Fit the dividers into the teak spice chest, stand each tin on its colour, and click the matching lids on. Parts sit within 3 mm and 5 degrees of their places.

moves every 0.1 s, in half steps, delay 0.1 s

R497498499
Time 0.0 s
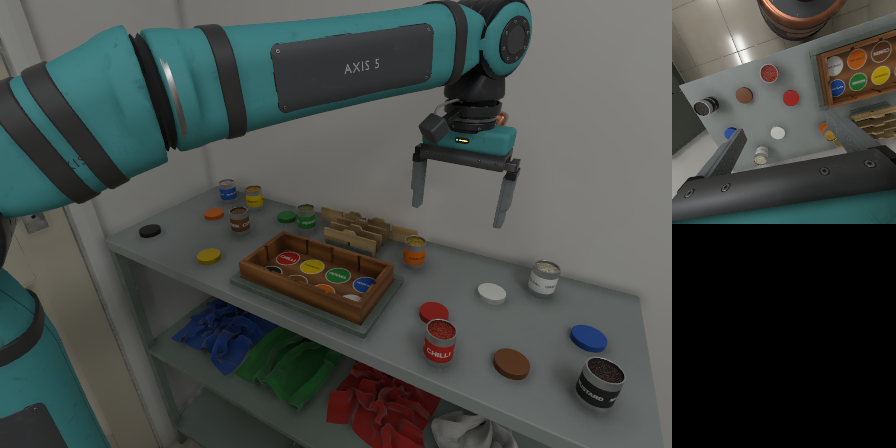C529 R542567375500600500417500556110

E490499
E467496
E442493
E430491
E441492
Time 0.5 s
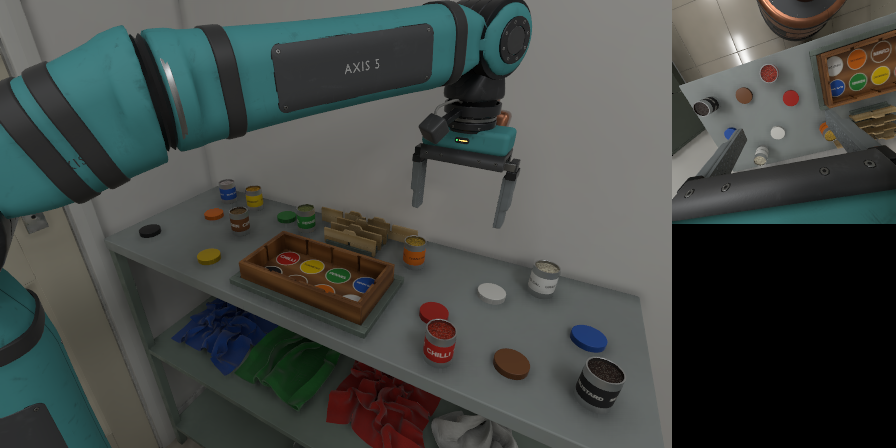C529 R542567375500600500417500556110

hold
hold
hold
hold
hold
hold
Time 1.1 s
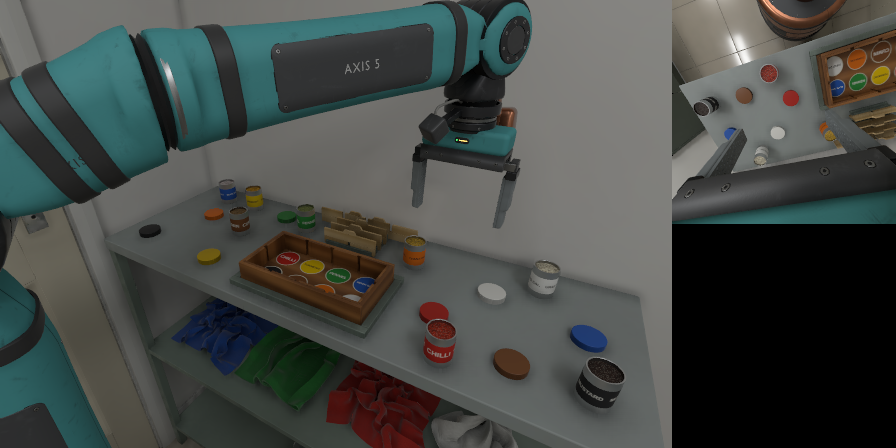C529 R542567375500600500417500556110

hold
E508501
E532504
E563507
E586510
E589510
E570508
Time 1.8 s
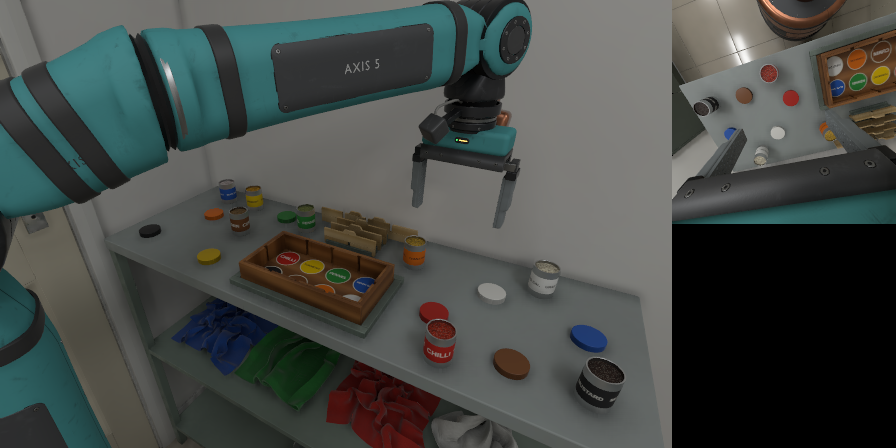C529 R542567375500600500417500556110

hold
hold
hold
hold
hold
hold
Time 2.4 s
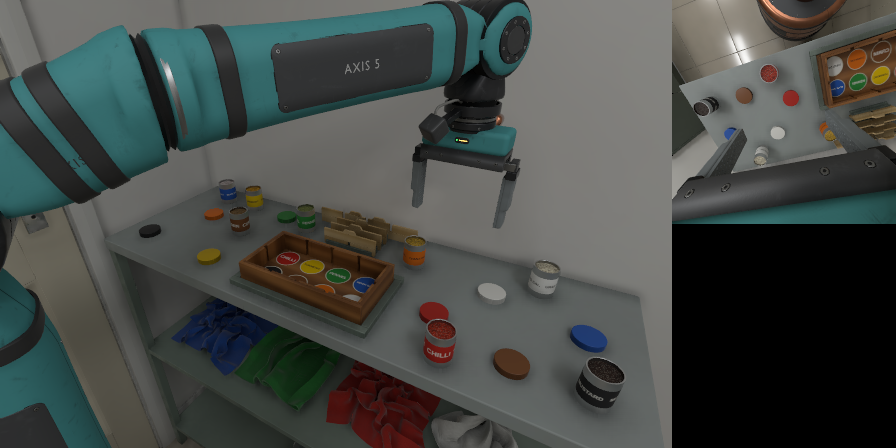C529 R542567375500600500417500556110

hold
E491509
E469532
E443559
E426577
E430573
E453549
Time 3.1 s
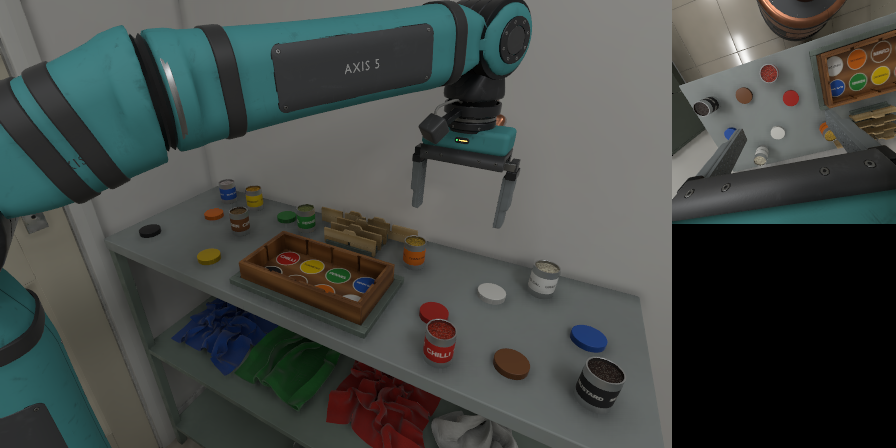C529 R542567375500600500417500556110

hold
hold
hold
hold
hold
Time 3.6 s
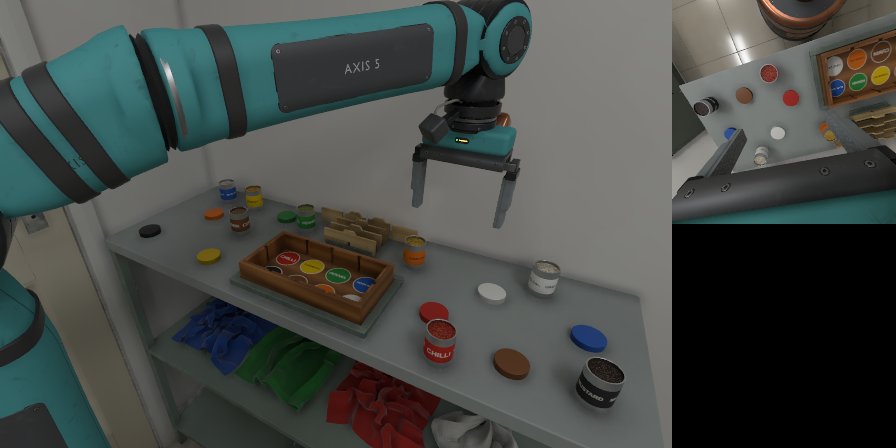C529 R542567375500600500417500556110

hold
R491508523502492499460
R481520551503480498460
R469536587507458496460
R461546613507438493460
R455554630509424491460
R455558639508420488477
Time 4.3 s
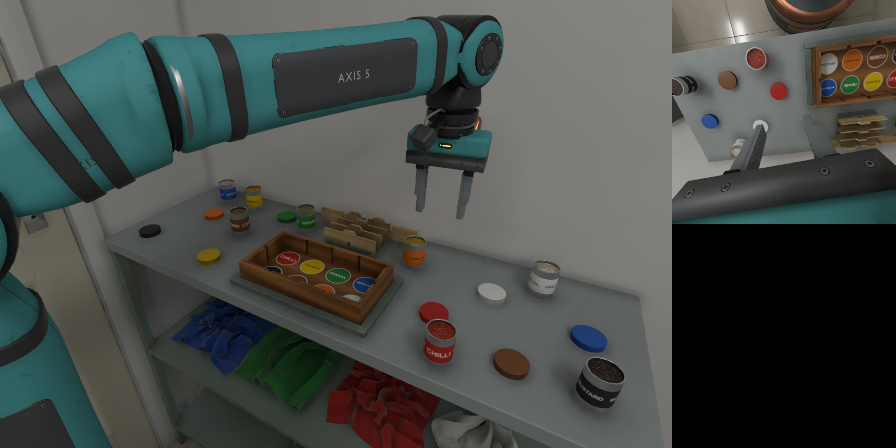C529 R538572388502600503407501538041

R454560641509418487500
R452562641510418486500
R452562639510416486500
R454562638508416483500
R454564639506416481500
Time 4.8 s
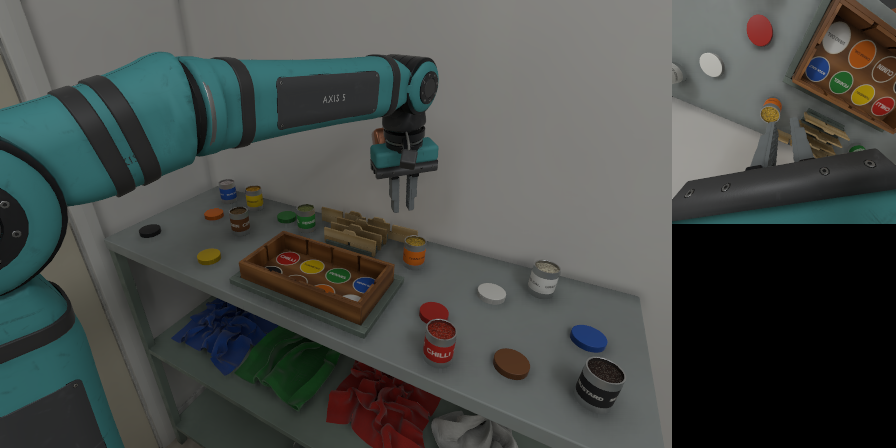C529 R529586418507599511403509478018

R454564639505418481500
R455566636504420479500
R457568631505424479500
R463564606504438483500
R474554578502458487500
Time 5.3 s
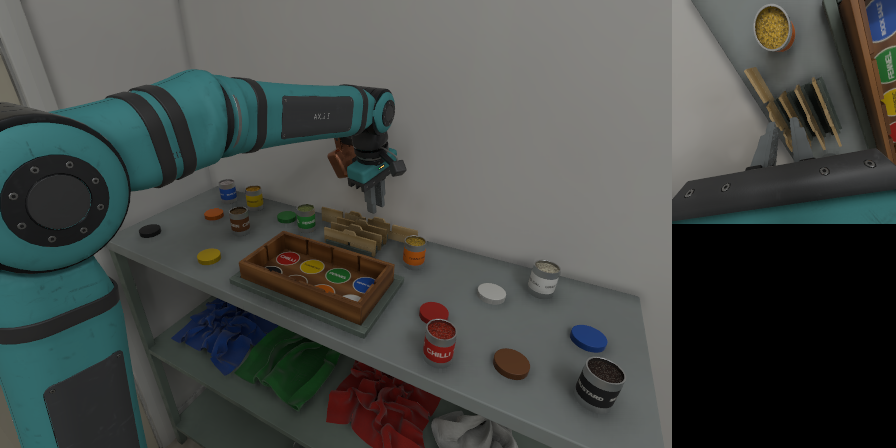C529 R519600447512597519435523428018

R485534544502478493500
hold
hold
hold
hold
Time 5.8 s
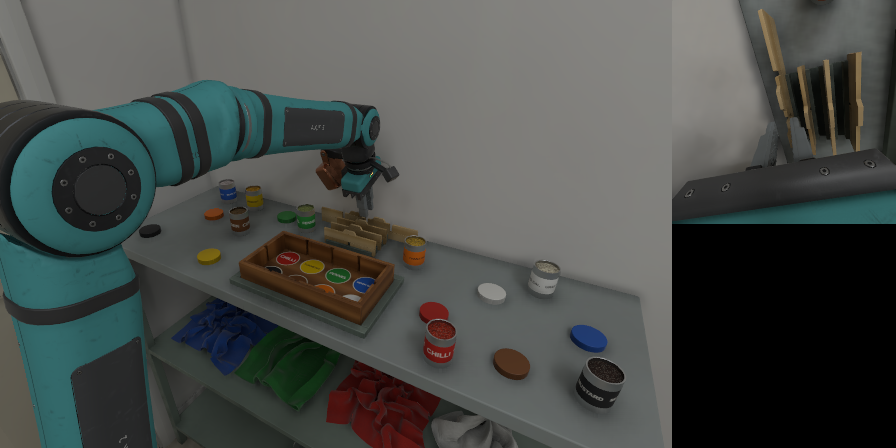C529 R516608458514596523451527417018

hold
R499496498
R498494497
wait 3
R501518497497498502500
R501534497493498504500
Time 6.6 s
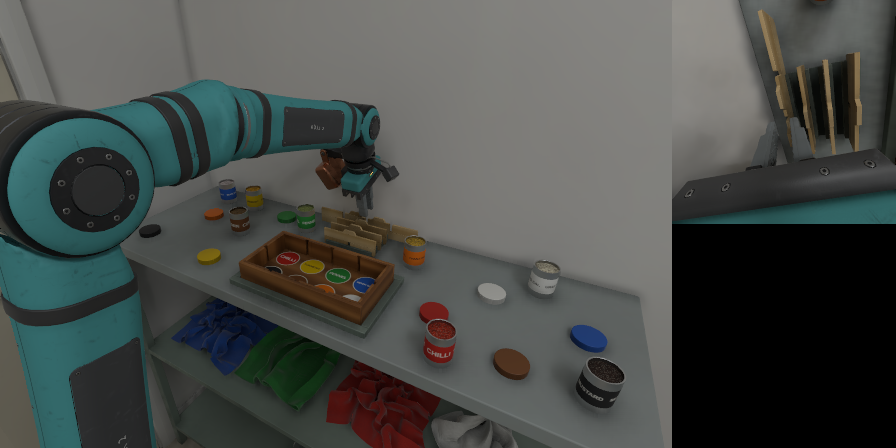C529 R516607458514596523451527417018

R502540499
R502530499
R499516498
R498508497500500500482
hold
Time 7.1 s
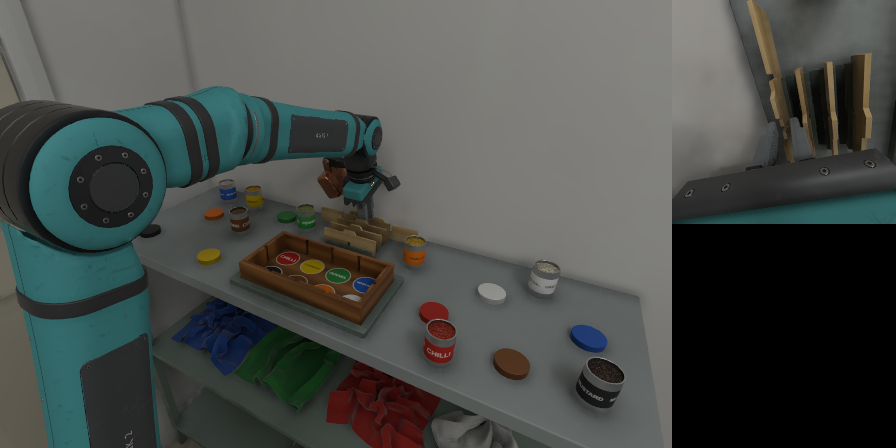C529 R516614458512597520451524416018

hold
hold
hold
hold
R501482502
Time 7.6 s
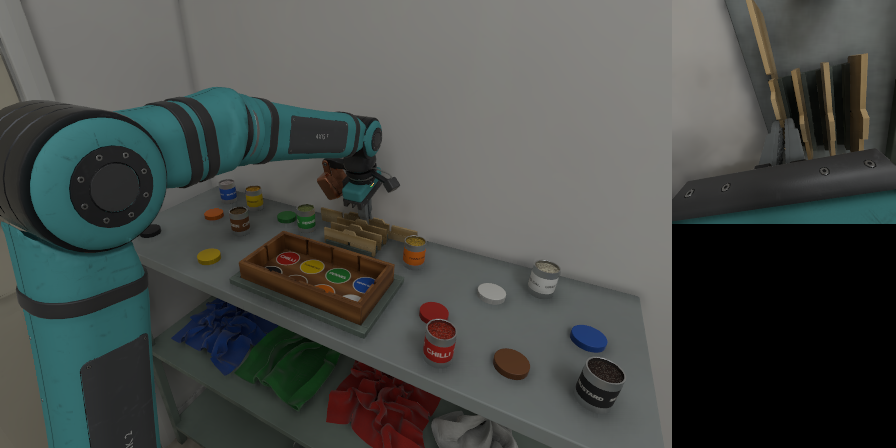C529 R516615457511598519451522416005

R501460502502500499500
R498424497498500501500
R492396486498500504500
R473394453492500507500
R453410419491500508500
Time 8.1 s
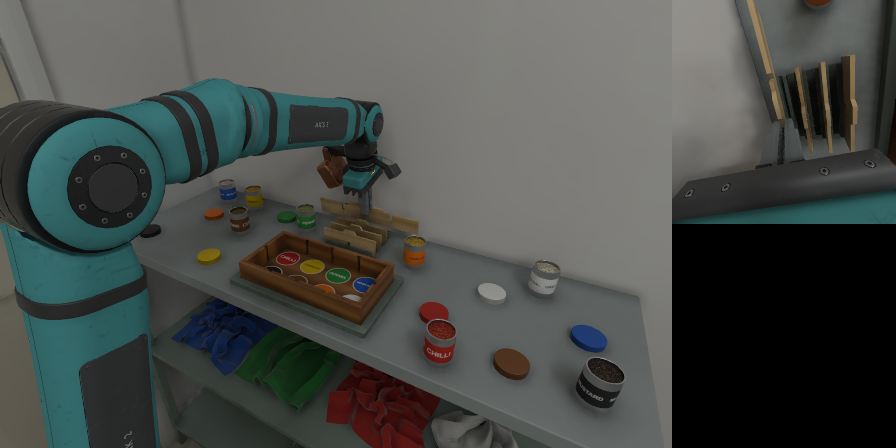C529 R516605457510598518451521415004

R435440390489500509500
R425468372487500510500
R421492365487500510500
R420508364487500510500
R421522365487500510500
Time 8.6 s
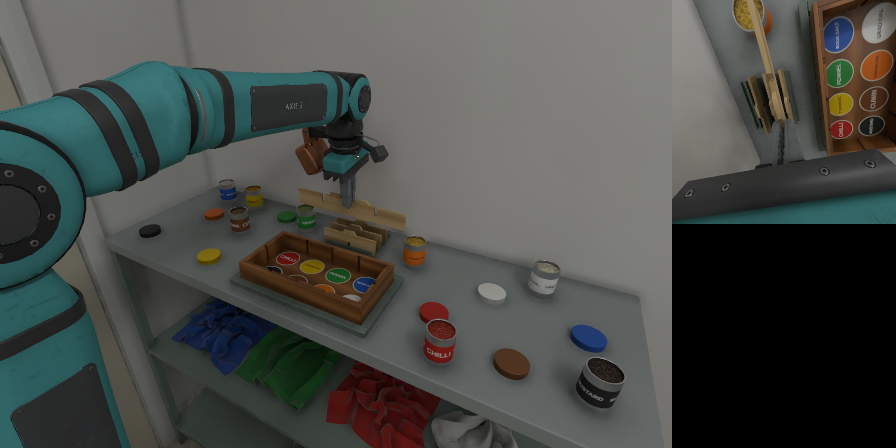C529 R503593435504599511450511414004

R425532372487500510500
R438540395488500507500
R454540422491500505500
R475530457
R490514478
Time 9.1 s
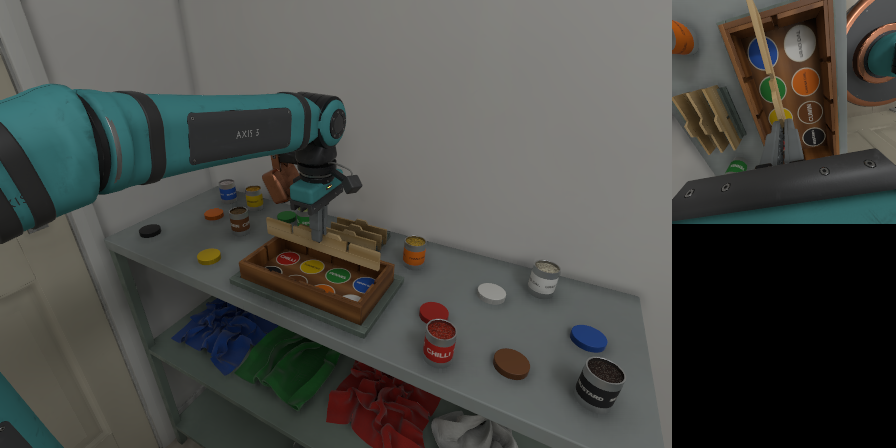C529 R488600410498600503449501414004

hold
hold
hold
R498506501
R498512501
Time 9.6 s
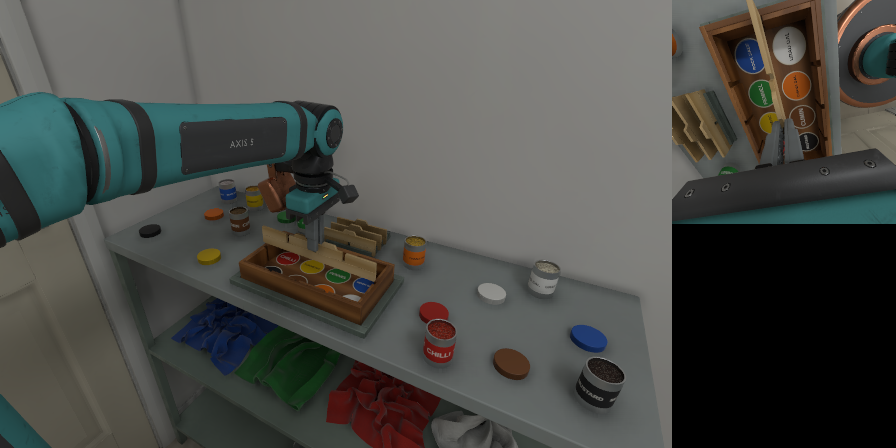C529 R487602408498600502449500414004

R500512500
R502508496
R502504496498500497500
R499506498497500495500
R497512499
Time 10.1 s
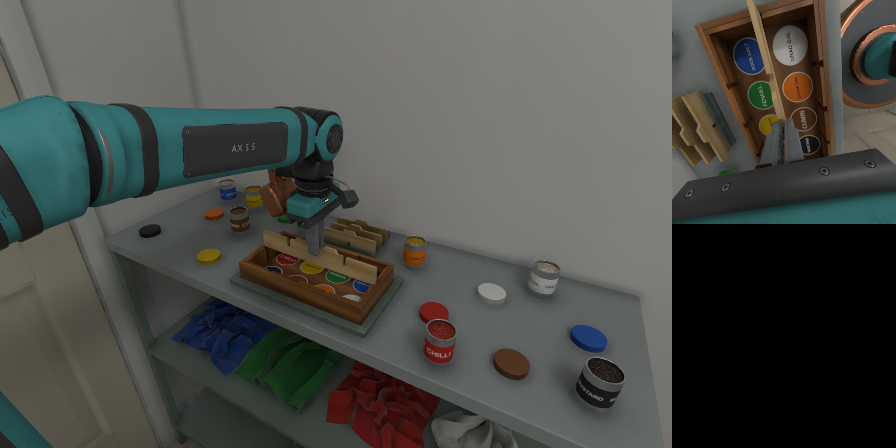C529 R487604408498600501449500414004

R497520499
R497532499
R497542499
R499540498
R499530498
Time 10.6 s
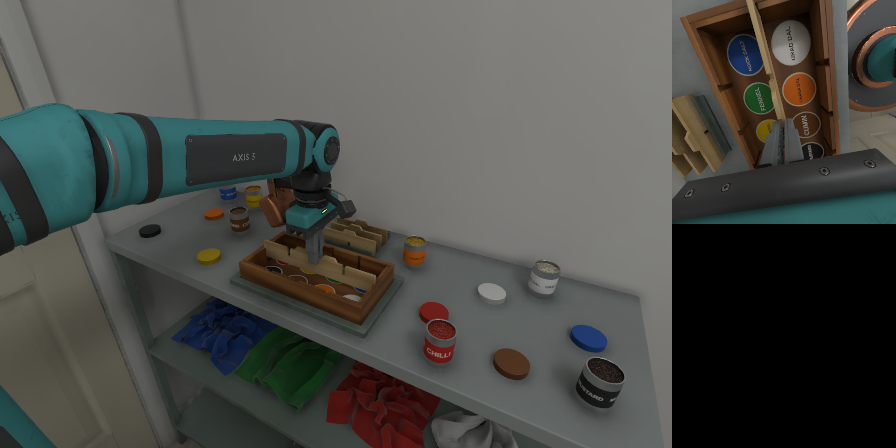C529 R487611408500600500449500414004

R499516498
hold
hold
R499500498500500500512
hold
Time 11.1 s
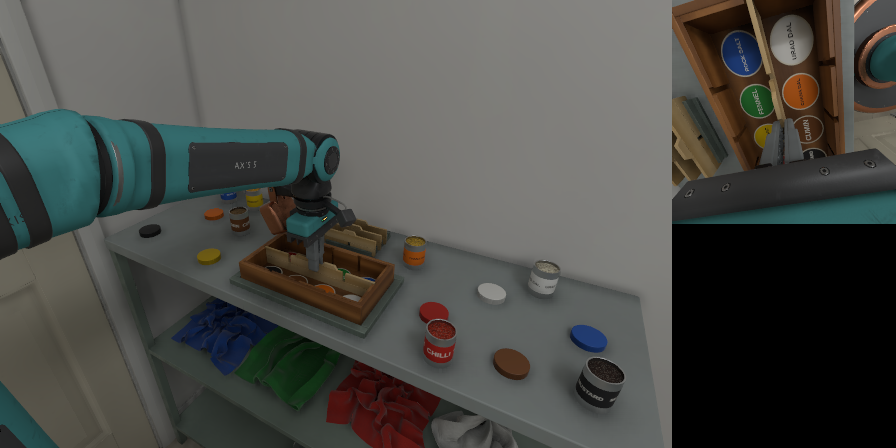C529 R487614408500600500449500414004

hold
hold
R499494498
R500472500
R502448503
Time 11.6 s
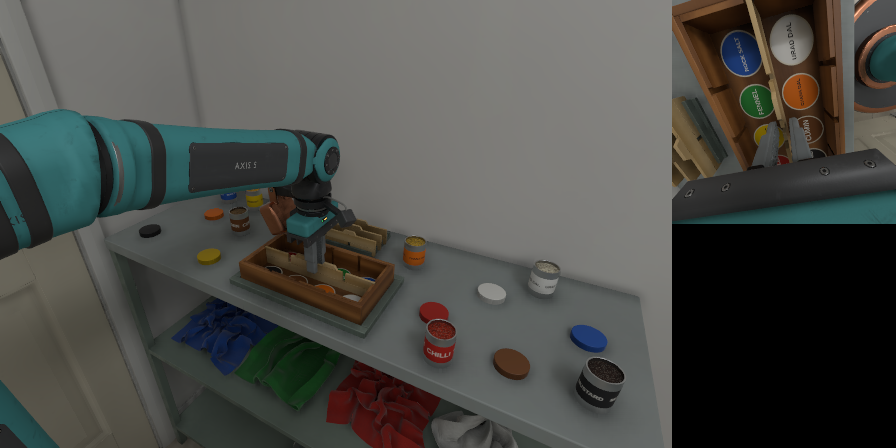C529 R487614408500600500449500414016

R516424519
R533418541
R558436571
R576466594
R586502607
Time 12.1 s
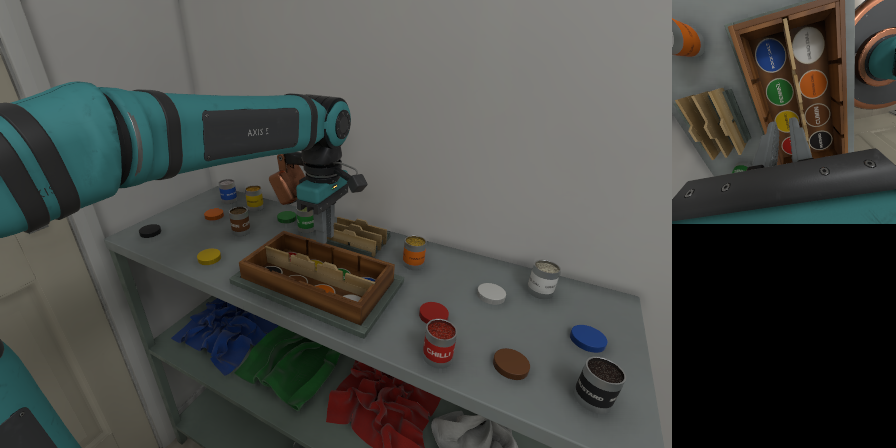C529 R493599416500600500449500414016

R584530604
R566544582
R545546557
R523530528
R509514511
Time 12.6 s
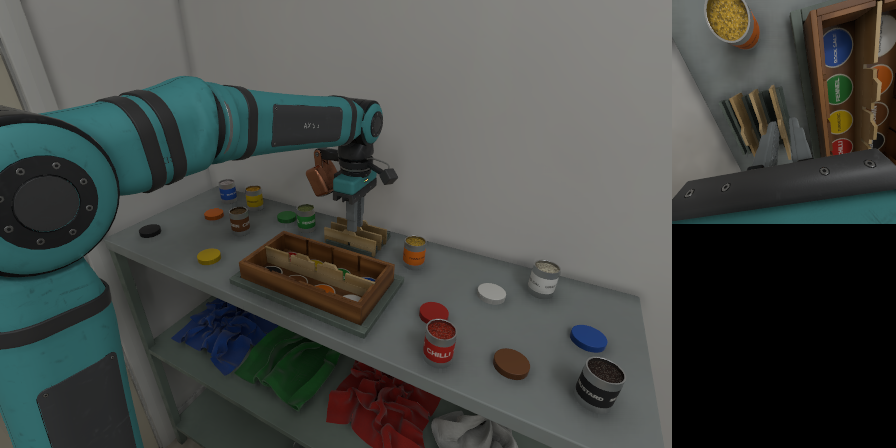C529 R508606434500600500449500414016

hold
hold
R500520500
R500542500
R499548498
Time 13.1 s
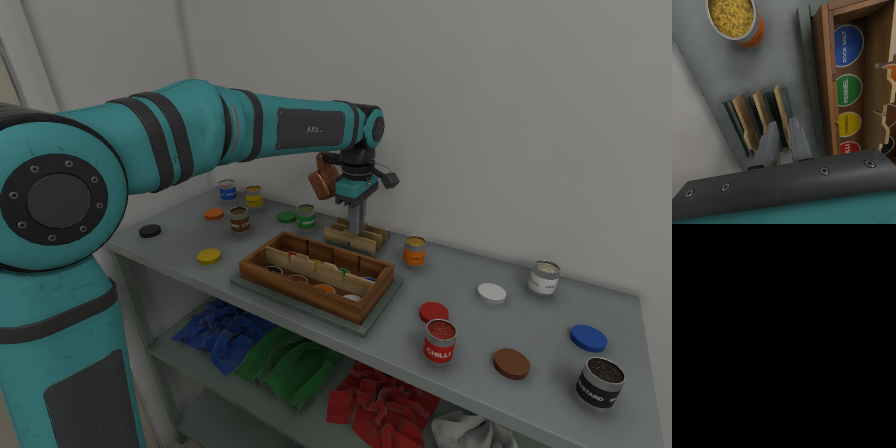C529 R509609435500600500449500414016

R499538498
R499522498
R499512498500500500484
hold
hold
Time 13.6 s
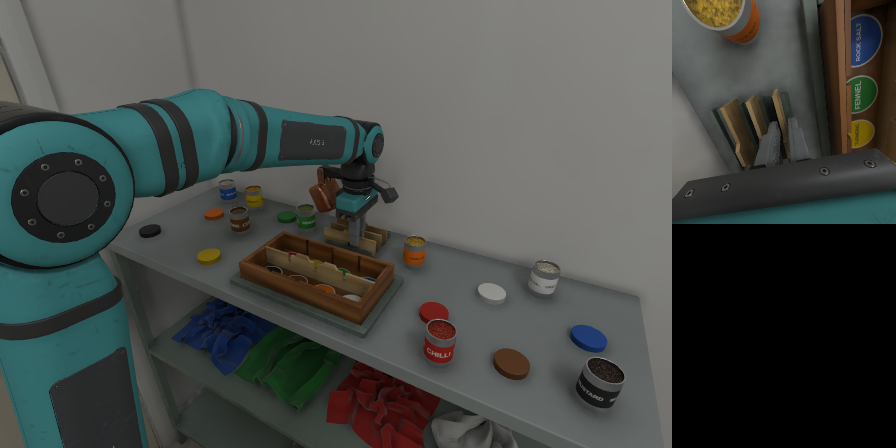C529 R509616435500600500449500414004

hold
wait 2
R499482498
R499462498500502500500
R499434498502514499500
R498414497502530499500
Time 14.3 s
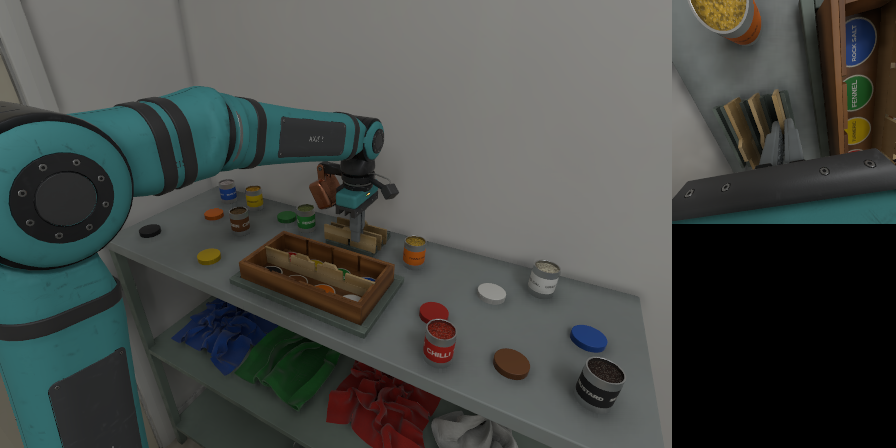C529 R509613435500600500449500414004

R490406487502552499500
R480412475502570499500
R465434454503582500500
R454456438503586500500
R445478426504586501500
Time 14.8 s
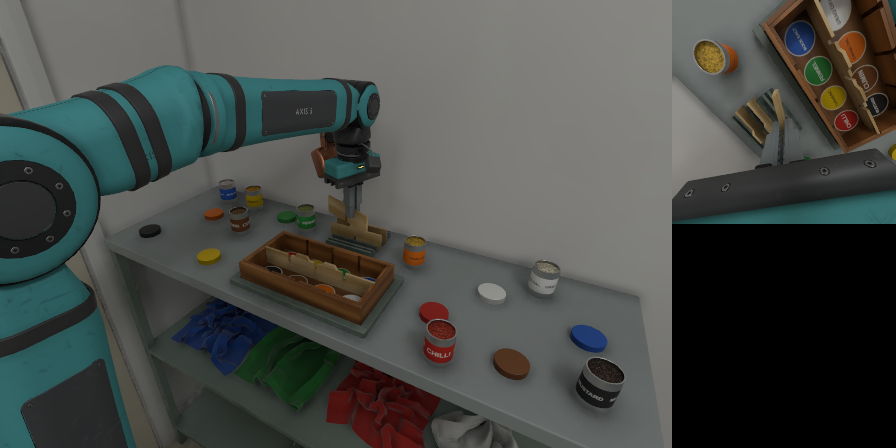C529 R505596431501600501416501445004

R442494424504586500500
R441506422504586500500
R442514423504588501500
R441522424504588502500
R444528428506586502500
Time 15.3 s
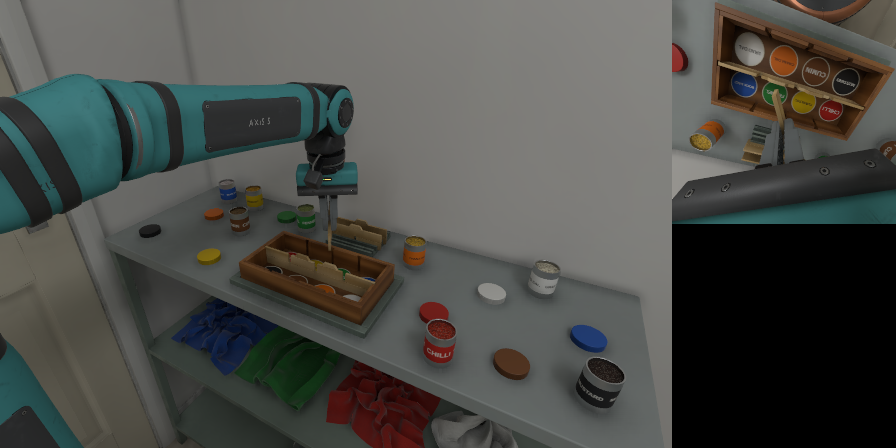C529 R493596414502600504400502507004

R453534438504574501500
R463536450502556501500
R477526470503534501500
R488514486
hold
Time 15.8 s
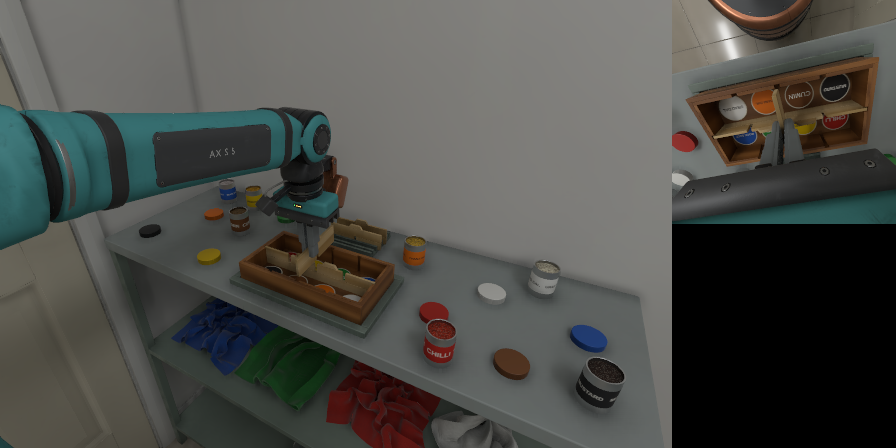C529 R485603403503600505414500550004

hold
hold
R499506498
R499514498
R498514497498500501500
R498508497
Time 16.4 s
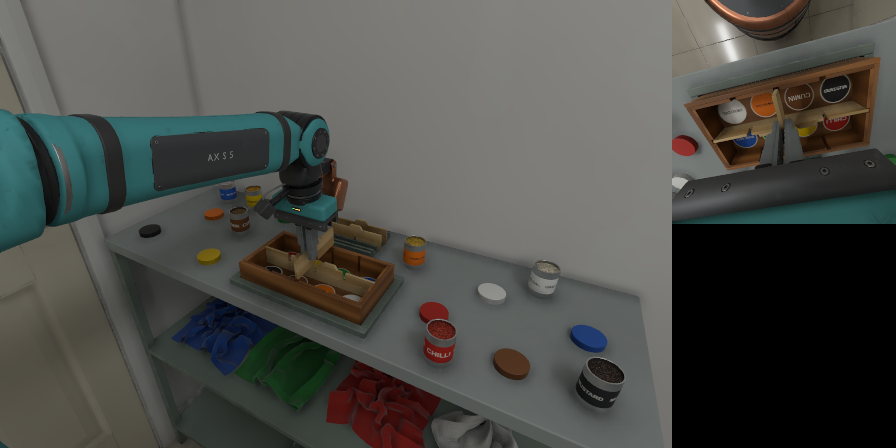C529 R485604403503600506414500551004

R498504497495500503500
R499504498491500505500
R500512500491500505500
R500520500
R500532500
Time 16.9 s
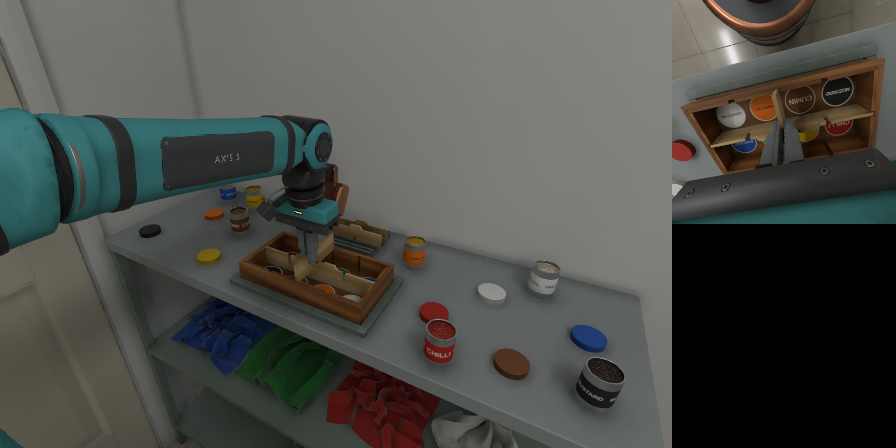C529 R484607403501600501414500551004

R499540498
R499540498
R499530498
R499518498
hold
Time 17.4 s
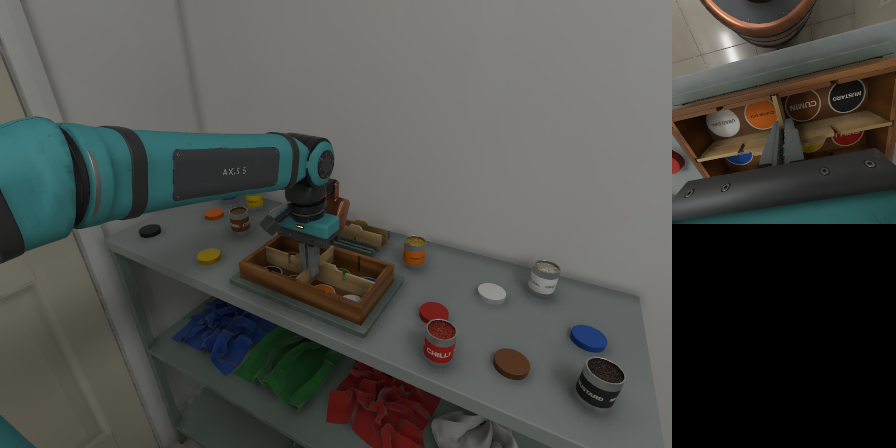C529 R485614403500600500414500551004

hold
R499498498
hold
hold
hold
R499498498500500500512
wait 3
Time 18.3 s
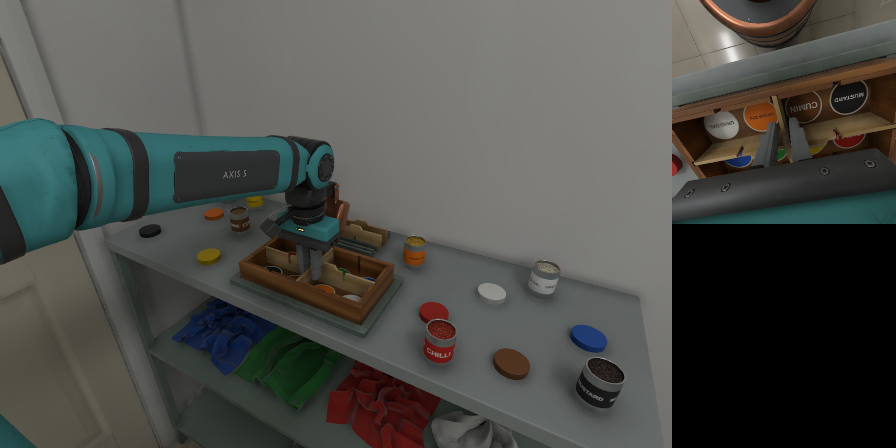C529 R484615403500600500414500551016

R499496498
R500478500
R500454500500498500500
R500428500500486500500
R501412502500468500500
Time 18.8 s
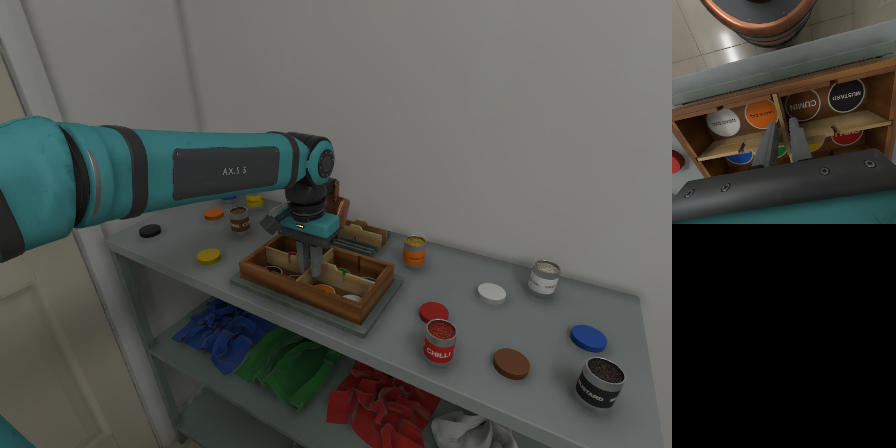C529 R485612403500600500414500550016

R514420517500448500500
R531440540500432500500
R546466563498422501500
R556484576498416501500
R560498580500414500500
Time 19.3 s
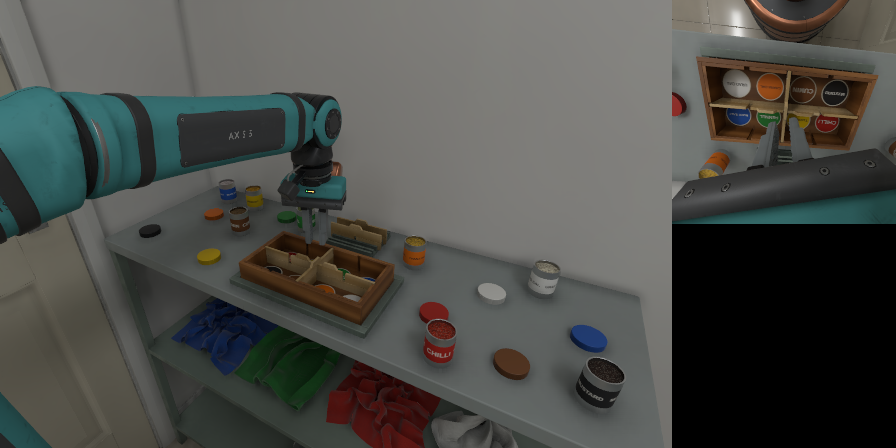C529 R489598409500600500401500515016

R559508581500414500500
R559514581502414500500
R560518581500412500500
R559524581501412498500
R557528579501414498500
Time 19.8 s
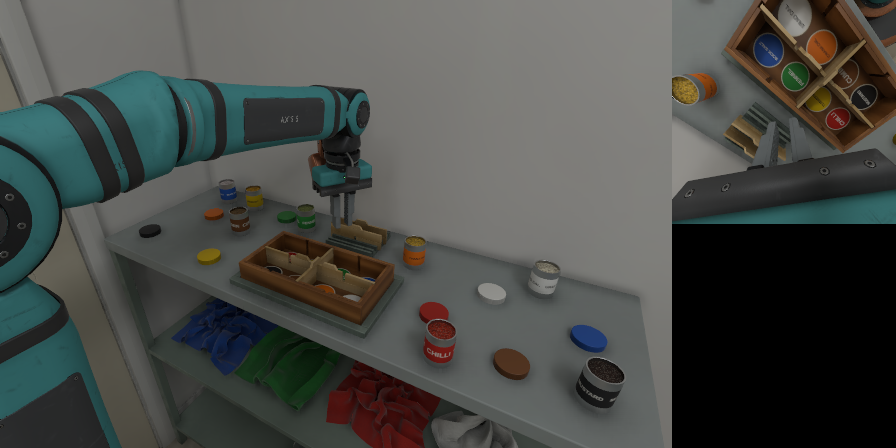C529 R502599427500600500412499452016

R549534568500426500500
R541536553500442500500
R525528534500464500500
R511516516502482499500
hold
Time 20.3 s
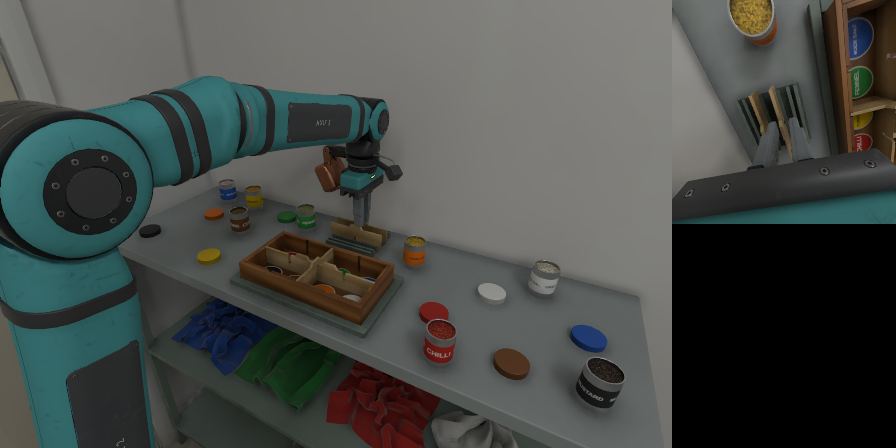C529 R512607441500600499447499415016

hold
hold
R499520498
R501540497
R501548497
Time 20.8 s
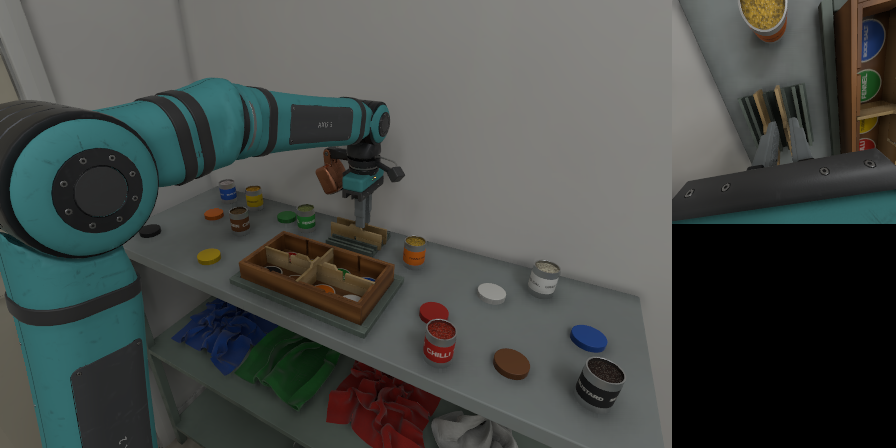C529 R513608442500600500450500414016

R499538498
R499520498
R499510498501500502484
hold
hold
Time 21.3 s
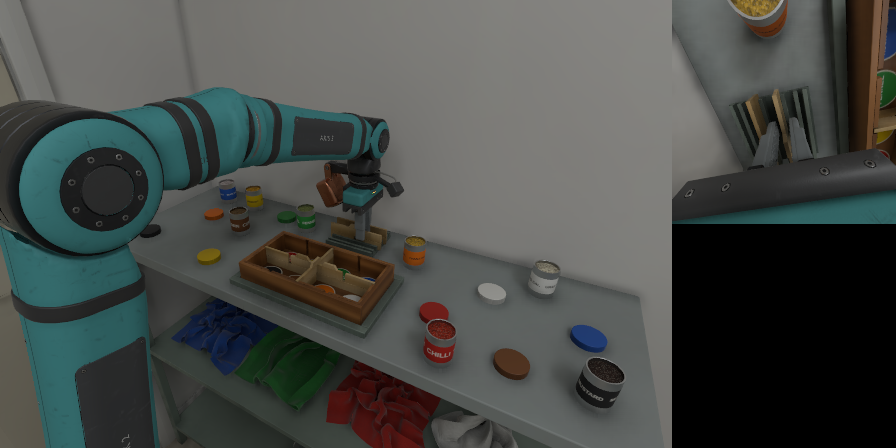C529 R513616442500600500449500414015

hold
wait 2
R499482498
R498460497500502500500
R493430495500512500500
R484414489502526499500
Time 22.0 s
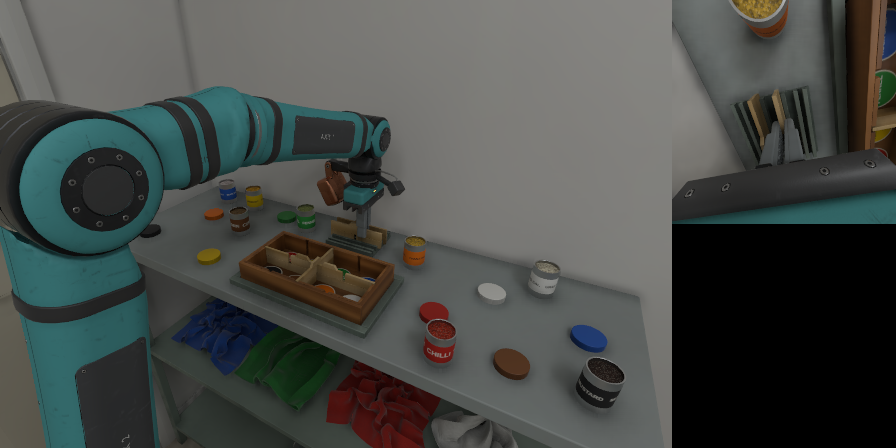C529 R513614442500600500449500414004

R463418474502550499500
R442434457502570499500
R425454444502584499500
R417470439503588500500
R413484436504588501500
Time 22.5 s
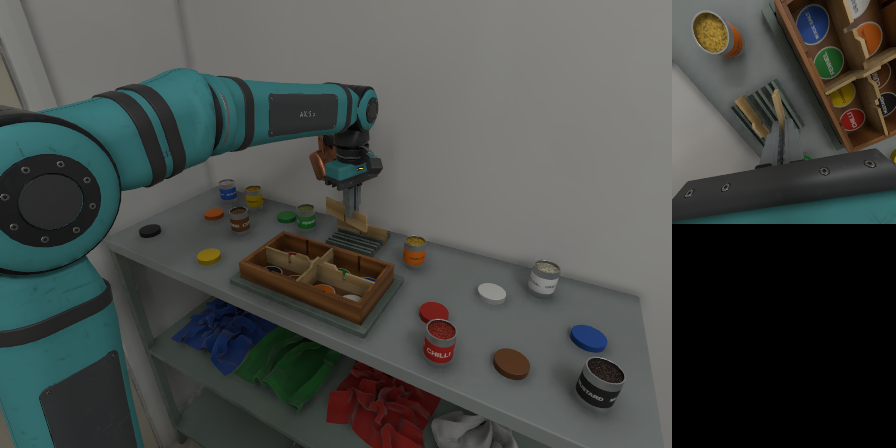C529 R504599436501600501421501439004

R411492435504588500500
R412500436504588502500
R412504435506588502500
R413510437506588503500
R416516437506586502500
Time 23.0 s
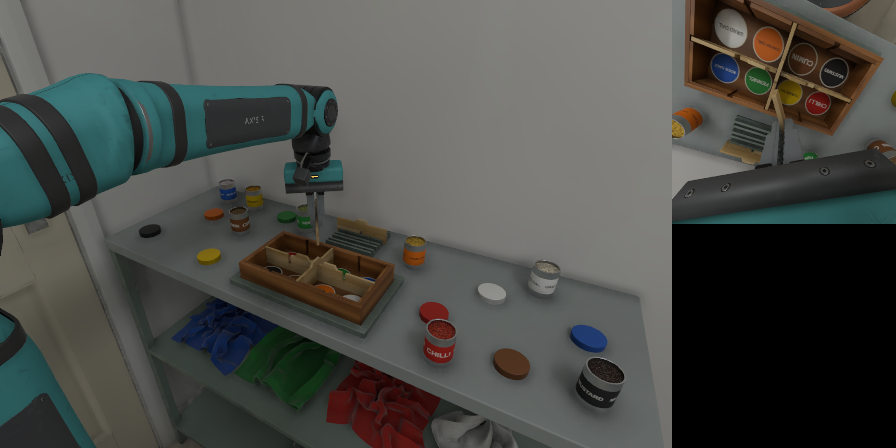C529 R486598422502600503400502501004

R426524446504574501500
R440528456502556501500
R464522474501534502500
hold
hold
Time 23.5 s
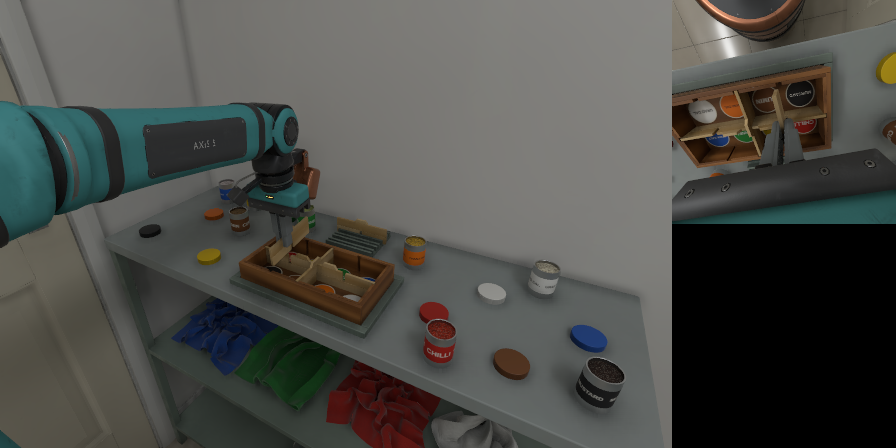C529 R471603412503600505413500549004

hold
hold
R499506498
R499514498
R498514497
R499508494
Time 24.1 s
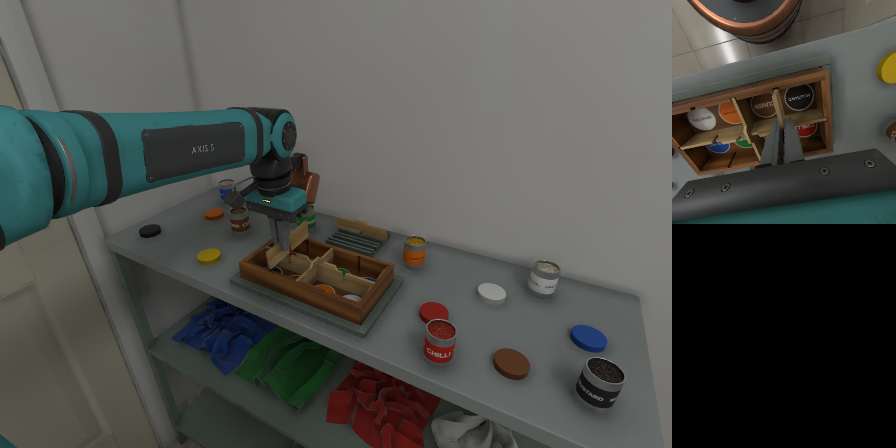C529 R470604412503600505414500551004

R500504496495500503500
R499504498491500505500
R501512502491500505500
R500520500495500503500
R500532500
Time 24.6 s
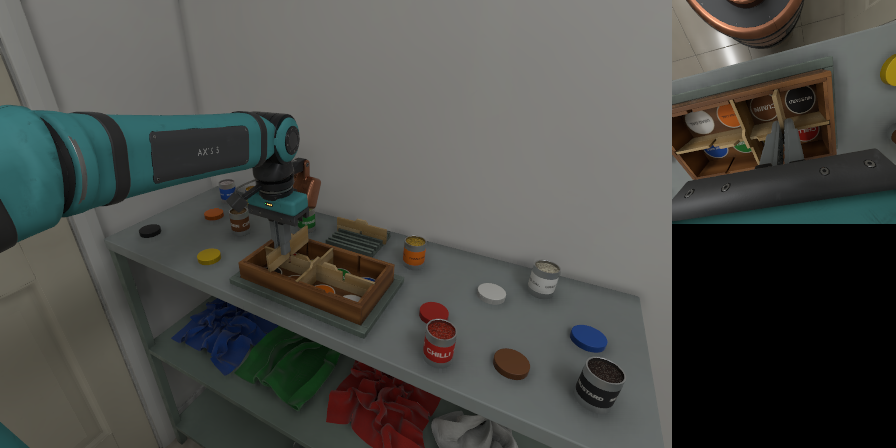C529 R470606411501600501414500551004

R499542498
R499540498
R499530498
R499516498
hold
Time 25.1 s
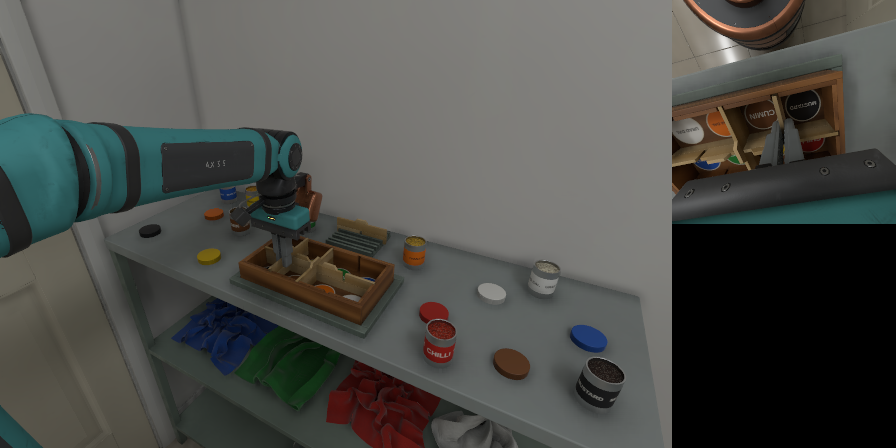C529 R470615411500600500414500551004

hold
R499500498500500500512
hold
hold
hold
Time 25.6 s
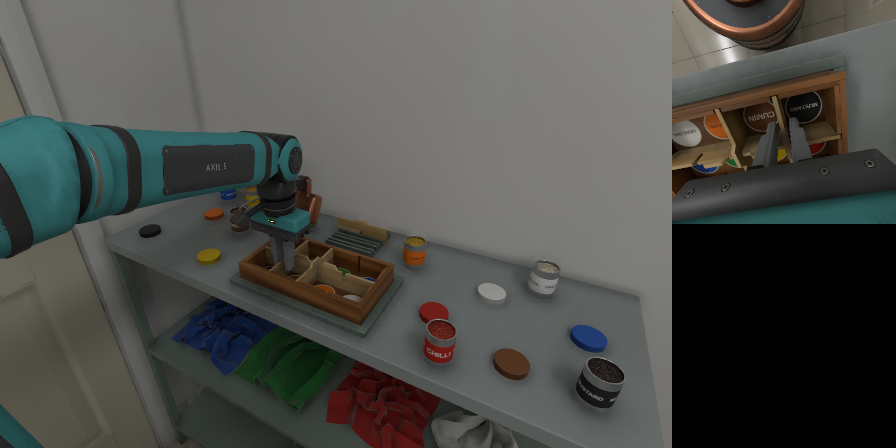C529 R470615411500600500414500551016

R499492498
R500470500
R500444500500498500500
R503414501500486500500
R510400506500470500500
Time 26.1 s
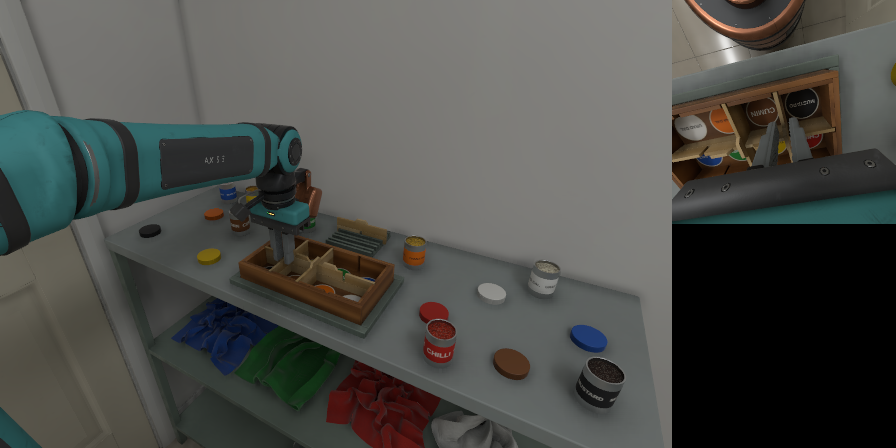C529 R470610412500600500413500550016

R534412524500448500500
R561436546500430500500
R582466566500418500500
R593488574500412500500
R598504577500410500500
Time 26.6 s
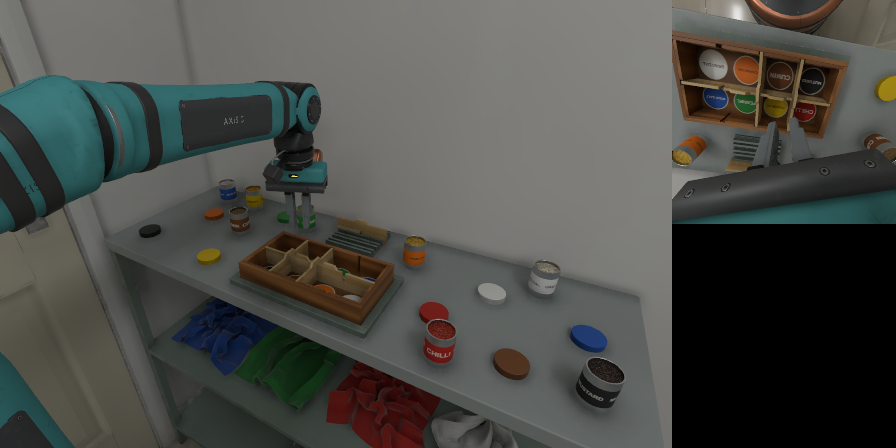C529 R481595420500600500400500507016

R599512577500410500500
R599520577500410500500
R597526576501410498500
R596532575501410498500
R593538571501412498500
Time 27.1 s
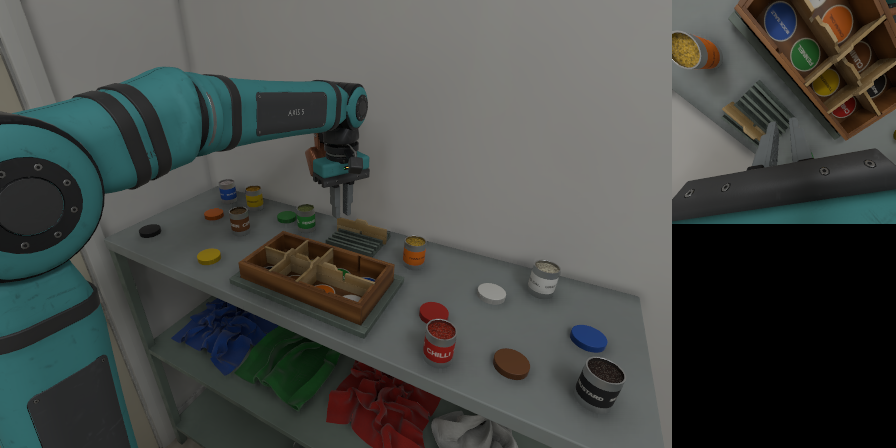C529 R502599437500600500418500443016

R578542559500428500500
R560540545500448500500
R535526526502472499500
hold
R501502502
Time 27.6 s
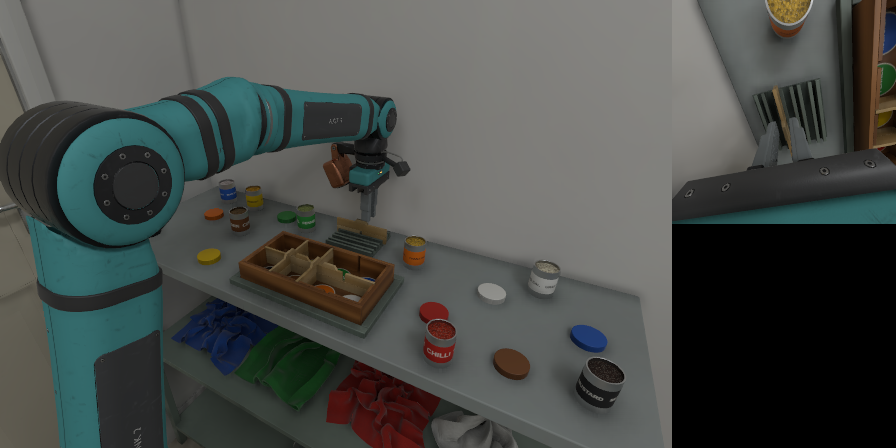C529 R517607448500600500449500414016

hold
R499498498500500500500
R499498498
R499510498
R499532498
R499546498
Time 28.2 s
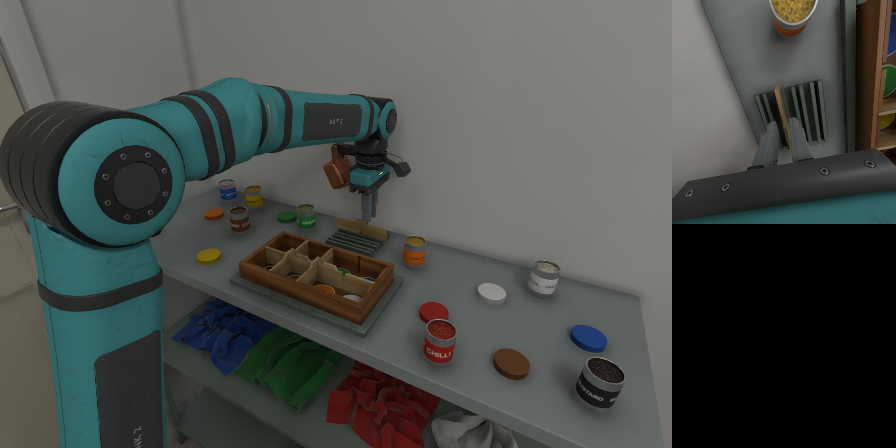C529 R517608448500600500449500414016

R500544500
R499528498
R499516498
R499506498500500500484
hold
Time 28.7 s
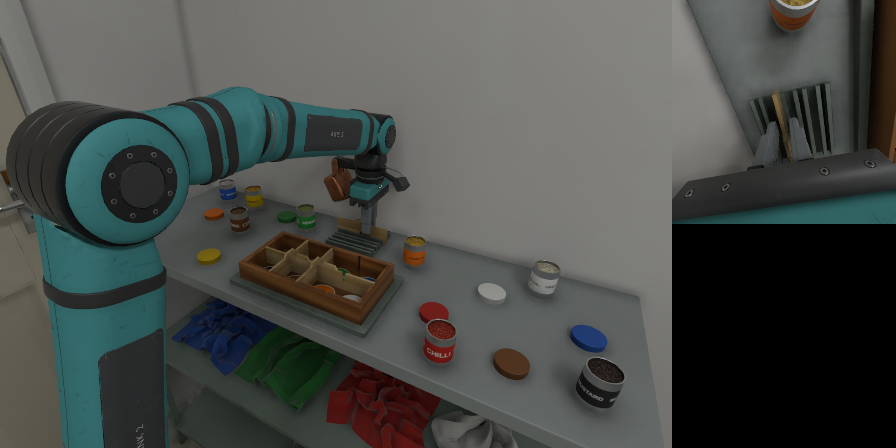C529 R517616448500600500449500414016

hold
hold
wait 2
R499480498
R498460497500502500500
R497430490500512500500
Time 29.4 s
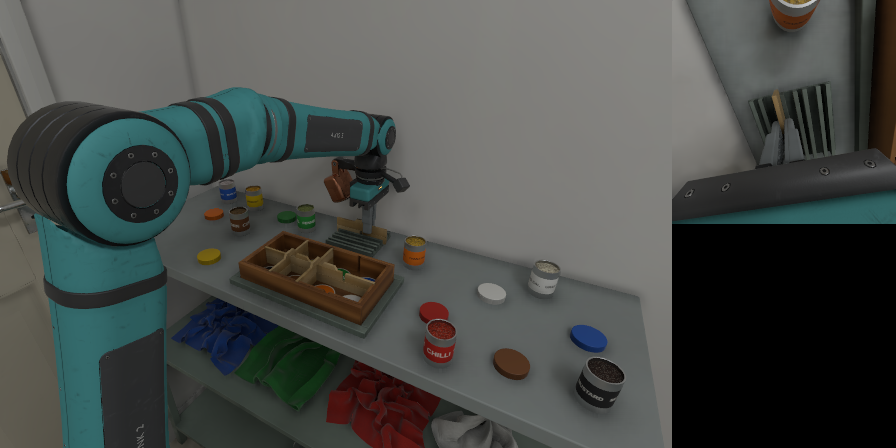C529 R517616448500600500449500414004

R492414479502524499500
R484416451502548499500
R473432424502568499500
R467456403503582500500
R464472395503588500500
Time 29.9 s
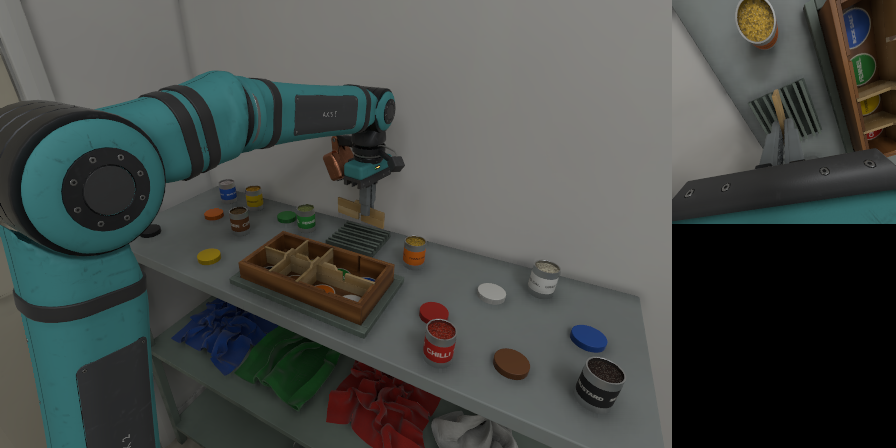C529 R514600442500600501430501429004

R462484389503590500500
R461492389503590499500
R462498389504590500500
R461504388504590501500
R461510390504590500500
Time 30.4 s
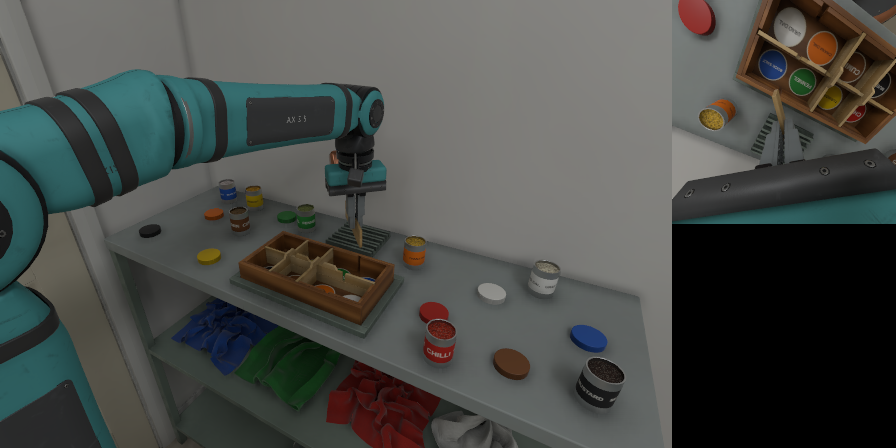C529 R507597419502600503401502488004

R463518392504586502500
R468524408504572501500
R475528426502554501500
R484522457500532500500
R492510479500514500500
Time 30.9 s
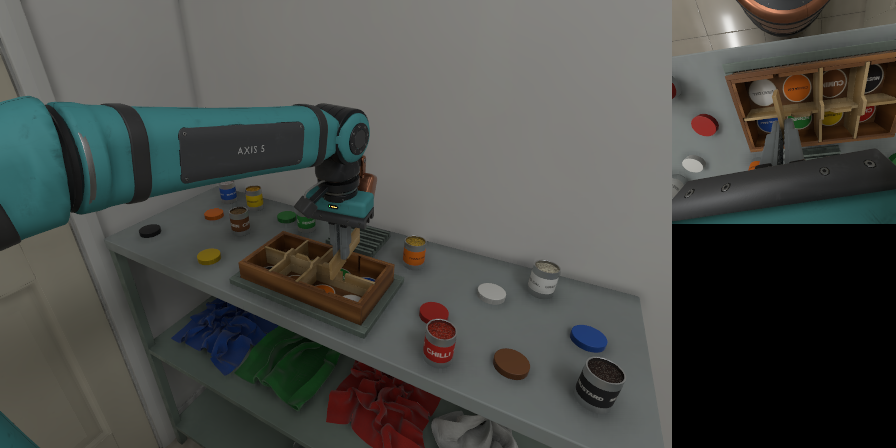C529 R499601397503600505411500545004

R496502493500504500500
hold
hold
hold
R500506500
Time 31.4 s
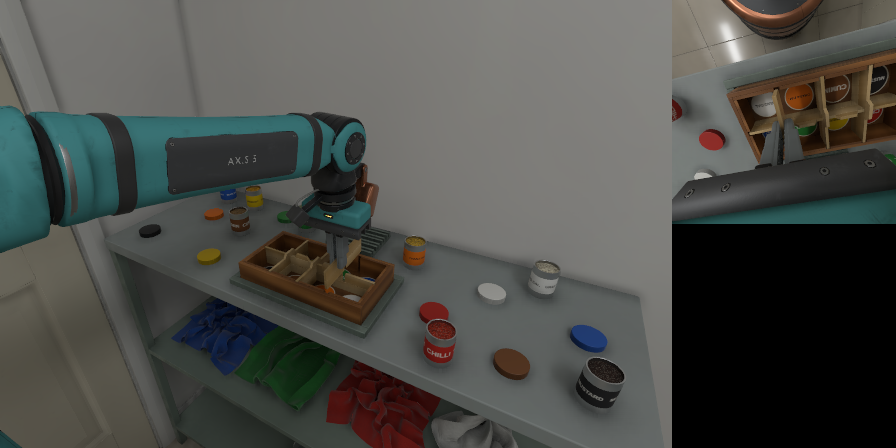C529 R498603395503600505414500551004

R499514498
R498514497
R497508495498500501500
R498504497495500503500
R500504500491500505500
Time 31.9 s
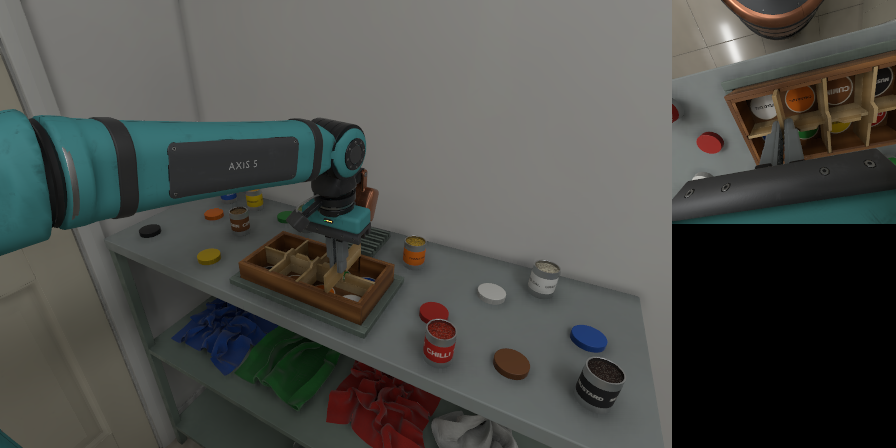C529 R498605395503600504414500551004

R501512502491500505500
R501520502
R500532500
R499540498
R499540498
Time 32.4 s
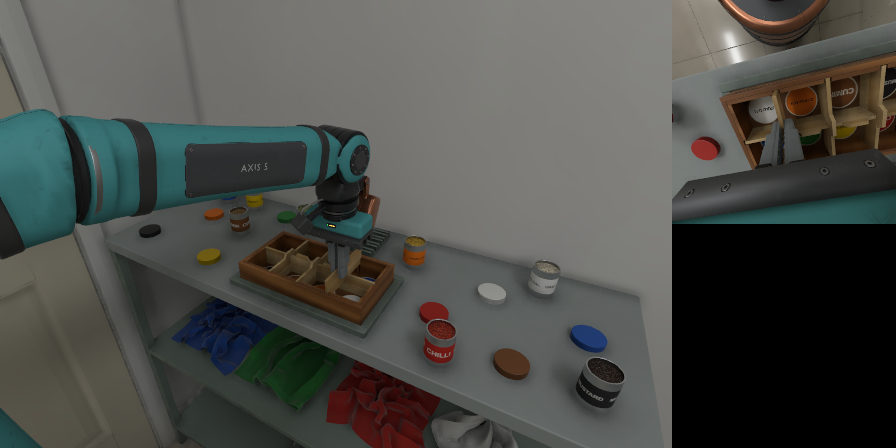C529 R499610395500600500414500551004

R499532498
hold
hold
hold
hold
R497500499500500500512
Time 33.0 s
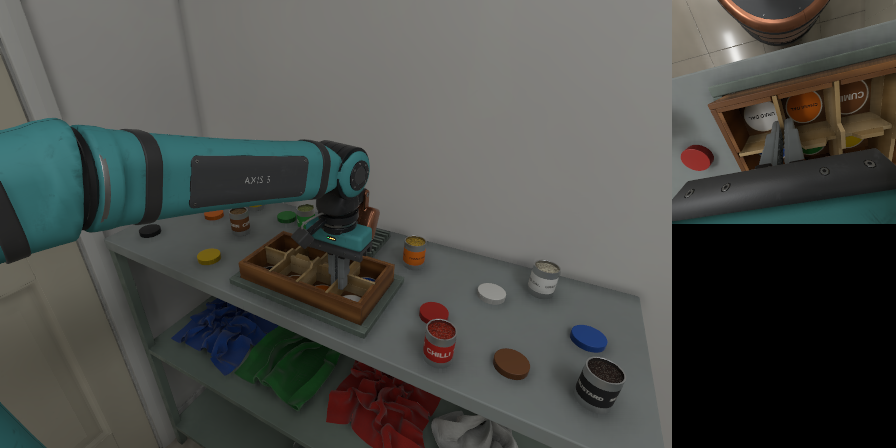C529 R499615395500600500414500551004

hold
hold
hold
R499484498
R500460500
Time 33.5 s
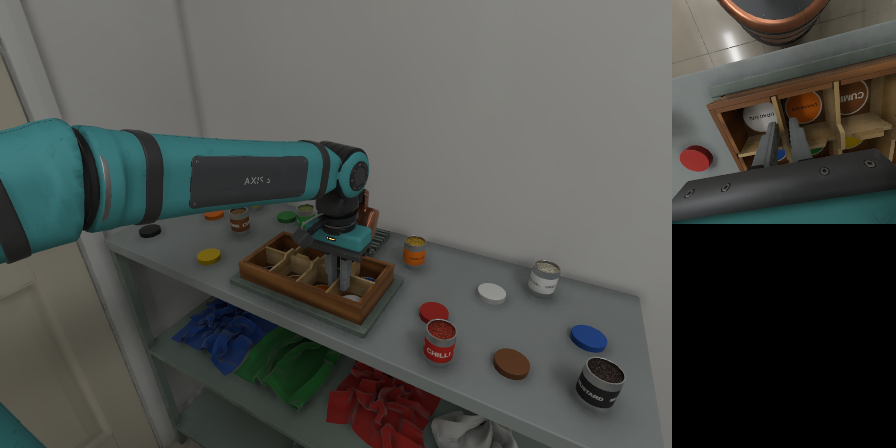C529 R498615395500600500414500551016

R504428495
R511398487
R528390469
R555402447
R579432426500500500540
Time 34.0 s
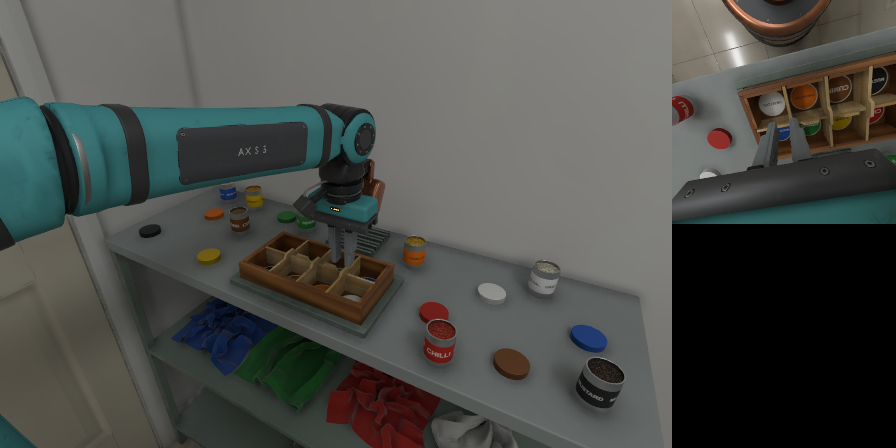C529 R501598392500600500414500550016

R595464409500500500540
R603494403500500500535
R605516399
R604534400497500499500
R600546402
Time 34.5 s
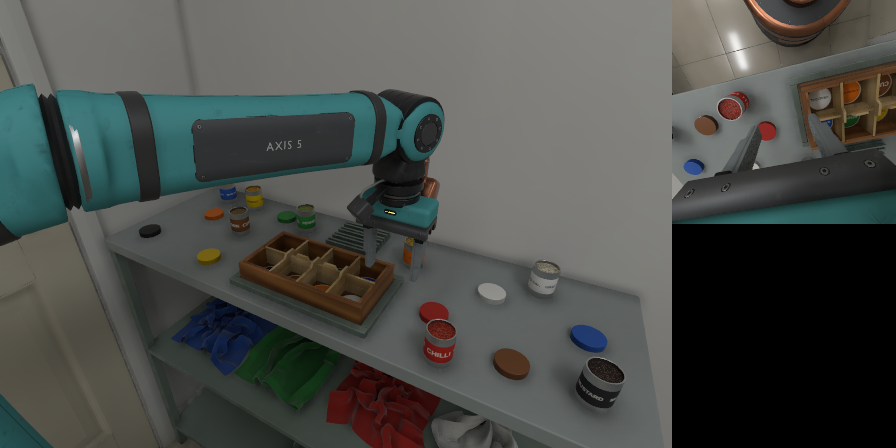C529 R522593373499600501414499550065

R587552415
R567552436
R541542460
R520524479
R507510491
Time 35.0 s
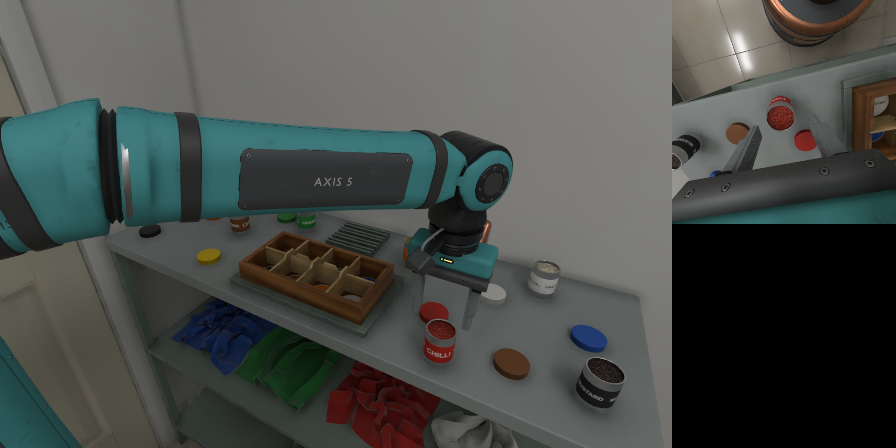C529 R538603359499600500414499550065

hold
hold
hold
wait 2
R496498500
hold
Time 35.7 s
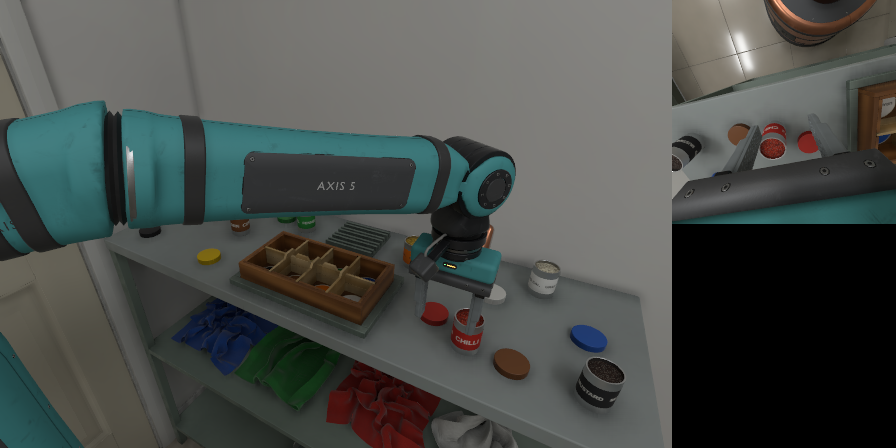C529 R538604358500600500414500550065

hold
hold
R512496505
R528492512
R547490521
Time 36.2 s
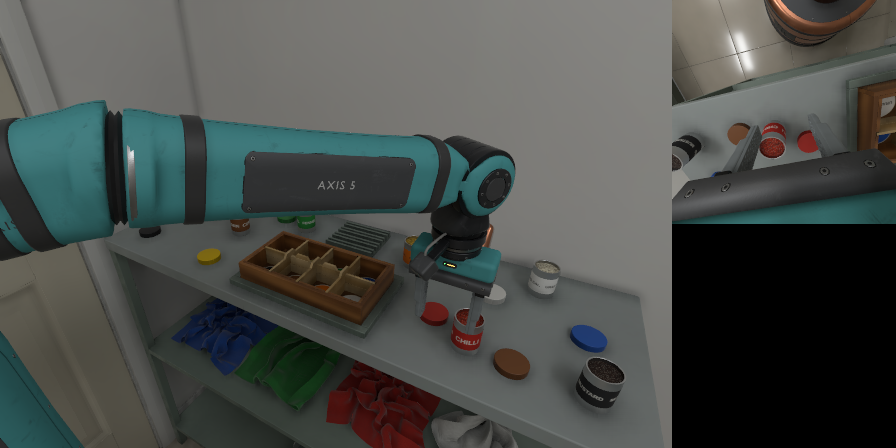C529 R539604359500600500414500550065

R557492527
R555498526
R542506520
R522506510
hold
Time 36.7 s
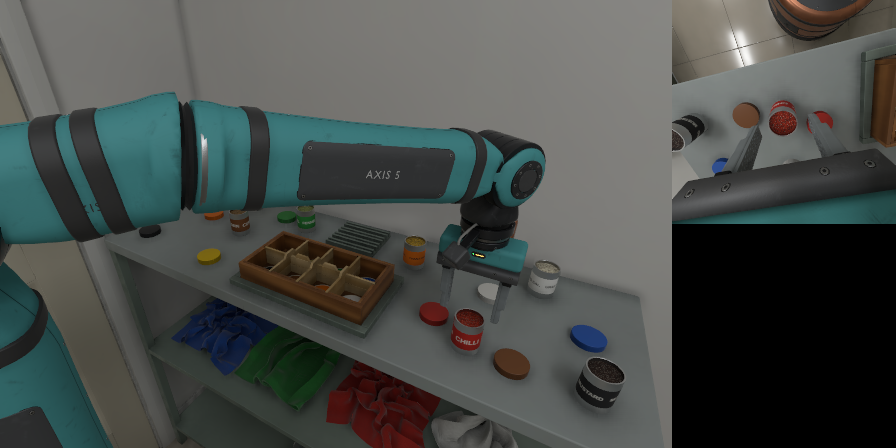C529 R550604364500600500414500550065

hold
hold
R498514501
R498528501
R498532501
R497526499
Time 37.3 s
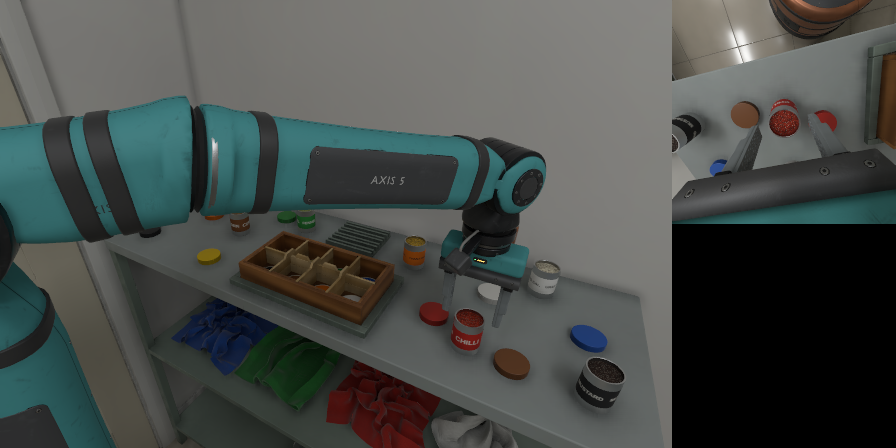C529 R551607364500600500414500550065

R497514499
R497506499502500499460
R497502499502500499460
R497498499502500499460
R497498499500500500490
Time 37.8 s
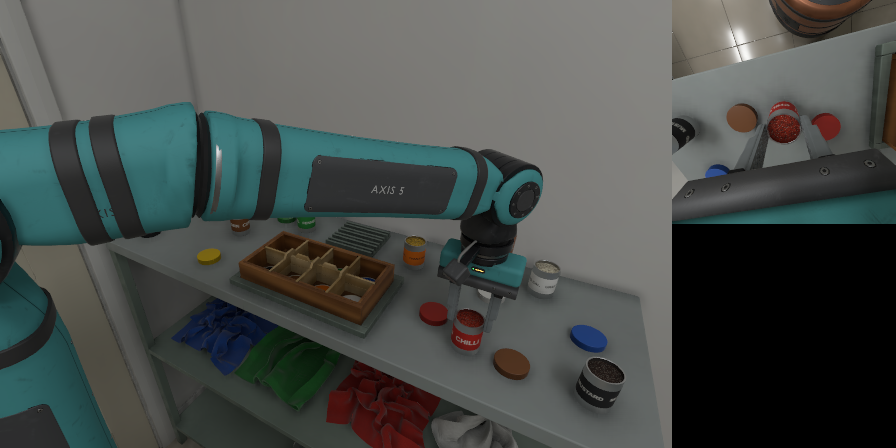C529 R551610364500600500414500550045

R497498499500502500490
R497498499500502500490
hold
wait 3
R497482499
R495464503
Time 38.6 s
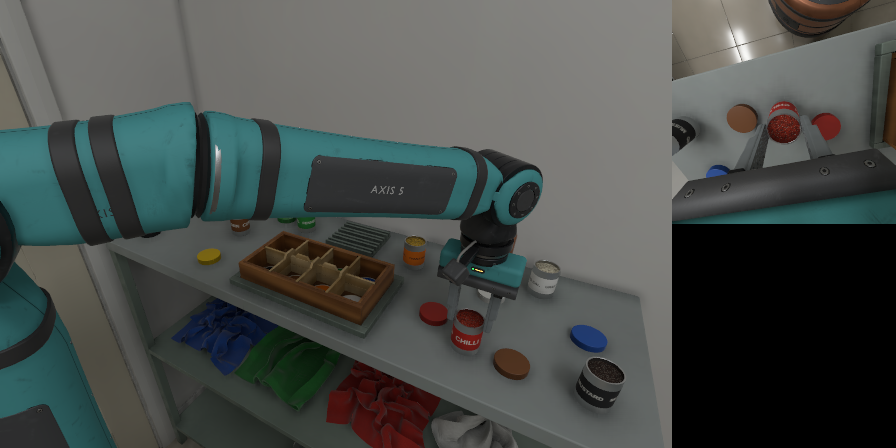C529 R550610364500600500414500551045

R479436515
R457418530
R427420553
R405432571
R390450584
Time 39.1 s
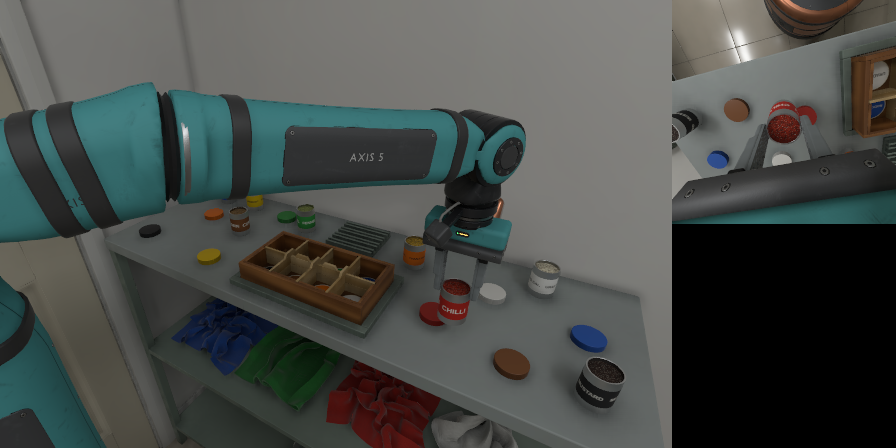C529 R543597370500600500414500551045

R383462588
R379472590
R378480592
R378486591
R378490591
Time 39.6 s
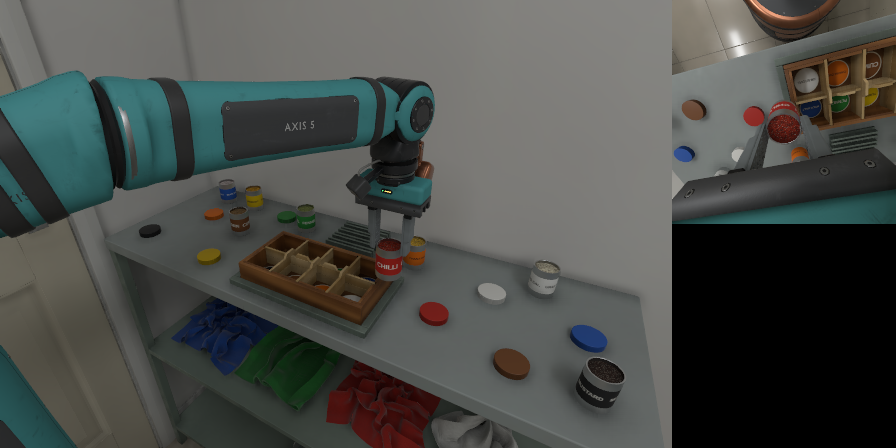C529 R518590390501600500414501551045

R379492593
R379496593
R379500593
R379504593
R380508592
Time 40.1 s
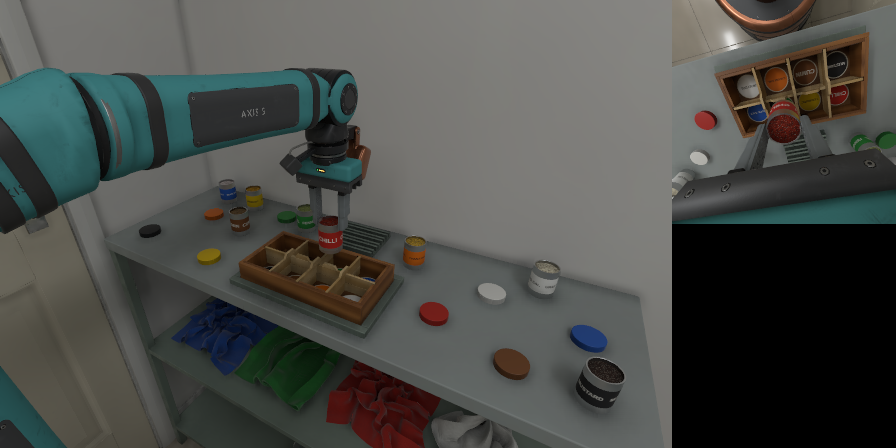C529 R492589410501600500414501551045

R384512587
R403520572
R427522553
R457516530
R480508514
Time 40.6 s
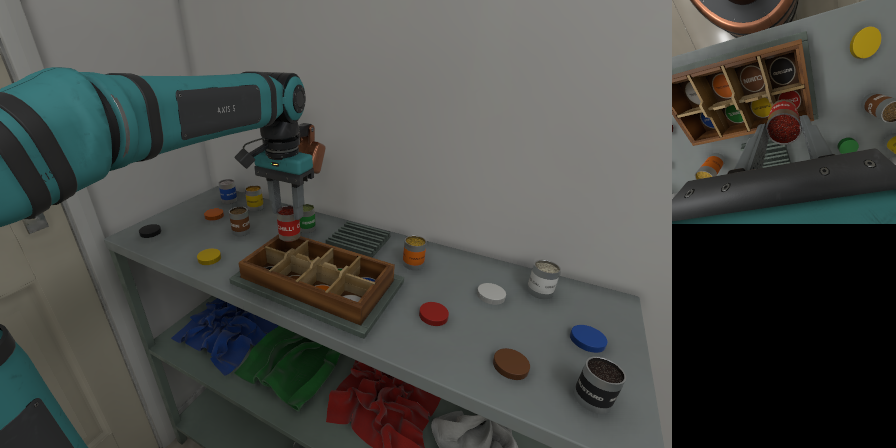C529 R471593426501600500414500551045

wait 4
R499498498
hold
R501498497
hold
hold
hold
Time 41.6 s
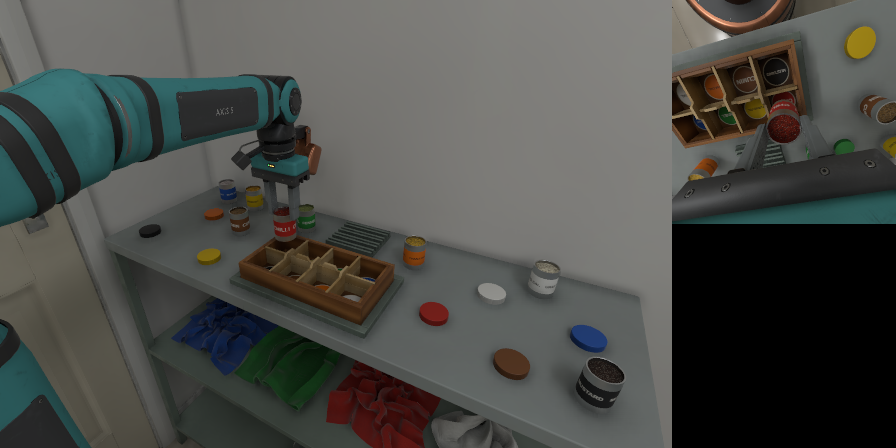C529 R470594427500600500414500551045

R499522498
R499546498
R499564498
R499564498
R499552498
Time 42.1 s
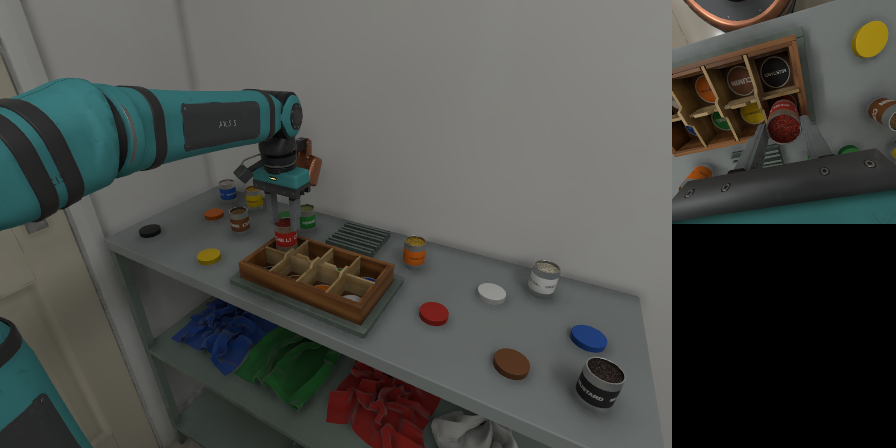C529 R470602427500600500414500551045

R499534498
R501516497
R501506497
hold
hold
R499500498500498500510
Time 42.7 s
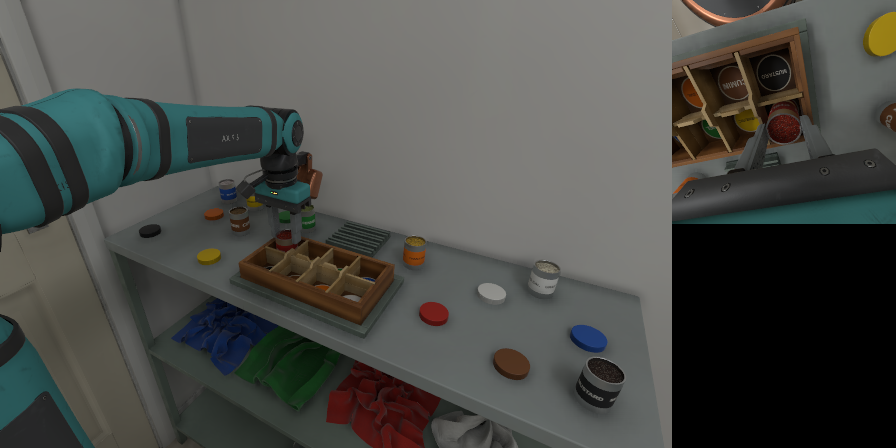C529 R470608427500600500414500551045

R499500498500498500509
hold
hold
R499484498
R497460499
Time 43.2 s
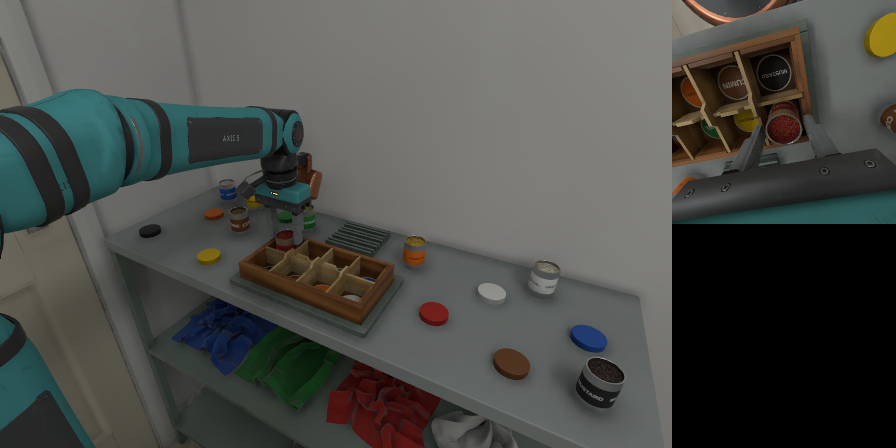C529 R470608427500600500414500550054

R486436513
R466420534
R439426559
R417448581
R402476594500500500512
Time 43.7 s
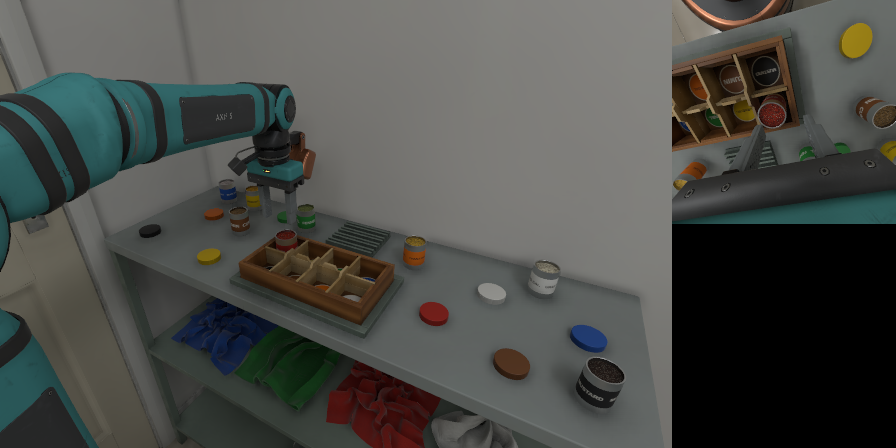C529 R465596432500600500414500551054

R397500602
R399520601
R401536597
R417548581
R439552559
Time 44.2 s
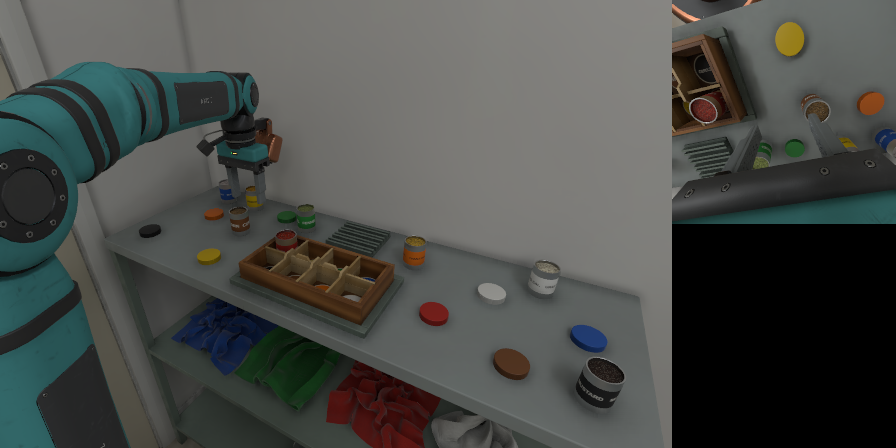C529 R444596453501600500414501550066

R464544533
R485526514
hold
hold
hold
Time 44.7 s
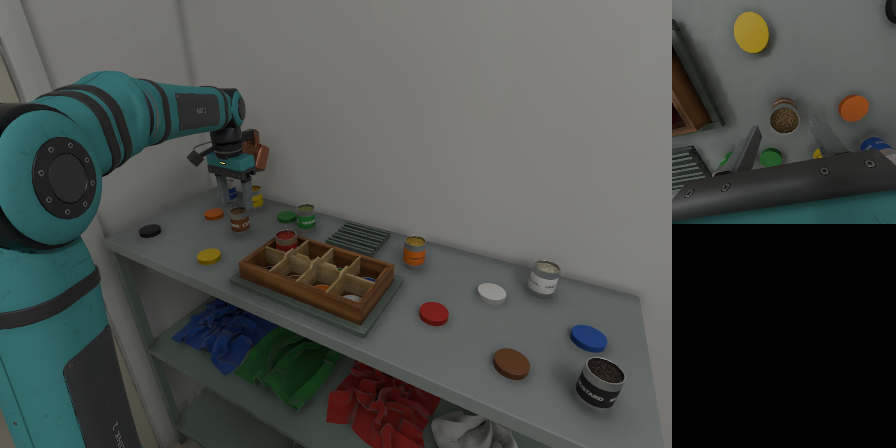C529 R436604461500600500414500551066

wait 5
R501512497
R501528497
R501532497
R501524497
R501514497
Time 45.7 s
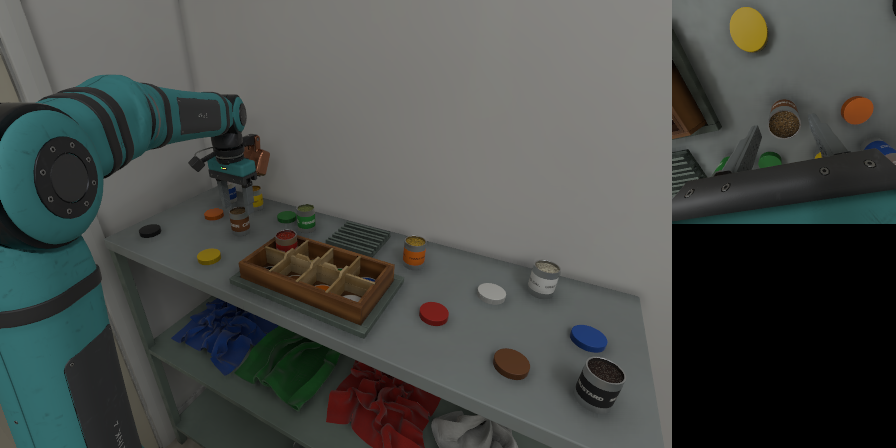C529 R436608462500600500414500551066

R501506497500500500460
R499502498500500500460
R499498498500500500460
R501498497500500500490
R501498497500500500490
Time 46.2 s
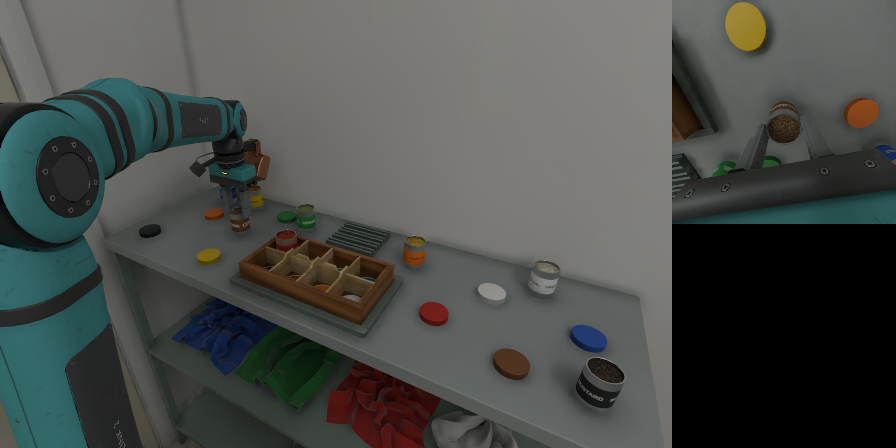C529 R436610462500600500414500551045

R501498497500500500490
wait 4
R501482497
R501464495
R510434482
R523414464
R543410435
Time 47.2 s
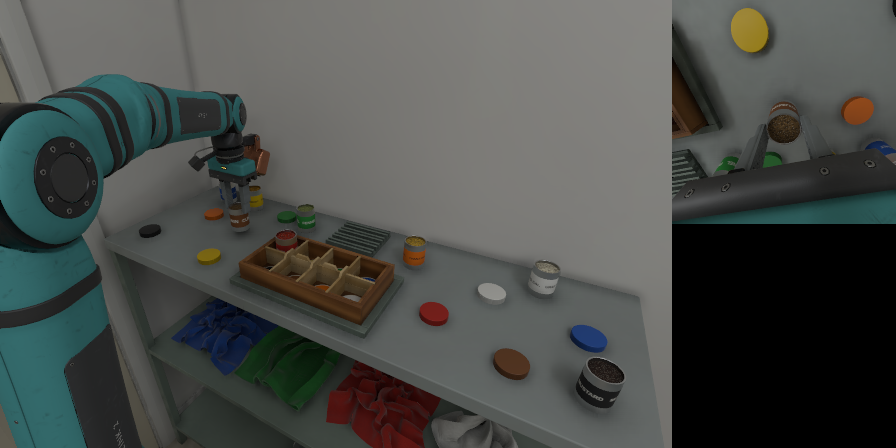C529 R436606461500600500414500550045

R561418411
R575438394
R579454386
R582468383
R583478380
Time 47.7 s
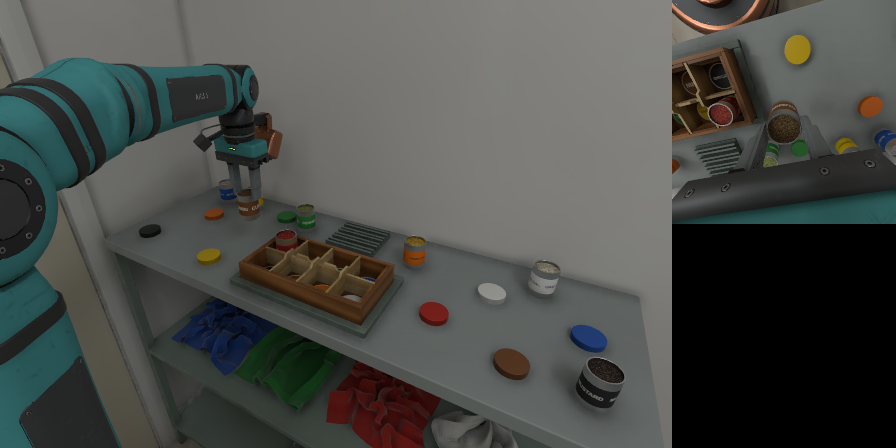C529 R449590443500600500414500551045

R583486377
R583494377
R583506380
R578516387
R562528408
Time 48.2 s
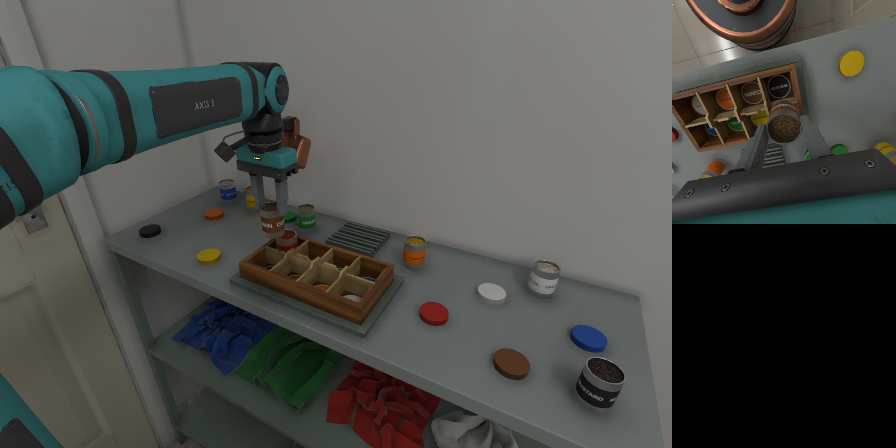C529 R467588418500600500414499551045

R543534435
R525526464
hold
hold
hold
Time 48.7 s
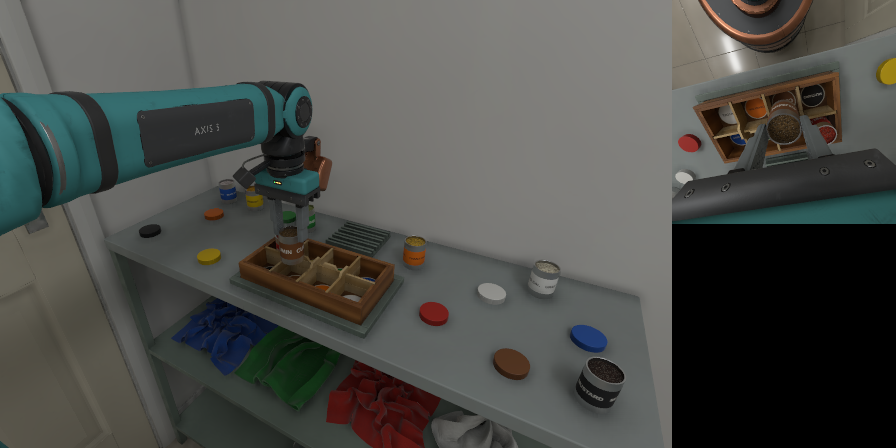C529 R476593405500600500414500551045

hold
hold
hold
R497498499
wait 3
R499522498
R499548498
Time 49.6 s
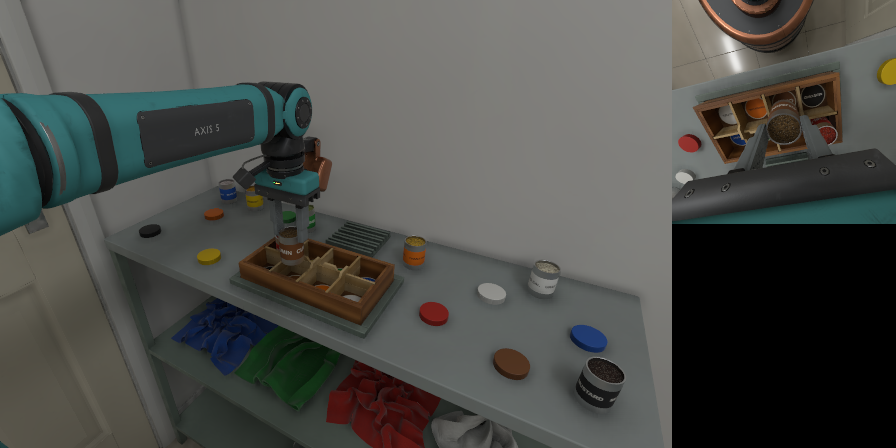C529 R476593405500600500414500551045

R499566498
R499566498
R499552498
R499536498
hold
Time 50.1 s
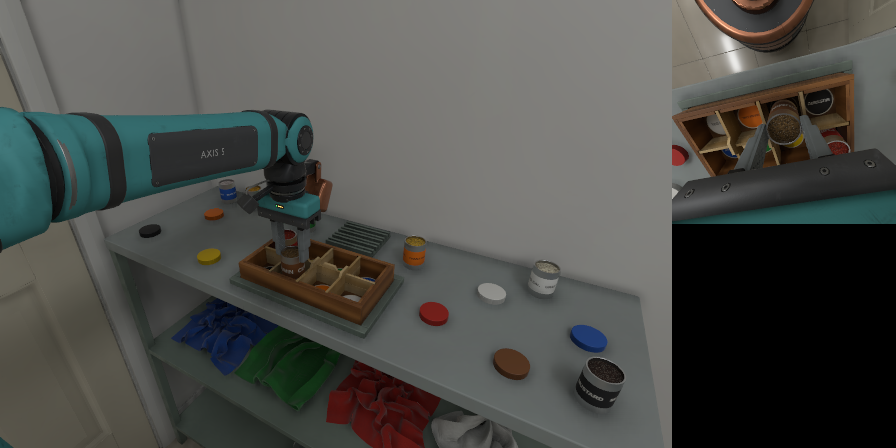C529 R476605405500600500414500551045

hold
hold
R499500498500500500510
R499500498500500500509
hold
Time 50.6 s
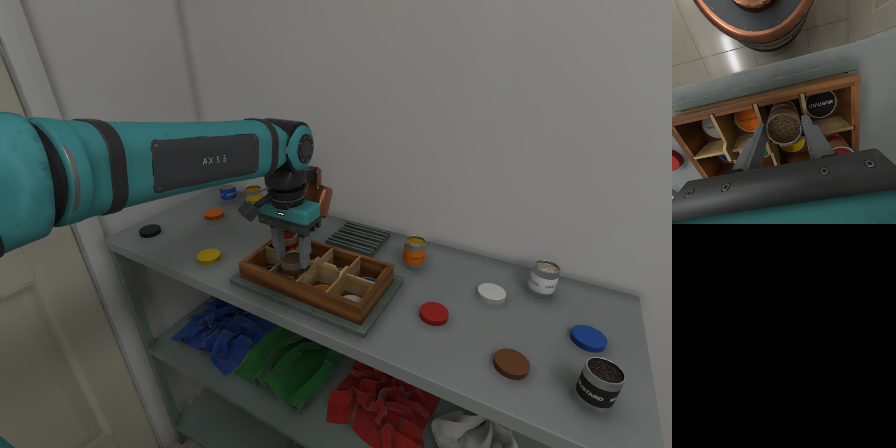C529 R476608405500600500414500551055

hold
R499492498
R502472499
R508448502502498499500
R538430510502488499500
R571428519500476500500
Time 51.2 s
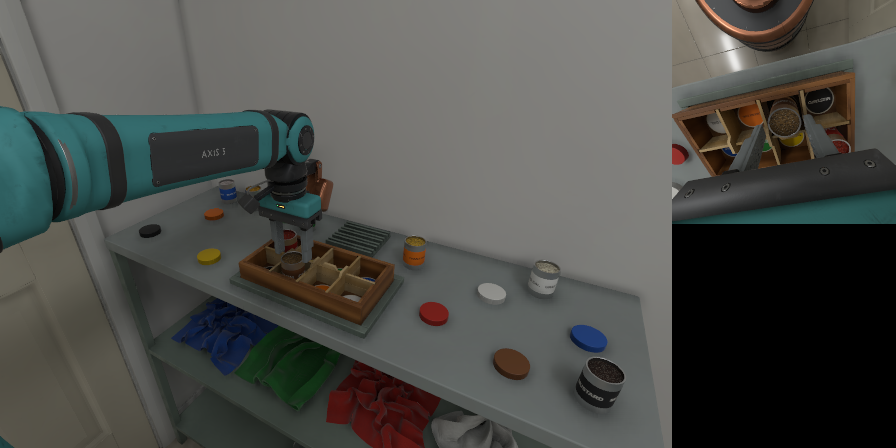C529 R477603405500600500413500550054

R608444529500460500500
R631466537500446500512
R641486539500438500500
R644500540500434500500
R644512539500434498500
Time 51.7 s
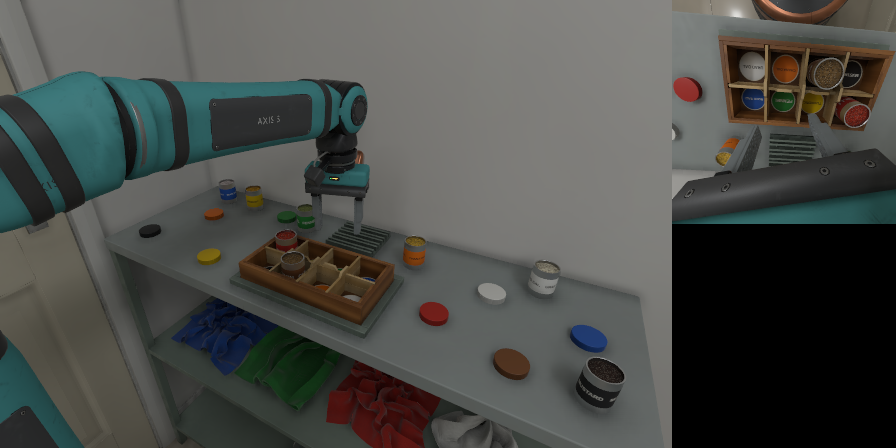C529 R501594412500600500402499517066

R644520538500432498500
R641530538500434498500
R634536536500436498500
R609540529500450498500
R577538521501466498500
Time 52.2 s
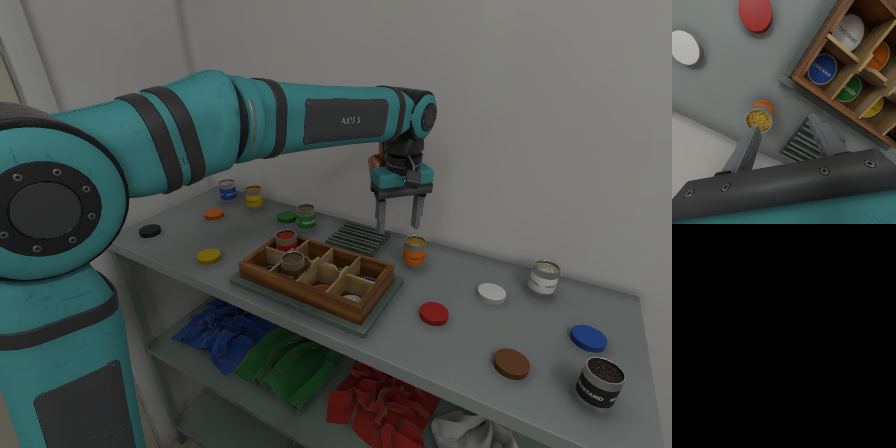C529 R532600421500600500405500469066

R543524511501482498500
hold
hold
R498498499
hold
hold
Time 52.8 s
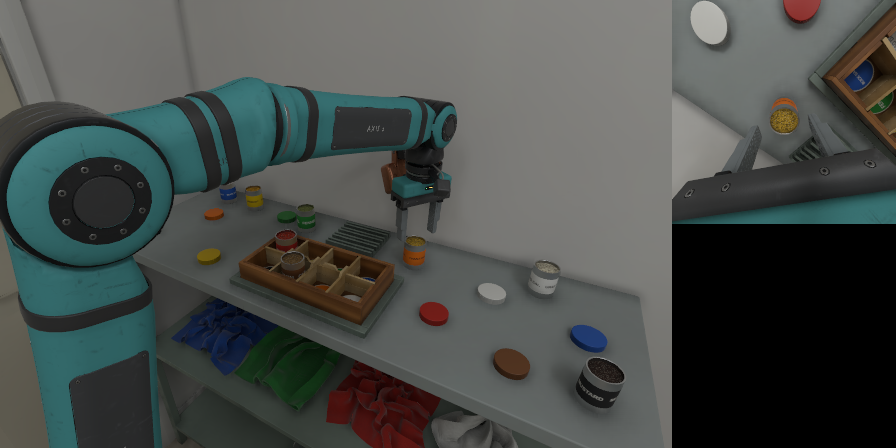C529 R540604423500600500409500458066

hold
R498514499
R498528499
R498532499
R498524499
R498514499500500500500
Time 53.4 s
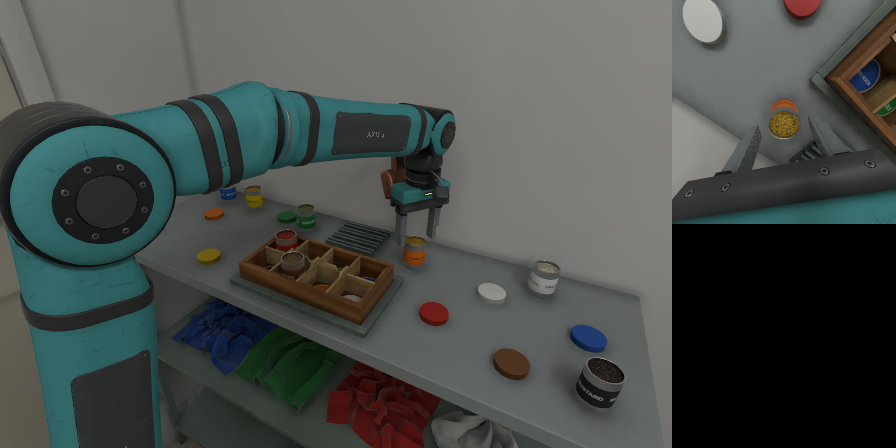C529 R540608423500600500409500459066

R498506499500500500460
R498502499500500500460
R498500499500500500460
R498498499500500500490
R498498499500500500490
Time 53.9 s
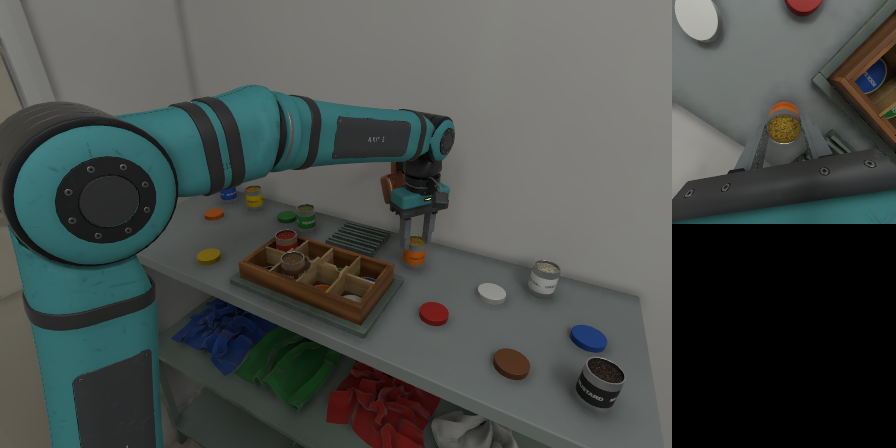C529 R540610423500600500409500459045

R498498499499500502490
hold
hold
R498498499500500500500
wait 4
R498484499
R495466498
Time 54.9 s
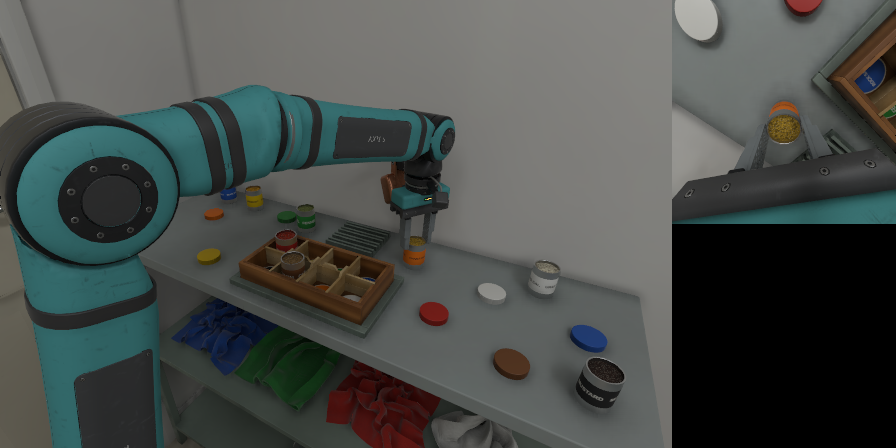C529 R540610423500600500409500459045

R484434491
R467412481
R437408465
R408420451
R387442440
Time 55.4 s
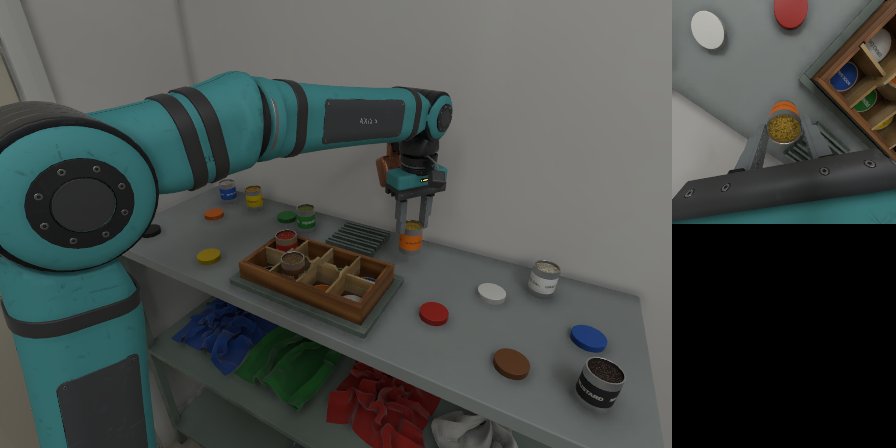C529 R535598421500600500409500459045

R378460436
R375476432
R373488431
R373500431
R380510435
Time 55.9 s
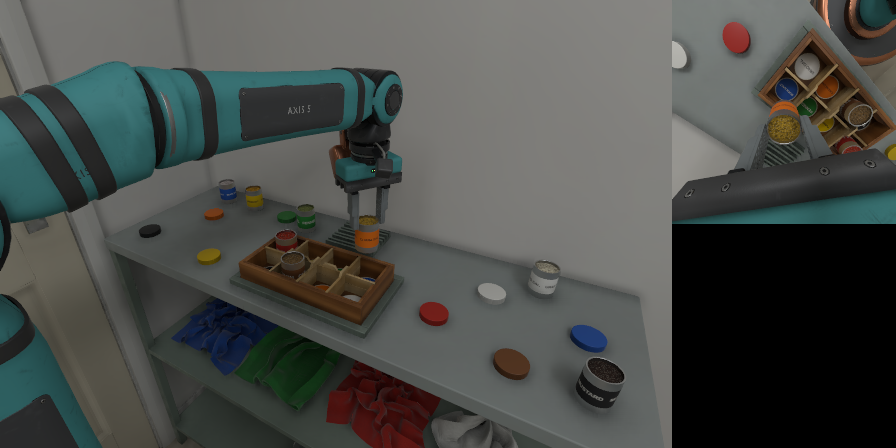C529 R510589407500600500409500459045

R403518447
R430522461
R462518478
R483510490
hold
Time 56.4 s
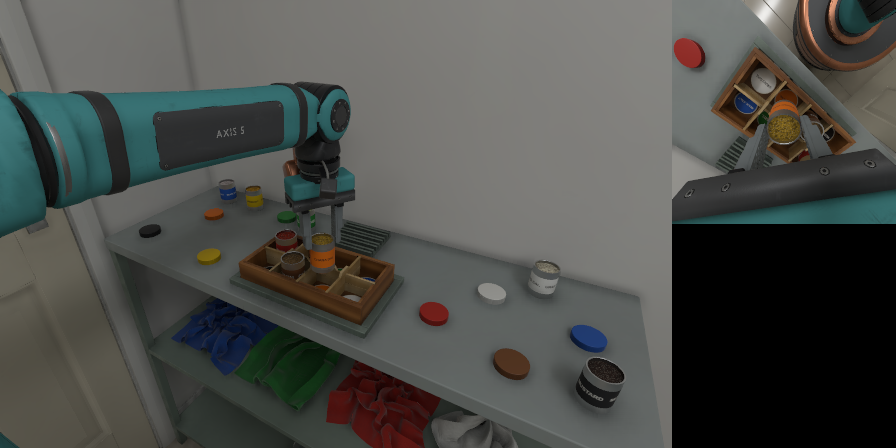C529 R490593397500600500409500458045

hold
R499496497
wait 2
R499522497
R499546497
R499564497
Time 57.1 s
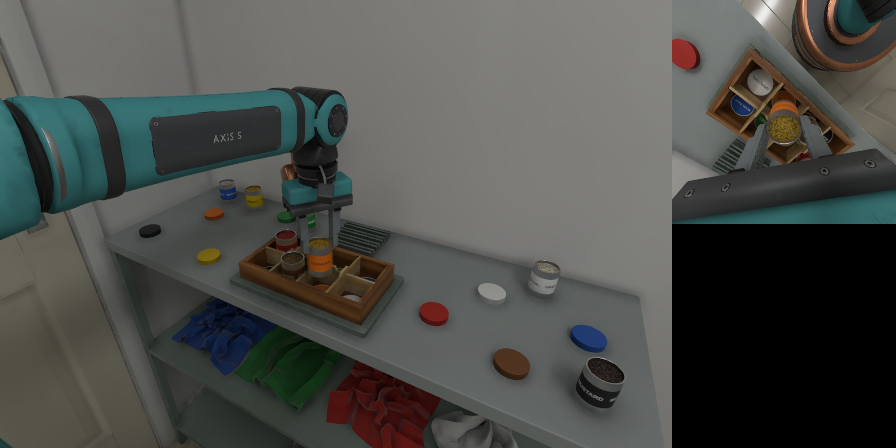C529 R490596396500600500409500459045

R499566497
R498552499
R498534499
R498516499
hold
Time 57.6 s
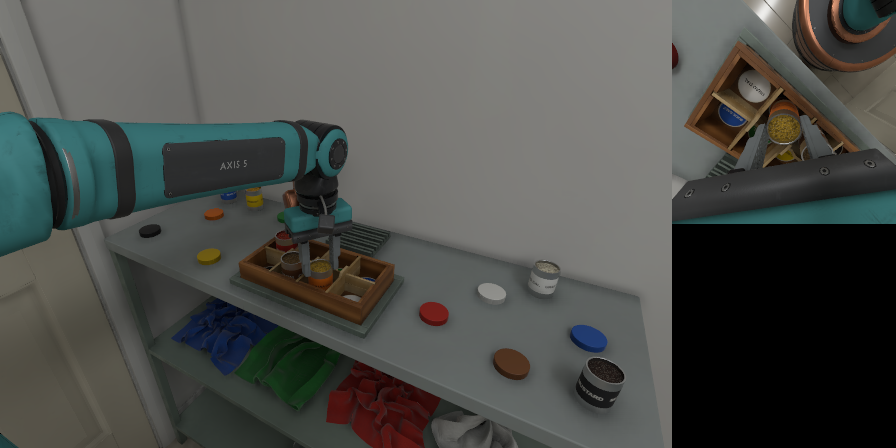C529 R490607396500600500409500459045

hold
R501500498500500500510
R501500498500500500509
hold
hold
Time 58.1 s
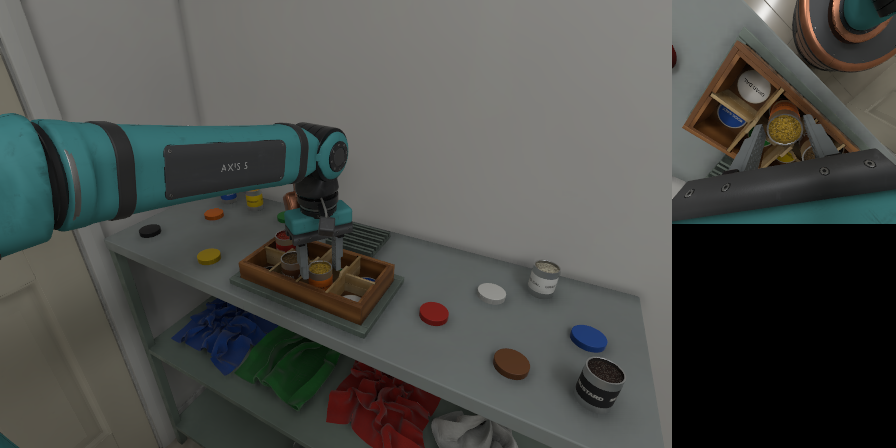C529 R490608396500600500409500459054

R498492499
R497472501
R495448511500498500500
R492430542500494500500
R486428579500492500500
R479444616500490500500
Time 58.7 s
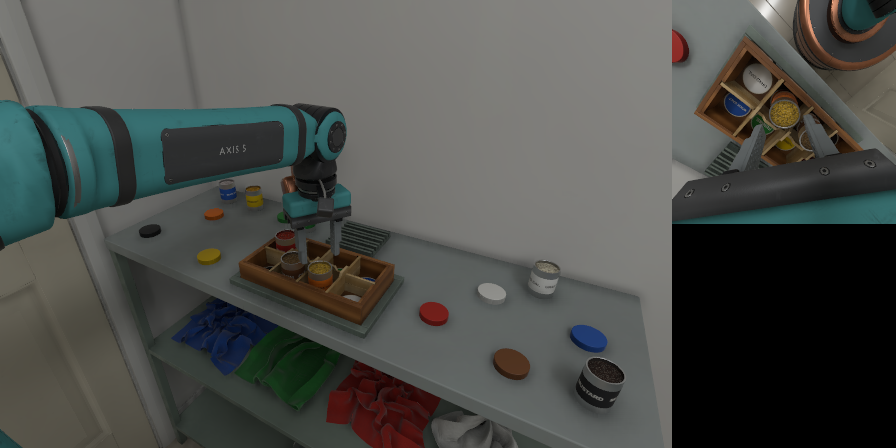C529 R489599400500600500410500457054

R473466638500490500512
R470488648500490500500
R470502652500490500500
R470514652500490500500
R472522652502488501500
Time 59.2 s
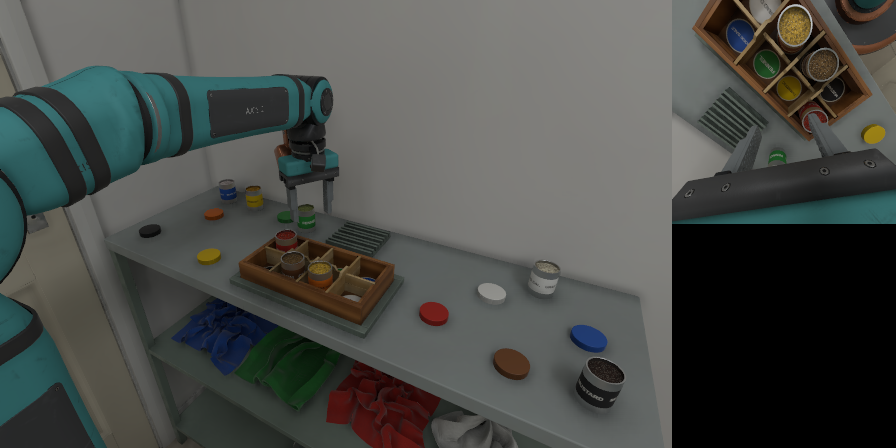C529 R484594430500600499413500450066

R471530650502488501500
R473536641502490501500
R477540615502492501500
R483540584
R491528547
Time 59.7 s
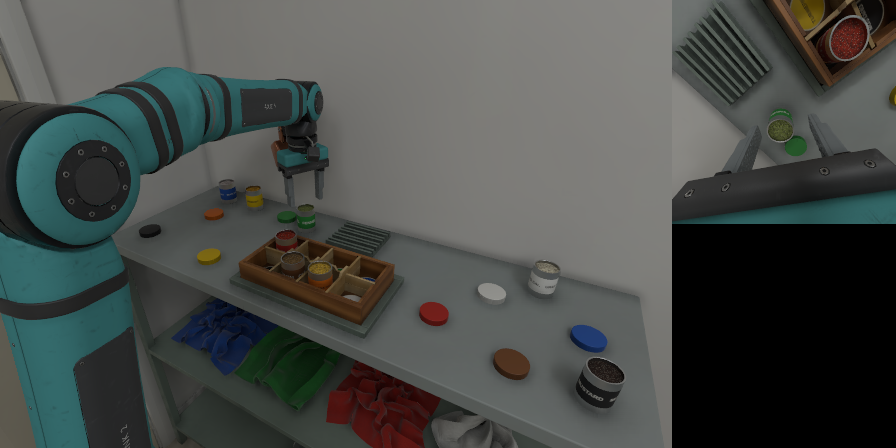C529 R478601460500600499417500444066

hold
hold
hold
R502514501
R502528501
R502532501500498500500
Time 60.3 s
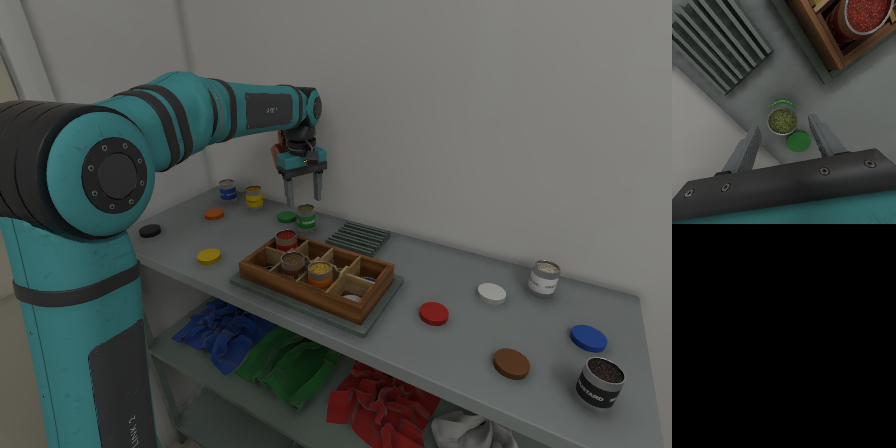C529 R478605464500600500417500444066

R501524498
R501512498
R499506497501500498460
R499502497501500498460
R499500497500500500460
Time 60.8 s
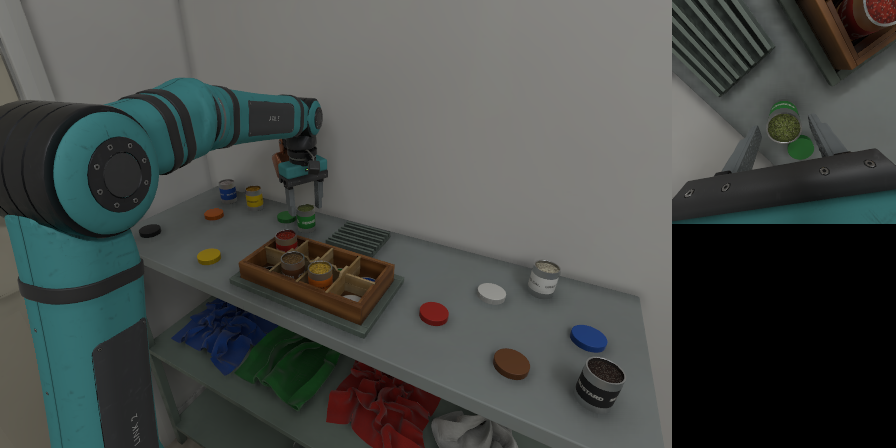C529 R478610465500600500418500443065

R499498497500500500460
R501498498500500500490
R501498498500500500490
R501498498500500500490
hold
R499498497
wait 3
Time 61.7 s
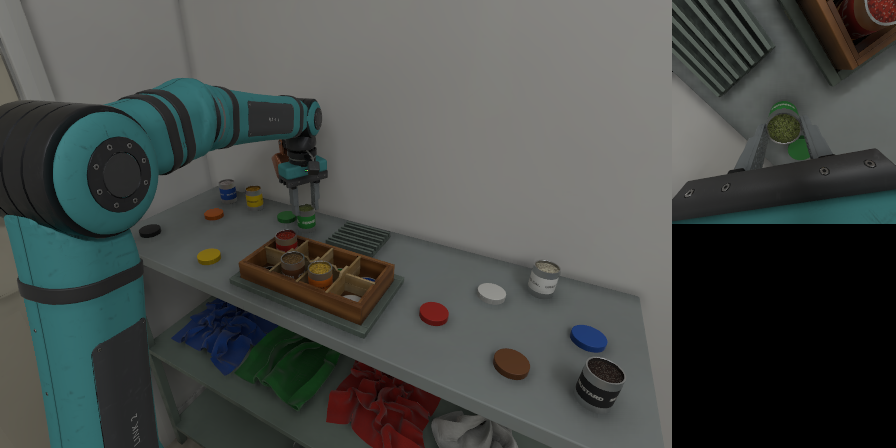C529 R478610465500600500418500443045

hold
R499482497
R502464494500502500500
R506434480500504500500
R514412461502508501500
R526408430500510500500
R536420402500510500500
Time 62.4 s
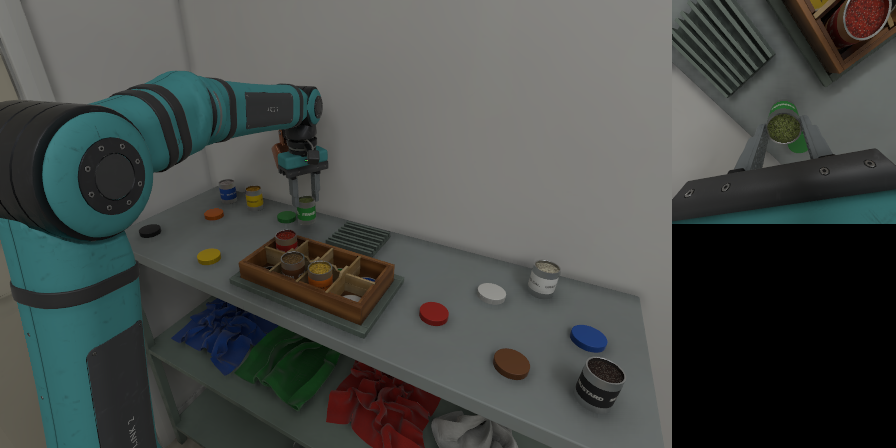C529 R479602462500600500417500445045

R544442379500510500500
R549460368500510500500
R550478362500512500500
R552488362498512499500
R551500363498512499500
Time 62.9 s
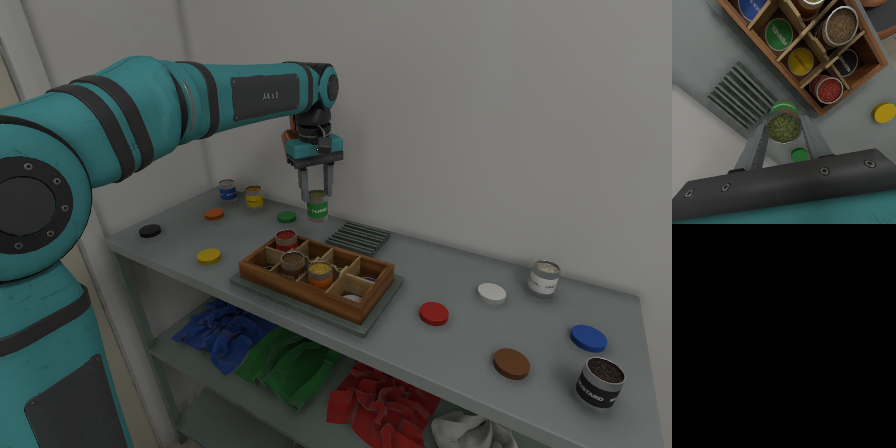C529 R488590438500600501413500452045

R549510370498510499500
R538520394498508499500
R528524420
R514520456
R507510479
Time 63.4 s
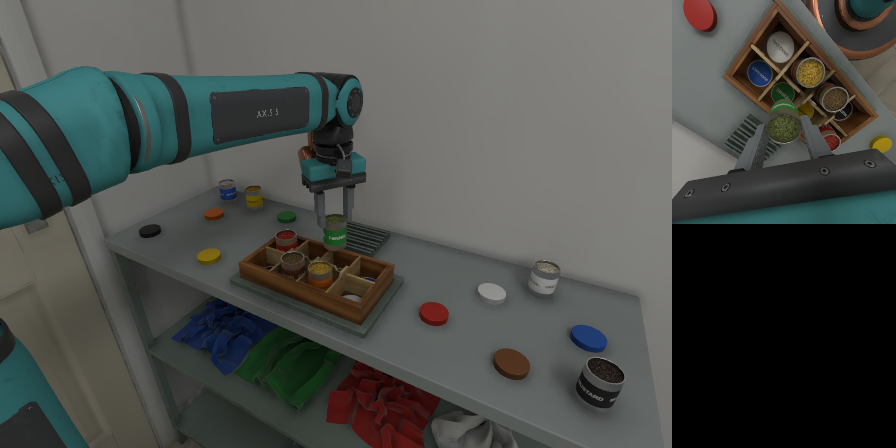C529 R497592413500600500409500458045

hold
hold
hold
R498522499
R497546501
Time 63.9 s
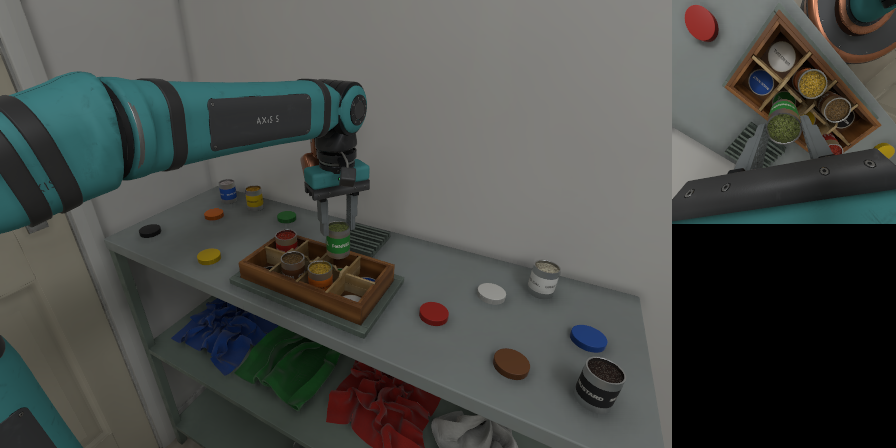C529 R498594410500600500409500458045

R497564501
R498566499
R499552497
R499536497
hold
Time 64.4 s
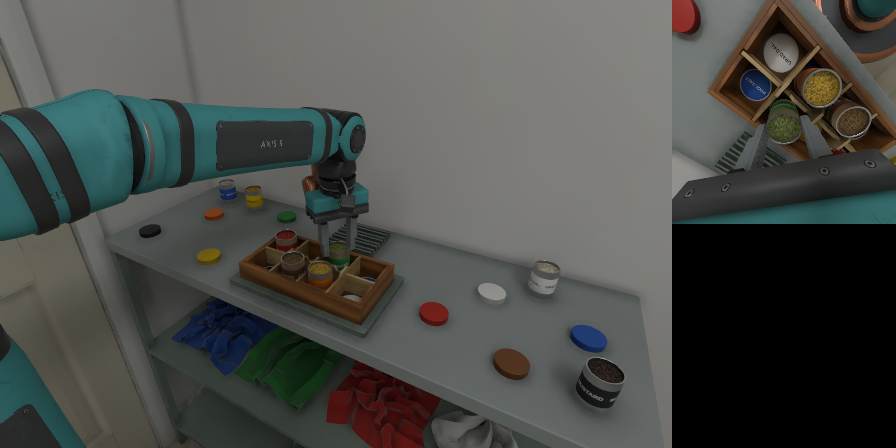C529 R498606411500600499409500458045

R498506499
hold
R498498499502500501500
hold
hold
hold
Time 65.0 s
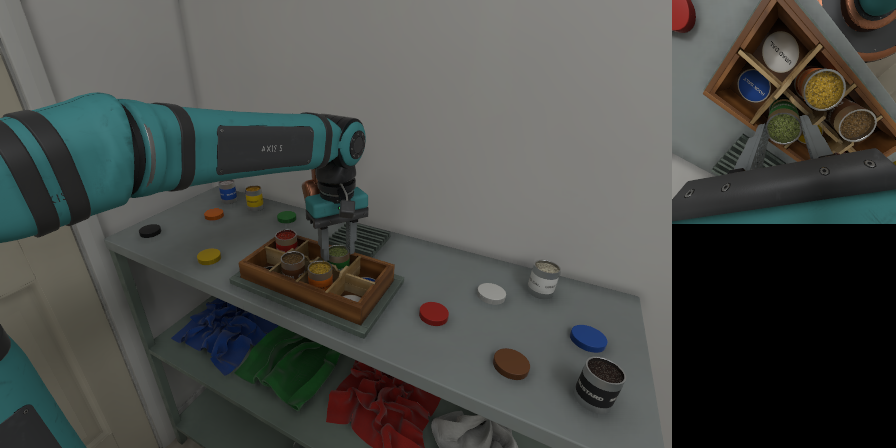C529 R498608411500600500409500458045

R498500499500502500510
R498500499500502500509
hold
hold
R499484497
R501462498
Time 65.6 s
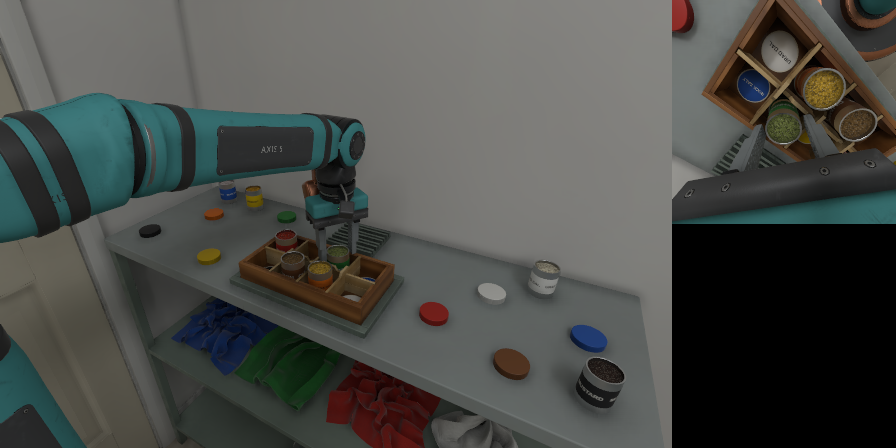C529 R498608411500600500409500459054

R511448490
R532448473
R560460450
R585474429
R603484413500500500512
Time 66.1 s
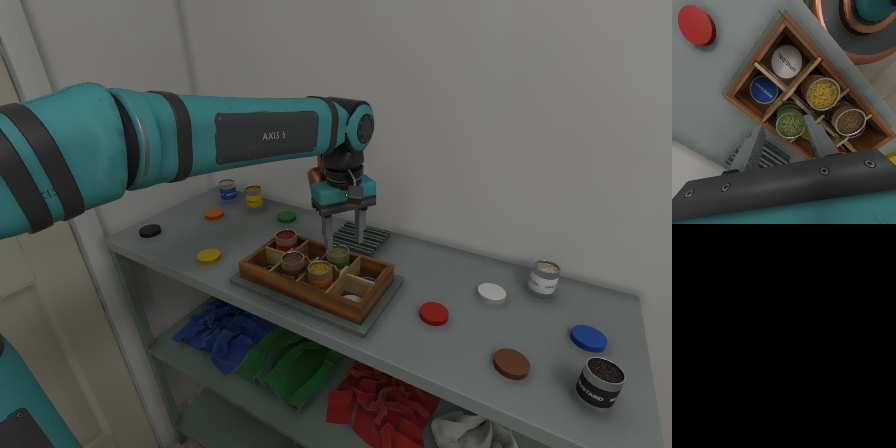C529 R503600407500600500409500459054

R613490406
R616494403
R618498404
R618500404
R618500404
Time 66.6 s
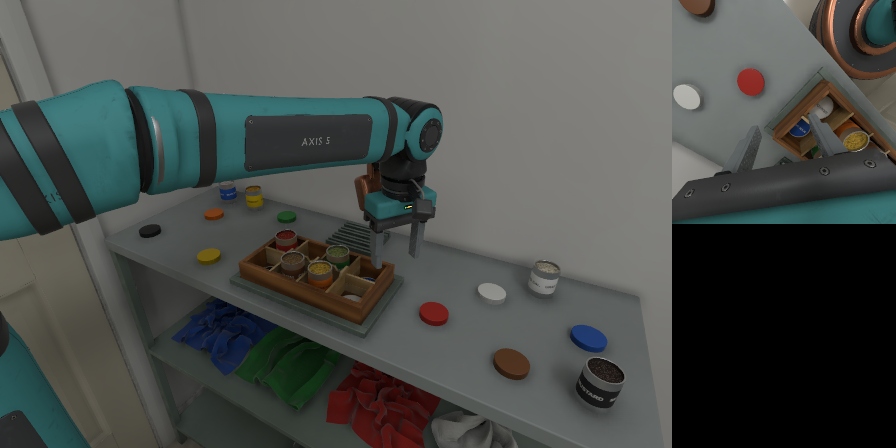C529 R526598388499600501409500459066

R616500403
R616504403
R616506403
R616506403
R616508403
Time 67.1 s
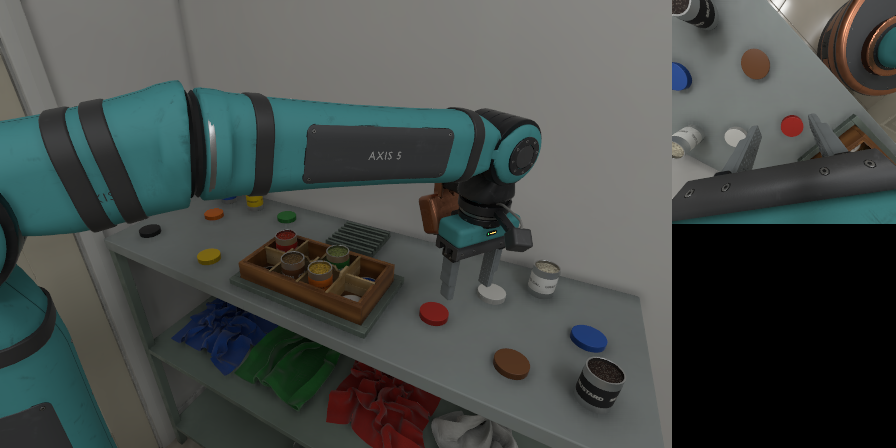C529 R552598368499600501409500459066

R616508404
R616512405
R613514406
R601518418
R580520435
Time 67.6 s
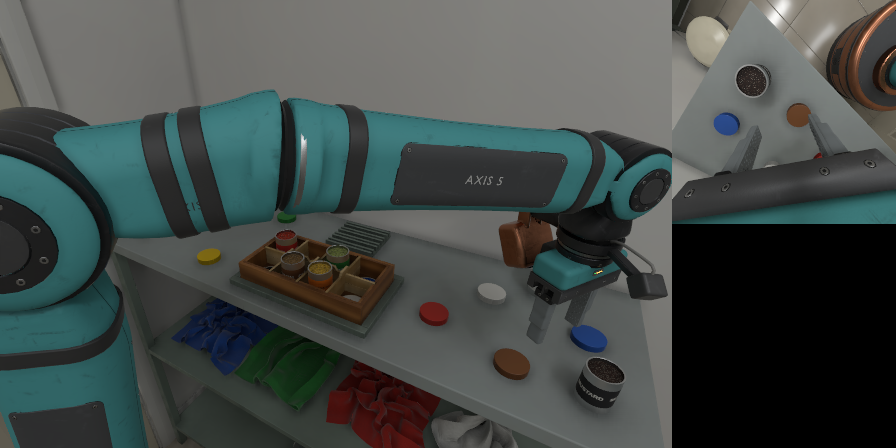C529 R577601348499600501409500459066

R551518455
R526510477
hold
hold
hold
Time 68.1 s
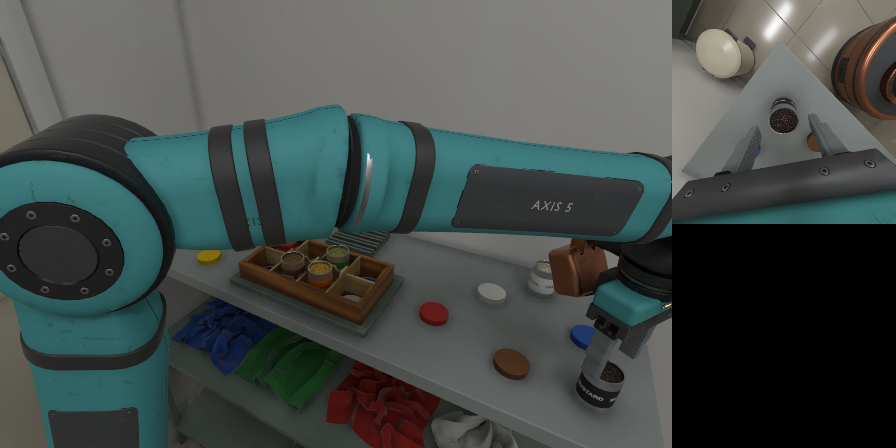C529 R588604338500600501409500459066

hold
hold
R496498500
hold
hold
R497496501
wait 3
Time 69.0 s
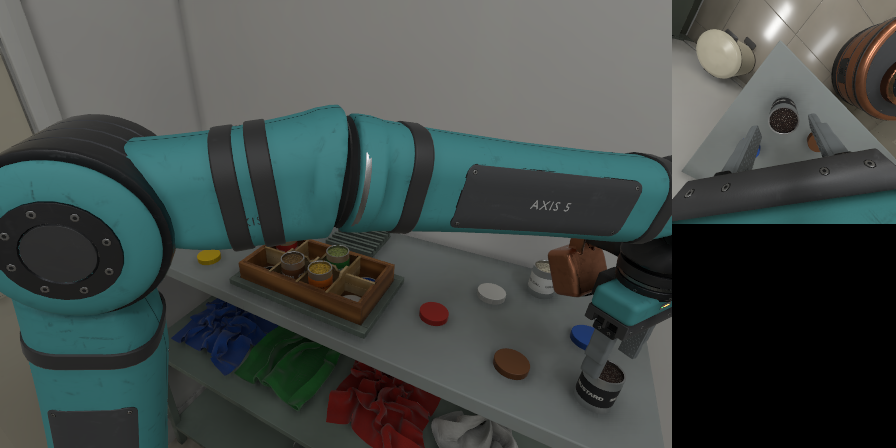C529 R588604339500600500409500459066

R498514499
R498528499
R498534499
R498524499
R496514498
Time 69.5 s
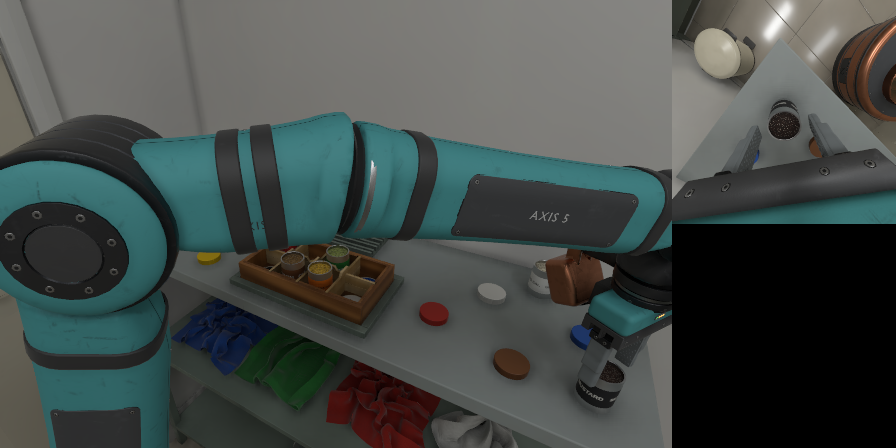C529 R588609339500600500409500459066

R496506498501500498460
R496502500500500500460
R497498501500500500460
R497498501500500500460
R498498499500500500490
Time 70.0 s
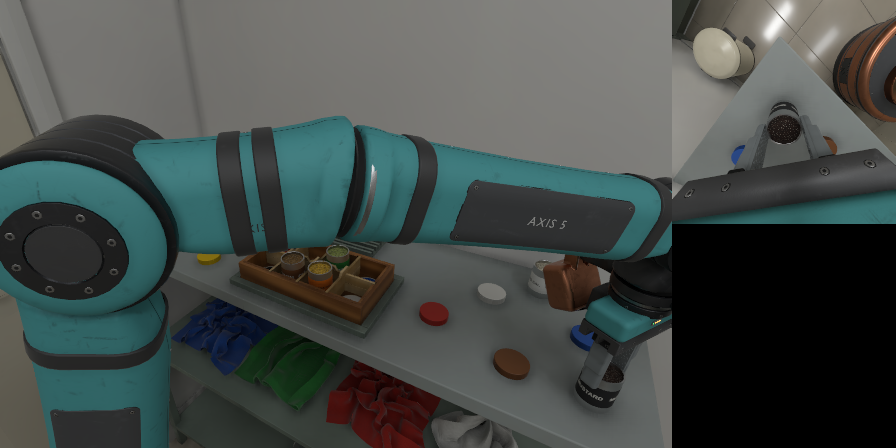C529 R588611339500600500409500459045

R498498499500500500490
R498498499500500500490
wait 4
R498478499
R492458503
R468430516
R439414532
R409412551
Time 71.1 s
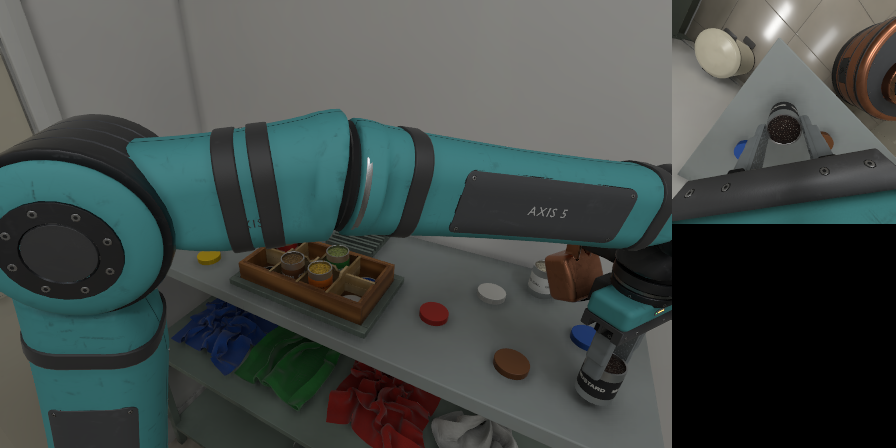C529 R587605339500600500409500459045

R385420564
R372436574
R366446578
R363456579
R361460578
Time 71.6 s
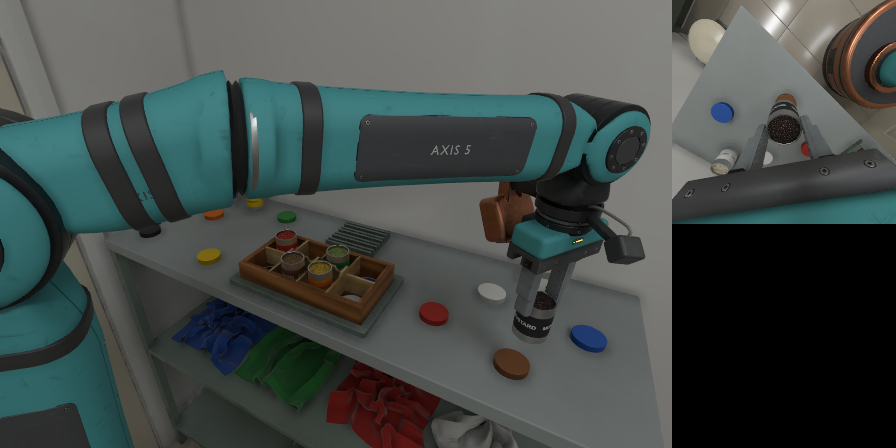C529 R564590353500600500409500459045

R361466580
R361468580
R358474581
R358476581
R358480581
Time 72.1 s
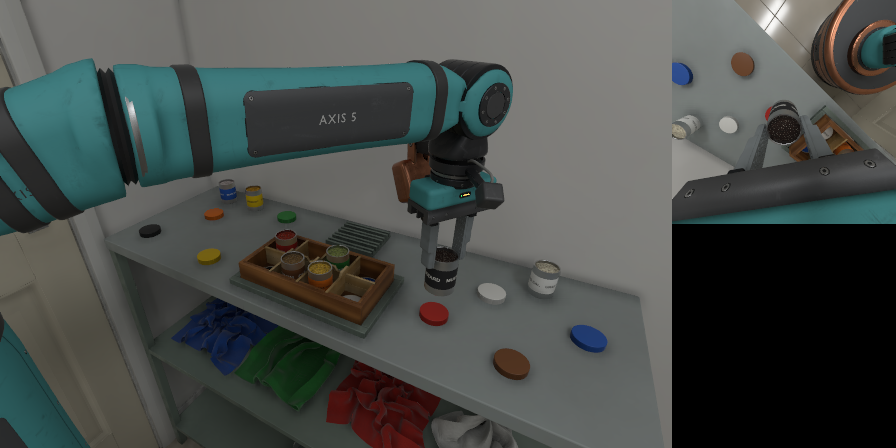C529 R535583370501600500409500459045

R358484581
R358488581
R358492581
R360496581
R359502583
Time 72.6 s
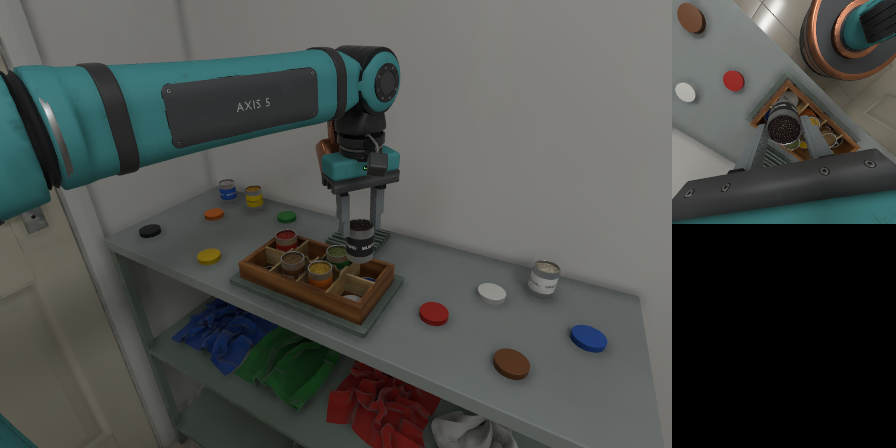C529 R504580388501600500409501459045

R360510581
R360518581
R364534577
R375550573
R405562556
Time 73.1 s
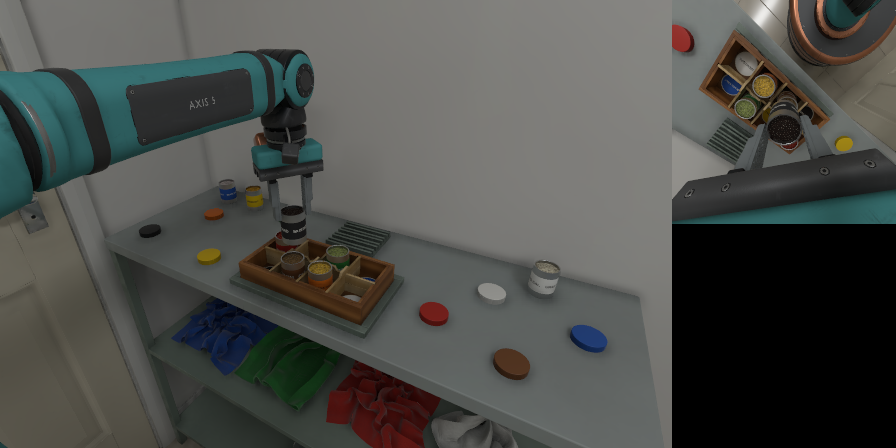C529 R475582405501600500409501459045

R438564535
R468546516
hold
hold
hold
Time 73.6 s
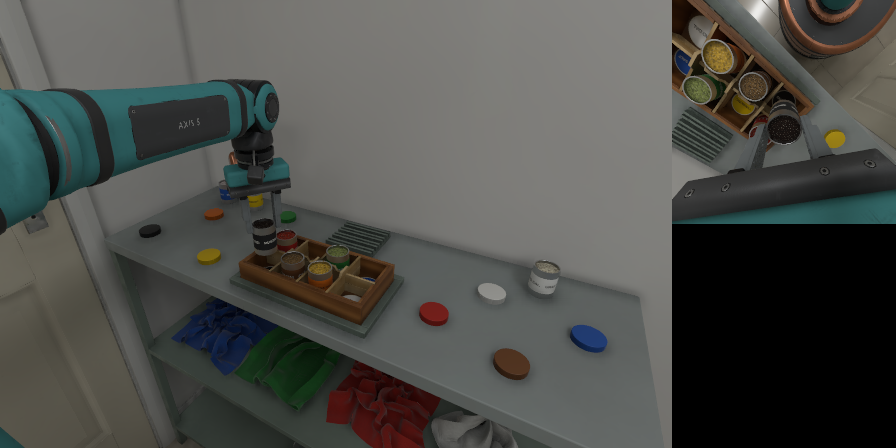C529 R462594413500600500409500459045

hold
hold
hold
R502498496
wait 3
R501524498
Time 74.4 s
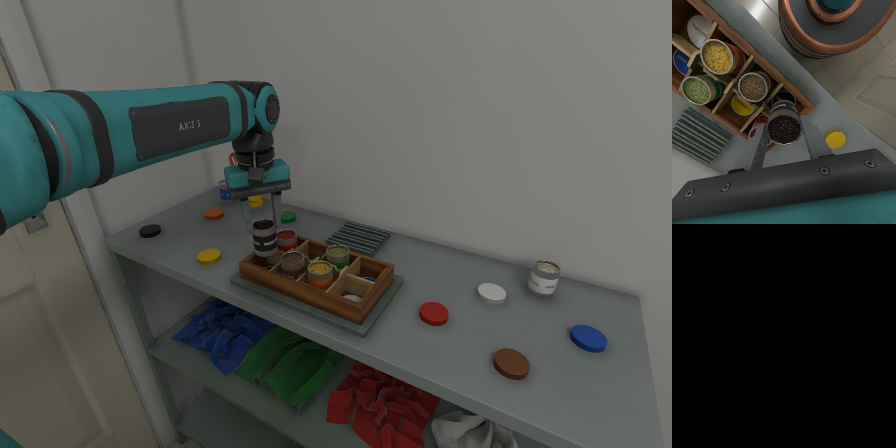C529 R462594413500600500409500459045

R501548498
R500566500
R499566497
R499552497
R499536497
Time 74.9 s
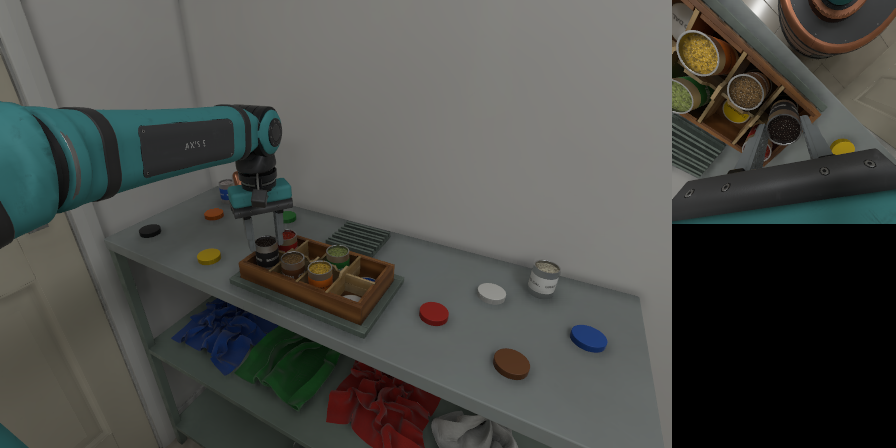C529 R462605413500600500409500459045

hold
R498506499
hold
hold
R499498497
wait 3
R500498500500500500510
R500498500500500500509
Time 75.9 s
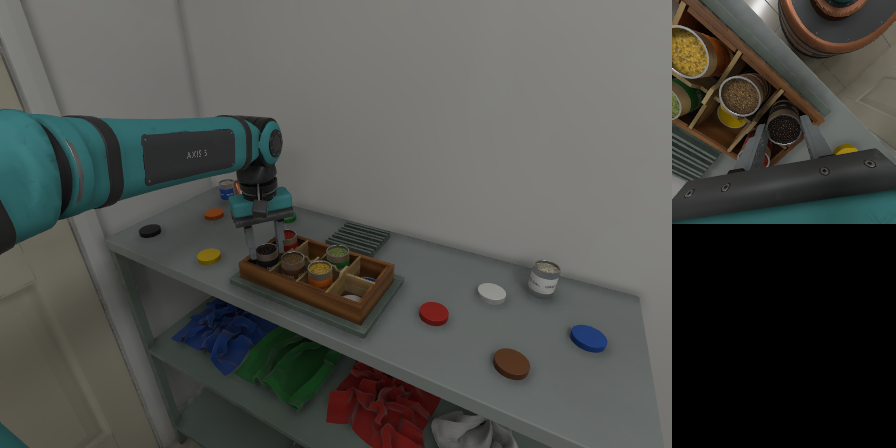C529 R462608413500600500409500459045

hold
R499498497
R499490497
R499470497500498500500
R498454505501496498500
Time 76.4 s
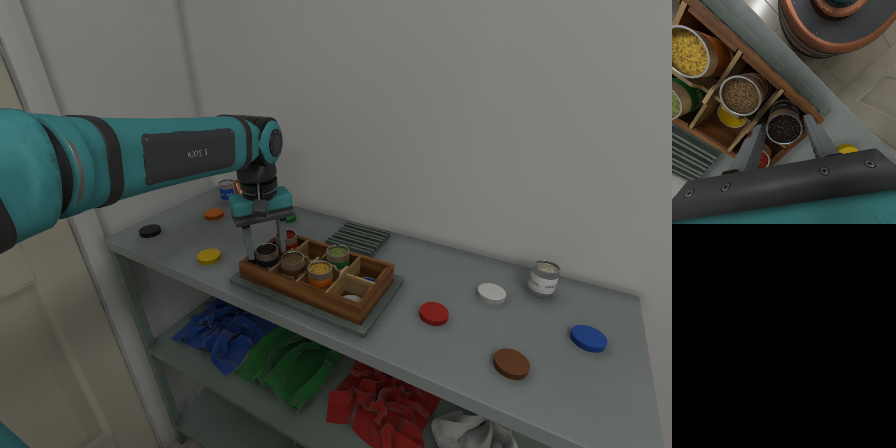C529 R462607413500600500409500459054

R491448524501494498500
R484456552501490498500
R473470589500488500500
R467480615501486498512
R460488633503484499500
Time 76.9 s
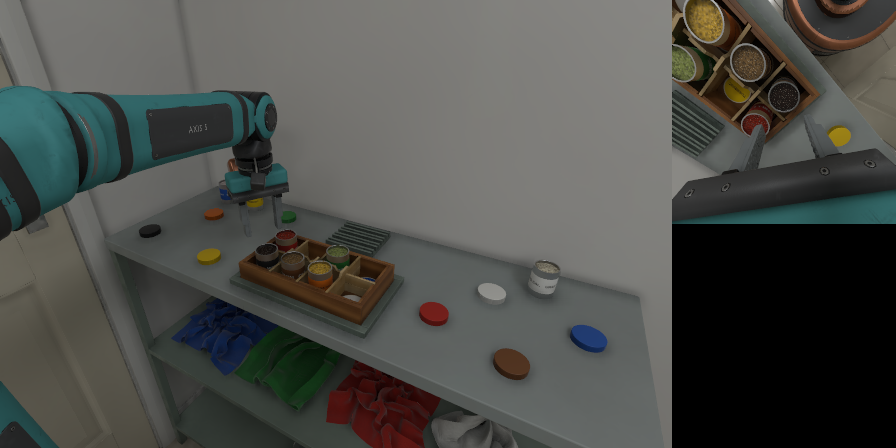C529 R459599423501600501412501453056

R459494637503484499500
R459498638503484499500
R461500640503484499500
R459502640503482499500
R460506640503482499500
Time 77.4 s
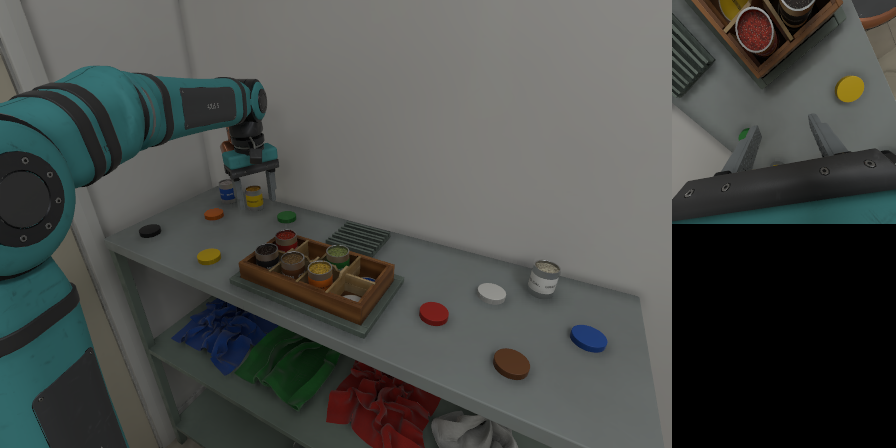C529 R451598453502600502418502443066

R459508638504484498500
R460510638504484498500
R461514635504484498500
R465518625503486500500
R472522598503490500500
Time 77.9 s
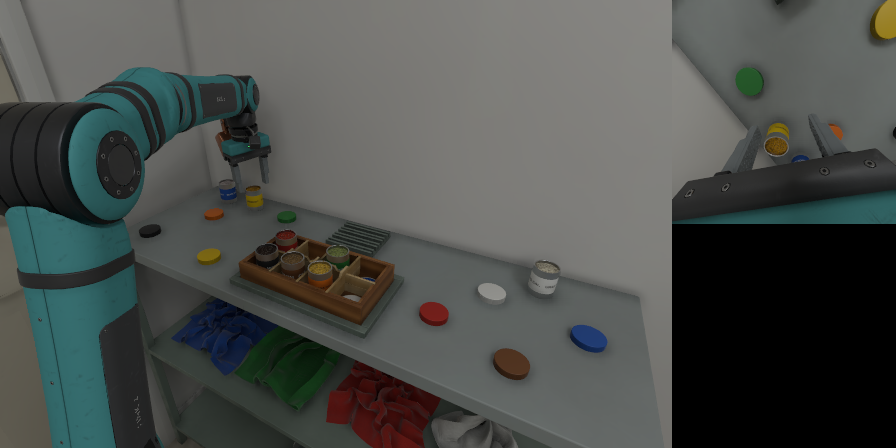C529 R442601484503600504426505433066

R483520566503494500500
R489512531
R496504513
hold
hold
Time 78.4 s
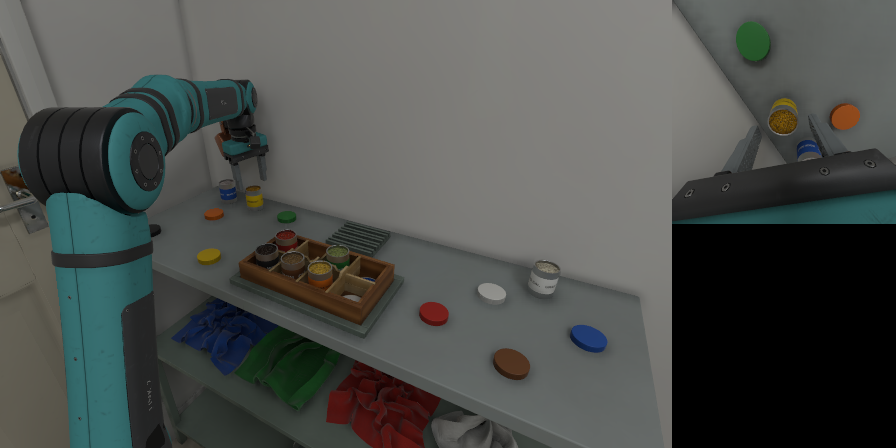C529 R439604496503600505429505430066

hold
hold
hold
R501496496
hold
R501496496
R501496496
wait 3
R499512499501498499500
R496526499
R496530499
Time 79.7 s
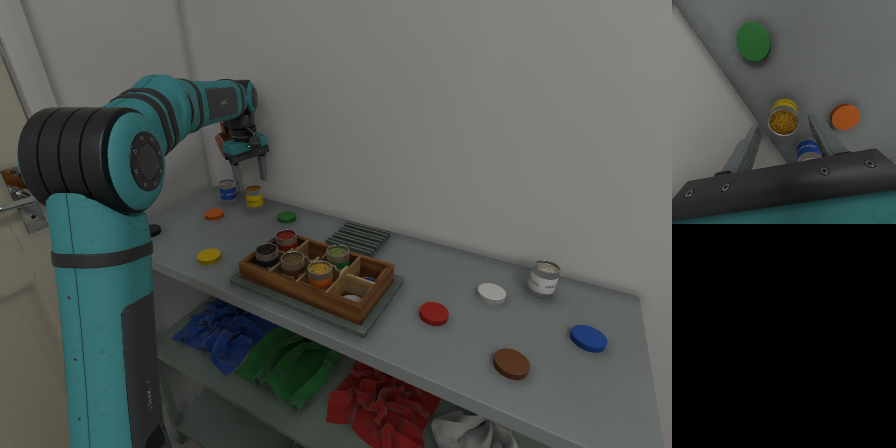C529 R439605495503600505429506430066

R497524500501500499500
R499514499
R500506497500500500460
R500500497501500501460
R503498497501500501460
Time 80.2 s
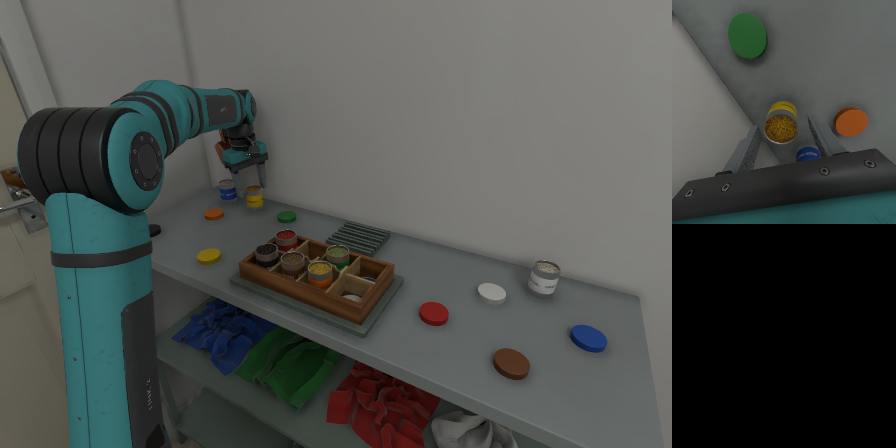C529 R438610496504600505429507430054

R501498499500500500490
R501498499500500500490
R500498497501500499490
R500498497
hold
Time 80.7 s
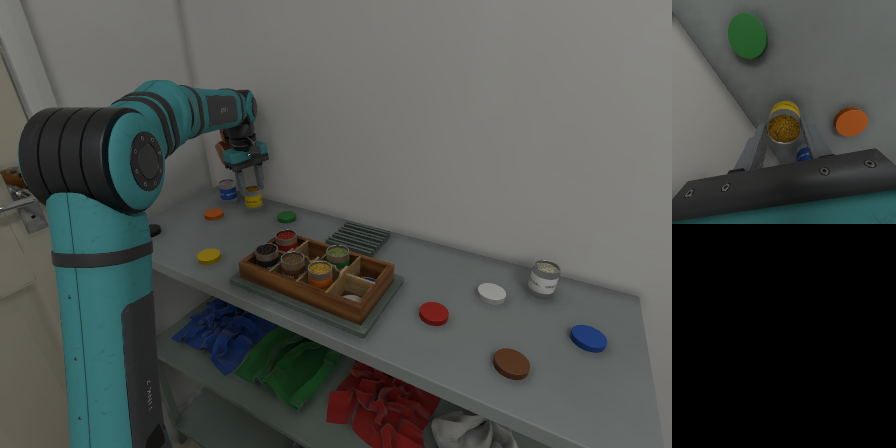C529 R438610496504600505429506430045

hold
hold
hold
R500480497
R503458494500502500500
R514426474500506500500
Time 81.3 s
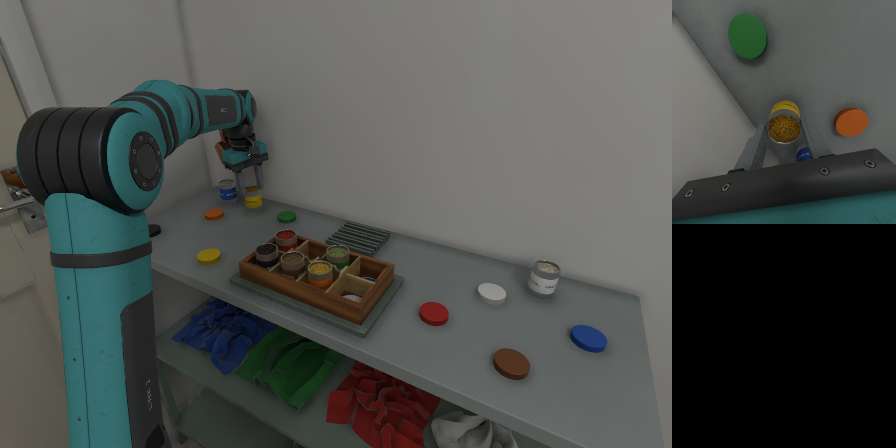C529 R438610496504600506429507430045

R529404447500510500500
R549400417500514500500
R563412392500516500500
R573430377500516500500
R577444369500516500500
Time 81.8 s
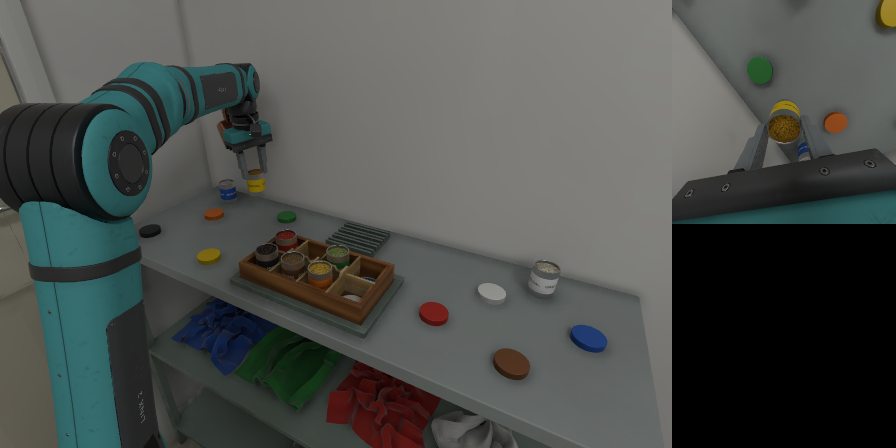C529 R445592484504600506424507435045

R578456365500516500500
R581464363500516500500
R582474362498516499500
R583480360498516499500
R583492360498516499500
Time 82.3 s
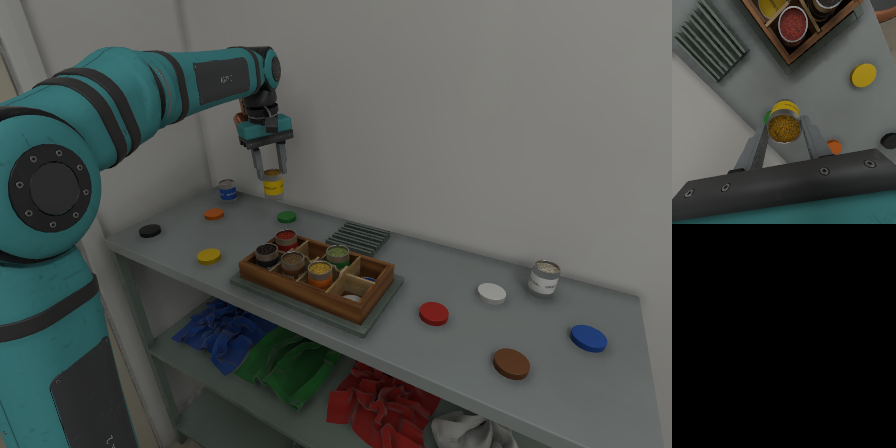C529 R462583456504600506417507445045

R583500361500516500500
R579518363500516500500
R573534374498516499500
R556552403498512499500
R539558437498508499500
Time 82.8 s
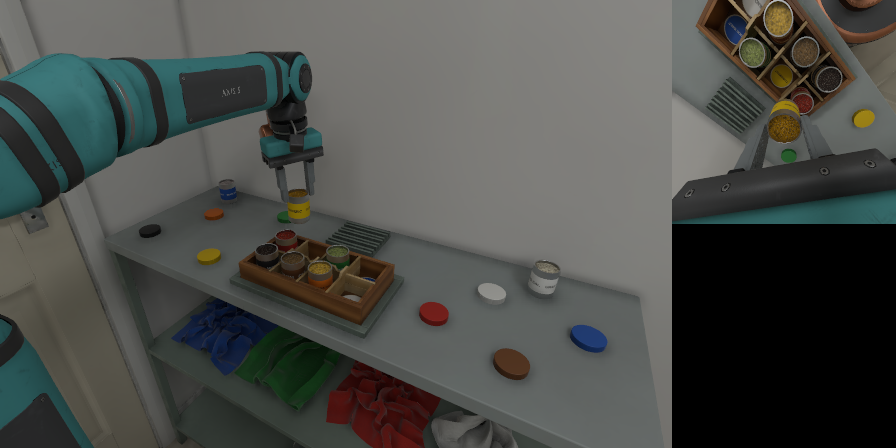C529 R479585427505600505411506455045

R519544469
hold
R500504496
hold
hold
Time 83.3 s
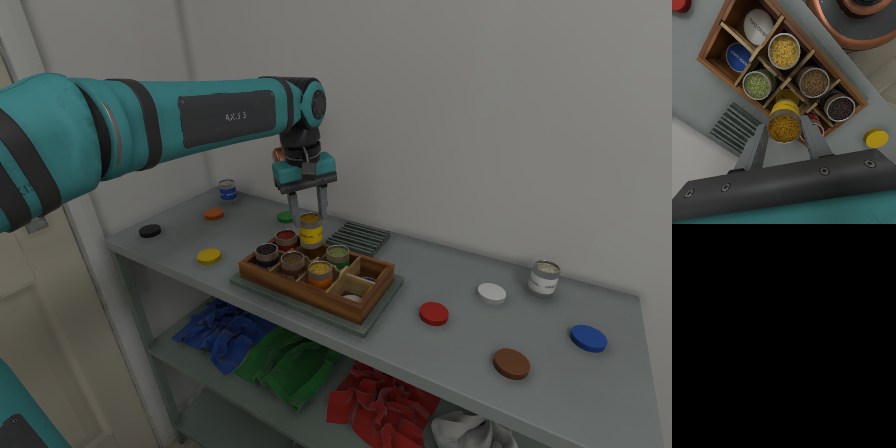C529 R484593419505600504409506458045

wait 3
R498498499
hold
hold
R498524499
R498548499
R498566499
R499566497
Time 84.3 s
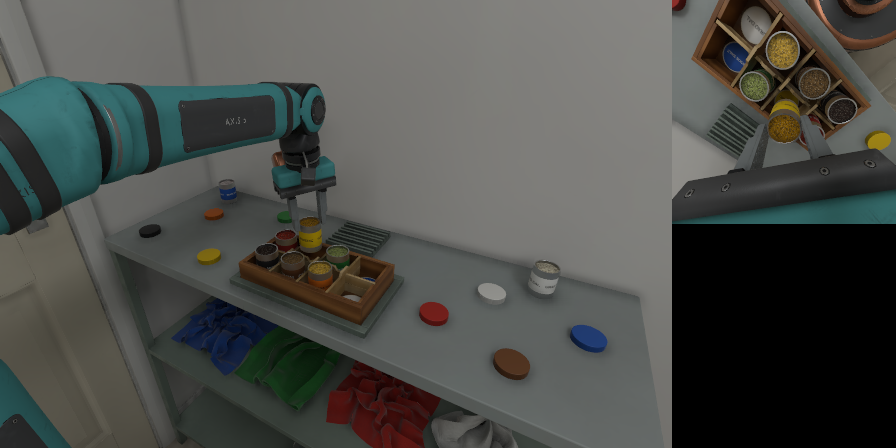C529 R484597419505600504409506458045

R499552497500500500500
R499536497
R501518498
hold
hold
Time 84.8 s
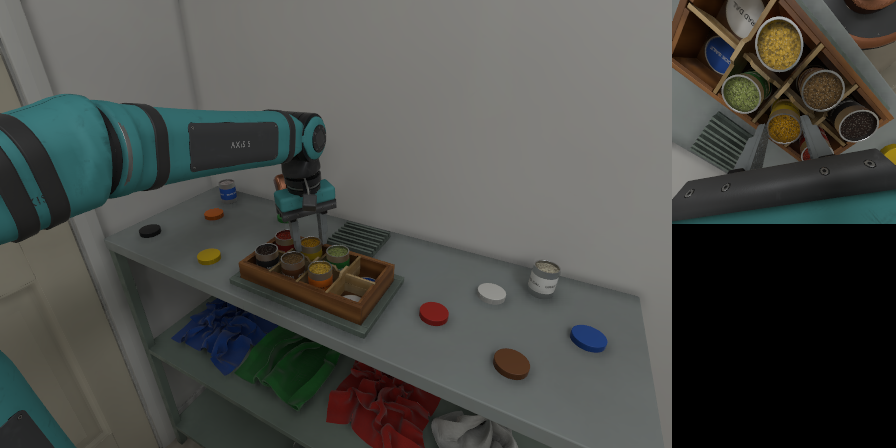C529 R484608419505600504409506458045

R499498497
hold
hold
hold
R500498500500500500510
R500498500500500500509
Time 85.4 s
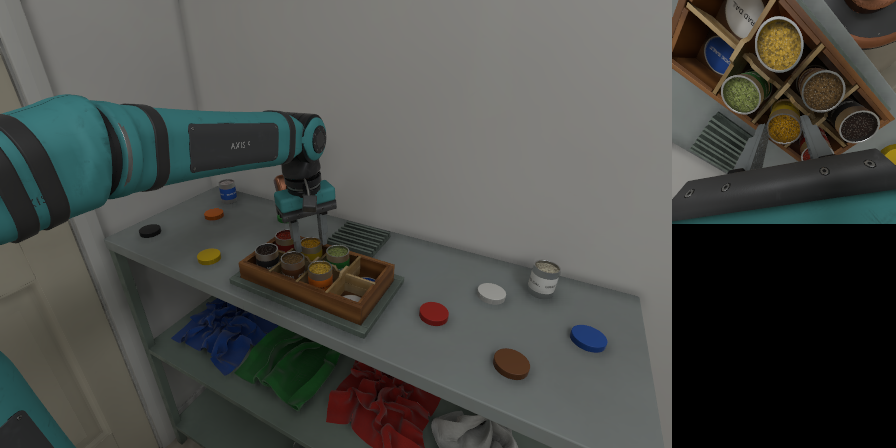C529 R484608419505600504409506458045

hold
R499498497
R499496497
R499480497
R501458498500498500500
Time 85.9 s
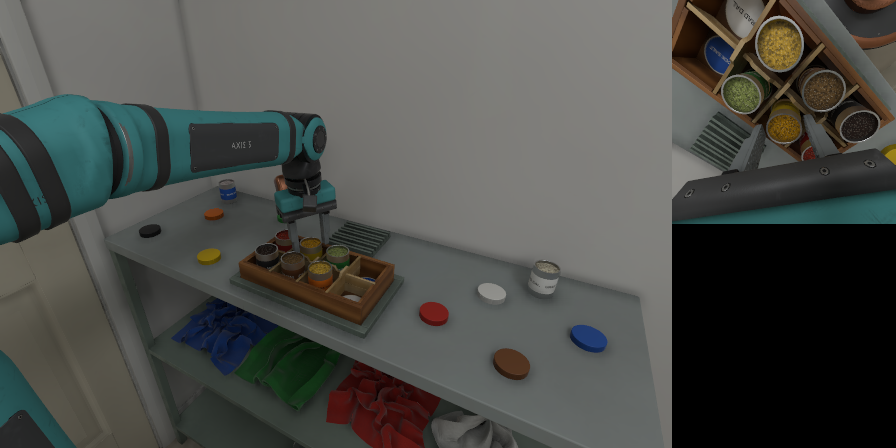C529 R484607419505600504409506458054

R520450494500496500500
R549454490497494501500
R587466484497492501500
R620478478497490501512
R639486473497488501500
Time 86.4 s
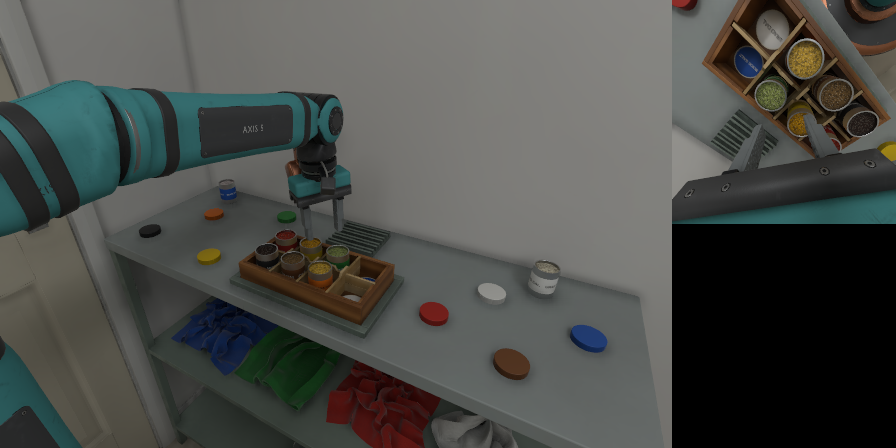C529 R494599417504600503411505455054

R645490472497488501500
R647494472498486499500
R647498471498486499500
R647498471498486499500
R647500472497488501500
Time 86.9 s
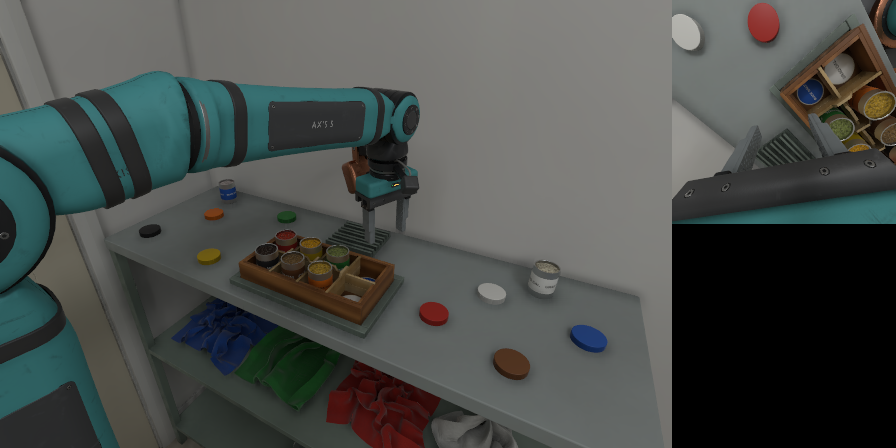C529 R525598412503600502416504446066

R647502472497488501500
R647504472497488501500
R646504473498488499500
R644504472498488499500
R645506472497486500500
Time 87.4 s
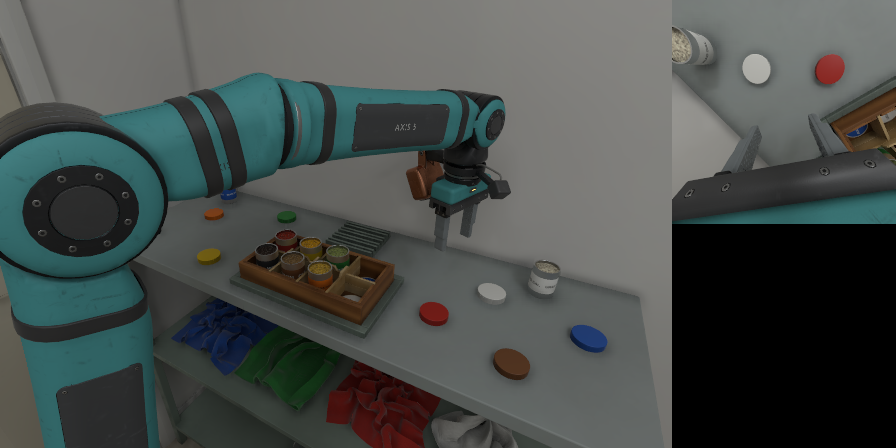C529 R557598406501600501421502439066

R645508472497486500500
R644512473499488502500
R638514474500488500500
R616518478500490500500
R590522482499494499500
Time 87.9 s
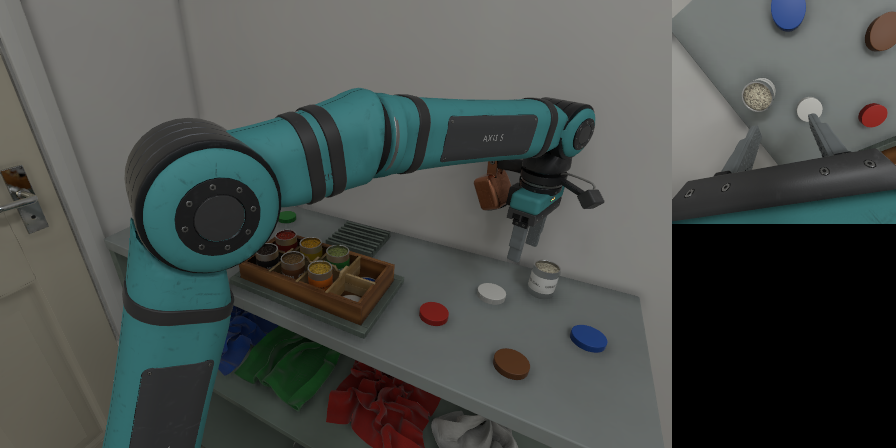C529 R588601400500600501427500431066

R554516490
R524506495
hold
R499496499
hold
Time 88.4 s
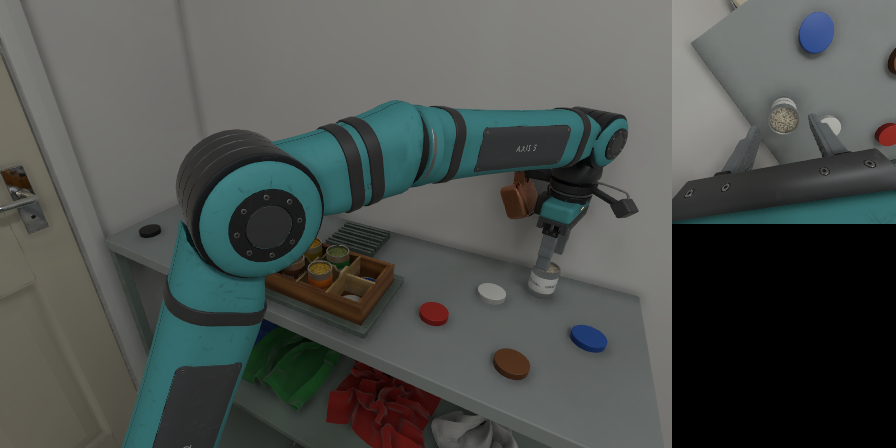C529 R598604398500600500428500430066

hold
hold
hold
R496496501
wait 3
R497512500
R499526499500498500500
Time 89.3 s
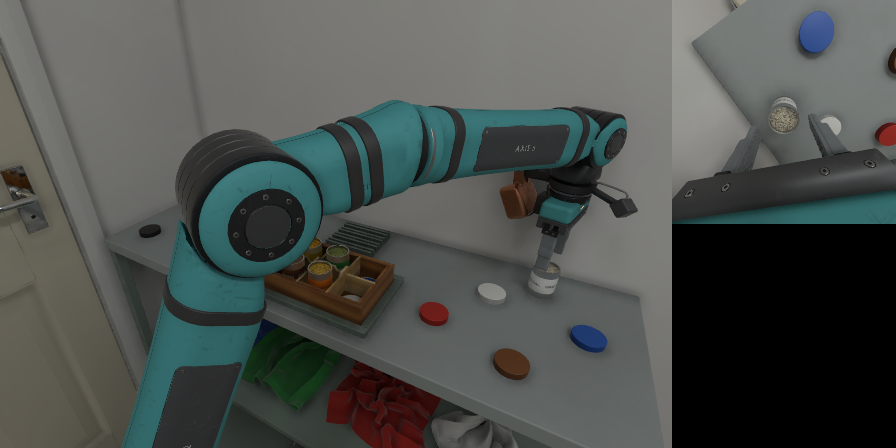C529 R598604399500600500428500430066

R499532499
R497526497
R496514499
R497506500500500500460
R497500500500500500460
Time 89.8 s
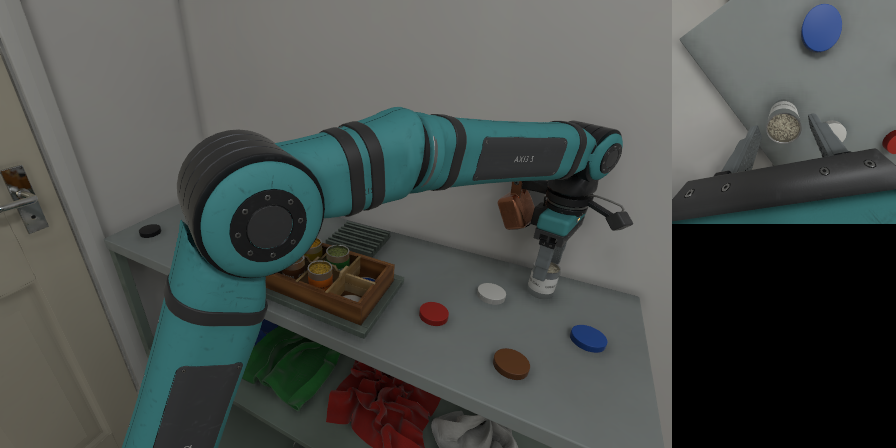C529 R598610399500600500429500430065

R497500500500500500460
R497498500500500500490
R497498500500500500490
R497498500500500500490
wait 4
R497480500
R493460499
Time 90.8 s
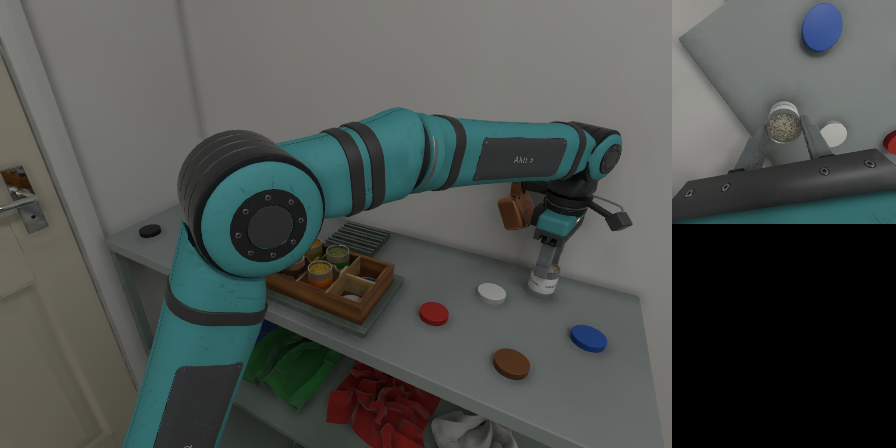C529 R598610399500600500429500430045

R470430496
R439414493
R400416488
R371430485
R351450482
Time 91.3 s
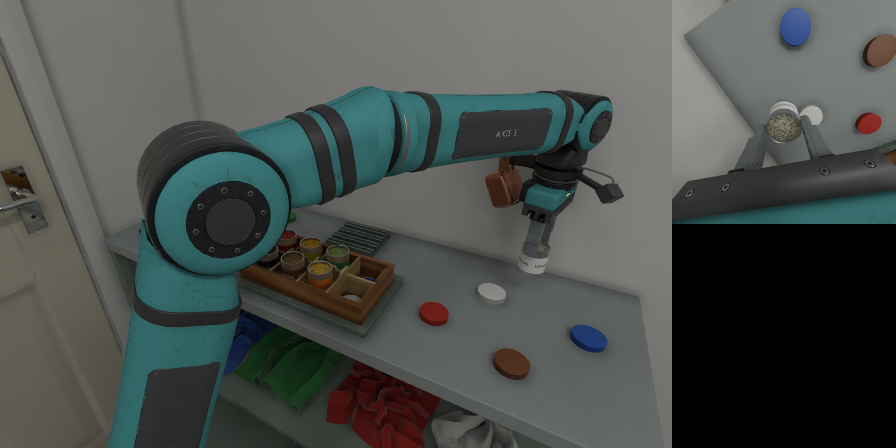C529 R587596397500600500429500429045

R344464481
R343474482
R342480481
R340486482
R339490481
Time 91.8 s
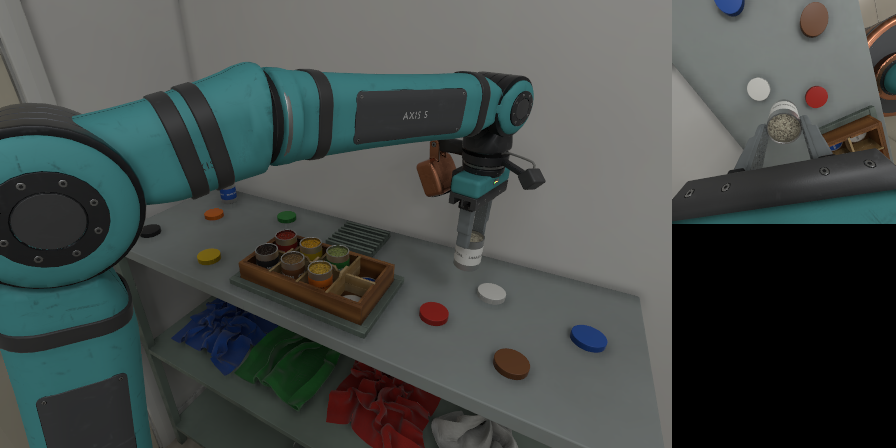C529 R554590394500600500429500430045

R340496482
R340500482
R342506484
R346512482
R371518485
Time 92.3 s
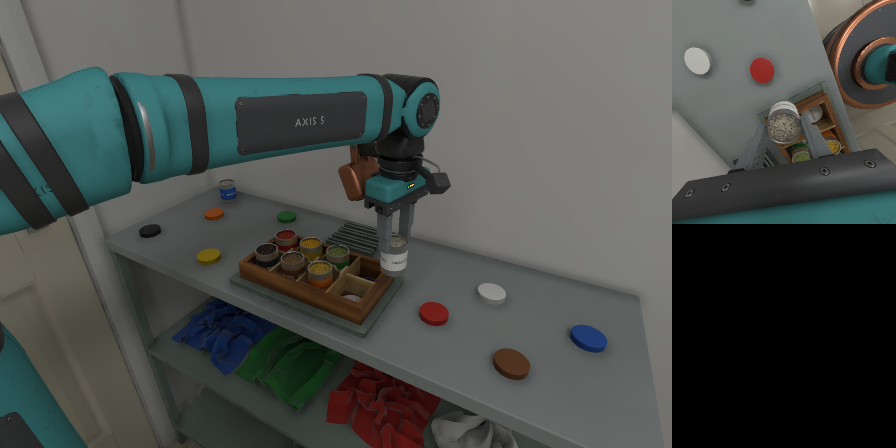C529 R516590390501600500429500430045

R405522488
R445516493
hold
hold
hold
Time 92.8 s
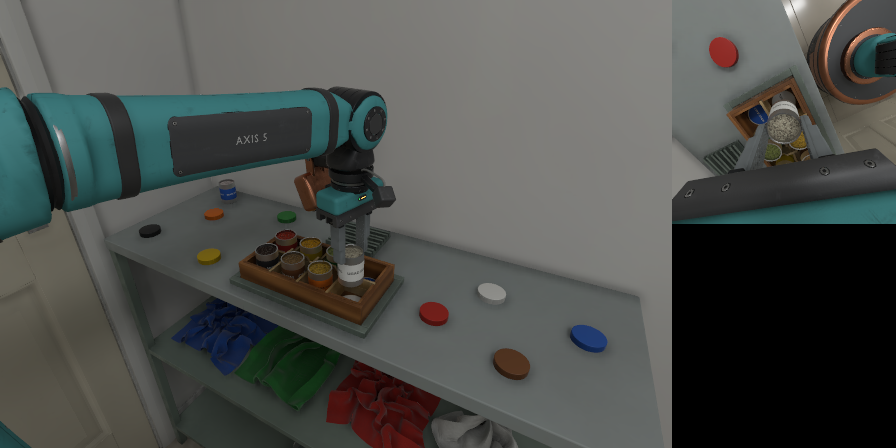C529 R504593388500600500429500430045

R499498499
hold
hold
hold
R500498497
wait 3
R499522499
R499546499
R499564499
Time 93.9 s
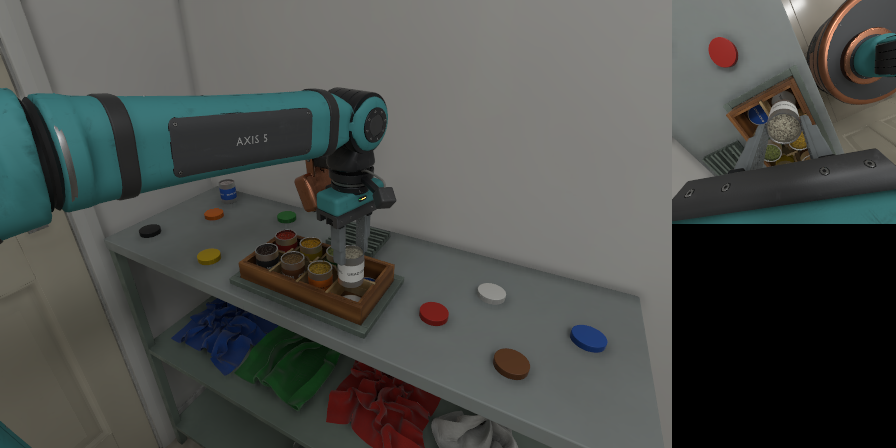C529 R504594388500600500429500430045

R499564499
R499550499
R499534499
R499516499
R499506499
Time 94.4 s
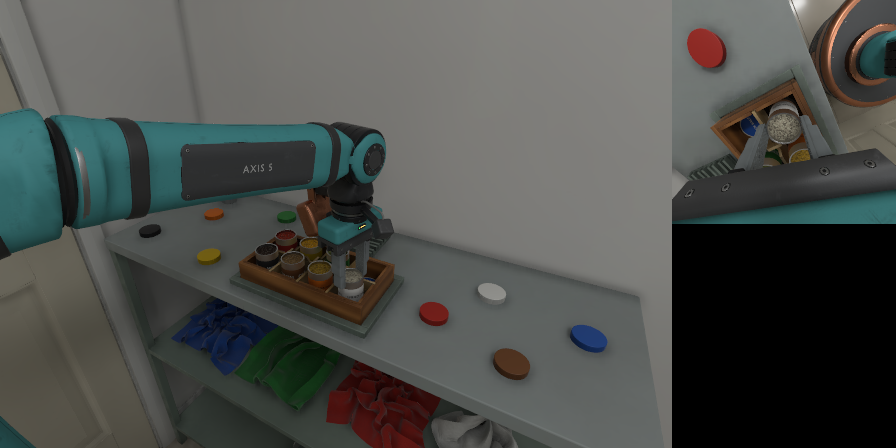C529 R504607388500600500429500430045

hold
hold
R499500499500500500510
R499500499500500500509
hold
hold
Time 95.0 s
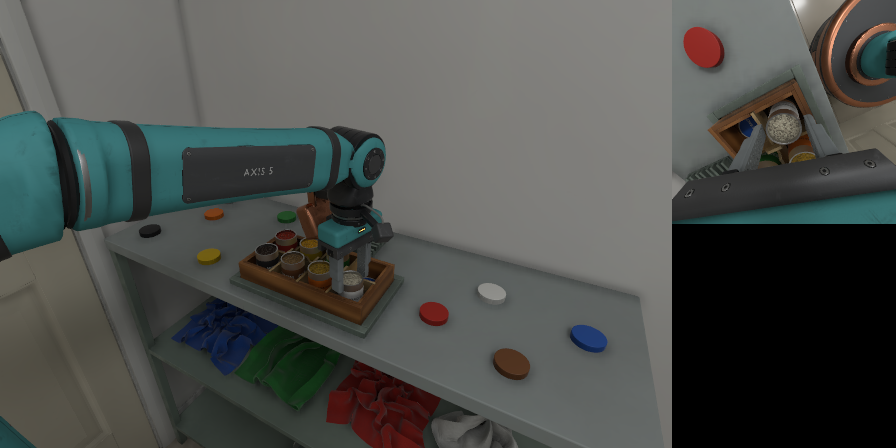C529 R504608388500600500429500430054

R497486503
R493466507
R477452528501500499500
R455450560503500500500
R434458589
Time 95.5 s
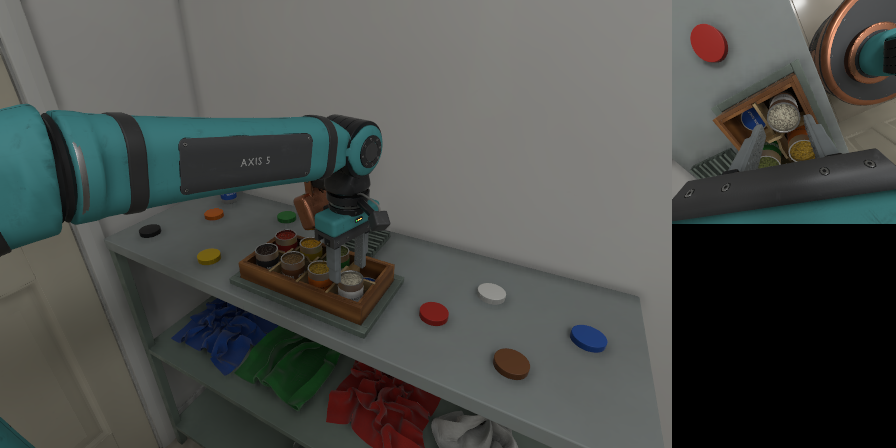C529 R502603391500600500429500430054

R420470609504500501500
R413478616504500501512
R410484619
R409488621503500503500
R409492621503500503500
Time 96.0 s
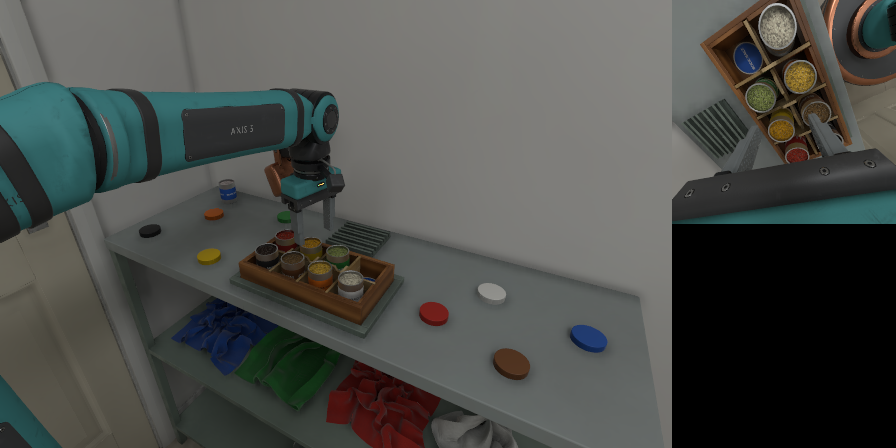C529 R485597415500600502429501430066

R409494621506500503500
R409496621
R409498621506500503500
R410502622
R409502623506500503500
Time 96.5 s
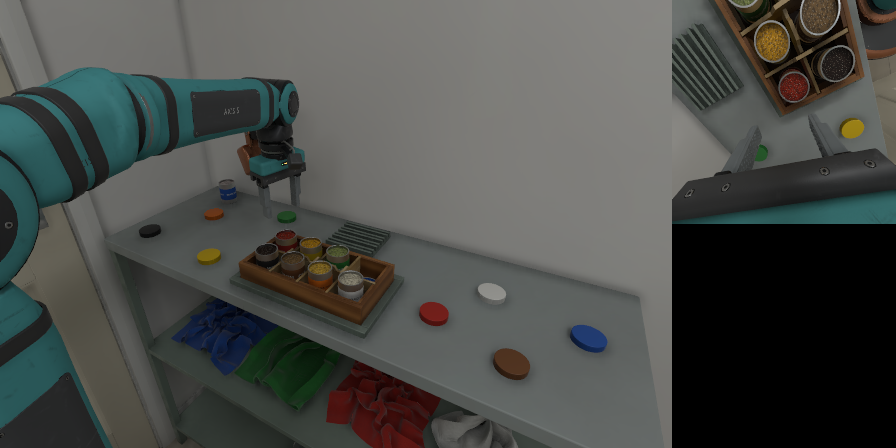C529 R465596441499600504429502430066

R409504624
R409504621
R409506621504500501500
R410506622506500503500
R412508621
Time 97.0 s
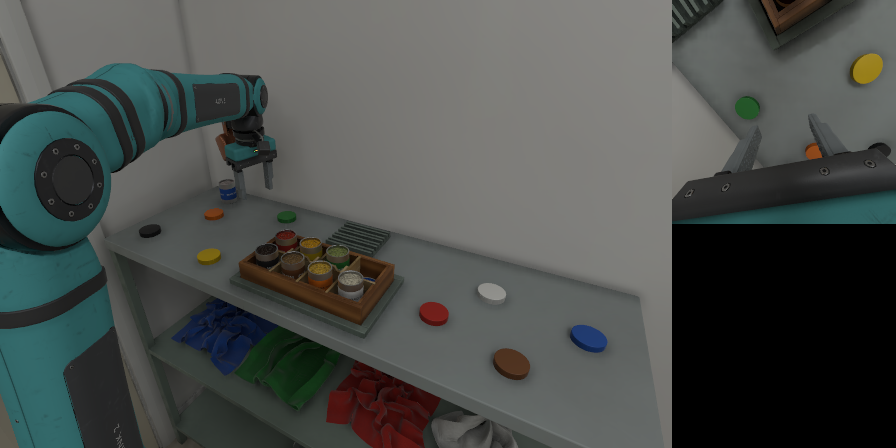C529 R444598470498600507429503430066

R412510621
R412512621504500501500
R412514621506500503500
R413514617
R423518604
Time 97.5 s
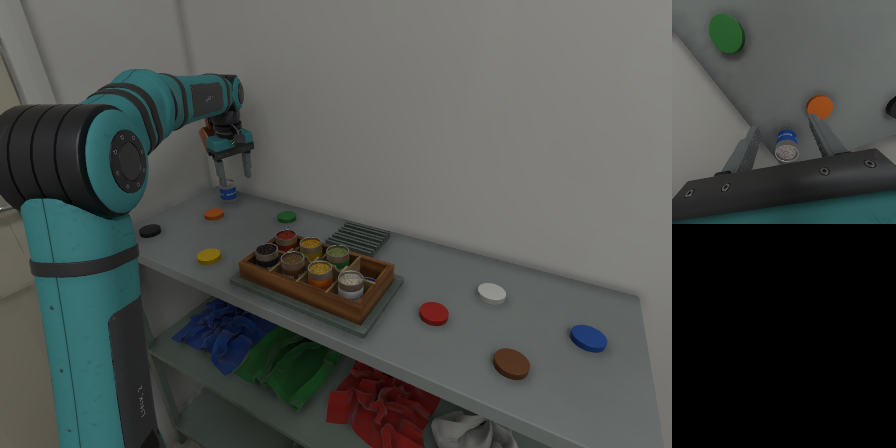C529 R427600494497600509429504430066

R438520582
R461518554
R480508526
hold
hold
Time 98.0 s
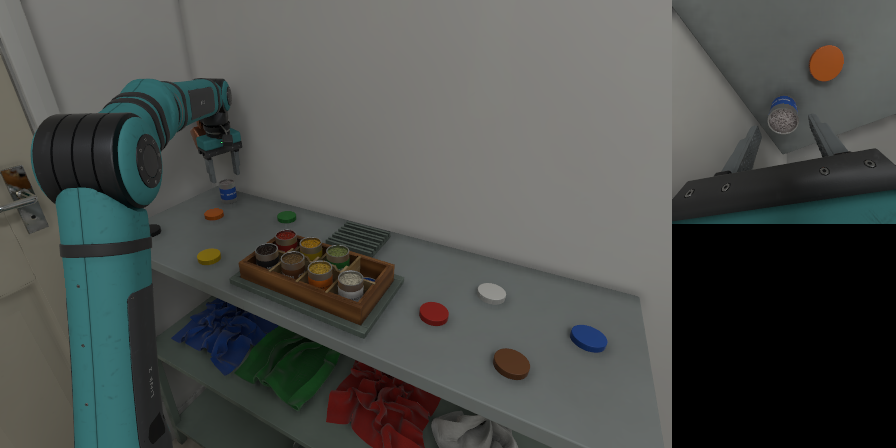C529 R416604508497599510429504430066

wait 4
R503496497
hold
hold
hold
R497514497501500501500
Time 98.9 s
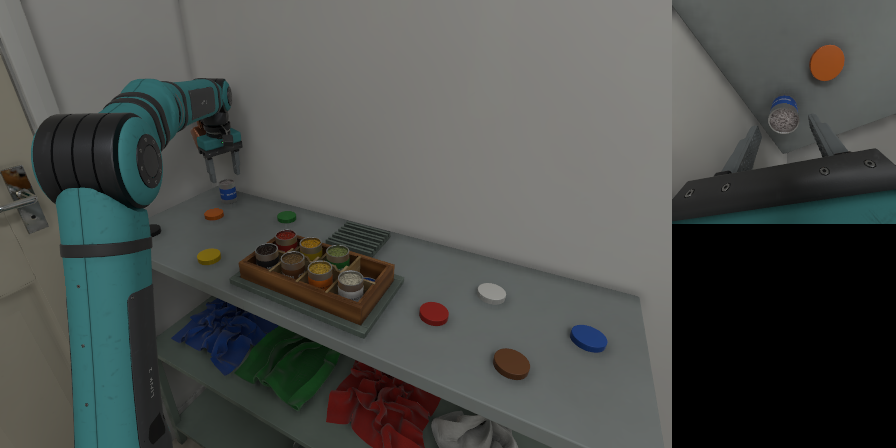C529 R417604508496599510429504430066

R496528499
R497532497
R499524499
R500512497
R500506497500500500460
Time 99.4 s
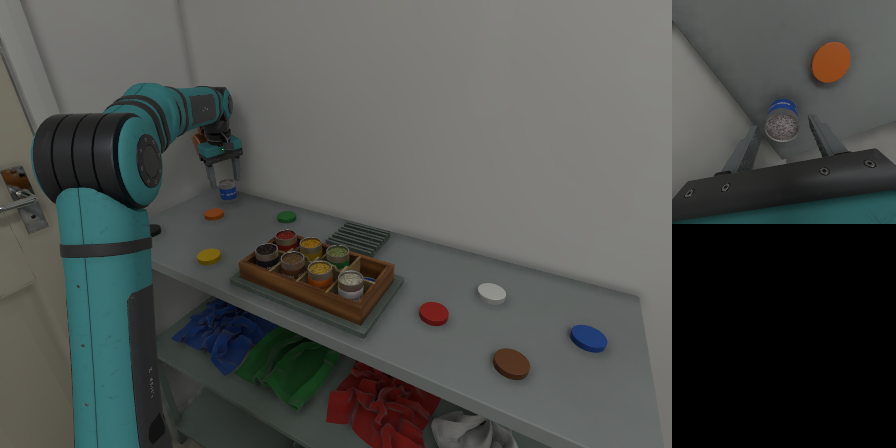C529 R416610508496599510429504430066

R501500499500500500460
R501498499500500500460
R501498499500500500460
R500498497501502499490
R500498497501502499490
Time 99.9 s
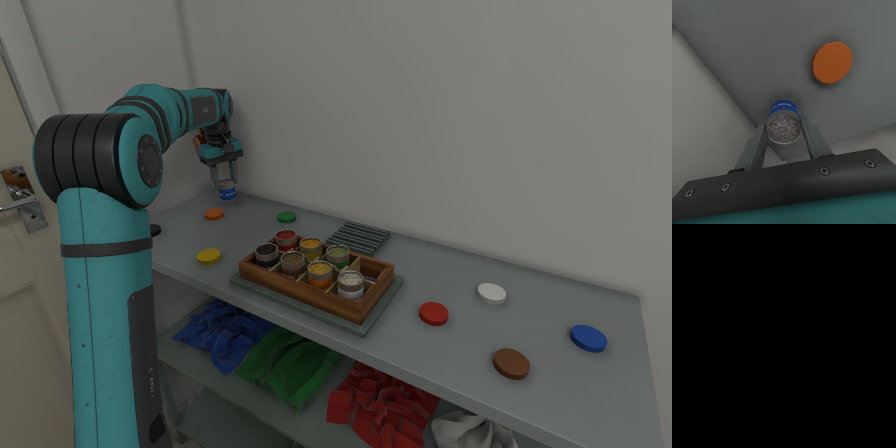C529 R416610509496599510429504430045

R500498497500500500490
hold
hold
hold
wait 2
R500480497
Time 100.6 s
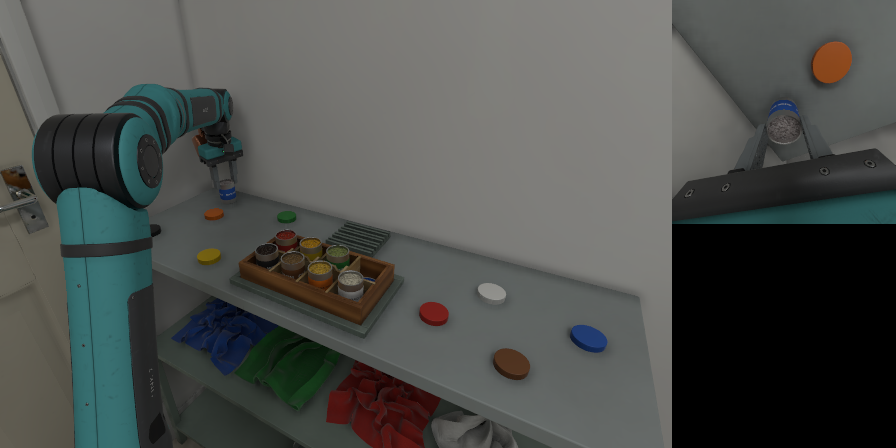C529 R416610509496599510429504430045

R504458493
R518426479503502500500
R538404456503506500500
R561400429500508500500
R580412408500508500500
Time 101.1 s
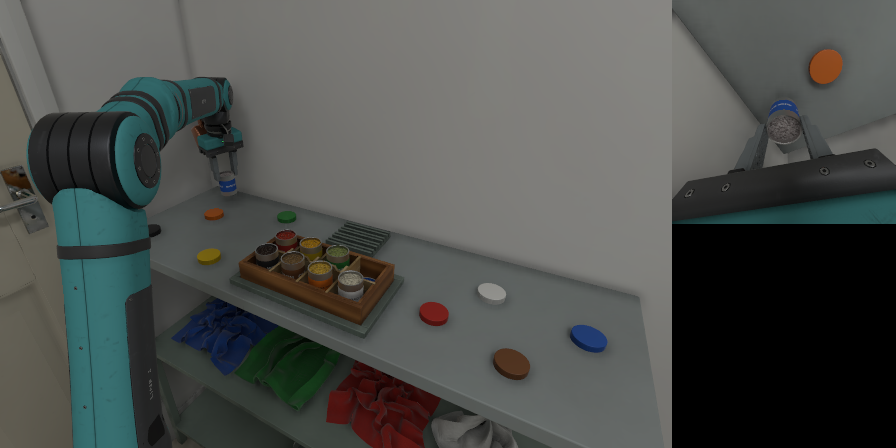C529 R419601506496599511428505431045

R592432395500508500500
R598446389500508500500
R602456385499508499500
R604464383498508499500
R605470382498508499500
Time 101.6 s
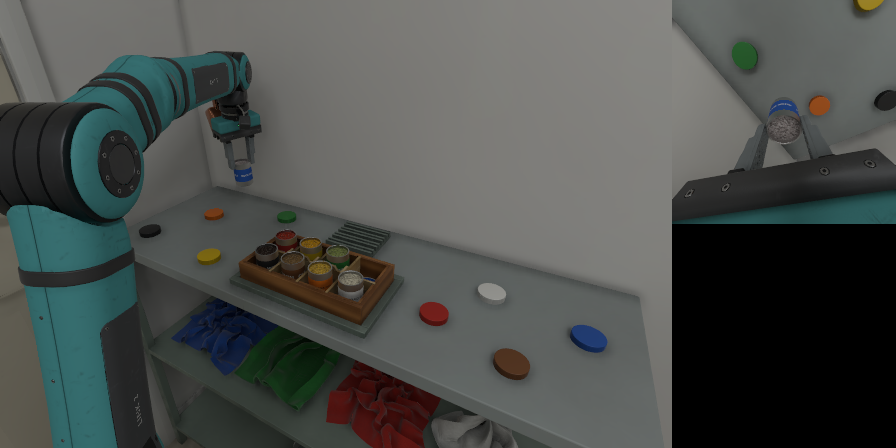C529 R438586484496599511424504435045

R607474381500508500500
R607480380500508500500
R605482379500508500500
R605488379498508499500
R606490379500508497500
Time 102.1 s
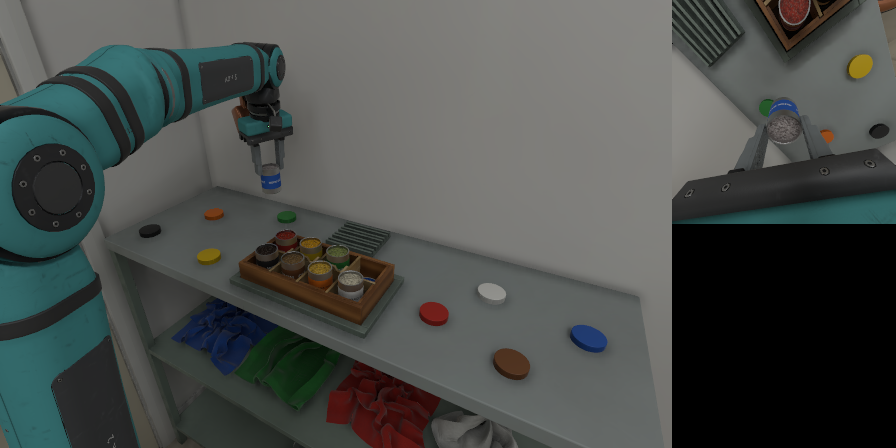C529 R460581459497599511420504440045

R607494380500508497500
R606498382498508499500
R607502382498508499500
R605508380498508499500
R605512380498508499500
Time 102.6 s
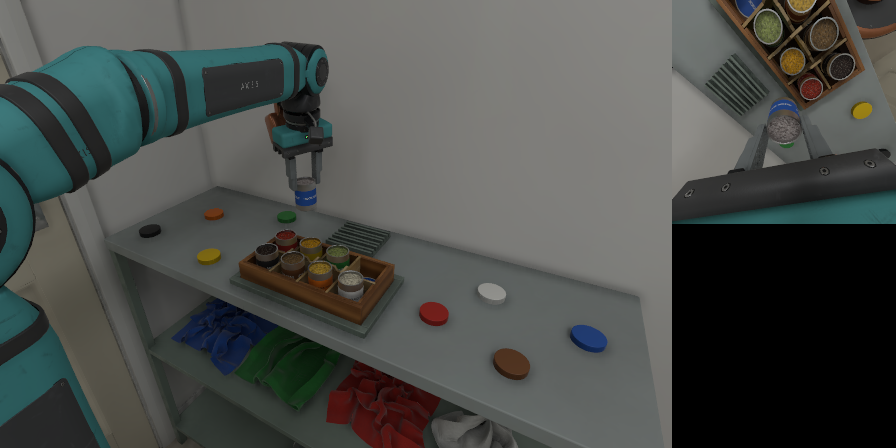C529 R483581434497599511417504445045

R605520382498508499500
R603532385498508499500
R596542392499508497500
R574552414
R550552441
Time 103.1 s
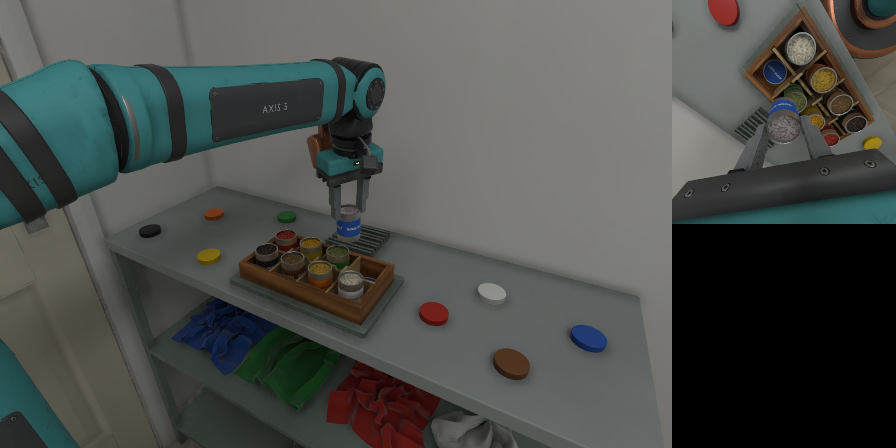C529 R505586409498599511414504450045

R526538471
R511520488
hold
hold
hold
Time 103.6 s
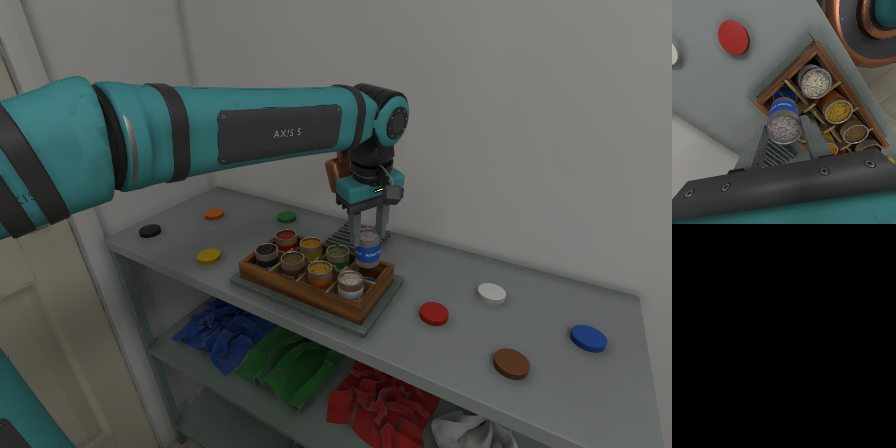C529 R512594402499599511413505451045

hold
hold
R497498501
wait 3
R498522499500500504500
R498546499499500506500
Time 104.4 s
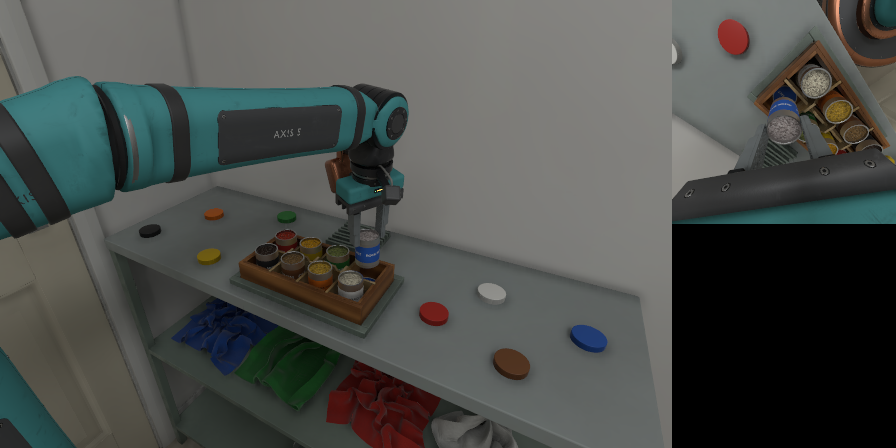C529 R512594402499599511413505451045

R498566499
R498566499
R498552496
R499534497
R499516497
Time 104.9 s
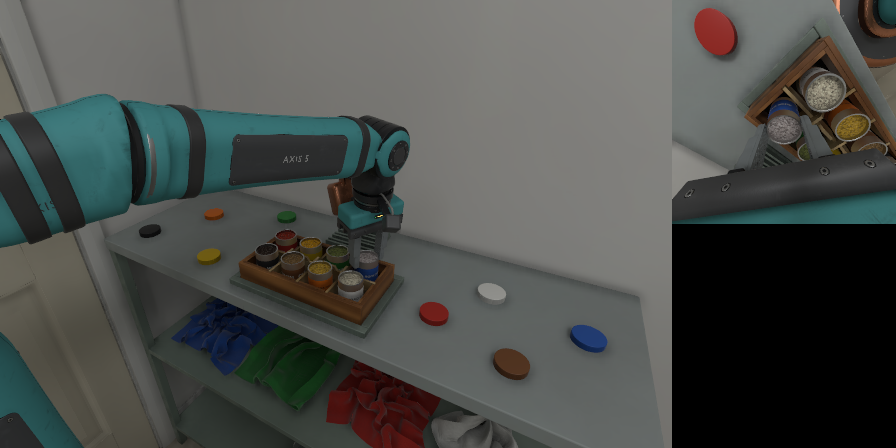C529 R512607402496599510413502451045

hold
R498500499
hold
hold
R498498499
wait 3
R498498499500500500510
R498498499500500500509
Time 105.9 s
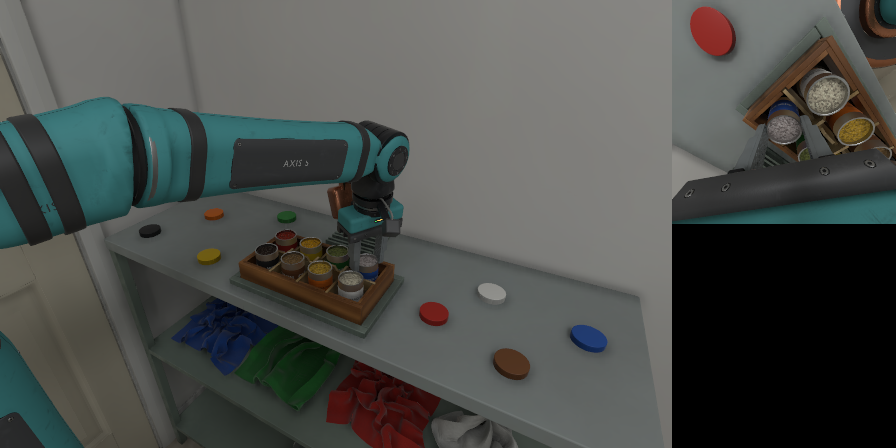C529 R512608402496599510413502451045

hold
hold
R499488497
R499468497500502500500
R506452494498504499500
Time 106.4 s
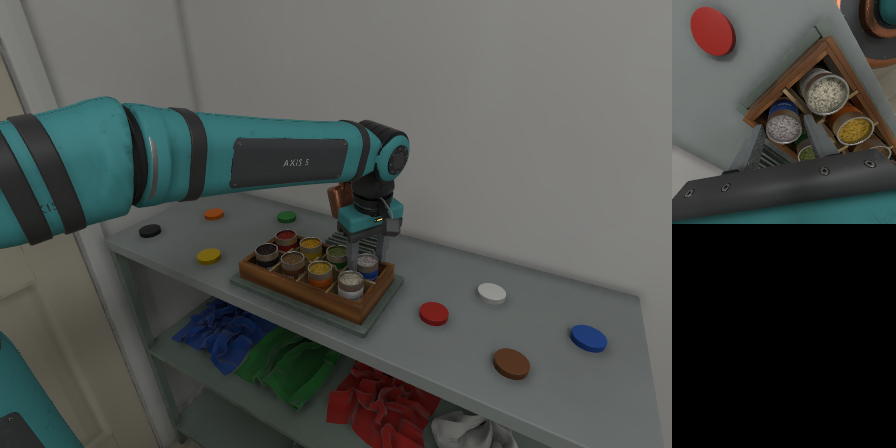C529 R512607402496599510413502451054

R523454483497504498500
R549476465494504499500
R581506444492506498500
R603536426490508497516
R615558418488510496500
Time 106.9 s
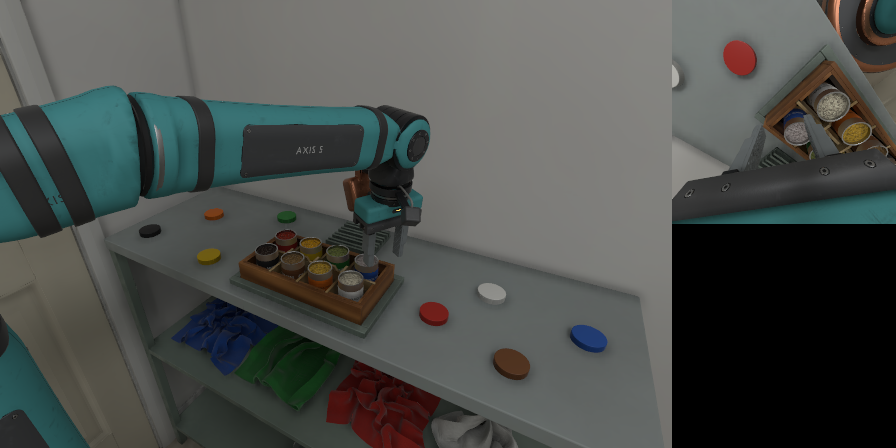C529 R522602396498600507411501454054

R608566425488508496500
R585566440490506497500
R556556458495504497500
R526534477
R509514491
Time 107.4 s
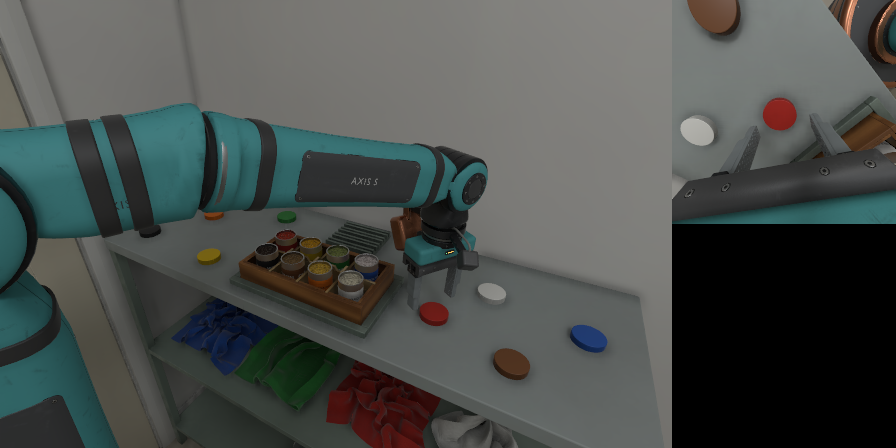C529 R541616383499600501409499458070

hold
hold
R498498499
hold
R500510500
R500526500498500499500
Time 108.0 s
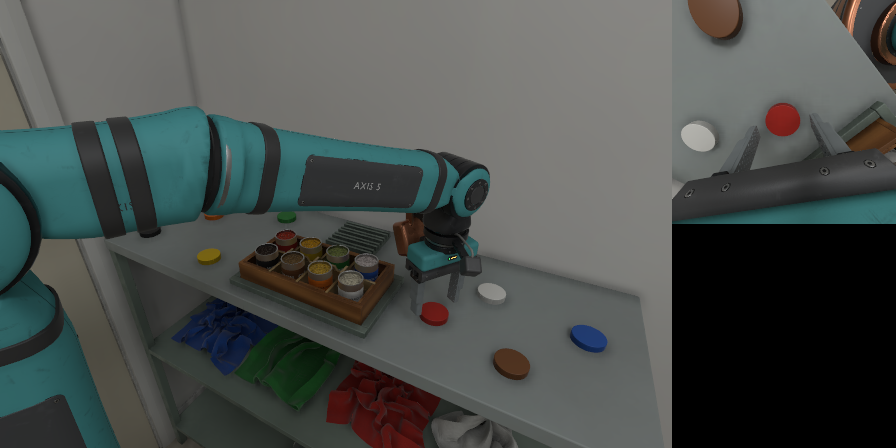C529 R541617382500600501409500459070

R500532500
R500528500
R498516499
R498508499500500500460
R498502499500500500460
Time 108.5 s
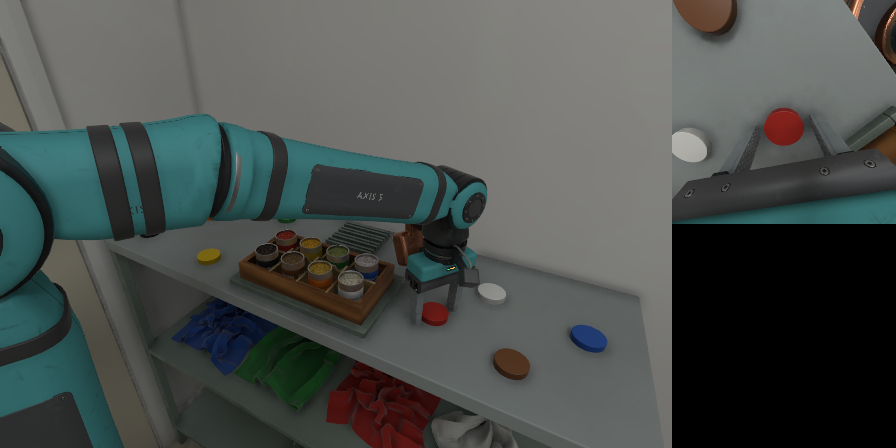C529 R542622382500600500409500459070

R498500499501500498460
R498498499501500498490
R498498499500500500490
R498498499500500500490
hold
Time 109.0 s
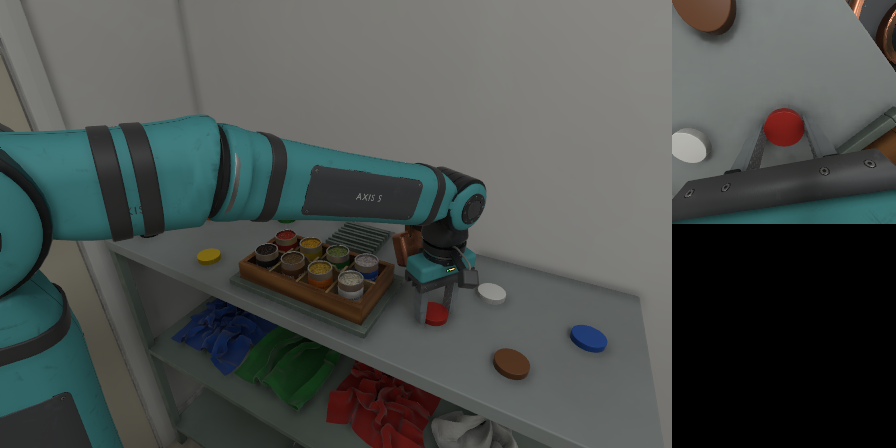C529 R542623382500600500409500459051

hold
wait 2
R497484501
R495464502
R482432510
R462408520
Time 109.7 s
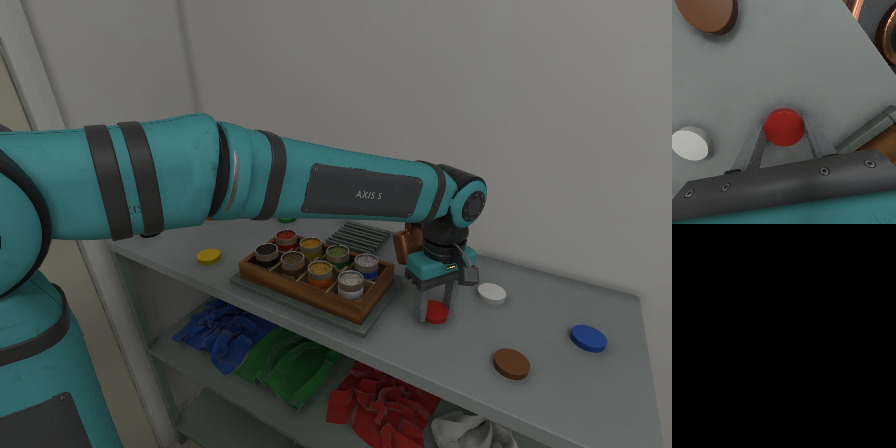C529 R542621382500600500409500459051

R434402538
R410412553
R391430565
R383444570
R377458573
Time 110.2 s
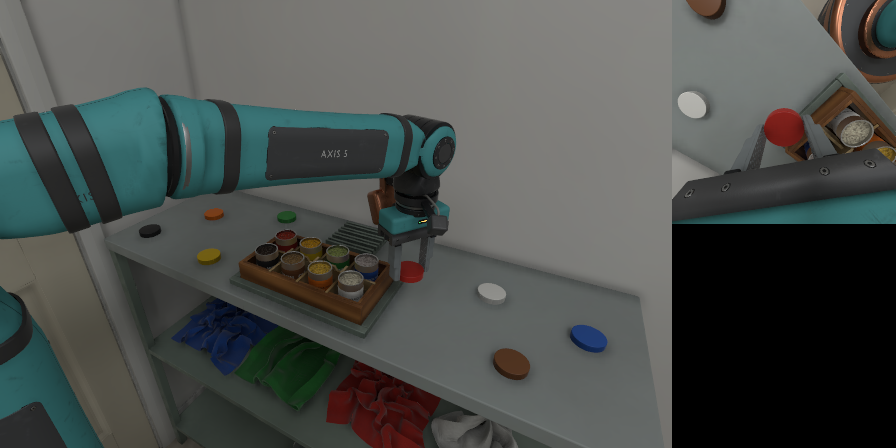C529 R528603391501600500409501459051

R376470575
R373478576
R373486576
R373492576
R373498576
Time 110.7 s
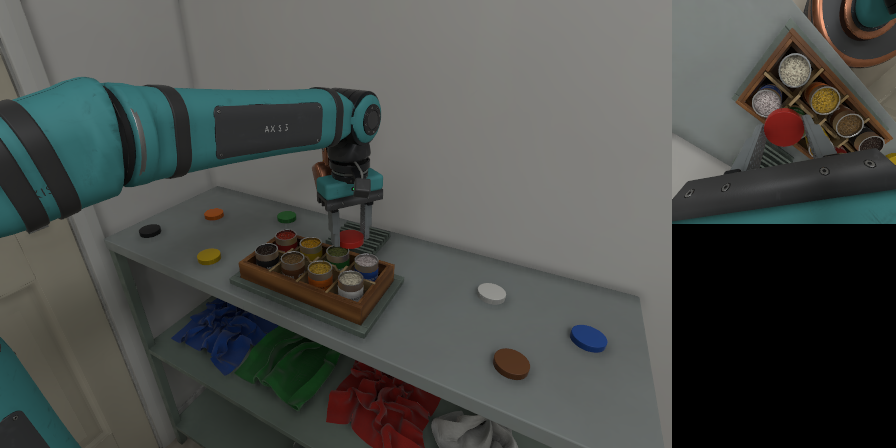C529 R502596407501600499409501459051

R373504576
R379510572
R398518559
R425522543
R456518524
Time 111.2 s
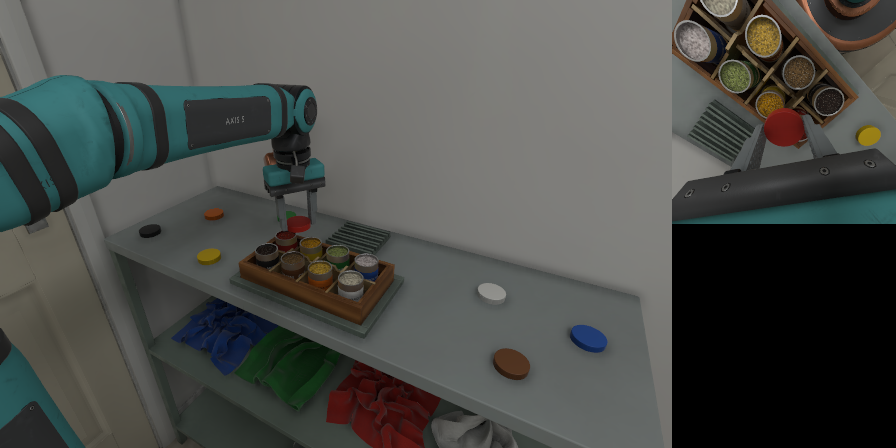C529 R476597423501600499409501458051

hold
hold
hold
hold
R500514500511500505500
R499526502520500509500
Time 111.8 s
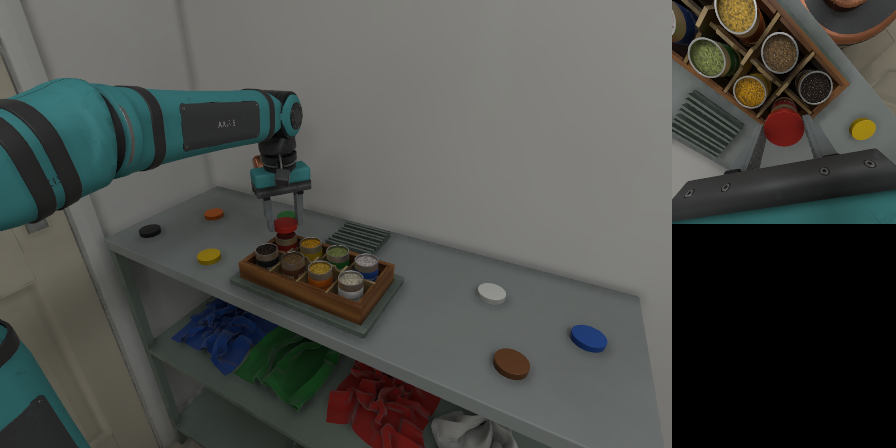C529 R470600426500600500409500459051

R500528500520500509500
R500520500
R497510501502500501500
R497504503495500498500
R497502501489500495500
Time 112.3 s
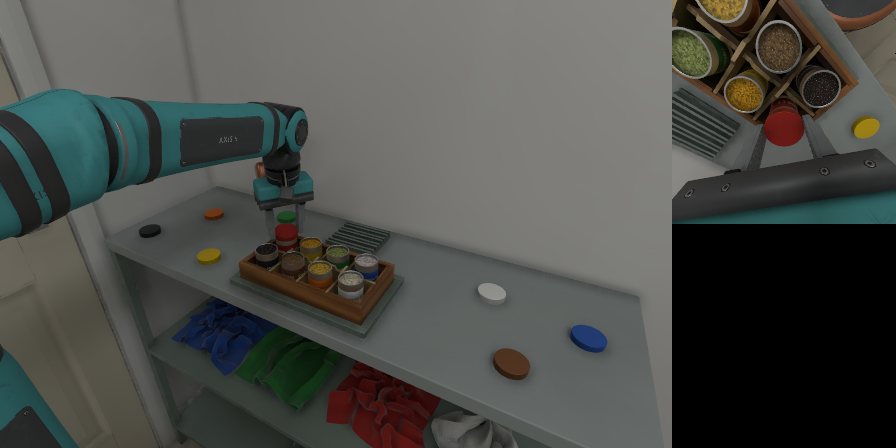C529 R470605427496599509409500459051

R498502499484500493500
R499506497485500493500
R501510498
R502518496
R500524496
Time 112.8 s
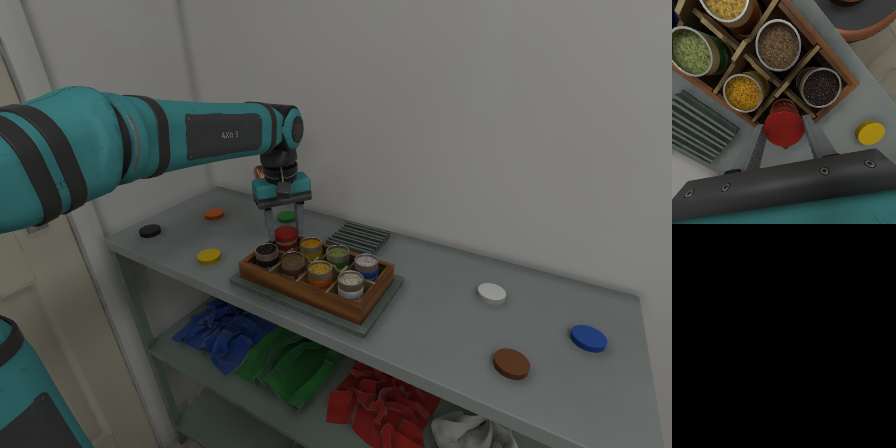C529 R470606427500600500409500459051

R499524497
hold
hold
hold
hold
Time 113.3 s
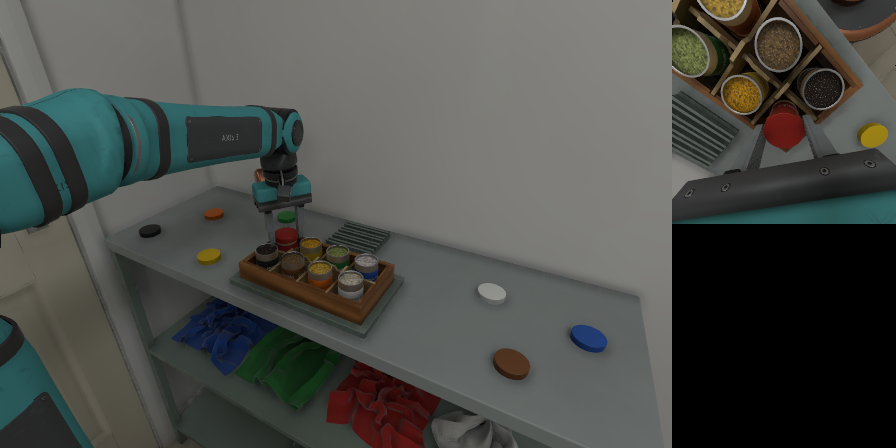C529 R470608427500600501409500459051

R499510497
R499504497
hold
R499502497500500500510
R499502497500500500507
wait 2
R499492497
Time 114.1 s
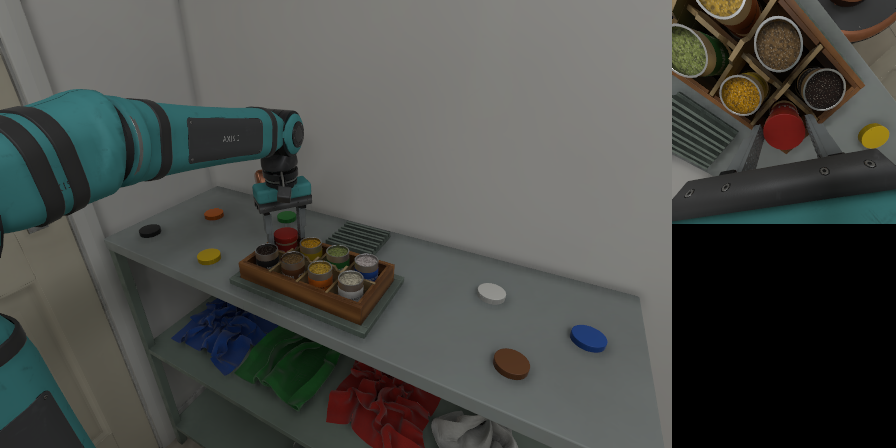C529 R470608427500600500409500459058

R499472497
R496452498
R480442500
R454450503
R416478506
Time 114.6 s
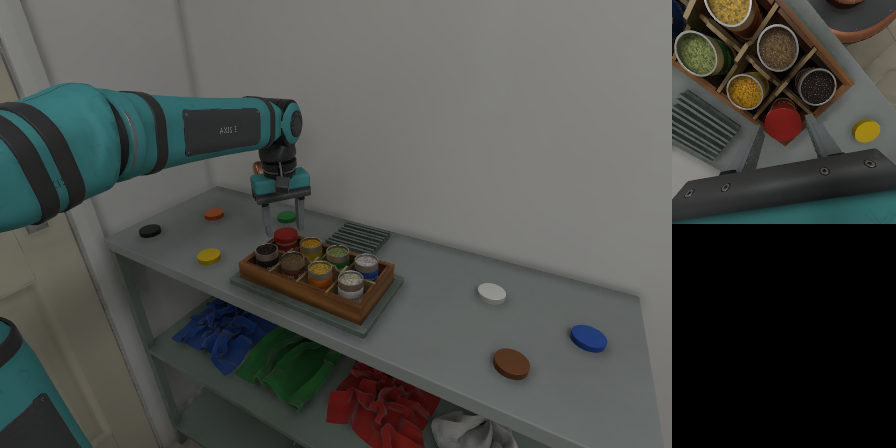C529 R469602427500600500409500459058

R383506511500500500512
R363530512
R358546512
R360556513
R368564510
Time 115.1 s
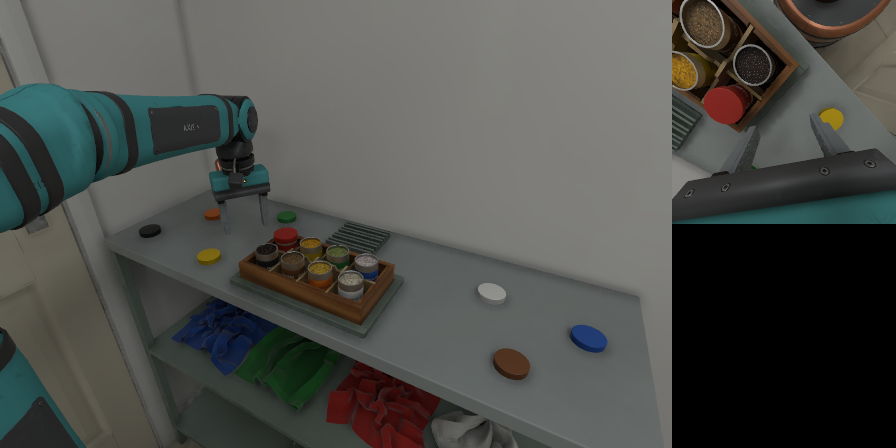C529 R446603429501600500409501459070

R393562508
R423556505
R457536502
hold
hold
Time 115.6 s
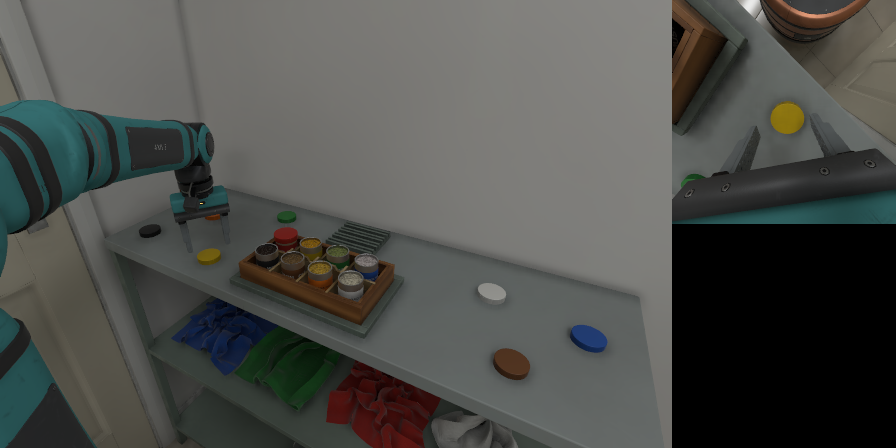C529 R425616432501600500409500458070

hold
hold
hold
R499514497
R500530496
R502534496
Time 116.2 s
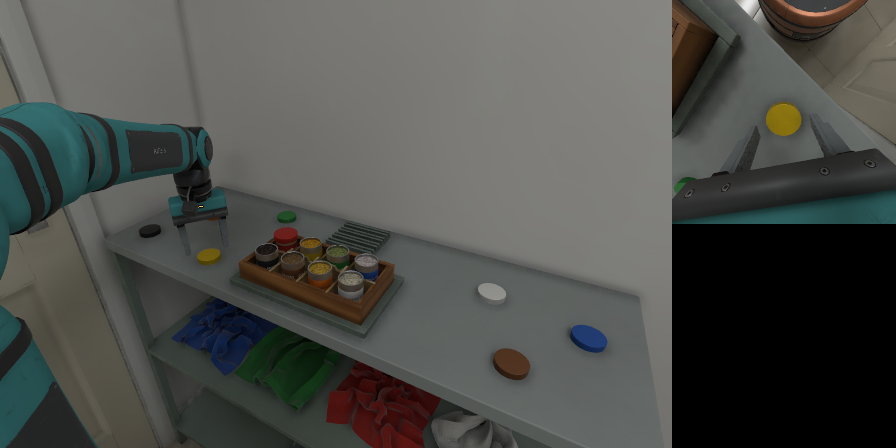C529 R424618432500600500409500459070

R502526496
R501514498
R499508497500500500460
R501502498500500500460
R501500498500500500460
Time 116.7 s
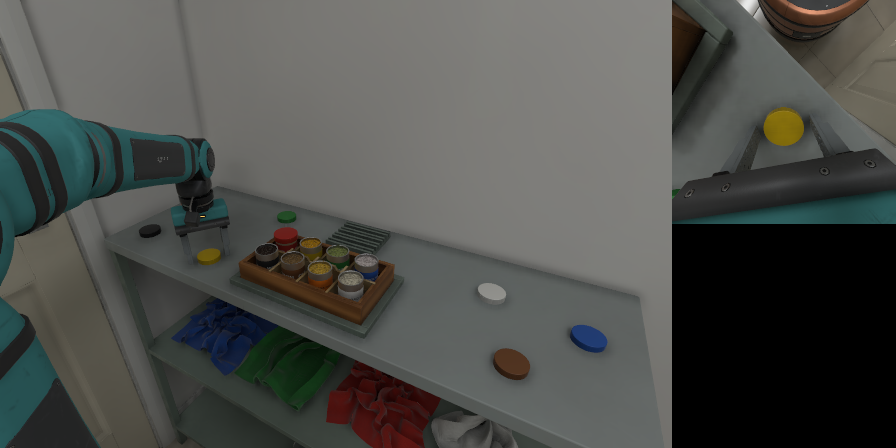C529 R424623431500600500409500459058

R501498498500500500460
R499498497500500500490
R499498497500500500490
R499498497500500500490
hold
R501498498
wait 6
R502498496
hold
hold
hold
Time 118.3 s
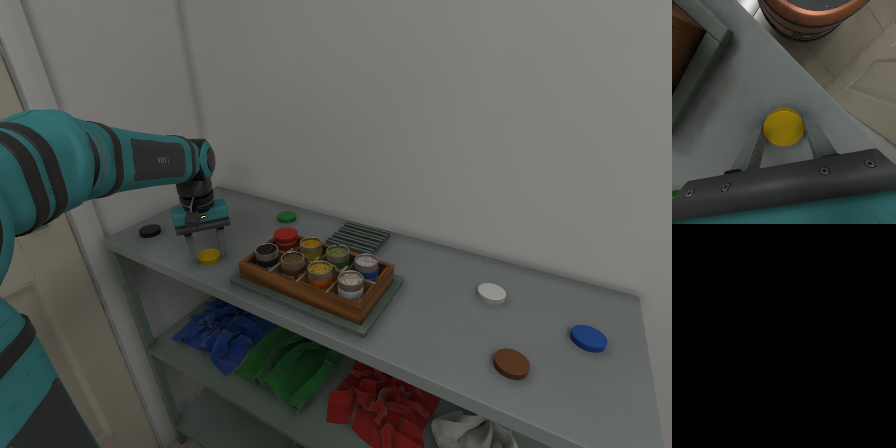C529 R424623431500600500409500459051

R501482498
R506462496
R528436491
R558418484
R591416478
R616420472
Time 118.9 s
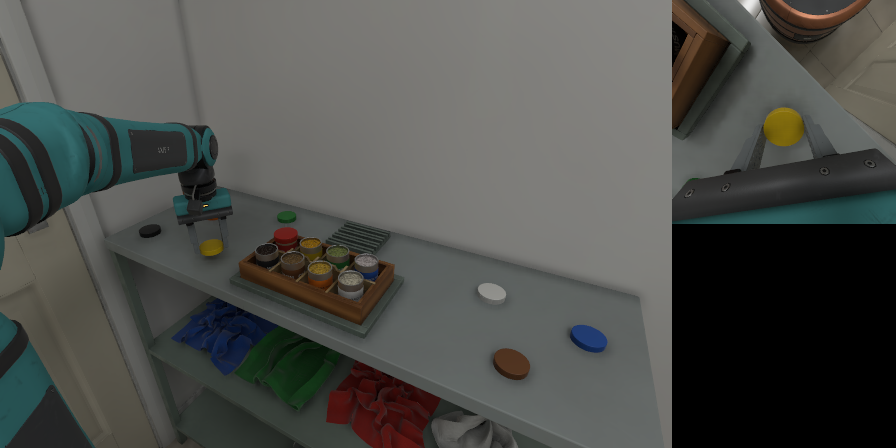C529 R429614430500600500409500459051

R629434467
R637444465
R641454465
R643462466
R644472464
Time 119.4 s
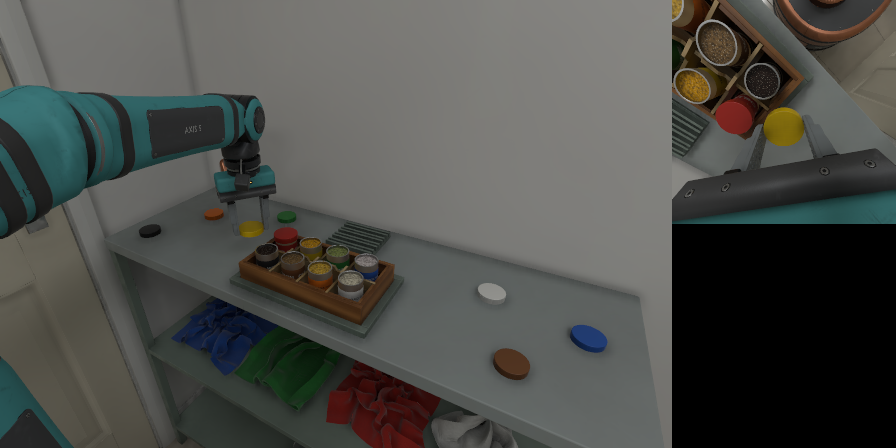C529 R455600424499600500409499459051

R638484466
R614504473
R582518480
R545518488
R520510494
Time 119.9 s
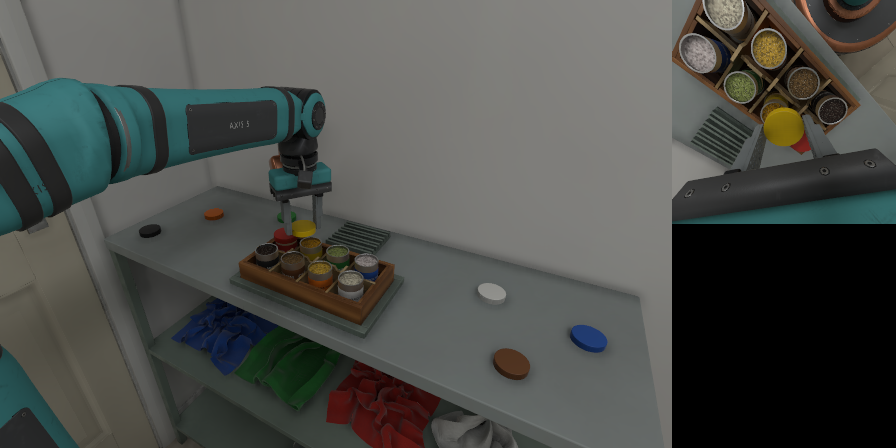C529 R482598418499600500409499459051

hold
hold
hold
hold
R497514501511500505500
R497528503520500509500
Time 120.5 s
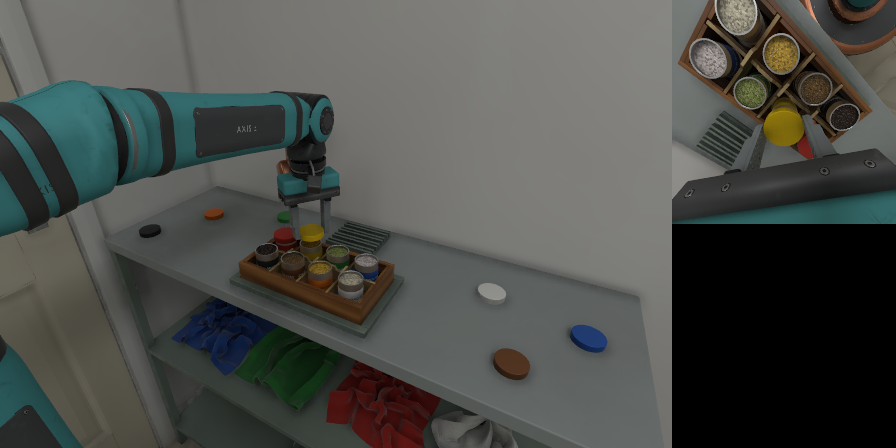C529 R485600418500600500409500459051

R497530503521500507500
R497520501512500503500
R498510504502500501500
R498504504495500498500
R499504502489500495500
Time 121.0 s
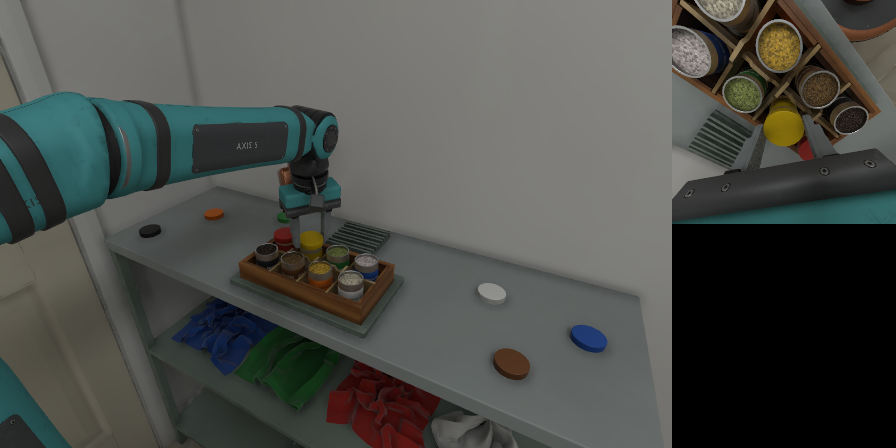C529 R484605419496600509409500458051

R498504499484500493500
R499504497487500494500
R499508497491500496500
R500516496
R499524497
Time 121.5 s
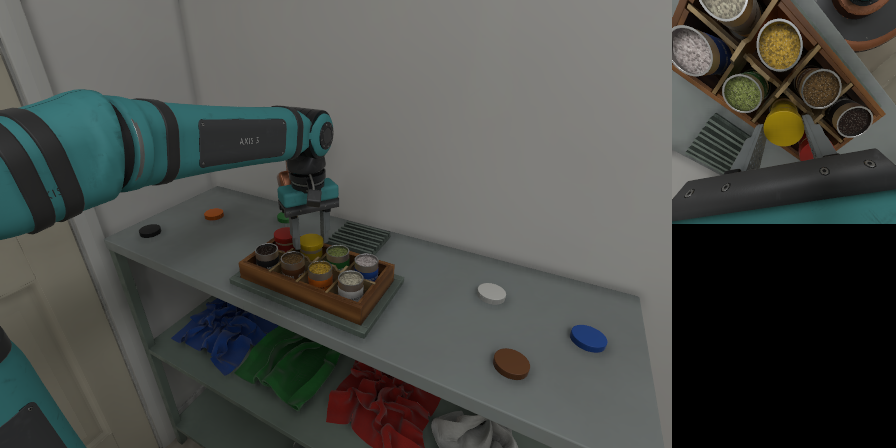C529 R484607419500600500409500459051

R499522497
R498522499
hold
hold
R499516497
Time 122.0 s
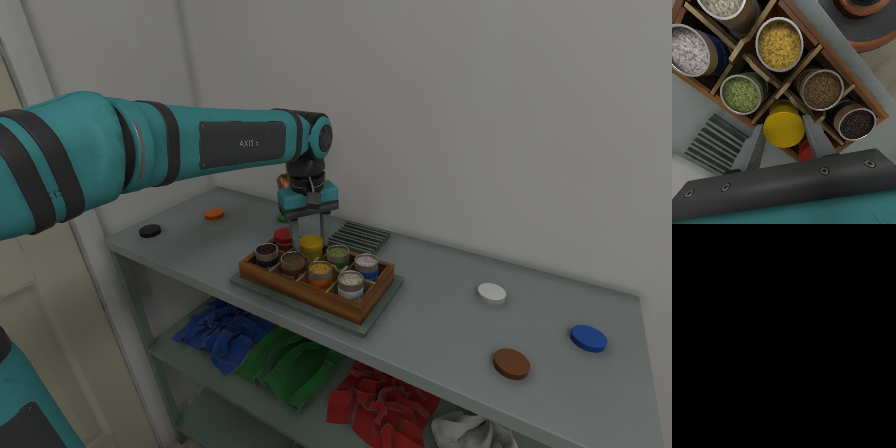C529 R484608419500600500409500458051

hold
R499512497
R499506497
R499502497
hold
R499502497500500500510
R499502497500500500507
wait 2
R498484499
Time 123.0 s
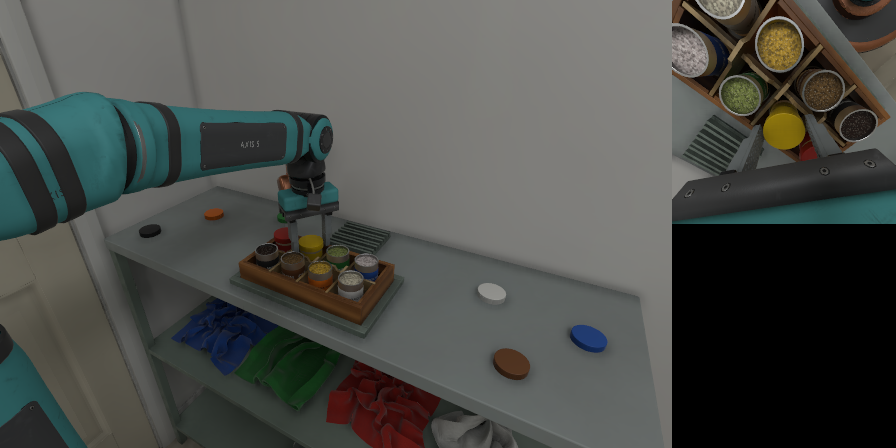C529 R484608419500600500409500458058

R497460501
R491442520500498500500
R479436550500496500500
R467450586500490500500
R457476615500484500500
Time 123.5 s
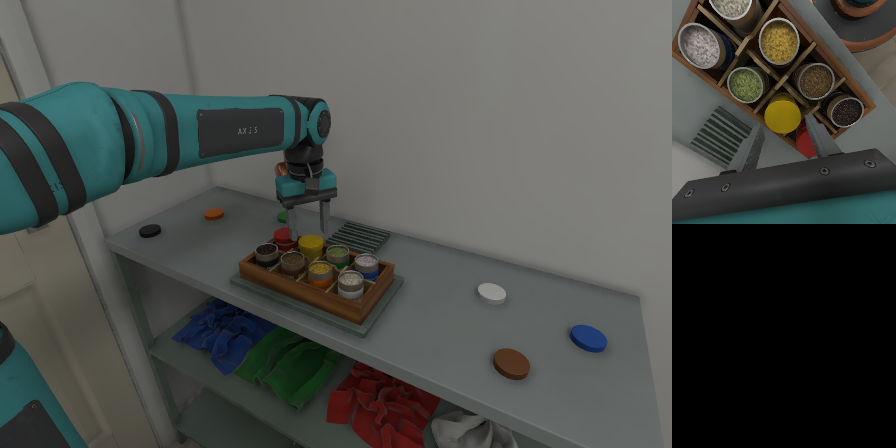C529 R483600422500600500409500457058

R449502628500478500512
R445522636500476500500
R445536634502474501500
R446546634502474501500
R449554630502476501500
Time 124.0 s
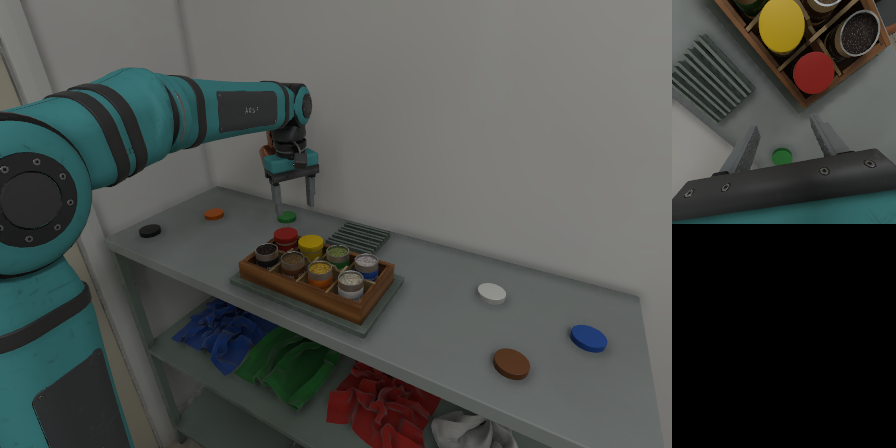C529 R473601449500600500417500444070

R451560625502476501500
R458560609502480501500
R467556582502484501500
R480542552501490501500
R489524523
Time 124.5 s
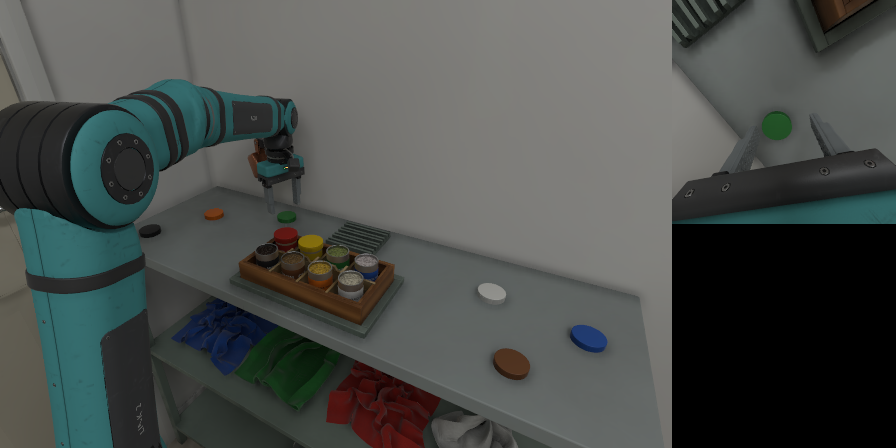C529 R463613474500600500427500432070

hold
hold
hold
R509504503
R514512506501500499500
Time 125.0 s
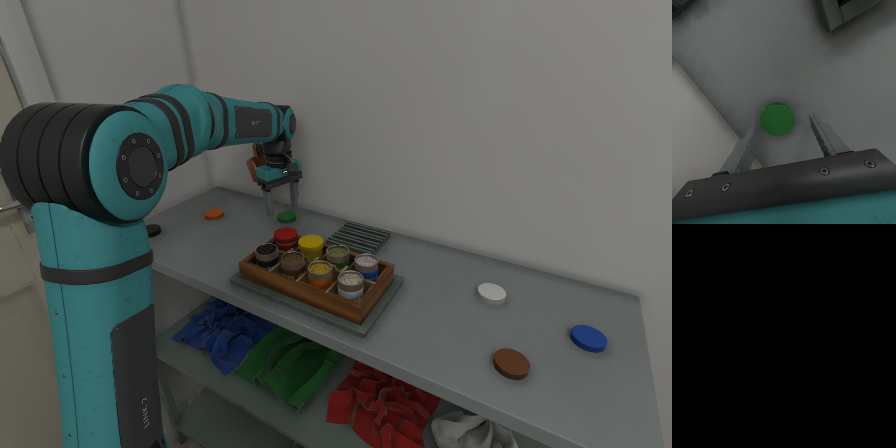C529 R461616478500600500429500430070

R516520507
R509524503
R503522500
R501518499
R501512499
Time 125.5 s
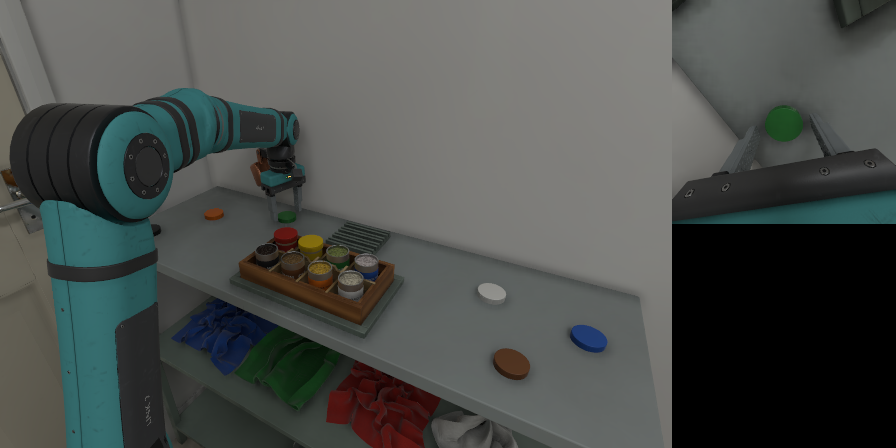C529 R463621479500600500429500430070

R501506499500500500460
R500502497500500500460
R500500497500500500460
R500498497500500500460
R500498497500500500490
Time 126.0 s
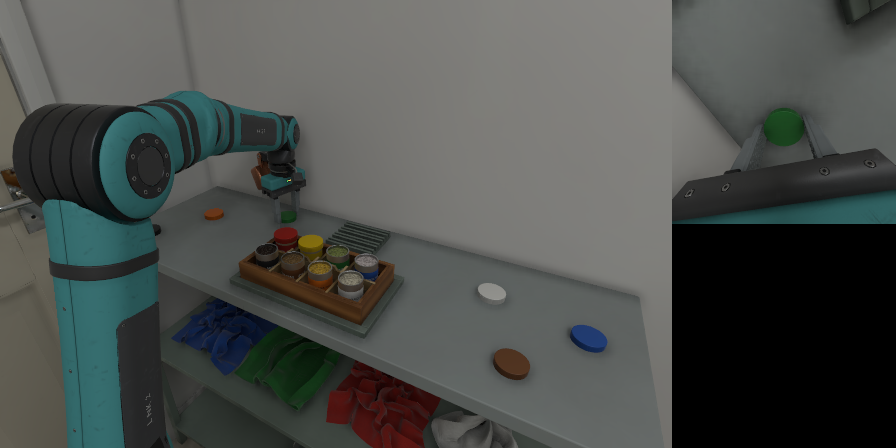C529 R463623479500600500429500430051

R500498497500500500490
R500498497500500500490
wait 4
R500482497
R504464493500502500500
R515438467500506500500
R530424437500512500500
R546424406500516500500
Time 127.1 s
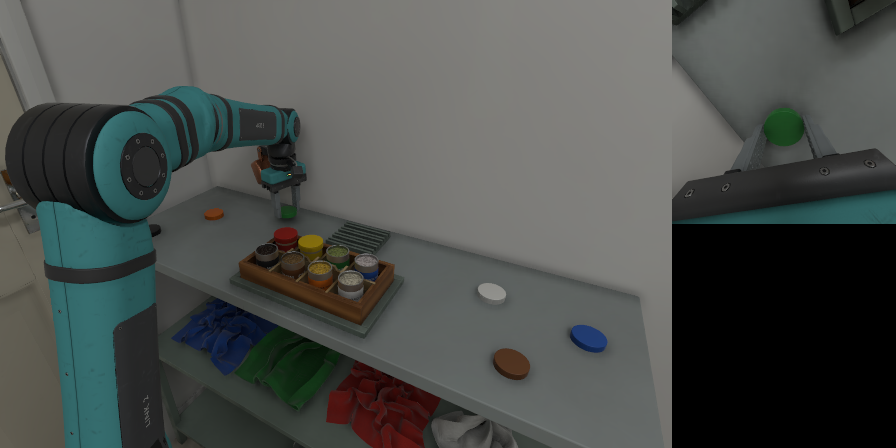C529 R465617477500600500427500431051

R558432384500518500500
R564444372500518500500
R566452367500518500500
R566460367500518500500
R567466366498518499500
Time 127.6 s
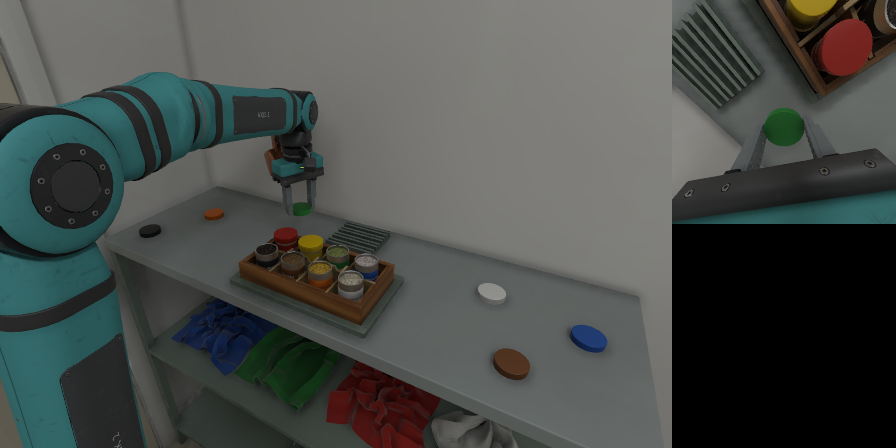C529 R477604452500600501419500442051

R568472364498518499500
R567476365498518499500
R567482365498520499500
R565488369498518499500
R553498390498514499500
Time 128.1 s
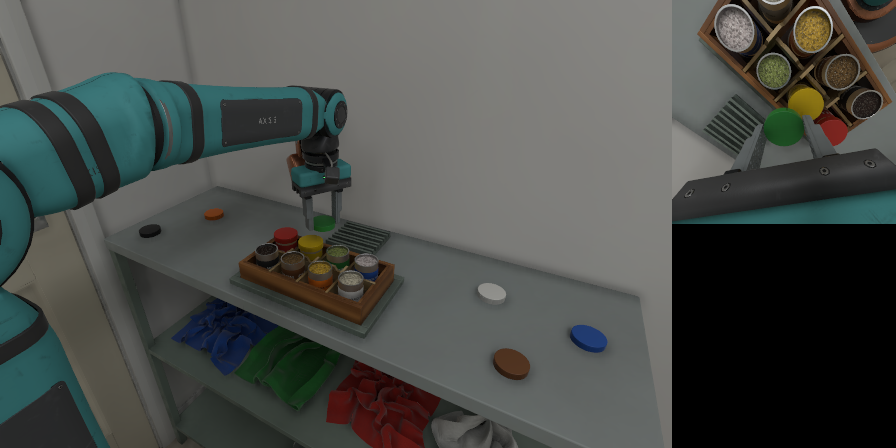C529 R492599423500600500411500454051

R540508417500510500500
R523508451
R511506476
hold
hold
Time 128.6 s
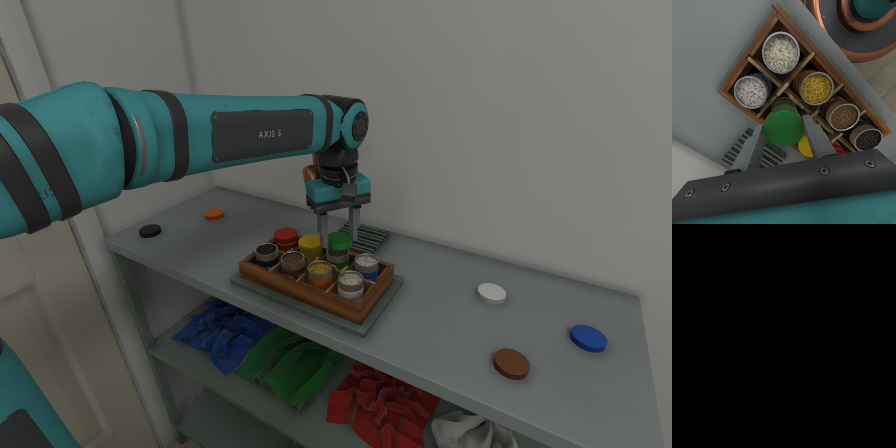C529 R499600409499600500409500459051

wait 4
R498496499
hold
hold
R498498499
hold
hold
R497514501510500502500
R498526504519500506500
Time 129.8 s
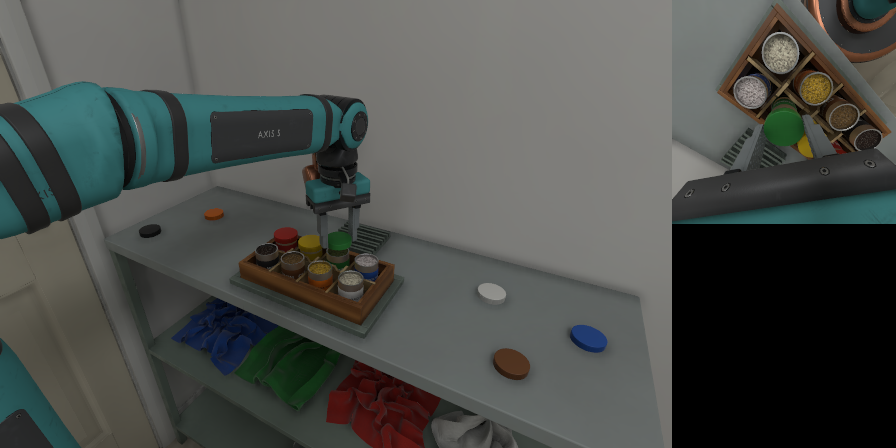C529 R498600410500600501409500459051

R498528504519500506500
R499520502511500505500
R497512503502500501500
R497504503495500498500
R497502503489500495500
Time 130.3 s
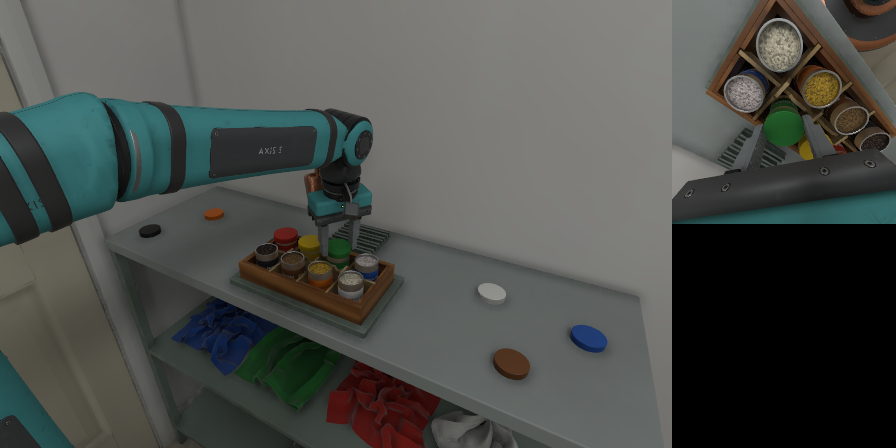C529 R498605410496600509409500459051

R498502499484500493500
R498506499487500494500
R499508497491500496500
R500518496
R499524497
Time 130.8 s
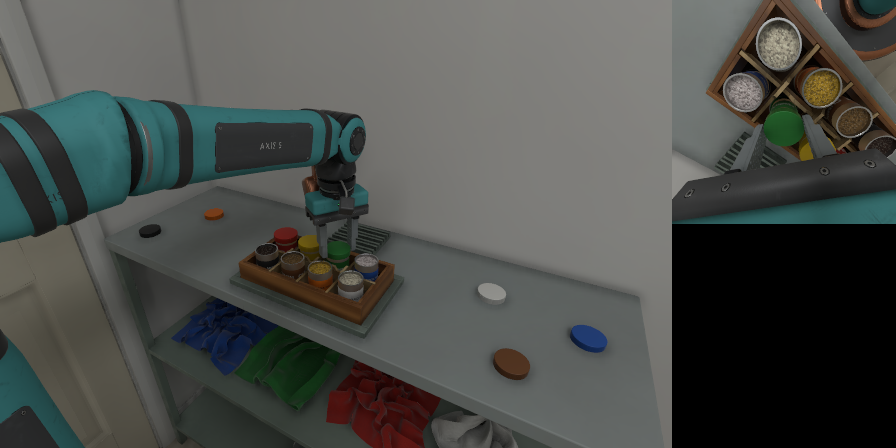C529 R498606411500600500409500459051

R499522497
hold
R499518497
hold
hold
R499510497
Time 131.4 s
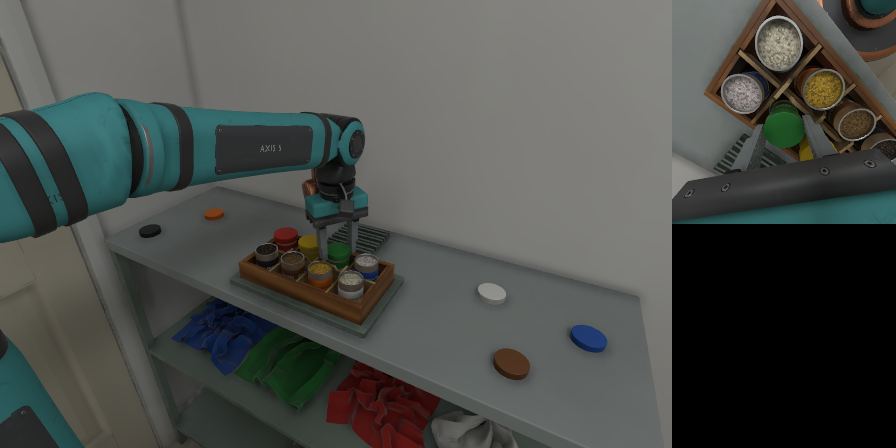C529 R498608411501600500409501459051

R499504497
R499502497
R499502497500500500510
R499502497500500500507
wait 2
R498492499
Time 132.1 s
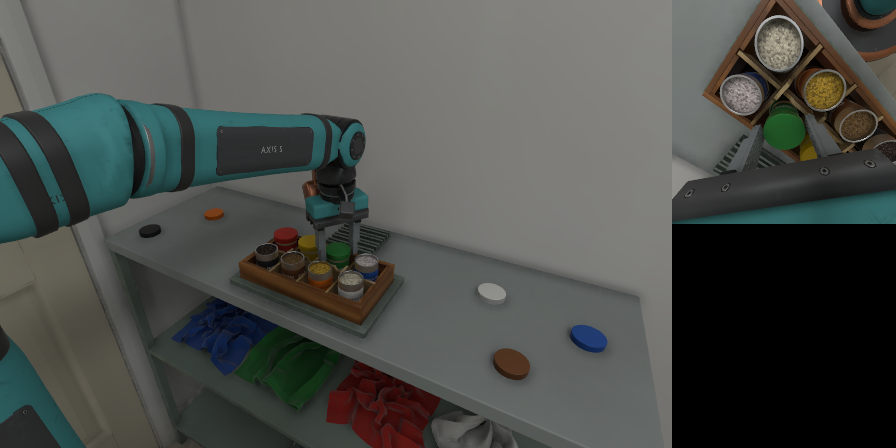C529 R498608410500600500409500459058

R498472499
R503452499
R525446494
R553458489
R592478480
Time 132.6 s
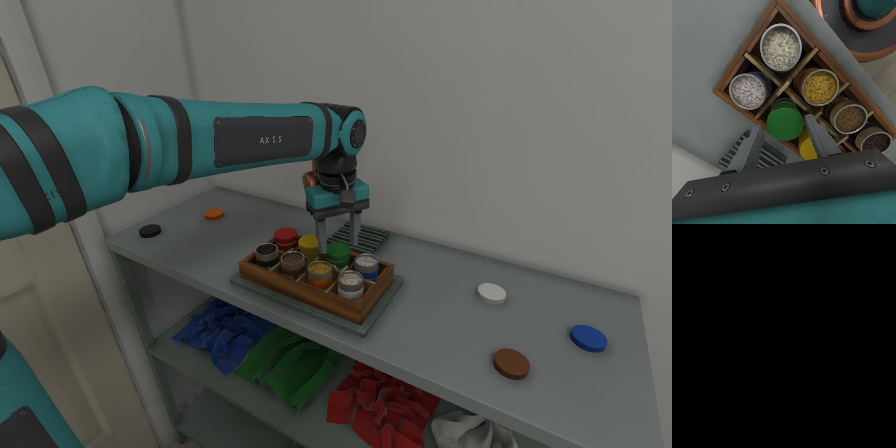C529 R499602410500600500409500459058

R623494475500500500512
R644506469
R651514468
R651522468
R651526468
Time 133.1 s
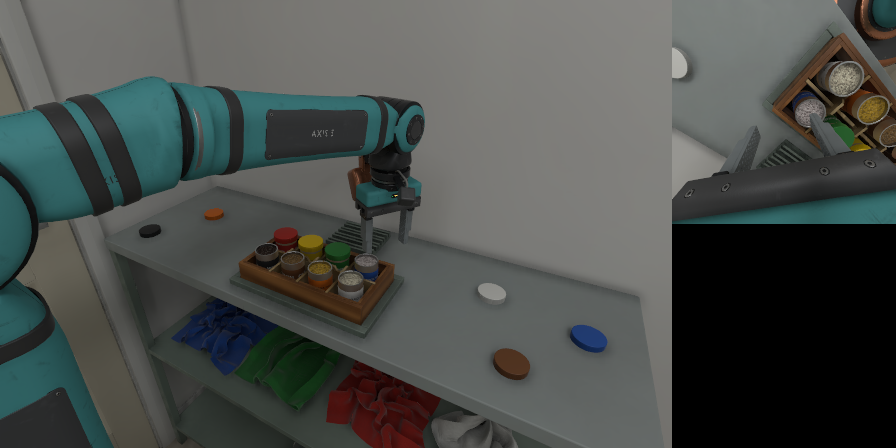C529 R524601406500600500409500459070

R651530468
R648532469
R646538469
R638546473
R612550476
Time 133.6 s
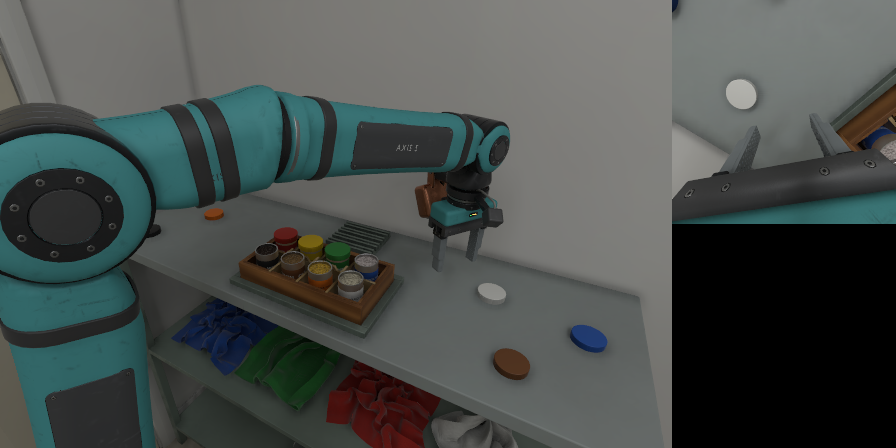C529 R557607399499600501409500459070

R578548483
R540532490
hold
R503502499
hold
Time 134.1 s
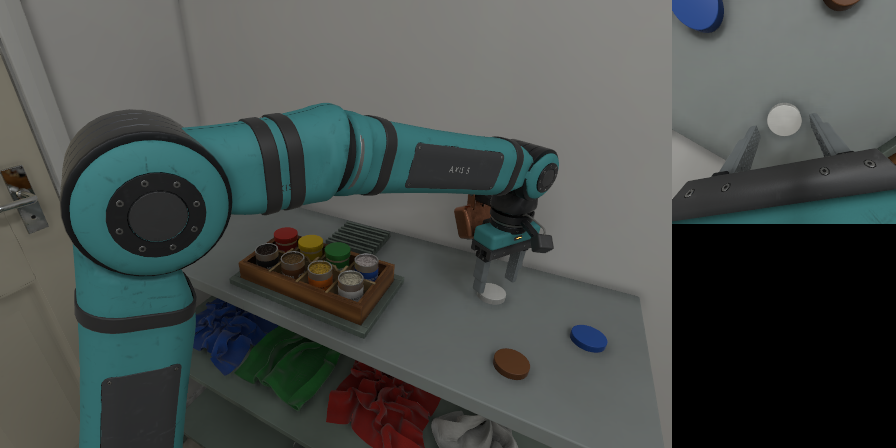C529 R573616396500600500409500459070

hold
hold
hold
R497496501
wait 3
R496514500
R493528501
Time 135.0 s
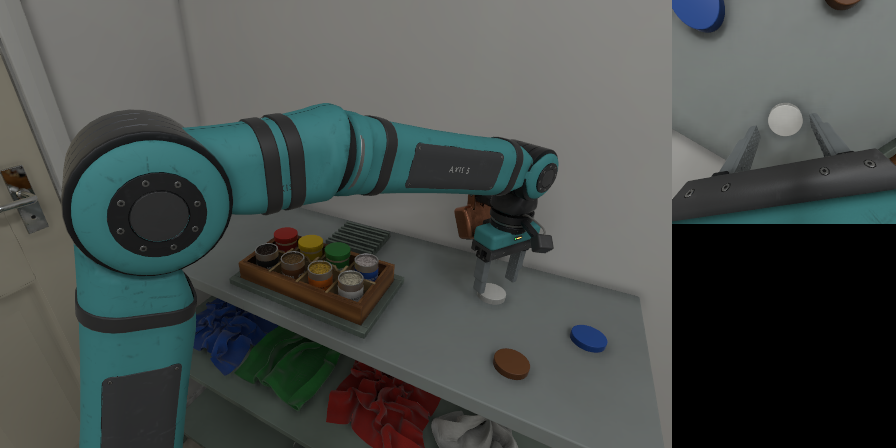C529 R573616396500600500409500459070

R493534501
R496526500
R496514498
R498506499500500500460
R498502499500500500460
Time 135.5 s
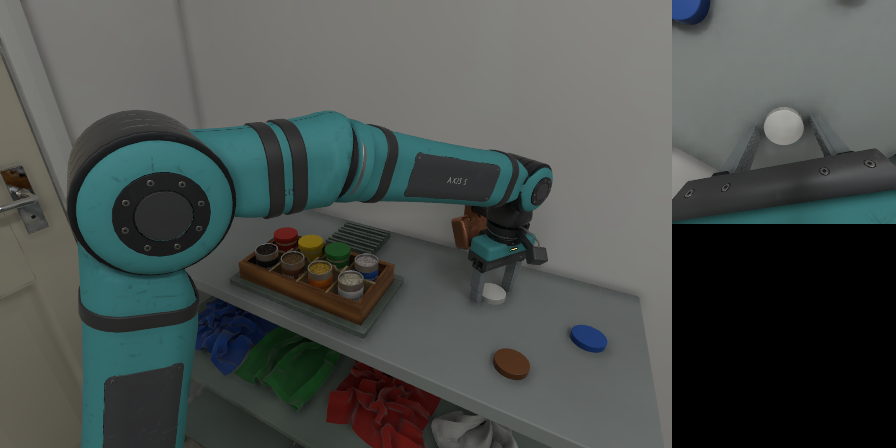C529 R573622396500600500409500459070

R498500499500500500460
R498498499500500500490
R498498499500500500490
R498498499500500500490
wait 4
R496482500
R487464499
R456442495
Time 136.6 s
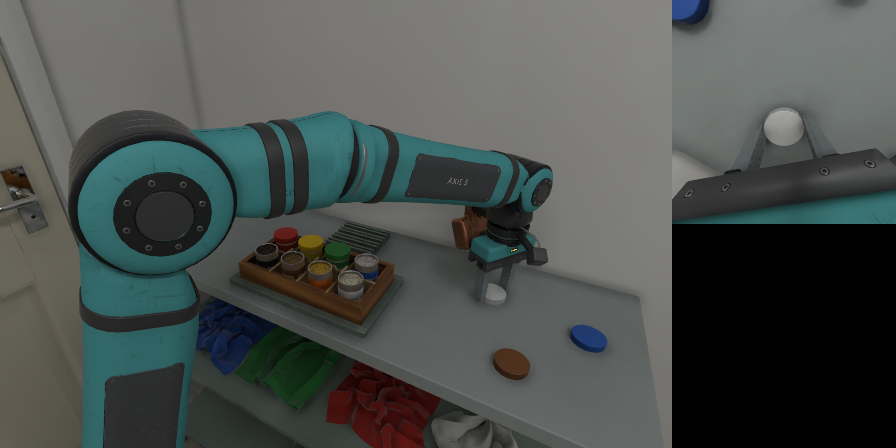C529 R573622396500600500409500459051

R419430490
R384428485
R363434482
R353444479
R349450480
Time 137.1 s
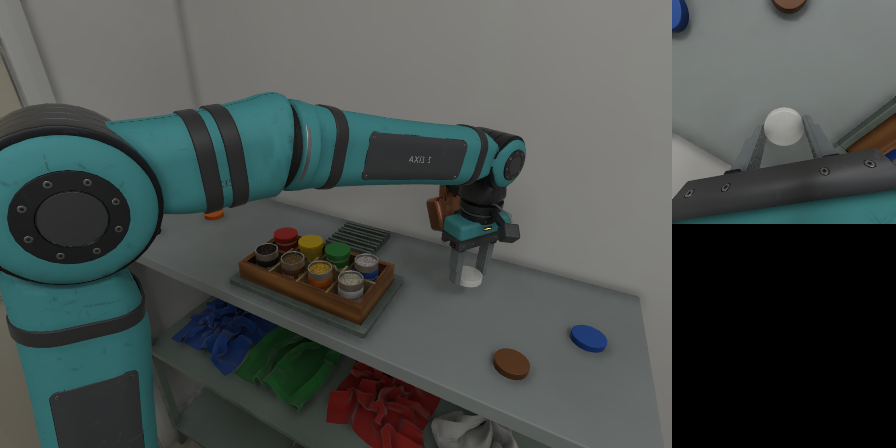C529 R556609394501600500409501459051

R345456478
R344462480
R343468479
R349474480
R372488481
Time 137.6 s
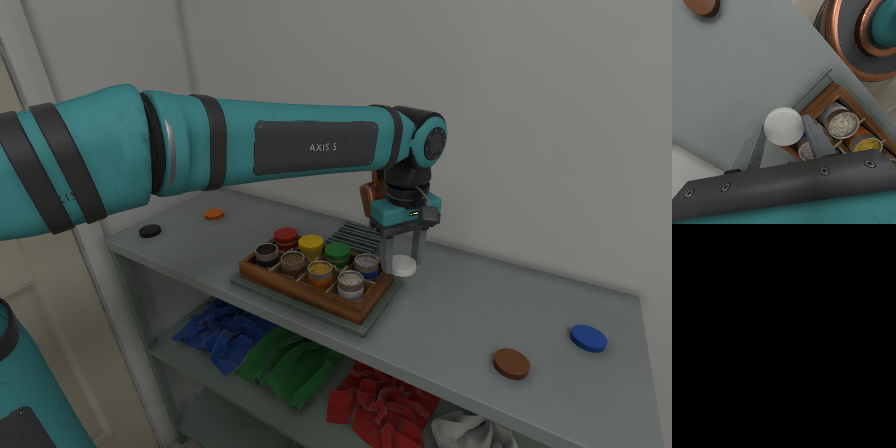C529 R523600390501600500409501459051

R403500487
R442506491
R473504497
hold
hold
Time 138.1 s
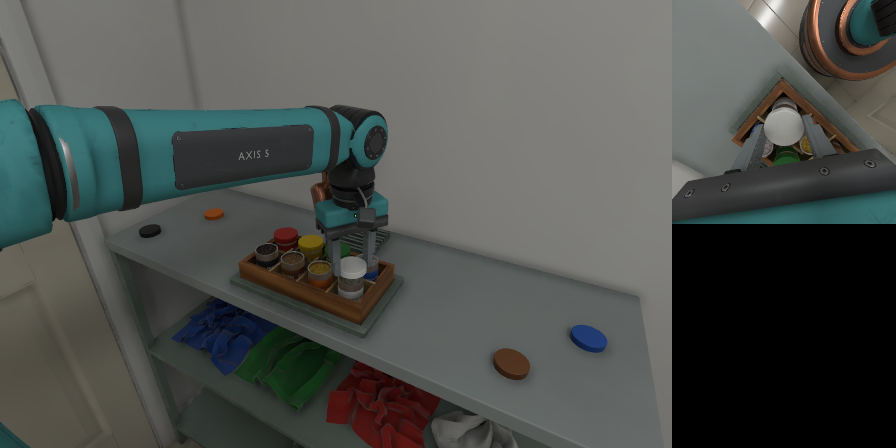C529 R504600387500600500409500459051

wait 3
R499498497
hold
hold
R500512500511500505500
R499526502518500508500
R500528500518500508500
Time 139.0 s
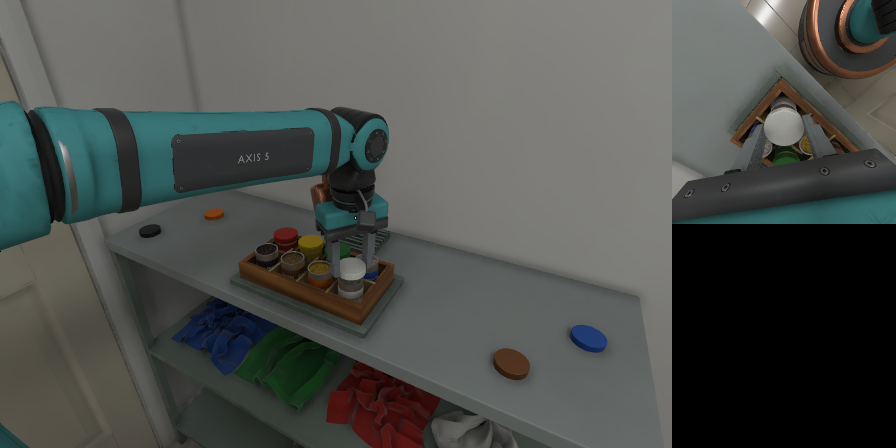C529 R504601387498600503409500459051

R498520499
R497508501503500499500
R497504503495500496500
R497504503489500495500
R497504501484500493500
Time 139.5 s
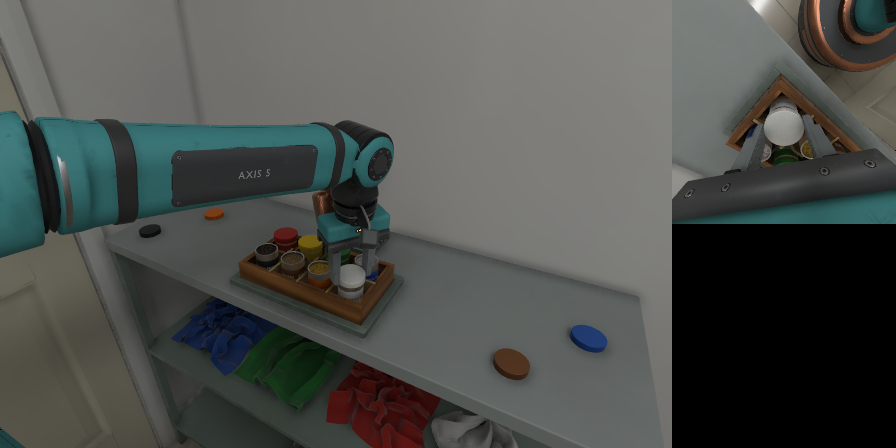C529 R504605388497600507409500458051

R500506500487500494500
R501508498491500496500
R501516498
R499524497
R499524497
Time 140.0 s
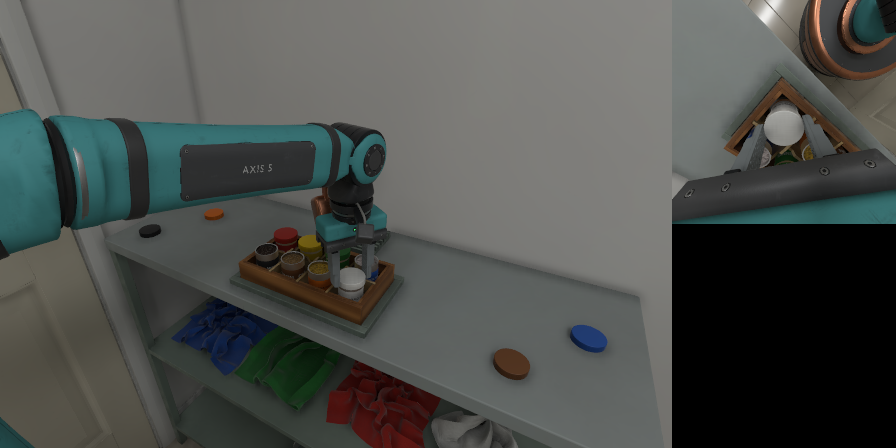C529 R504606388500600500409500459051

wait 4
R498510499
R498504499
R498502499
R498502499500500500510
R498502499500500500507
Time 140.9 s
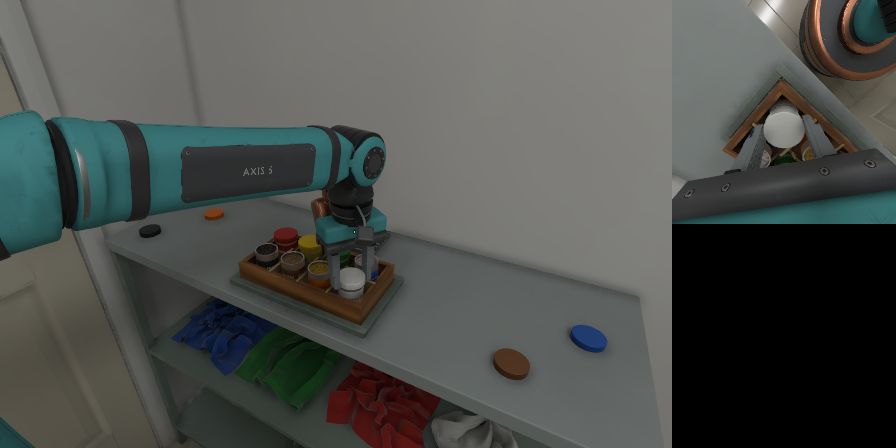C529 R504607388500600500409500459051

hold
hold
R499496497
R499488497
R499480497
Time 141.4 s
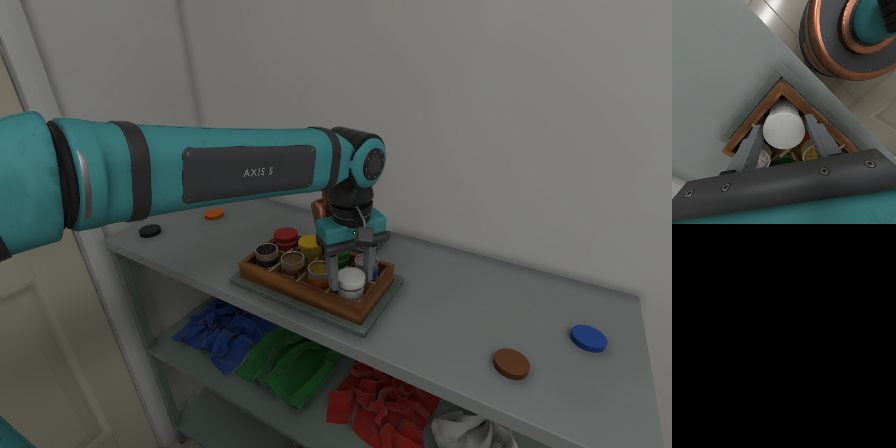C529 R504608388500600500409500459058

R499474497
R499472497500500500468
hold
hold
hold
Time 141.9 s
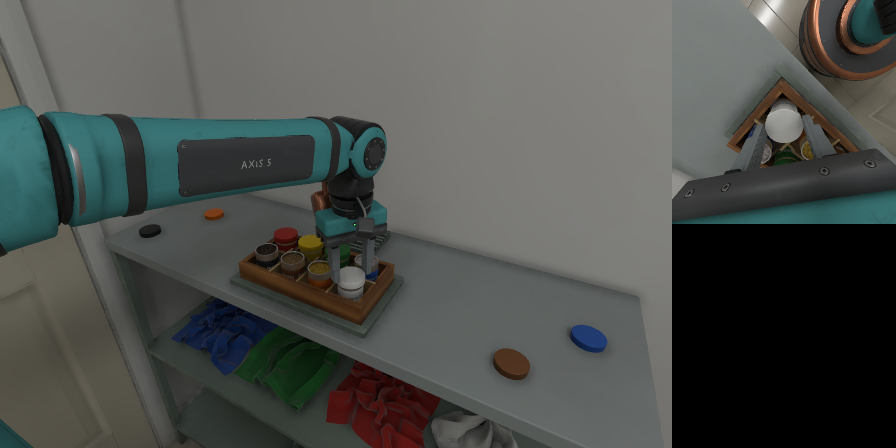C529 R504603388500600500409500459050

R498498499
R498504499
R498510499
R498518499
R498522499
R498528499
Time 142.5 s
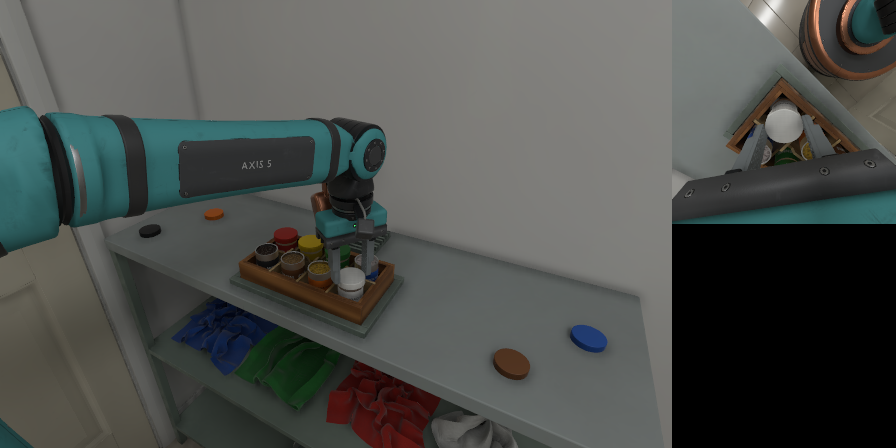C529 R504604388500600500409500459049

R498534499
R499534497
hold
hold
R498512499
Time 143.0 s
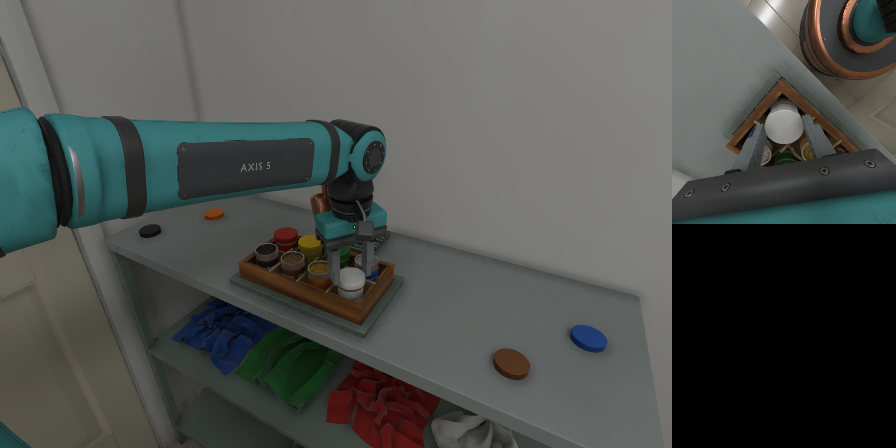C529 R504605388500600501409501459050

R501492498
R508472493
R523456484500502500500
R556454464500504500500
R590470446500508500500
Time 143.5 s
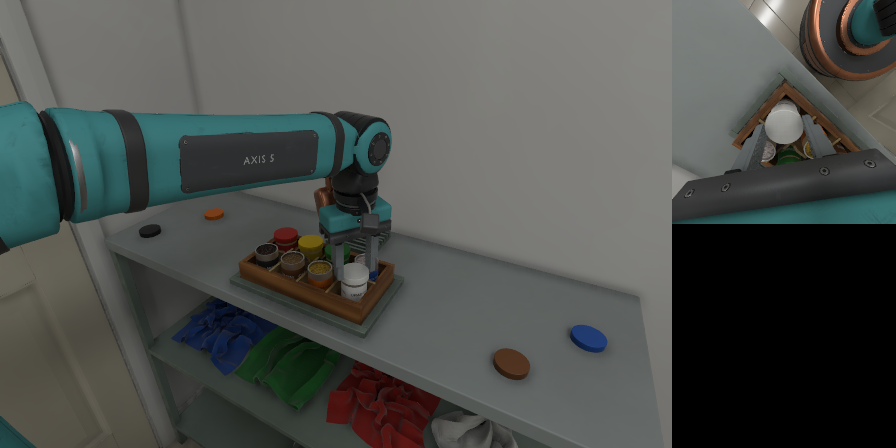C529 R506601386500600500409500459050

R619492435501510498500
R631510428499512497535
R631522424499510497500
R631530422499510497500
R629536422499510497500
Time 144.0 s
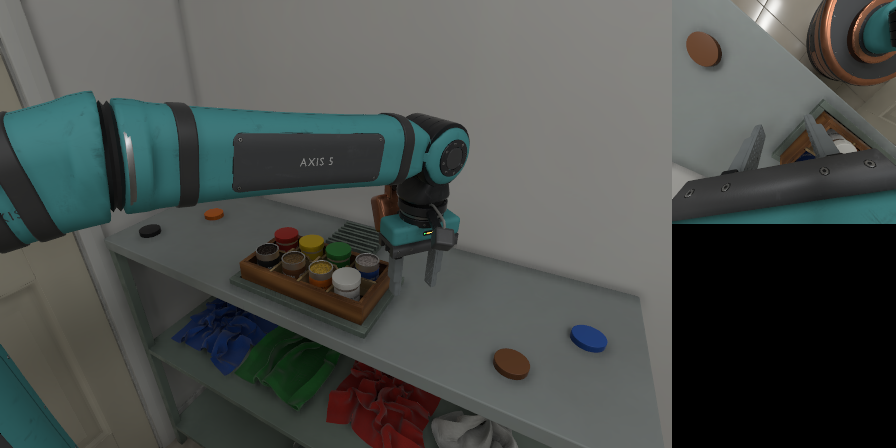C529 R532601373499600500406499466066

R629542425499510497500
R626548429499510497500
R619552431499510497500
R597550442499508497500
R571546458498506499500
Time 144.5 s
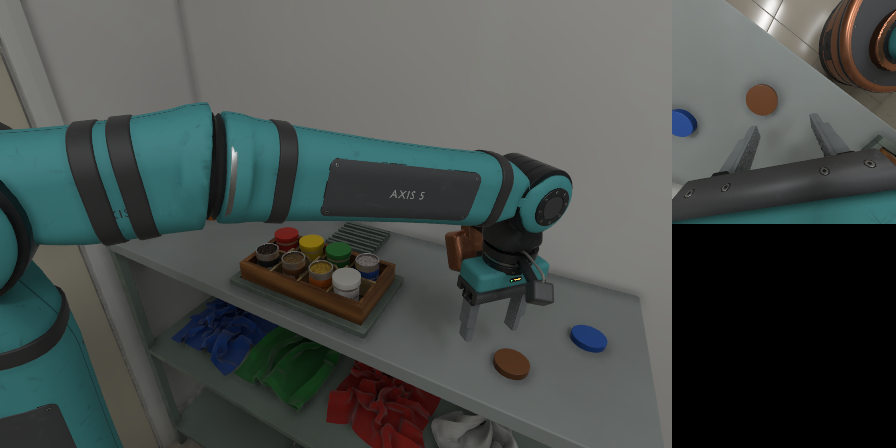C529 R559611357500600501404500473070

R538530475
R515514490
hold
R498498499501500498500
hold
hold
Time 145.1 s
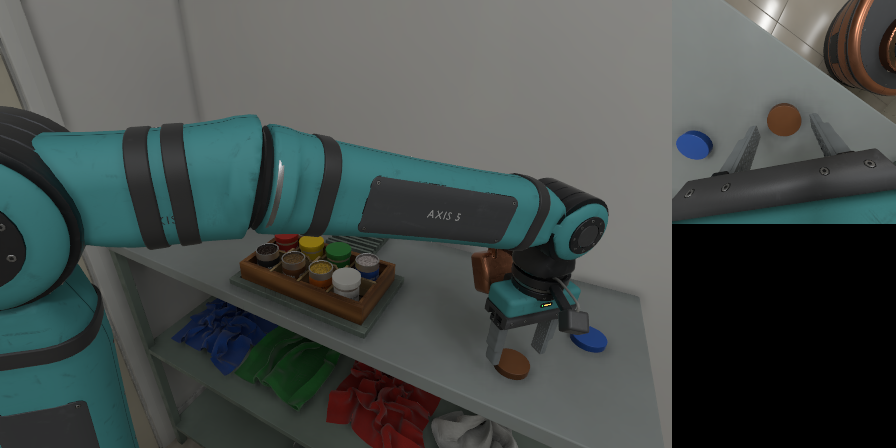C529 R566616353500600500403500475070

R498514501
R498528501
R498534501
R498526501
R498514499
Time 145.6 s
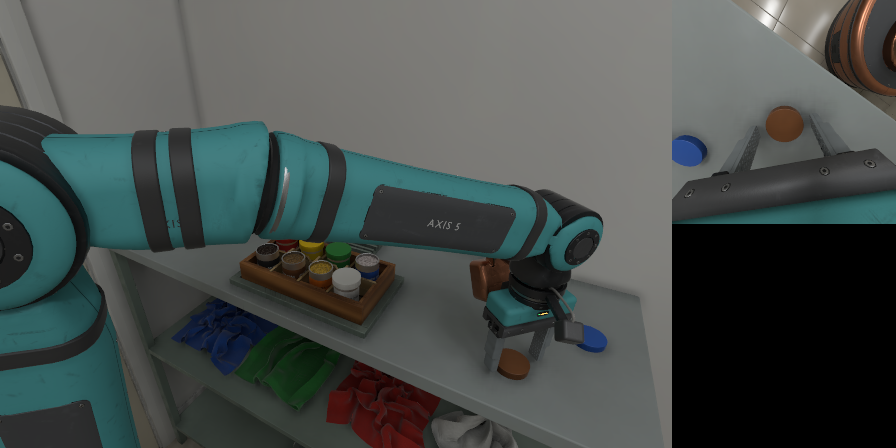C529 R566621354500600500403500475070

R498506499500500500460
R498502499500500500460
R498500499500500500460
R496498499500500500490
R496498499500500500490
R498498499500500500490
hold
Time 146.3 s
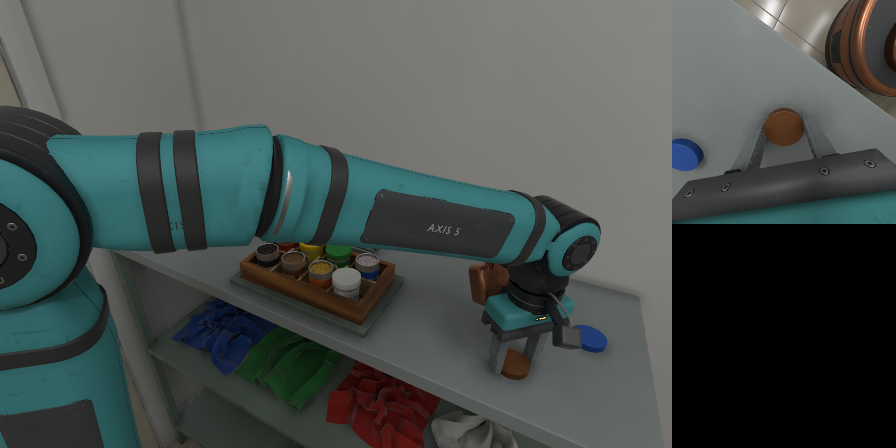C529 R566622354500600500403500475051

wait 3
R496484499
R491466504
R467442516
R438430533
R406428550
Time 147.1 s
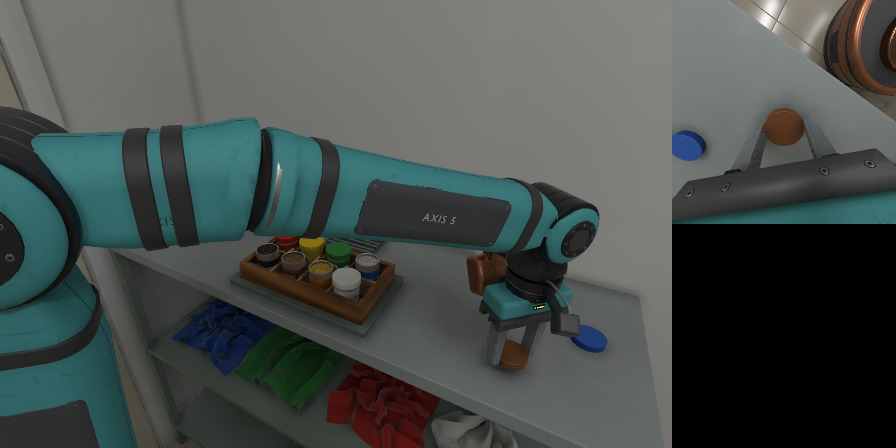C529 R563617355500600500403500475051

R387438559
R377448567
R375454568
R370460569
R370466571
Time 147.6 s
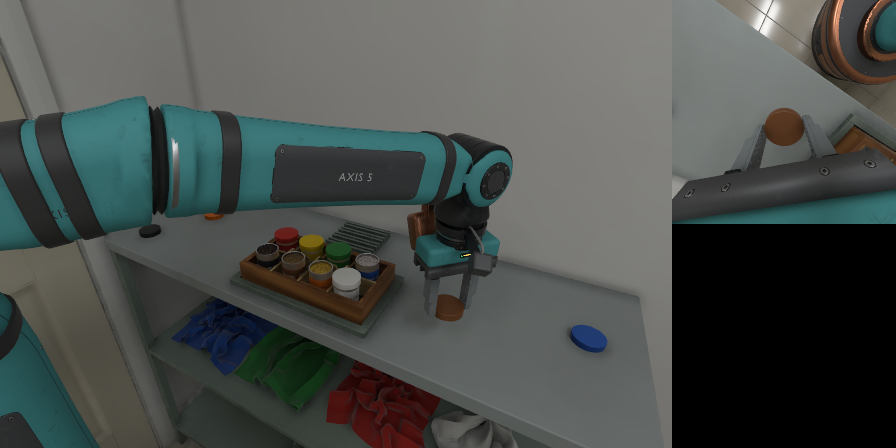C529 R539605368501600499403500475051

R368470571
R367472573
R368476571
R367478573
R367482573
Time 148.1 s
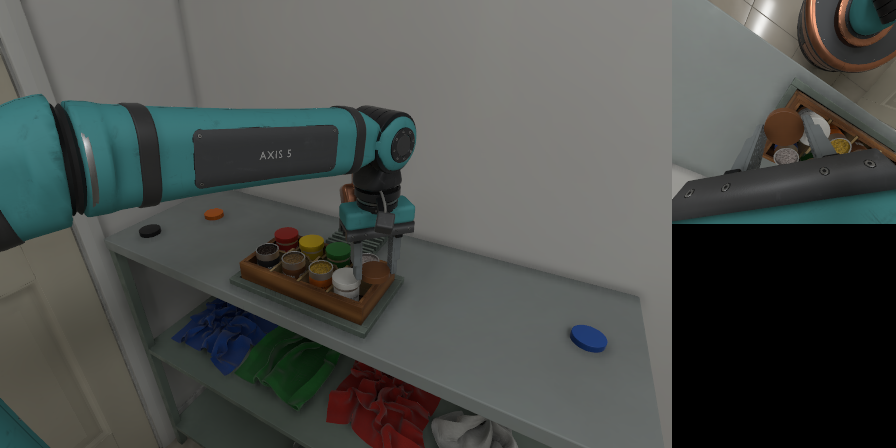C529 R511599384501600499403501475051

R367486573
R368494571
R375500568
R397512556
R423520542
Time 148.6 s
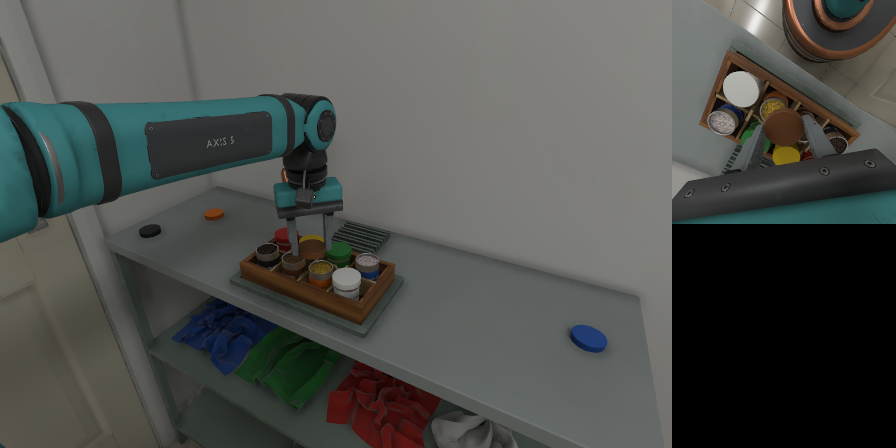C529 R484597399501600500403501475051

R455518523
hold
hold
hold
hold
R502514501512500503500
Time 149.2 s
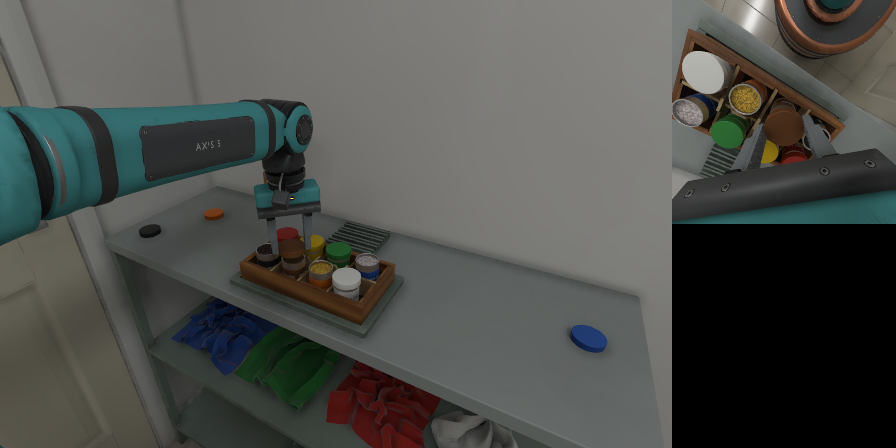C529 R476600404500600500403500475051

R503526503521500506500
R502528501520500503500
R500518500
R498508501502500501500
R499504504494500498500
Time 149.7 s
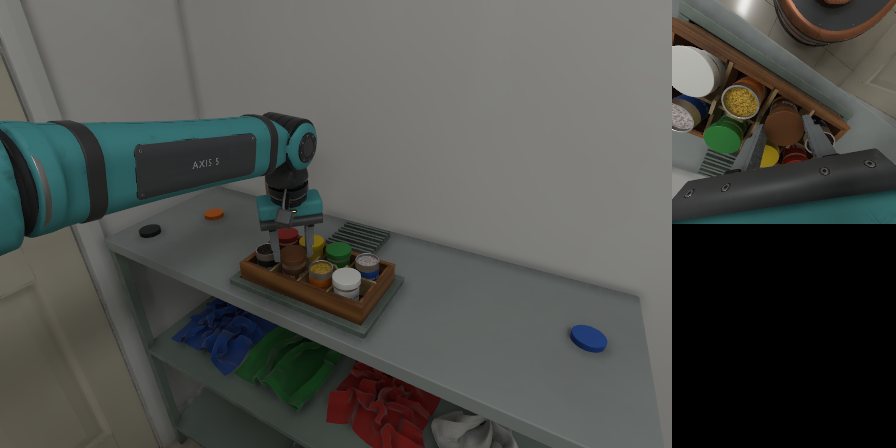C529 R476604404498599510403501475051

R499502502488500497500
R500502500483500495500
R499504498486500496500
R497506497490500497500
R497508497
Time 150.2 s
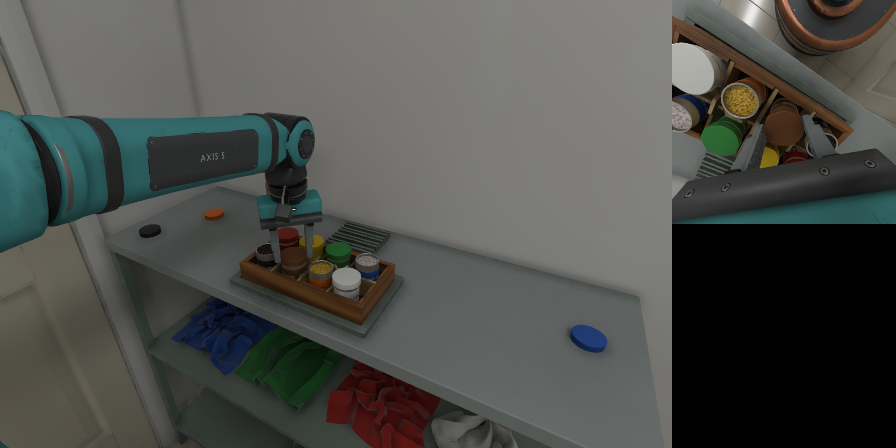C529 R476606405500600501403500475051

R497508497
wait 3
R499504498
hold
R499502498500500500510
R499502498500500500507
hold
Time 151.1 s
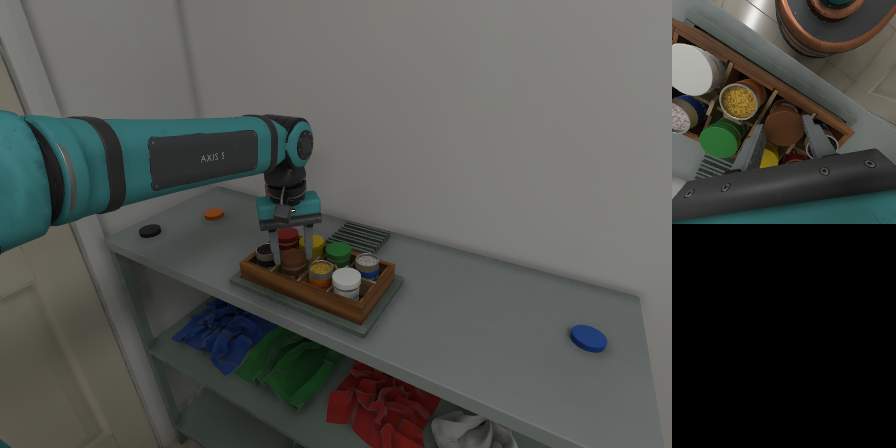C529 R476606404501600500403501475054

hold
hold
R500490500
R498482499
R498478499
R498480499500500500468
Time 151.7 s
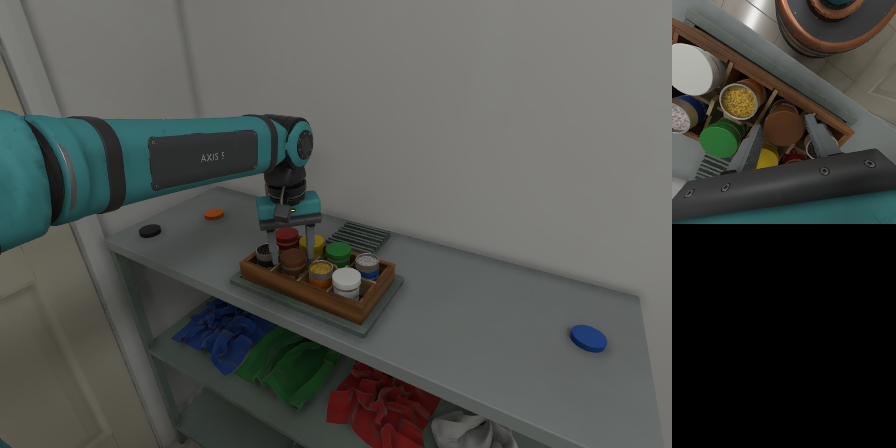C529 R476606405501600500403501475058

hold
hold
R499498498
hold
R499504498
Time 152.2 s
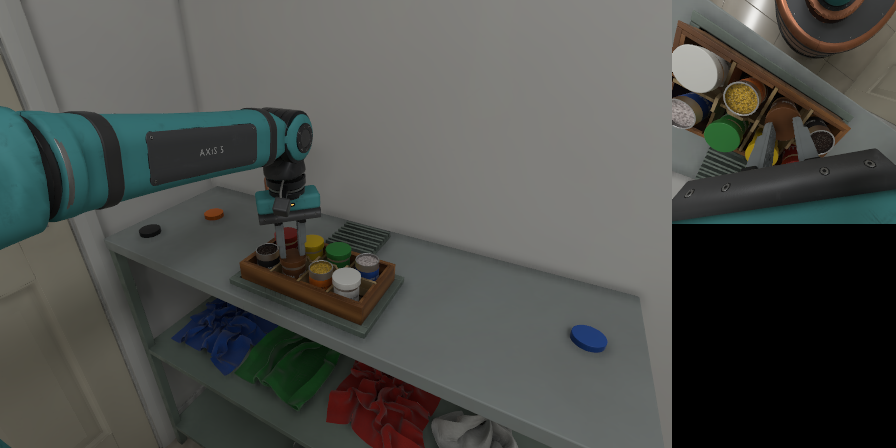C529 R476603405500600500403500475026

R499510498
R499518498
R501526498
R500534500
R500538500
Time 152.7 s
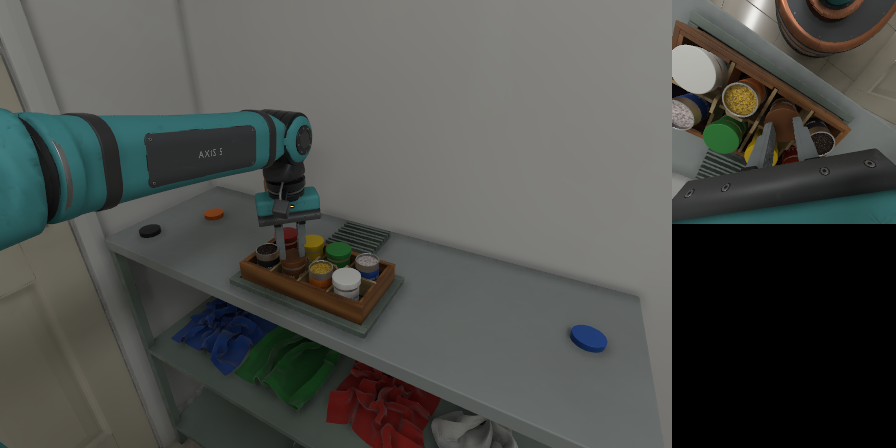C529 R476604404501600501403501475026

R499538498
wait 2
R500518500
R498498501
R491480510
R477464525
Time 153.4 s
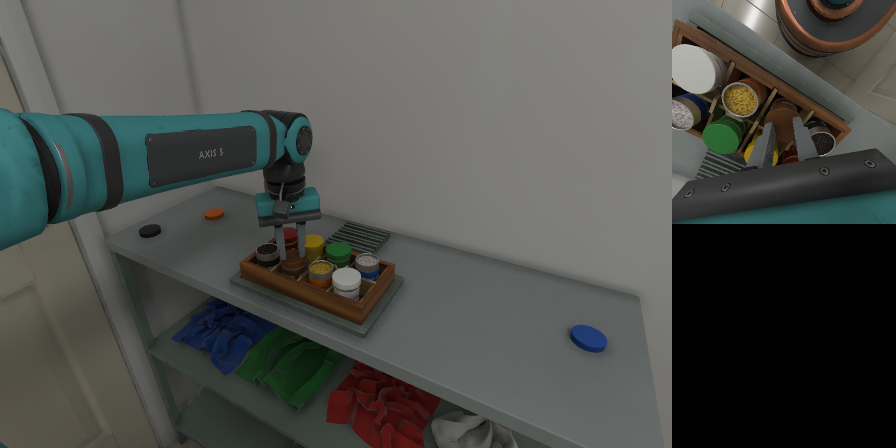C529 R476604405500600500403500475026

R452458556
R430468585
R414486610
R405500618500500500540
R402508621500500500540
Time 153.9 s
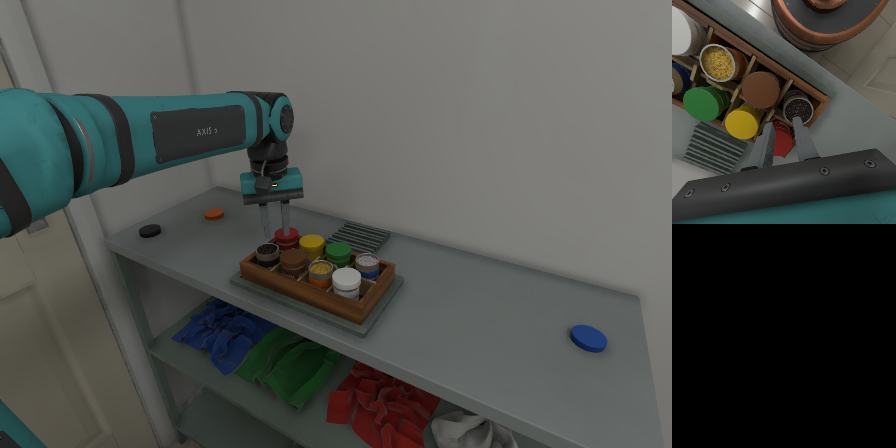C529 R466599418501600500403501475026

R402514621501500502540
R402520621501500502522
R402524621
R402528621
R404530622
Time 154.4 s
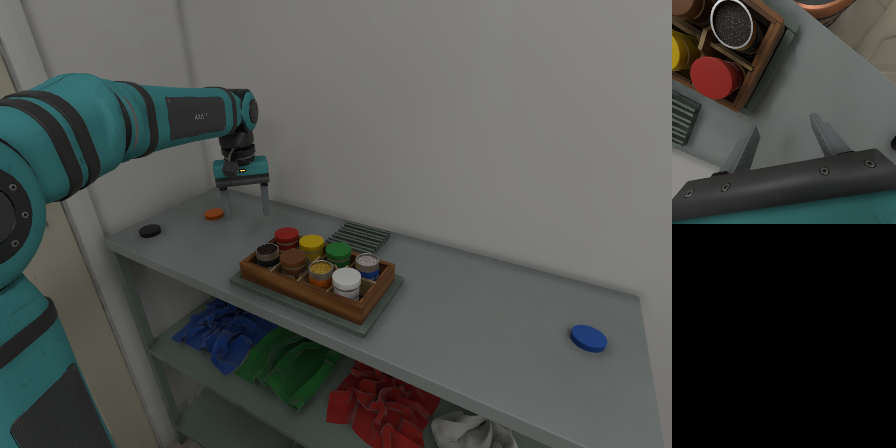C529 R445602444501600499403501475070

R405532620
R407534618
R407538616
R413542612
R426542592
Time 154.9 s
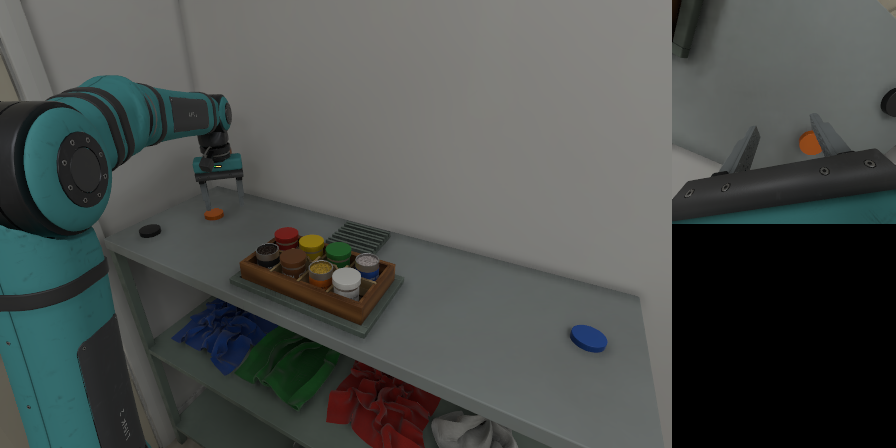C529 R423610473501600499403501475070

R447538569
R469524537
hold
R497502503
hold
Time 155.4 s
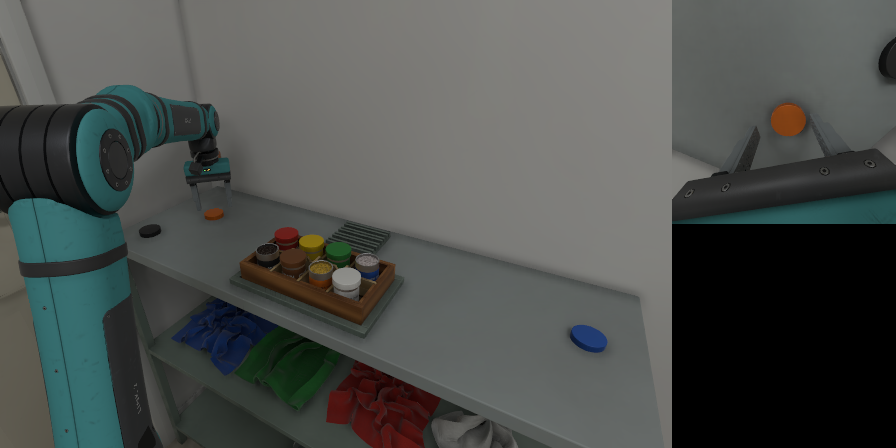C529 R414617484500600500403500475070

hold
hold
hold
R503496497
hold
hold
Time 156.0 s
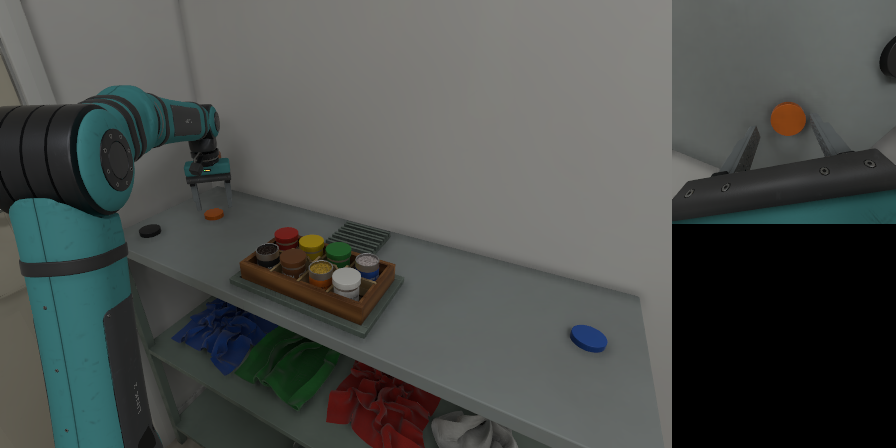C529 R414617485500600500403500475070

hold
hold
R493504496
R489510495
R489518495
R495522497
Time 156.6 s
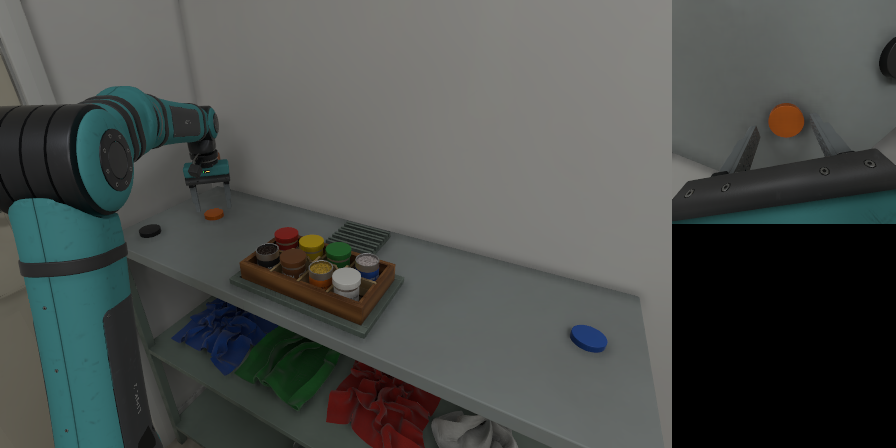C529 R413618484500600500403500475070

R499520496
R501516498
R501510498
R501506498500502500460
R501502496500502500460
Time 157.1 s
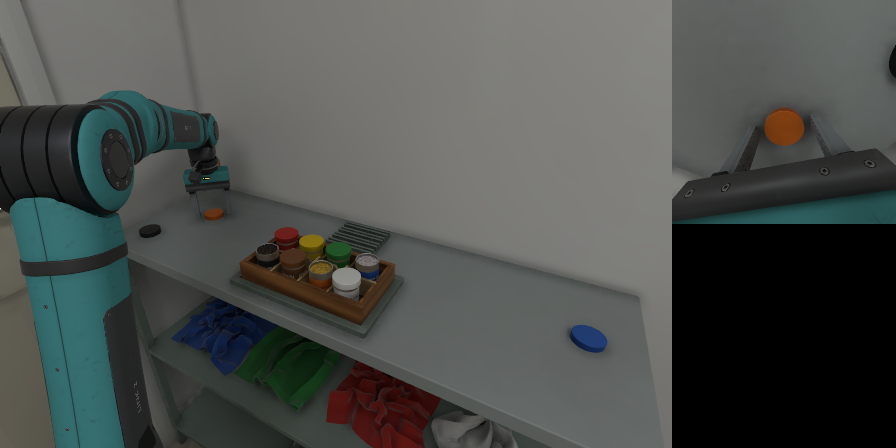C529 R412622484500600500403500475070

R501498496500500500460
R501498496500500500490
R500498498500500500490
R499498498500500500490
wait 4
R503482497
R506464491
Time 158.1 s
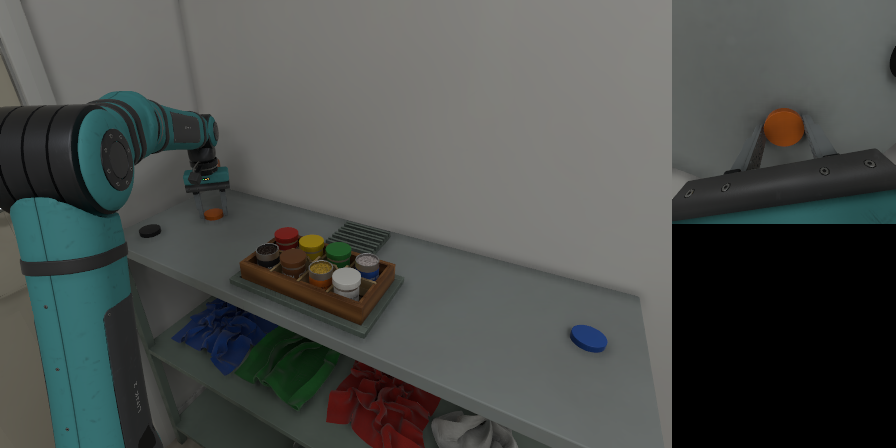C529 R412623484500600500403500475051

R524444469
R547434444
R571436417
R585442400
R594454390
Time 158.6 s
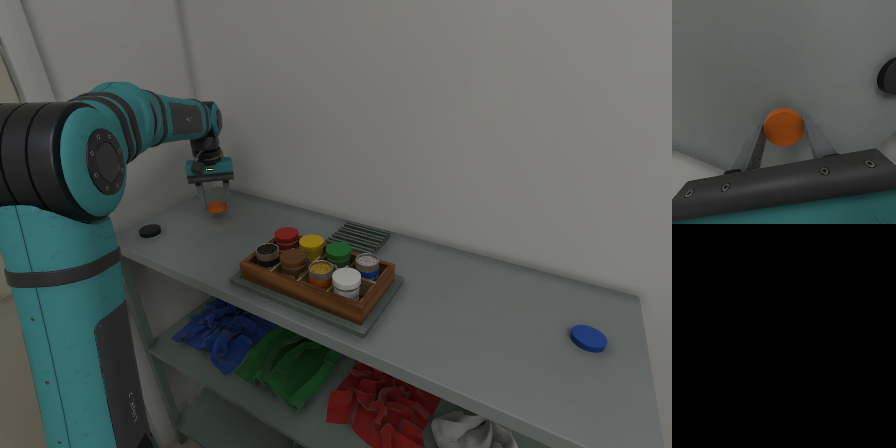C529 R419613477500600500403500475051

R595460386
R597466387
R597468387
R600472385
R600474383
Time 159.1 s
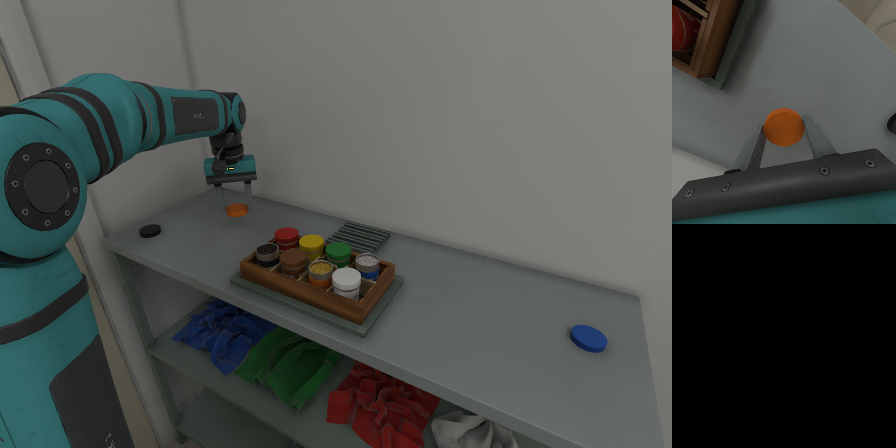C529 R439605453500600500403500475051

R600476383
R600478383
R600482385
R600484385
R600486383
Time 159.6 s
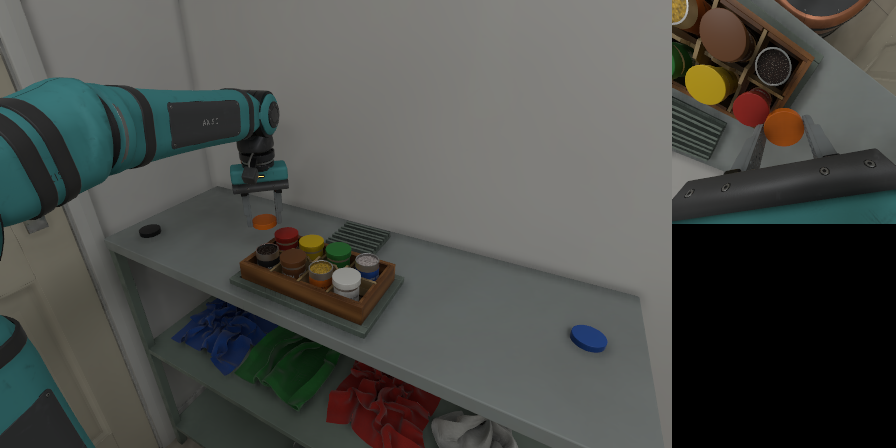C529 R461600428500600500403500475051

R600488383
R598490385
R594496390
R580502407
R562510429
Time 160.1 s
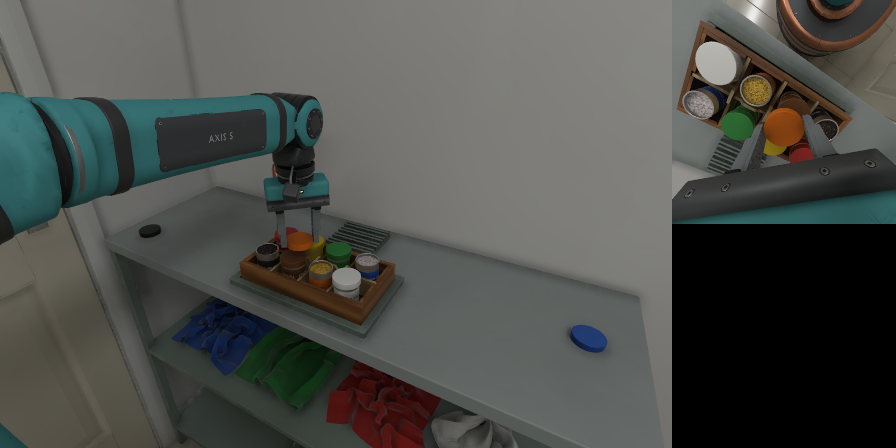C529 R482598404499600500403500475051

R536508458
hold
hold
hold
hold
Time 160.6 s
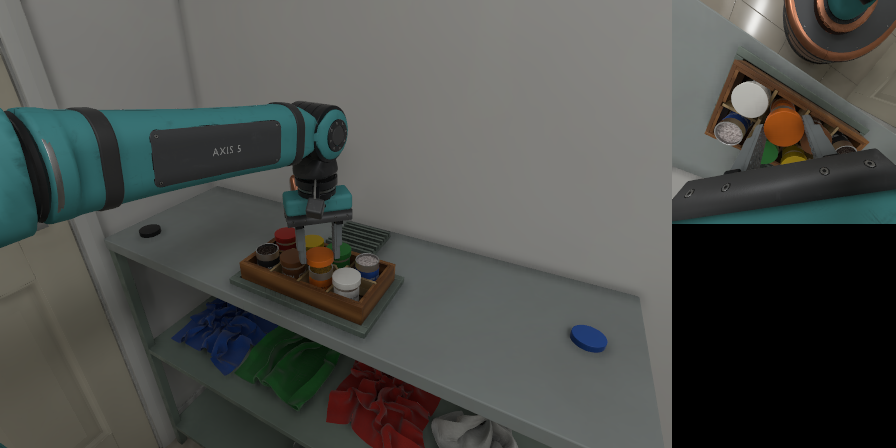C529 R490599395500600500403500475051

hold
hold
R498500500
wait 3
R501514502512500503500
R503526505521500505500
R503528505521500505500
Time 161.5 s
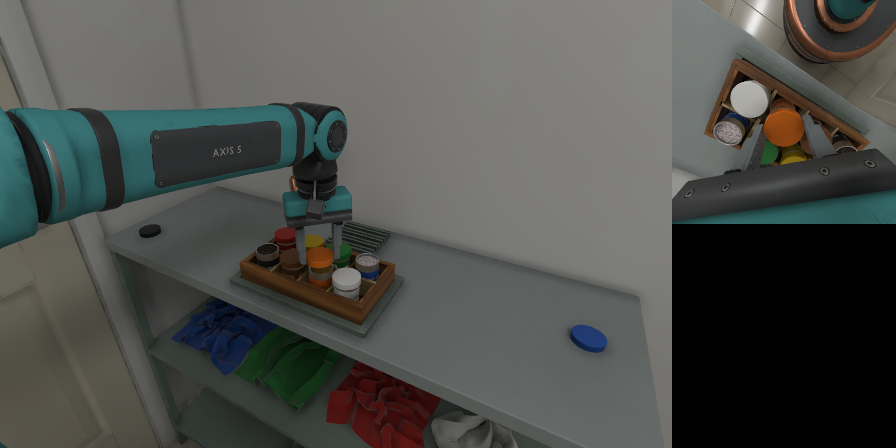C529 R490600395500600501403500475051

R500518502
R497510503502500500500
R497504503495500497500
R499504504488500497500
R500504500483500496500
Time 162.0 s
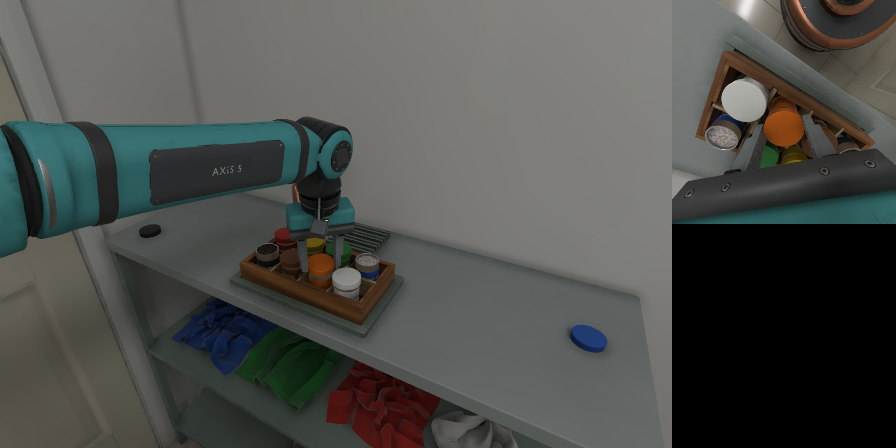C529 R490605396498600509403500475051

R499504498486500497500
R499506496490500498500
R499506496
R499506498
R499504498
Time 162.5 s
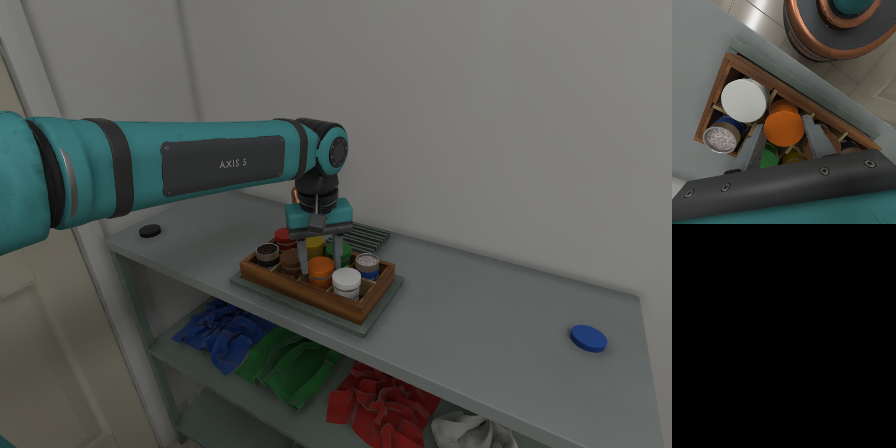C529 R490606396500600500403500475051

hold
hold
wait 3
R498502500500500500510
R498502500500500500507
R500498500
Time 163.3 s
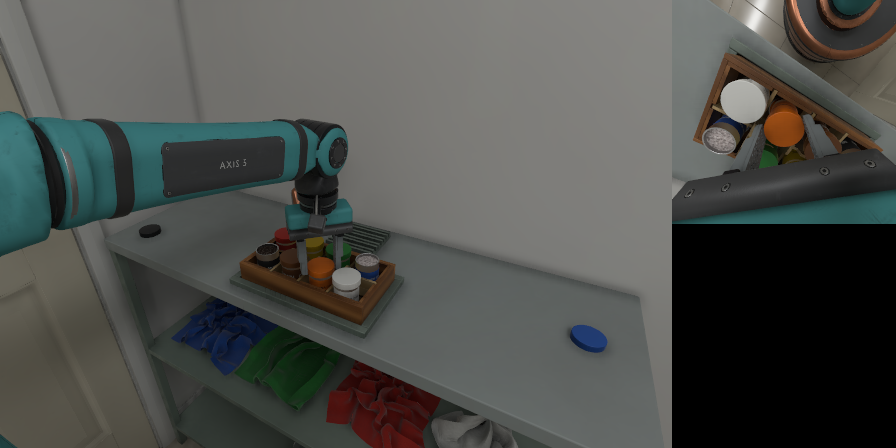C529 R490607396500600500403500475061

R500488498
R499480498
R499476498
R497478497500500500468
hold
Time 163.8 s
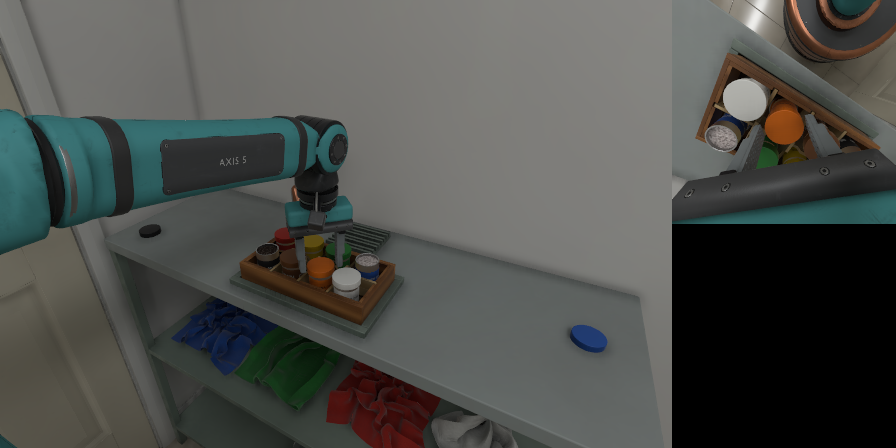C529 R490605396500600500403500475058

hold
R500504500
R500510500
R499518498
R499522498
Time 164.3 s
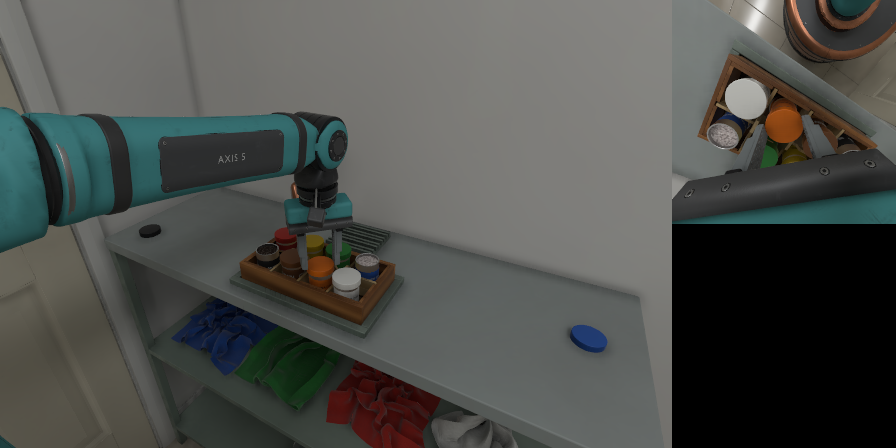C529 R490604396500600500403500475049

R499528498
R499534498
hold
R499530498
hold
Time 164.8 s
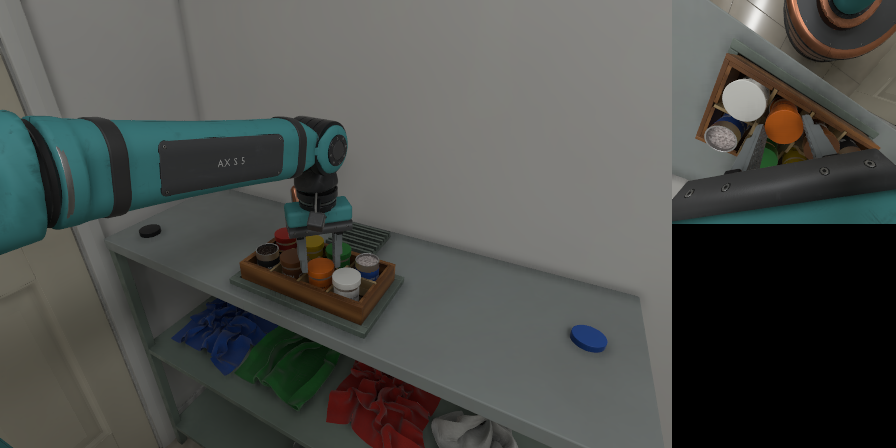C529 R490605396500600501403501475050

hold
R499510498
R500488498
R509466496
R527446490
R565442480
R605452469
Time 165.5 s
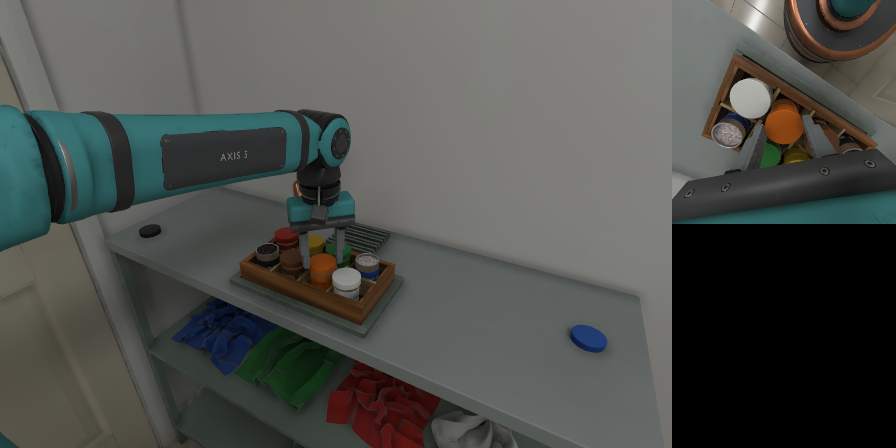C529 R492601396500600500403500475050

R640470462
R654490457499500498540
R656504456499500498540
R656512456499500498536
R656516456
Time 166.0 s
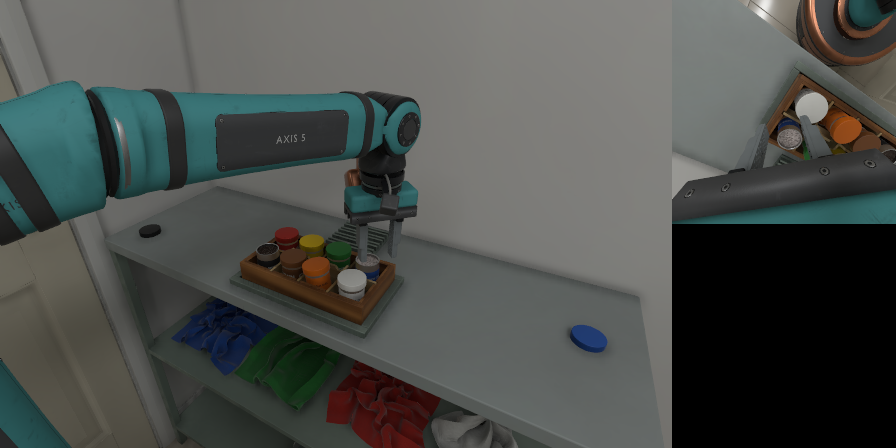C529 R519596389499600500403499475055

R654520455
R654524455
R654528457
R654532457
R651534458
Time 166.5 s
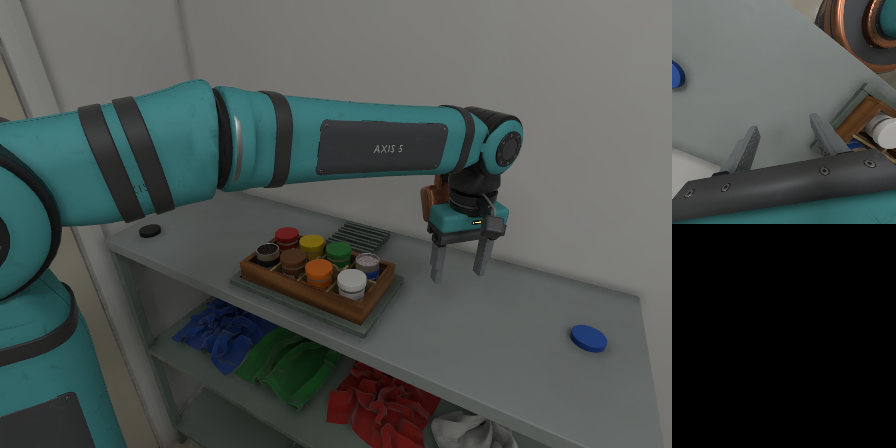C529 R552600380499600500403499475070

R651536458
R649538460
R649542460
R642544460
R618544466
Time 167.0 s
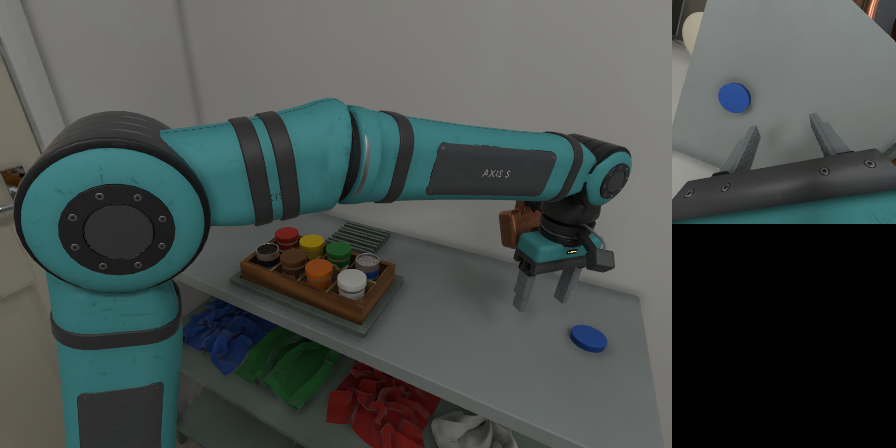C529 R585609371499600500403499475070

R587540475
R549526486
hold
hold
hold
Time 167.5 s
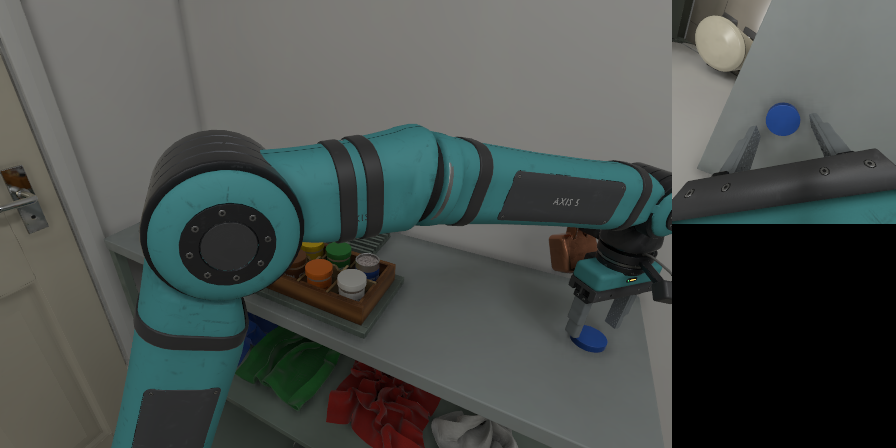C529 R603616366500600500403500475070

hold
hold
hold
R496496501
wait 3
R498512499
R498528499
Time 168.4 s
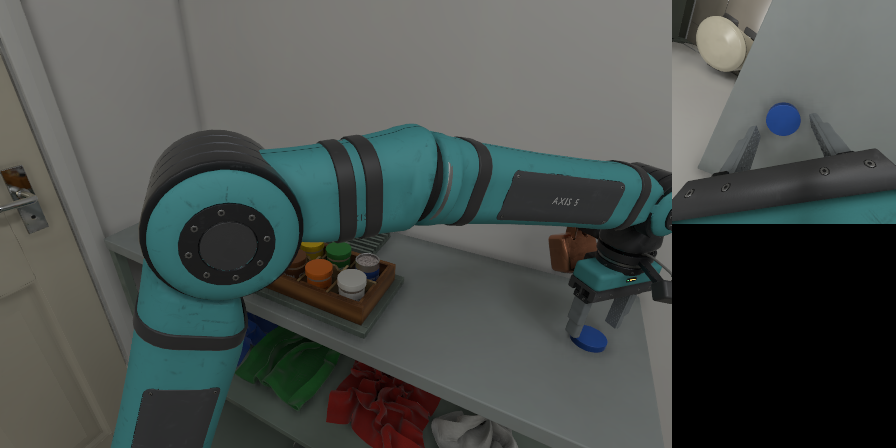C529 R603616366500600500403500475070

R498532499
R498526501
R498514501
R498506499500500500460
R498502499500500500460
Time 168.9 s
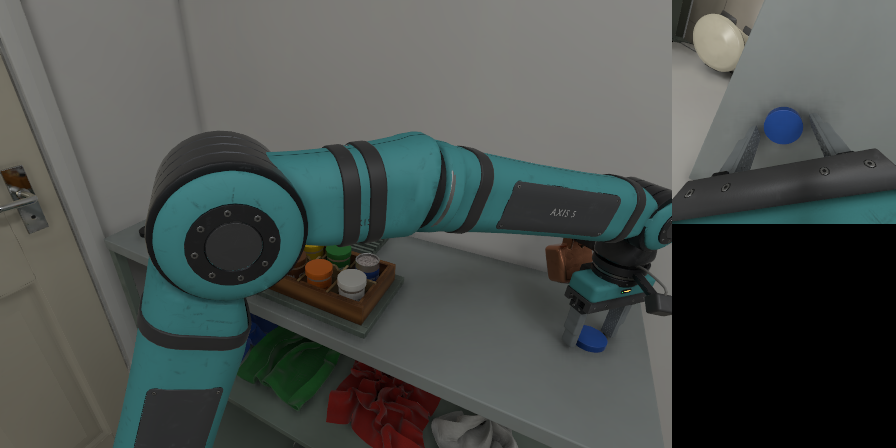C529 R603622367500600500403500475070

R498498499500500500460
R498498499500500500490
R498498499500500500490
R498498499500500500490
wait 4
R496482501
R487464503
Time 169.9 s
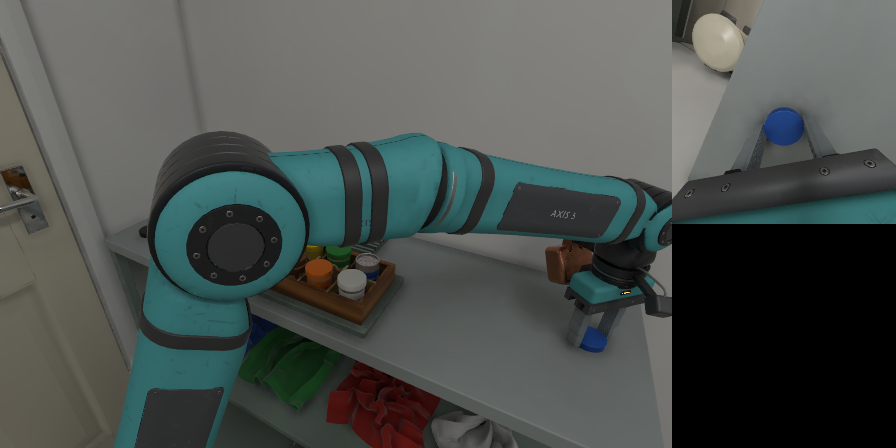C529 R603622366500600500403500475051

R457446514
R423438528
R388440541
R369444551
R358452552
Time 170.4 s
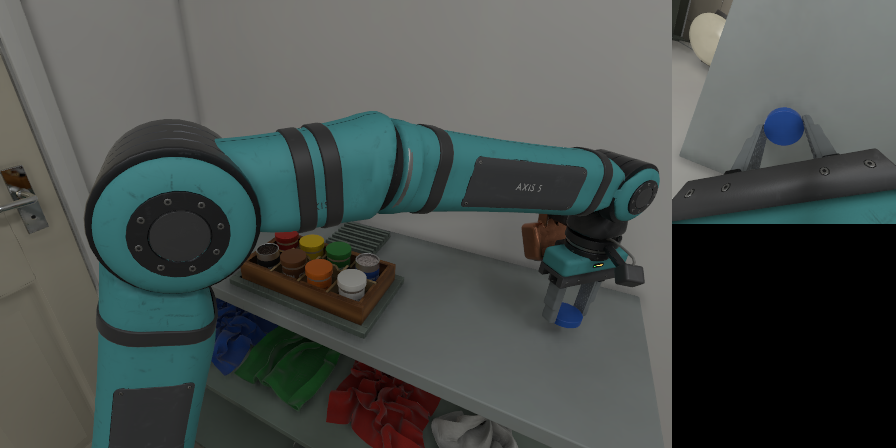C529 R589612372500600500403500475051

R356458554502500501500
R354462553
R354466555
R353468557
R353470557
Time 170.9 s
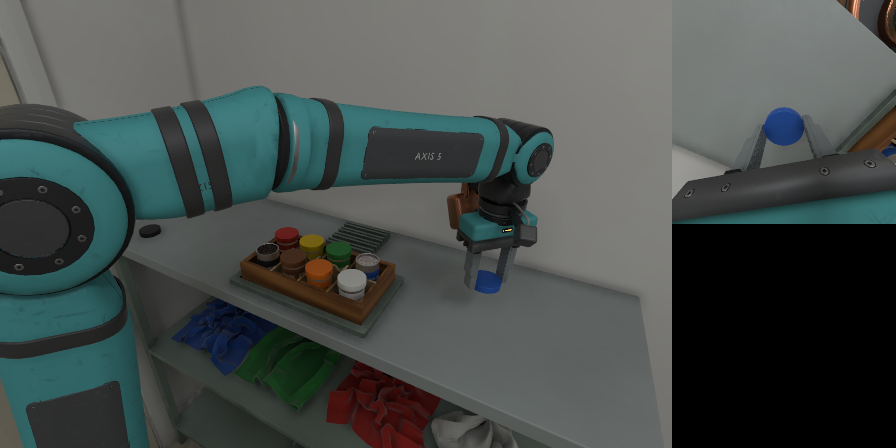C529 R559604383501600500403501475051

R351472557
R352476555
R352480555
R358486554
R381496546
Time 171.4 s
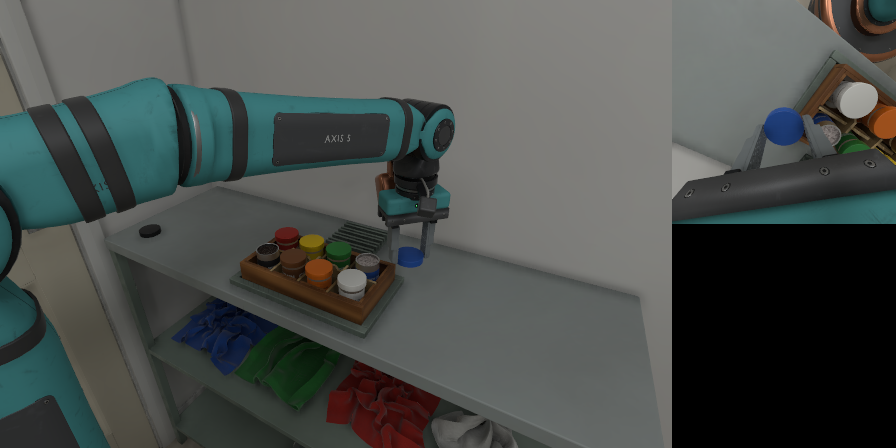C529 R527599396501600500403501475051

R409504534
R445506521
hold
hold
hold
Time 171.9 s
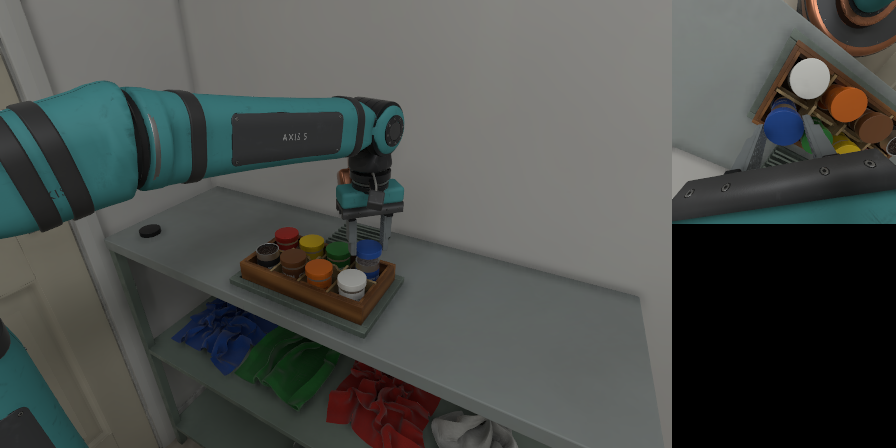C529 R512599401500600500403500475051

hold
hold
hold
R501498498
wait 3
R498514499512500503500
R498526501519500505500
R498528501519500505500
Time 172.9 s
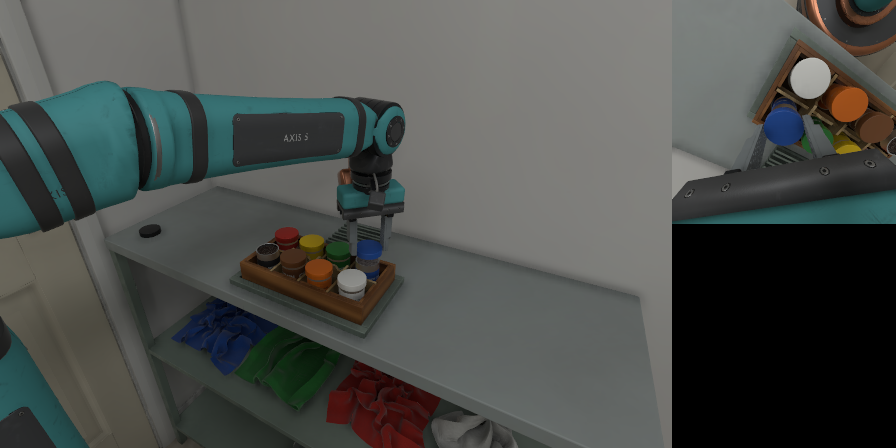C529 R513600402499600502403500475051

R498520501
R500510502502500499500
R499504502495500497500
R498502501488500497500
R498502500483500496500
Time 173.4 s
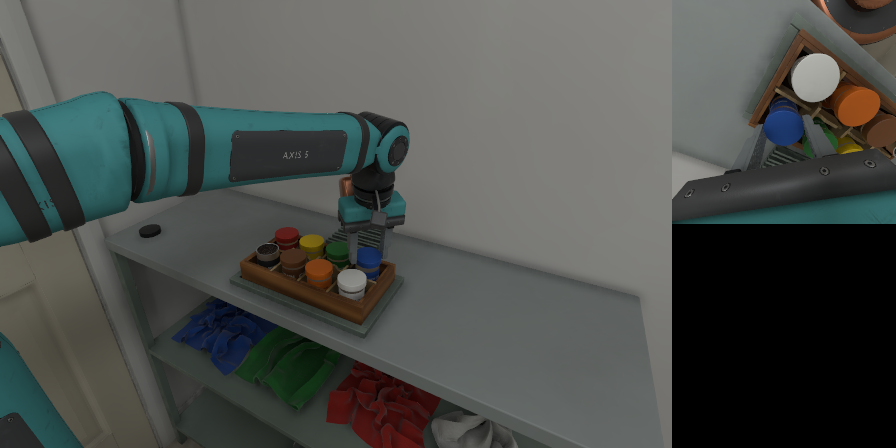C529 R513605402498600509403500475051

R498504499486500496500
R499506498490500497500
R499506498
R499506498
R499504498
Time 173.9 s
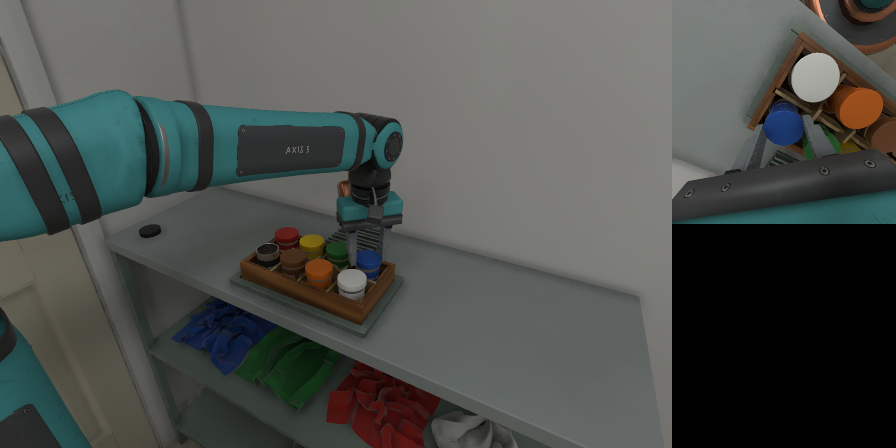C529 R513606402500600500403500475051

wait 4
R498502499
R498502499500500500510
R498502499500500500507
R499500498
hold
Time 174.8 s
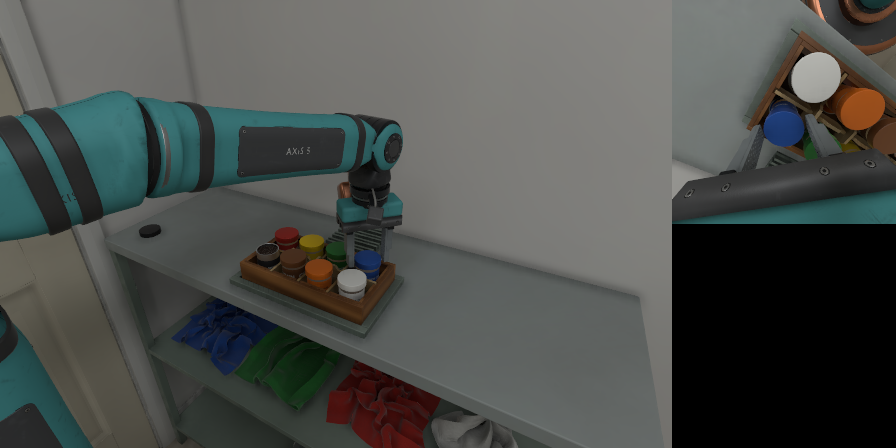C529 R513607402500600500403500475058

R499494498
R498488499
R498482499
R498478499
R501480498500500500468
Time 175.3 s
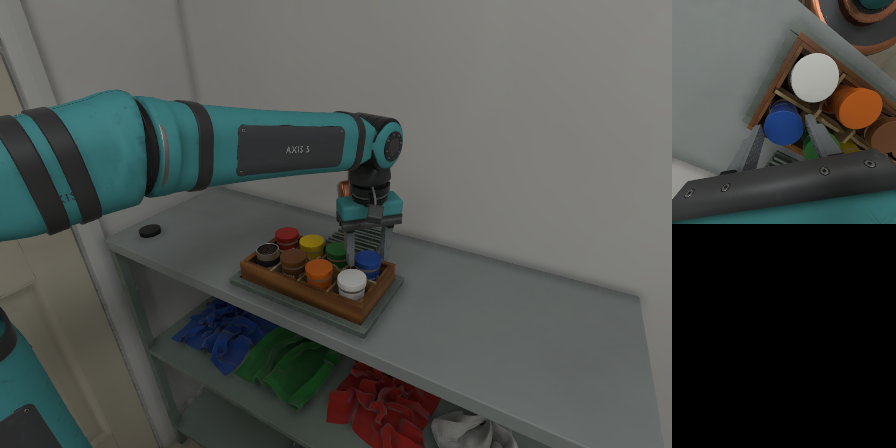C529 R512605402500600500403500475058

hold
hold
hold
R498500499
R498504499
R498512499
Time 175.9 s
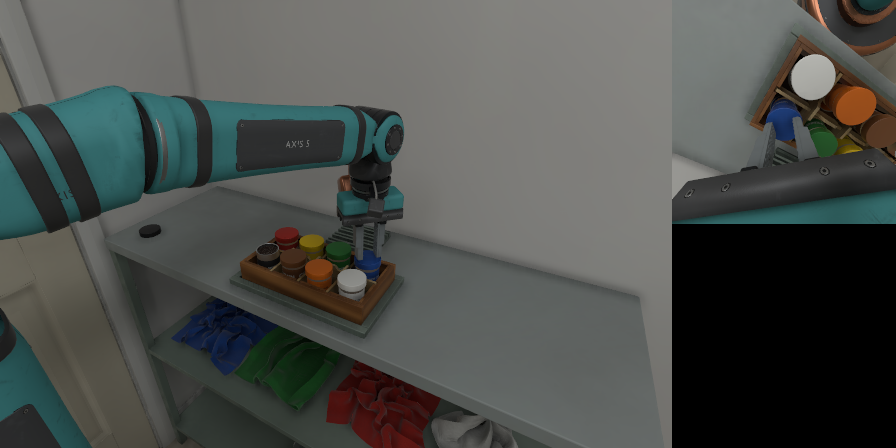C529 R513603402500600500403500475026

R499518498
R499524498
R499532498
R498538499
hold
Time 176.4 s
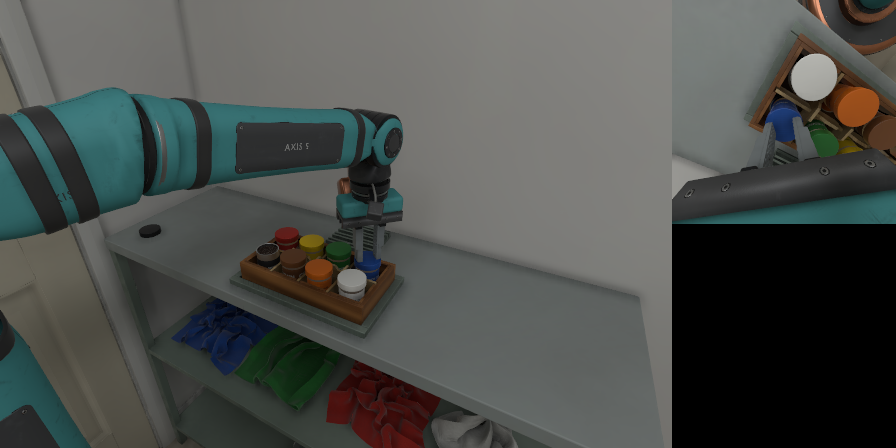C529 R513604402500600500403501475026

hold
R499538498
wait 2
R499516498
R496496499
R486474505
R468454512500504500500
R427444527500508500500
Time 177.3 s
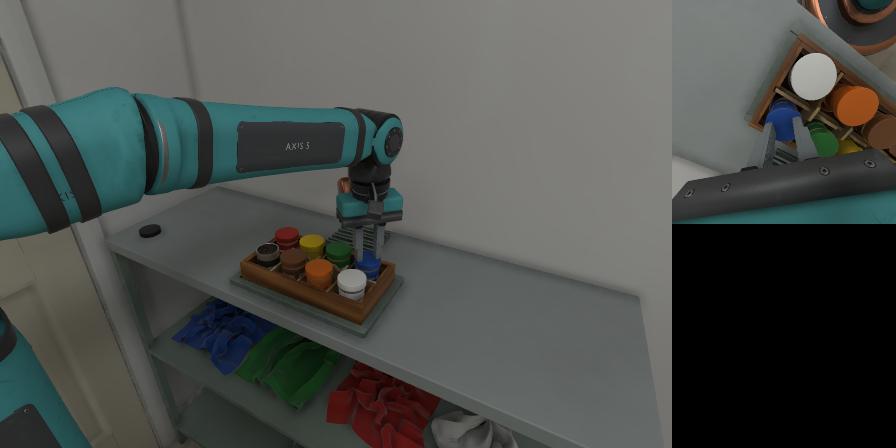C529 R512604403500600500403500475026

R392454545500512500500
R365472558500514500500
R355486563500516500540
R351496563502518500540
R349502564502518500537
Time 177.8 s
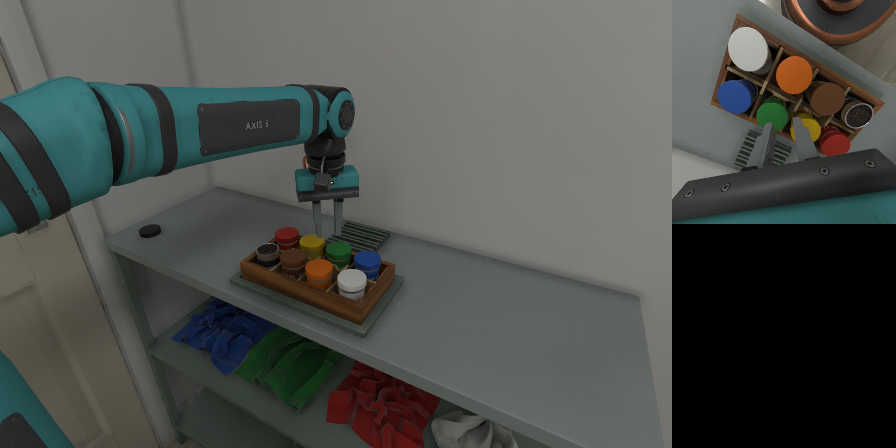C529 R490596412501600499401501483033

R349508565502518502500
R350512565500516502500
R350516565500516502500
R350518565502516502500
R351520564502518502500
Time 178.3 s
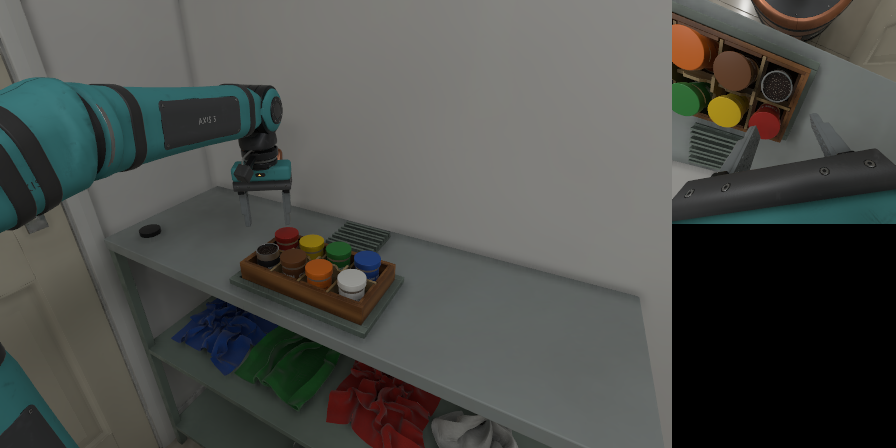C529 R459598426501600499400501496070

R351522564502518502500
R353524564500518502500
R352526564500516502500
R352528564502516502500
R351530564502516502500
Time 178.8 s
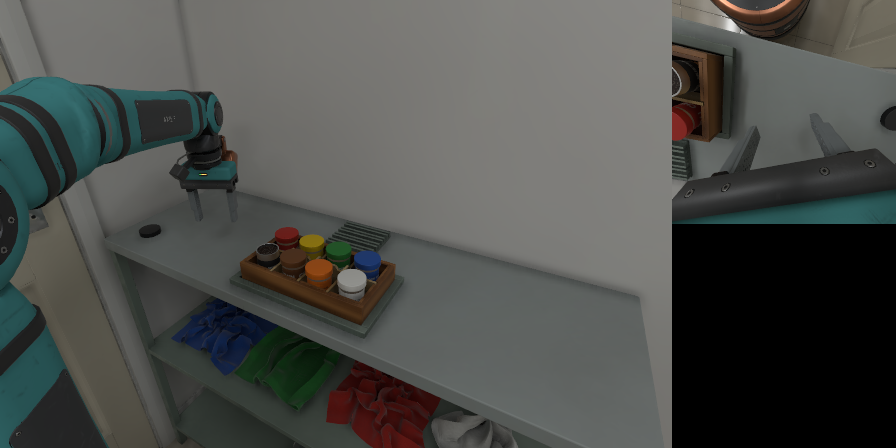C529 R427603440501600499400501509070

R352530563502518502500
R353532563500518502500
R356536562500518502500
R363540559500516502500
R384540550500512502500
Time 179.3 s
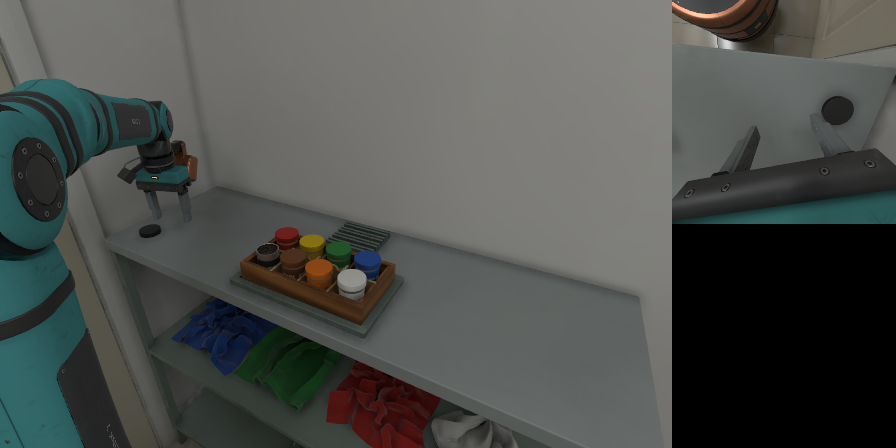C529 R395610454501600500402501522070

R413536538
R448522522
hold
hold
hold
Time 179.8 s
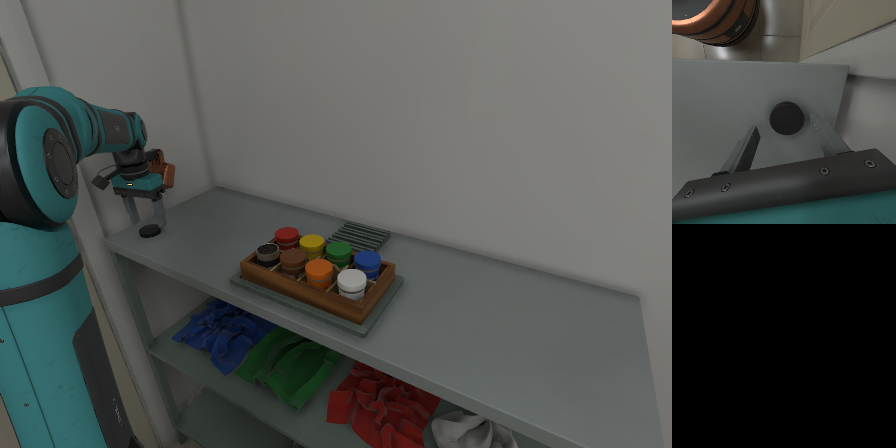C529 R378616462500600500404500527070

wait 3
R501498498
hold
hold
R498514499
R496528499
R496534499
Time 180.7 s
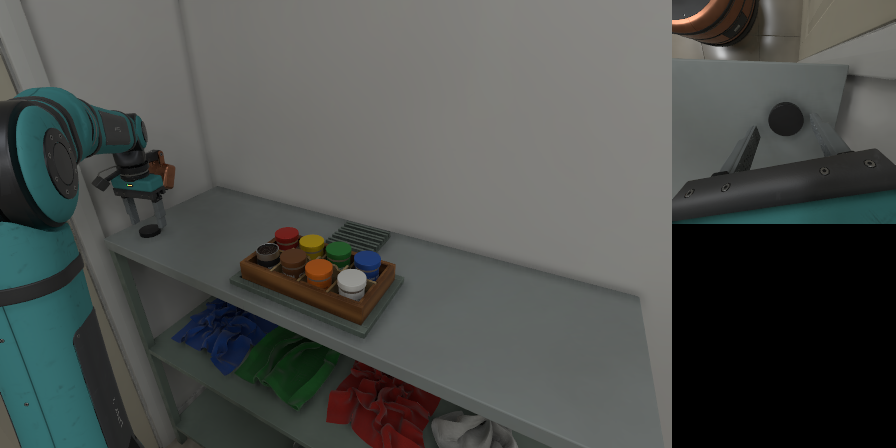C529 R378618462500600500404500527070

R498524499
R499514498
R501506498502500499460
R501502498502500499460
R501498498500500500460
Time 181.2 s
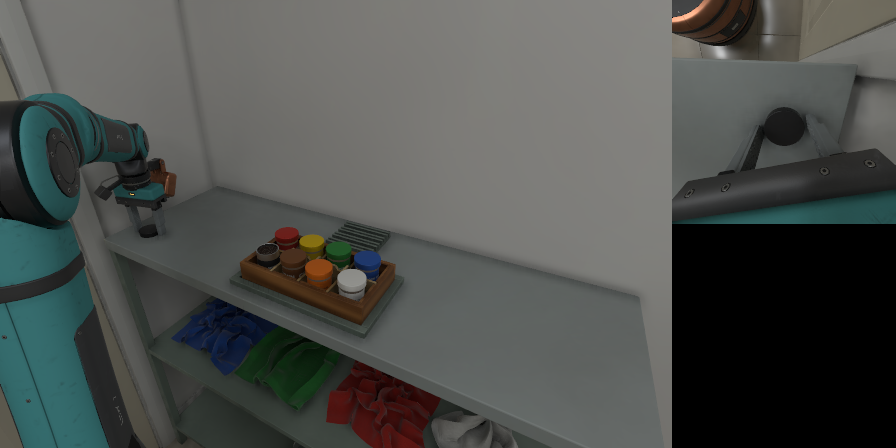C529 R377623462500600500404500527051

R499498498500500500490
R499498498500500500490
R499498498500500500490
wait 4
R503480495
R510462491500498500500
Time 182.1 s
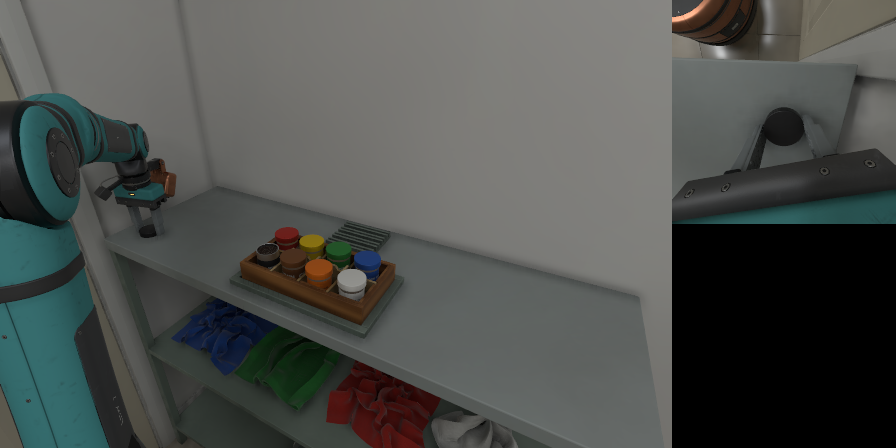C529 R377623462500600500404500527051

R539444475502492499500
R573440455502486499500
R605440436500480500500
R622446424500478500500
R631452421500476500500
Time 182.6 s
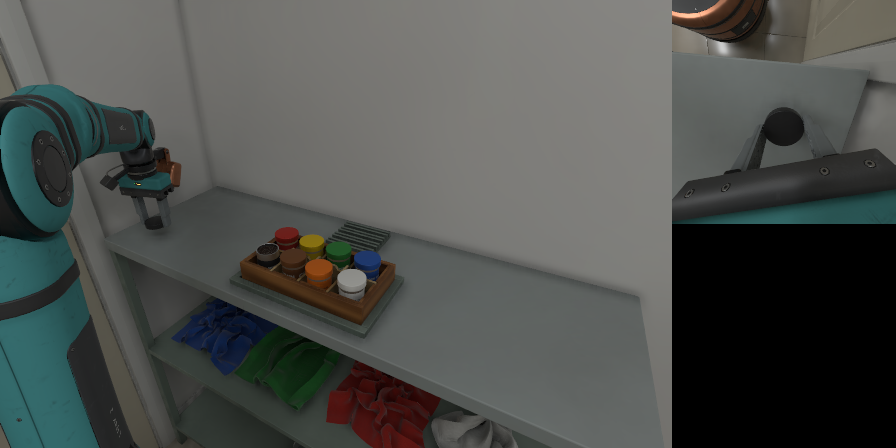C529 R387613456500600500402500520051

R633458419500476498500
R635462418500476498500
R635466417500476498500
R638468416500476498500
R638470417500476498500
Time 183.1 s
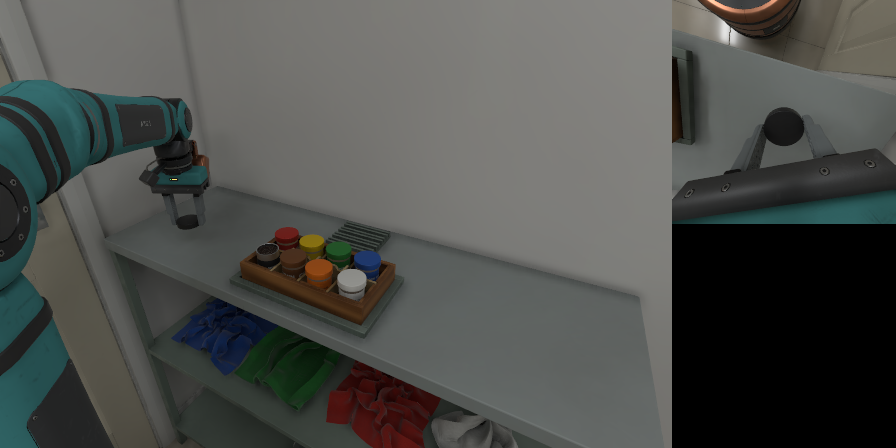C529 R416605439500600500400500502051

R637474416498476498500
R637476415498476498500
R638480416500476498500
R633484418500476498500
R612494431500482498500
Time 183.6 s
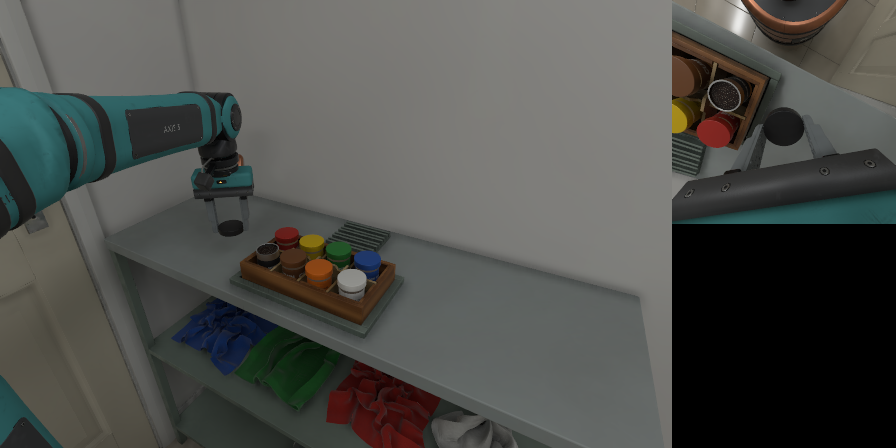C529 R445599422499600500401500484051

R586504448498488498500
R552508469
hold
hold
hold
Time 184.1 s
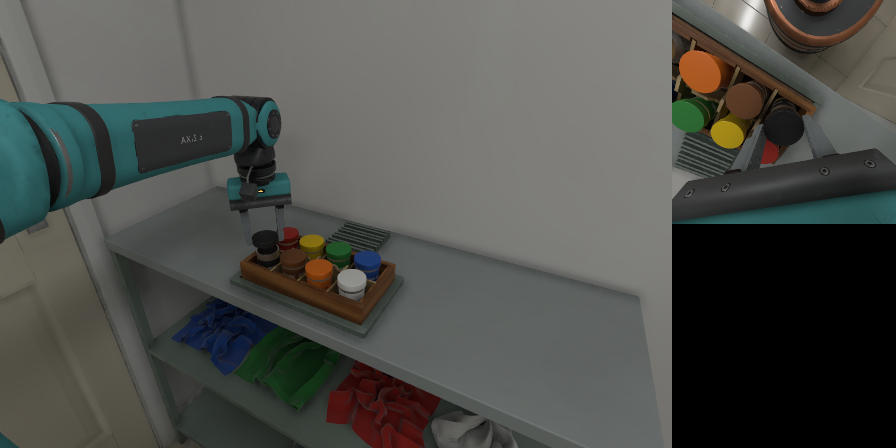C529 R462600411500600500403500475051

hold
R499514504512500503500
R498528508521500505500
R499530506521500505500
R500520502
R500510502502500500500
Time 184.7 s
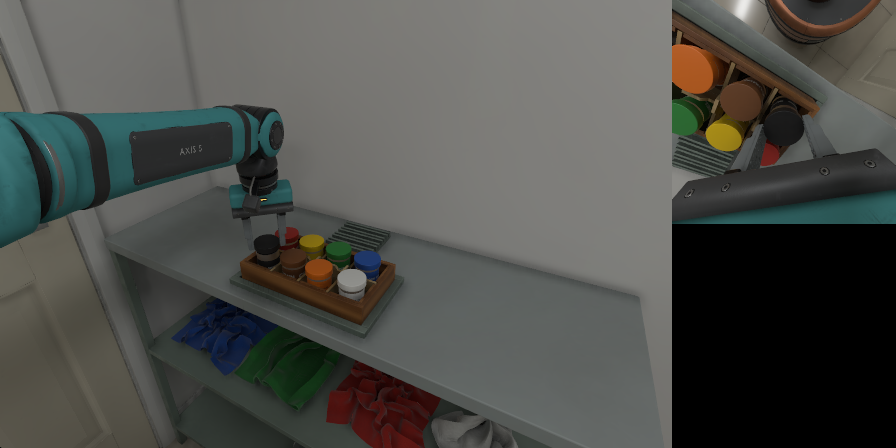C529 R462603412498600508403500475051

R499504504494500499500
R499502504486500497500
R498504500483500496500
R497506497484500496500
R497506497
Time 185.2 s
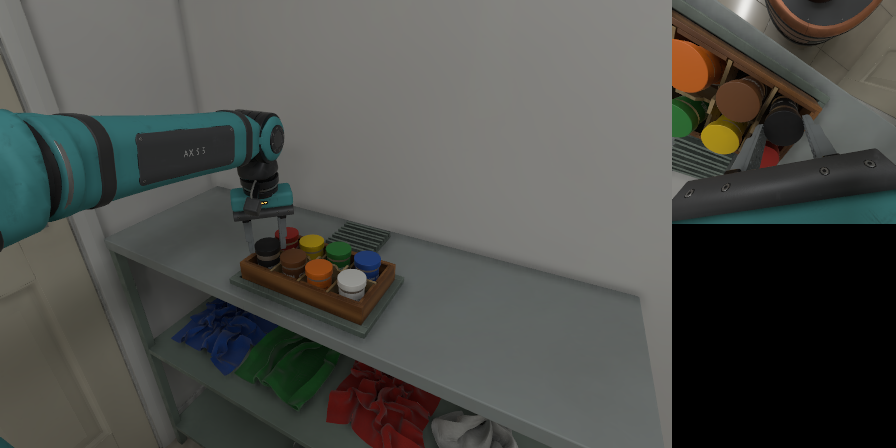C529 R462605413499600504403500475051

R497506497
R499506498
R499506498
hold
hold
hold
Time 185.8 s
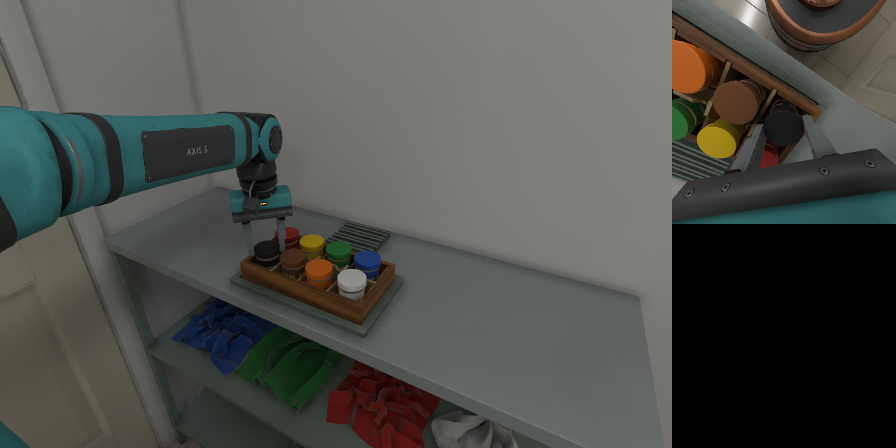C529 R462607413500600500403500475051

hold
R499502498
R499502498500500500510
R499502498500500500507
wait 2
R500496500
R500488500
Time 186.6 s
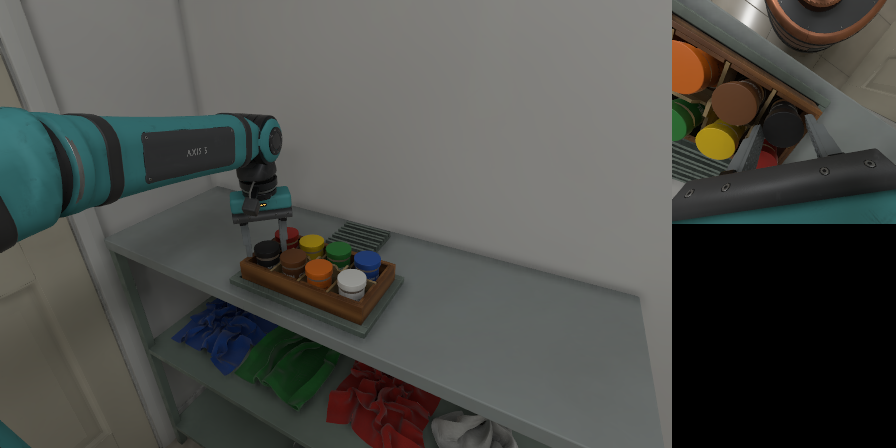C529 R462607413500600500403500475058

R500480498
R499476496
R500476494500500500468
hold
R501494496
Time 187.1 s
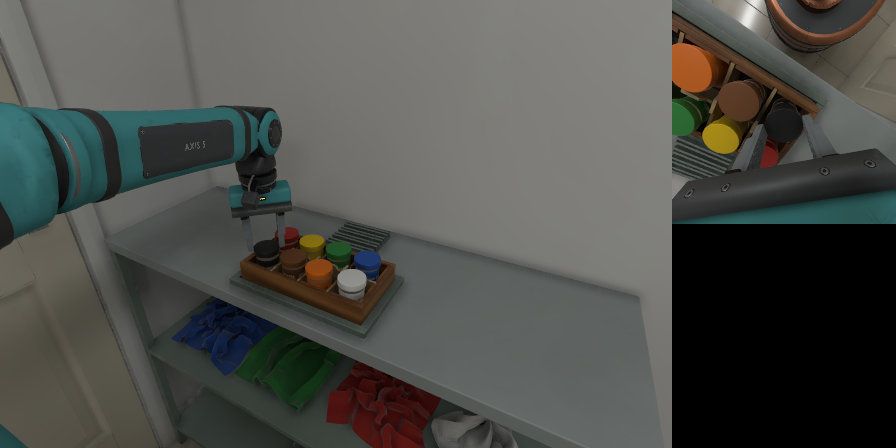C529 R462604413500600500403500475050

R500504498
R500510498
R499518498
R499522498
R499528498
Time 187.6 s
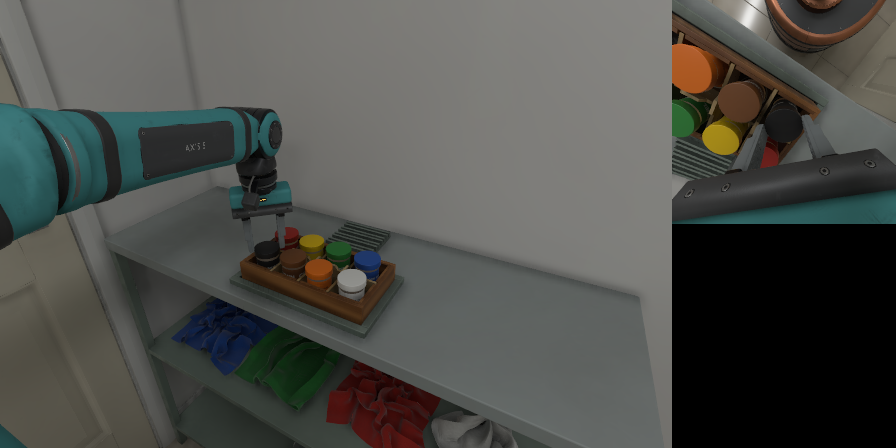C529 R462604413500600500403500475049

R500534498
R500532498
hold
hold
R499510498
R500488498
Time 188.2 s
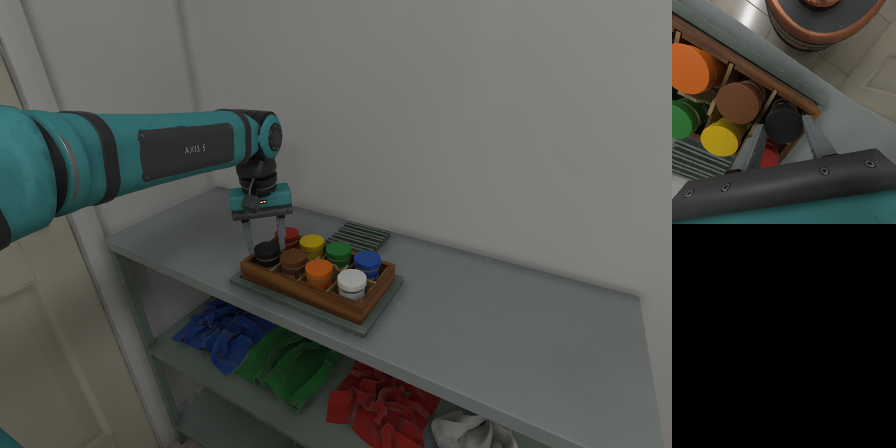C529 R462605413500600501403500475050

R511466499
R523440500
R546414499
R568396501
R586386501
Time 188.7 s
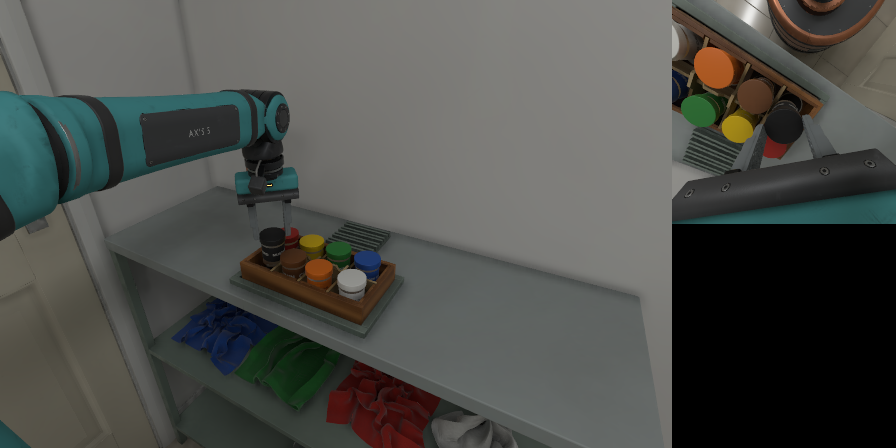C529 R467595413499600500403499475051

R593388501500500498540
R582408500500500498540
R566432498499500498540
R542462498499500498540
R519482499499500498531
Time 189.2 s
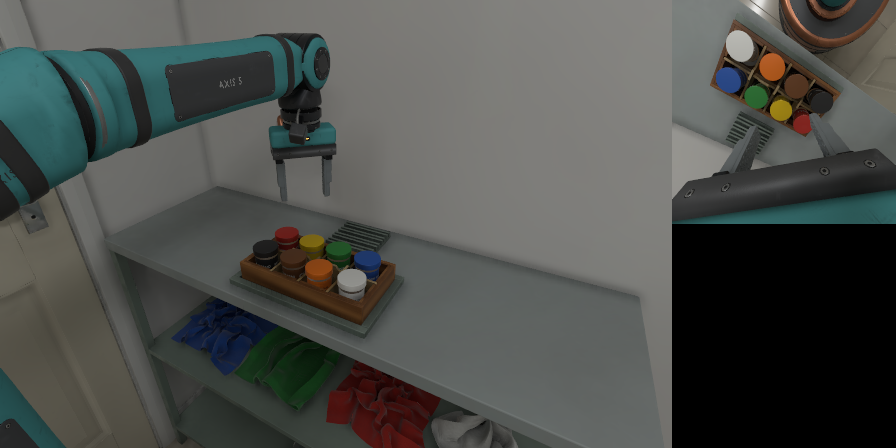C529 R484576413500600500403500475079

hold
hold
hold
R499498498
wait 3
R482514499500500500461
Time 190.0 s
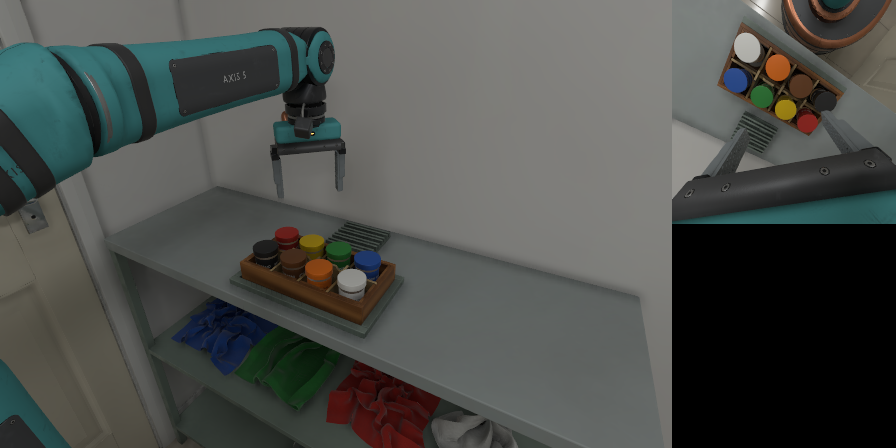C529 R486575413500600500403500475100

R463534499
R436560500
R418578500502500500500
R405592499
R405596499
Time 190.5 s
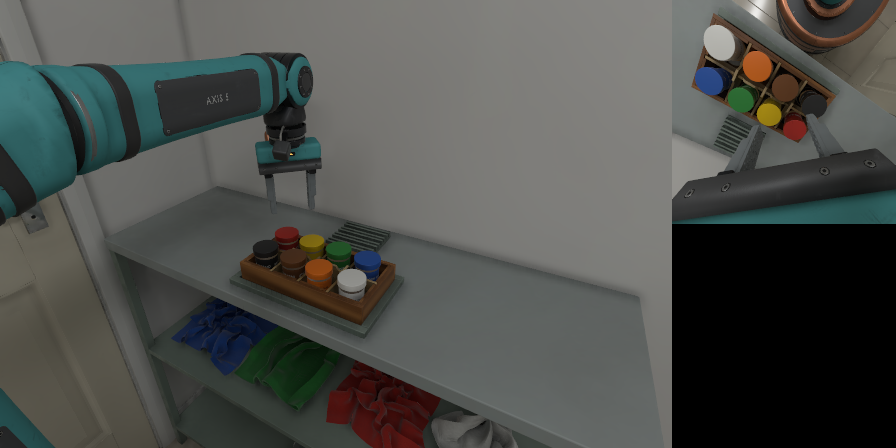C529 R475586414501600500403501475061

R424584499
R444566500
R469540498
R486518498
hold
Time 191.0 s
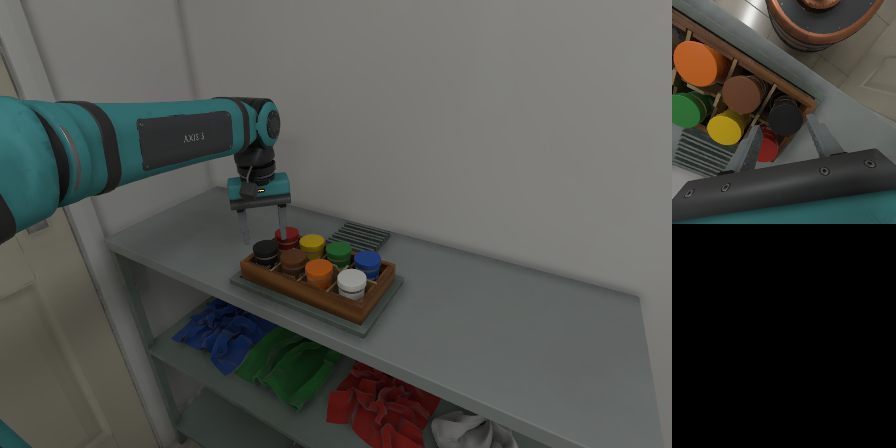C529 R462601414501600500403501475061

hold
hold
R499510498
R499522498500498502500
R499528498
R500524500
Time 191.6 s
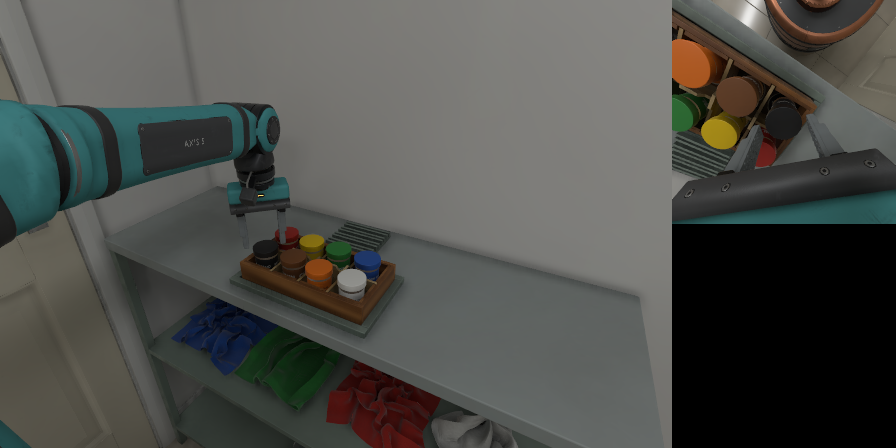C529 R461604414500600500403500475061

R501514498
R501506498501500498460
R499502498501500498460
R499500498500500500460
R499500498500500500490
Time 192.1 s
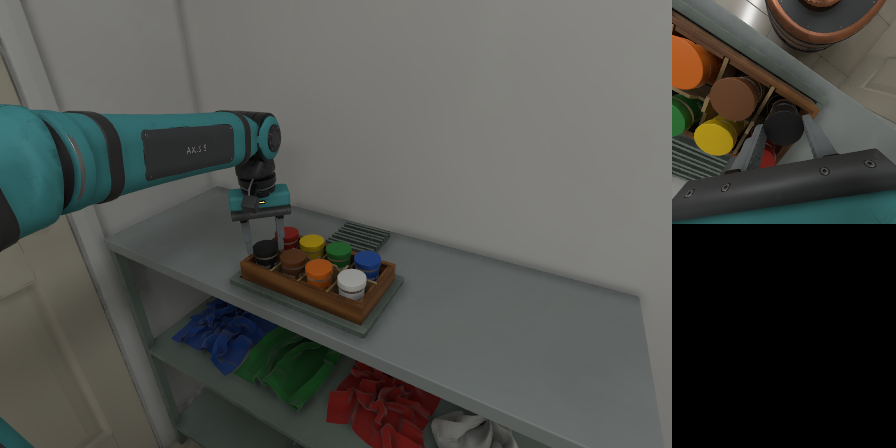C529 R461606414500600500403500474051

R498500499500500500490
R498500499500500500490
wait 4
R503498497
R505496495
R506496493
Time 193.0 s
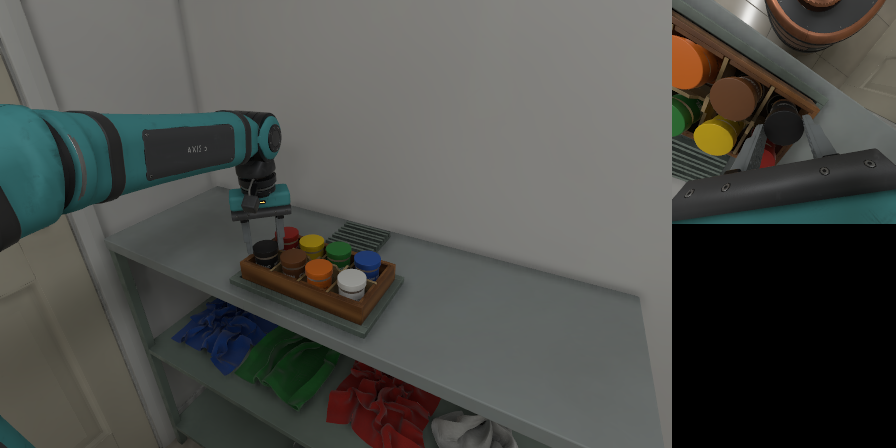C529 R461606414500600500403500474051

R506496493
hold
R503498497
R501502498
hold
R499502498
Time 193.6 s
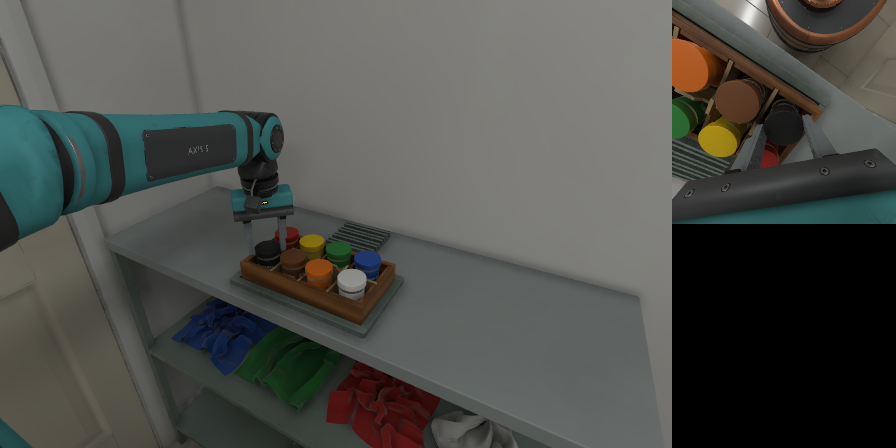C529 R463606413500600500403500474051

hold
hold
R499498498
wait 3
R501498498500500500510
R501498498500500500507
hold
hold
R498492499
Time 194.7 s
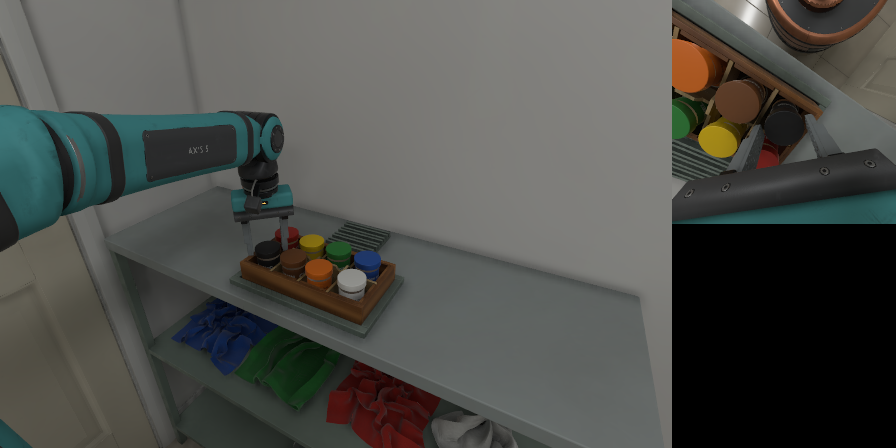C529 R463606413500600500403500474058

R498478499
R503462505
R509450519
R521454539
R534474561
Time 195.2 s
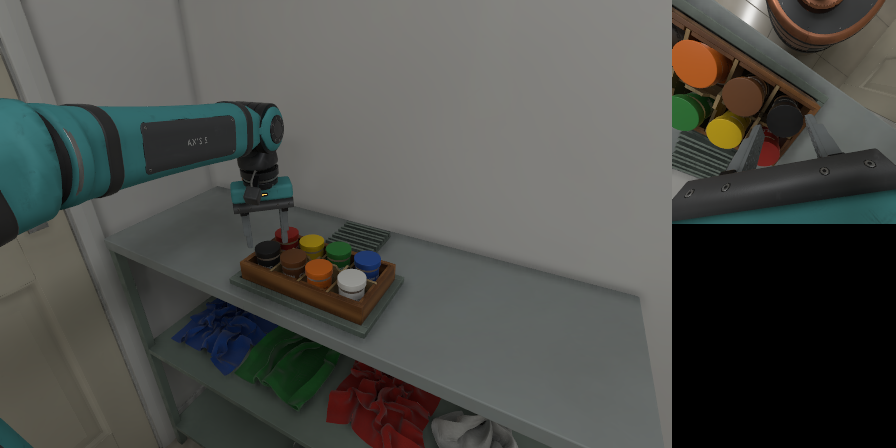C529 R463601414500600500403500474058

R538496568500500500503
R534514561
R522518543
hold
R504504507
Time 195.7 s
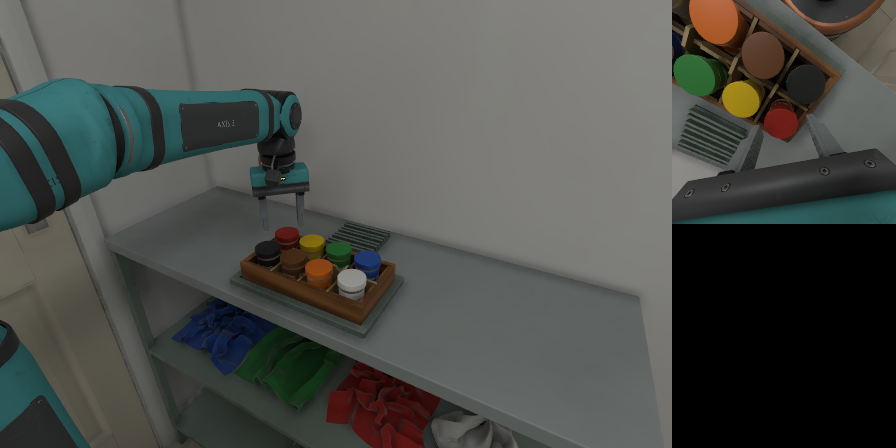C529 R470600427500600500403500474061

hold
hold
R499498498
R499498498
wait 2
R501514498
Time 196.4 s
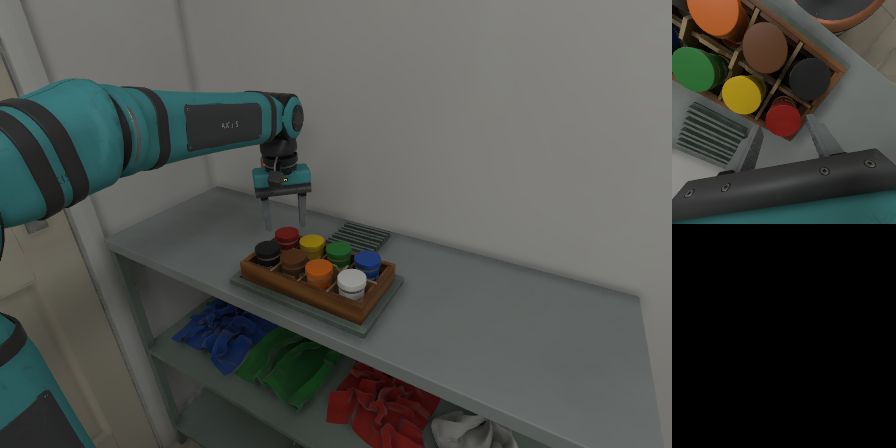C529 R470601428500600500403500474061

R501528498
R501532498
R499522498
R499512498
R501504498500500500460
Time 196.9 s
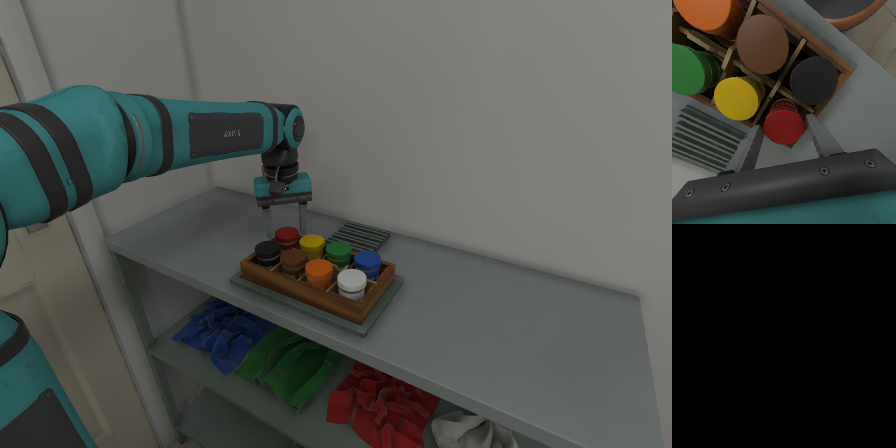C529 R470606428500600500403500474061

R501500498500500500460
R501498498500500500460
R499498498500500500490
R499498498500500500490
R499498498500500500490
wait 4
R501496498
R501494498
R501494496
R502494494
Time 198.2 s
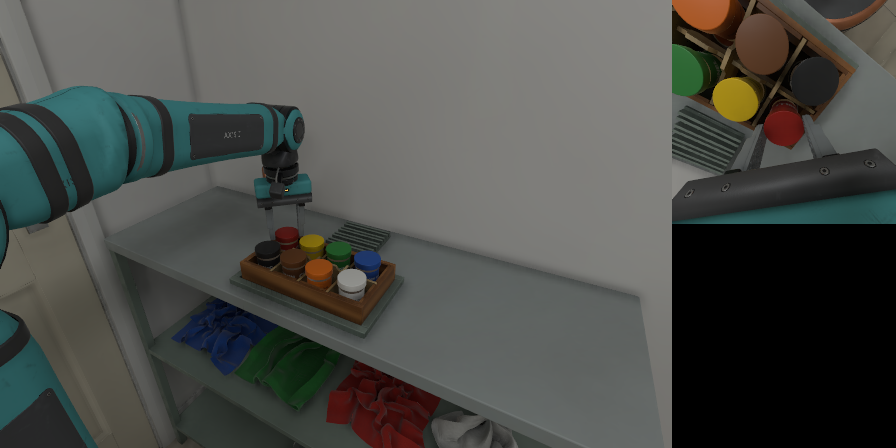C529 R470607428500600500403500474050

R502496494
R501500496
hold
R499502498
hold
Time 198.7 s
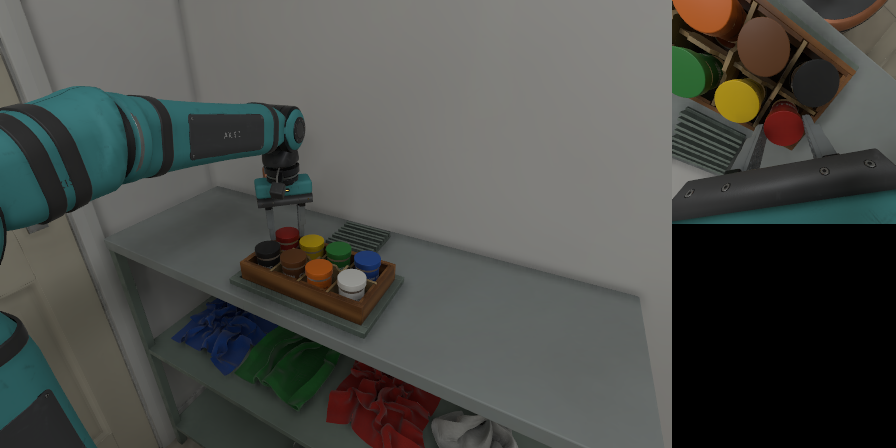C529 R471607427500600500403500474050

hold
hold
hold
R501500498500500500510
R501500498500500500507
hold
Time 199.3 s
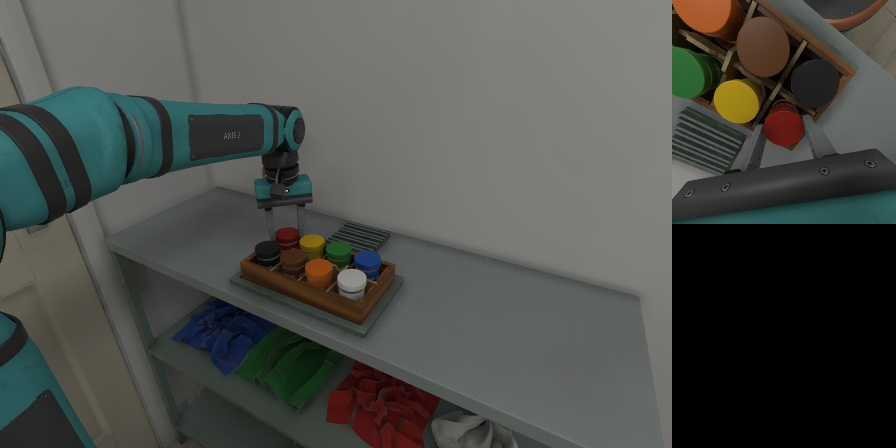C529 R471607427500600500403500474060

hold
R499486498
R501466498
R513446491
R532432480
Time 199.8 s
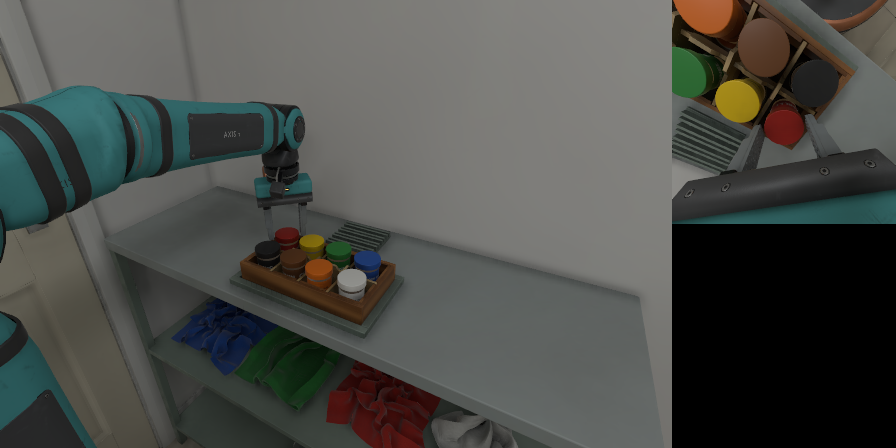C529 R471605427500600500403500474057

R560440462
R586458448
R603486438500500500503
R608508435
R596526443
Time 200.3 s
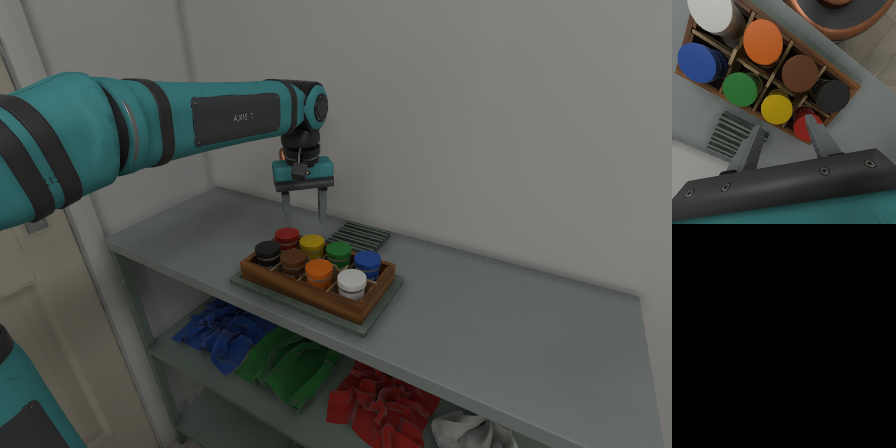C529 R484595420499600500403499474061

R571536457
R542532474
R520520487
hold
hold
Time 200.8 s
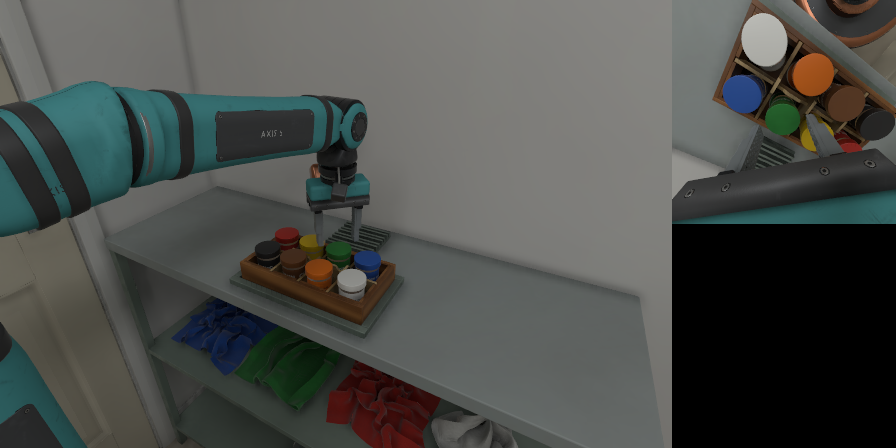C529 R498601411499600500403499474060

hold
hold
hold
R498498499
R496498499
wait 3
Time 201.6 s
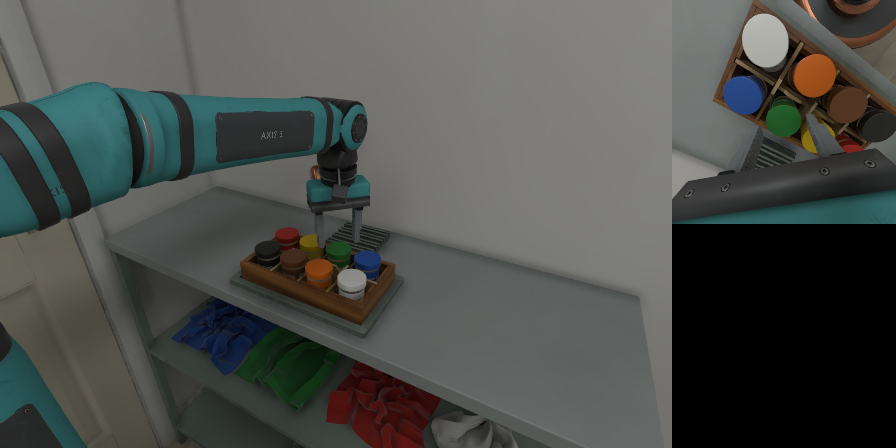C529 R498601411500600500403500474060

R501514498
R501528498501502498500
R501532498
R498522499
R498512500
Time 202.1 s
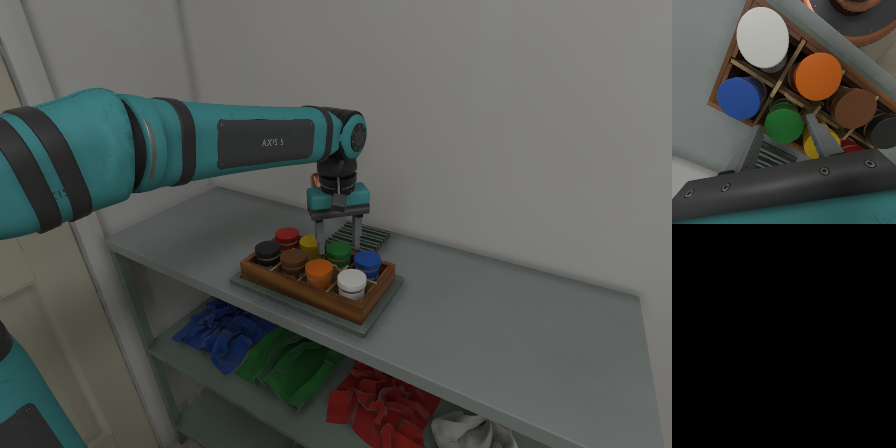C529 R499606411500600500403500475060

R498504500500500500460
R499500498500500500460
R499498498500500500460
R500498498500500500490
R500498498500500500490
R500498500500500500490
hold
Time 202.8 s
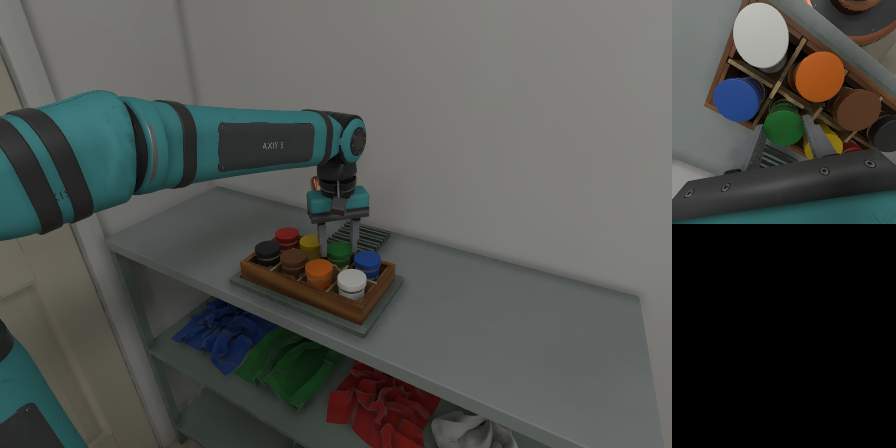C529 R499607411500600500403500475051

hold
R499498498
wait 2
R499496498
R499494498
R501494496
hold
R501498496
R499500498
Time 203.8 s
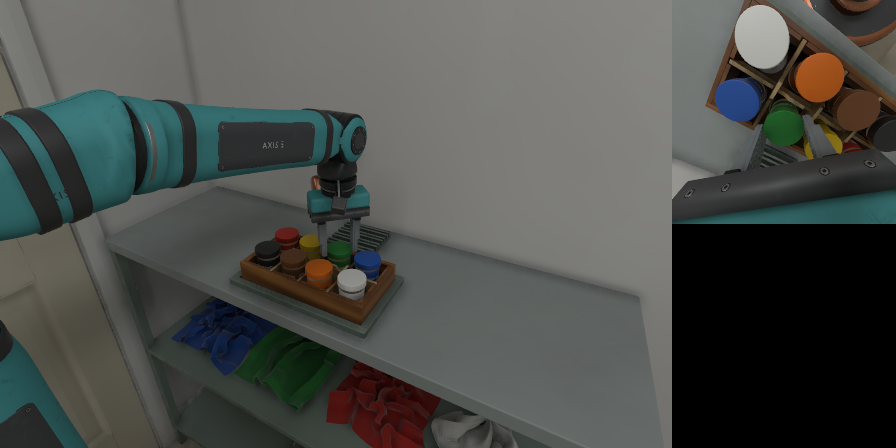C529 R499606411500600500403500475051

R499502498
hold
hold
R499500498500500500510
R499500498500500500507
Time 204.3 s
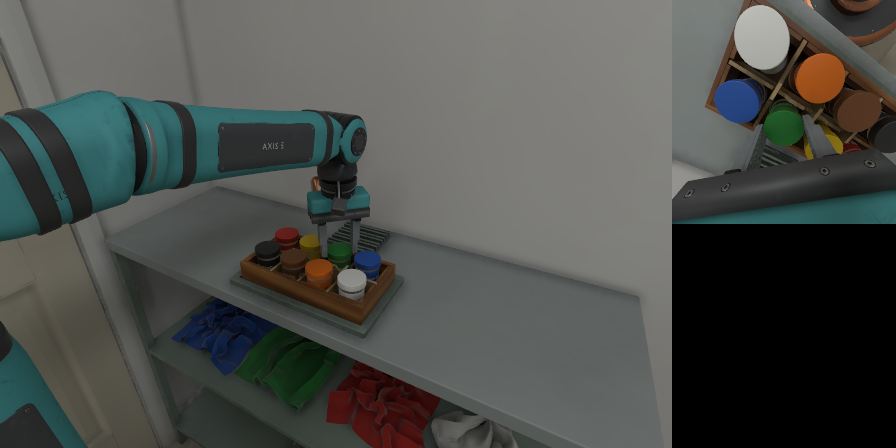C529 R499607411500600500403500475051

hold
hold
R500494500
R499480498
R497462495
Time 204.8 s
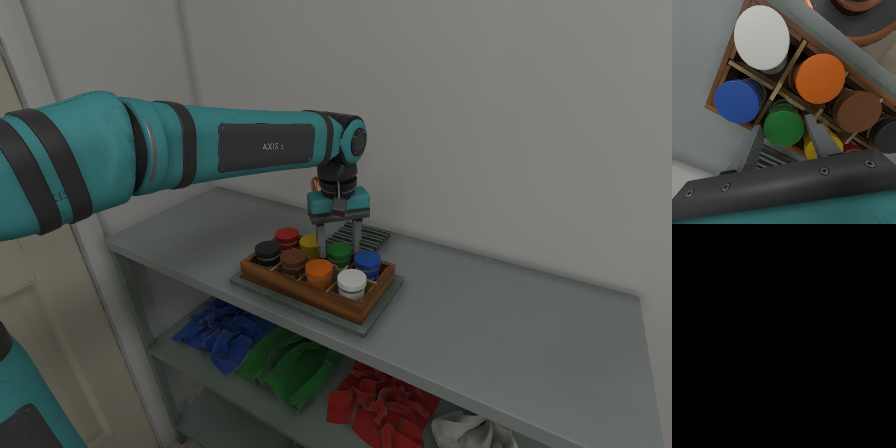C529 R499607411500600500403500475058

R488450481
R476448463
R461466441
R453486426500500500503
R456508431
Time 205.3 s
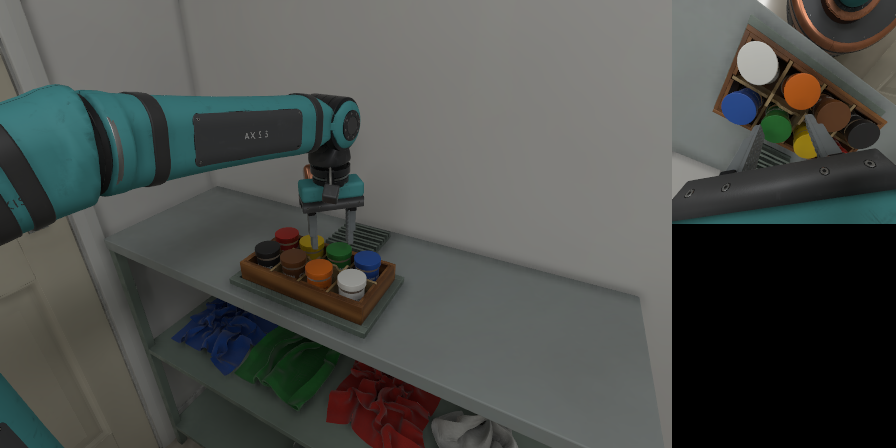C529 R494598404500600500403500475058

R466520446
R481518470
hold
hold
hold
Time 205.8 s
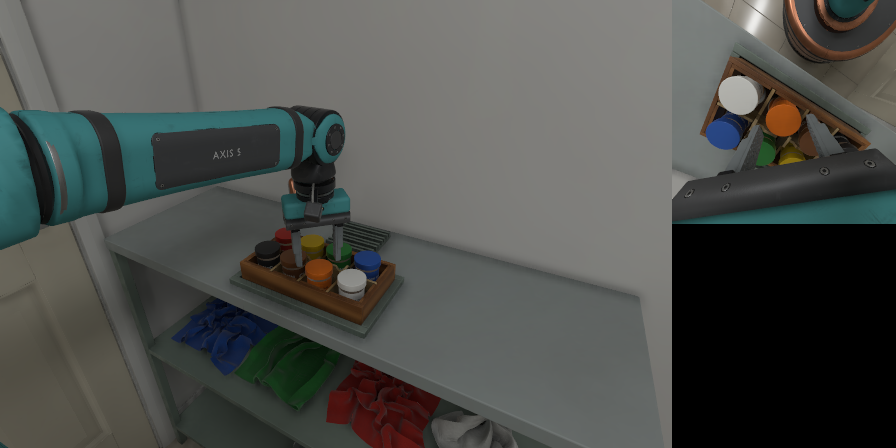C529 R489601396500600500403500475061

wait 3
R500514498
R501528496
R501530496
R499522498
R499512498
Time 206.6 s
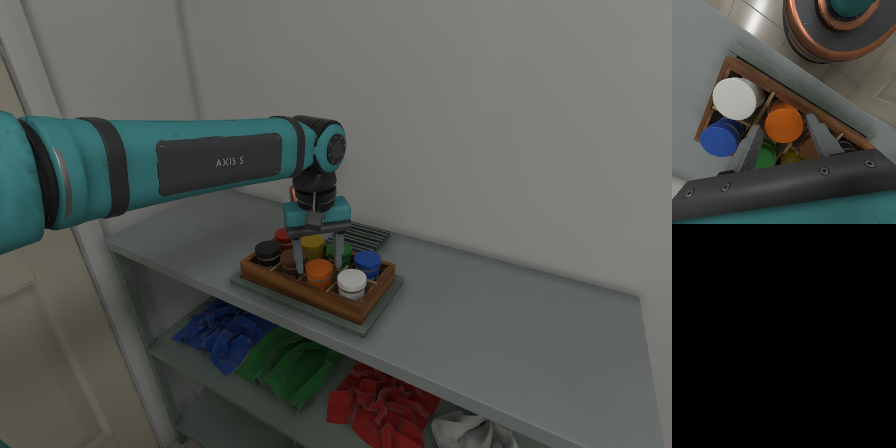C529 R489605395500600500403500475061

R499504498502500500460
R500500498502500500460
R498498500500500500460
R498498500500498500490
R498498500500498500490
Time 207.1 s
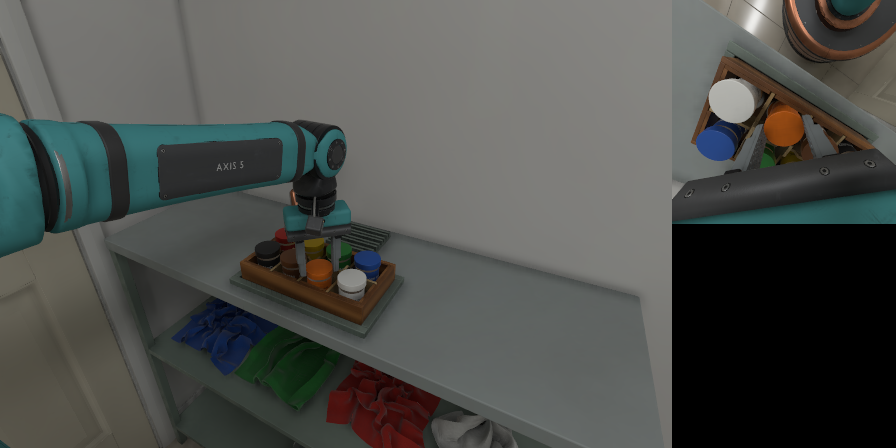C529 R489607395500600500403500475050

R499498498500500500490
hold
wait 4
R502496500
R503494503
R505494505
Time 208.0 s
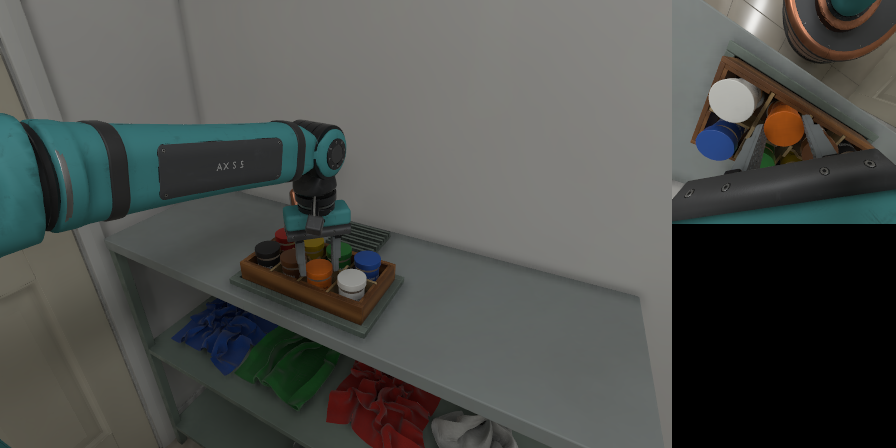C529 R489607396500600500403500475050

R507496506
R505498503
R504500501
hold
R499502498
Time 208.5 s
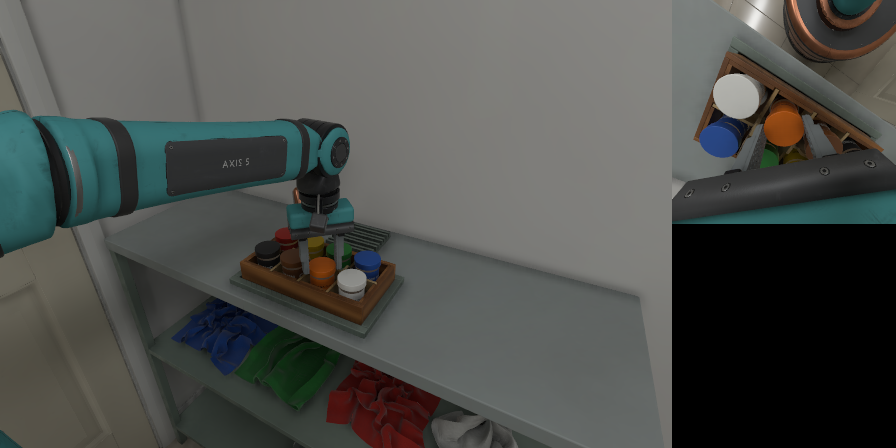C529 R491607397500600500403500475050

hold
hold
R498500500500500500510
R498500500500500500507
hold
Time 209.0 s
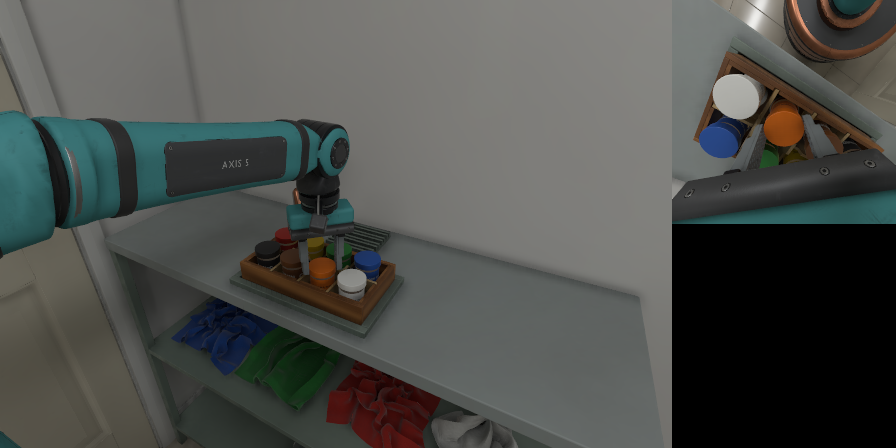C529 R491607397500600500403500475058

hold
R499494498
R499480498
R503462497
R514450487
R531450475
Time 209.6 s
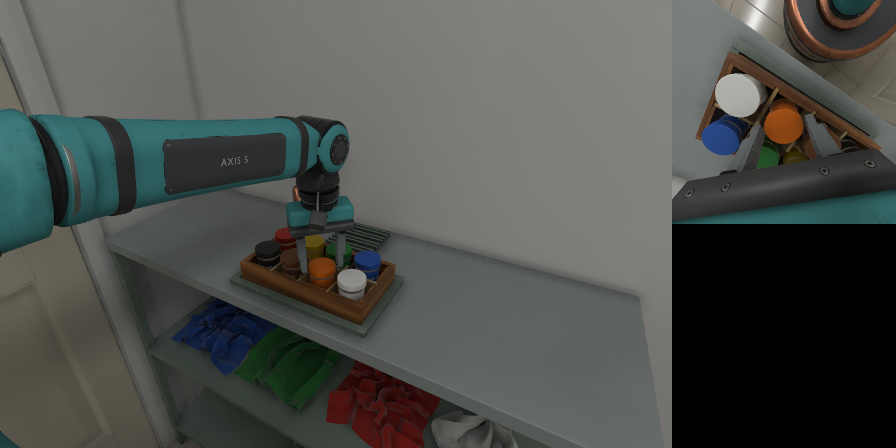C529 R491604397500600500403500475057

R552466460
R565488449500500500503
R562508452
R547520463
R526516478
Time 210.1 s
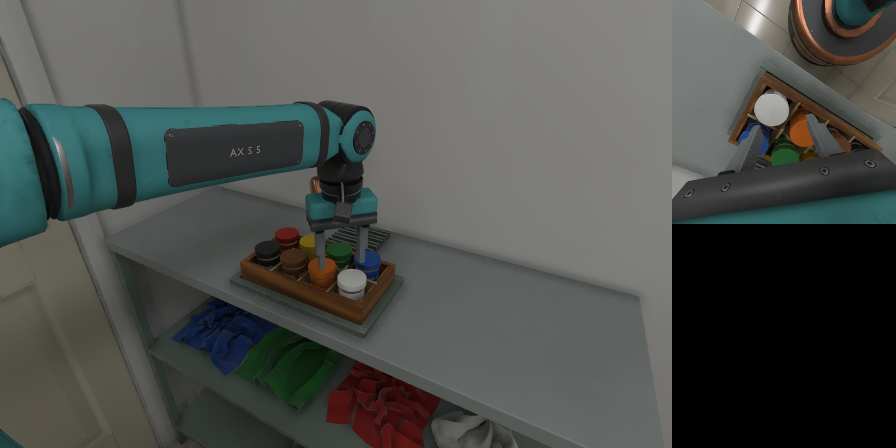C529 R501599389500600500403500475060

hold
hold
R499500498
hold
hold
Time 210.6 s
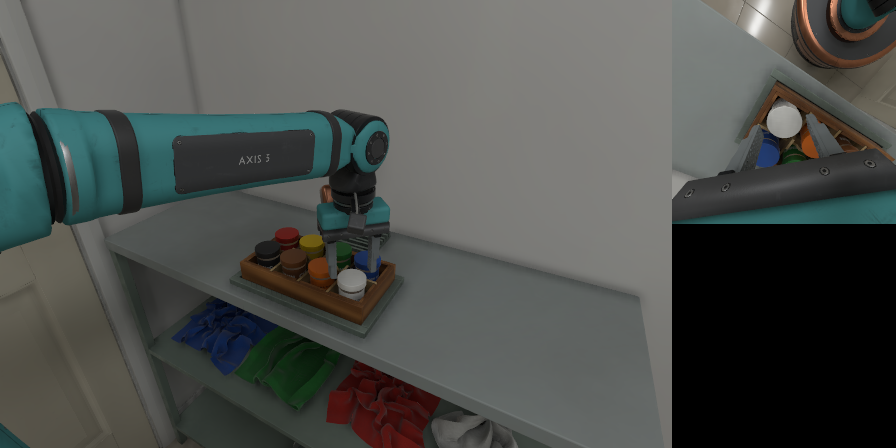C529 R505601386500600500403500475060

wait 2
R498512499
R499526498
R499530498
R499524498
R498512499
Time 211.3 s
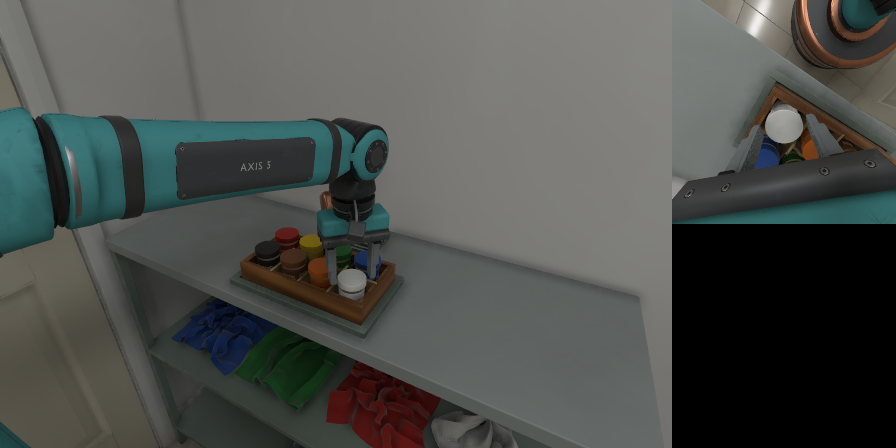C529 R504605386500600500403500475060

R498504499500500500460
R498500499500500500460
R499498498500500500460
R499498498500500500490
R499498498500500500490
R500498500500500500490
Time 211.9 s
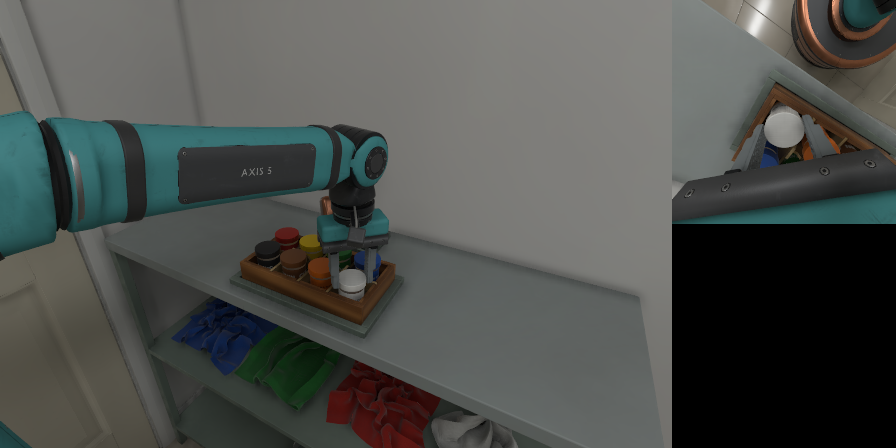C529 R504607386500600500403500475050

hold
hold
R499498498
hold
hold
hold
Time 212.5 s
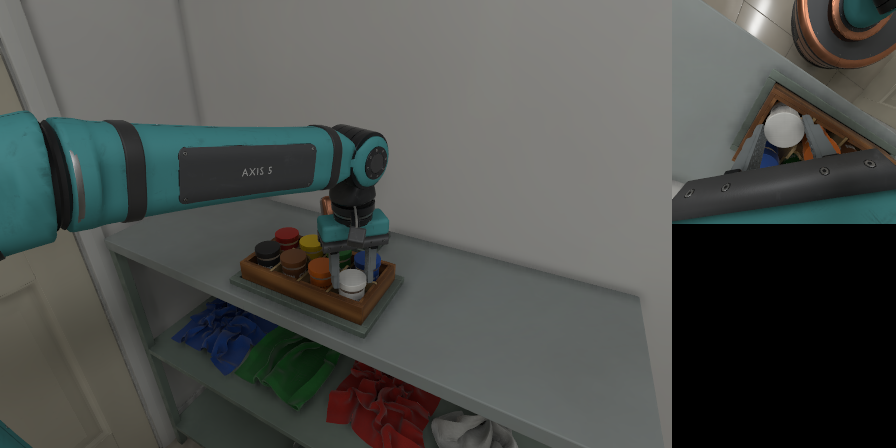C529 R504607386500600500403500475050

R499496502
R499494504
R499494510
R499496512
R499498510
R498500506
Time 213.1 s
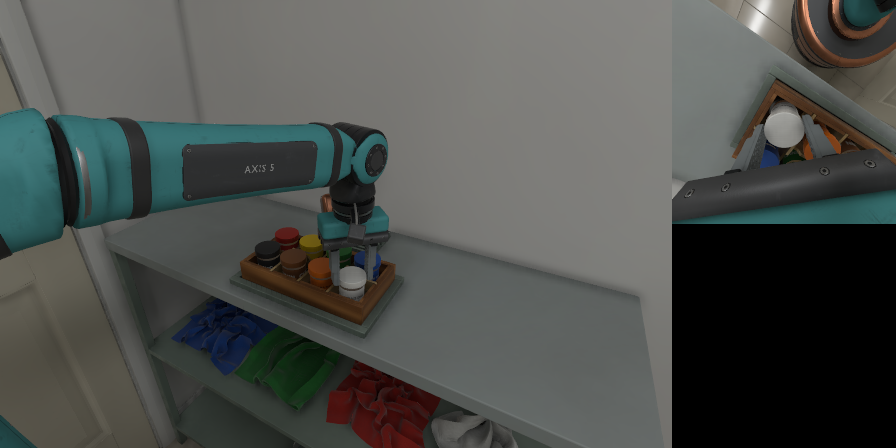C529 R505606388500600500403500475050

R498500501
R498502499
hold
hold
R499500498500500500510
R499500498500500500507
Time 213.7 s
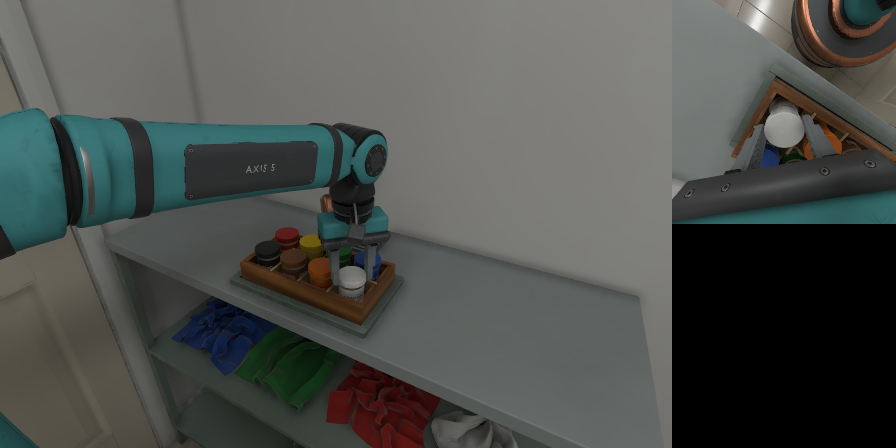C529 R504607388500600500403500475050

hold
hold
R498486499
R498462501
R488432515
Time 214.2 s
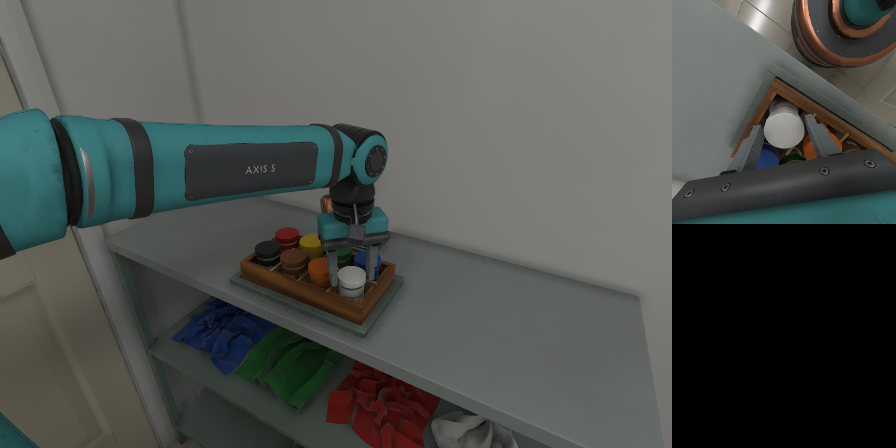C529 R504607388500600500403500475057

R472406536
R456394557
R444392572
R438398581500500500540
R434406586500500500540
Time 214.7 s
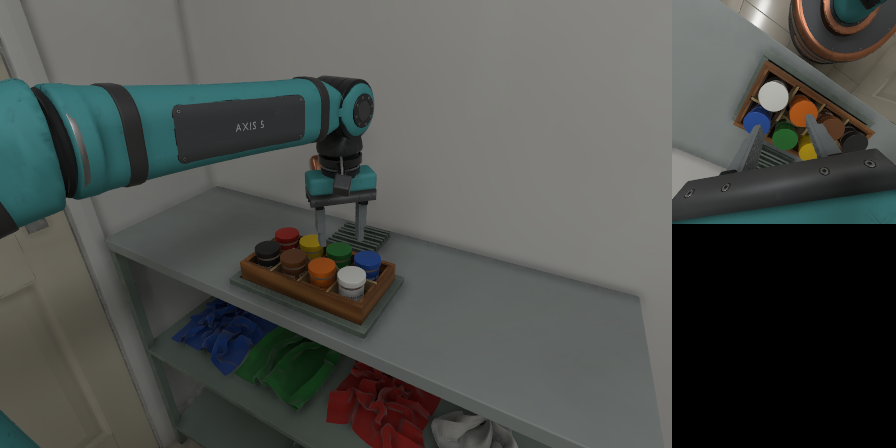C529 R498588397500600500403500475057

R438428579502500501530
R450456566
R464482544
hold
hold
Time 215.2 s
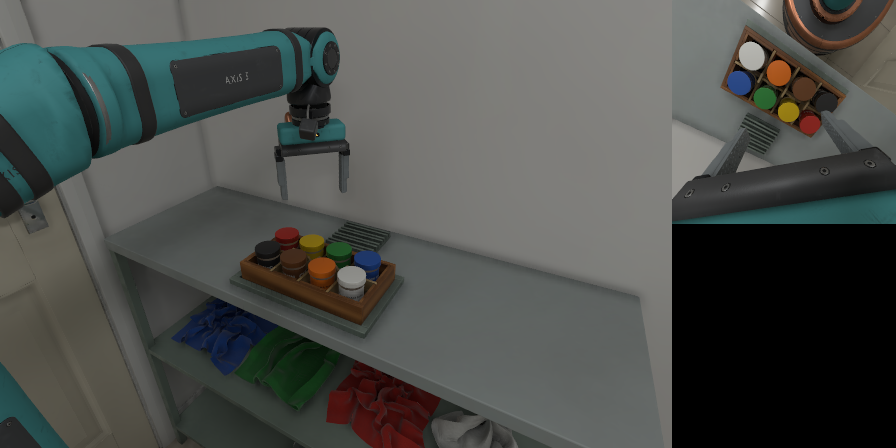C529 R487575413500600500403500475099

hold
hold
hold
hold
hold
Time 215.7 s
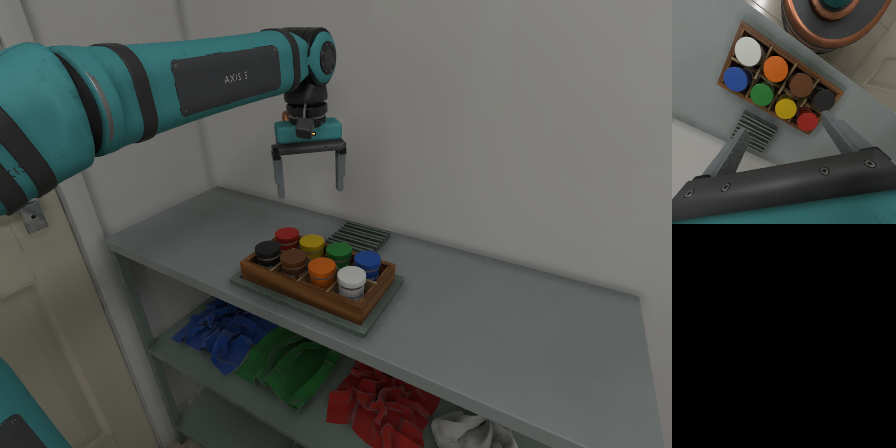C529 R486575414500600500403500475099

hold
hold
hold
hold
hold
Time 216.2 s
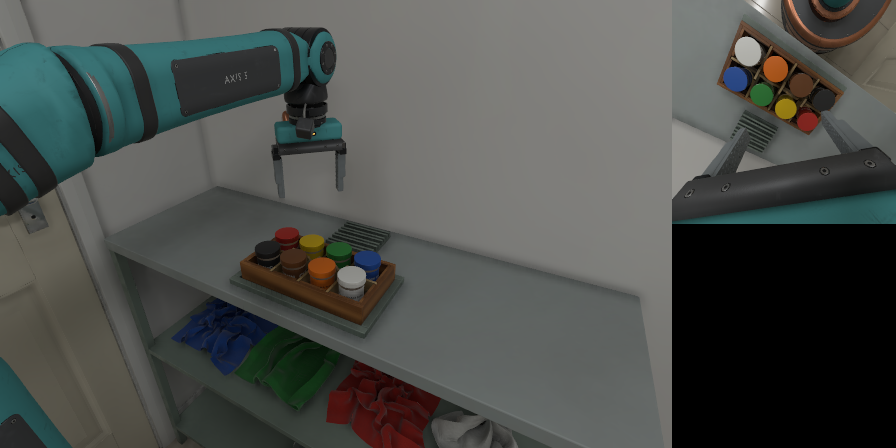C529 R486575414500600500403500475099

done
